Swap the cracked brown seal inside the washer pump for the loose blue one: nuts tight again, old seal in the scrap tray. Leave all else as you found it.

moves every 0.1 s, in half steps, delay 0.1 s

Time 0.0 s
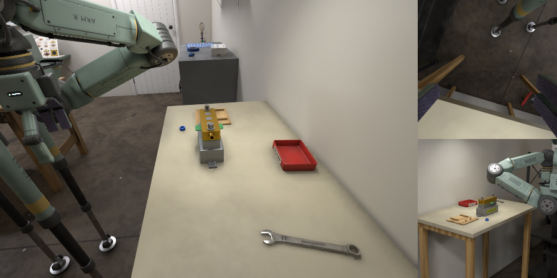C533 R421555333500600500460500592120e463520409

hold
B503497500
B510490500
B520480500
B529473499
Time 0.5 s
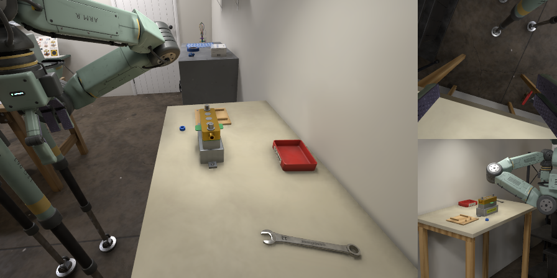C533 R424555332501600500460500592120e466520408

B534467499
B534467499
B531470500
B526475500
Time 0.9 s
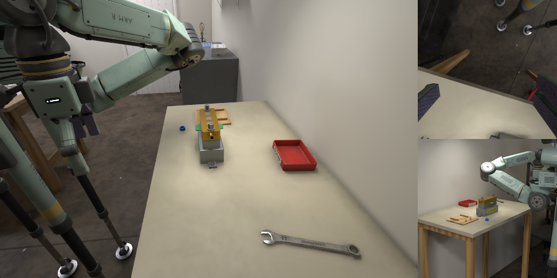C533 R443555325500600500460500592120e483520401

B517483500
B507493500
hold
hold
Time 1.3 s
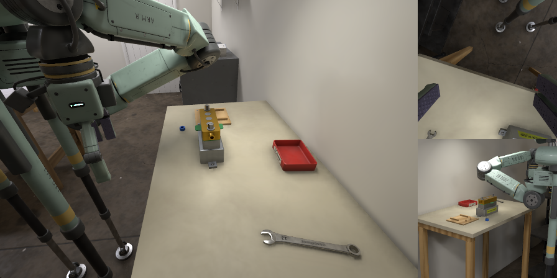C533 R451555322500600500460500592120e494520397

hold
hold
hold
R513494518500500500460
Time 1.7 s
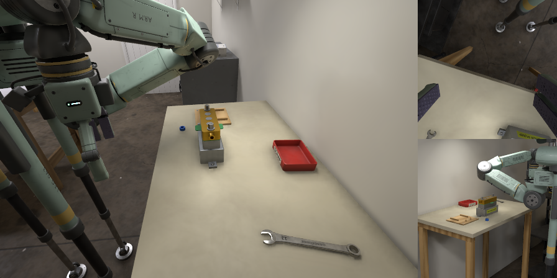C533 R451555322500600500460500592120e493520398

R527488540500502500460
R543482562500506500460e473504585
R558480580500510500460e443484621
R566478593500512500460e426486630
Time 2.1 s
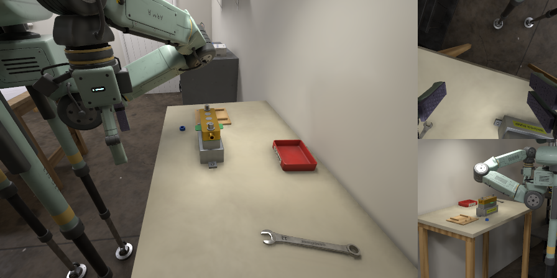C533 R460551334500600500464500593099e488521415

R566478597500514500460e418490619
R569480598502514500460e414492605
R569482600502514498460e406488594
R571484602502516498460e406488580
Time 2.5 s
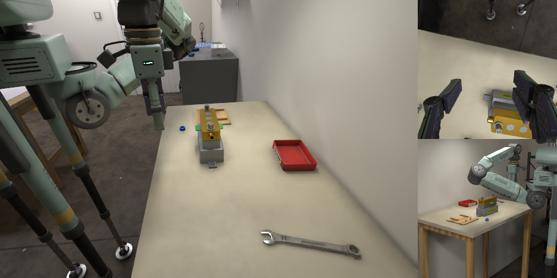C533 R473548352500600500473500596067e475520434

R571484602502516500460e413488563
R571488602502514500468e419488550
R571490600502514498500e427486536
R571494598502514498500e446494527
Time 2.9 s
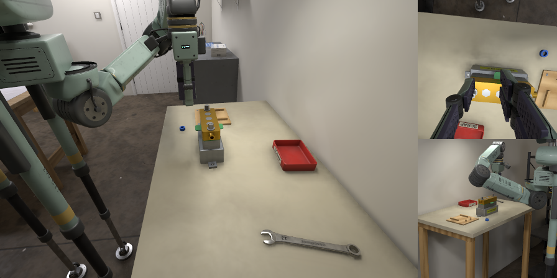C533 R489545374499600499484500599031e456518450

R568500592502514498500e459498519
R558510580502510498500e466496514
R544516562502506500500e482504511
R528520536
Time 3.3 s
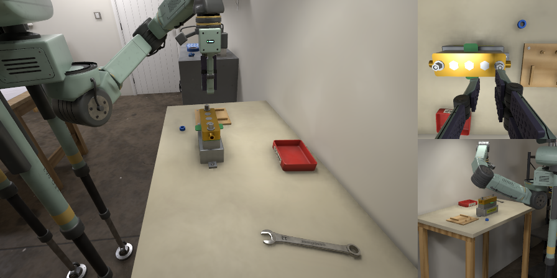C533 R503546394499600499493500600021e446518455

R515522518502502498500
R507514505
hold
hold
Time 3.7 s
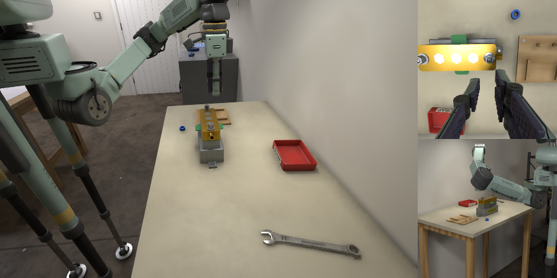C533 R505549396500600500494500600021e446520456

R500500500
R498502500
R492512499500498500500
R484522501
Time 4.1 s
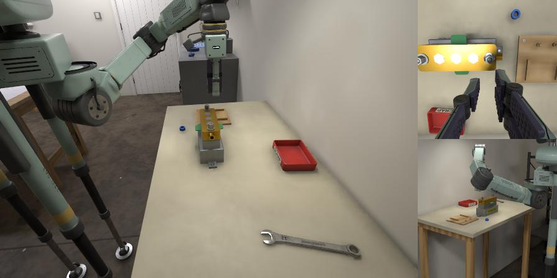C533 R505550396500600500493500600022e445520457

R478528502500496500500
R474526500
R478528500500498500500
R482530501500498502500e475496506
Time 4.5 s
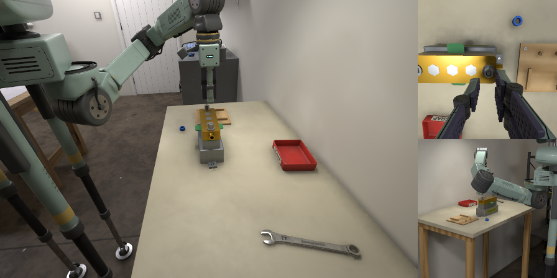C533 R500556396501600500491500600022e442524460

R490530502e474484502
R496524501e482488501
R500514500e490494502
R500506500
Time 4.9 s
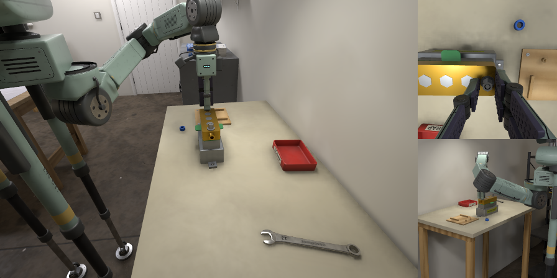C533 R498561396500600501491499600022e438521460

hold
hold
R500500500500498500479
hold
hold
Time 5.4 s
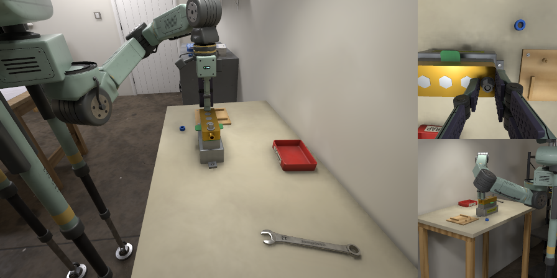C533 R498561396500600500490500600021e438521460

hold
hold
hold
hold
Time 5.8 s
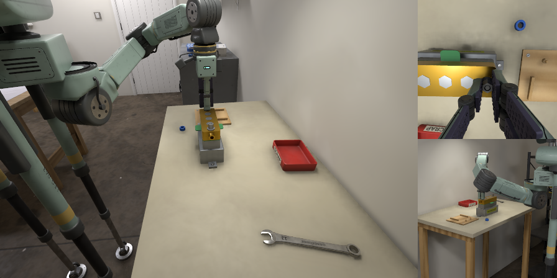C533 R498561396500600501490499599012e437521460

hold
hold
hold
R500500500500454500500
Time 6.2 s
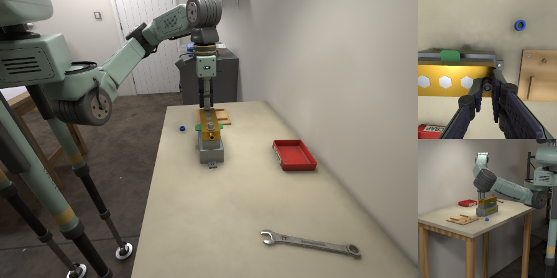C533 R498561396500600501490499599012e437521460

R502500500498408500500
R500500500500388500500e480468491
R500500500500394500500e493490497
R500500500500420500500e502506502
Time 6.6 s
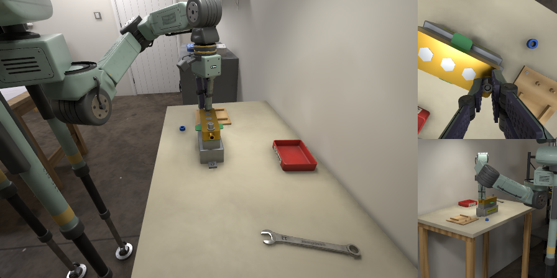C533 R498561396500600500432500573012e434515458

R500500500500448500500
R500500500500460500500e496494499
R500500500500464500500e500502502
R500500500500464500500e507512505
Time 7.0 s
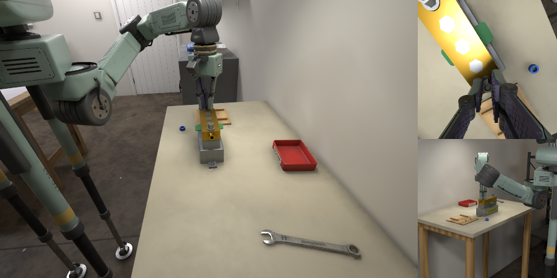C533 R498561396500600500408500540012e434515458

R500500500500458500500
R500500500500432500500e498500500
R500500500500406500500e496498501
R500500502500392500500e496496499
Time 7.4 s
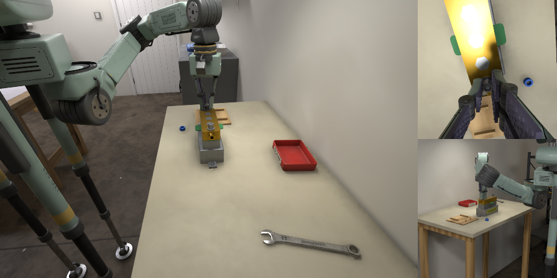C533 R499561396500600500400500499012e434515458

R500500502500386500500e498502502
R500500502500390500500e503508504
R500500500500390500500e496494499
R500500500500386500500e496494499
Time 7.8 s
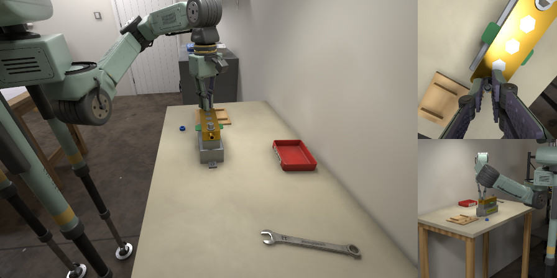C533 R499561396500600500434500425012e434515458

R500500500500388500500e498502502
R498500500500390500500e500504502
R498500500500390500500e498500500
R498500500500388500500e500504502
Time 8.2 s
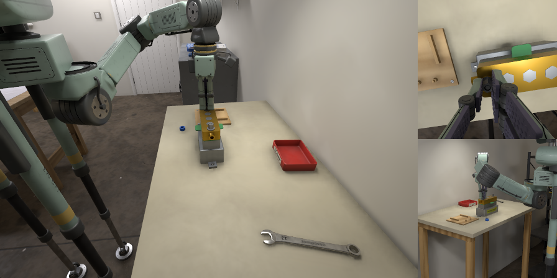C533 R499561397500600500501500400012e434515458

R500500500500388500500e505508503
R500500500500388500500e498496498
R500500500500388500500e498494498
R500498500500390500500e500500500
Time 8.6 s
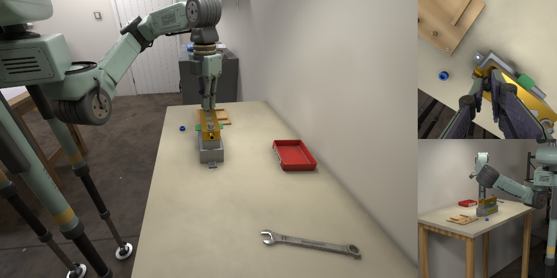C533 R498561397500600500575500434011e434515458

R500498500500390500500e495492497
R500498500500386500500e493486495
R500498500500396500500e491484495
R500500500500436500500
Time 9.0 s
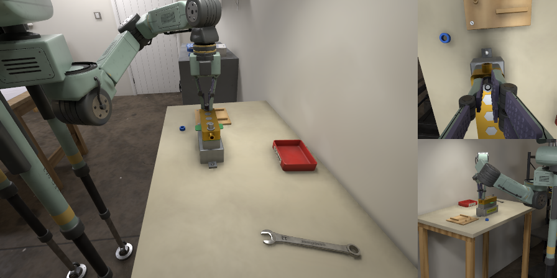C533 R498561396500600500599500512011e433514458

R500500500500476500500
hold
hold
R500500500500500500510
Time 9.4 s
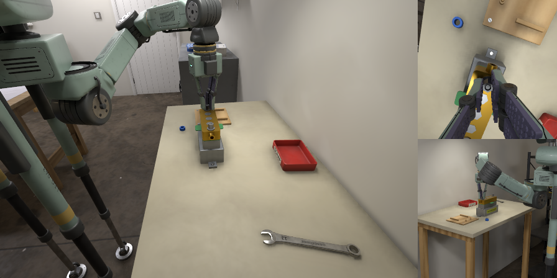C533 R498561396500600500592500539011e432511457

R500500500500500500509
hold
hold
R500500500500508500500
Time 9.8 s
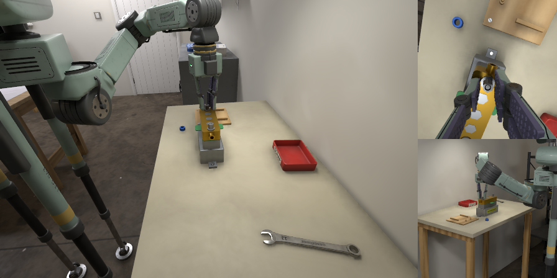C533 R498561396500600500592500539020e432511457

R500500500500548500500
R500500500500592500500e529554518
R500500500500614500500
R500500500500616500500e526544510
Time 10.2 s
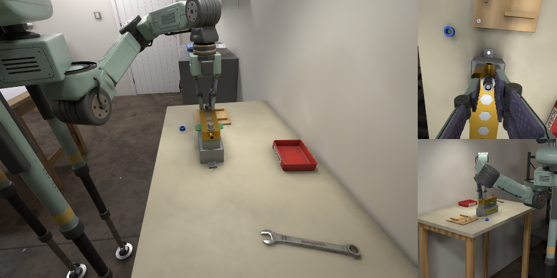C533 R498561396500600500600500505020e435517459

R500500500500618500500e515522504
R500500500500618500500e502504502
R500500500502616500500e500494498
R500500500502616500500e502498500
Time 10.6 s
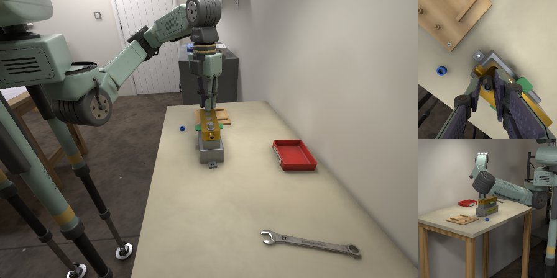C533 R498561396500600500560500420020e438523460

R500500500500614500500e502504502
R500500500500618500500e498498500
R500500500500616500500e498496498
R500500500500618500500e502504500
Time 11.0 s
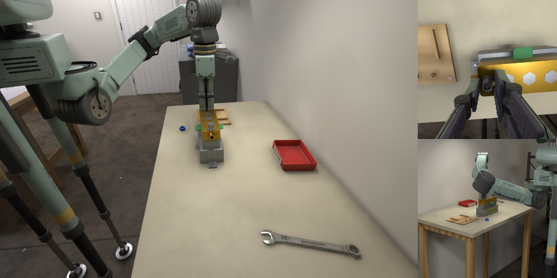C533 R498561396500600500489500401020e439523460

R500500500500616500500e500502500
R500500500500616500500e498494498
R500500500500618500500e504502499
R500500500500618500500e502504502
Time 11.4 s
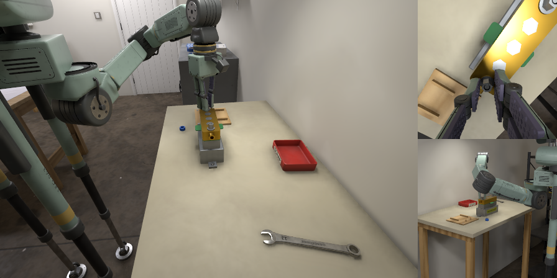C533 R498561396500600500411500454020e439523460

R502500500500618500500e498496500
R500500500500616500500e500500500
R500500500500616500500e502504500
R500500500500618500500e498498500
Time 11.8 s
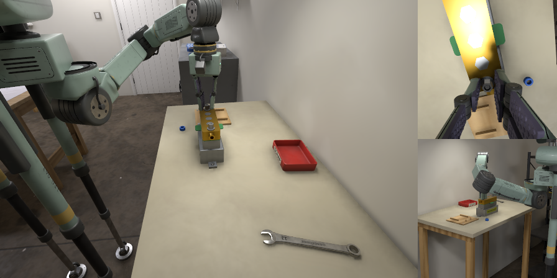C533 R498561396500600500404500528020e439523460

R500500500500618500500e498496500
R500500500500618500500e502504502
R500500500500618500500e500500500
R500500500500608500480e508512501
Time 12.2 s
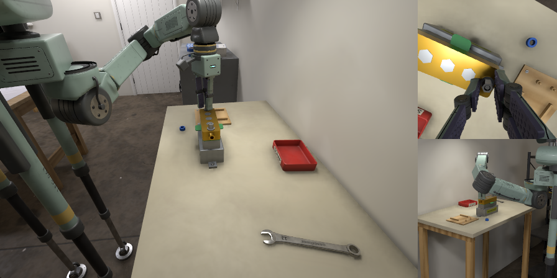C533 R498561396500600500461500592020e439524460

R500500500500566500500
R502500500500524500500
hold
hold
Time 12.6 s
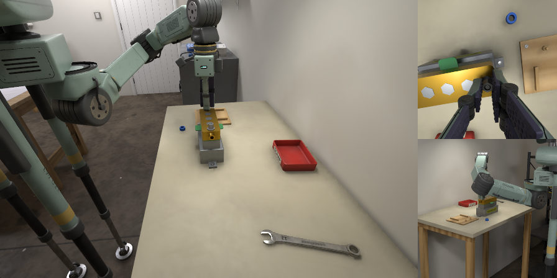C533 R498561396500600500512500599012e440526461

hold
hold
hold
R500500500500492500500
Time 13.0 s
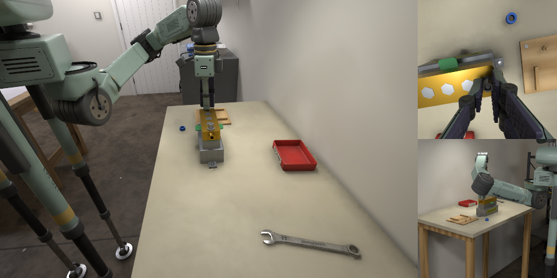C533 R498561396500600500511500599011e440526461

R500500500500452500500
R500498500500408500500e470448489
R500498500500386500500
R500498500500380500500e478462489
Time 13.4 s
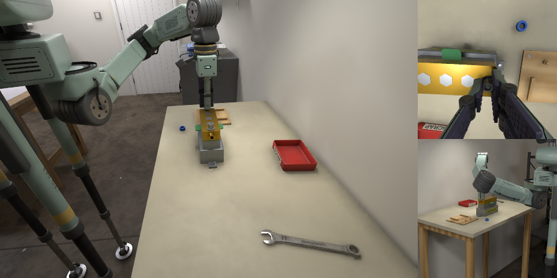C533 R499561396500600500477500597011e437521460

R500498500500384500500e493486495
R500498500500384500500e495490497
R500498500500380500500e498496498
R500498500500384500500e505508503
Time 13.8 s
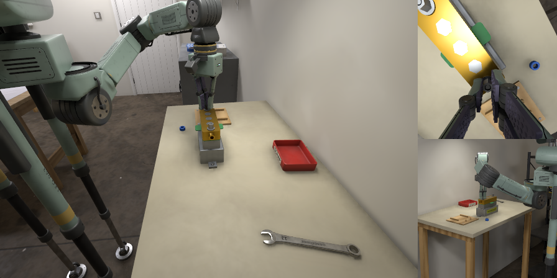C533 R499561396500600500410500543011e434515458

R500500500500384500500e502504502
R500500500500380500500e496492499
R500500500500380500500e496494499
R500500500500380500500e503508504
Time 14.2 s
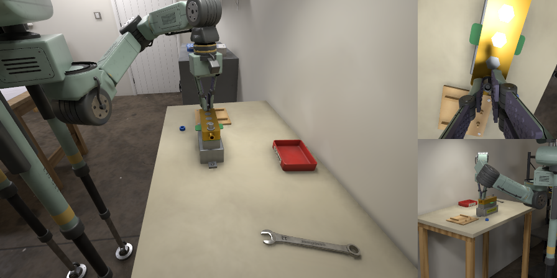C533 R499561397500600500409500458011e434515458

R500500500500382500500e502506502
R500500500500384500500e496494499
R500500500500380500500e496496501
R500500500500380500500e503506504
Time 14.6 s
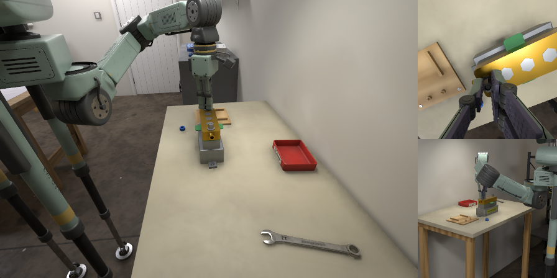C533 R498561397500600500487500401011e434515458

R500500500500384500500e500504502
R500500500500384500500e494494499
R500498500500382500500e496498501
R500498500500382500500e503508504
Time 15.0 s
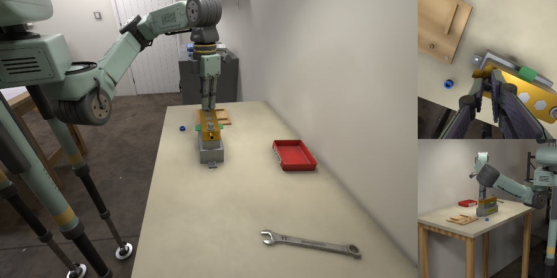C533 R498561397500600500559501420011e434514458

R500498500500380498500e500504502
R500498500500382498500e493490497
R500498500500380500500e484470488
R500498500500388500500e489478492
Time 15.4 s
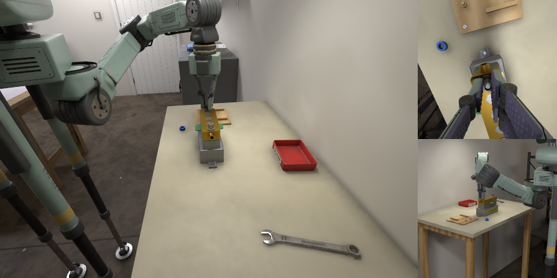C533 R498561396500600500600500505011e432512457

R500500500500430500500
R500500500500474500500
hold
hold
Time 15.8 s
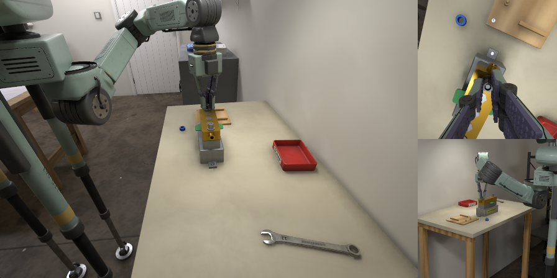C533 R498561396500600500588500547011e432511457

R500500500500500500510
R500500500500500500509
hold
hold
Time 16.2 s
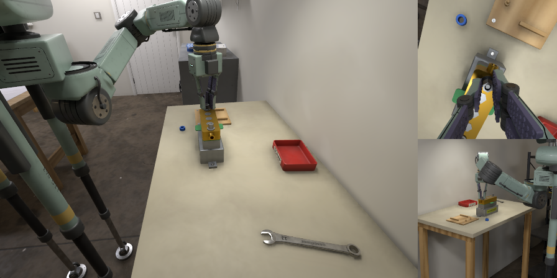C533 R498561396500600500588500547018e432511457

R500500500500510500500e505512505
R500500500500550500500e518534513
R500500500500592500500
R500500500500612500500
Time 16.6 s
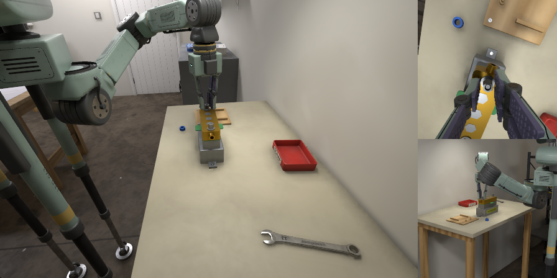C533 R498561396500600500595500532020e433514458

R500500500500616500500
R500500500500614500500e519530505
R500500500500616500500e502502500
R500500498502618500500e500494498
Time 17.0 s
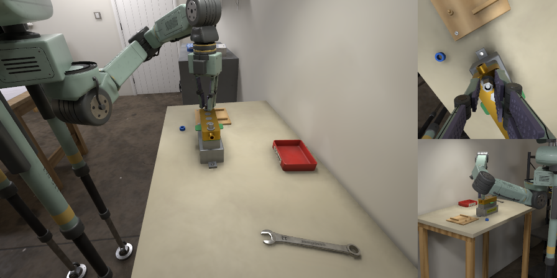C533 R498561396500600500581500441020e439524460

R500500500502618500500e504502499
R502500500500618500500e500500500
R502500500500618500500e496496501
R500500500500616500500e500502502
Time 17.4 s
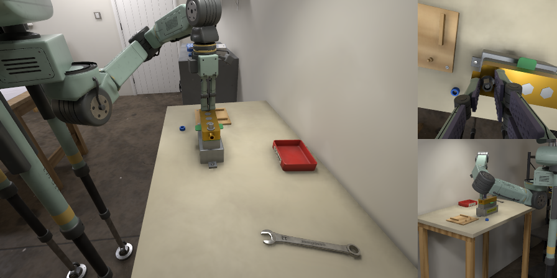C533 R498561396500600500507500400020e439523460

R500500500500618500500e500504502
R500500500500618500500e496498501
R500500500500618500500e498500500
R500500500500618500500e502504502
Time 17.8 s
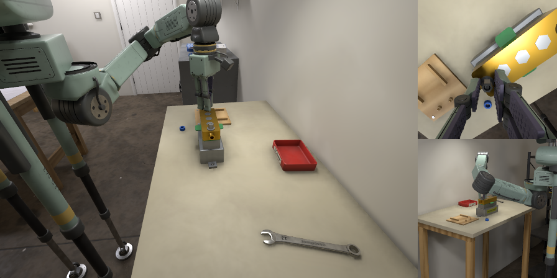C533 R498561396500600500436500423020e439524460

R500500500500618500500e498498500
R500500500500616500500e498496498
R500500500500616500500e502504500
R500500500500618500500e500500500
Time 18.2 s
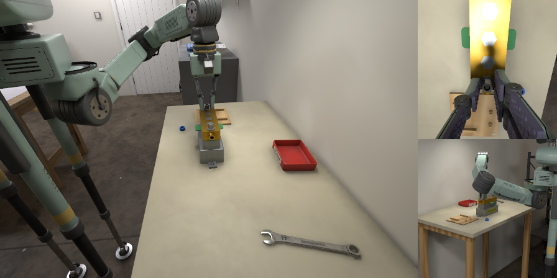C533 R498561396500600500400500499020e439524460

R500500500500618500500e498496500
R500500500500614500500e504502499
R500500500500616500500e502502500
R500500500500618500500e498496498
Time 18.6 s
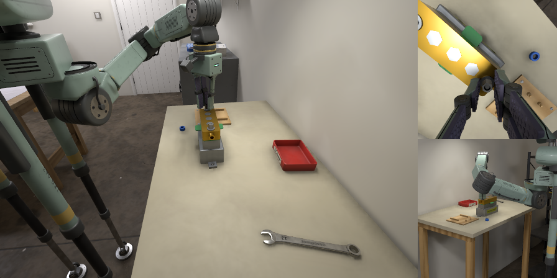C533 R498561396500600500435500576020e439524460

R500498500500610500480e502504502
R500500500500568500500
hold
hold
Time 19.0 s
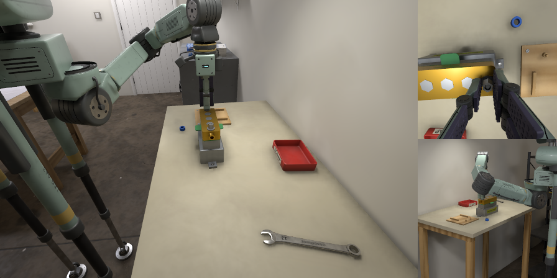C533 R498560396500600500503500600013e440525461

hold
R500500500500500500500
hold
hold
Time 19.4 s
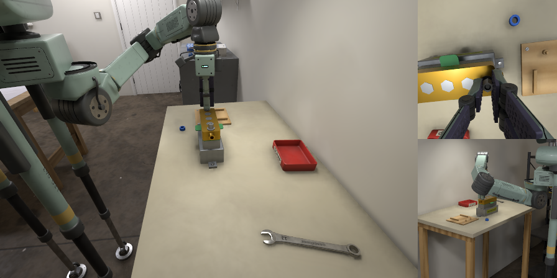C533 R498560396500600500504500600011e440525461

R500500500500492500500
R500500500500452500500
R500500500500408500500
R500500500500388500500e465438483
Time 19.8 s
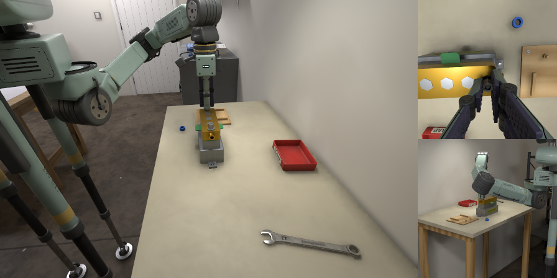C533 R498560396500600500489500599011e439523460

R500500500500384500500e476458488
R500500500500384500500e493484493
R500500500500384500500e500498500
R500500500500386500500e502500500
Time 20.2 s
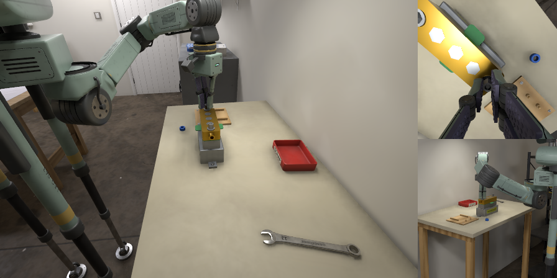C533 R499560396500600500418500557011e434515458

R500500500500386500500e502504502
R500500500500384500500e500502500
R500500500498382500500e496494499
R500500500498382500500e498496498
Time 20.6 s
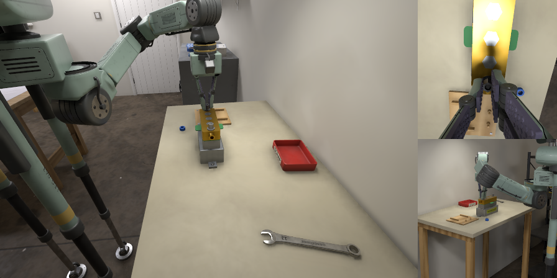C533 R499560396500600500403500474011e434515458

R500500500500384500500e503508504
R500500500500386500500e503508504
R500500500498384500500e496496499
R500500500500382500500e496494499
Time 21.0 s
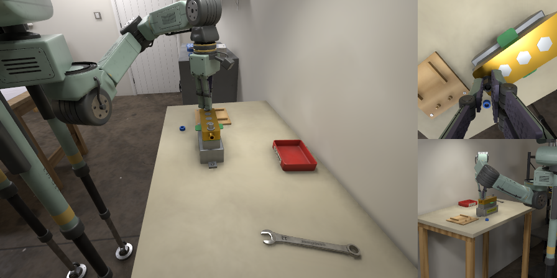C533 R498560397500600500458500409011e434515458

R500500500500384500500e500500500
R500500500500384500500e503506504
R500500500500384500500e498498500
R500500500500382500500e498500500
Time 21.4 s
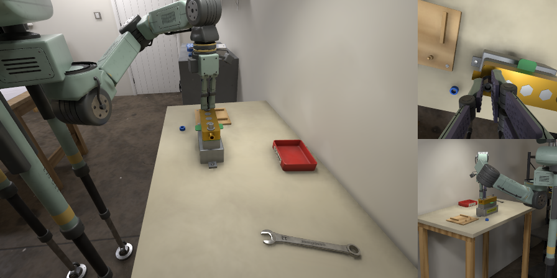C533 R498560397500600500542500409011e434515458

R500500500500384500500e500502500
R500500500500384500500e502504502
R500500500500382500500e498496500
R500500500500384500500
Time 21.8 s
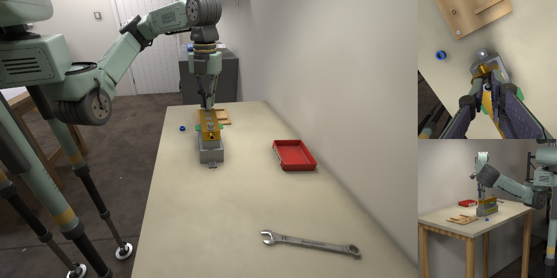C533 R498560396500600500597500475011e434515458

R500500500500392500500e487478492
R500500500500430500500e500502500
hold
hold
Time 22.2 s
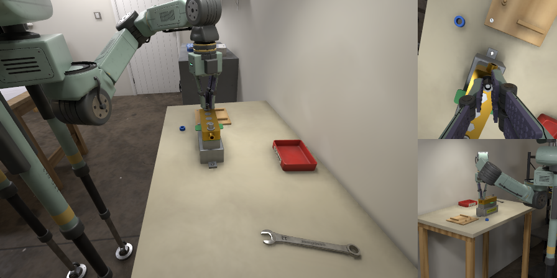C533 R498560396500600500589500546011e432512457

R500500500500500500500
hold
R500500500500500500510
R500500500500500500509
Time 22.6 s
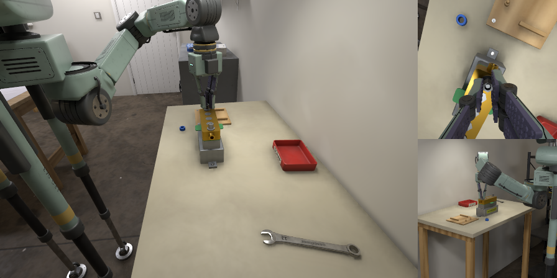C533 R498560396500600500588500547012e432512457

hold
hold
R500500500500508500500
R500500500500548500500
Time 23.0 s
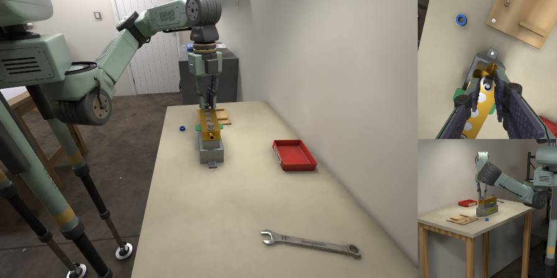C533 R498560396500600500589500546020e432512457

R500500500500592500500
R500500500500612500500e535564519
R500502500500618500500e526546512
R502502500500614500500e513520504
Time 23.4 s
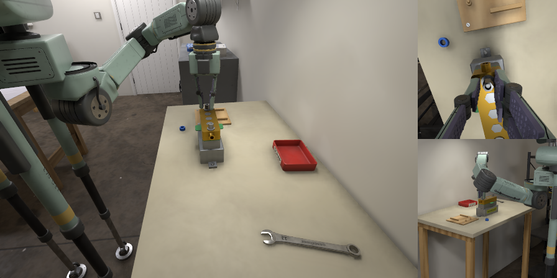C533 R498560396500600500598500481020e437521460

R500500500502616500500e504504501
R500500500502614500500e498496500
R500500500500618500500e500500500
R500500500500616500500e500504502
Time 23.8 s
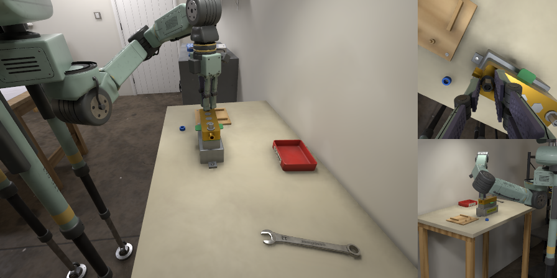C533 R498560396500600501549500413020e439523460

R500500500500618500500e498498500
R500500500500618500500e498498500
R500500500500618500500e502504500
R500500500500618500500e500500500
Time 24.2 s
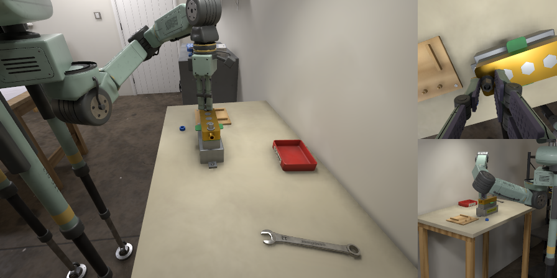C533 R498560396500600500465500406020e439523460

R500500500500618500500e498496498
R500498500500616500500e500500500
R500500500500614500500e502502500
R502500500500616500500e498498500
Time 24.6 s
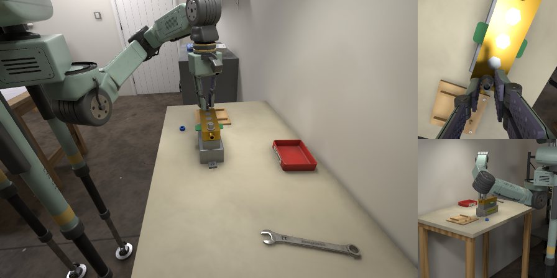C533 R498560396500600500405500468020e439524460

R500500500500616500500e500500500
R500500500500618500500e502504502
R500500498500618500500e500498500
R500500500500614500500e498496498
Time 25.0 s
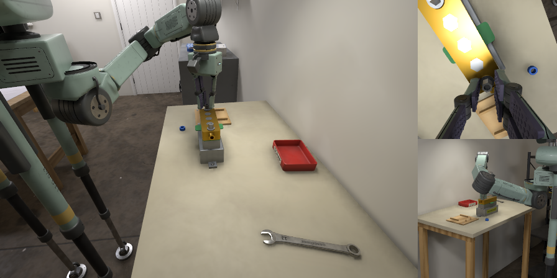C533 R498560396500600500415500552020e439524460

R500500500500614500500e502504500
R500500500500618500500e500500500
R500500500500610500480e500500500
R500500500500568500500
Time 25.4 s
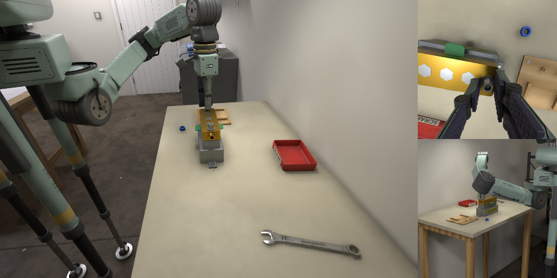C533 R498560396500600500494500600020e439524460

R500500500500524500500e500500500
hold
hold
hold
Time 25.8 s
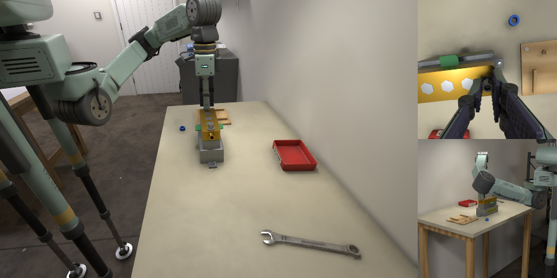C533 R498560396500600500504500600012e439524460

R500500500
hold
R500500500500492500500
R500500500500450500500
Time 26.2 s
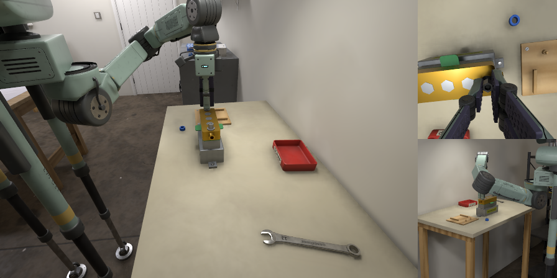C533 R498560396500600500504500600011e439524460

R500500500500408500500
R500500500500386500500e474454488
R500500500500384500500e482468491
R500500500500384500500e495490497
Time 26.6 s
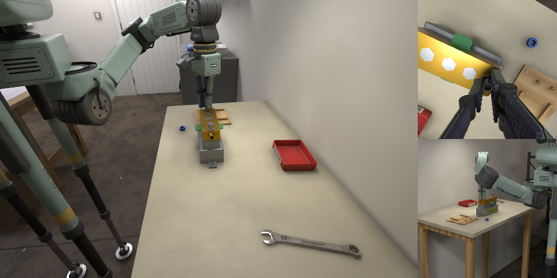C533 R499560396500600500441500581011e435517459

R500500500500382500500e500500500
R500500500500384500500e496494499
R500500500500384500500e498496498
R500500500500384500500e503506504
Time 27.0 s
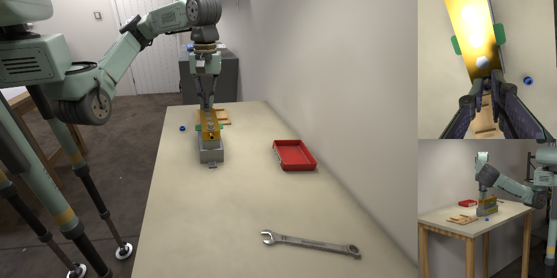C533 R499560396500600500400500496011e434514458

R500500500498382500500e503508504
R500500500498382500500e496496499
R500500500500384500500e496494499
R500500500500384500500e500500500
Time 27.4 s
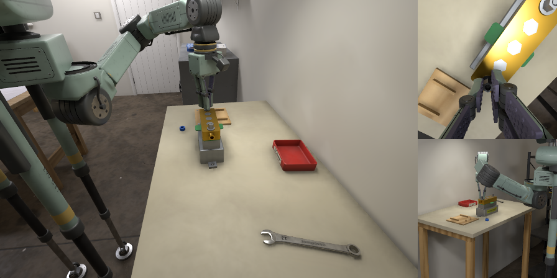C533 R499560397500600500440500420011e434514458

R500500500500386500500e503508504
R500500500500386500500e498500500
R500500500500382500500e498498500
R500500500500382500500e500500500
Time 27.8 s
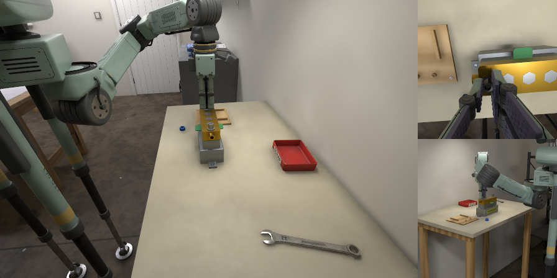C533 R498560397500600500511500401011e434515458

R500500500500384500500e502506502
R500500500500384500500e498500500
R500500500500384500500e498496500
R500500500500384500500e500500500
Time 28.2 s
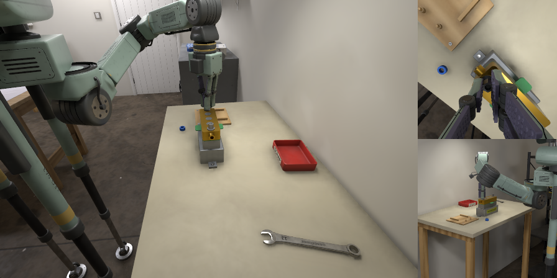C533 R498560397500600500583500445011e434515458

R500500500500384500500e493488495
R500500500500384500500e493488495
R500500500500390500500e489478492
R500500500500432500500
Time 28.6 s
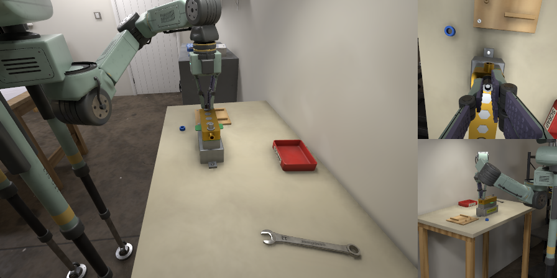C533 R498560396500600500593500536011e432512457

R500500500500474500500
hold
hold
R500500500500500500510
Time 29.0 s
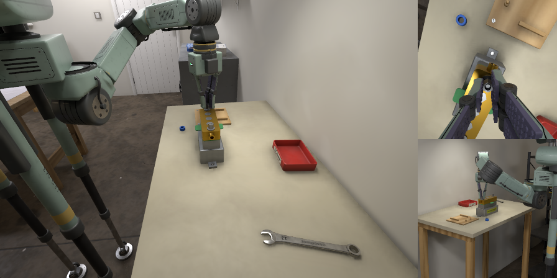C533 R498560396500600500589500546011e431510456

R500500500500500500509
hold
hold
R500500500500508500500
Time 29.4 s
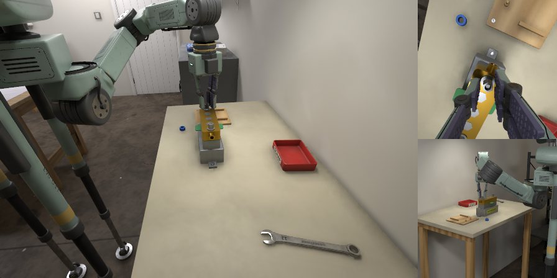C533 R498560396500600500589500546020e431510456

R500500500500548500500
R500500500500592500500e530556521
R500500500500614500500
R500502500500616500500
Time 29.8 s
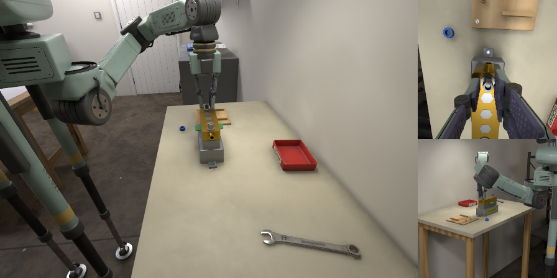C533 R498560396500600500600500491020e436520460

R500500500500616500500e519528505
R500500500502616500500e502498498
R500500500502618500500e498492498
R500500500500618500500e502502500
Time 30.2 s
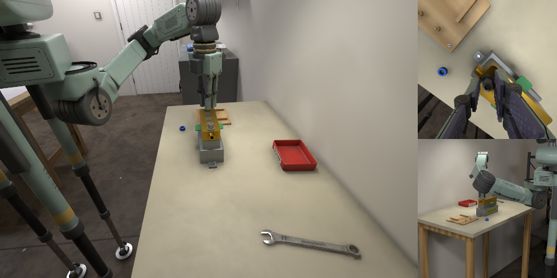C533 R498560396500600500566500425020e438523460

R500500500500616500500e500502500
R500500500500616500500e500498498
R500498498500616500500e502500500
R500500500500614500500e502504502
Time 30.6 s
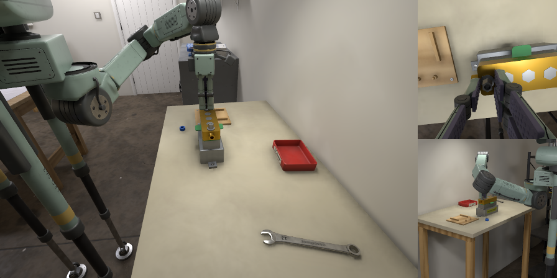C533 R498560396500600500473500404020e439523460

R500502500500614500500e498498500
R500500500500616500500e500500500
R500500500500618500500e502502500
R502500500500616500500e500498500
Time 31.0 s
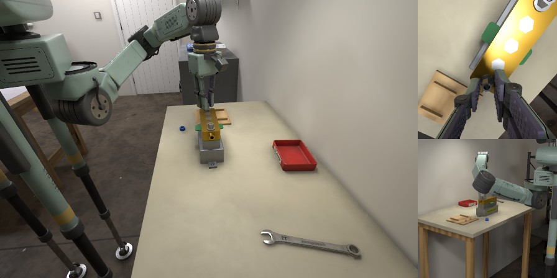C533 R498560396500600500414500448020e439523460

R502500500500616500500e498498500
R500500500500618500500e502504502
R500500500500616500500e500500500
R500500500500616500500e498498500
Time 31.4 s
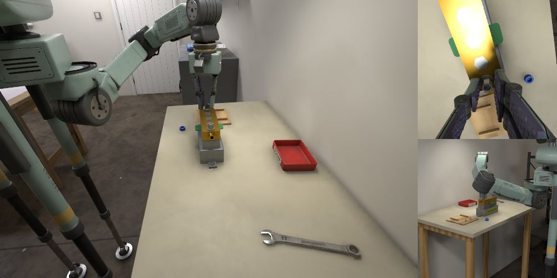C533 R498560396500600500406500533020e439523460

R500500500500614500500e500504502
R500500500500618500500e500500500
R500500500500616500500e498496498
R500500500500608500480e504508501
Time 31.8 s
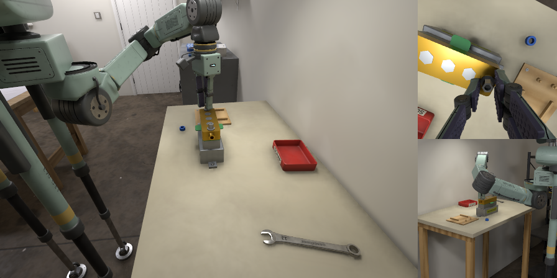C533 R498560396500600500464500593020e439523460

R500500500500566500500
R500500500500524500500
hold
hold
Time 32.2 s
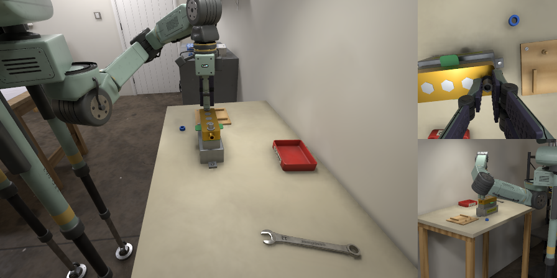C533 R498560396500600500505500600012e440525461

hold
hold
hold
R500500500500492500500
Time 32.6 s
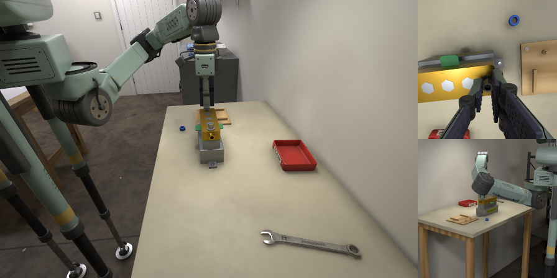C533 R498560396500600500504500600011e440525461

R500500500500450500500
R500500500500406500500e470446489
R500500500500388500500
R500500500500382500500e478460487
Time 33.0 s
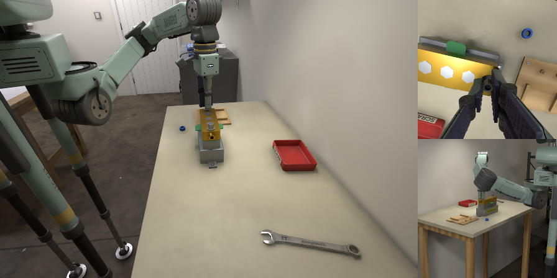C533 R499560396500600500459500591011e437520460

R500500500500380500500e495492497
R500500500500380500500e500498498
R500500500500380500500e500498500
R500500500500380500500e500502502
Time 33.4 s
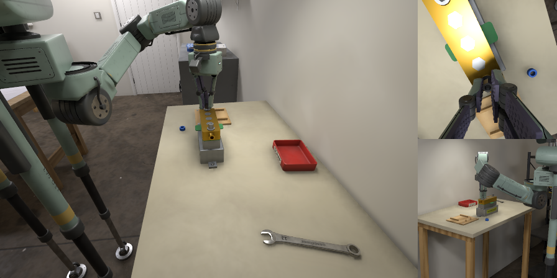C533 R499560396500600500403500525011e434515458

R500500500500382500500e502504502
R500500500498382500500e496498499
R500500500498382500500e496498501
R500500500500382500500e500502502
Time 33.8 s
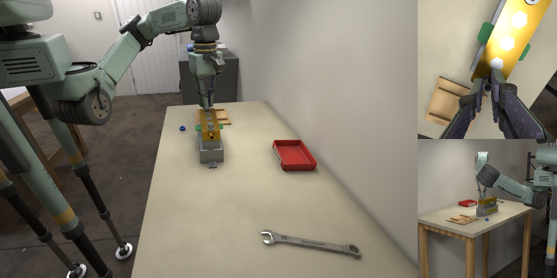C533 R499560397500600500427500431011e434514458

R500500500500384500500e502504502
R500500500500380500500e496498501
R500500500500382500500e496498501
R500500500500382500500e498502502
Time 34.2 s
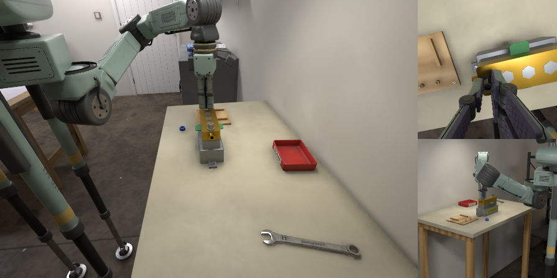C533 R498560397500600500495500400011e434514458

R500500500500380500500e500504502
R500500500500384500500e496496499
R500500500500382500500e496494499
R500498500500380500500e500500500
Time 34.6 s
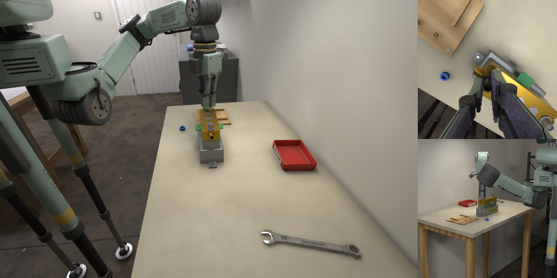C533 R498560397500600500575500434011e434514458

R500498500500382500500e502504502
R500496500500388500500e493490497
R500496500500430500500
R500498500500476500500
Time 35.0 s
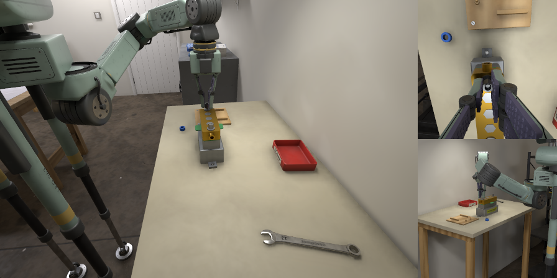C533 R498559397500600500600500509011e433513458

hold
hold
R500482500
R499466506500504500500
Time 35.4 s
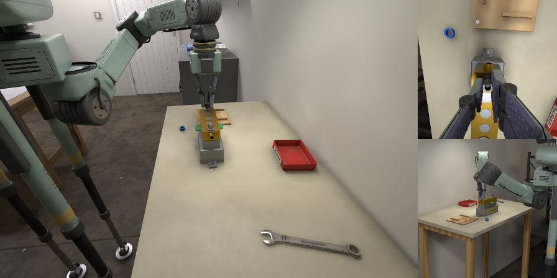C533 R498559397500600500599500514011e432512457

R496472523500520500500
R491486542500542500500
R489502558500572500500e489564532
R490514564500596500500e496582535
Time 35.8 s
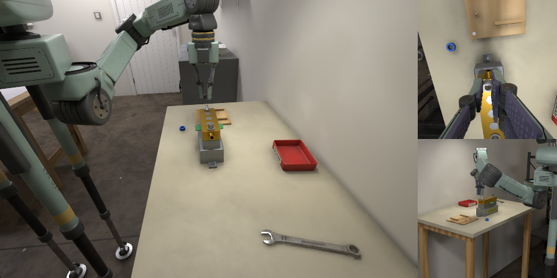C533 R497554403500600500600500491011e430514459

R490524562502604500500e480562528
R490528560502606500500e460524515
R489528558502606500500e449504508
R489530558502606500500e453510508
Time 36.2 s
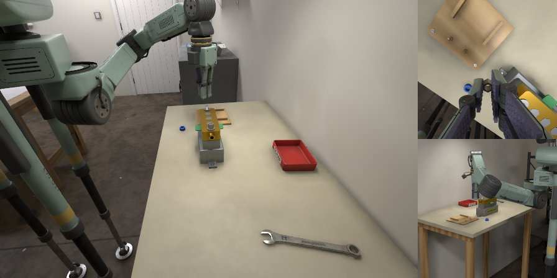C533 R495559417500600500565500424011e425526465

R489534558502606500500e459520509
R491536554500606500500e459516507
R491538554500610500500e456502501
R491542554502610500500e455498499
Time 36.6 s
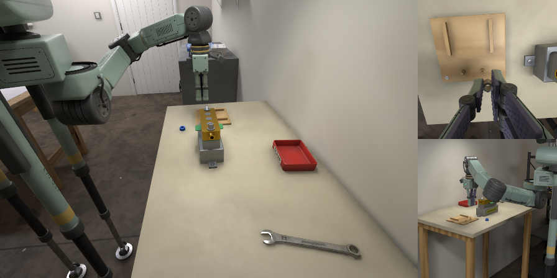C533 R493568430500600500481500402011e413529467

R492546550502604498500e459500499
R491552546500596500500e466510502
R493548534500570500500e479524506
R497536519500536500500e491524506
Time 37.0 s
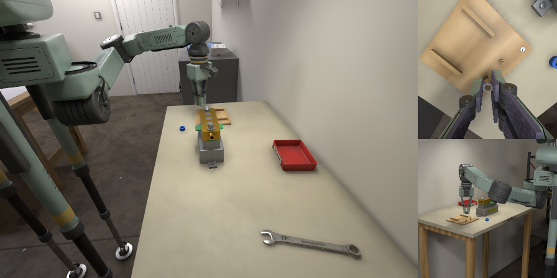C533 R492578440500600500424500435011e406532467

R499522506502514500500
hold
hold
hold
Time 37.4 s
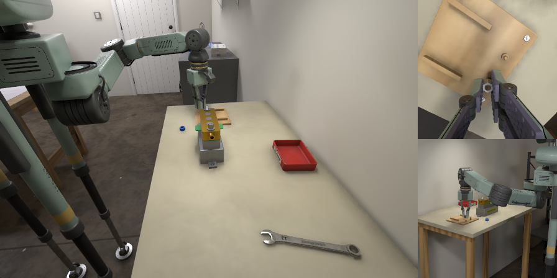C533 R492581441500600501420500440011e406534468

hold
R500502500
R498506500
R496508501
R496508501
R496510501
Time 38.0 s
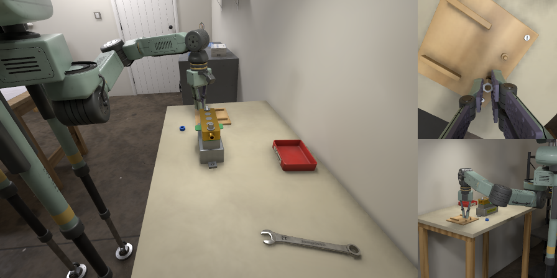C533 R491582441500600501420500440011e405534468

R498510500
R500508500
R500508500
R500506500
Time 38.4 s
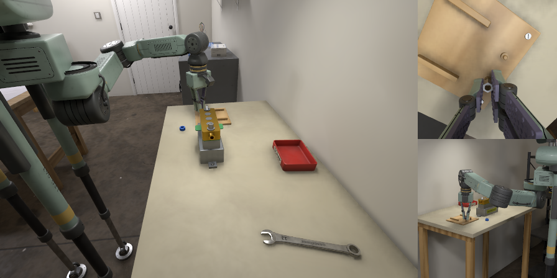C533 R491584441500600501420500440011e405535468

hold
hold
R500500498498500500511
hold
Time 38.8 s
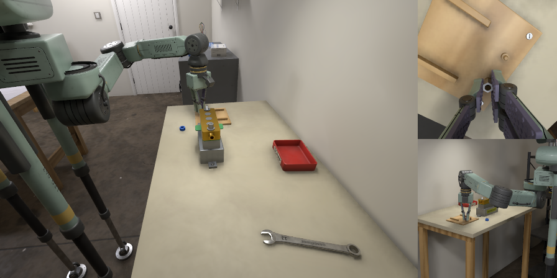C533 R491585441500600500420500440011e405536468

hold
hold
hold
R500484500
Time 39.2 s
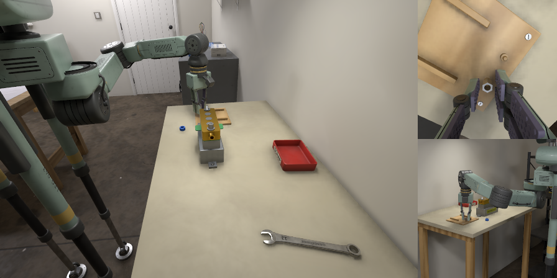C533 R491585441500600500420500440022e405536468

R500460500502502500500
R502440489502516500500
R506430473500538500500e517466493
R509430454500564500500e522452488
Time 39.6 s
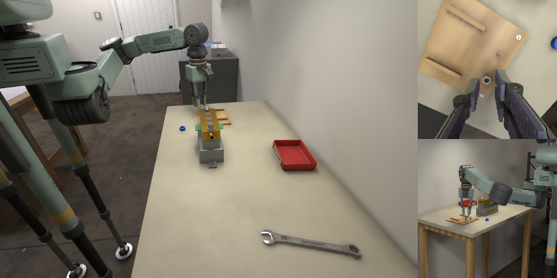C533 R491573438500600500413500452022e407530467

R511438442500588500500e533468493
R511448431500600500500e548490498
R512456425498606500500e547478492
R512462423500606500500e553476489
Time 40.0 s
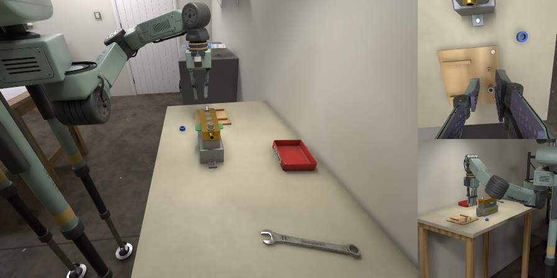C533 R493562426501600500401501511022e413526466

R511466421500606500500e566494493
R513472419500606500500e563484488
R513476421500604500500e564484483
R513478419500604500500e579504485
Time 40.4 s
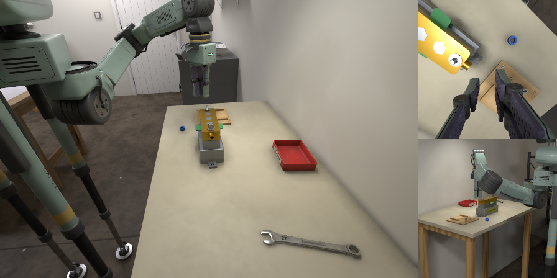C533 R495554406501600500446500584022e429520462

R515482417500606500500e578496479
R514484415500606500500e572486472
R514486415500606500500e582498468
R515492417498604500500e592518467
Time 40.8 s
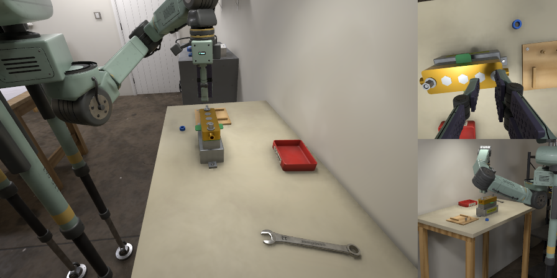C533 R498551390501600501513499599022e442519458

R515496417498604500500
R513502417500588500500
R512510423500566500500
R509516442500540500500
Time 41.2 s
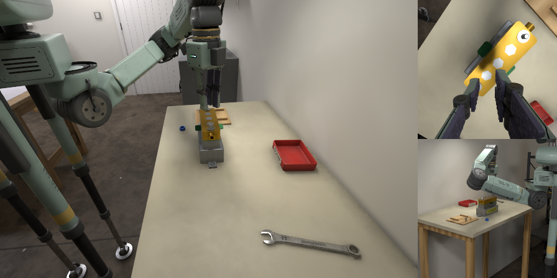C533 R500551370500600500578500563022e465524446

R505520469500516500500
R502514488
R501506496
R500502498498500498500
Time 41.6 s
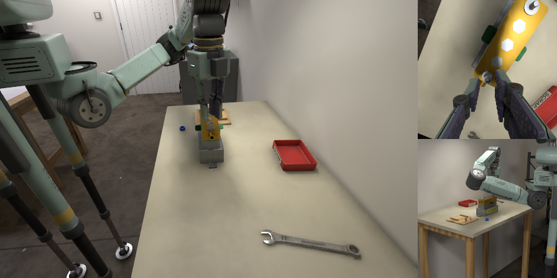C533 R501554366500600500582500557022e469525444

R500500500
R500500502500500500500
R500510500500496500500
R500526500500492500500
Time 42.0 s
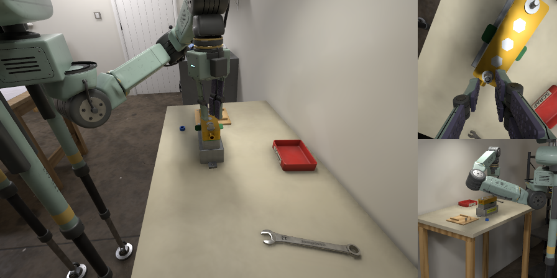C533 R501554366500600500582500557022e469526444

R500534500
R500532500e497510507
R500520500
hold
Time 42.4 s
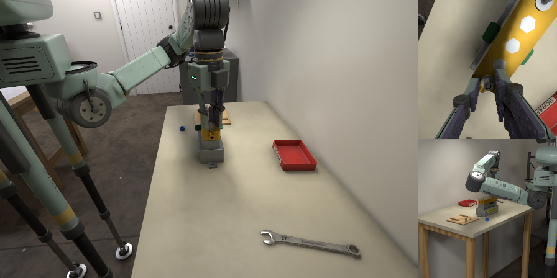C533 R501561365500600500580500560022e468528445

hold
R500500500500500500478
hold
hold
hold
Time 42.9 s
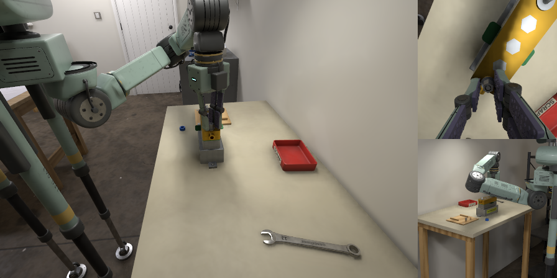C533 R501561366500600500580500560013e468528445

hold
hold
hold
hold
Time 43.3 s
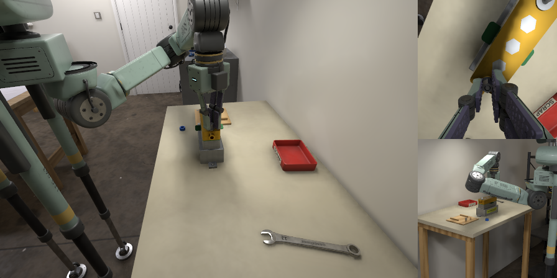C533 R501561366500600500580500560012e468528445

hold
hold
R500498500500450500500
R500498500500402500500
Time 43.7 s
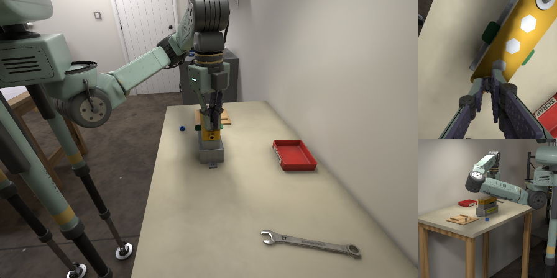C533 R501561365500600500578500563011e467527445

R500498500500384500500e465438498
R500498500500384500500
R500498500500384500500e481468497
R500498500500382500500e496492499
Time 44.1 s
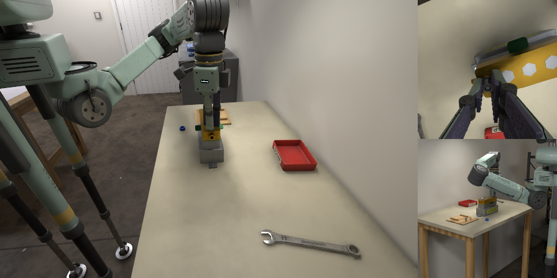C533 R501561365500600500515500599011e462517445

R500498500500382500500e498494498
R500498500498384500500e498496498
R500498500498382500500e500502500
R500498500498384500500e500500500
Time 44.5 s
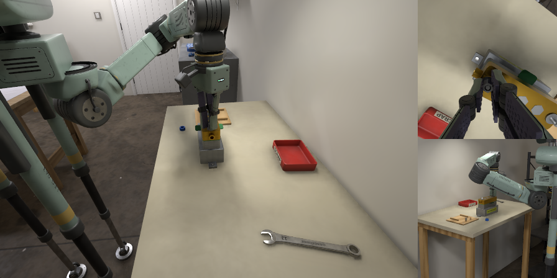C533 R501561365500600500433500574011e461515445

R500498500498382500500e498496498
R500498500498384500500e500502500
R500498500498382500500e500502500
R500498500498384500500e496496501
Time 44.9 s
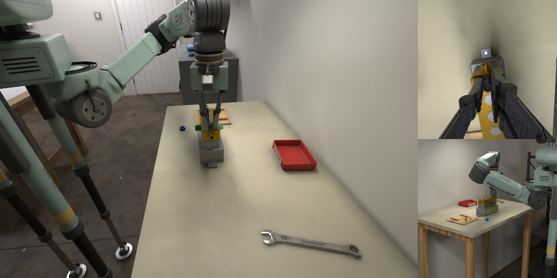C533 R501561366500600500400500496011e461515445

R500498500498384500500e498500500
R500498500498382500500e505512503
R500498500498384500500e505510503
R500498500498384500500e498498500
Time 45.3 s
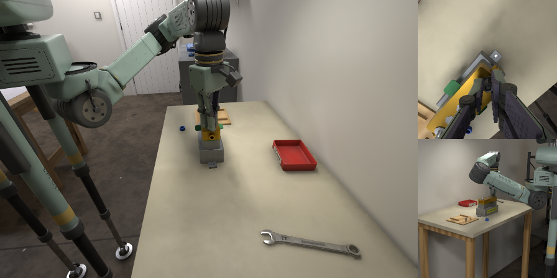C533 R501561366500600500439500421011e461515445

R500498500498384500500e498500500
R500498500498382500500e500504502
R500498500498384500500e496496501
R500498500500384500500e496496501
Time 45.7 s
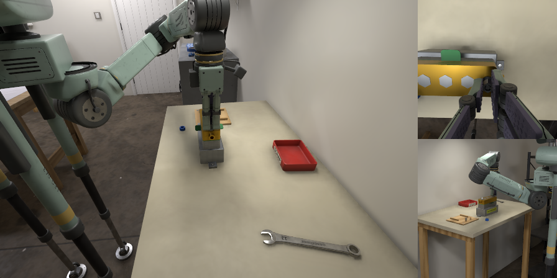C533 R501561366500600500531500405011e460515445

R500498500500382500500e500502500
R500498500500382500500e498498500
R500498500500382500500e496494501
R500498500500388500500
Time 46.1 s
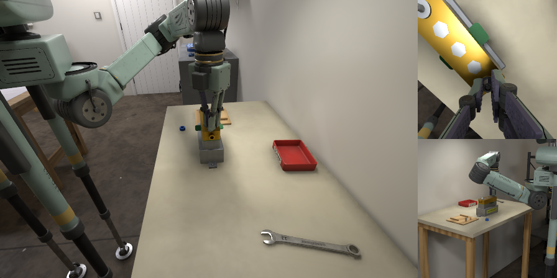C533 R501561366500600500593500463011e460514445

R500498500500430500500e485476496
R500498500500474500500
hold
hold
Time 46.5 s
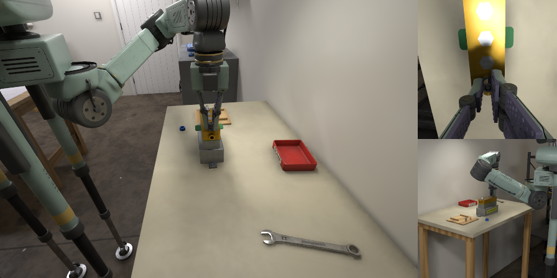C533 R501561366500600500600500504011e458511445

R500498500500500500510
R500498500500500500509
hold
hold
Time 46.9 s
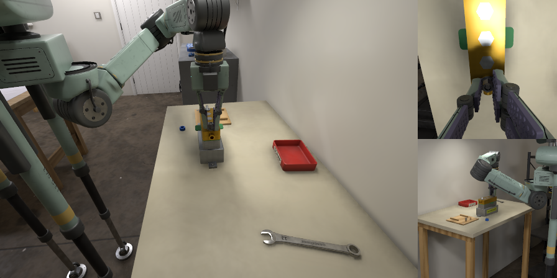C533 R501561366500600500600500504018e458511445

R500500500500510500500
R500500500500550500500
R500502500500592500500
R500502500500612500500e537562506
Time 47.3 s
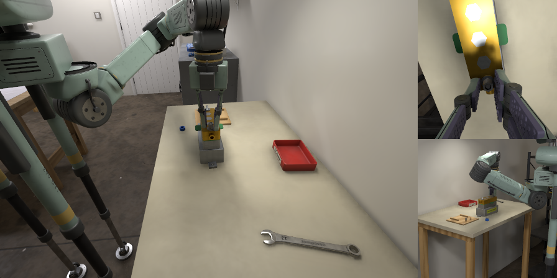C533 R501561366500600500595500468020e461516445

R500500500500614500500
R500500500500616500500e518530501
R500500500500616500500e502502500
R500500500502616500500e500498500
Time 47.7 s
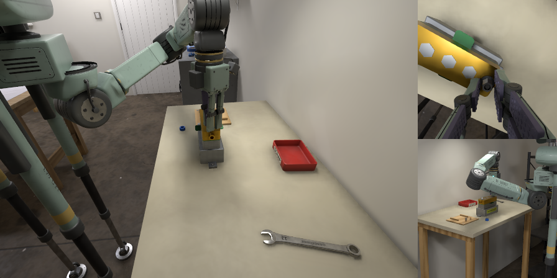C533 R501561365500600500547500412020e466524446

R500500500502616498500e500500500
R500500500500618498500e496496501
R500500500500616500500e498498500
R500500500500616500500e502502500
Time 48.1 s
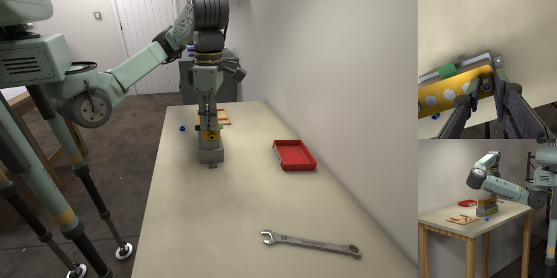C533 R501561366501600500464500407020e465524446

R500500500500618500500e498496500
R500500500500618500500e496494501
R500500500500616500500e502504500
R500500500500616500500e502504500
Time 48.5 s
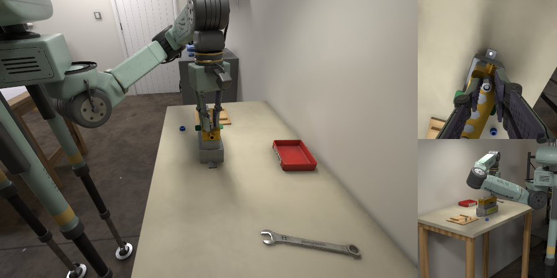C533 R501561365500600500402500479020e466524446

R500500500500616500500e502502500
R500500500500614498500e502502500
R502500500500616498500e498496500
R500500500500616500500e498496498
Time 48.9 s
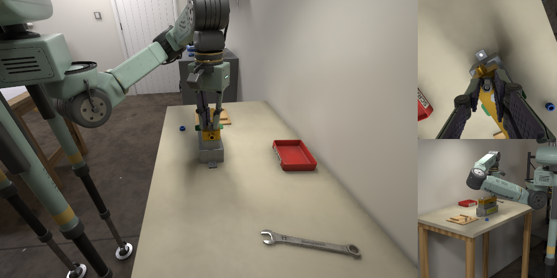C533 R501561365500600500415501553020e466524446

R500500500502616500500e502502500
R500500500500618500500e500498500
R500500500500618500500e496494501
R500500500500614500500e504506499
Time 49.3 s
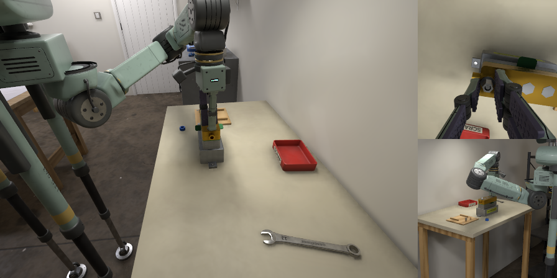C533 R501561365500600500486500599020e466523446

R500500500500606498480e500502500
R500500500500568498500e494492501
R500500500500524500500
hold
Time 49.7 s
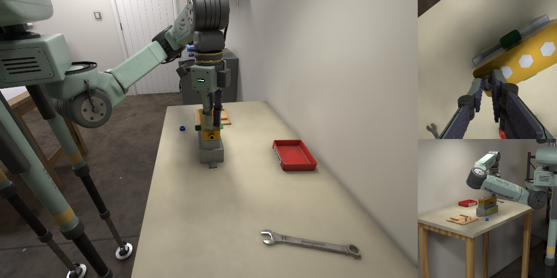C533 R501561365500600500547500589012e465523446

hold
hold
hold
hold
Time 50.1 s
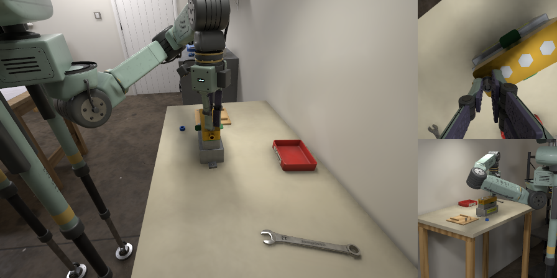C533 R501561365500600500546500589011e465523446

R500500500500492500500
R500500500500456500500
R500500500500414500500
R500500500500394500500e475458496
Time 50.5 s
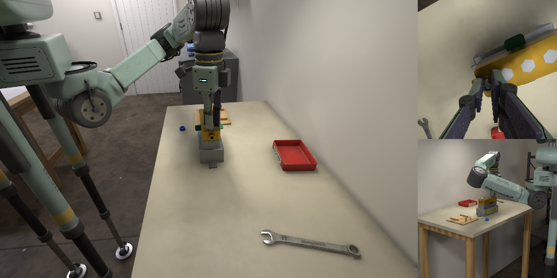C533 R501561365500600500515500599011e463519446

R500500500500392500500e483472497
R500500500500392502500e496492499
R500500500500390502500e504504499
R500500500500390500500e500498498
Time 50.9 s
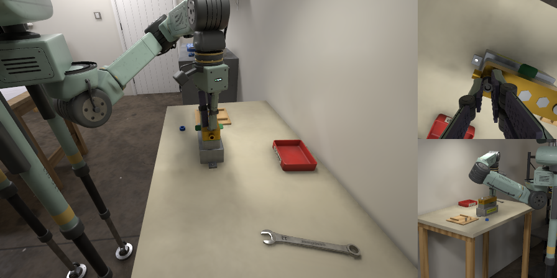C533 R501561365500600500447500585011e460515445

R500500500500388500500e500498500
R500500500500392500500e502504502
R500500500500390500500e498496500
R500500500498388500500e498500500
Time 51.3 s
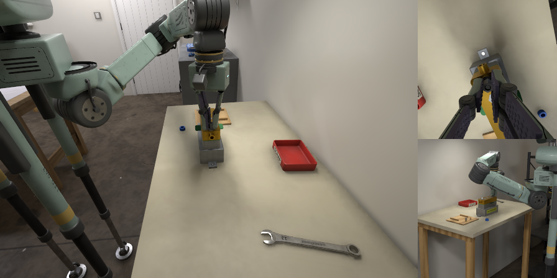C533 R501561366500600500402500519011e461515445

R500500500498390500500e502504500
R500500500498388500500e502504500
R500500500498392500500e498502502
R500500500498388500500e500502500
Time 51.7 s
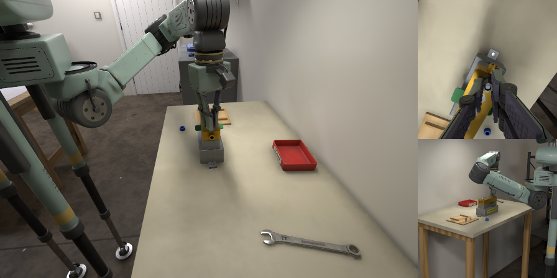C533 R501561366501600500426501433011e461515445

R500500500498390500500e500500500
R500500500498390500500e500502500
R500500500498392500500e500502500
R500500500498392500500e498500500
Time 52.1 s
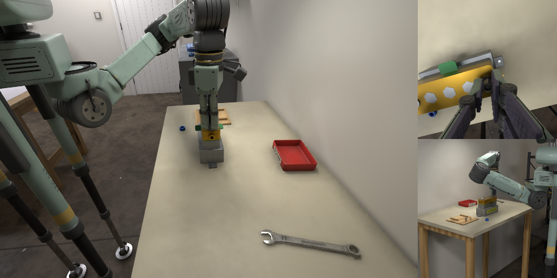C533 R501561366500600500489500401011e460515445

R500500500498390500500e498500502
R500500500498388500500e498502502
R500500500498388500500e498500500
R500500500500392500500e500500500
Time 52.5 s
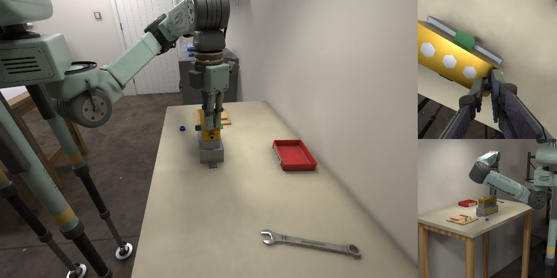C533 R501561366500600500572500431011e460515445

R500500500500390500500e500500500
R500500500500392500500e494490499
R500500500500398500500
R500500500500434500500
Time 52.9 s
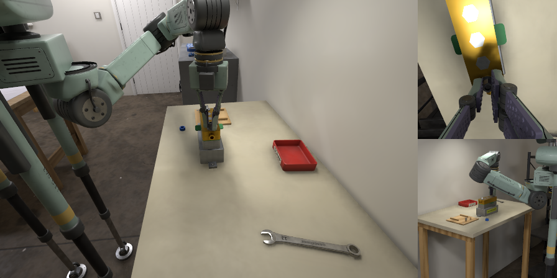C533 R501561366500600500600500495011e460514445

R500500500500476500500
hold
hold
R500500500500500500510
R500500500500500500509
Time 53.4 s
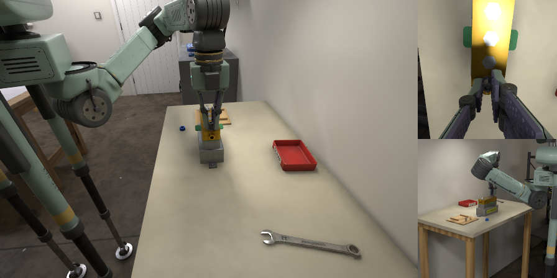C533 R501561365500600500599500514011e457509444

hold
hold
R500500500500526500500e513522506
R500500500500572500500
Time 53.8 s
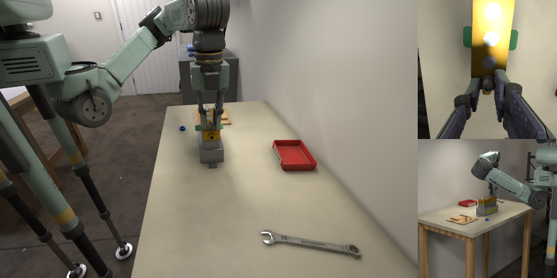C533 R501561366500600500599500515020e457509444

R500500500500606500500
R500500500500616500500e537562504
R500500498500616500500e529546501
R502500500500618500500e518528499
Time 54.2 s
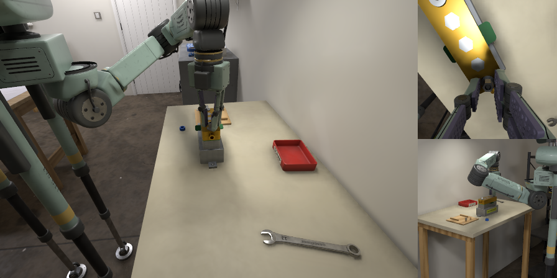C533 R501561366500600500580500440020e465523446

R500500500500618500500e504506499
R500500500500616500500e500500500
R500500500502618498500e502502500
R500500500500616498500e498496500
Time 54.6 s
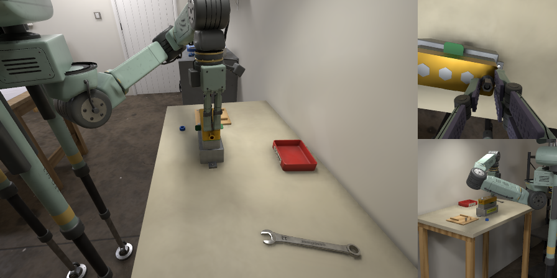C533 R501561365500600500516500401020e466524445

R500502500500616500500e496494501
R500500500500614500500e500500500
R500500500500618500500e500500500
R500500500500618500500e496494501
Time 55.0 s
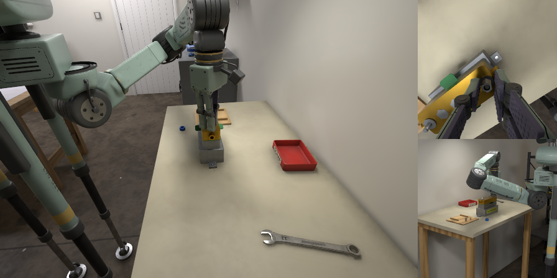C533 R501561365500600500436500423020e466524446

R500500500500616500500e500500500
R500500500500616498500e502504500
R500500500500618498500e502504500
R500500500500616500500e504506499
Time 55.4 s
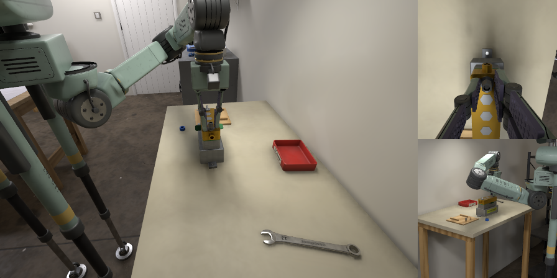C533 R501561365500600500400500502020e466524446

R500500500500616500500e500500500
R502500500500616500500e498494500
R500500500502616500500e500498500
R500500500500616498500e502502498
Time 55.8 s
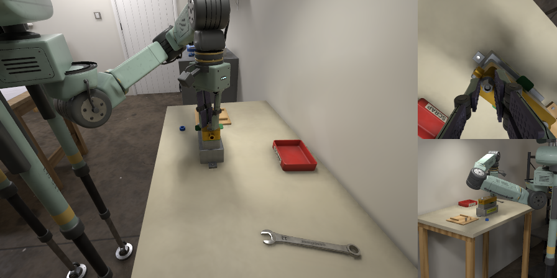C533 R501561365500600500437500577020e466524446

R500500500500618500500e496496501
R500500500500616500500e498496500
R500500500500590500480e494490501
R500500500500544500500
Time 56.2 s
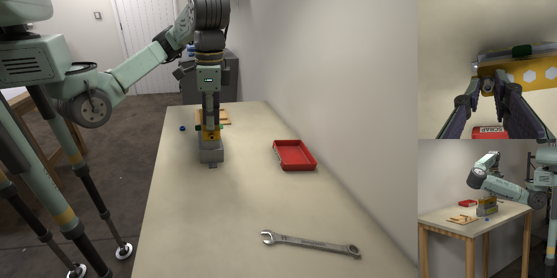C533 R501561365500600500518500598020e466523445

hold
R500500500500502500500
hold
hold
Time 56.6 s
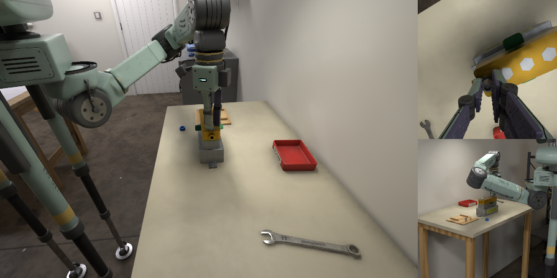C533 R501561365500600500537500593012e465522445

hold
hold
R500500500500474500500
R500500500500426500500e473458498
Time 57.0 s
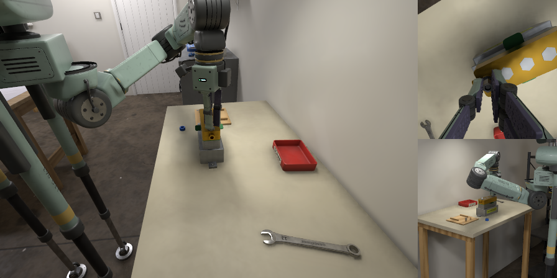C533 R501561365500600500536500593011e465522445

R500500500500394500500
R500500500500386500500e483472497
R500500500500384500500e502502500
R500500500500382500500e506508501
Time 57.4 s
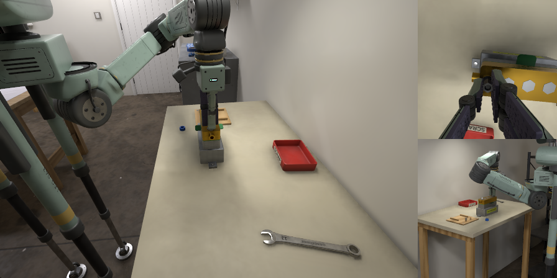C533 R501561365500600500461500592011e461515445

R500500500500382500500e500498500
R500500500500384502500e500496498
R500500500500384502500e500500500
R500500500500382500500e498500500
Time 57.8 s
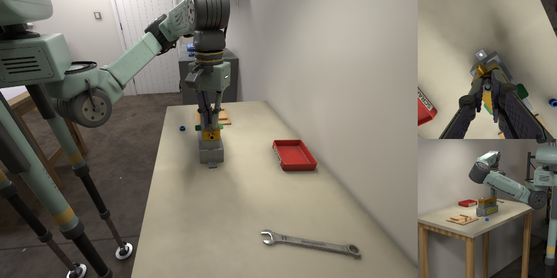C533 R501561366500600500404500529011e461515445

R500500500500382500500e496496501
R500500500498382500500e500500500
R500500500498384500500e505510503
R500500500498384500500e502506502
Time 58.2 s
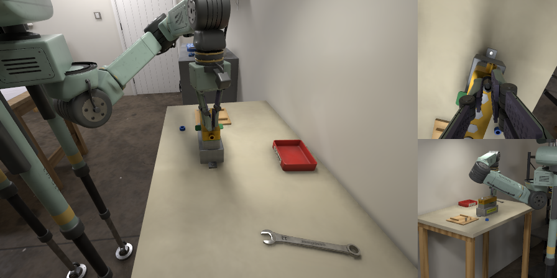C533 R501561366500600500411500453011e460515445

R500500500498382500500e498498500
R500500500500382500500e500500500
R500500500500384500500e500504502
R500500500498382500500e496498501
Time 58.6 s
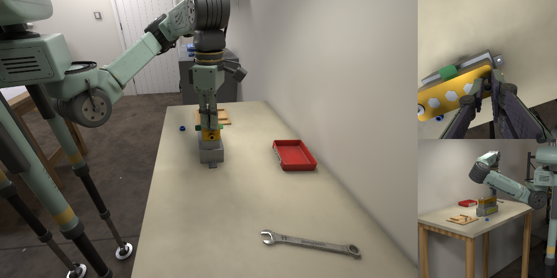C533 R501560366500600500490500401011e461515445

R500500500498384500500e496498501
R500500500500382500500e504508501
R500500500500382500500e504508501
R500500500500380500500e496494501
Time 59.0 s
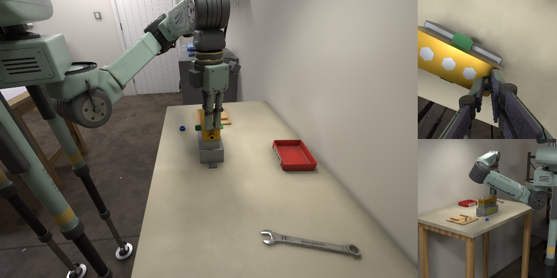C533 R501560366500600500569500428011e461516445

R500500500500382500500e489482498
R500500500500386500500e486480498
R500500500500410500500
R500500500500456500500
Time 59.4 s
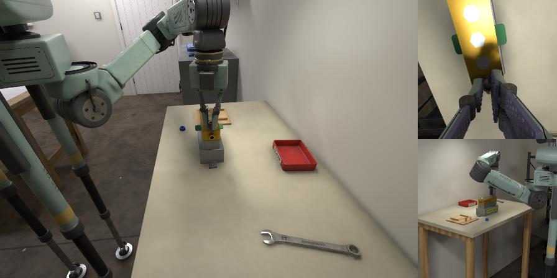C533 R501560366500600500600500497011e459512445

hold
hold
R500500500500500500510
R500500500500500500509
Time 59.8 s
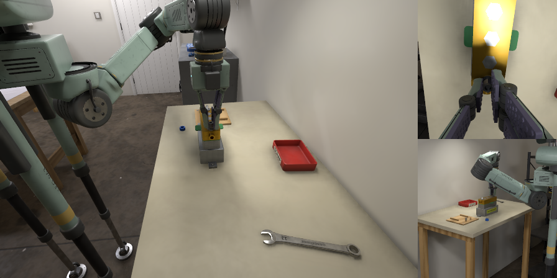C533 R501560366500600500599500516011e457510444

hold
hold
R500500500500508500500
R500500500500548500500e519532507
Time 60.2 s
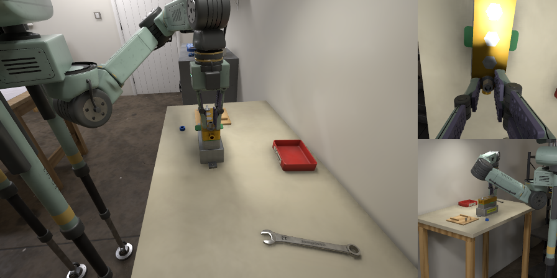C533 R501560366500600500599500516020e457510444

R500500500500592500500
R500500500500614500500
R500500500500616500500
R500500500500616500500e522534500
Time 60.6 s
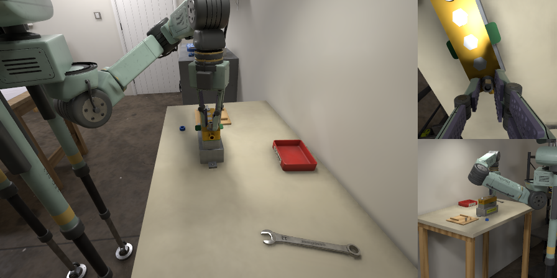C533 R501560366500600500592500460020e463519445

R500500500500616500500e506508499
R500500500500618498500e502502500
R500500500500618498500e500500500
R500500500500618500500e498494498
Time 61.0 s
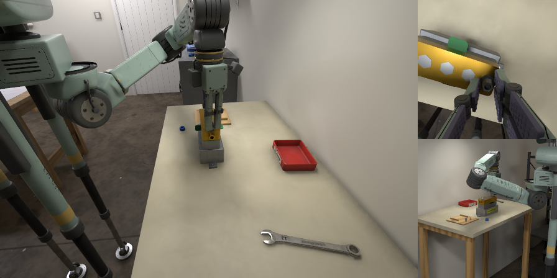C533 R501560365500600500518500402020e466523446

R500500500502616500500e504506499
R500500500500616498500e504504497
R500502500500616500500e498498500
R500500500500616500500e500500500
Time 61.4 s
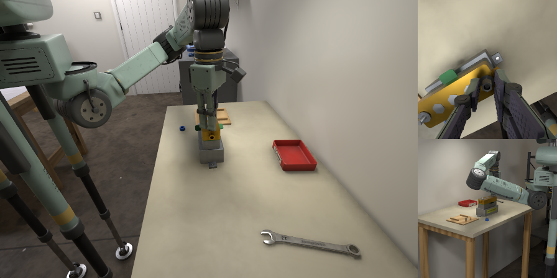C533 R501560365500600500445500416020e466524445

R502500500500616500500e502502500
R502500500500618500500e498494500
R500500500500616500500e498498500
R498500500500616498500e500502500
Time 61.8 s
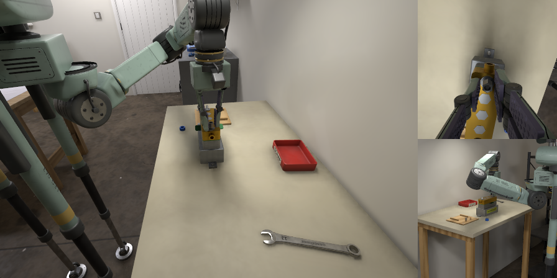C533 R501560365500600500400500500020e466523445

R500500500500616498500e498498500
R500500500500618500500e498496500
R500500500500616500500e502502498
R500500500500616500500e500498498
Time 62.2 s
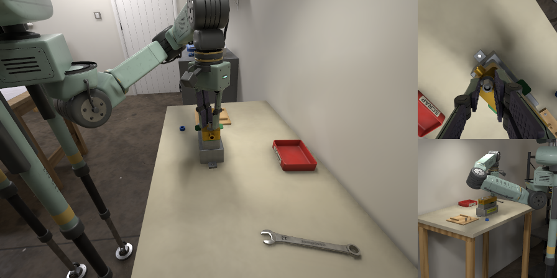C533 R501560365500600500427500568020e465523446

R500500500502618500500e504504499
R500500500502618498500e506506499
R500500500500608500480e496494501
R500500500500568500500e492488501
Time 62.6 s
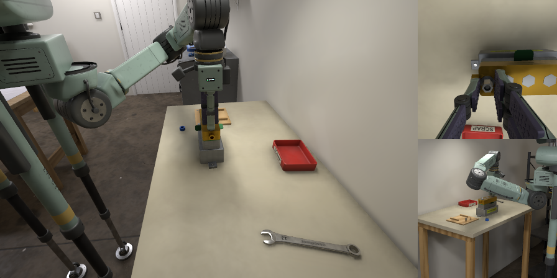C533 R501560365500600500505500600020e466524445

R500500500500524500500
hold
hold
hold
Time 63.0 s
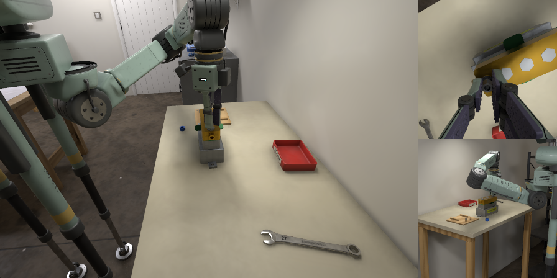C533 R501560366500600500536500593013e465523445

hold
hold
R500500500500492500500
R500500500500452500500
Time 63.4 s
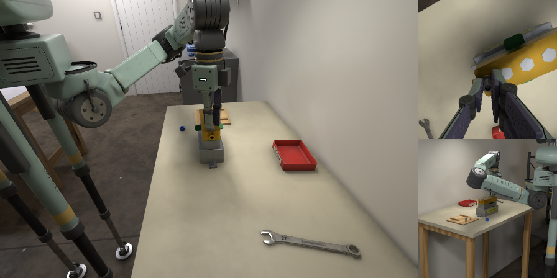C533 R501560365500600500535500594011e465523445

R500500500500408500500e469448497
R500500500500390500500e475460496
R500500500500384500500e488480498
R500500500500384500500e496492499
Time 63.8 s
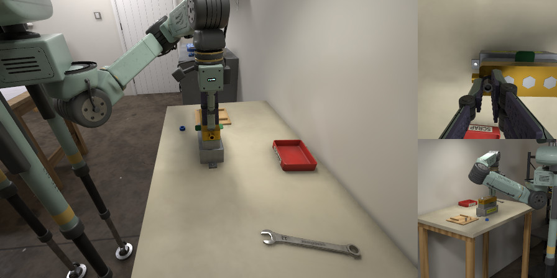C533 R501560365500600500480500598011e461516445

R500500500500382500500e500500500
R500500500498384500500e500502500
R500500500498384500500e496496501
R500500500498384500500e500500500
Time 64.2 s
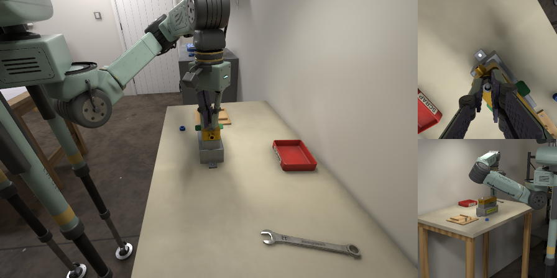C533 R501560365500600500412500547011e460515445

R500500500498382500500e506510501
R500500500498384500500e504508501
R500500500498382500500e496498501
R500500500498384500500e498500500
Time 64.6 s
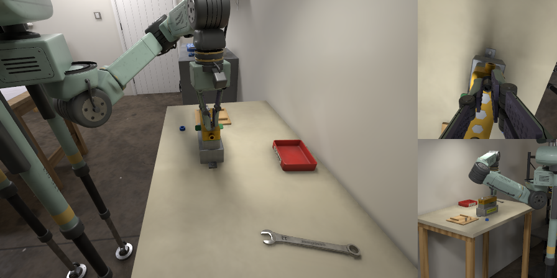C533 R501560366500600500412500453011e460515445

R500500500498384500500e500504502
R500500500498382500500e498498500
R500500500498384500500e498498500
R500500500498382500500e500502500
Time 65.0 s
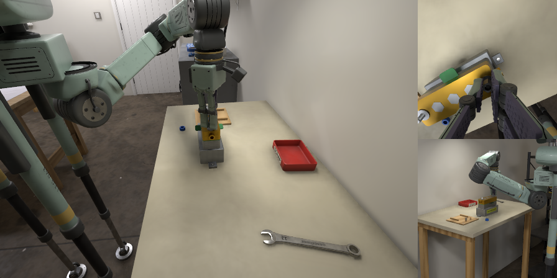C533 R501560366500600500468500405011e460515445

R500500500498386500500e504510501
R500500500498384500500e500502500
R500500500498384500500e498498500
R500500500500384500500e502504500
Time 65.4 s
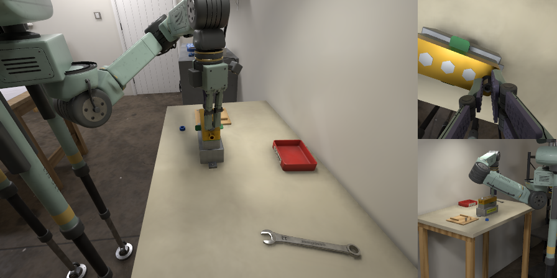C533 R501560366500600500553500415011e460515445

R500500500500384500500e493490497
R500500500498386500500e489486498
R500500500500392500500e488480498
R500500500500430500500
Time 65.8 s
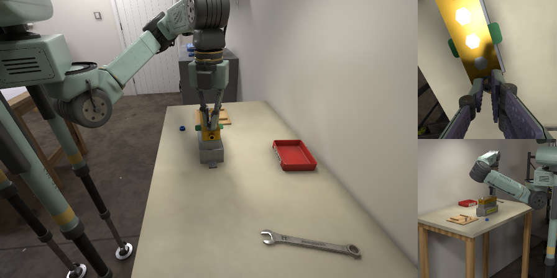C533 R501560366500600500599500485011e459513445

hold
hold
hold
R500500500500500500510
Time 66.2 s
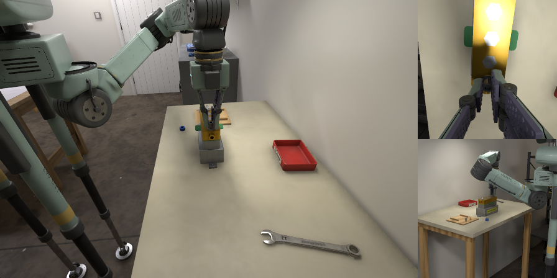C533 R501560366500600500599500516011e458511444

R500500500500500500509
hold
hold
hold
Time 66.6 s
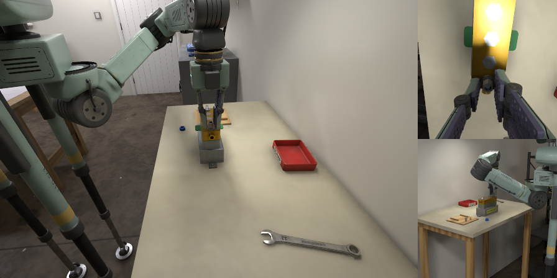C533 R501560366500600500599500516020e458511444

hold
R500500500500526500500
R500500500500570500500e526542508
R500500500500600500500
R502500500500608500500
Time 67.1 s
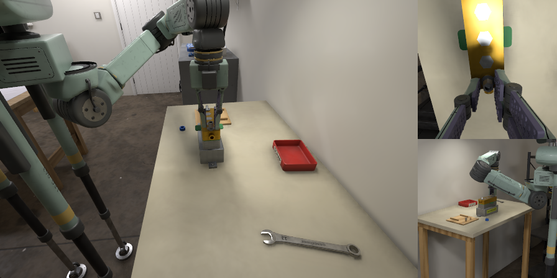C533 R501560366500600500600500491020e460515445

R500500500500612500500
R500500500500612500500e516526499
R500502500502610500500e498492498
R500500500502610498500e498494498
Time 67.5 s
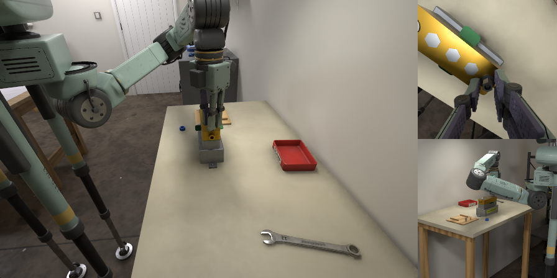C533 R501560366500600500553500416020e466523445

R500500500500614498500e502506500
R500500500500610500500e502502500
R500500500500610500500e498496500
R500500500500614500500e500500500
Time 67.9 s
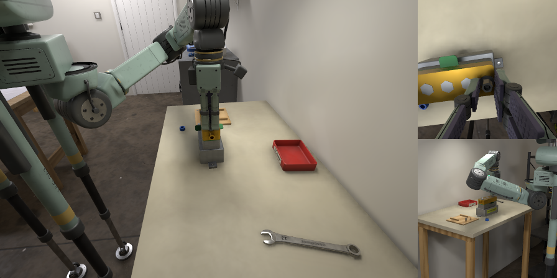C533 R501560365500600500472500404020e466523445

R500500500500612500500e500500500
R502500500500612500500e498496500
R500500500500612500500e500500500
R500500500500610498500e500500500
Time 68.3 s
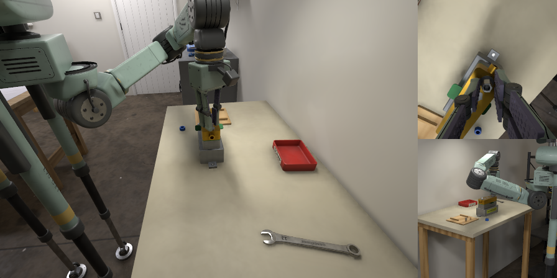C533 R501560365500600500410500456020e466523445

R500500500500612498500e498498500
R500500500502610500500e502500500
R500500500502612500500e500496498
R502500500500610500500e504506499
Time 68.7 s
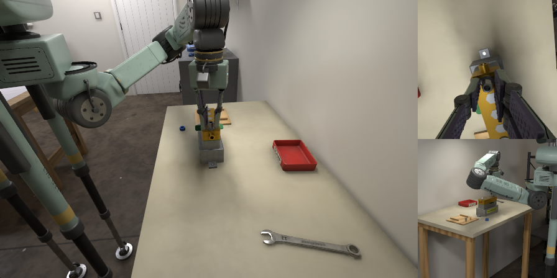C533 R501560365500600500404500528020e466523445

R500500500500584500480e502508502
R500500500500542500500
hold
hold
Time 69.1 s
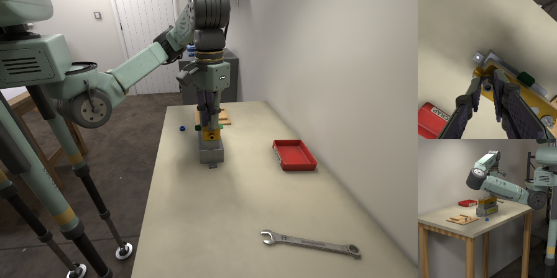C533 R501560365500600500437500577014e466524445

hold
hold
hold
hold
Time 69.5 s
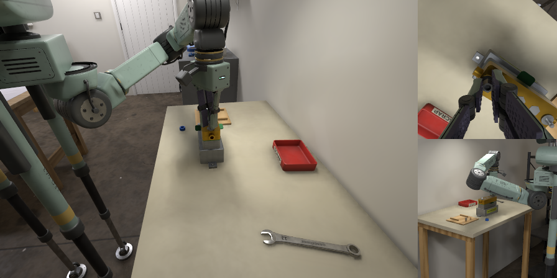C533 R501560365500600500437500578011e466524445

R500500500500476500500
R500500500500430500500
R500500500500398500500
R500500500500390500500e471454497
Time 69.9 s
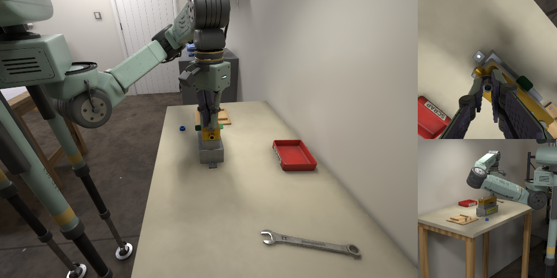C533 R501560365500600500421500561011e464521445

R500500500500388500500e484474499
R500500500498388500500e496496501
R500500500498388500500e504508501
R500500500500390500500e498498500
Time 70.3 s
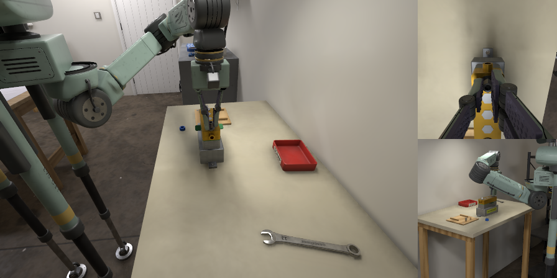C533 R501560366500600500402500481011e460515445

R500500500500388500500e496496501
R500500500498386500500e500504502
R500500500498388500500e504508501
R500500500500388500500e498498500
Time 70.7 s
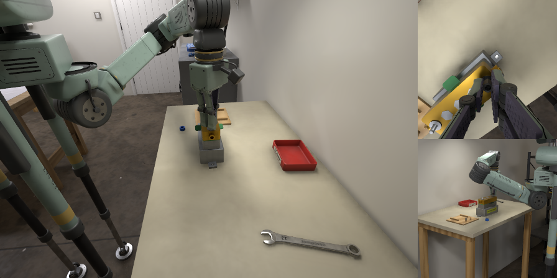C533 R501560366500600500456500410011e461515445

R500500500500388500500e498498500
R500500500498390500500e500502502
R500500500498390500500e500500500
R500500500500390500500e500502500
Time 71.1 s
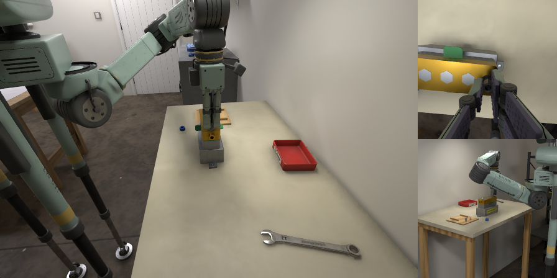C533 R501560366500600500538500407011e460515445

R500500500500386500500e498500500
R500500500498388500500e494492499
R500498500500388500500e496492499
R500496500500390500500e491484497
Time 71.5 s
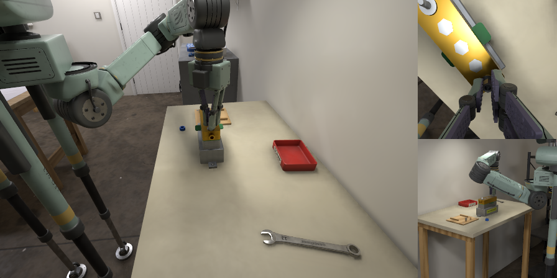C533 R501560366500600500590500457011e460514445

R500496500500414500500
R500498500500458500500
hold
hold
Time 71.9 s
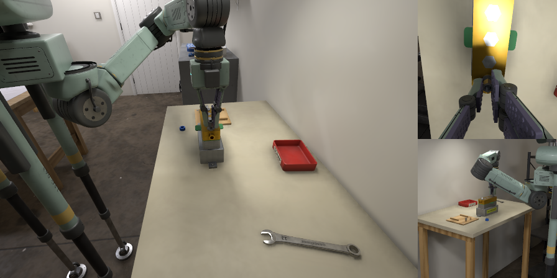C533 R501559366500600500599500516011e457510444

hold
R500482500
R499466504500502500500
R494464525500510500500
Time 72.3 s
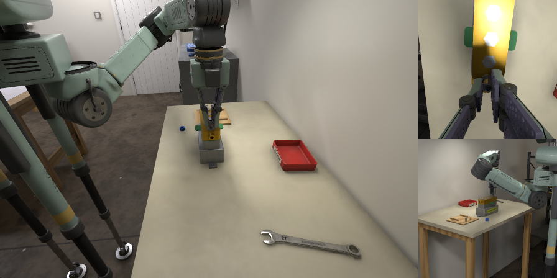C533 R501558366500600500599500516011e457509444

R492470548500524500500e478522528
R488482575500552500500e475552545
R483492596500578500500e471576555
R481502604502590502500e469588556
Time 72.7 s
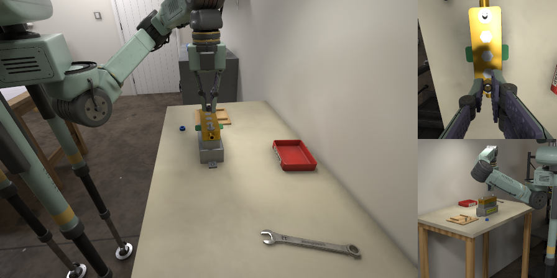C533 R500551375501600500600499495011e453514450

R482510602502594502500e453564546
R482520600502596500500e426534541
R482526600502594500500e425538537
R482534598502596500500e418532532
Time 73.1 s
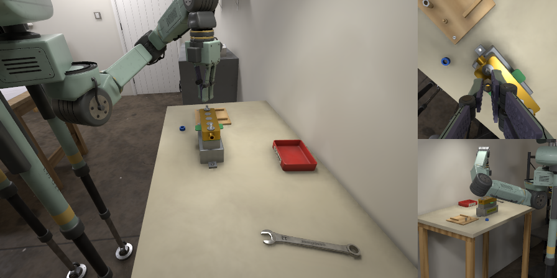C533 R496553398500600499574499433011e442528461

R485542592502594500500e425532524
R484550588502596500500e428534520
R485566583502600500500e417518514
R489572567502588498500e419490503
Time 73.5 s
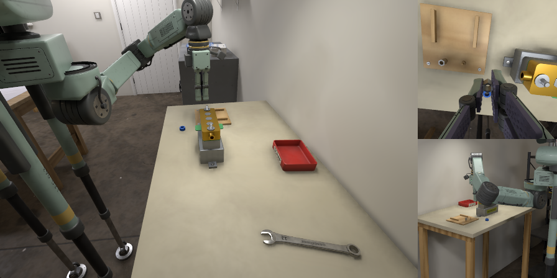C533 R493563418500600499512499401011e425536467

R491572546502568498500e435484498
R496562527500544500500e457482497
R498544512500520500500e477484496
R499526504e489494498
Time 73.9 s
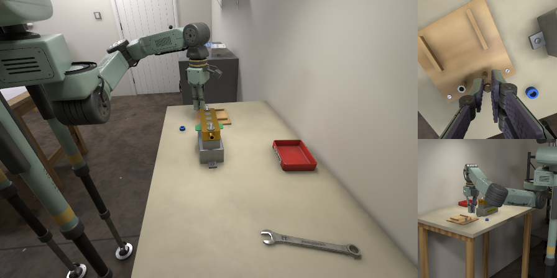C533 R492578429500600500461500408011e411534468

R500510500500502498500
R500502500
R500500500500500500500
hold
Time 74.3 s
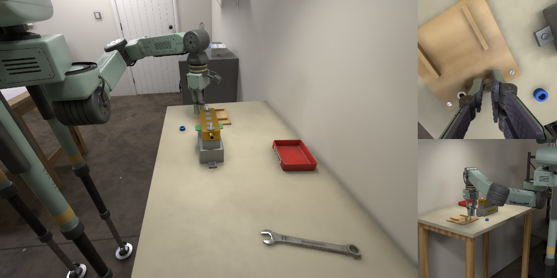C533 R491581430501600500459500409011e410534468

hold
R502506502
R502510502
R500512500
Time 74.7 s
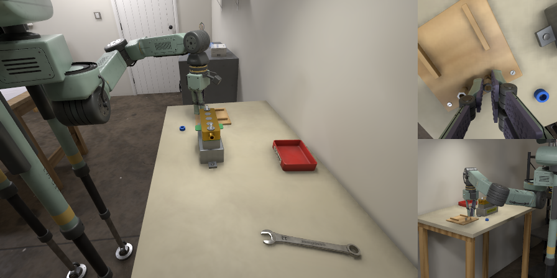C533 R492582430500600500459500409011e410534468

R500512500
R500512500
R500510500
hold
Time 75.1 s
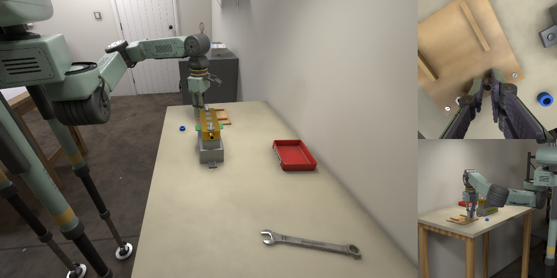C533 R492585430500600500459500409011e410535468

hold
R500500500500500500511
hold
hold
hold
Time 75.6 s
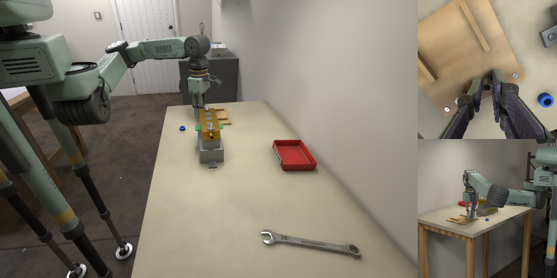C533 R492585430500600500459500409017e410535468

R500498500
R500480500
R500456498500502500540
R502432489500514500540
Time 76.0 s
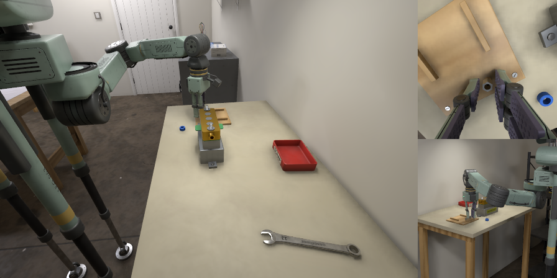C533 R492583430500600500459500409022e410534468

R504414477500530500540
R509414454500546500539
R513420433500556502500
R519436408500564502500
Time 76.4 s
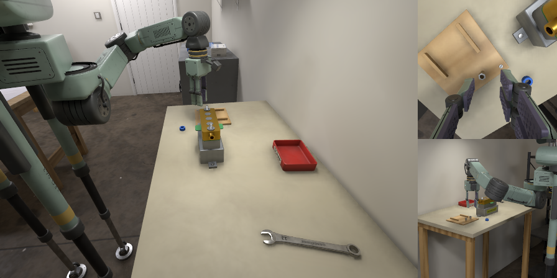C533 R492566425501600500441500419040e414528466

R523454391500568500500
R523472379500572500500
R523490379500568500500
R520504389500558500500
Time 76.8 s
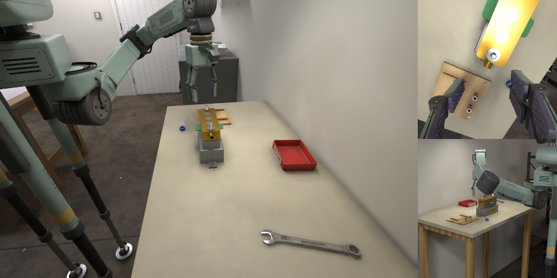C533 R497555399500600501407500463064e439521459

R518516410498544500500
R513520441498526500500
R507522466
R504516485498502498500
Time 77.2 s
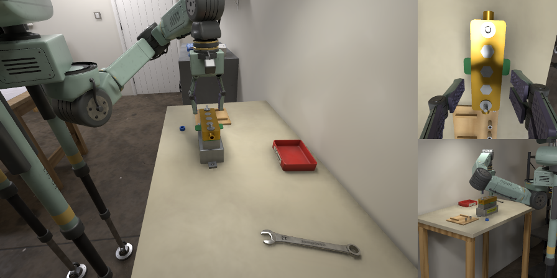C533 R500558382500600501400500491064e451522454

hold
R500500500500500500500
hold
hold
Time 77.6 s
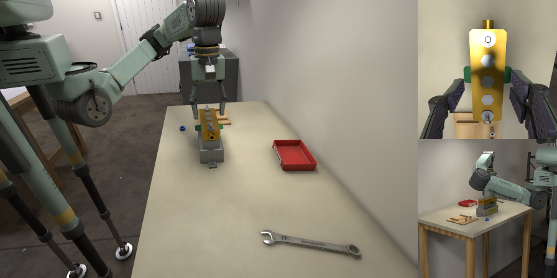C533 R500560381500600500400500491064e452522454

R498516502
R498534502
R500540500
R500534500
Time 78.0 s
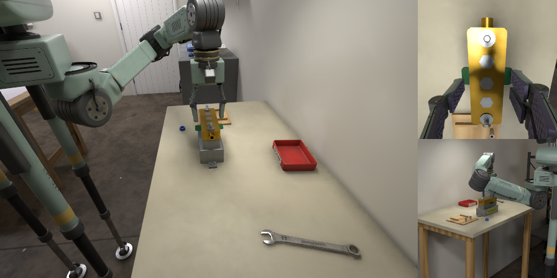C533 R500565381500600500400500491064e452525455

R500520500
R500508500
hold
R500500500
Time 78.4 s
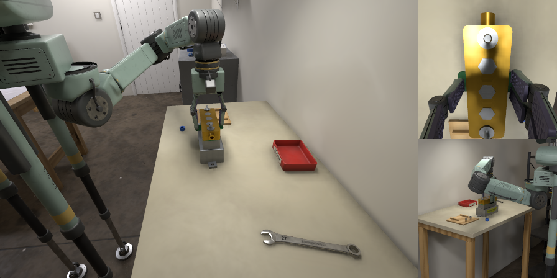C533 R500568381500600500400500491064e452526456

R500500500500500500472
hold
hold
hold
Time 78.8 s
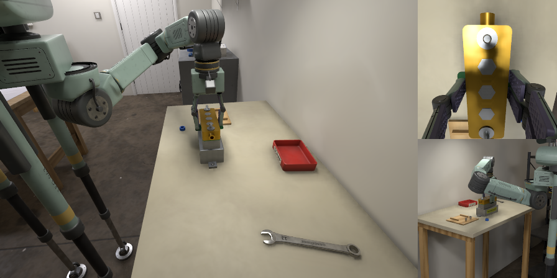C533 R500568381500600500400500491051e452526456

hold
hold
hold
hold
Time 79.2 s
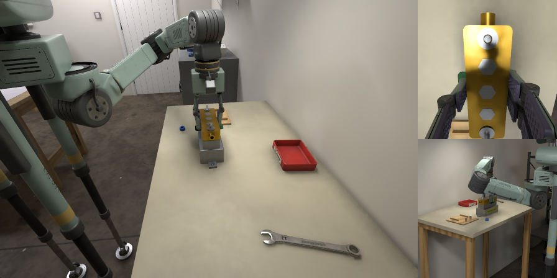C533 R500568381500600500400500491050e452526456

hold
hold
R500486500
R500472500
R500444500
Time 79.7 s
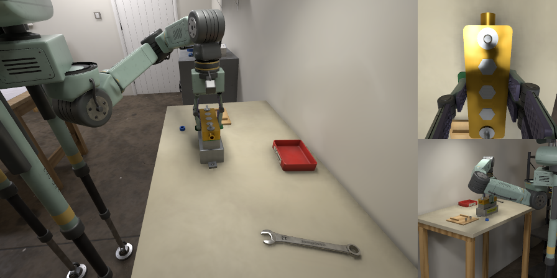C533 R500568381500600500400500491050e452526456

R500424500
R502420500
R508434497
R523460494
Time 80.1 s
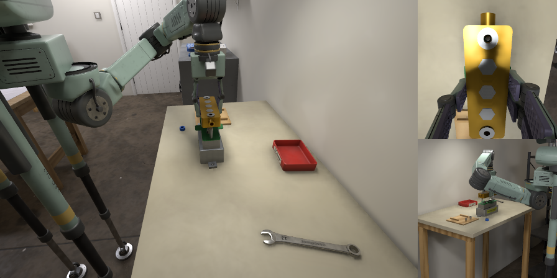C533 R500556381500600500400500491050e452520453

R545484491
R570512484
R584534482
R584554482
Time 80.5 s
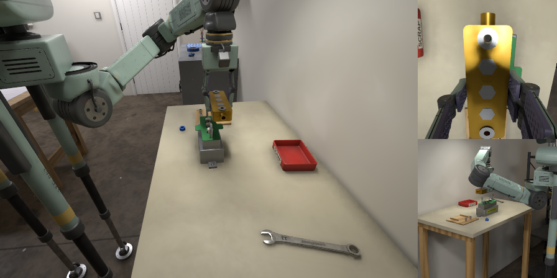C533 R510554379499600500400499491050e458519449

R578568483
R563578486
R545580491
R525570494
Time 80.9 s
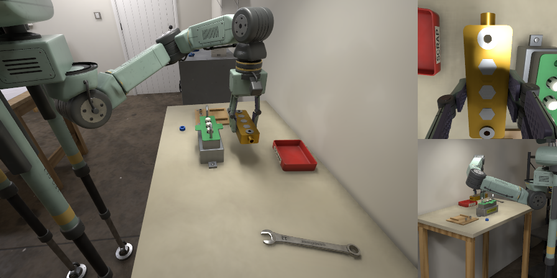C533 R527573374499600500400499491050e471528443

R512558496
R502536498
R498520500
R498508500
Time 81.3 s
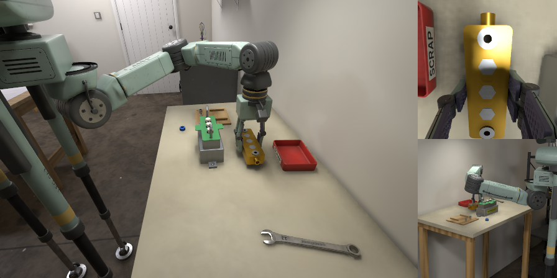C533 R530586374500600500400500491050e472533443

R498502500
R498496500
hold
R498492500
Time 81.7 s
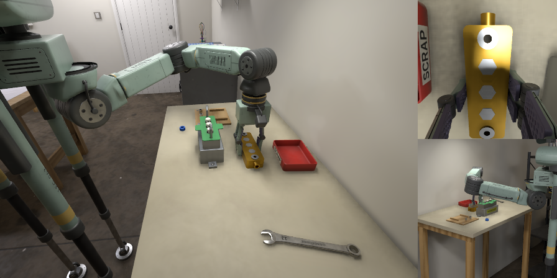C533 R530588374500600500400500491050e472534443

hold
R500490500
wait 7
R498490500500500500514
R498498500
hold
hold
R500500500
hold
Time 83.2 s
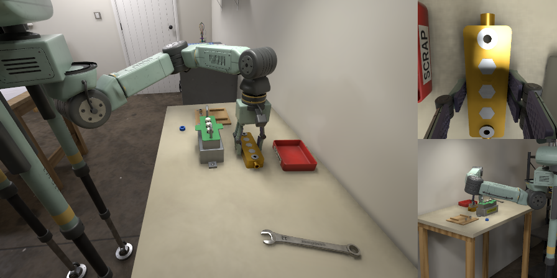C533 R530588374500600500400500491057e472534443

hold
R498486500
R496464501
R494436499
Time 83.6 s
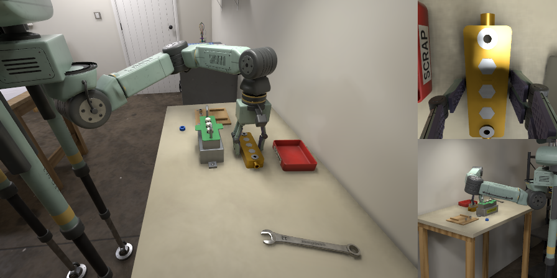C533 R530586374500600500400500491064e472532443

R492416499
R477400498
R454396493
R434412491
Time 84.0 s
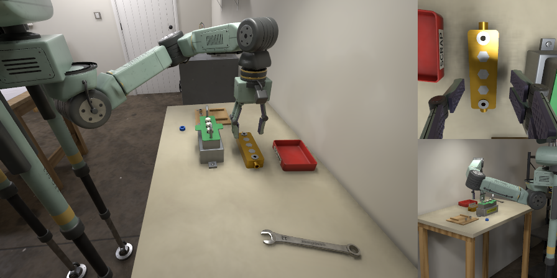C533 R526567374500600500400500491064e469522442

R419432489
R419466491
R424494492
R438526492
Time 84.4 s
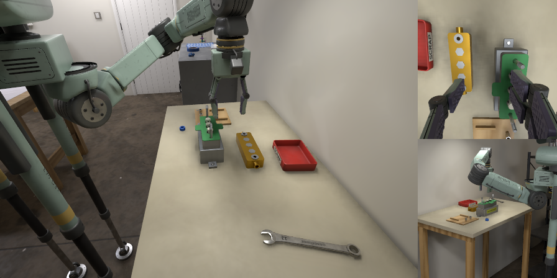C533 R509555372501600500400501491064e461517446

R454550493
R473554496
R486544498
R496526499
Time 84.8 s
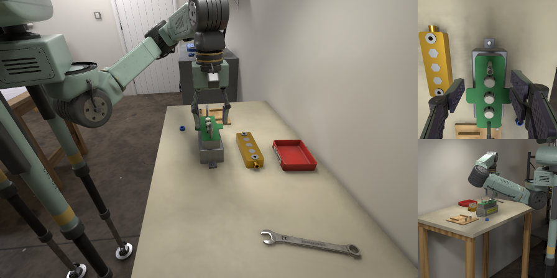C533 R501564371500600500400500491064e459521449

R500510500
hold
hold
R500514500
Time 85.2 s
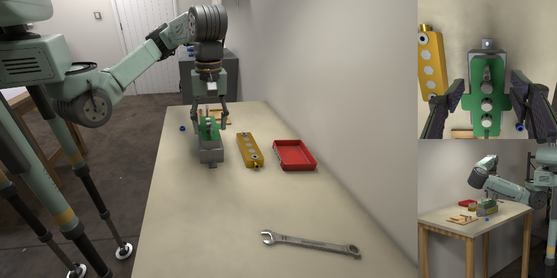C533 R500566371500600500400500491064e459521450

R500528498
R500534500
R500532500
R500528500
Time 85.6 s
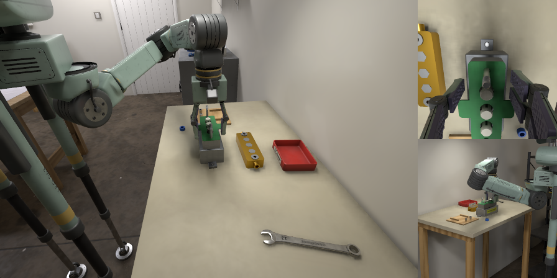C533 R501571371500600500400500491064e459523450

R500522500
R500512500
hold
hold
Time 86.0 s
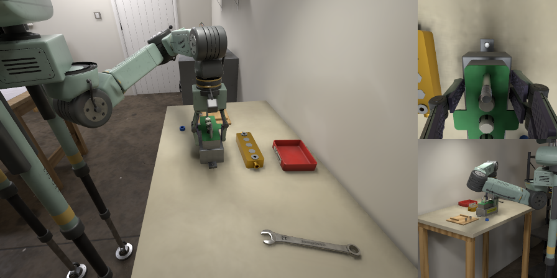C533 R500576371500600500400500491064e459526451

R500500500500500500472
hold
hold
hold
hold
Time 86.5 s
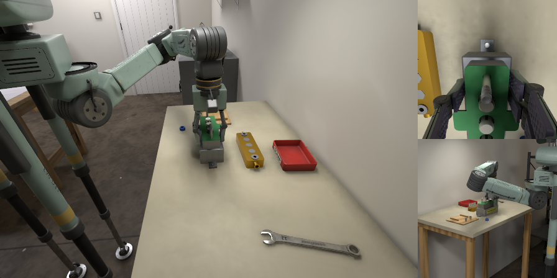C533 R501576371500600500400500491050e459526451

hold
hold
hold
hold
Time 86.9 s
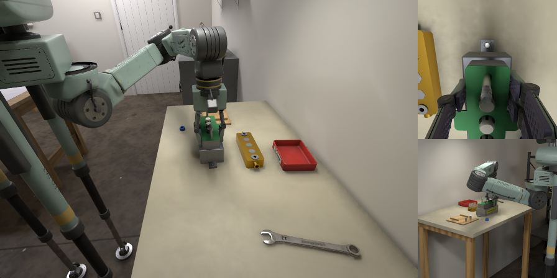C533 R501576371500600500400500491050e459526451

hold
R500486500
R500472500
R500452500
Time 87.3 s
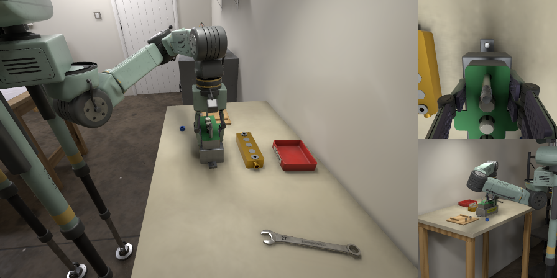C533 R501575371500600500400500491050e459525451

R500432500
R500424500
R500424500
R501436504
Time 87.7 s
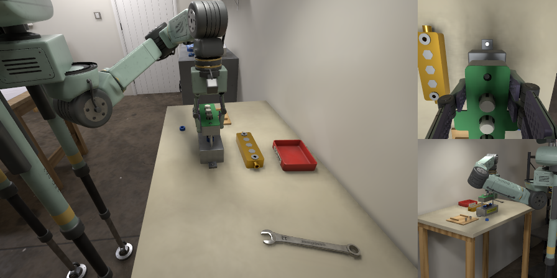C533 R501561371500600500400500491050e458518449

R502446512
R504460536
R508470562
R512484587
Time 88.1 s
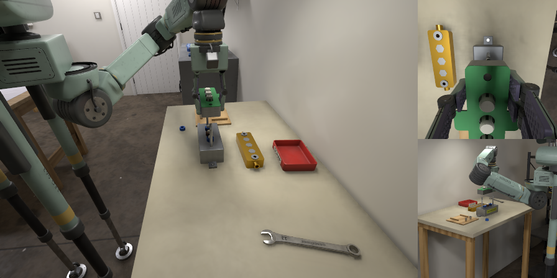C533 R501551376500600500400500491050e454517450

R515494607e441514536
R514506611e432506533
R513516607e436510531
R515530607e437502522
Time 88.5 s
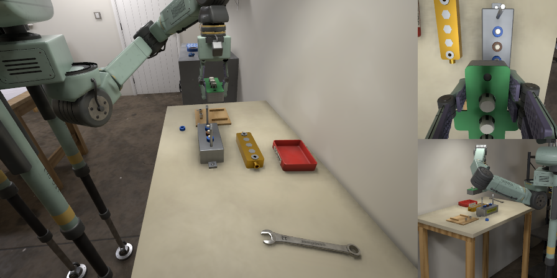C533 R505551399500600499400500491050e441521458

R515542603e445510521
R513554595e459530523
R511568579e469538521
R510580559e467514511
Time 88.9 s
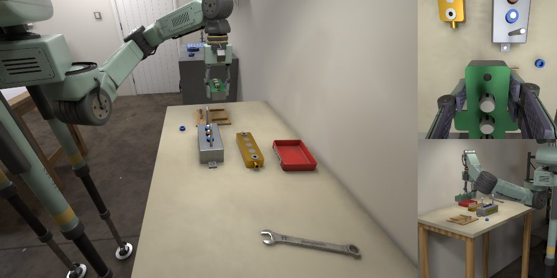C533 R509562420500600499400500491050e432527464

R506580538e471508509
R501568520e485518508
R501554506e495520507
R500538500
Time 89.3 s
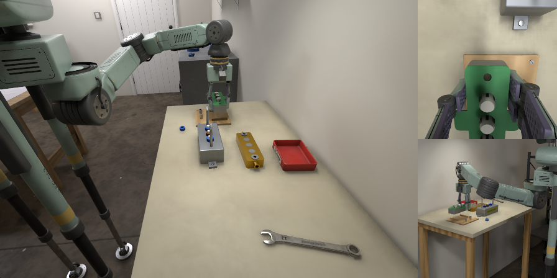C533 R510578427500600499400500491050e428531465

R500524498
R500516498
R500510500
R500504500
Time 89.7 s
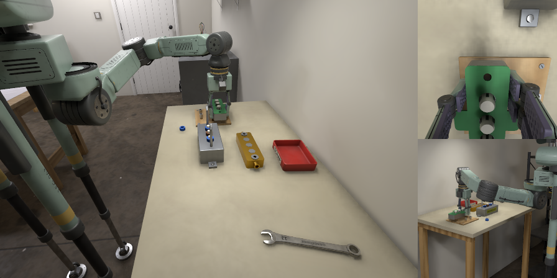C533 R510584427500600500400500491050e428533466

hold
hold
R500498500
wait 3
R500496500
hold
hold
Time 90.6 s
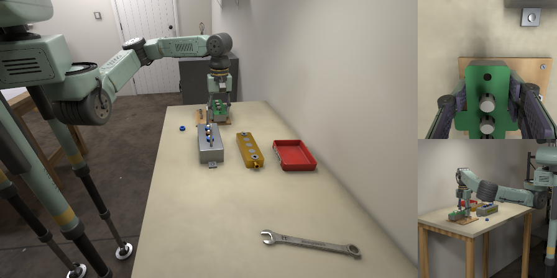C533 R510584427500600500400500491050e428533466

hold
R500498500502500500514
R500500500
hold
hold
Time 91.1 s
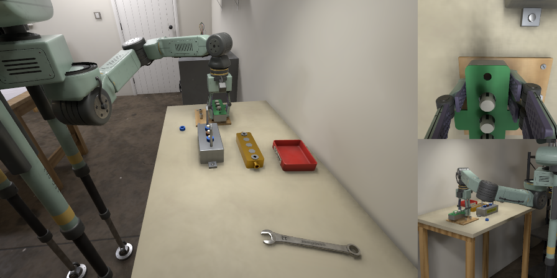C533 R510584427500600501400500491058e429532466

hold
R500486500
R500464500
R500442498
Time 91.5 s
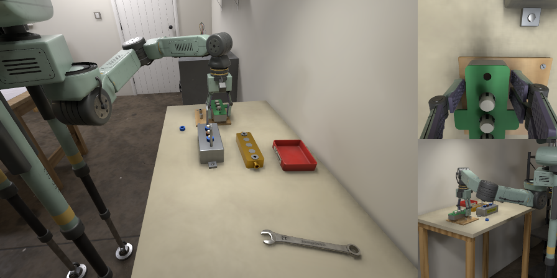C533 R510582427500600501400500491064e429531465

R497432494498500500469
R494426475
R491420447
R486422417
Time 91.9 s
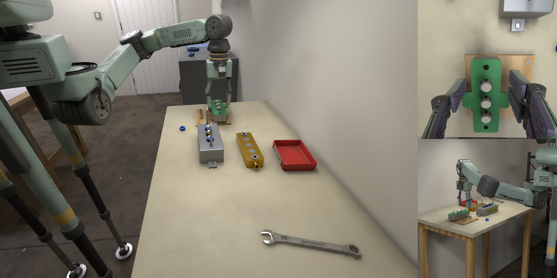C533 R509567423500600500400500491053e430523462

R481432396
R477454386
R476472378
R479498394e554496481
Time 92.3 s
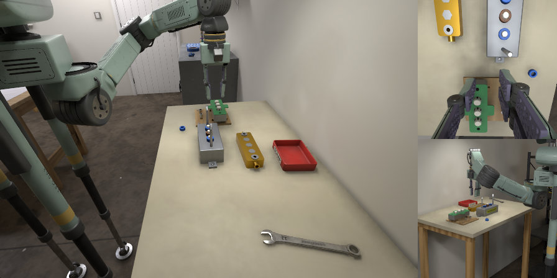C533 R505555404500600500400500491033e435514458

R483522410e555514489
R489548435
R491562457
R494560475
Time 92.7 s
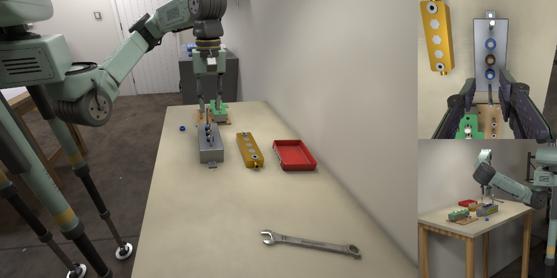C533 R501558385500600501400500491033e445514454

R498546490
R500528498
hold
R500502500
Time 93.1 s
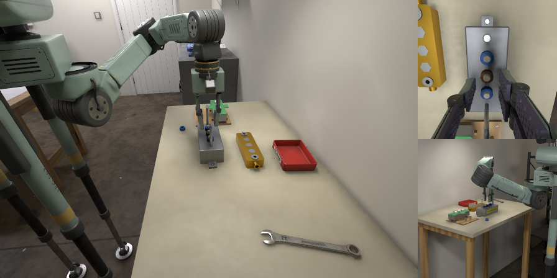C533 R500569381500600500400500491033e447517454

hold
hold
R500510500
R500526500
R500534500
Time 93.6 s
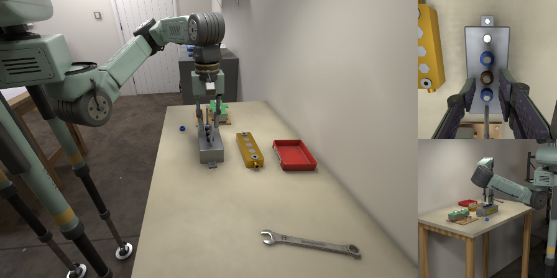C533 R500571381500600500400500491033e447518455

R500532500
R500522498
hold
hold
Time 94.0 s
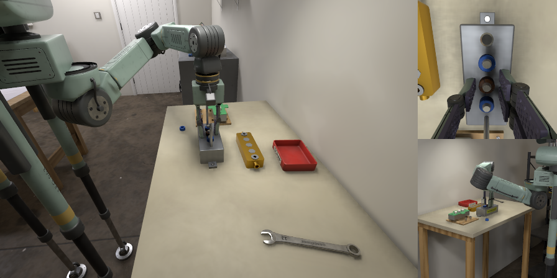C533 R500576381500600500400500491033e448520455

R500500500500500500484
hold
hold
hold
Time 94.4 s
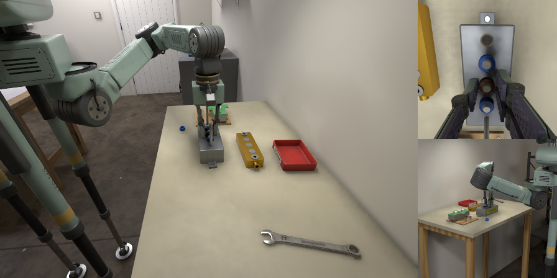C533 R500576381500600500400500491021e448520455

hold
hold
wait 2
R500480500
R500462500
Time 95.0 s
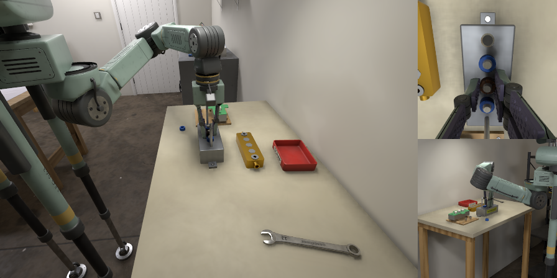C533 R500576381500600500400500491020e448520455

R506456499
R516462497
R545470491
R574476484e564508469
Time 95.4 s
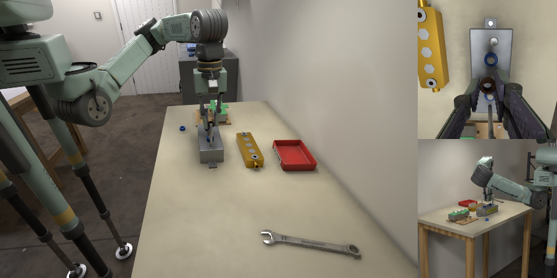C533 R504566380500600500400500491020e451516452

R604488477e589526459
R623502474e595524446
R629512473
R629516473
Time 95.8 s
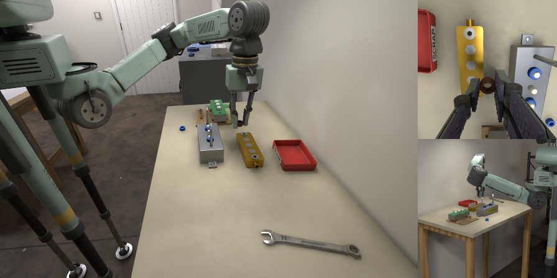C533 R525566375498600500400498491020e465520444

R629526473
R623534474
R606540477
R584540482e542516445
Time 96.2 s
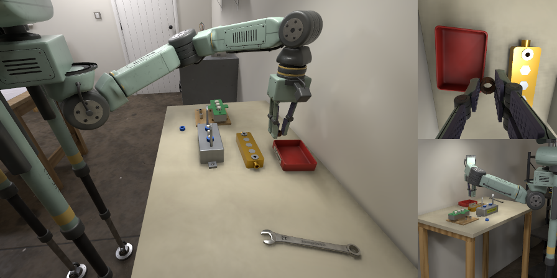C533 R554572367498600500400498491020e485526424

R553538489
R528530495
R510518500
hold
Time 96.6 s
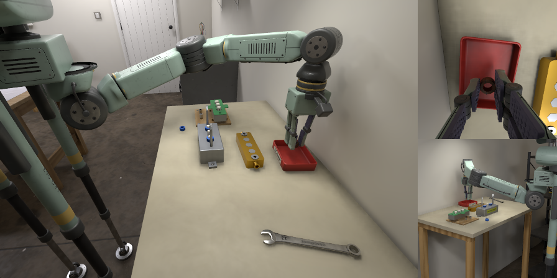C533 R562579366499600500400499491020e489528418

R500500500
hold
R500502500
R497516496
R495530495
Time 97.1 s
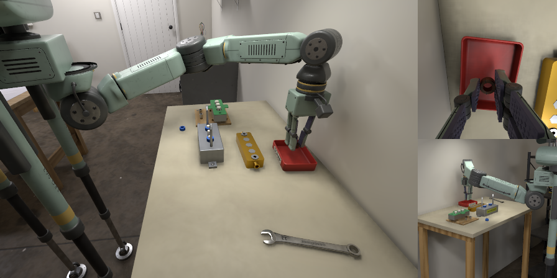C533 R562579365500600500400500491020e489528419

R497536496
R500534500
R500524500
R500516500
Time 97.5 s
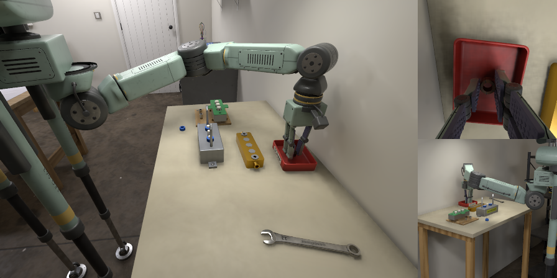C533 R561586365500600500400500491020e489531420

R500508500
hold
hold
hold
R500498500500500500513
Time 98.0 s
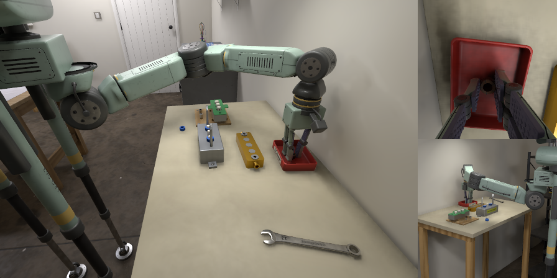C533 R561588365500600500400500491020e489532420

hold
R500500500
hold
hold
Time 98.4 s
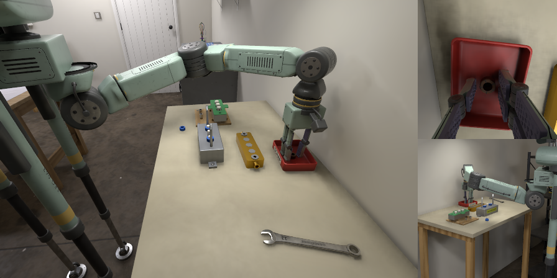C533 R561588365500600500400500491033e489532420

hold
R500488500
R500466500
R494448501500500498505
R487444506
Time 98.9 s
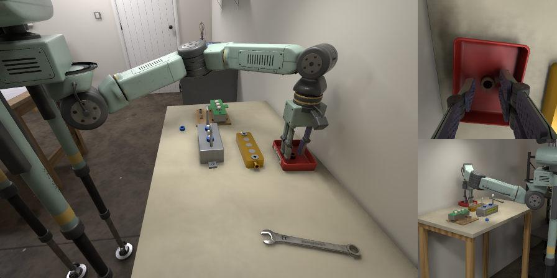C533 R561585365500600500400500491033e489531420

R468440517
R440436530
R420436541
R406440548500500502500
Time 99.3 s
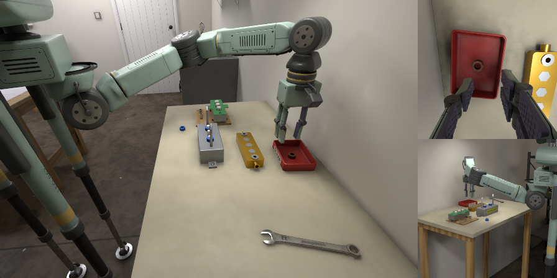C533 R554571369501600500400501491038e483524425

R397448551
R395454552
R395462554
R394468556
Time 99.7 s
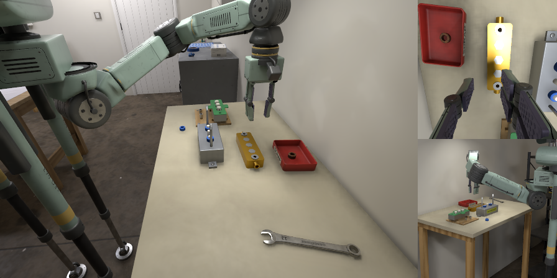C533 R530558381501600500400501491038e462516444

R390476556
R388484557
R386496557
R388506557
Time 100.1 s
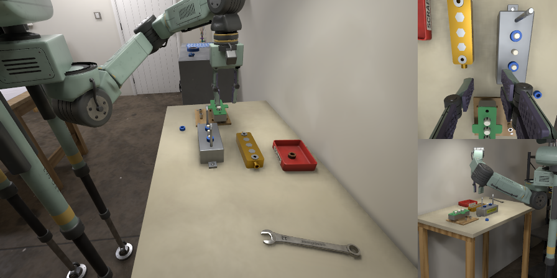C533 R510554393501600500400501491038e446516454

R395520554
R399538551e392540534
R412558545e384524519
R431574536e400524510
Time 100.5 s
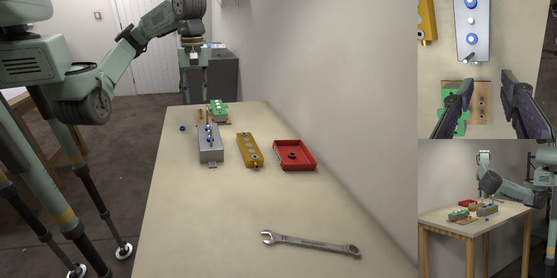C533 R487558405501600500400501491038e423523464

R451580524
R472578515
R485564507
R494546503
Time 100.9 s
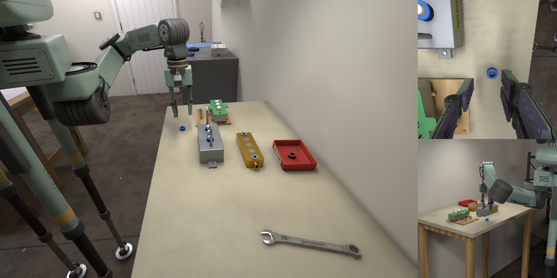C533 R476576411500600500400500491038e406532467

R498526502
R500510500
hold
hold
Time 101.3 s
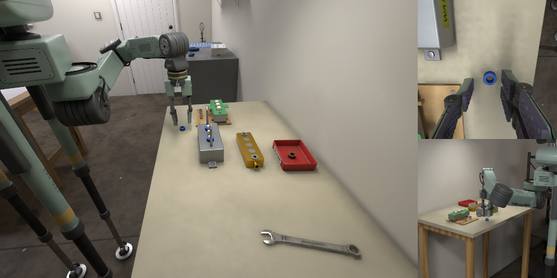C533 R475581411500600500400500491038e405534468

hold
R494516501
R492532501
R494536501
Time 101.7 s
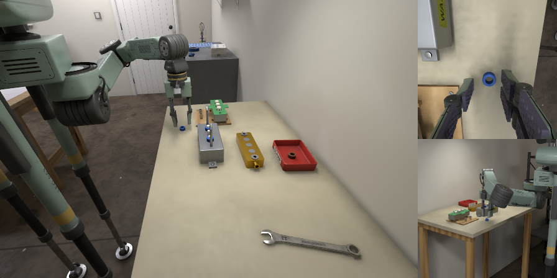C533 R474585412500600500400500491038e404536468

R498530500
R500516500
R500504500
hold
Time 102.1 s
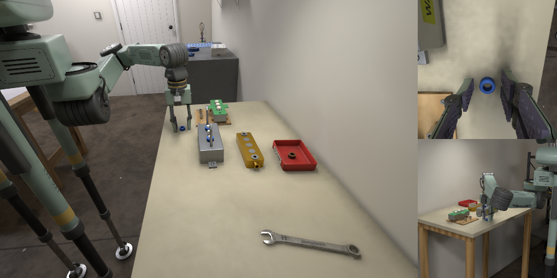C533 R474589412500600500400500491038e404538468

R500500500500500500479
hold
hold
hold
hold
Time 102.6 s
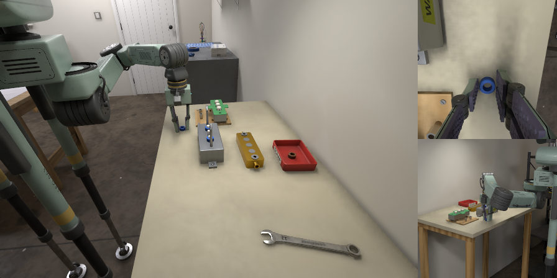C533 R474589412500600500400500491021e404538468

hold
hold
R500500500500500500496
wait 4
R500482500
R502462498
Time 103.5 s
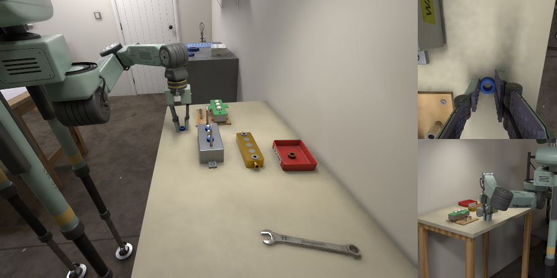C533 R474588412500600500400500491020e404538468

R507438491
R516418483
R531404467
R545402450
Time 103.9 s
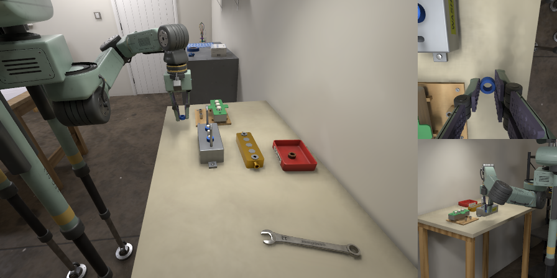C533 R477573409500600500400500491020e407531467

R556412436
R563426427
R565454427e599456464
R560482433e599488472
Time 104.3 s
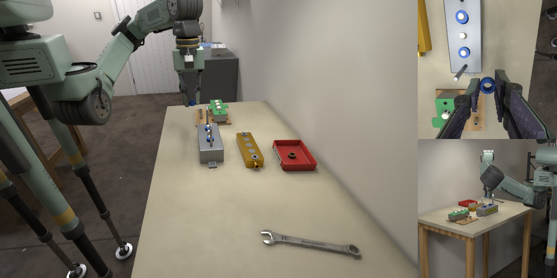C533 R490555393500600500400500491020e431513458

R550510443e582502479
R539534455e558504482
R527554469
R517564481e535534502
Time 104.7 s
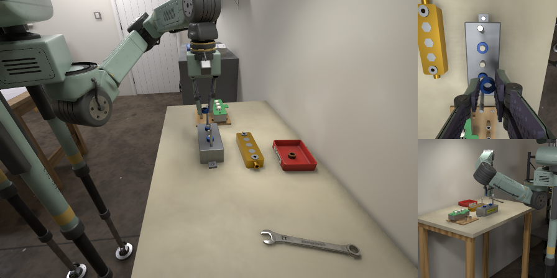C533 R498559383500600500400500491020e443513454

R509556490e530552511
R504538497e518540509
R500518500e507518505
hold
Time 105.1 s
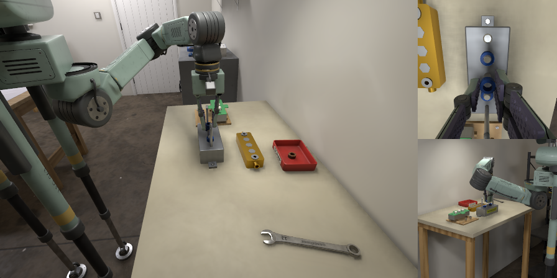C533 R500570381500600500400500491020e449522455

hold
hold
R500502500
R502506500
R502510500
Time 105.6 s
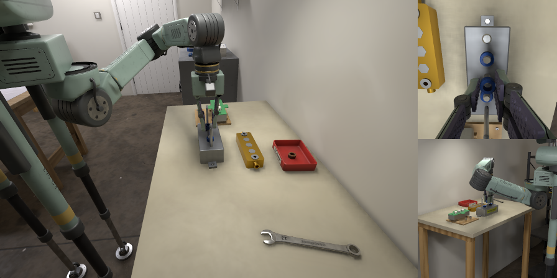C533 R500570381500600500400500491020e449522455

R500510500
R500510500
R500510500
R500510500
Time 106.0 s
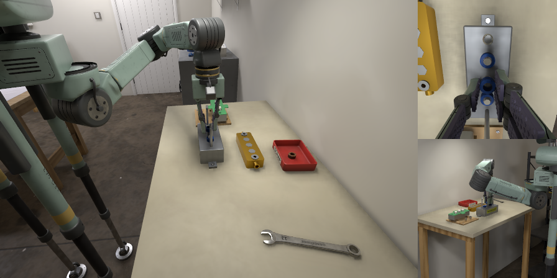C533 R500573381500600500400500491020e450523456

R500508500
R500508500
R500510500
R500510500
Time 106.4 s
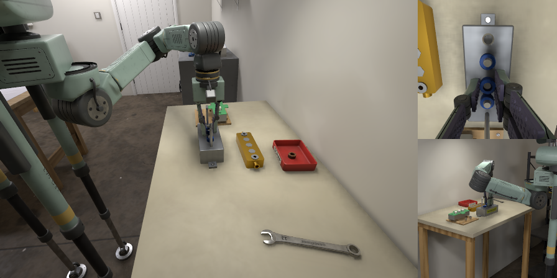C533 R500574381500600500400500491020e450524456

R500510500
R500508500
hold
hold
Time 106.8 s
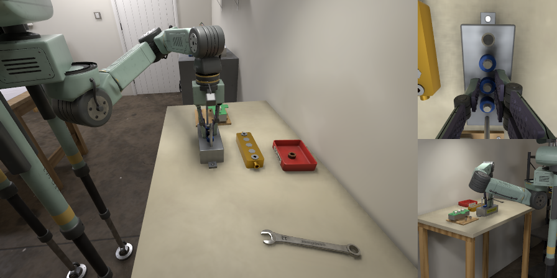C533 R500576381500600500400500491020e450525456

R500500500500500500513
hold
hold
hold
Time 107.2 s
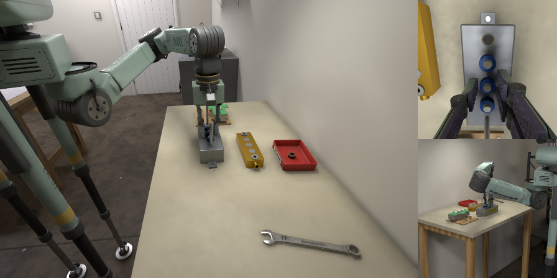C533 R500576381500600500400500491031e450525456

R500496500
R500478500
R500454502500500500531
R501432508
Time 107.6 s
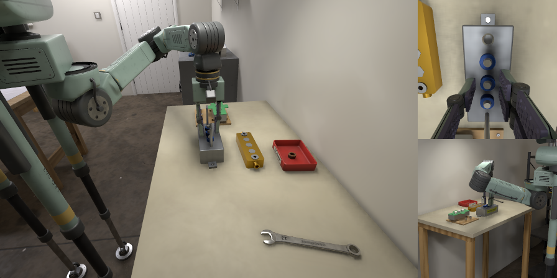C533 R500573381500600500400500491034e450524456

R503418518
R506426536
R510438551
R514460573
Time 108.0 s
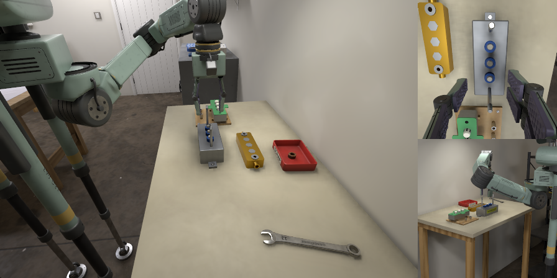C533 R501556388500600500400500491065e445518456

R518482588
R521508604
R522530610e447512521
R519550606e446512519
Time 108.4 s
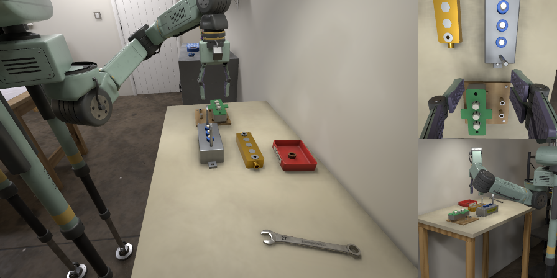C533 R505555406500600499400500491064e440522460

R518562596e461530521
R514570575
R510566551
R505552528
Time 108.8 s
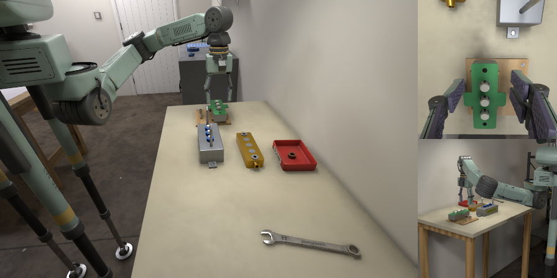C533 R509568425500600499400499491064e431528464

R502536510
R500518502
hold
hold
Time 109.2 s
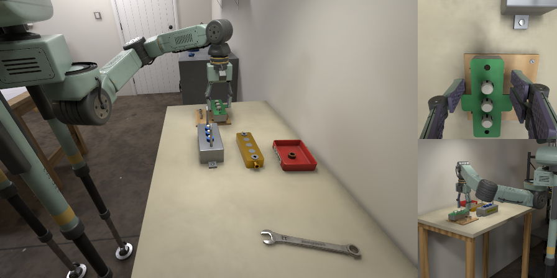C533 R510575427500600500400500491065e430532465

hold
R502514500
R500526500
R500534500
R500532500
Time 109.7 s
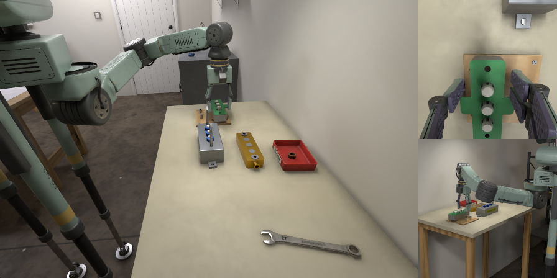C533 R510578427500600500400500491064e430534466

R500528500
R500522500
R500512500
hold
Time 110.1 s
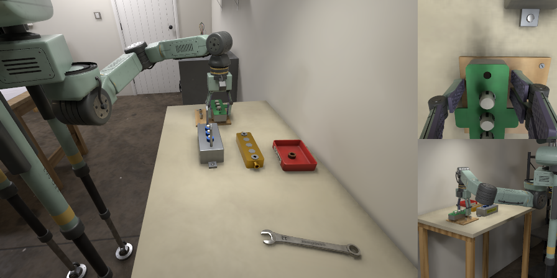C533 R510584427500600500400500491065e429537467

hold
R500500500500500500472
hold
hold
hold
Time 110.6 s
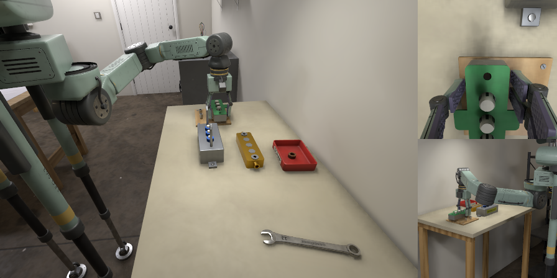C533 R510584427500600500400500491057e429537467

hold
hold
hold
hold
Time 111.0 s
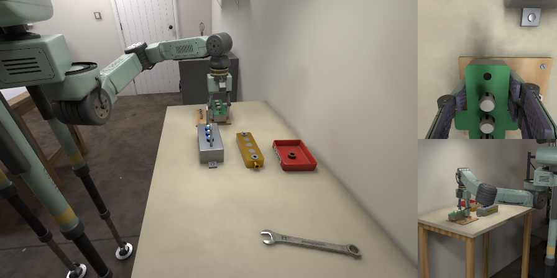C533 R510584427500600500400500491050e429537467

hold
hold
R500486500
R500468498
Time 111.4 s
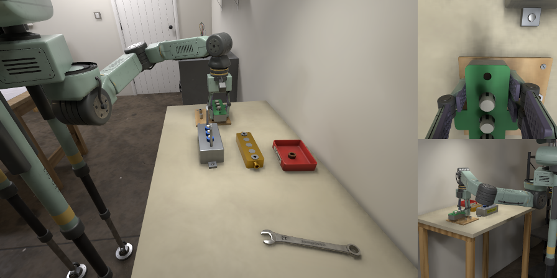C533 R510584427500600500400500491050e429537467

R499440496
R498414488
R497400470
R494402448
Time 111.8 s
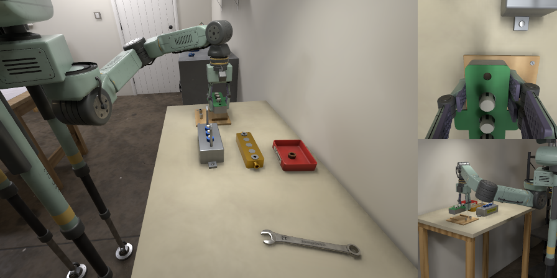C533 R510570425500600499400500491050e431528464

R489414423
R486428403
R484448391
R483466385
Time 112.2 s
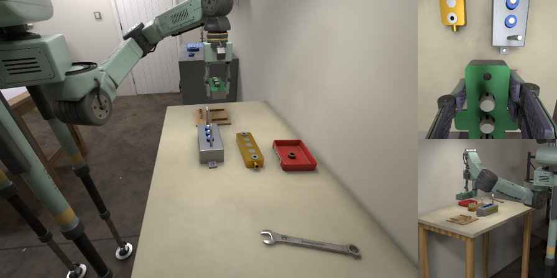C533 R507554410500600500400500491050e436519460

R483484383
R483498383
R484508391e566496467
R487518407e567510473
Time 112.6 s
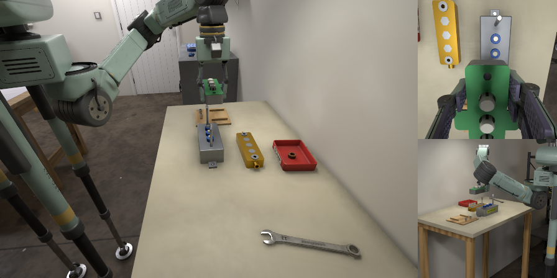C533 R502550383500600500400500491050e449511450

R492524438e543506481
R497522468
R498512488
hold
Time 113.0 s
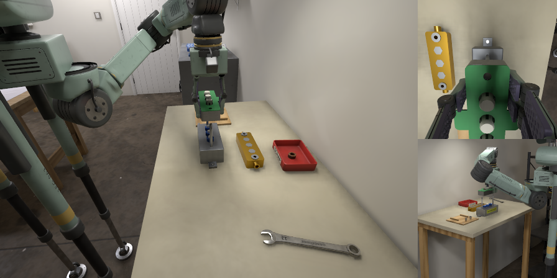C533 R501555371500600500400500491050e455512447

R500498500
hold
hold
R500500500
R500506502
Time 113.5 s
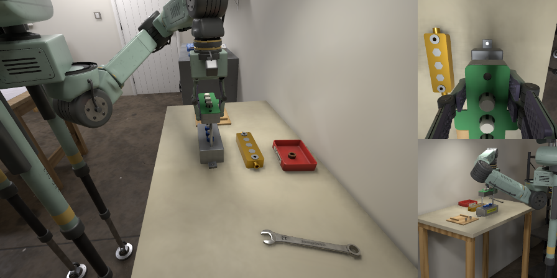C533 R501556371500600499400500491050e455513448

R500508502
R500508500
R500506500504500499500
R500506500
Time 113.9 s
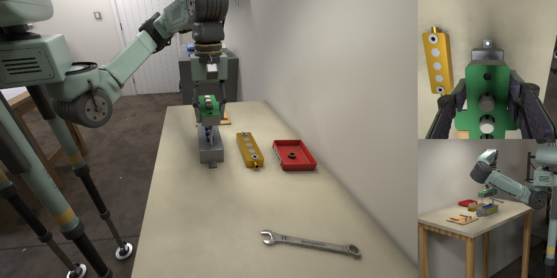C533 R501558371500600499400500491050e455513448

hold
hold
R498496500
hold
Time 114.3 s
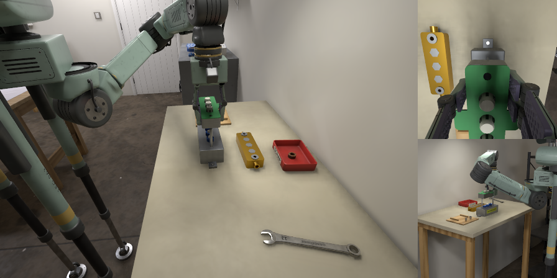C533 R501559371500600500400500491050e455513448

hold
hold
R500516500
R500536500
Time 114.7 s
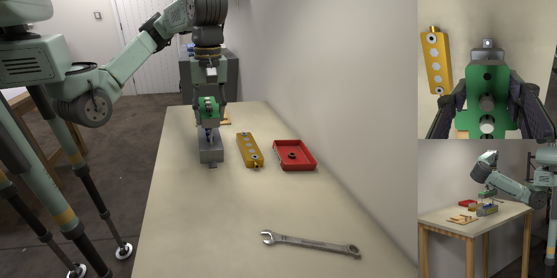C533 R501560371500600500400500491050e455514448

R500544500
R500542500
R500532500
R498522500
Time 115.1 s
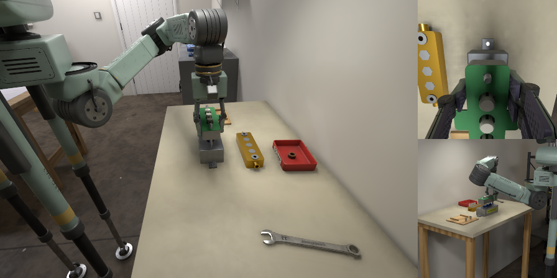C533 R501570371500600500400500491050e456518449

R498514500
R500514500
R500512500
R500510500
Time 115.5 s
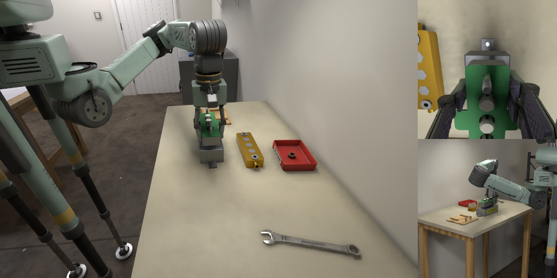C533 R501574371500600500400500491050e457519450

R500510500
R500510500
hold
R498500500
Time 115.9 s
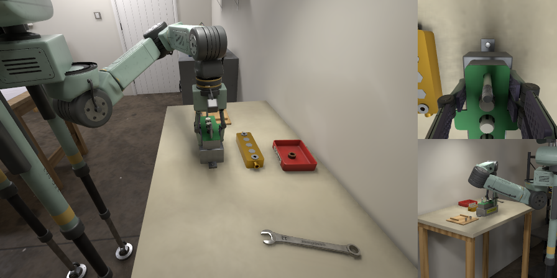C533 R501576371500600500400500491050e457520450

hold
hold
R500496500
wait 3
R500500500500500500514
hold
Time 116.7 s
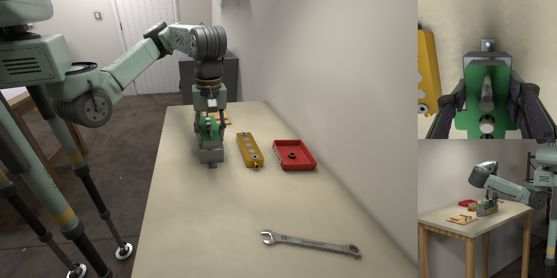C533 R501576371500600500400500491050e457520450

hold
hold
hold
hold
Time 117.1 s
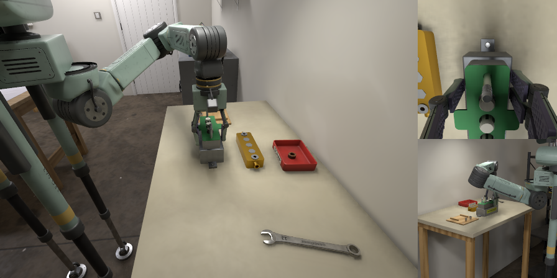C533 R501576371500600500400500491064e457520450

R500492500
R500472500
R500452500
R500438502
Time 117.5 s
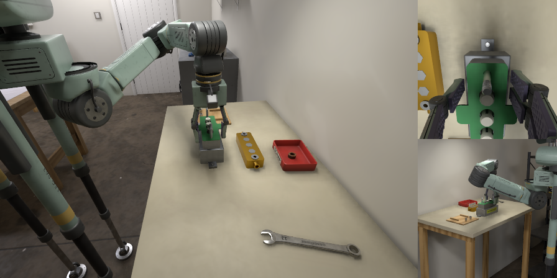C533 R501570371501600500400501491064e456518450

R506432501
R520434501
R535446502
R552468506
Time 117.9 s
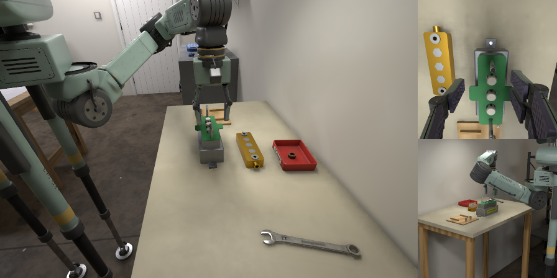C533 R503558371500600500400500491064e456514447

R566490507
R577516510
R579540509
R575566510
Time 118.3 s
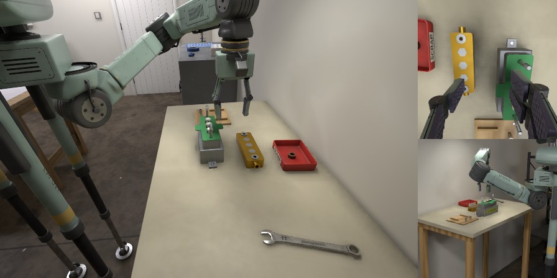C533 R518558373500600500400500491064e462514443

R560582506
R539582504
R523574502
R508552501
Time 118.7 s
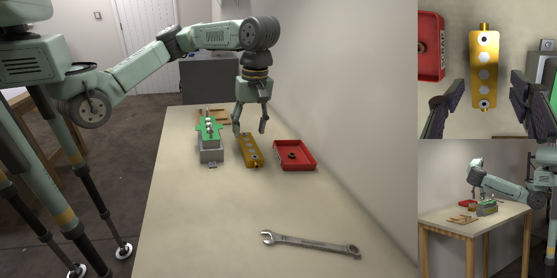C533 R530576374500600501400500491064e470523441

R502530500
R500512500
R500504500
hold
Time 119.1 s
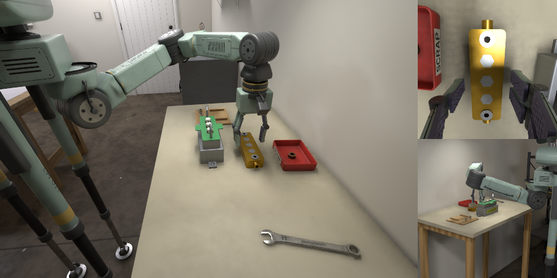C533 R530580374500600500400500491064e471525442

hold
R500512500
R500524502
R502530502
R502530500
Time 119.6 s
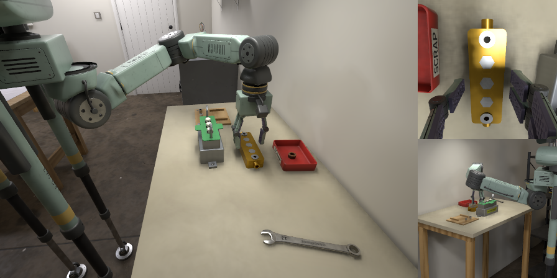C533 R530582374500600500400500491064e471526442

R500526500
R500520500
R500510500
hold
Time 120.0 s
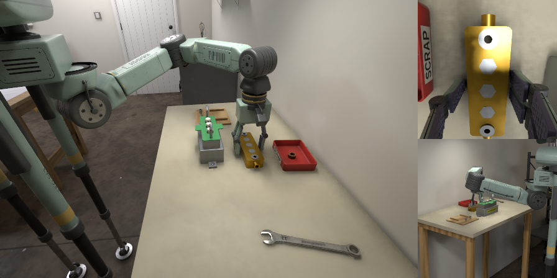C533 R530588374500600500400500491064e471529443

hold
R500500500500500500472
hold
hold
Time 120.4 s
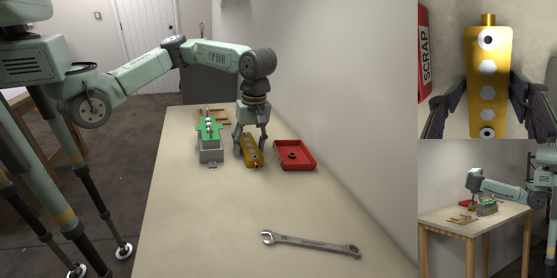C533 R530588374500600500400500491062e471529443

hold
hold
hold
hold
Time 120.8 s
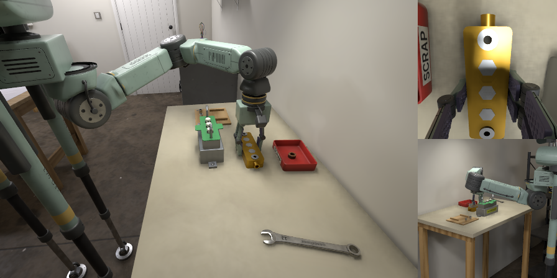C533 R530588374500600500400500491050e471529443

hold
hold
hold
R500488500
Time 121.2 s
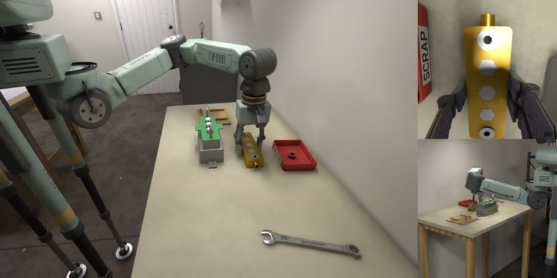C533 R530588374500600500400500491050e471529443

R500472500
R496444501
R490418502
R474392504
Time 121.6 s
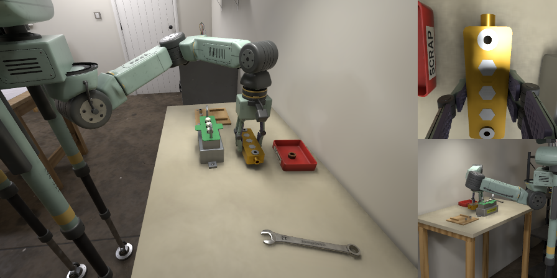C533 R529580374500600500400500491050e470525442

R457386509
R437394510
R425408514
R419428515
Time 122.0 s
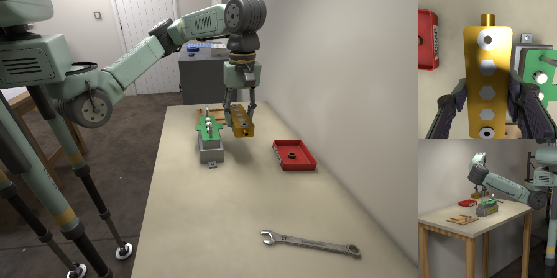C533 R519561376501600500400501491050e463517444

R417442515
R427464514
R443484511
R463502508
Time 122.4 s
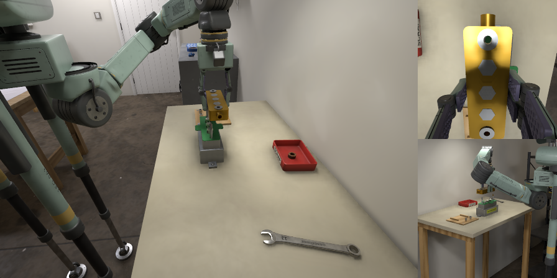C533 R503552380501600500400501491050e451513450

R483508505
R494504501
hold
hold
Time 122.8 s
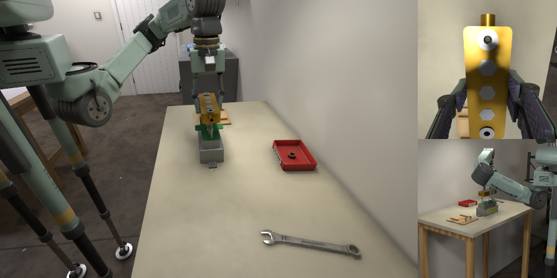C533 R500555381500600500400500491050e448515452

hold
R498492500
R498496500
R498500500
R500502500
R500500500
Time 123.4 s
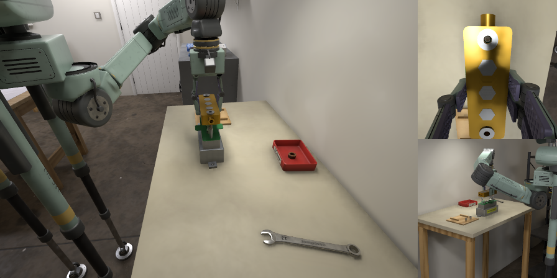C533 R500557381500600500400500491050e448515453

R498500500
R498496500
hold
hold
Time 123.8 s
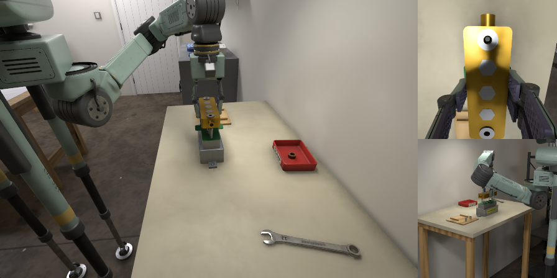C533 R500559381500600500400500491050e448516453

R498490498
hold
R500496500
R500508500
R498516500
R498512500
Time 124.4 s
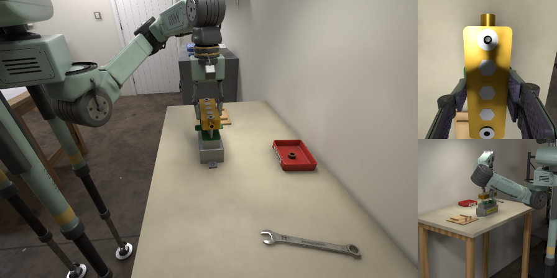C533 R500561381500600500400500491050e448517453

R500506500
R500504498
R498504498
R498504500
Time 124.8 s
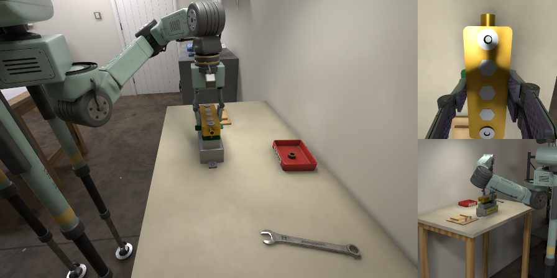C533 R500565381500600500400500491050e449519454

R498502500
R500502500
R500498500
R498494500
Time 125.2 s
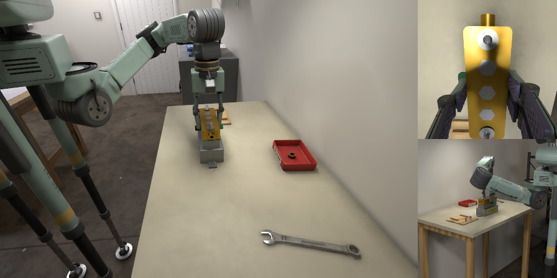C533 R500568381500600500400500491050e449520455

hold
hold
R500490500
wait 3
R498500500500500500514
hold
hold
R500500500
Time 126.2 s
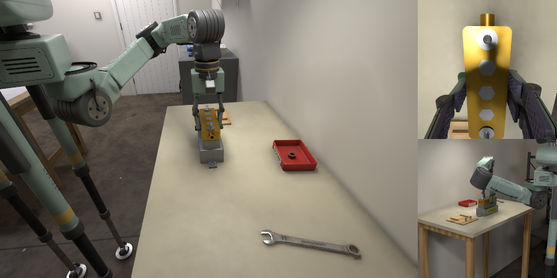C533 R500568381500600500400500491056e449520455

hold
hold
R500494500
R500474500
R500458502
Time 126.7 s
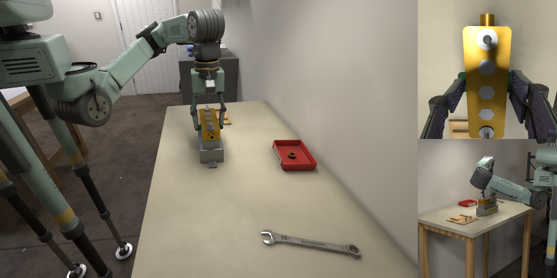C533 R500568381500600500400500491064e449520455

R499454506
R495460519500492500460
R491466544500478500460
R488474573500460500460
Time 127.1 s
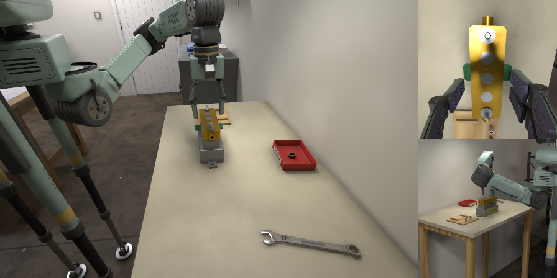C533 R499558384500600500401500487061e444516455

R484484598500436500464
R480494613500418502500
R479506619500410502500
R479518621500408500500
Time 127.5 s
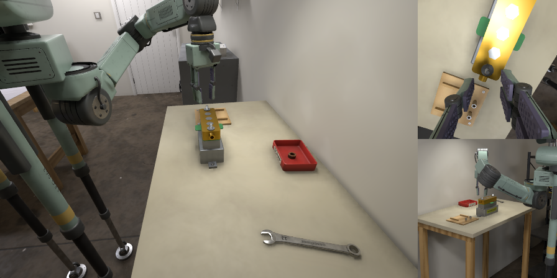C533 R496555402500600500415500448033e429515459

R479530617500410500500
R481542608500412500500
R483554596502416500500e447530511
R486564577502428500500e464540514
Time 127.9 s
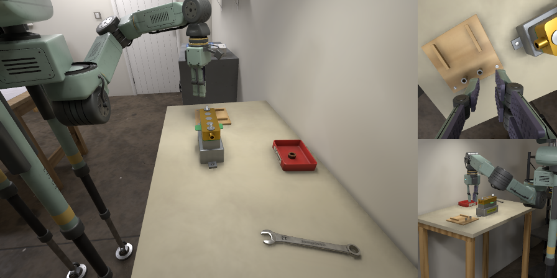C533 R493561428500600499468499405022e410515461

R492568552502446500500e475530510
R495560529502466500500
R498546512502482500500
R500528502
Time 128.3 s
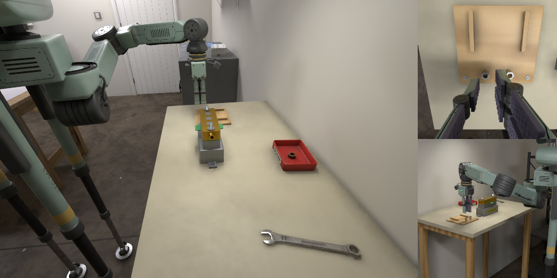C533 R491576441500600500512500401022e403523464

R500512498500500500500
hold
hold
R500514500500502500500
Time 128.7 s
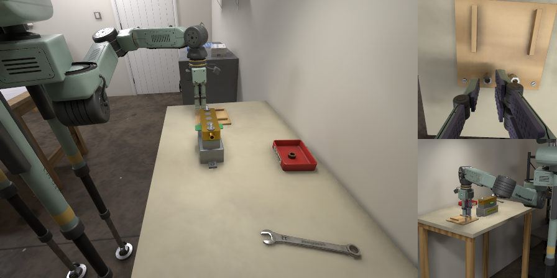C533 R491579441500600500513500401022e403524464

R500526500500504500500
R500530500500504500500
R500522500
R500512500
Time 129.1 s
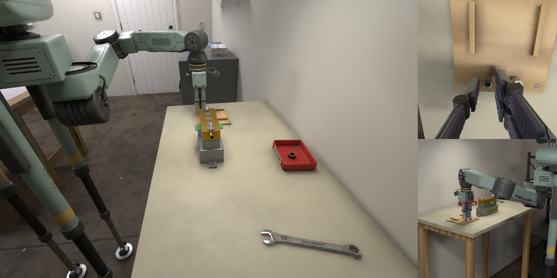C533 R491583441500600500511500401022e403526465

R500504500
hold
R500500500500500500478
hold
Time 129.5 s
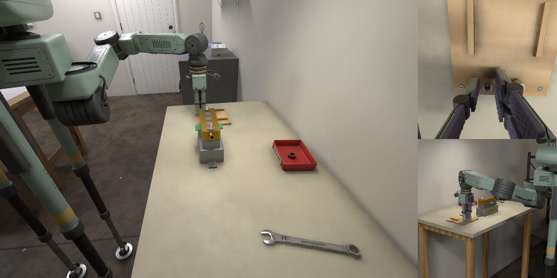C533 R491585441500600500511500401022e403526465

hold
hold
hold
hold
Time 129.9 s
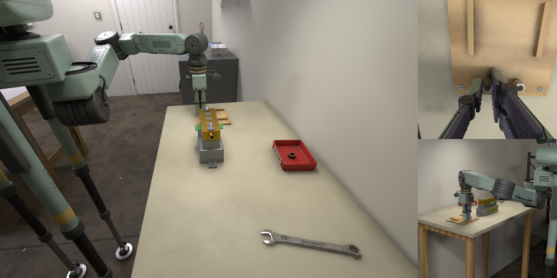C533 R491585441500600500511500401012e403526465

hold
hold
hold
hold
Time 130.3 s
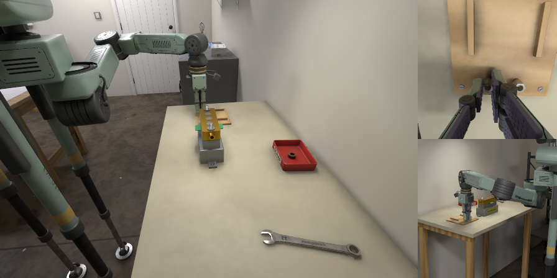C533 R491585441500600500511500401011e403526465

R500484500
R502464498500498500500
R504446487500490500500
R507436468500476500500e514464488
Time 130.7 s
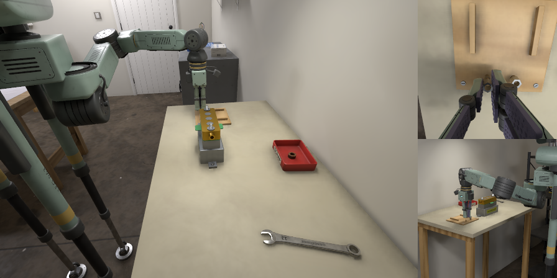C533 R491580440500600500512500401011e403525465

R511430442500452500500e531470491
R515428419500432500500e547472492
R519432406498424502500e561470490
R521438395498420500500e571470486
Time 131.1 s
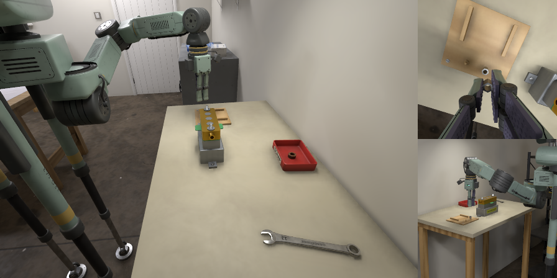C533 R493565427501600501549500413011e409518463

R521450395498422500500e577482487
R520462399498428500500e579490487
R517478418498446500500e566492485
R514492435498464500500e555502491
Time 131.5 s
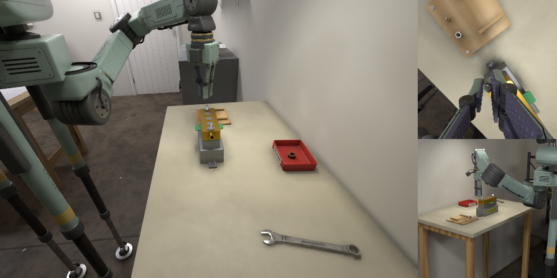C533 R497554402500600501589500455011e428512458

R508506460498480500500e538508496
R505516479e518506499
R503512491500498500500e506504501
hold
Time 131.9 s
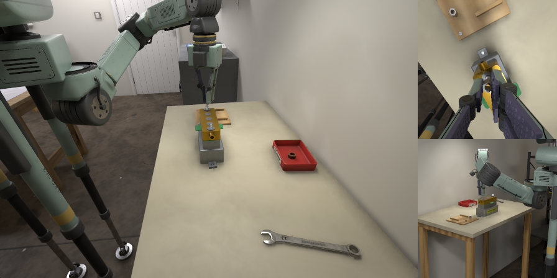C533 R498556396500600500593500463011e434513457

hold
hold
R498504500
R498508500
R500510502
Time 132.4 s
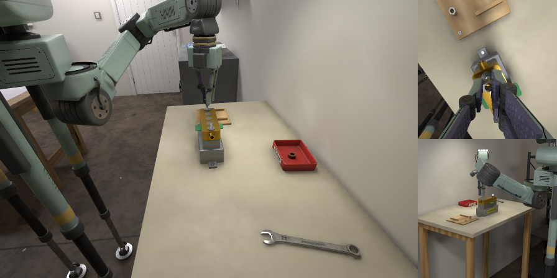C533 R498556396500600500593500463011e434513457

R500510502
R500508500
R500508500
R500510500
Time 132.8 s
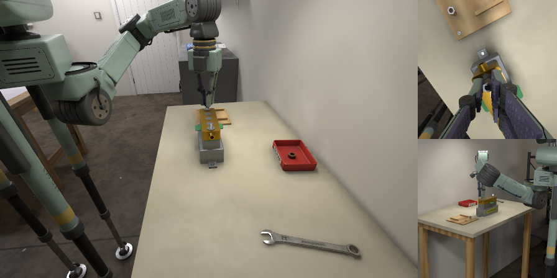C533 R498559397500600500593500463011e434514458

R500508500
R500506500
hold
hold
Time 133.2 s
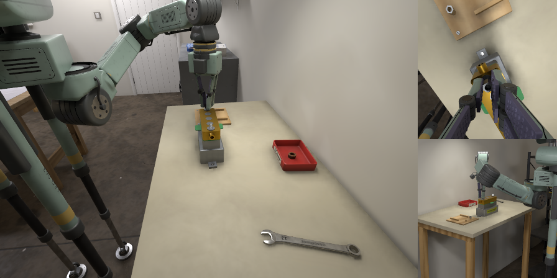C533 R498560396500600500593500463011e434515458

R500500500500546500500
R500500500500590500500
R500500500500606500500
R500500500500608500500e515530508
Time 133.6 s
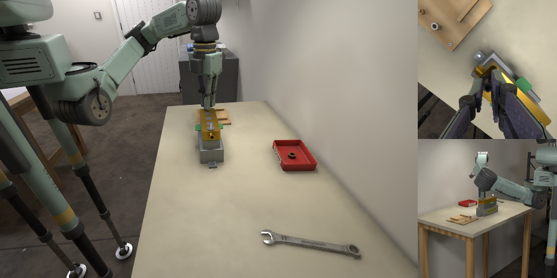C533 R498560397500600500561500421011e438522460

R500500500500610500500e502506502
R500500500500612500500e498502502
R500500500500610500500e498502502
R500500500500608500500e498498500
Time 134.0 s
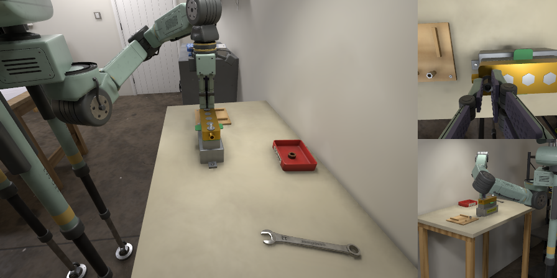C533 R498560397500600500483500401011e439524460

R500500500500608500500e498498500
R500500500500610500500e498498500
R498500500500612500500e498500500
R498500500500610500500e500502500
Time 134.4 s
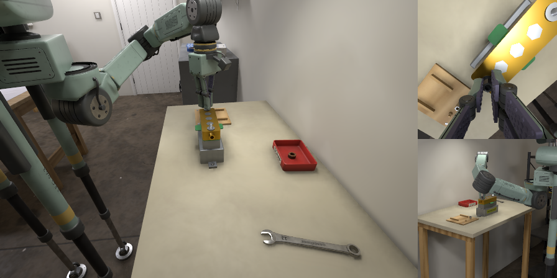C533 R499560397500600500424500436011e439523460

R498500500500612500500e500502500
R498500500500608500500e500500500
R498500500500610500500e500500500
R498500500500610500500e500500500
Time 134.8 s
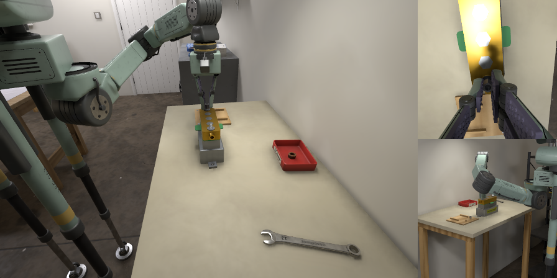C533 R499560396500600500401500512011e439523460

R498500500500610500500e498500500
R498500500500610500500e498500500
R498500500500610500500e498498500
R498500500500608500500e498498500
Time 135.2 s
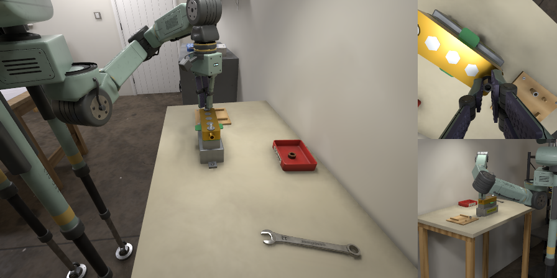C533 R499560396500600500442500581011e439523460

R498500500500610500500e498502502
R498500500500610500500e498502502
R498500500500610500500e509520505
R498500500500600500500
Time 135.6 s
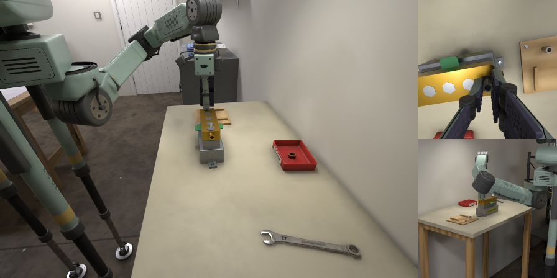C533 R498560396500600500519500598011e439523460

R498500500500564500500
R498500500500524500500
R498500500500504500500
hold
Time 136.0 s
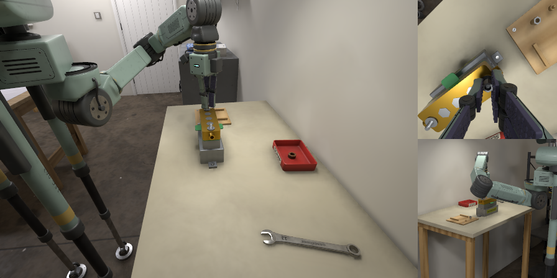C533 R498560396500600500555500583011e442529461

R498500500500500500510
R498500500500500500509
hold
R500500500500498500500
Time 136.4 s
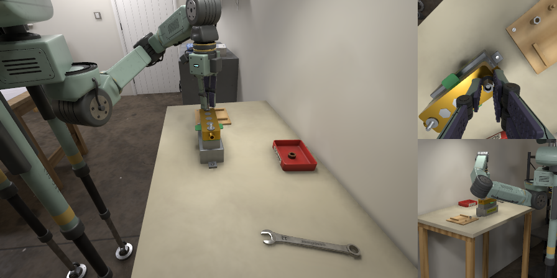C533 R498560396500600500556500583020e442529461

R500500500500490500500
R500500500500450500500
R500500500500408500500e468448493
R500500500500388500500
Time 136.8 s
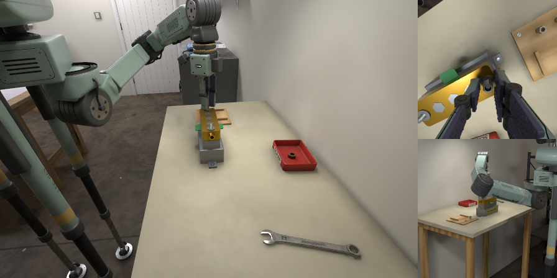C533 R498560396500600500533500594020e441527461

R500500502500384500500
R500500502500382500500e476464492
R500500500498382498500e487482494
R500500500498384498500e491492497
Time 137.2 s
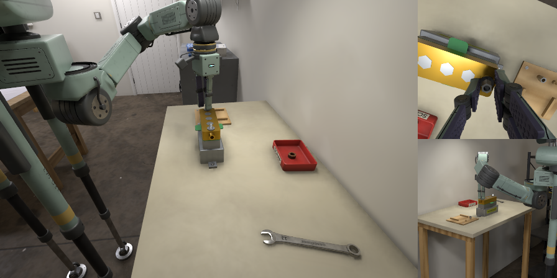C533 R498560396500600500450500587020e434516458

R500500500500382500500e498496498
R500500500500384500500e506506501
R500500500500382500500e502502502
R500500500498384500500e498496498
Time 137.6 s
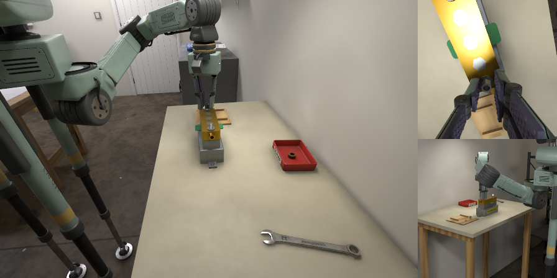C533 R498560396500600500400500506020e434515458

R500500500500384500500e500498498
R500500500500386500500e504508501
R500500500500384500500e500502502
R500500500500386500500e496494499
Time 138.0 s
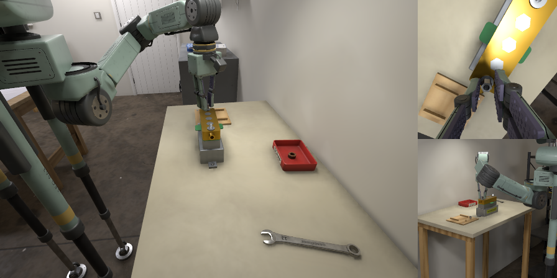C533 R498560396500600500424500435020e434515458

R500500500500384500500e498498500
R500500500498384500500e505510503
R500500500498384500500e500502502
R500500500500384500500e496494499
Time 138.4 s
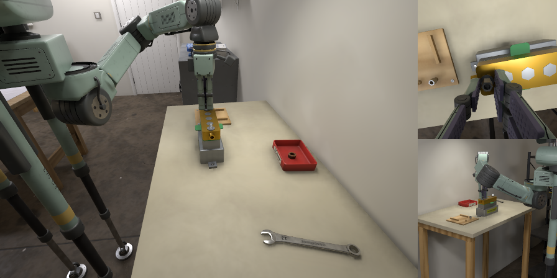C533 R498560396500600500500500400020e434515458

R500500500500382500500e500498498
R500500500500384500500e504508501
R500500502500382500500e502500500
R500500500500384500500e498494498
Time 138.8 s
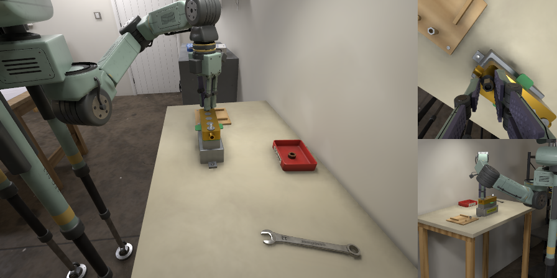C533 R498560397500600500583500444020e434515458

R500500500500390500480e502502500
R500500500500434500500e505510503
R500500500498476500500
hold
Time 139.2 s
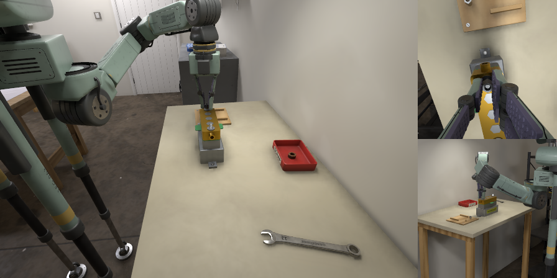C533 R498560396500600500600500494012e434516459

hold
hold
hold
hold
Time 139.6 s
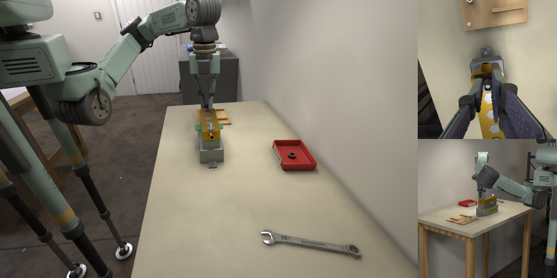C533 R498560396500600500600500494011e434516459

R500500500500508500500
R498500500502550500500
R498498500502594500500
R500500500500614500500e524540510
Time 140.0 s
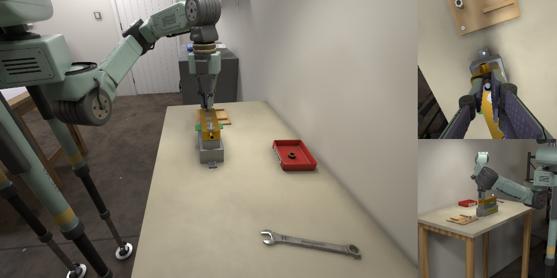C533 R498560397500600500591500460011e437521460

R500500500500620500500e513524506
R500500500500622500500e506510501
R500500500500620500500e500500500
R500500500500618500500e500498500
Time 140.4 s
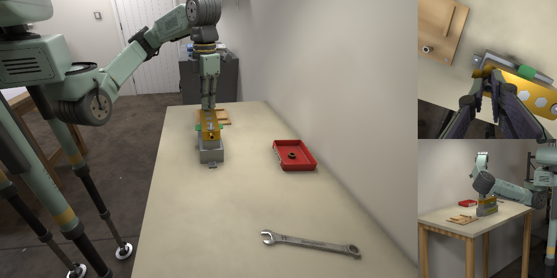C533 R498560397500600500537500407011e439524460

R500500500500620500500e500496498
R500500500500618500500e500498498
R500500500502618500500e498494498
R498500500502620500500e500498500
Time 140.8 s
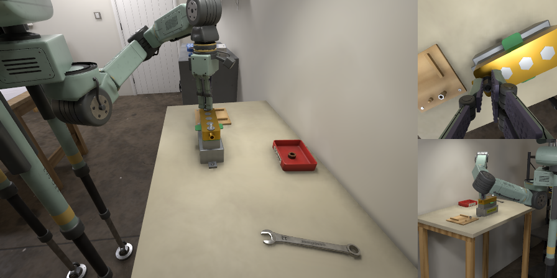C533 R499560397500600500441500419011e438523460

R498500500500618500500e502506502
R498500500500622500500e500502500
R498500500500618500500e498496498
R498500500500620500500e502502500
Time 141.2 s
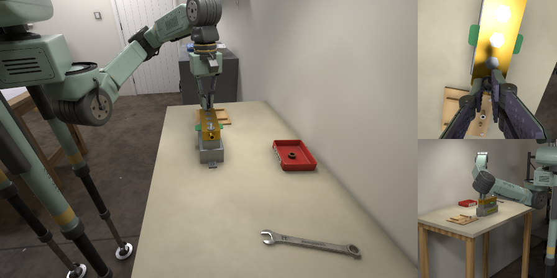C533 R499560396500600500400500494011e439523460

R498500500500620500500e502504502
R498500500500618500500e500498500
R498500500500618500500e500502500
R498500500500622498500e502506500
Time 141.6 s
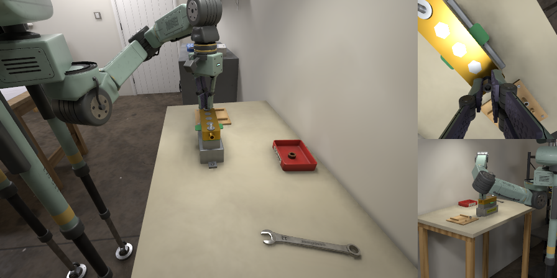C533 R499560396500600500433500574011e439524460

R498500500500618498500e498500500
R498500500500618500500e494490499
R498500500500620500500e502506502
R498500500500620500500e509520505
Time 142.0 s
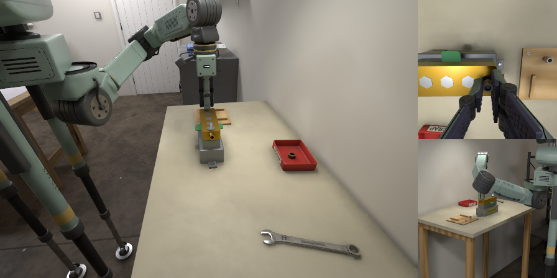C533 R498561396500600500515500599011e439524460

R498500500500610500500e507518505
R498498500500570500500
R498498500500526500500
hold
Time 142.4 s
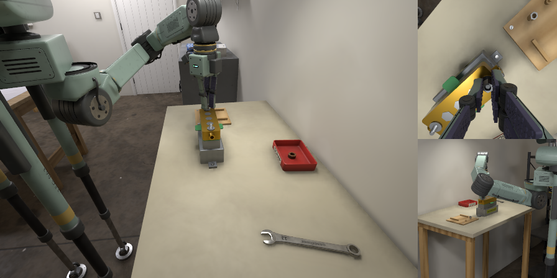C533 R498561396500600500563500577011e441527461

hold
R498498500500500500510
R498498500500500500509
hold
hold
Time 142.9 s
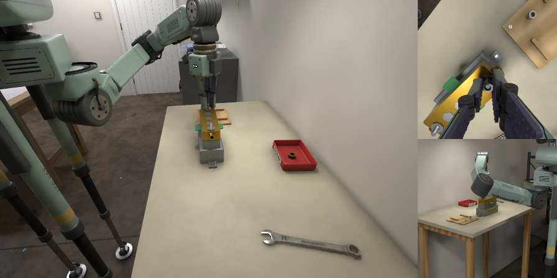C533 R498560396500600500564500577018e441527461

hold
hold
R500500500500472500500
R500500500500426500500e475460494
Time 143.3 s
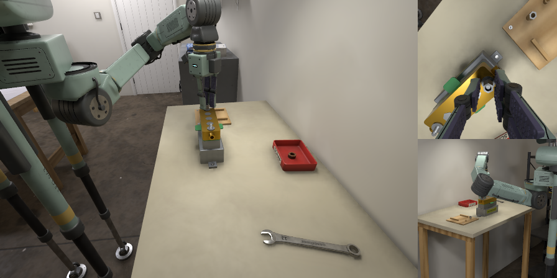C533 R498560396500600500557500582020e440526461

R500500500500396500500
R500500500500386500500
R502500502500384500500e480466491
R500500500500384500500e493490497
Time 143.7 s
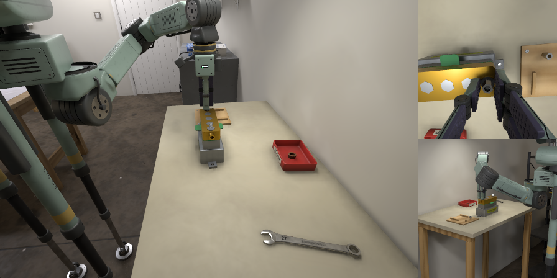C533 R498560396500600500479500598020e434516458

R500500500500384500500e494494499
R500500500500384500500e494494499
R500500500500386500500e498502502
R500500500500384500500e503510506
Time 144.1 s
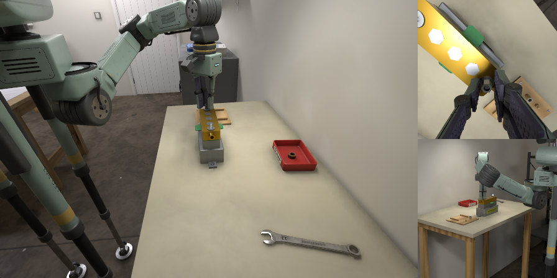C533 R498560396500600500418500557020e434515458

R500500500500382500500e500502502
R500500500500382500500e496496499
R500500500500384500500e498500500
R500500502500382500500e503508504
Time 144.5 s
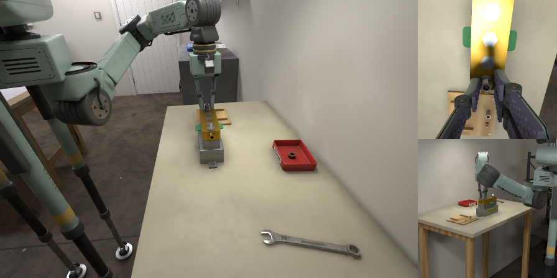C533 R498560396500600500404500473020e434515458

R500500500500382500500e500500500
R500500500500382500500e498496498
R500500500500384500500e500500500
R500500500500384500500e503508504
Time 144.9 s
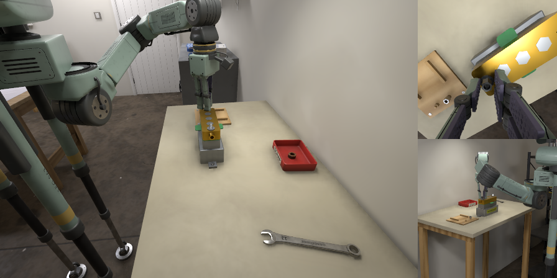C533 R498560397500600500469500405020e434515458

R500500500500384500500e500500500
R500500500500384500500e496494499
R500500500500384500500e500498500
R500500500500384500500e498498500
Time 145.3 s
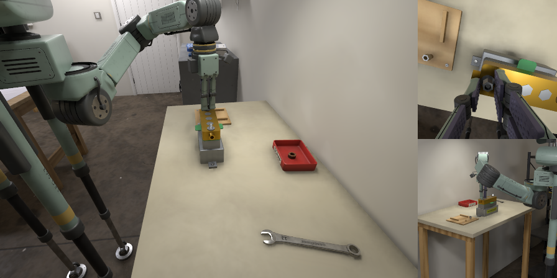C533 R498560396500600500544500410020e434515458

R500500500500384500500e500500500
R500500500500384500500e500500500
R500500500500408500480
R500500500500454500500e493490497
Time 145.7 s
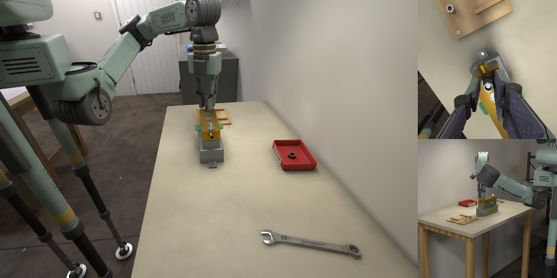C533 R498560396500600500596500473020e434515458

hold
hold
hold
hold
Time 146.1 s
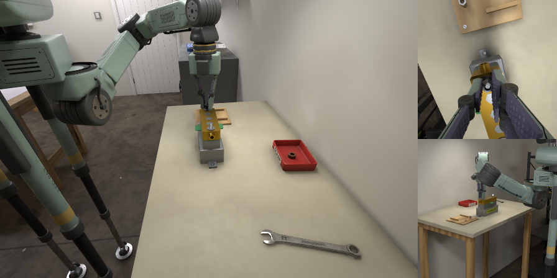C533 R498560396500600500599500484012e433514458

hold
hold
R500500500500526500500
R500500502500572500500
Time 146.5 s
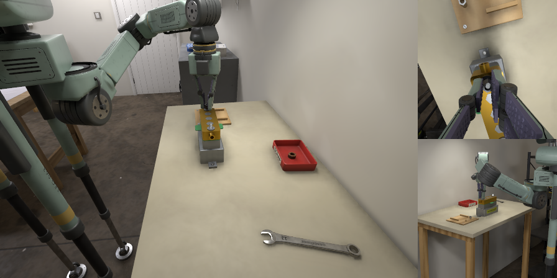C533 R498560396500600500597500477011e433515458

R500500502500606500500
R500500502500616500500
R500500500500616500500e517532507
R500500500500616500500e500500500
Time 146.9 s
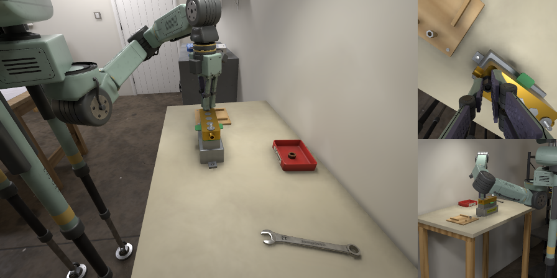C533 R498561397500600500558500418011e438523460

R500500500500614500500e496492499
R500500500500616500500e502504502
R500500500500618500500e500504502
R500500500500618500500e498496498
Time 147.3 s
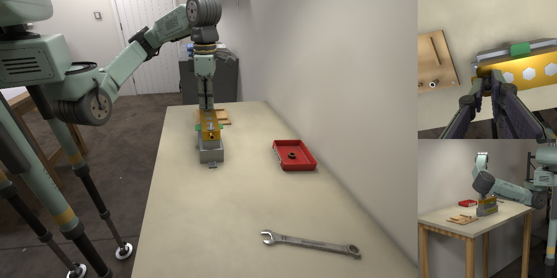C533 R498561397500600500465500406011e439524461

R500500500500616500500e500500500
R500500500500616500500e502504502
R500500500500618500500e498498500
R498500500500618500500e496498501
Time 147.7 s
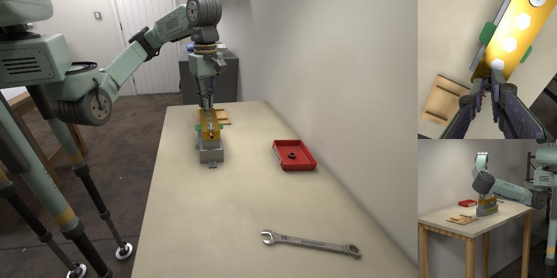C533 R499561397500600500410500456011e439524460

R498500500500616500500e500504502
R498500500500616500500e498500500
R498500500500618500500e498496498
R498500500500618500500e500502500
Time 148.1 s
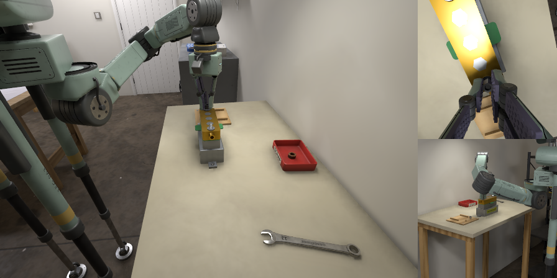C533 R499561396500600500414500551011e439524460

R498500500500614500500e500500500
R498500500500616500500e498496500
R498500500500618500500e500502502
R498500500500616500500e500504502
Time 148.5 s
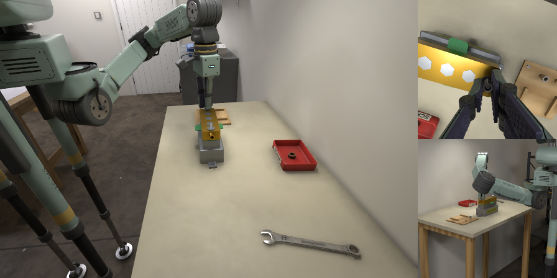C533 R499561396500600500483500599011e439524460

R498500500500614498500e505516503
R498500500500616498500e505514503
R498500500500590500500
R498500500500544500500
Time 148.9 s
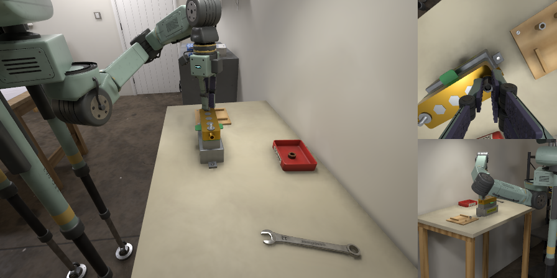C533 R498561396500600500558500581011e441527461

hold
hold
R498500500500500500510
R498500500500500500509
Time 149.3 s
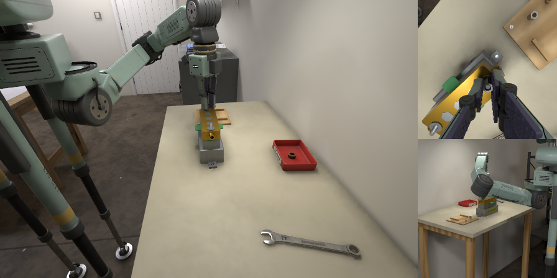C533 R498561396500600500563500578012e441528461

hold
hold
R500500500500490500500
R500500500500450500500e483470495
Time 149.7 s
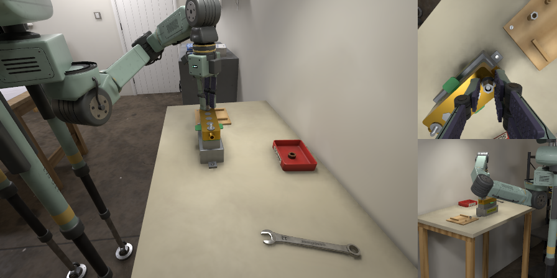C533 R498561396500600500562500578020e441528461

R500500500500408500500
R500498500500386500500e465438485
R500498500500384500500
R502500502500384500500e482468491
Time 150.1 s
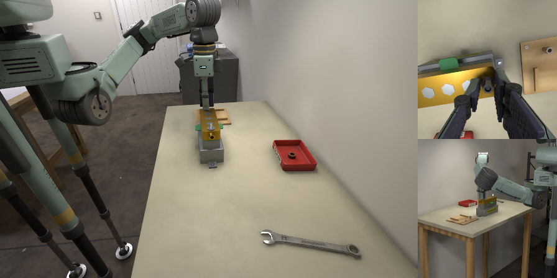C533 R498561396500600500488500599020e434515458

R500500502498384500500e498498498
R500500500498384500500e505514505
R500500500500386500500e502504502
R500500500500382500500e498494498
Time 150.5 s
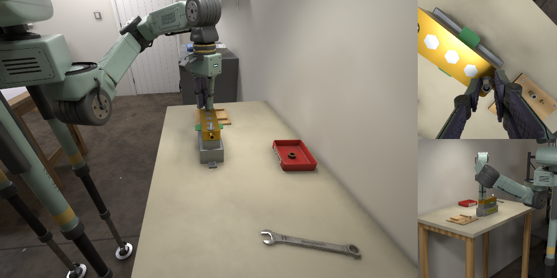C533 R498561396500600500424500565020e434516458

R500500500500382500500e498496498
R500500500500384500500e505510503
R500500500500384500500e502504502
R500500500500384500500e496494499
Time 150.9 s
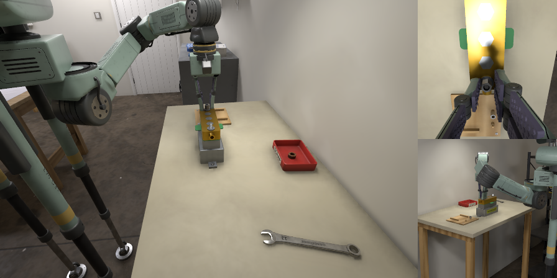C533 R498561396500600500402500482020e434516458

R500500500500386500500e498498500
R500500500500382500500e498500500
R500500500500382500500e500500500
R500500500500382500500e498500500
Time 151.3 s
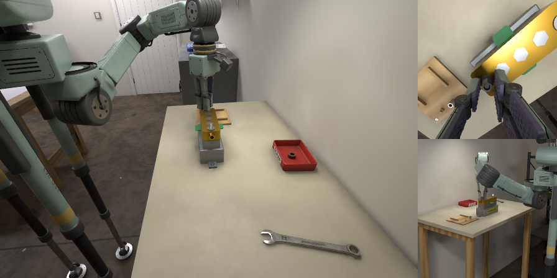C533 R498561396500600500450500413020e434515458

R500500500498382500500e500504502
R500500500500384500500e500502502
R500500500500386500500e500500500
R500500500500386500500e498498500
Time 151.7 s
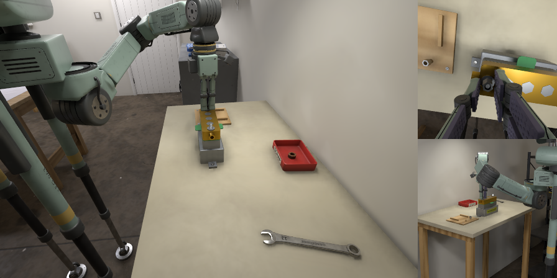C533 R498561396500600500545500411020e434515458

R500500500500384500500e500502502
R500500500500384500500e500500500
R500500500500392500480e498496498
R500500502500430500500
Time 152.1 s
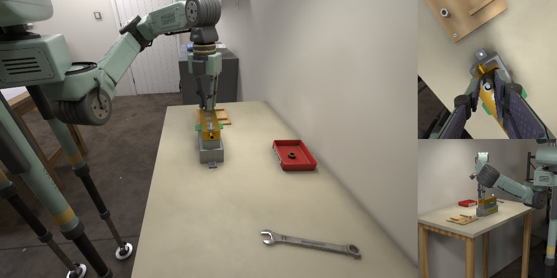C533 R498561396500600500594500465020e434515458

R500500500500476500500
hold
hold
hold
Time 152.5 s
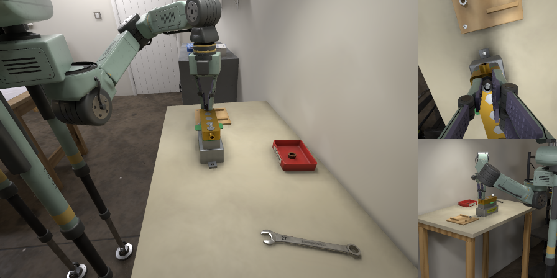C533 R498561397500600500599500485012e433514458

hold
hold
R498500500500508500500
R498500500500548500500
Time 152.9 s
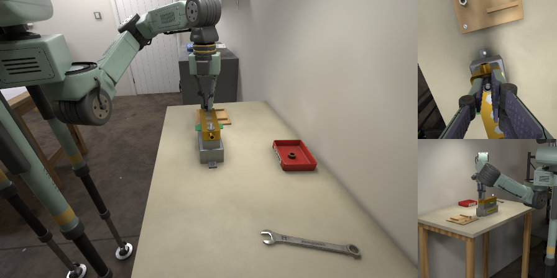C533 R498561396500600500599500483011e433514458

R500500500500592500500e529552516
R500500500500612500500
R500500500500618500500e520536509
R500500500500618500500e502504502
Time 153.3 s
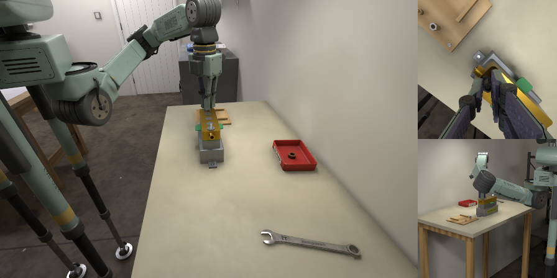C533 R498561397500600500559500419011e439524460

R500500500500616500500e500500500
R500500500500616500500e502504500
R500500500500616500500e498496498
R500500500500616500500e496496501
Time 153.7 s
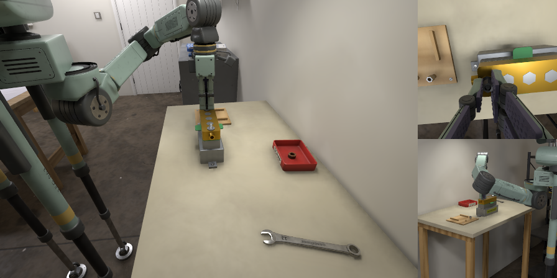C533 R498561397500600500486500401011e439524461

R500500500500614500500e504506501
R498500500500618500500e502502500
R498500500500616500500e498496498
R498500500500616500500e500500500
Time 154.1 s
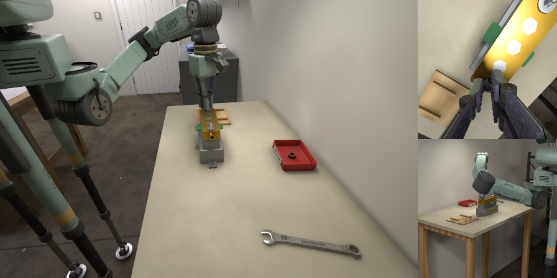C533 R499561397500600500416500446011e439524460

R498500500500616498500e500502500
R498500500500618498500e498496498
R498500500502618500500e500500500
R498500500502618500500e502504502
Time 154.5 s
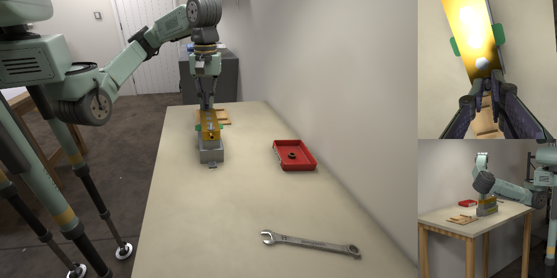C533 R499561396500600500409500541011e439524460

R498500500500616500500e498498500
R498500500500616500500e498496498
R498500500500616500500e500502500
R498500500500616500500e498500500
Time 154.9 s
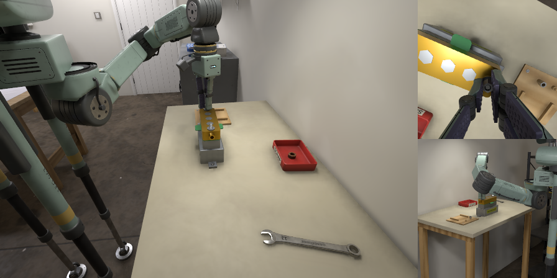C533 R498561396500600500462500593011e439524460

R498500500500616500500e502506502
R498500500500614500500e505510503
R498500500500610498500
R498500500500568498500e513526504
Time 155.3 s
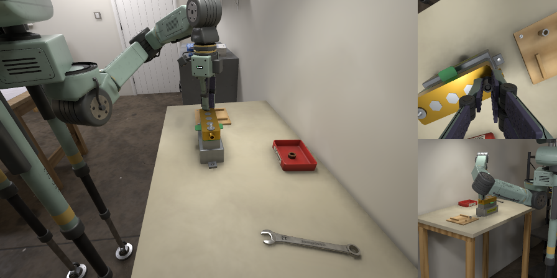C533 R498561396500600500546500589011e440525461

R498500500500524500500
hold
hold
R498500500500500500510
R498500500500500500509
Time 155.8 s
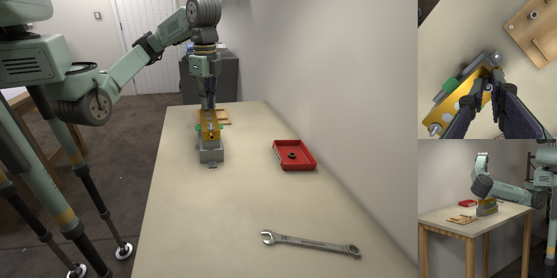C533 R498561396500600500563500578011e441528461

hold
hold
R502500500500472500500
R502500500500426500500
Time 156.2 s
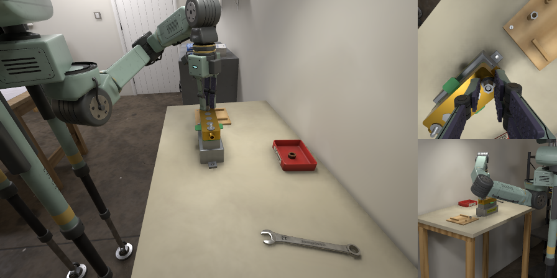C533 R498561396500600500563500578020e441528461

R500498500500396500500e468442489
R498498502500384500500
R500500500500384500500e474456488
R500500500498386500500e491484493
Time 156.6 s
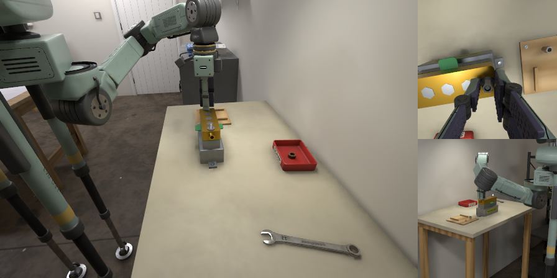C533 R498561396500600500499500600020e435518459

R500500500498386500500e496496499
R500500500500384500500e500502502
R500500500500384500500e502502500
R500500500500386500500e496494499
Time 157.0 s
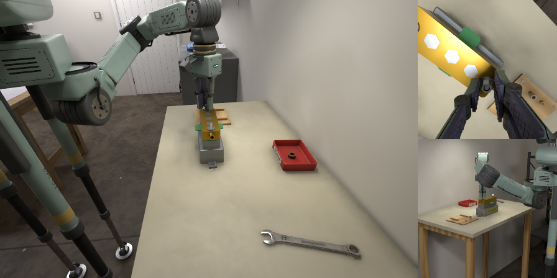C533 R498561396500600500417500556020e434515458

R500500502500382500500e498496498
R500500500500384500500e503508504
R500500500500386500500e503508504
R500500500500386500500e498496498
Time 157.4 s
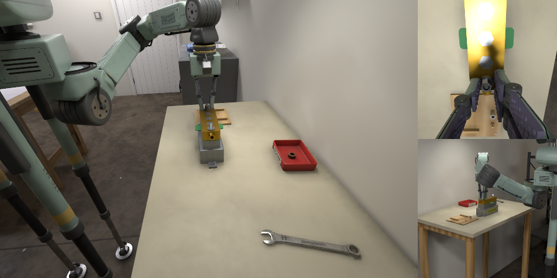C533 R498561396500600500402500482020e434515458

R500500500500384500500e498496498
R500500500500382500500e502506502
R500500500500384500500e503506504
R500500500500382500500e498494498
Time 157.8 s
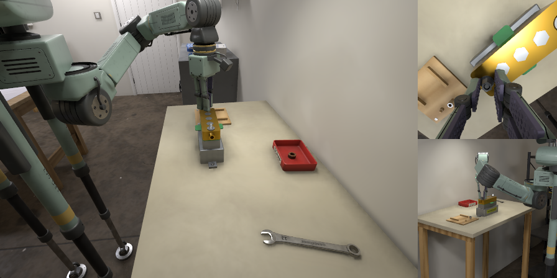C533 R498561396500600500460500408020e434516459

R500500500500386500500e496494499
R500500500500384500500e500502500
R500500500500384500500e503508504
R500500500500382500500e498498500
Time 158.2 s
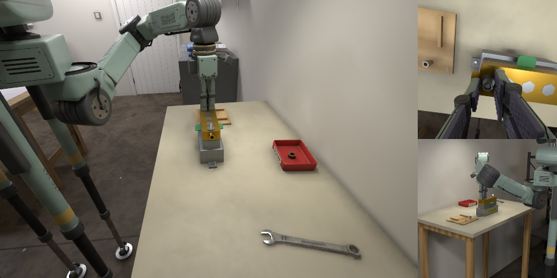C533 R498561396500600500533500406020e434515458

R500500500500382500500e498498500
R500500500500382500500e500502502
R500500500500410500480e500504502
R500500500500454500500
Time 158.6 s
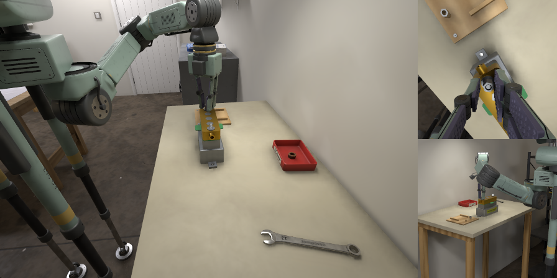C533 R498561397500600500597500474020e434515458

hold
hold
hold
hold
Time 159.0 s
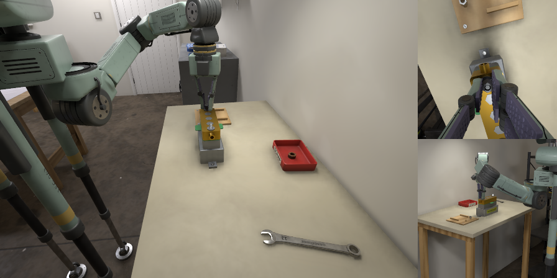C533 R498561396500600500599500485012e434515458

hold
hold
R498500500500526500500
R498500500500570500500
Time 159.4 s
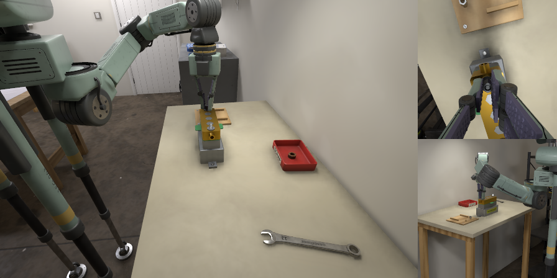C533 R498561396500600500598500482011e434516459

R500500500500600500500
R500500500500610500500e522538511
R500500500500612500500e507514505
R500500500500614500500e502506502
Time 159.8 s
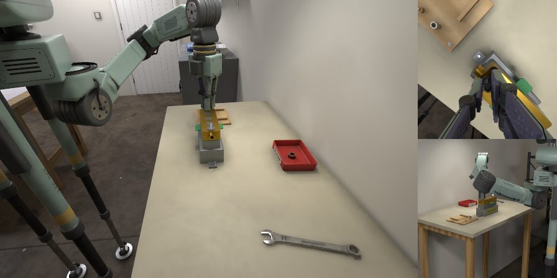C533 R498561397500600500570500429011e438523460

R500500500500610500500e500502500
R500500500500612500500e500500500
R500500500500612500500e502502500
R500500500500614500500e500500500
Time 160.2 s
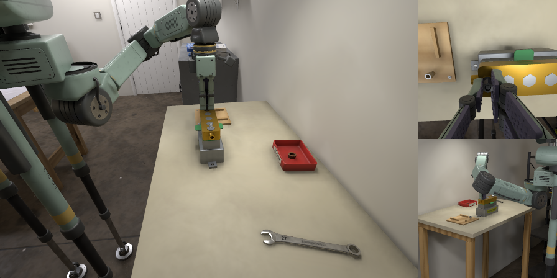C533 R498561397500600500493500400011e438524461

R500500500500614500500e498498500
R498500500500610500500e502502500
R498500500500612500500e500500500
R498500500500614500500e498498500
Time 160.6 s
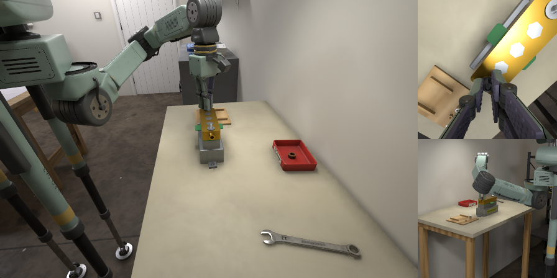C533 R499561397500600500421500438011e439524461

R498500500500612500500e502502500
R498500500500612500500e500500500
R498500500500612498500e498498498
R498500500500612498500e500502500
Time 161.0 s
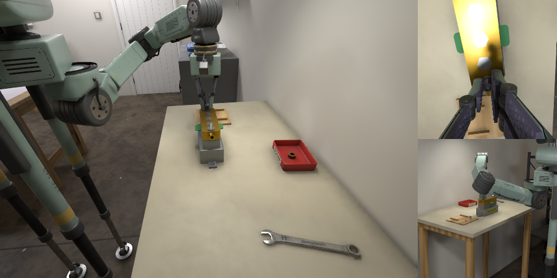C533 R499561396500600500402500518011e439524460

R498500500502614500500e500500500
R498500500502614500500e500498500
R498500500500610500500e502502500
R498500500500612500500e498500500
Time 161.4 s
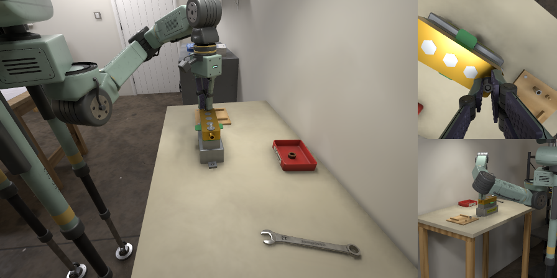C533 R499561396500600500447500585011e439524460

R498500500500586500500e498498500
R498500500500544500500
R498500500500512500500
hold
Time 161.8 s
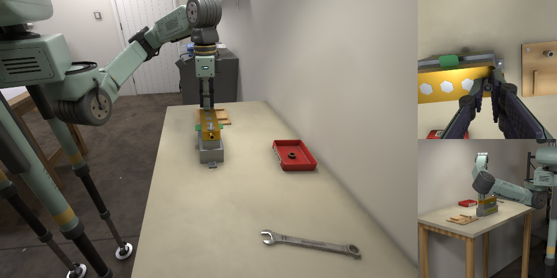C533 R498561396500600500505500600011e439524461

hold
R498500500500500500510
hold
hold
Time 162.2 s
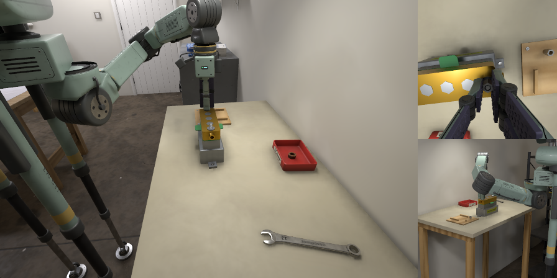C533 R498561396500600500505500600013e439524461

hold
hold
hold
R500488500
R500468502
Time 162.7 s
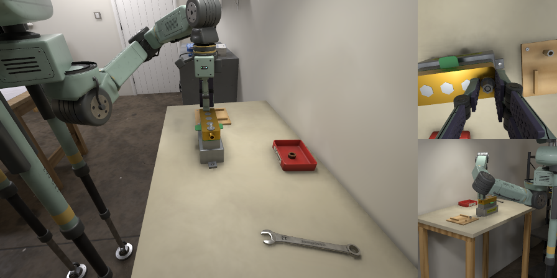C533 R498561396500600500505500600021e439524461

R500462510500492500500
R494470523500478500500
R489488544500454500500
R486510565500422500500e426480508
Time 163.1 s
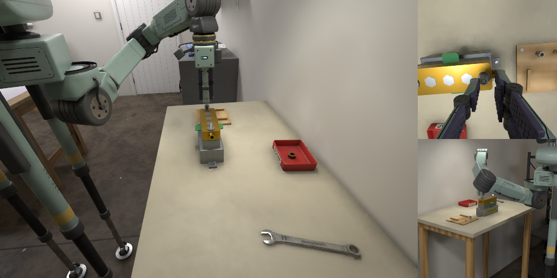C533 R498555399500600500498500600021e437521460

R484528576500400500500
R482538578500392500500
R484548574500392500500
R483556570500388500500e435498500
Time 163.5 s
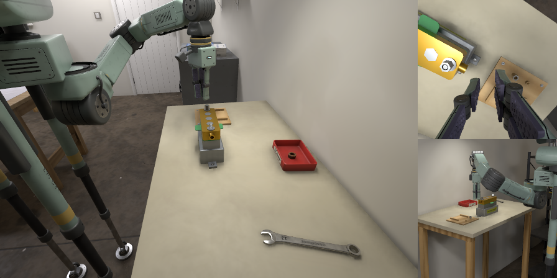C533 R495561416500600500428500570021e417517462

R486560561500394500500e453518508
R488564551500404500500e464518506
R492560538500426500500
R495544521502460500500
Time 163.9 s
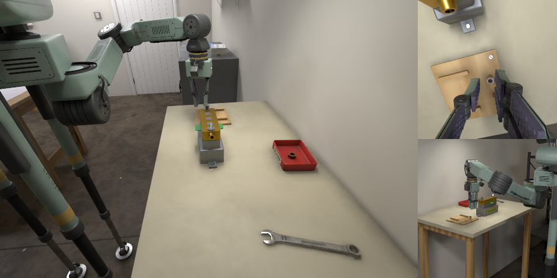C533 R492574429500600500400500502021e408520464

R499524506502486500500
R500510500
R500502500500500500500
hold
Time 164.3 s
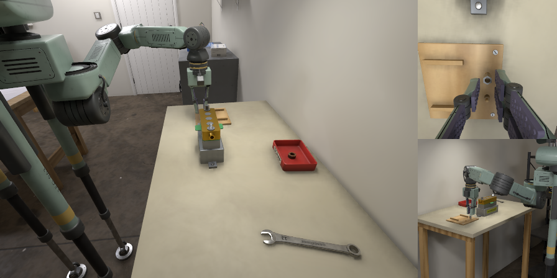C533 R492579430500600500400500490021e407521464

hold
R500514500500502500500
R500526500
R500530500500502500500
R500522500
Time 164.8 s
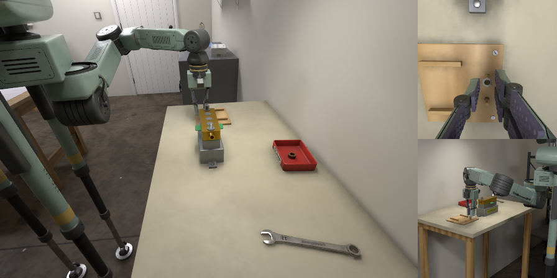C533 R492583430500600500400500491021e408523464

R500512500
R500504500
hold
R500500500500500500479
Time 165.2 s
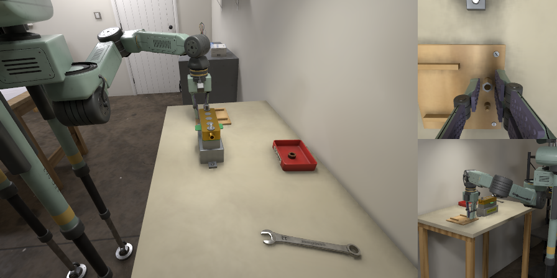C533 R492585430500600500400500492021e408524465

hold
hold
hold
hold
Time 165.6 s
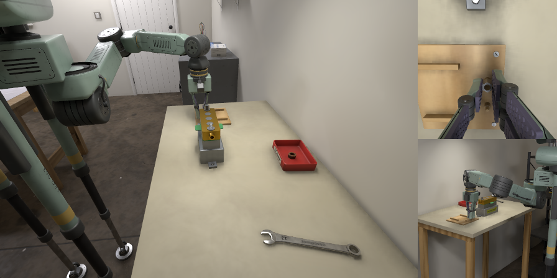C533 R492585430500600500400500492013e408524465

hold
hold
hold
hold
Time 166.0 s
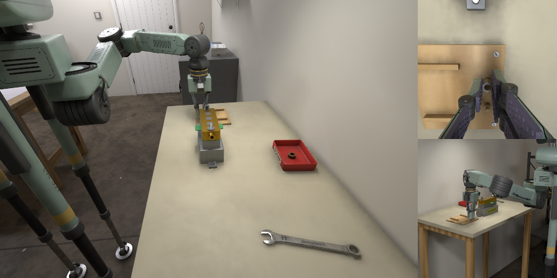C533 R492585430500600500400500492012e408524465

hold
R500482500
R500462498500498500500
R501442494500488500500e503480493
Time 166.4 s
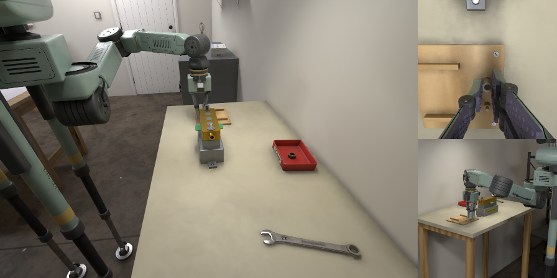C533 R492584430500600500400500492012e408523465

R504430485500472500500e512488496
R507420466500444500500e525484494
R509418446498418500500e532462485
R512424427498404500500e536434470
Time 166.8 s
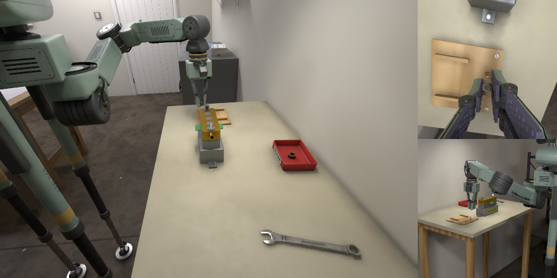C533 R493566425501600500408501461012e412516462

R514440415500402502500e541434467
R517454408500402500500e554456473
R516464402498402500500e564476481
R516476402498404500500e572490484
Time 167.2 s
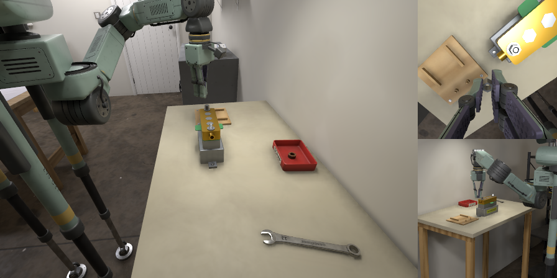C533 R495555409500600501450501414012e419507456

R518484402498404500500e585502484
R517492396498402500500e596512482
R517498396498402500500e602518477
R517506404500412500500e597520472
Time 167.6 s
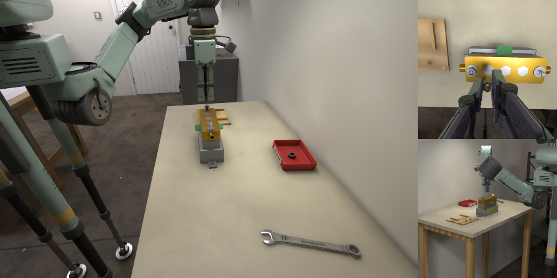C533 R498551384500600500528500404012e443507450

R516516414500432498500e588522469
R512522435500456498500e565522477
R506524461498478500500e544522487
R503518483498492500500e522520498
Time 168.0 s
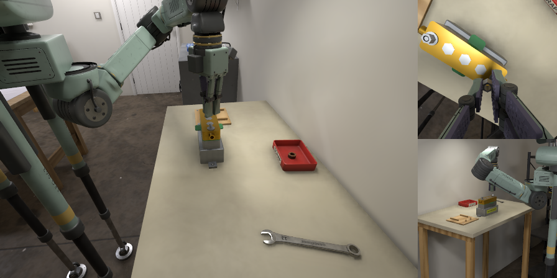C533 R501554367500600501566500425012e458511444

R501510494
hold
hold
hold
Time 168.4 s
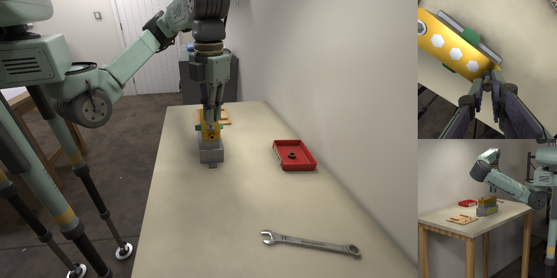C533 R501556366500600500568500426012e459512444

hold
R500504500
R500508500
R500510500
R500510500
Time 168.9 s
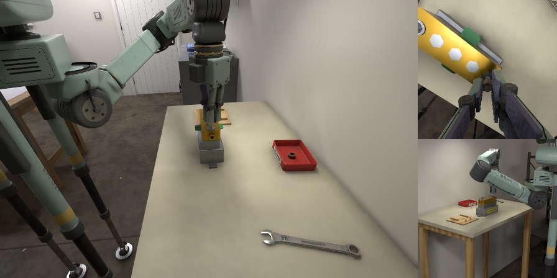C533 R501557366500600500568500426012e459513444

R500510500
R500508500
R500508500
R500508500
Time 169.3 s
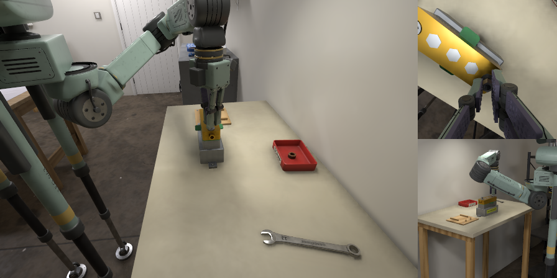C533 R501559366500600500568500426012e460513445

hold
hold
R500500500500548500500
R500500500500598500500
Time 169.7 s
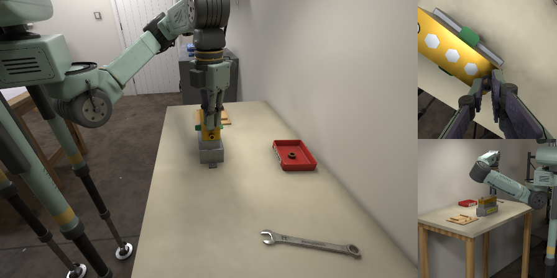C533 R501560365500600500565500424012e460514445

R500500502500616500500
R500500500500614500500e519534503
R500500500500618500500e508514501
R500500500500618500500e504510501
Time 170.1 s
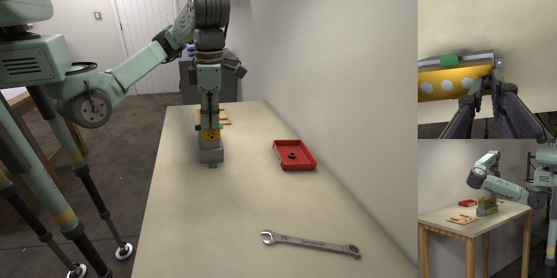C533 R501560366500600500485500401012e465523445

R500500500500618500500e500502502
R500500500500616500500e498496500
R500500500500616500500e500500500
R500500500500616500500e500500500
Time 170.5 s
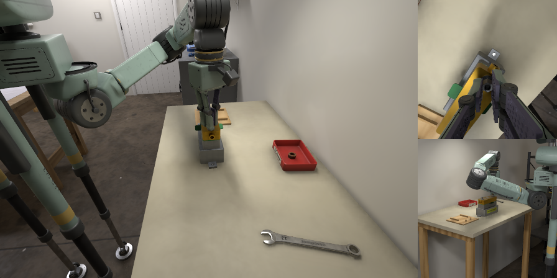C533 R501560366500600500410500457012e466524445

R500500500500618500500e496494501
R500500500500618500500e498498500
R500500500500618500500e500504502
R500500500500618500500e498496500
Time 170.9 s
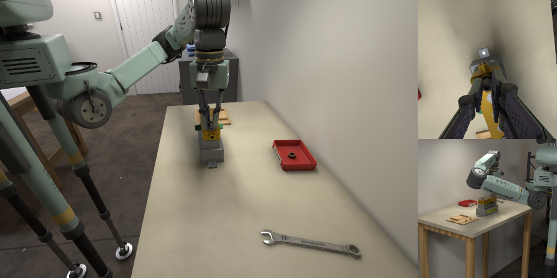C533 R501560366500600500405500531012e466523445

R500500500500618498500e496496501
R500500500500616500500e500504502
R500500500500618500500e500500500
R500500500500616500500e496496503
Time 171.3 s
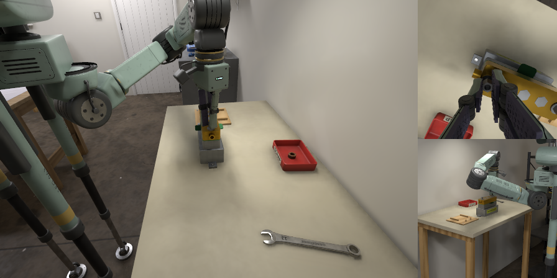C533 R501560366500600500464500593012e466523445

R498500500500616500500e502506502
R498500500500618500500e504506499
R498500500500616500500e510516498
R498500500500610500500
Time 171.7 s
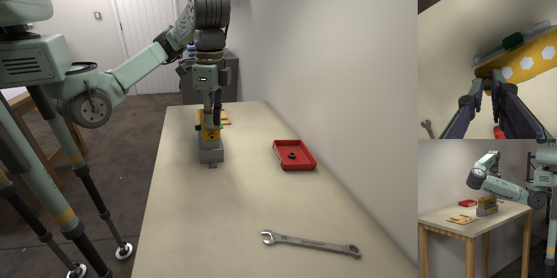C533 R501560365500600500557500582012e467525445

R500500500500568500500
R500500500500524500500
hold
hold
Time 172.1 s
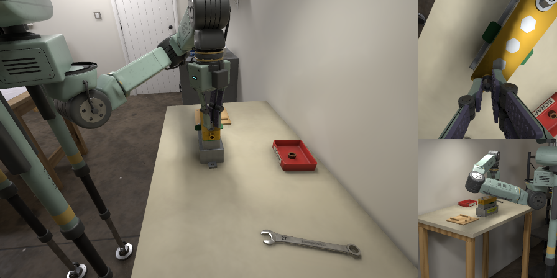C533 R501560365500600500579500561012e469529445

R500500500500500500510
R500500500500500500508
R500500500
hold
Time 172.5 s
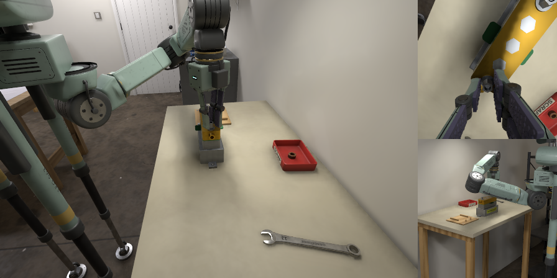C533 R501560365500600500579500561020e469529445

R500500500500492500500
R500500500500452500500
R500500500500410500500e470450503
R498500502500388500500
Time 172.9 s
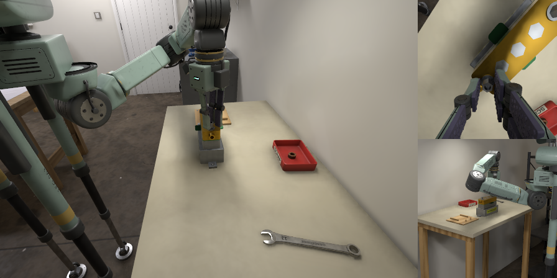C533 R501560365500600500562500578020e468527445

R498498500500384500500
R500500500500384500500e477464498
R502500500500384500500e488482500
R500500500498382500500e494492501
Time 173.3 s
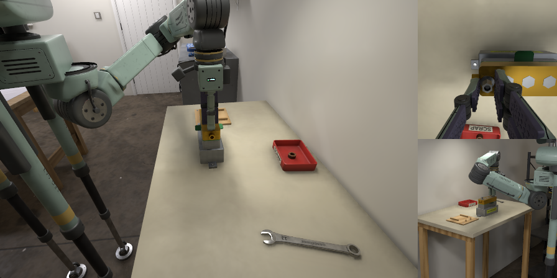C533 R501560366500600501470499595020e461515445

R500498500498384500500e500502502
R500500500500384500500e500502502
R500500500500384500500e496494499
R500500500500384500500e498498500
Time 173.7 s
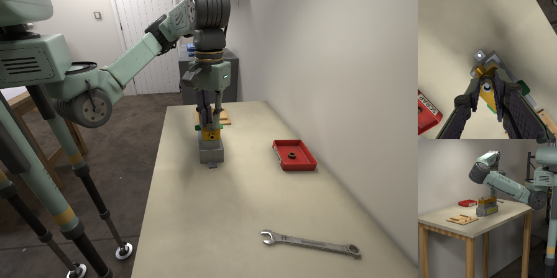C533 R501560366500600500413500549020e461515445

R500500500500382500500e506510501
R500500500500384500500e504508501
R500500500500384500500e496496501
R500498500500384500500e498496500
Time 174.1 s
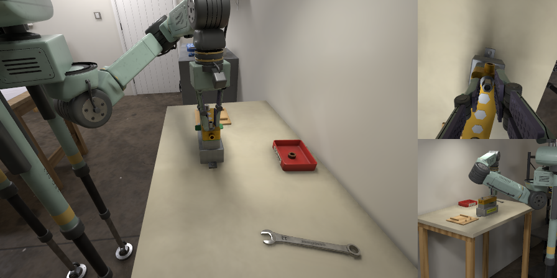C533 R501560366500600500407500463020e461516445

R500500500500384500500e500502502
R500500500500386500500e496496501
R500500500500384500500e498498500
R500500500500384500500e502506502
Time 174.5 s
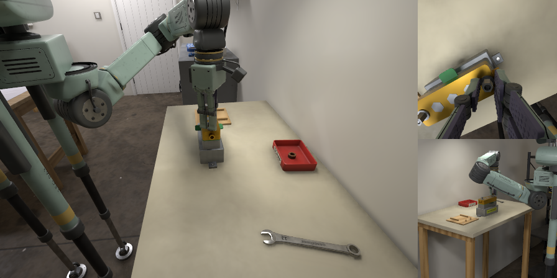C533 R501560366500600500468500405020e460515445

R500500500500384500500e503508504
R500500500500382500500e498498500
R500500500500384500500e496494501
R500500500500386500500e500500502
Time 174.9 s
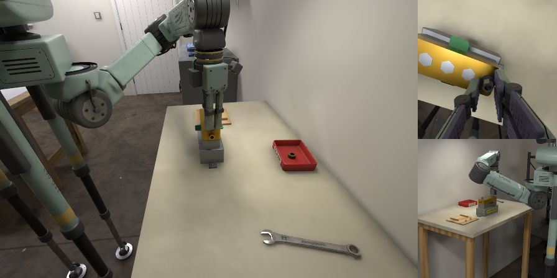C533 R501560366500600500562500421020e460515445

R500500500500394500480e496492499
R500500500500432500500
R498500500500476500500
hold
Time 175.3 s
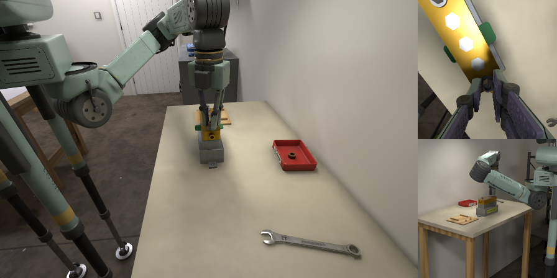C533 R501560366500600500592500461013e459513445

hold
hold
hold
hold
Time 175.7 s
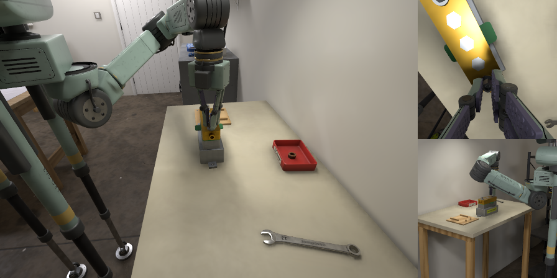C533 R501560366500600500592500462011e459513445

R500500500500508500500
R500500500500546500500
R500500500500586500500e530550507
R500500500500606500500
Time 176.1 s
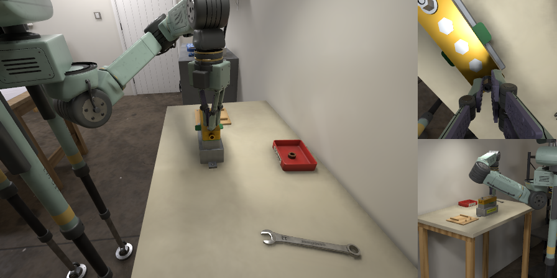C533 R501560366500600500581500441011e460515445

R500500500500608500500e523538502
R500500500500610500500e512520500
R500500500500610500500e504506499
R500500500500608500500e496494501
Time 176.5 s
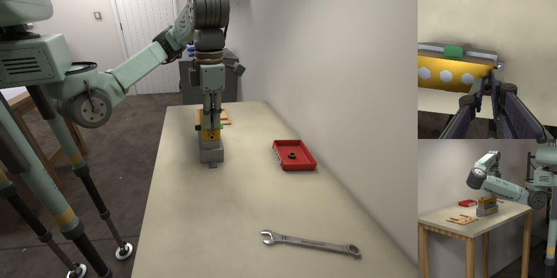C533 R501560366500600500502500400011e466524445

R500500500500608500500e500500500
R500500500500608500500e500500500
R500500500500610500500e502504500
R500500500500610500500e502502500
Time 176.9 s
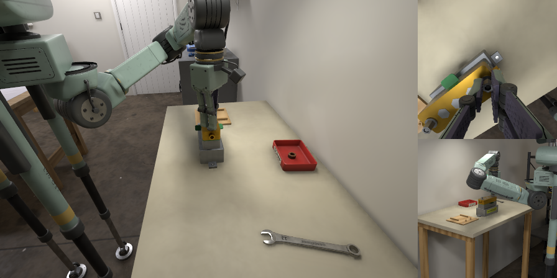C533 R501560366500600500437500423011e466523445

R500500500500612500500e496494501
R500500500500610500500e500500500
R500500500500608500500e502504500
R500500500500608498500e500500500
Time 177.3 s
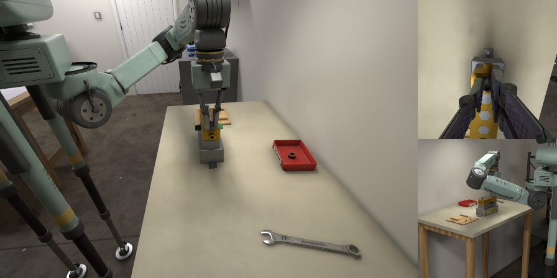C533 R501560366500600500400500495011e466524445

R498500500500608498500e498498500
R498500500500608500500e498498500
R498500500500608500500e498498500
R498500500500612500500e504506499
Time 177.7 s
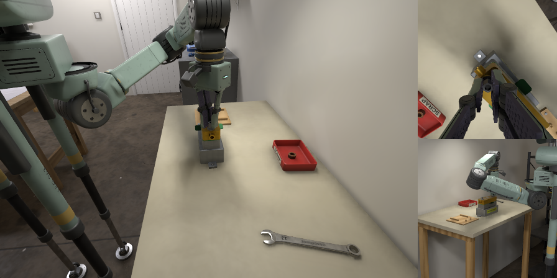C533 R501560365500600500428500569011e466524445

R498500500500610500500e502502500
R498500500500610500500e496494501
R498500500500608498500e500502500
R498500500500610500500e498498500
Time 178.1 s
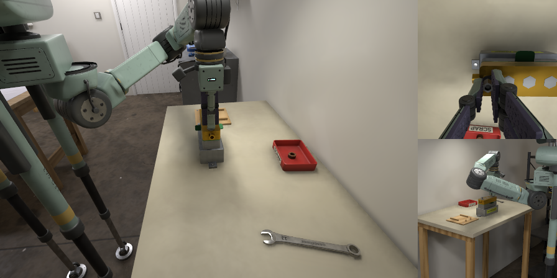C533 R501560365500600500512500599011e466524445

R500500500500608500500e508512499
R500500500500610500500e510518500
R500500500500604500500e508512499
R500500500500566498500
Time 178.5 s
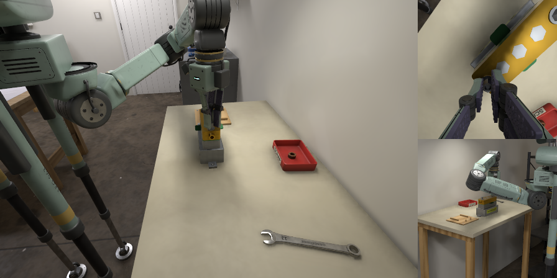C533 R501560365500600500574500567011e467526445

hold
R500500500500504500500
hold
R500500500500500500510
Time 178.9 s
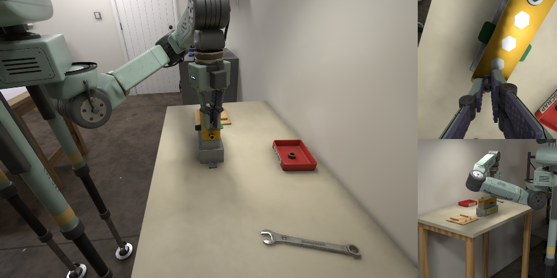C533 R501560365500600500586500552011e468527445

R500500500500500500509
hold
hold
R500500500500492500500
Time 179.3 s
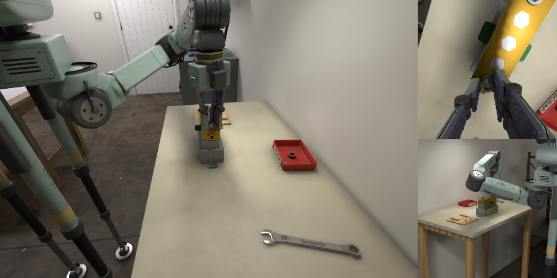C533 R501560365500600500586500552020e468527445

R500500500500450500500
R500500500500408500500
R498498500500388500500e462438500
R500500502500382500500e463444498
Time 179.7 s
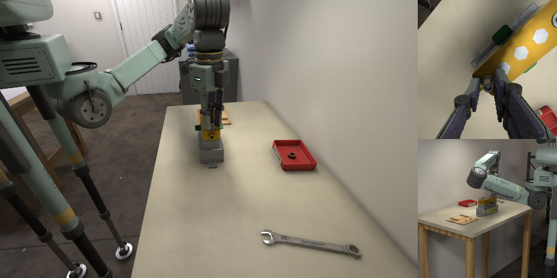C533 R501560365500600500554500584020e465522445

R500500502500382500500e479468497
R500500500500382500500e496496501
R500500500500382500500e506510501
R500500500500384500500e502506502
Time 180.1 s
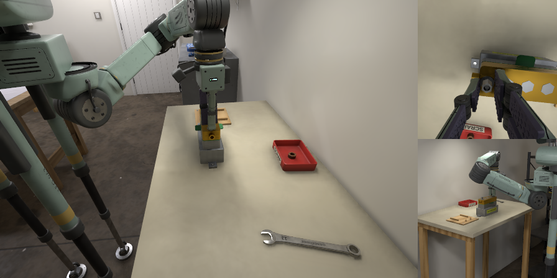C533 R501560366500600500469500595020e460515445

R500500500498384500500e498496498
R500500500500384500500e500500502
R500500500500384500500e502502500
R500500500500386500500e496494499
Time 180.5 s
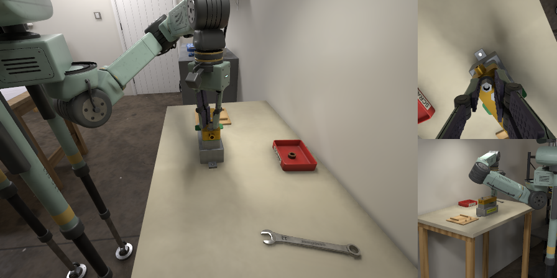C533 R501560366500600500407500537020e461515445

R500500500500384500500e498498500
R500500500500382500500e502502500
R500500500500384500500e502506502
R500500500500384500500e498498500
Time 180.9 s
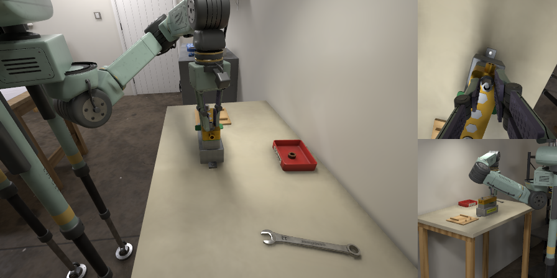C533 R501560366500600500417500444020e461515445

R500500500500384500500e502502500
R500500500500382500500e502504502
R500500500500382500500e496496501
R500500500500384500500e496494499
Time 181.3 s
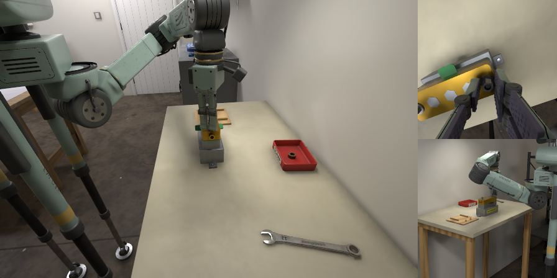C533 R501560366500600500489500401020e460515445

R500498500500384500500e500500500
R500500500500384500500e504508501
R500500500500384500500e500502502
R500500500500390500480e502504502
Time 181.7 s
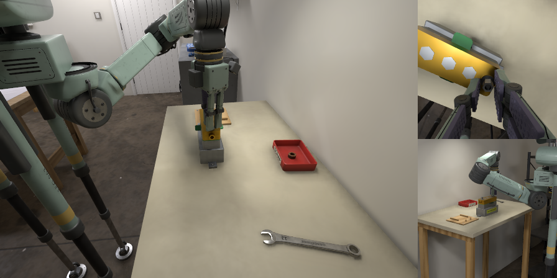C533 R501560366500600500569500428020e460515445

R500500500500432500500
R500500500500478500500
R500500500500496500500
hold
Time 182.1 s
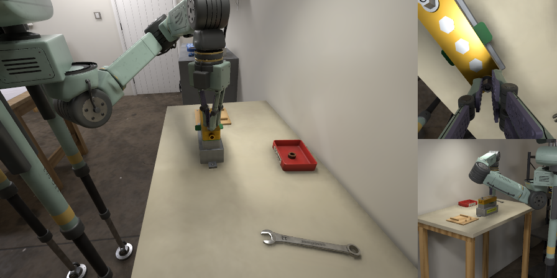C533 R501560366500600500588500452012e460515445

hold
hold
hold
R500500500500508500500
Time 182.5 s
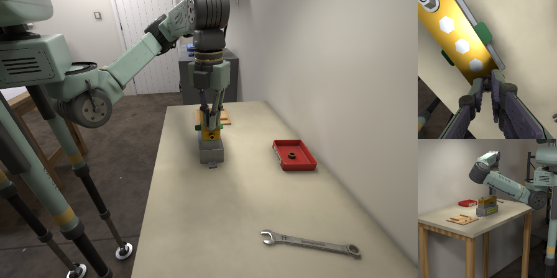C533 R501560366500600500588500452011e460515445

R500500500500548500500e519530503
R500500500500592500500
R500500500500610500500e527544502
R500500500500616500500e514526502
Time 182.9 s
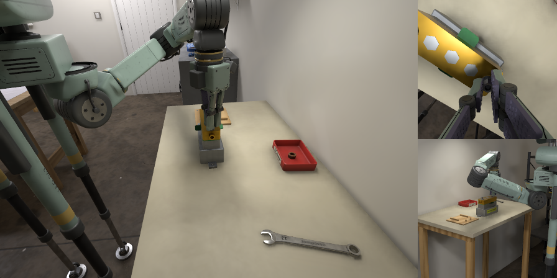C533 R501560366500600500557500418011e464521445

R500500500500616500500e502504500
R500500500500614500500e496494501
R500500500500616500500e500500500
R500500500500618500500e500500500
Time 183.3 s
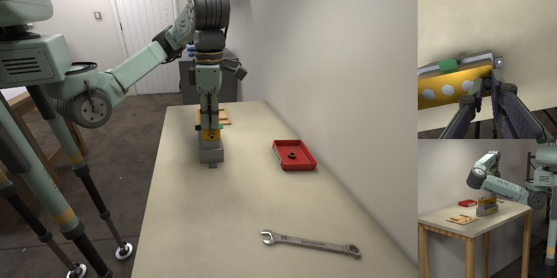C533 R501560366500600500464500407011e466523445

R500500500500614500500e496494501
R500500500500614500500e504506499
R500500500500616500500e504506499
R500500500500618500500e498498500
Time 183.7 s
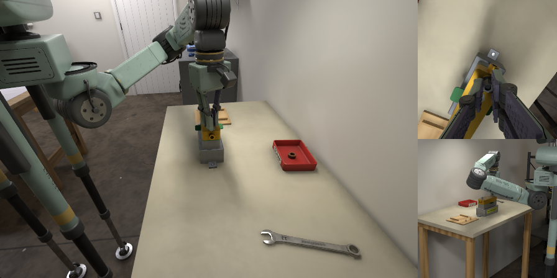C533 R501561366500600500406500467011e466524445

R500500500500616500500e500500500
R500500500500616500500e502502500
R498500500500616498500e496496501
R498500500500616498500e498498500
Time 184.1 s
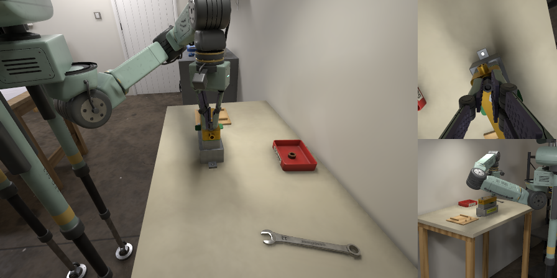C533 R501561365500600500414500551011e466524445

R498500500500616500500e500500500
R500500500500618500500e498496500
R498500500500616500500e504506499
R498500500500616500500e504506499
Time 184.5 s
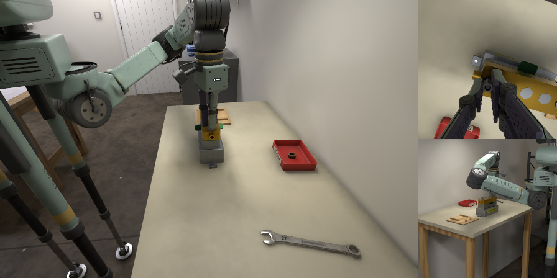C533 R501561365500600500472500596011e466523445

R498500500500618500500e498498500
R498500500500618500500e504508499
R500500500500614500500e506510499
R500500500500606498500e508512499
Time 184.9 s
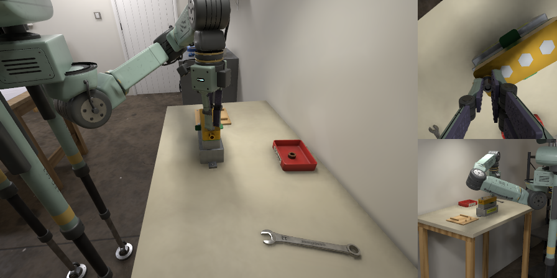C533 R501561365500600500556500583011e466525445

R500500500500570498500
hold
hold
hold
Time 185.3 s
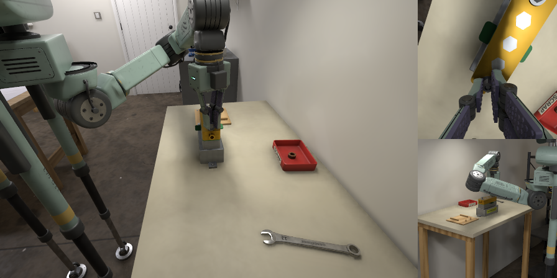C533 R501561365500600500584500554011e468527445

R500500500500500500510
R500500500500500500509
hold
hold
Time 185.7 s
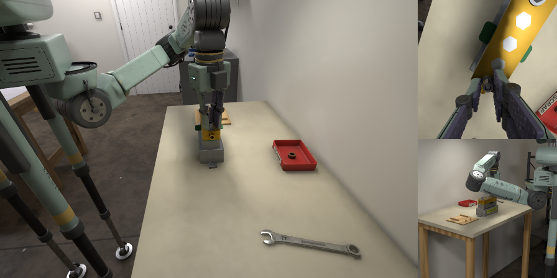C533 R501561365500600500584500554020e468527445

R500500500500474500500
R500500500500428500500
R500498500500396500500e466444502
R500498500500386500500
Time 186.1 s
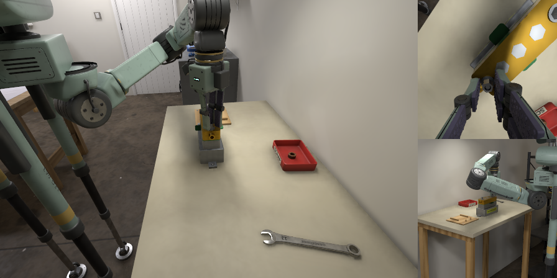C533 R501561365500600500552500585020e464520445

R500500502500384500500e475464498
R500500502500384500500e490488500
R500500500500384500500e494492499
R500500498500384500500e498498500
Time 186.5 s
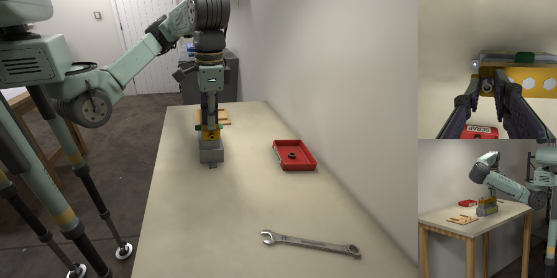C533 R501561366500600500478500598020e461515445

R500500500500384500500e505510503
R500500500500382500500e503506504
R500500500500384500500e498498500
R500500500500382500500e498500502
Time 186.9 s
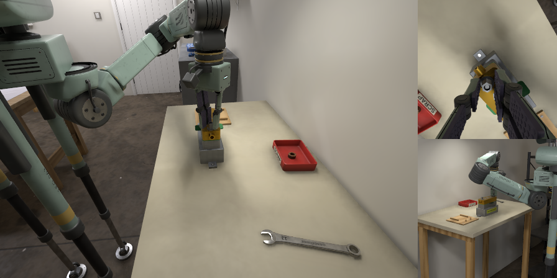C533 R501561366500600500407500536020e461515445

R500500500500384500500e500502502
R500500500500384500500e496496501
R500500500500384500500e496498503
R500500500500382500500e500502502
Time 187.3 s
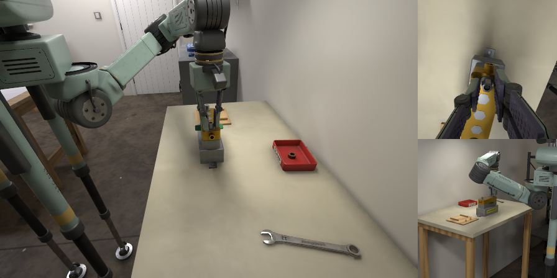C533 R501561366500600500408500462020e460515445

R500500500500384500500e504508501
R500500500500384500500e500500500
R500500500500386500500e498500502
R500500500500382500500e500502502
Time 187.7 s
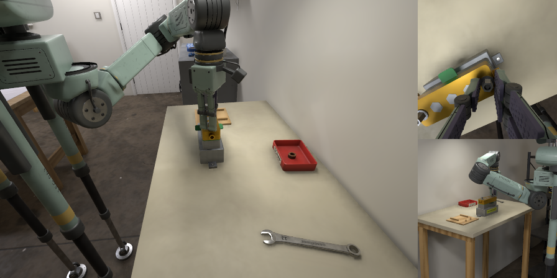C533 R501561366500600500481500402020e460515445

R500500500500384500500e498498500
R500500500500384500500e496494501
R500500500500384500500e500500500
R500500500500384500500e505510503
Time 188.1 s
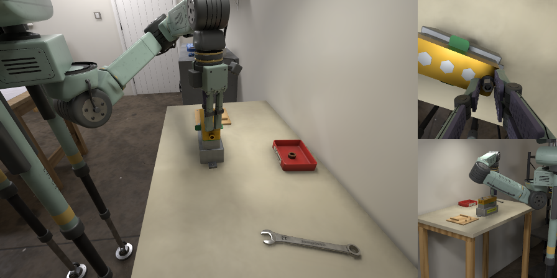C533 R501561366500600500554500416020e460515445

R500500500500410500480e505510503
R500500500500454500500
hold
hold
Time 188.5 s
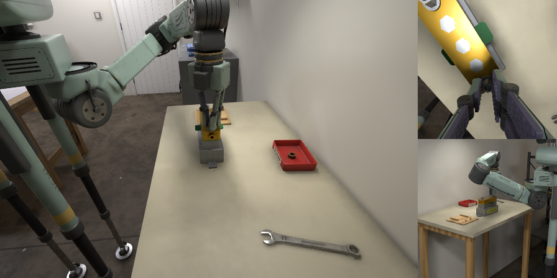C533 R501561366500600500589500454012e461516445

hold
R500500500500500500500
hold
hold
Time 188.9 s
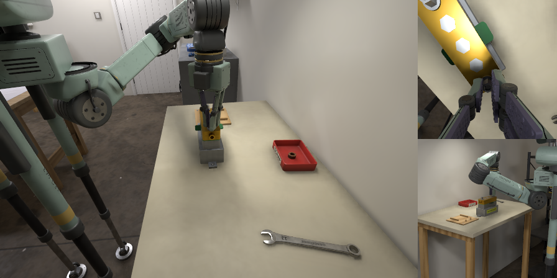C533 R501561366500600500589500454011e461516445

R500500500500526500500
R500500500500572500500
R500500500500606500500e533558505
R500500500500616500500e521536503
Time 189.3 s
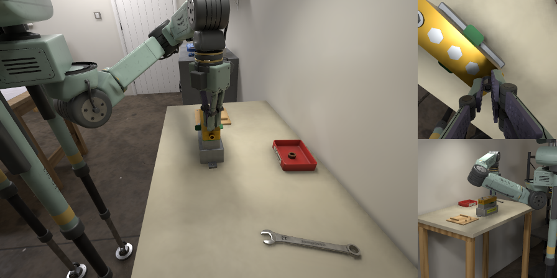C533 R501561366500600500567500426011e463519445

R500500500500616500500e504508501
R500500500500618500500e500504502
R500500500500618500500e498500500
R500500500500618500500e496494501
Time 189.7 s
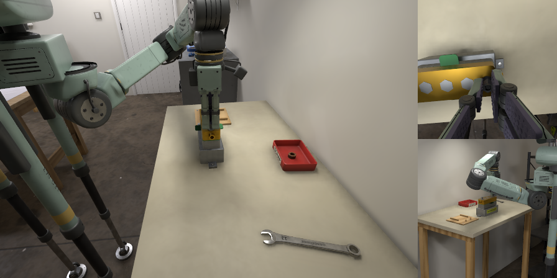C533 R501561366500600500487500401011e466524445

R500500500500616500500e500500500
R500500500500616500500e500500500
R500500500500618500500e496494501
R500500500500616500500e498496500
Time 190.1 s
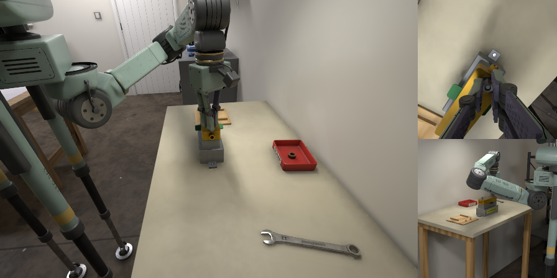C533 R501561366500600500415500447011e466524445

R500500500500616500500e502506502
R500500500500618500500e502504500
R500500500500614500500e502506502
R498500500500614498500e502504500
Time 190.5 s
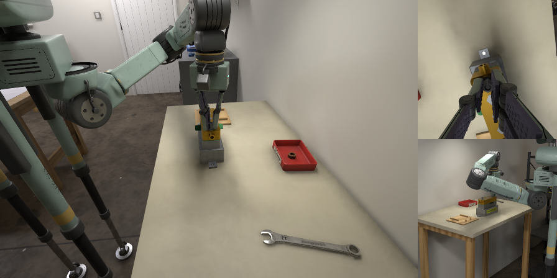C533 R501561365500600500409500541011e466524445

R498500500500616498500e496496501
R498500500500616500500e496496501
R498500500500616500500e500500500
R498500500500616500500e498496500
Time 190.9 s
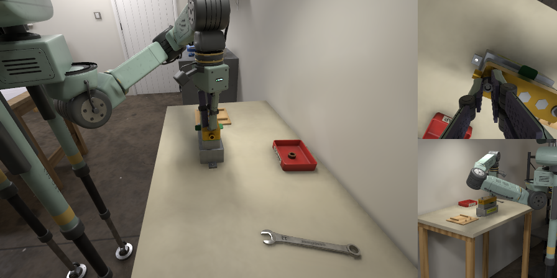C533 R501561365500600500471500596011e466524445

R498500500500620500500e496494501
R498500500500616500500e502504500
R498500500500616500500e506512501
R498500500500618500500e510518500
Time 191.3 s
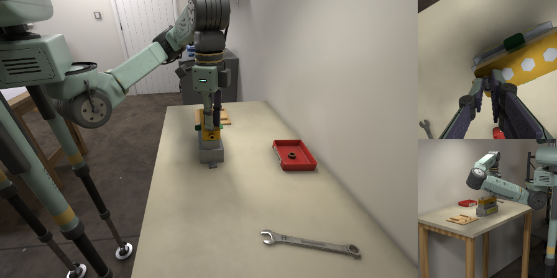C533 R501561365500600500556500583011e466525445

R500500500500590500500
R500500500500542500500
hold
hold
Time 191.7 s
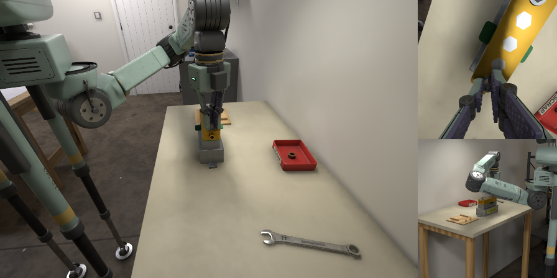C533 R501561365500600500585500553011e468528445

R500500500500500498510
R500500500500500500509
R500500500500500500500
hold
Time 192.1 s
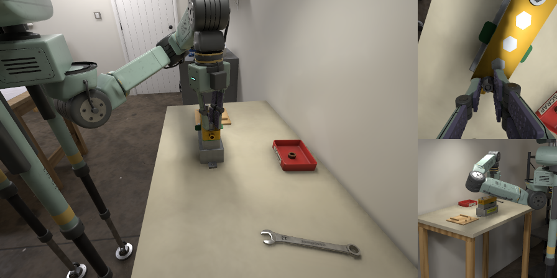C533 R501561365500600500585500553020e468528445

R500498500500492500500
R500498500500452500500
R500500500500408500500e468450503
R498500500500388500500
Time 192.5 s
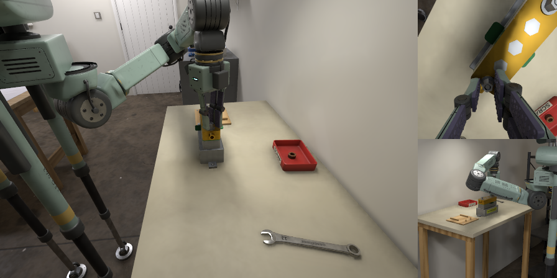C533 R501561365500600500569500573020e467526445

R500500502500384500500
R500500500498382500500e482472499
R500500500498382500500e498500502
R500500500500384500500e502504502
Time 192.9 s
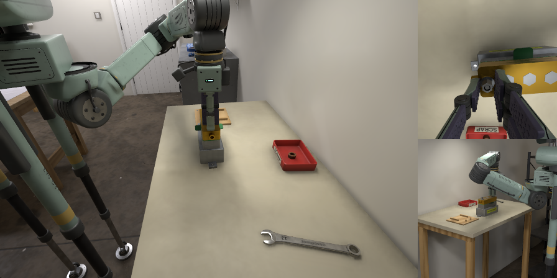C533 R501561366500600500490500599020e460515445

R500500500500382500500e498496498
R500500500500382500500e498498500
R500500500500382500500e502502500
R500500500500386500500e498496500
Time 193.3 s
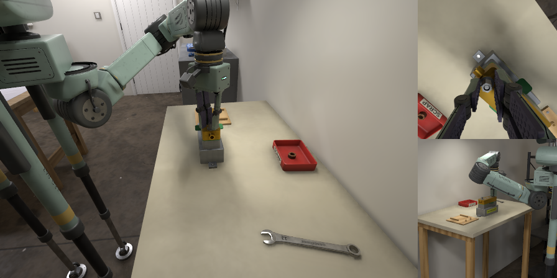C533 R501561366500600500416500555020e460515445

R500500500500386500500e498498500
R500500500500384500500e503508504
R500500500498382500500e504510501
R500500500498382500500e498498500
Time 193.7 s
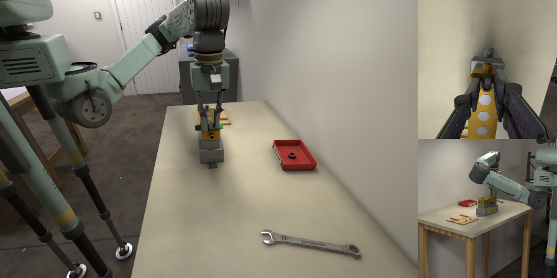C533 R501561366500600500407500463020e461516445

R500500500500382500500e498496500
R500500500500384500500e502500498
R500500500500384500500e498498500
R500500500500386500500e496494499
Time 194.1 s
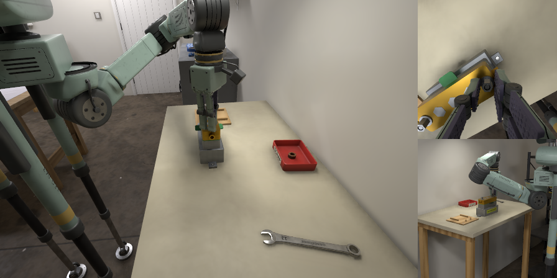C533 R501561366500600500460500408020e461516445

R500500500500384500500e500500500
R500500500500384500500e500502502
R500500500500386500500e502502502
R500500500500384500500e500502502
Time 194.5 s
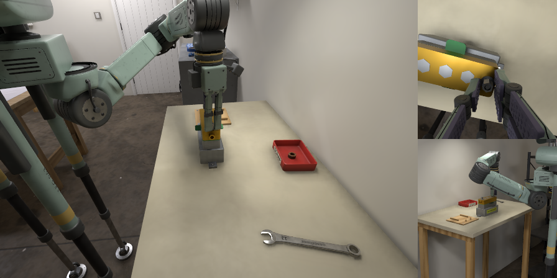C533 R501561366500600500544500410020e460515445

R500500500498390500480e504510501
R500500500500432500500e506512501
R500500500500476500500
hold
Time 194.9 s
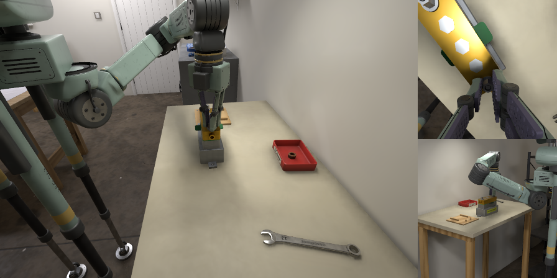C533 R501561366501600500588500453013e461517445

hold
hold
hold
hold
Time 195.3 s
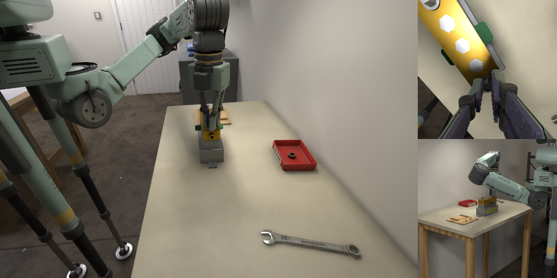C533 R501561366500600500589500454011e461517445

R500500500500508500500
R500500500500548500500
R500500500500590500500
R500500500500610500500e520532501
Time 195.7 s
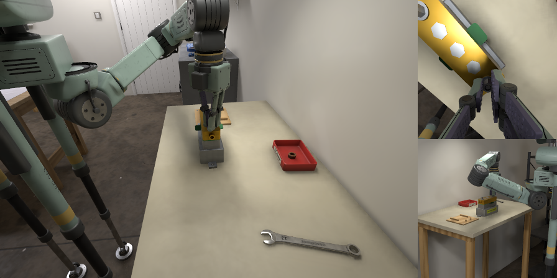C533 R501561366500600500574500433011e462519446

R500500500500614500500e510516500
R500500500500614500500e506508499
R500500500500612500500e498496500
R500500500500614500500e502504500
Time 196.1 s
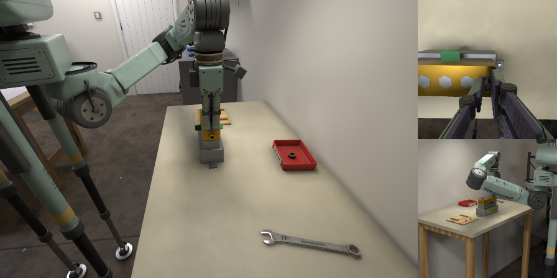C533 R501561366500600500499500400011e466524446

R500500500500616500500e502504500
R500500500500614500500e498496500
R500500500500614500500e500498500
R500500500500614500500e500500500
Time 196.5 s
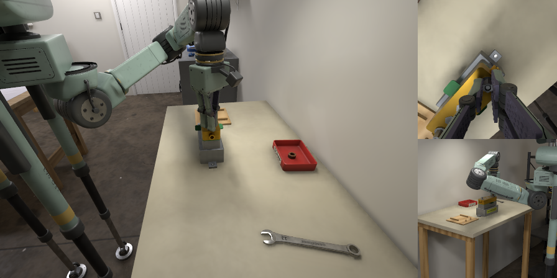C533 R501561366500600500423500436011e466524446

R500500500500612500500e496494501
R500500500500614498500e502504500
R500500500500616498500e504506499
R500500500500618500500e498498500
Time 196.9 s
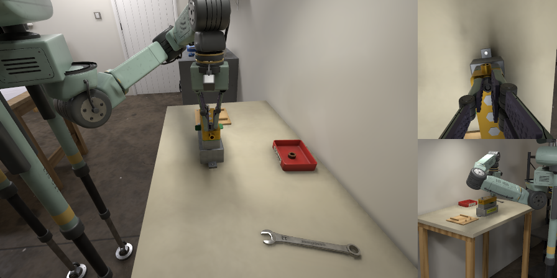C533 R501561366500600500401500516011e466524446

R498500500500614500500e498498500
R498500500500616500500e500502500
R498500500500614500500e496494501
R498500500500614500500e502504500
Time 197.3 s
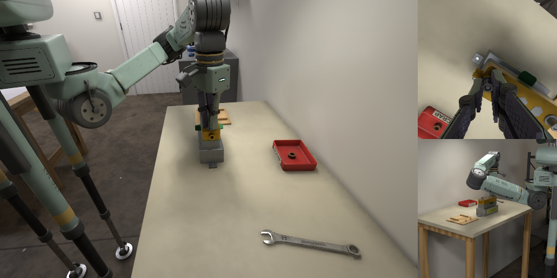C533 R501561365500600500448500585011e466524445

R498500500500616498500e502506502
R498500500500614498500e498498500
R498500500500610500500e502504500
R500500500500566500500
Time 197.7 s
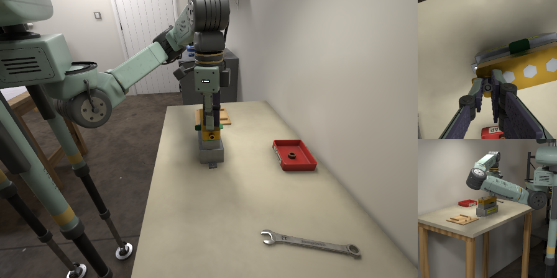C533 R501561365500600500530500595011e466524446

R500500500500524500500
hold
R500500500500502500500
R500500500500502500510
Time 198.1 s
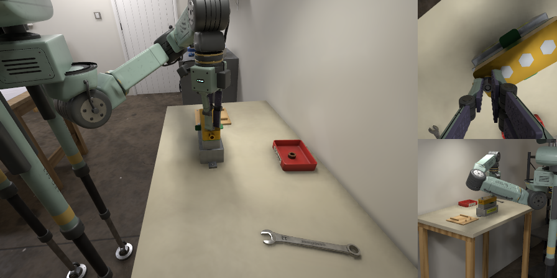C533 R501561365500600500548500588011e467525445

hold
hold
hold
R500496500
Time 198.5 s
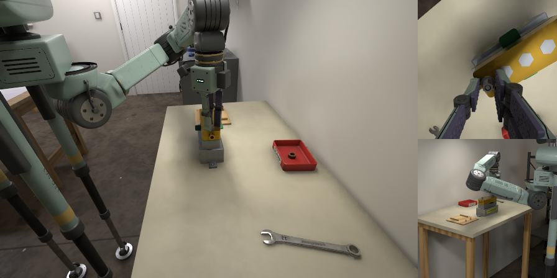C533 R501561365500600500548500588021e467526445

R500480500
R502464498500498500509
R512462484500492500500
R523472468500478500500
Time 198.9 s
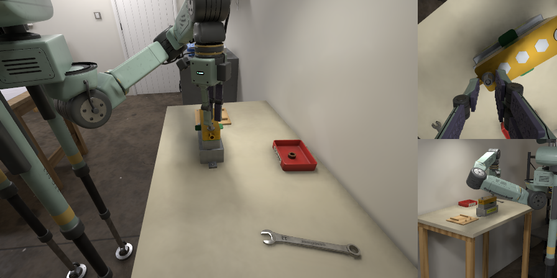C533 R501556365500600500547500588025e467524445

R537484451500450500500
R547494438500420500500
R550502435500404500500e535464440
R549508437500398500500e547494442
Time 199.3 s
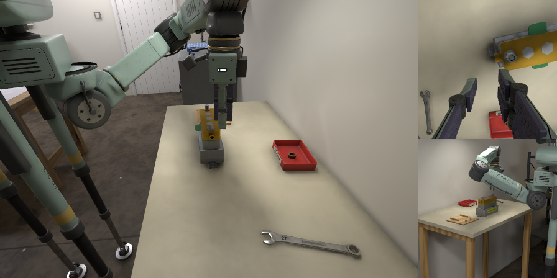C533 R510553353500600500505500600030e471514435

R549512437500394498500e547502442
R548516435500394498500e547510442
R546518436500392498500e541504439
R547520438500396498500e539512441
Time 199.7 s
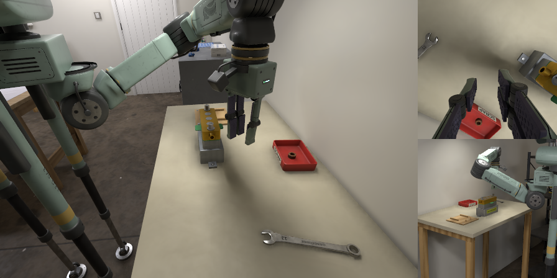C533 R521556337499600501425499566030e483514418

R547522438500394498500e535510440
R547524438498394498500e528504439
R547526440498396498500e530514438
R547528440500394498500e528514435
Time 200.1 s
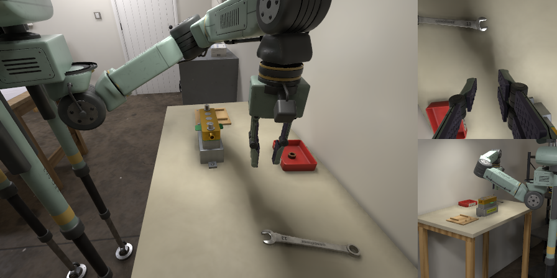C533 R529560325500600500400500503030e489515407

R543532442500394500500
R543534442500394498500
R544538444500396498500
R542542445500400498500
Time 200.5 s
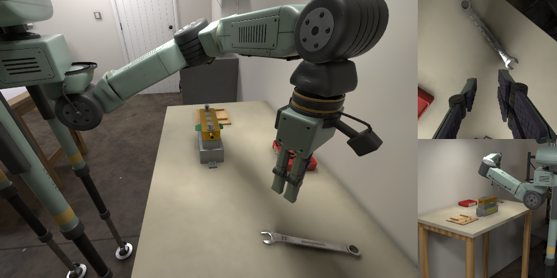C533 R540568311499600501435500424030e494517388

R538548449500416498500
R533552456498436498500
R522546474498462498500
R511532490500486498500
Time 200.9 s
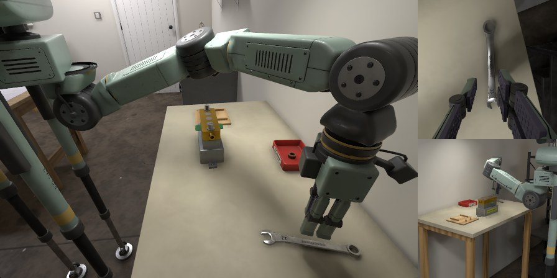C533 R546577302499600500477500403030e496521378

R502518498
R500506498
hold
R500500500
R500502500
R498512498500498500500
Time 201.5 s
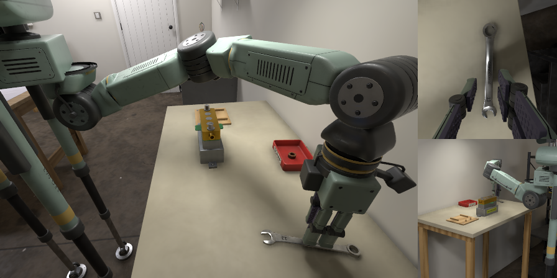C533 R546581301500600500479500402030e497523377

R497524494
R497532496
R500532498
R500528500
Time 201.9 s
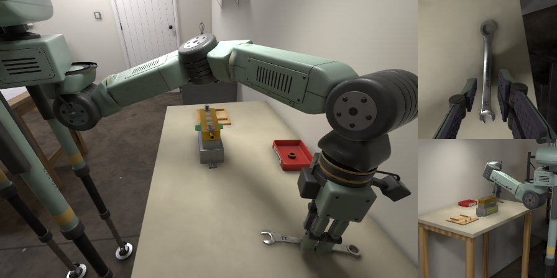C533 R546585300500600500480500402030e497525377

R500520500
R500512500
hold
R500502500500500500470
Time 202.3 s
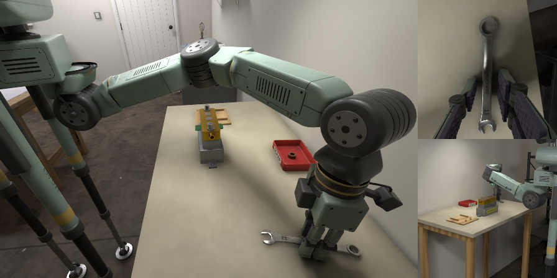C533 R546589300500600500480500402030e498527377

hold
hold
hold
R500500500
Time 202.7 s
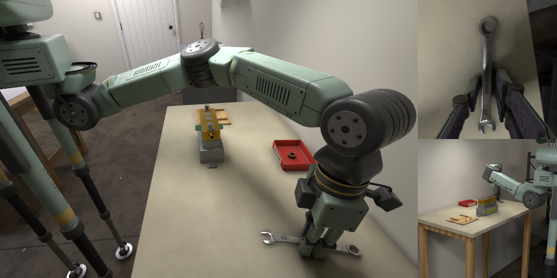C533 R546589300500600500480500402020e498527377

hold
hold
hold
hold
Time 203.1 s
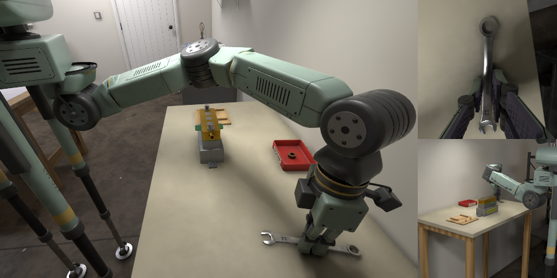C533 R546590300500600500480500402013e498527377

hold
R500482500
R497462505500498500500
R489440520500492500500
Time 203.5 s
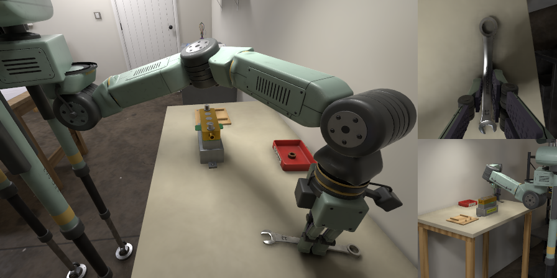C533 R546588300500600500480500402013e498526377

R480428540500484500500e489470542
R466424566500468502500e483472572
R452426589500452502500e479480597
R444434604500440502500e467476611
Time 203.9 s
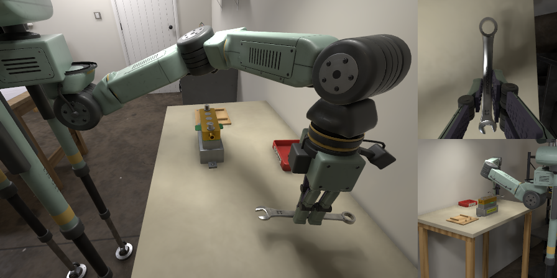C533 R542574308501600500493500400013e495520386

R443444611500434502500e463486611
R440452615500430502500e451484611
R439460613501432504500e446490606
R438462616501432504500e440496603
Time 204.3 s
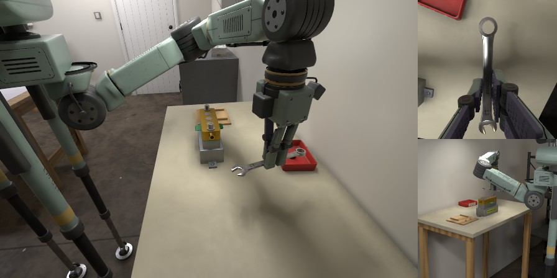C533 R530561332502600499540499408013e487516411

R438466617501432504500e427490599
R438472617501432504500e412480593
R438474619500430502500e399476587
R438478617500432502500e391482579
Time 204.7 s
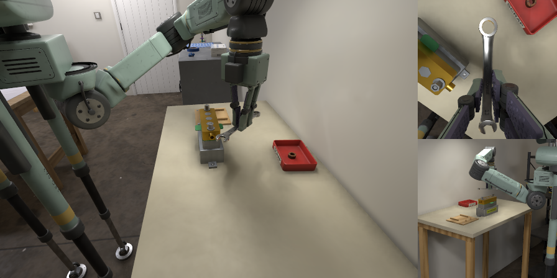C533 R518554358501600500580499440013e471513434

R436482620500432502500e382486572
R436486618500434502500e380490562
R435490622500430502500e373494555
R437496622500432502500e374502545
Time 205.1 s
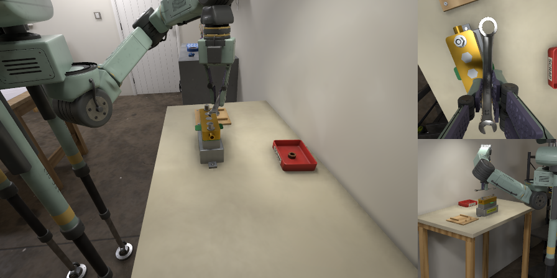C533 R503549387501600500600499492013e440510454

R438502619500436502500e376510534
R445512608500452502500
R453522587500470502500
R470534562500482502500
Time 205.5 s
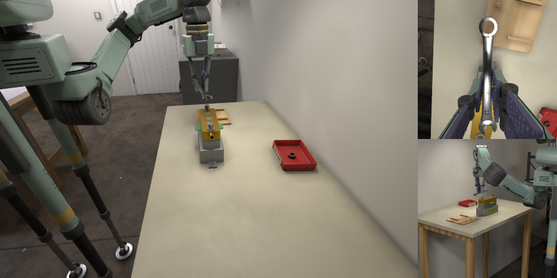C533 R492550409501600500596499529013e420512459

R482542537e461512506
R492540515e478504502
R497534505e490506502
R500518500e498508502
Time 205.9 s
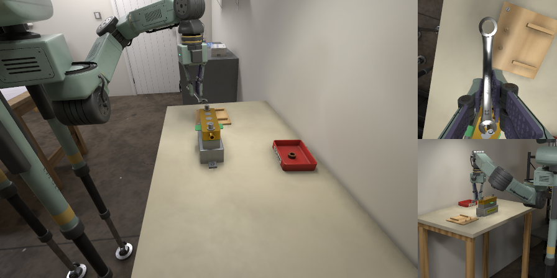C533 R488559418500600500593500537013e410516462

hold
hold
hold
hold
R503500495500498500500
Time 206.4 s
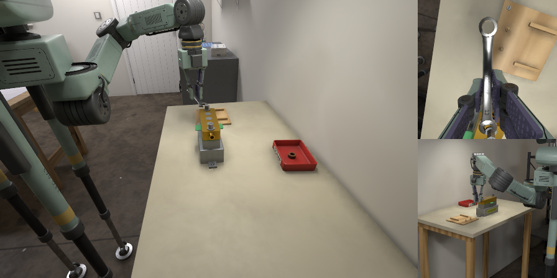C533 R488561418500600500593500537013e410517462

R505500491
R505500491
R505500495500502500500
R506500501500504500500
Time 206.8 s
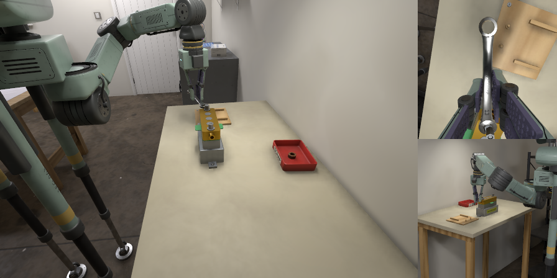C533 R489561417500600500593500537013e412516462

R508500501500508500500
R511500502500512500500
R512498502500514500500
R511498502500512498500
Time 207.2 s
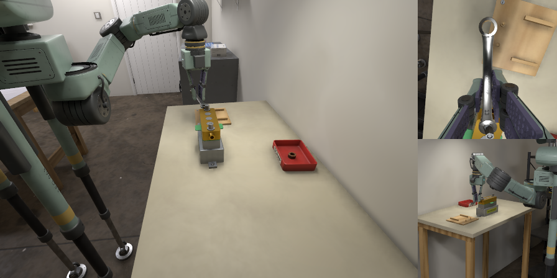C533 R491561417500600500595500530013e414516462

R510500500500512498500
R510500498500510500500
R509500494500506500500
R507500491
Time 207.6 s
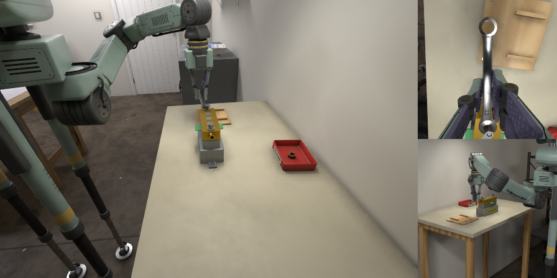C533 R493561416500600500598500522013e417518462

R505500491
R503500493
hold
hold
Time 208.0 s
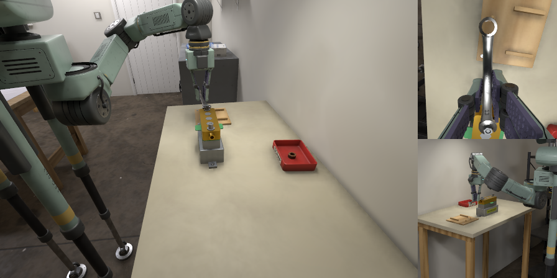C533 R494561415500600500598500522013e418517462

R518498501500526500500
R537498502500552500500
R546500499500564500500
R548500494500568498500e559532504
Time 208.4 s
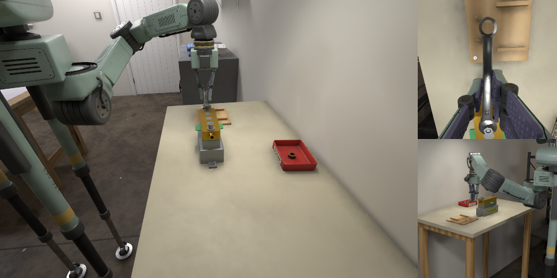C533 R498561416499600500600501497013e423519462

R548500486500568498500e561534502
R547500480500568498500e551508492
R544500473499568496500e540490485
R541500467499570496500e542500487
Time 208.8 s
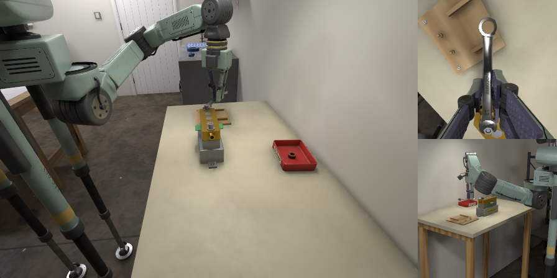C533 R508561413499600501586501449013e435523462

R538500461497572496500
R533500456498568498500
R526500451498568498500e536492484
R522500448497570496500e530488483
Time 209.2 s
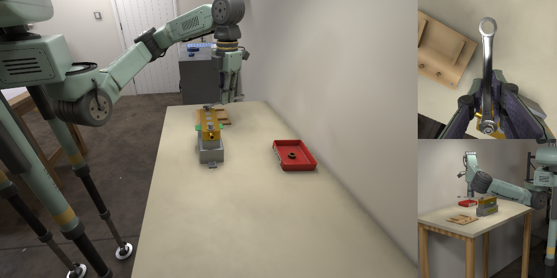C533 R515561406499600502549502413013e445524458

R513500445496570499500e534504486
R509500442496572499500
R500500439496572499500
R492500440496570501500e520494487
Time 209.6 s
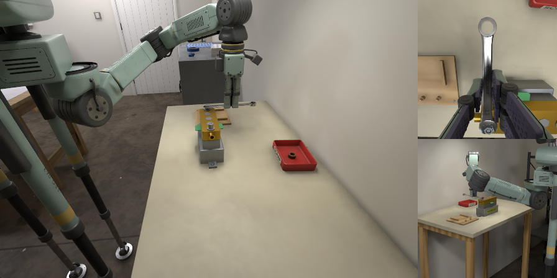C533 R518561396500600502494502400013e454524454

R487500447494562501500e512488488
R485500456494548501500
R487500468494530501500
hold
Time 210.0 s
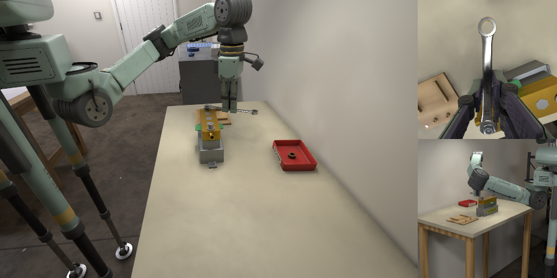C533 R516561390501600502463502407013e455522452

hold
hold
R492500491496500503500
R495500497496494503500
R498500502496492503500
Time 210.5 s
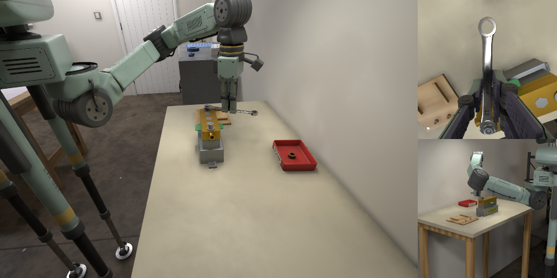C533 R516561390501600502463502407013e455523452

R503500504496492501500
R511500504
R518500501498496500500
R520500501
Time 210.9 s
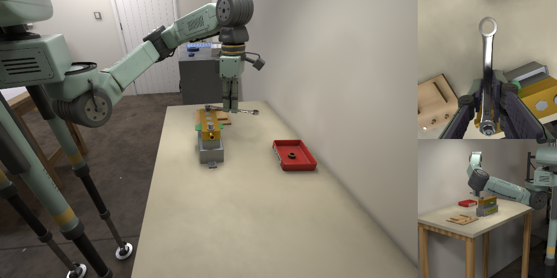C533 R518561390500600500466500406013e455523452

R520496499
R514478500
R504464497502496500500
R500466486500476500500
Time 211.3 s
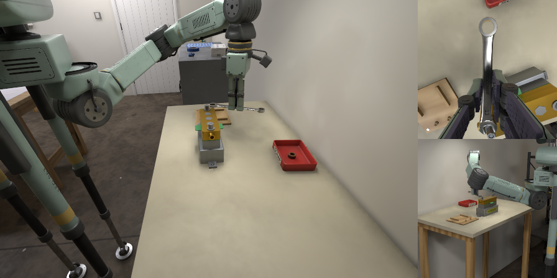C533 R522558390500600500467500405013e458522451

R501482469500452500500
R505496457500422500500
R504502449500404500500e509458470
R501510457500422500500e519490481
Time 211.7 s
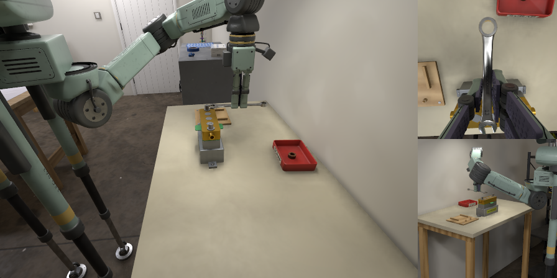C533 R522555381500600500521500402013e459512444

R501518469498448500500e521514493
R502526486498474500500
R501528496
R500518500
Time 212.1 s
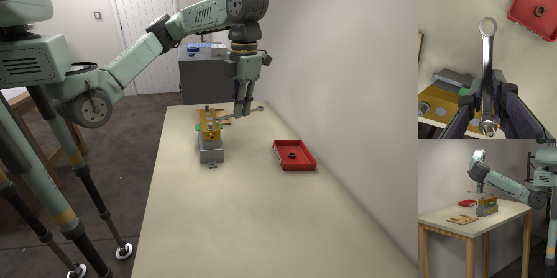C533 R522559377500600500544500410013e462514443

hold
hold
hold
R498500498
R493500497
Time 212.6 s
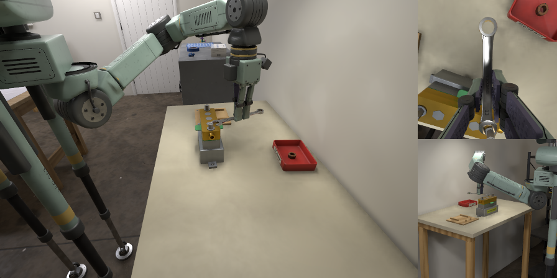C533 R522561377500600500544500410013e462515444

R491500495
R495500495
R499500494500504500500
R503500491500508500500
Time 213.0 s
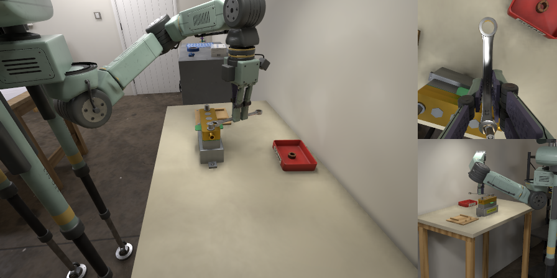C533 R521561376500600500543500410013e462515444

R502498489500512500500
R502498489500514500500
R502500489500514500500
R500500488500512500500
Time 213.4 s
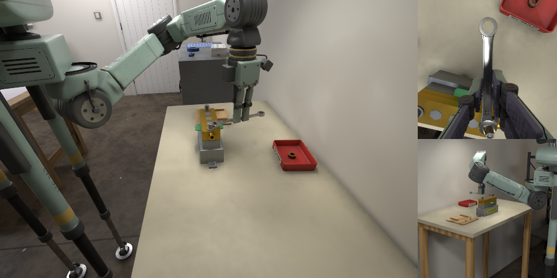C533 R521561374500600500534500406013e464516442

R500500488500512500500
R496500490
R493500495
R491498495
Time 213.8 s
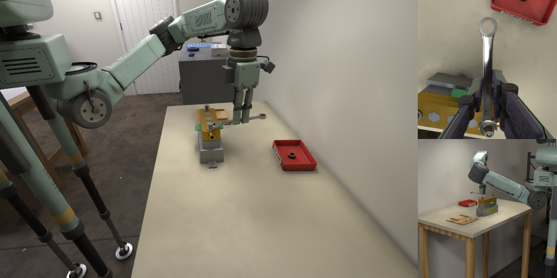C533 R520561372500600500528500404013e465516442

R491498495
R495500497
hold
hold
R503500481500526500500
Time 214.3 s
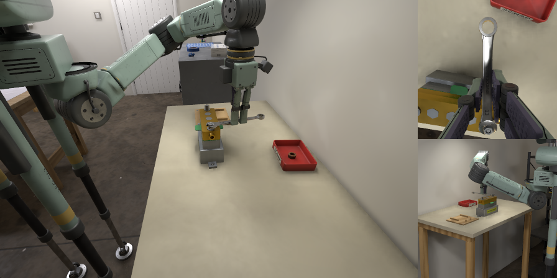C533 R519561372500600500529500404013e465516442

R506500465500552500500
R503500455500566500500
R498498452498568498500
R490498449498570498500
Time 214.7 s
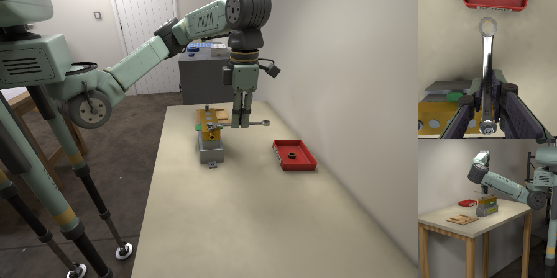C533 R520561364500600501492501400013e472519437

R484500450496570501500
R476500453496570501500e530528483
R471500456498570502500
R463500457498572502500
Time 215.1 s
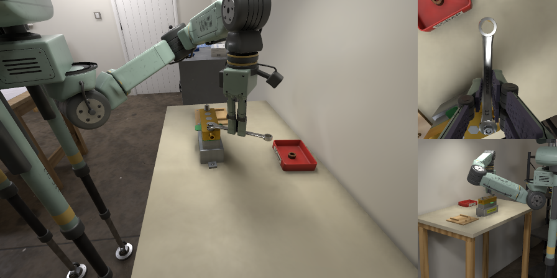C533 R517561355501600501444501417013e478523433

R457500462498572502500e512504488
R454500469499570504500e501490494
R449500474499570504500
R444500479499572504500
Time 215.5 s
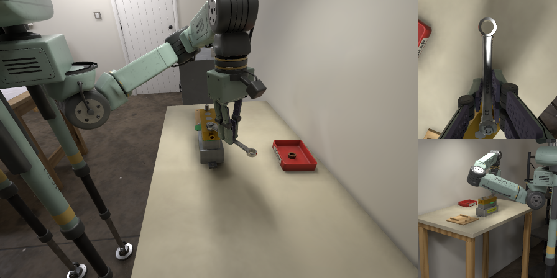C533 R510561349502600501411502455013e479523431

R441500487499572504500e501508504
R438500494501572506500e491496510
R439500502501570506500e492502511
R446500507501560506500e486494512
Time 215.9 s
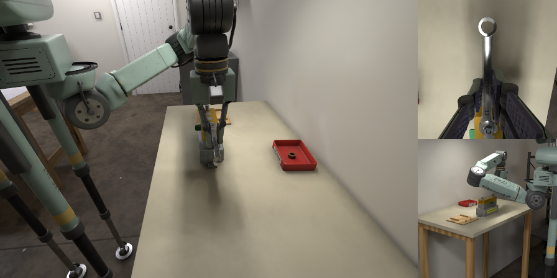C533 R501561346503600499400503506013e479524432

R455500509503546506500e484488513
R467500509503528506500e491494508
R477500508503512508500
hold
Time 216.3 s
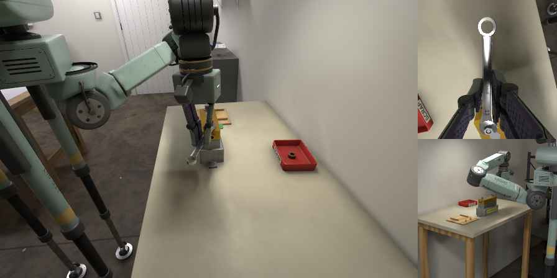C533 R496561347503600499405503532013e476522434

hold
R490500504503500506500
R496500503503494506500
R502500500503492506500
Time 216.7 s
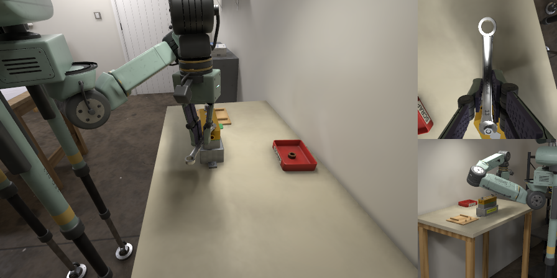C533 R496561347502600499405502531013e477522434

R505500495503490504500
R504500489
R501498482
R501498480
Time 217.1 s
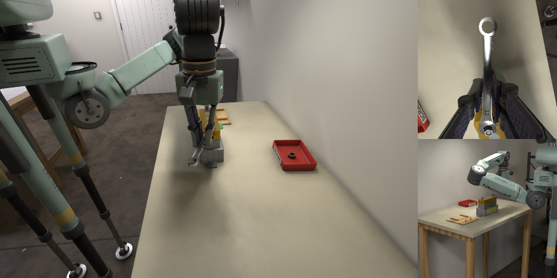C533 R496561345500600500404500527013e478521431

R501496480
R500480488
R501464494
R509464492500498500500
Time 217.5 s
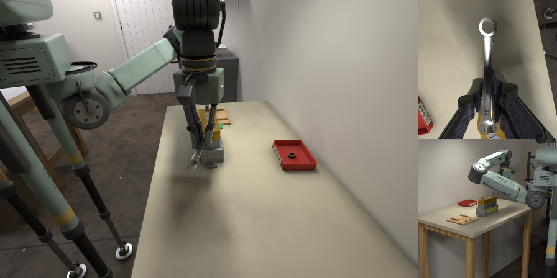C533 R496558342500600500404500527013e479519429

R521472482500492500500
R543488467500476500500
R563502451500456500500
R579518438500434500500e534490434
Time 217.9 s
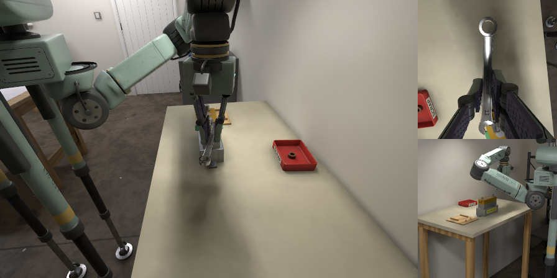C533 R505554335499600500400499509013e482514420

R590530429500418498500e546512422
R591542426500412498500e543516418
R589548427500410498500
R590554429499408496500
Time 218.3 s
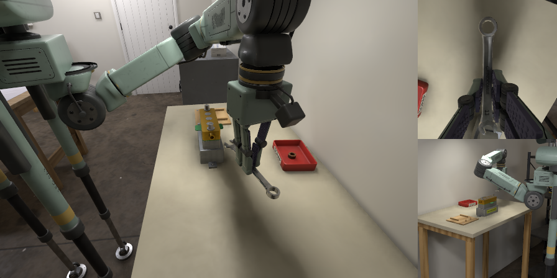C533 R524562319498600501414499448013e491516401

R590560429499408496500
R582568434497410496500
R574570441497418496500
R556570456500440498500
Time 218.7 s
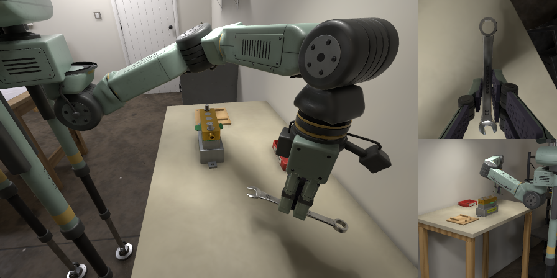C533 R541576304499600500464500407013e496521383

R536566472500464498500
R518554487500482498500
R505538495
R500524500
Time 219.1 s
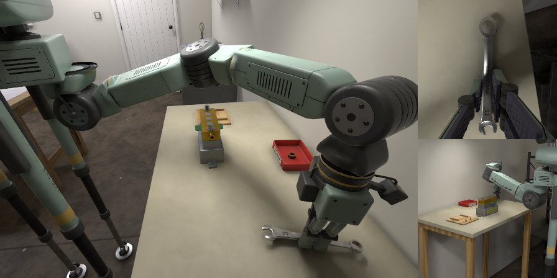C533 R546587300500600500481500402013e498527377

R500516500
R500508500
hold
hold
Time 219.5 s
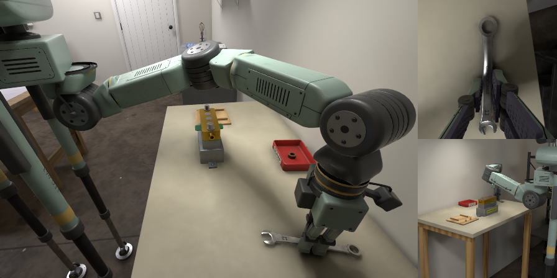C533 R546589300500600500481500402013e498528377

R500502500500500500517
hold
R500500500
hold
hold
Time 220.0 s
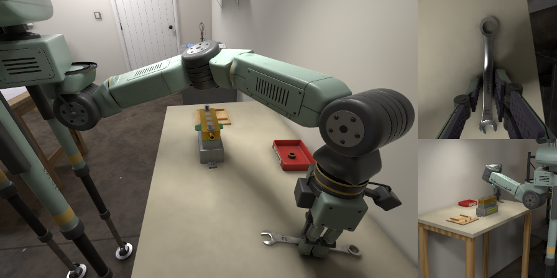C533 R546589300501600500481500402029e498528378

hold
R500488500
R500462500
R500434500500500500540
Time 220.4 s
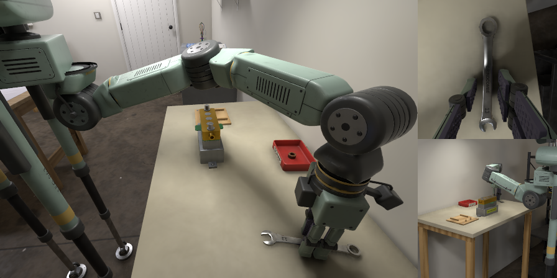C533 R546588300500600500480500402030e498528378

R500416500
R500410500
R500410500
R500426500
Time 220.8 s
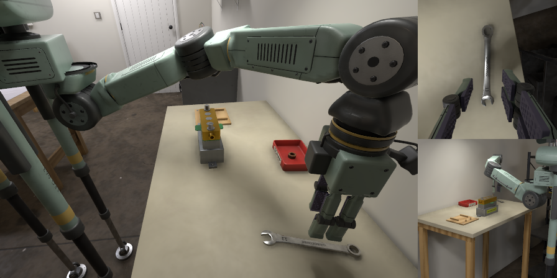C533 R546569300500600500480500402045e496521375

R500444498
R500470500
R500488500
hold
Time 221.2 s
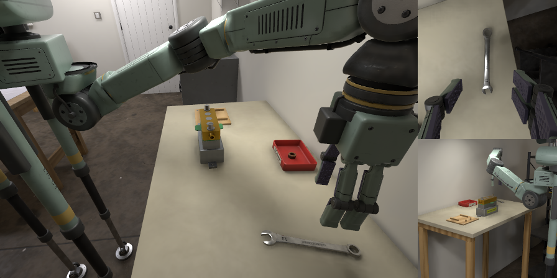C533 R546559300500600500480500402070e493516372

hold
hold
hold
hold
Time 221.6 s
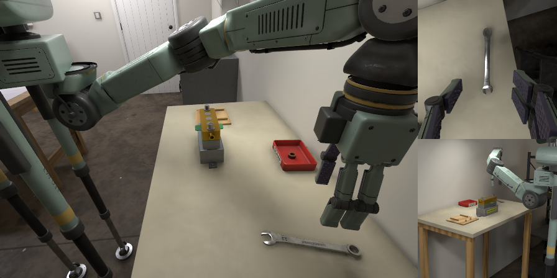C533 R546559300500600500480500402070e493516372

hold
hold
hold
hold
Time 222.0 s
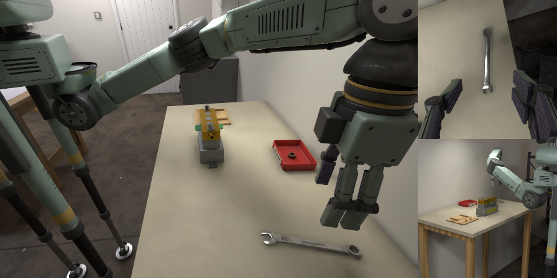C533 R546559300500600500480500402070e493516372

done
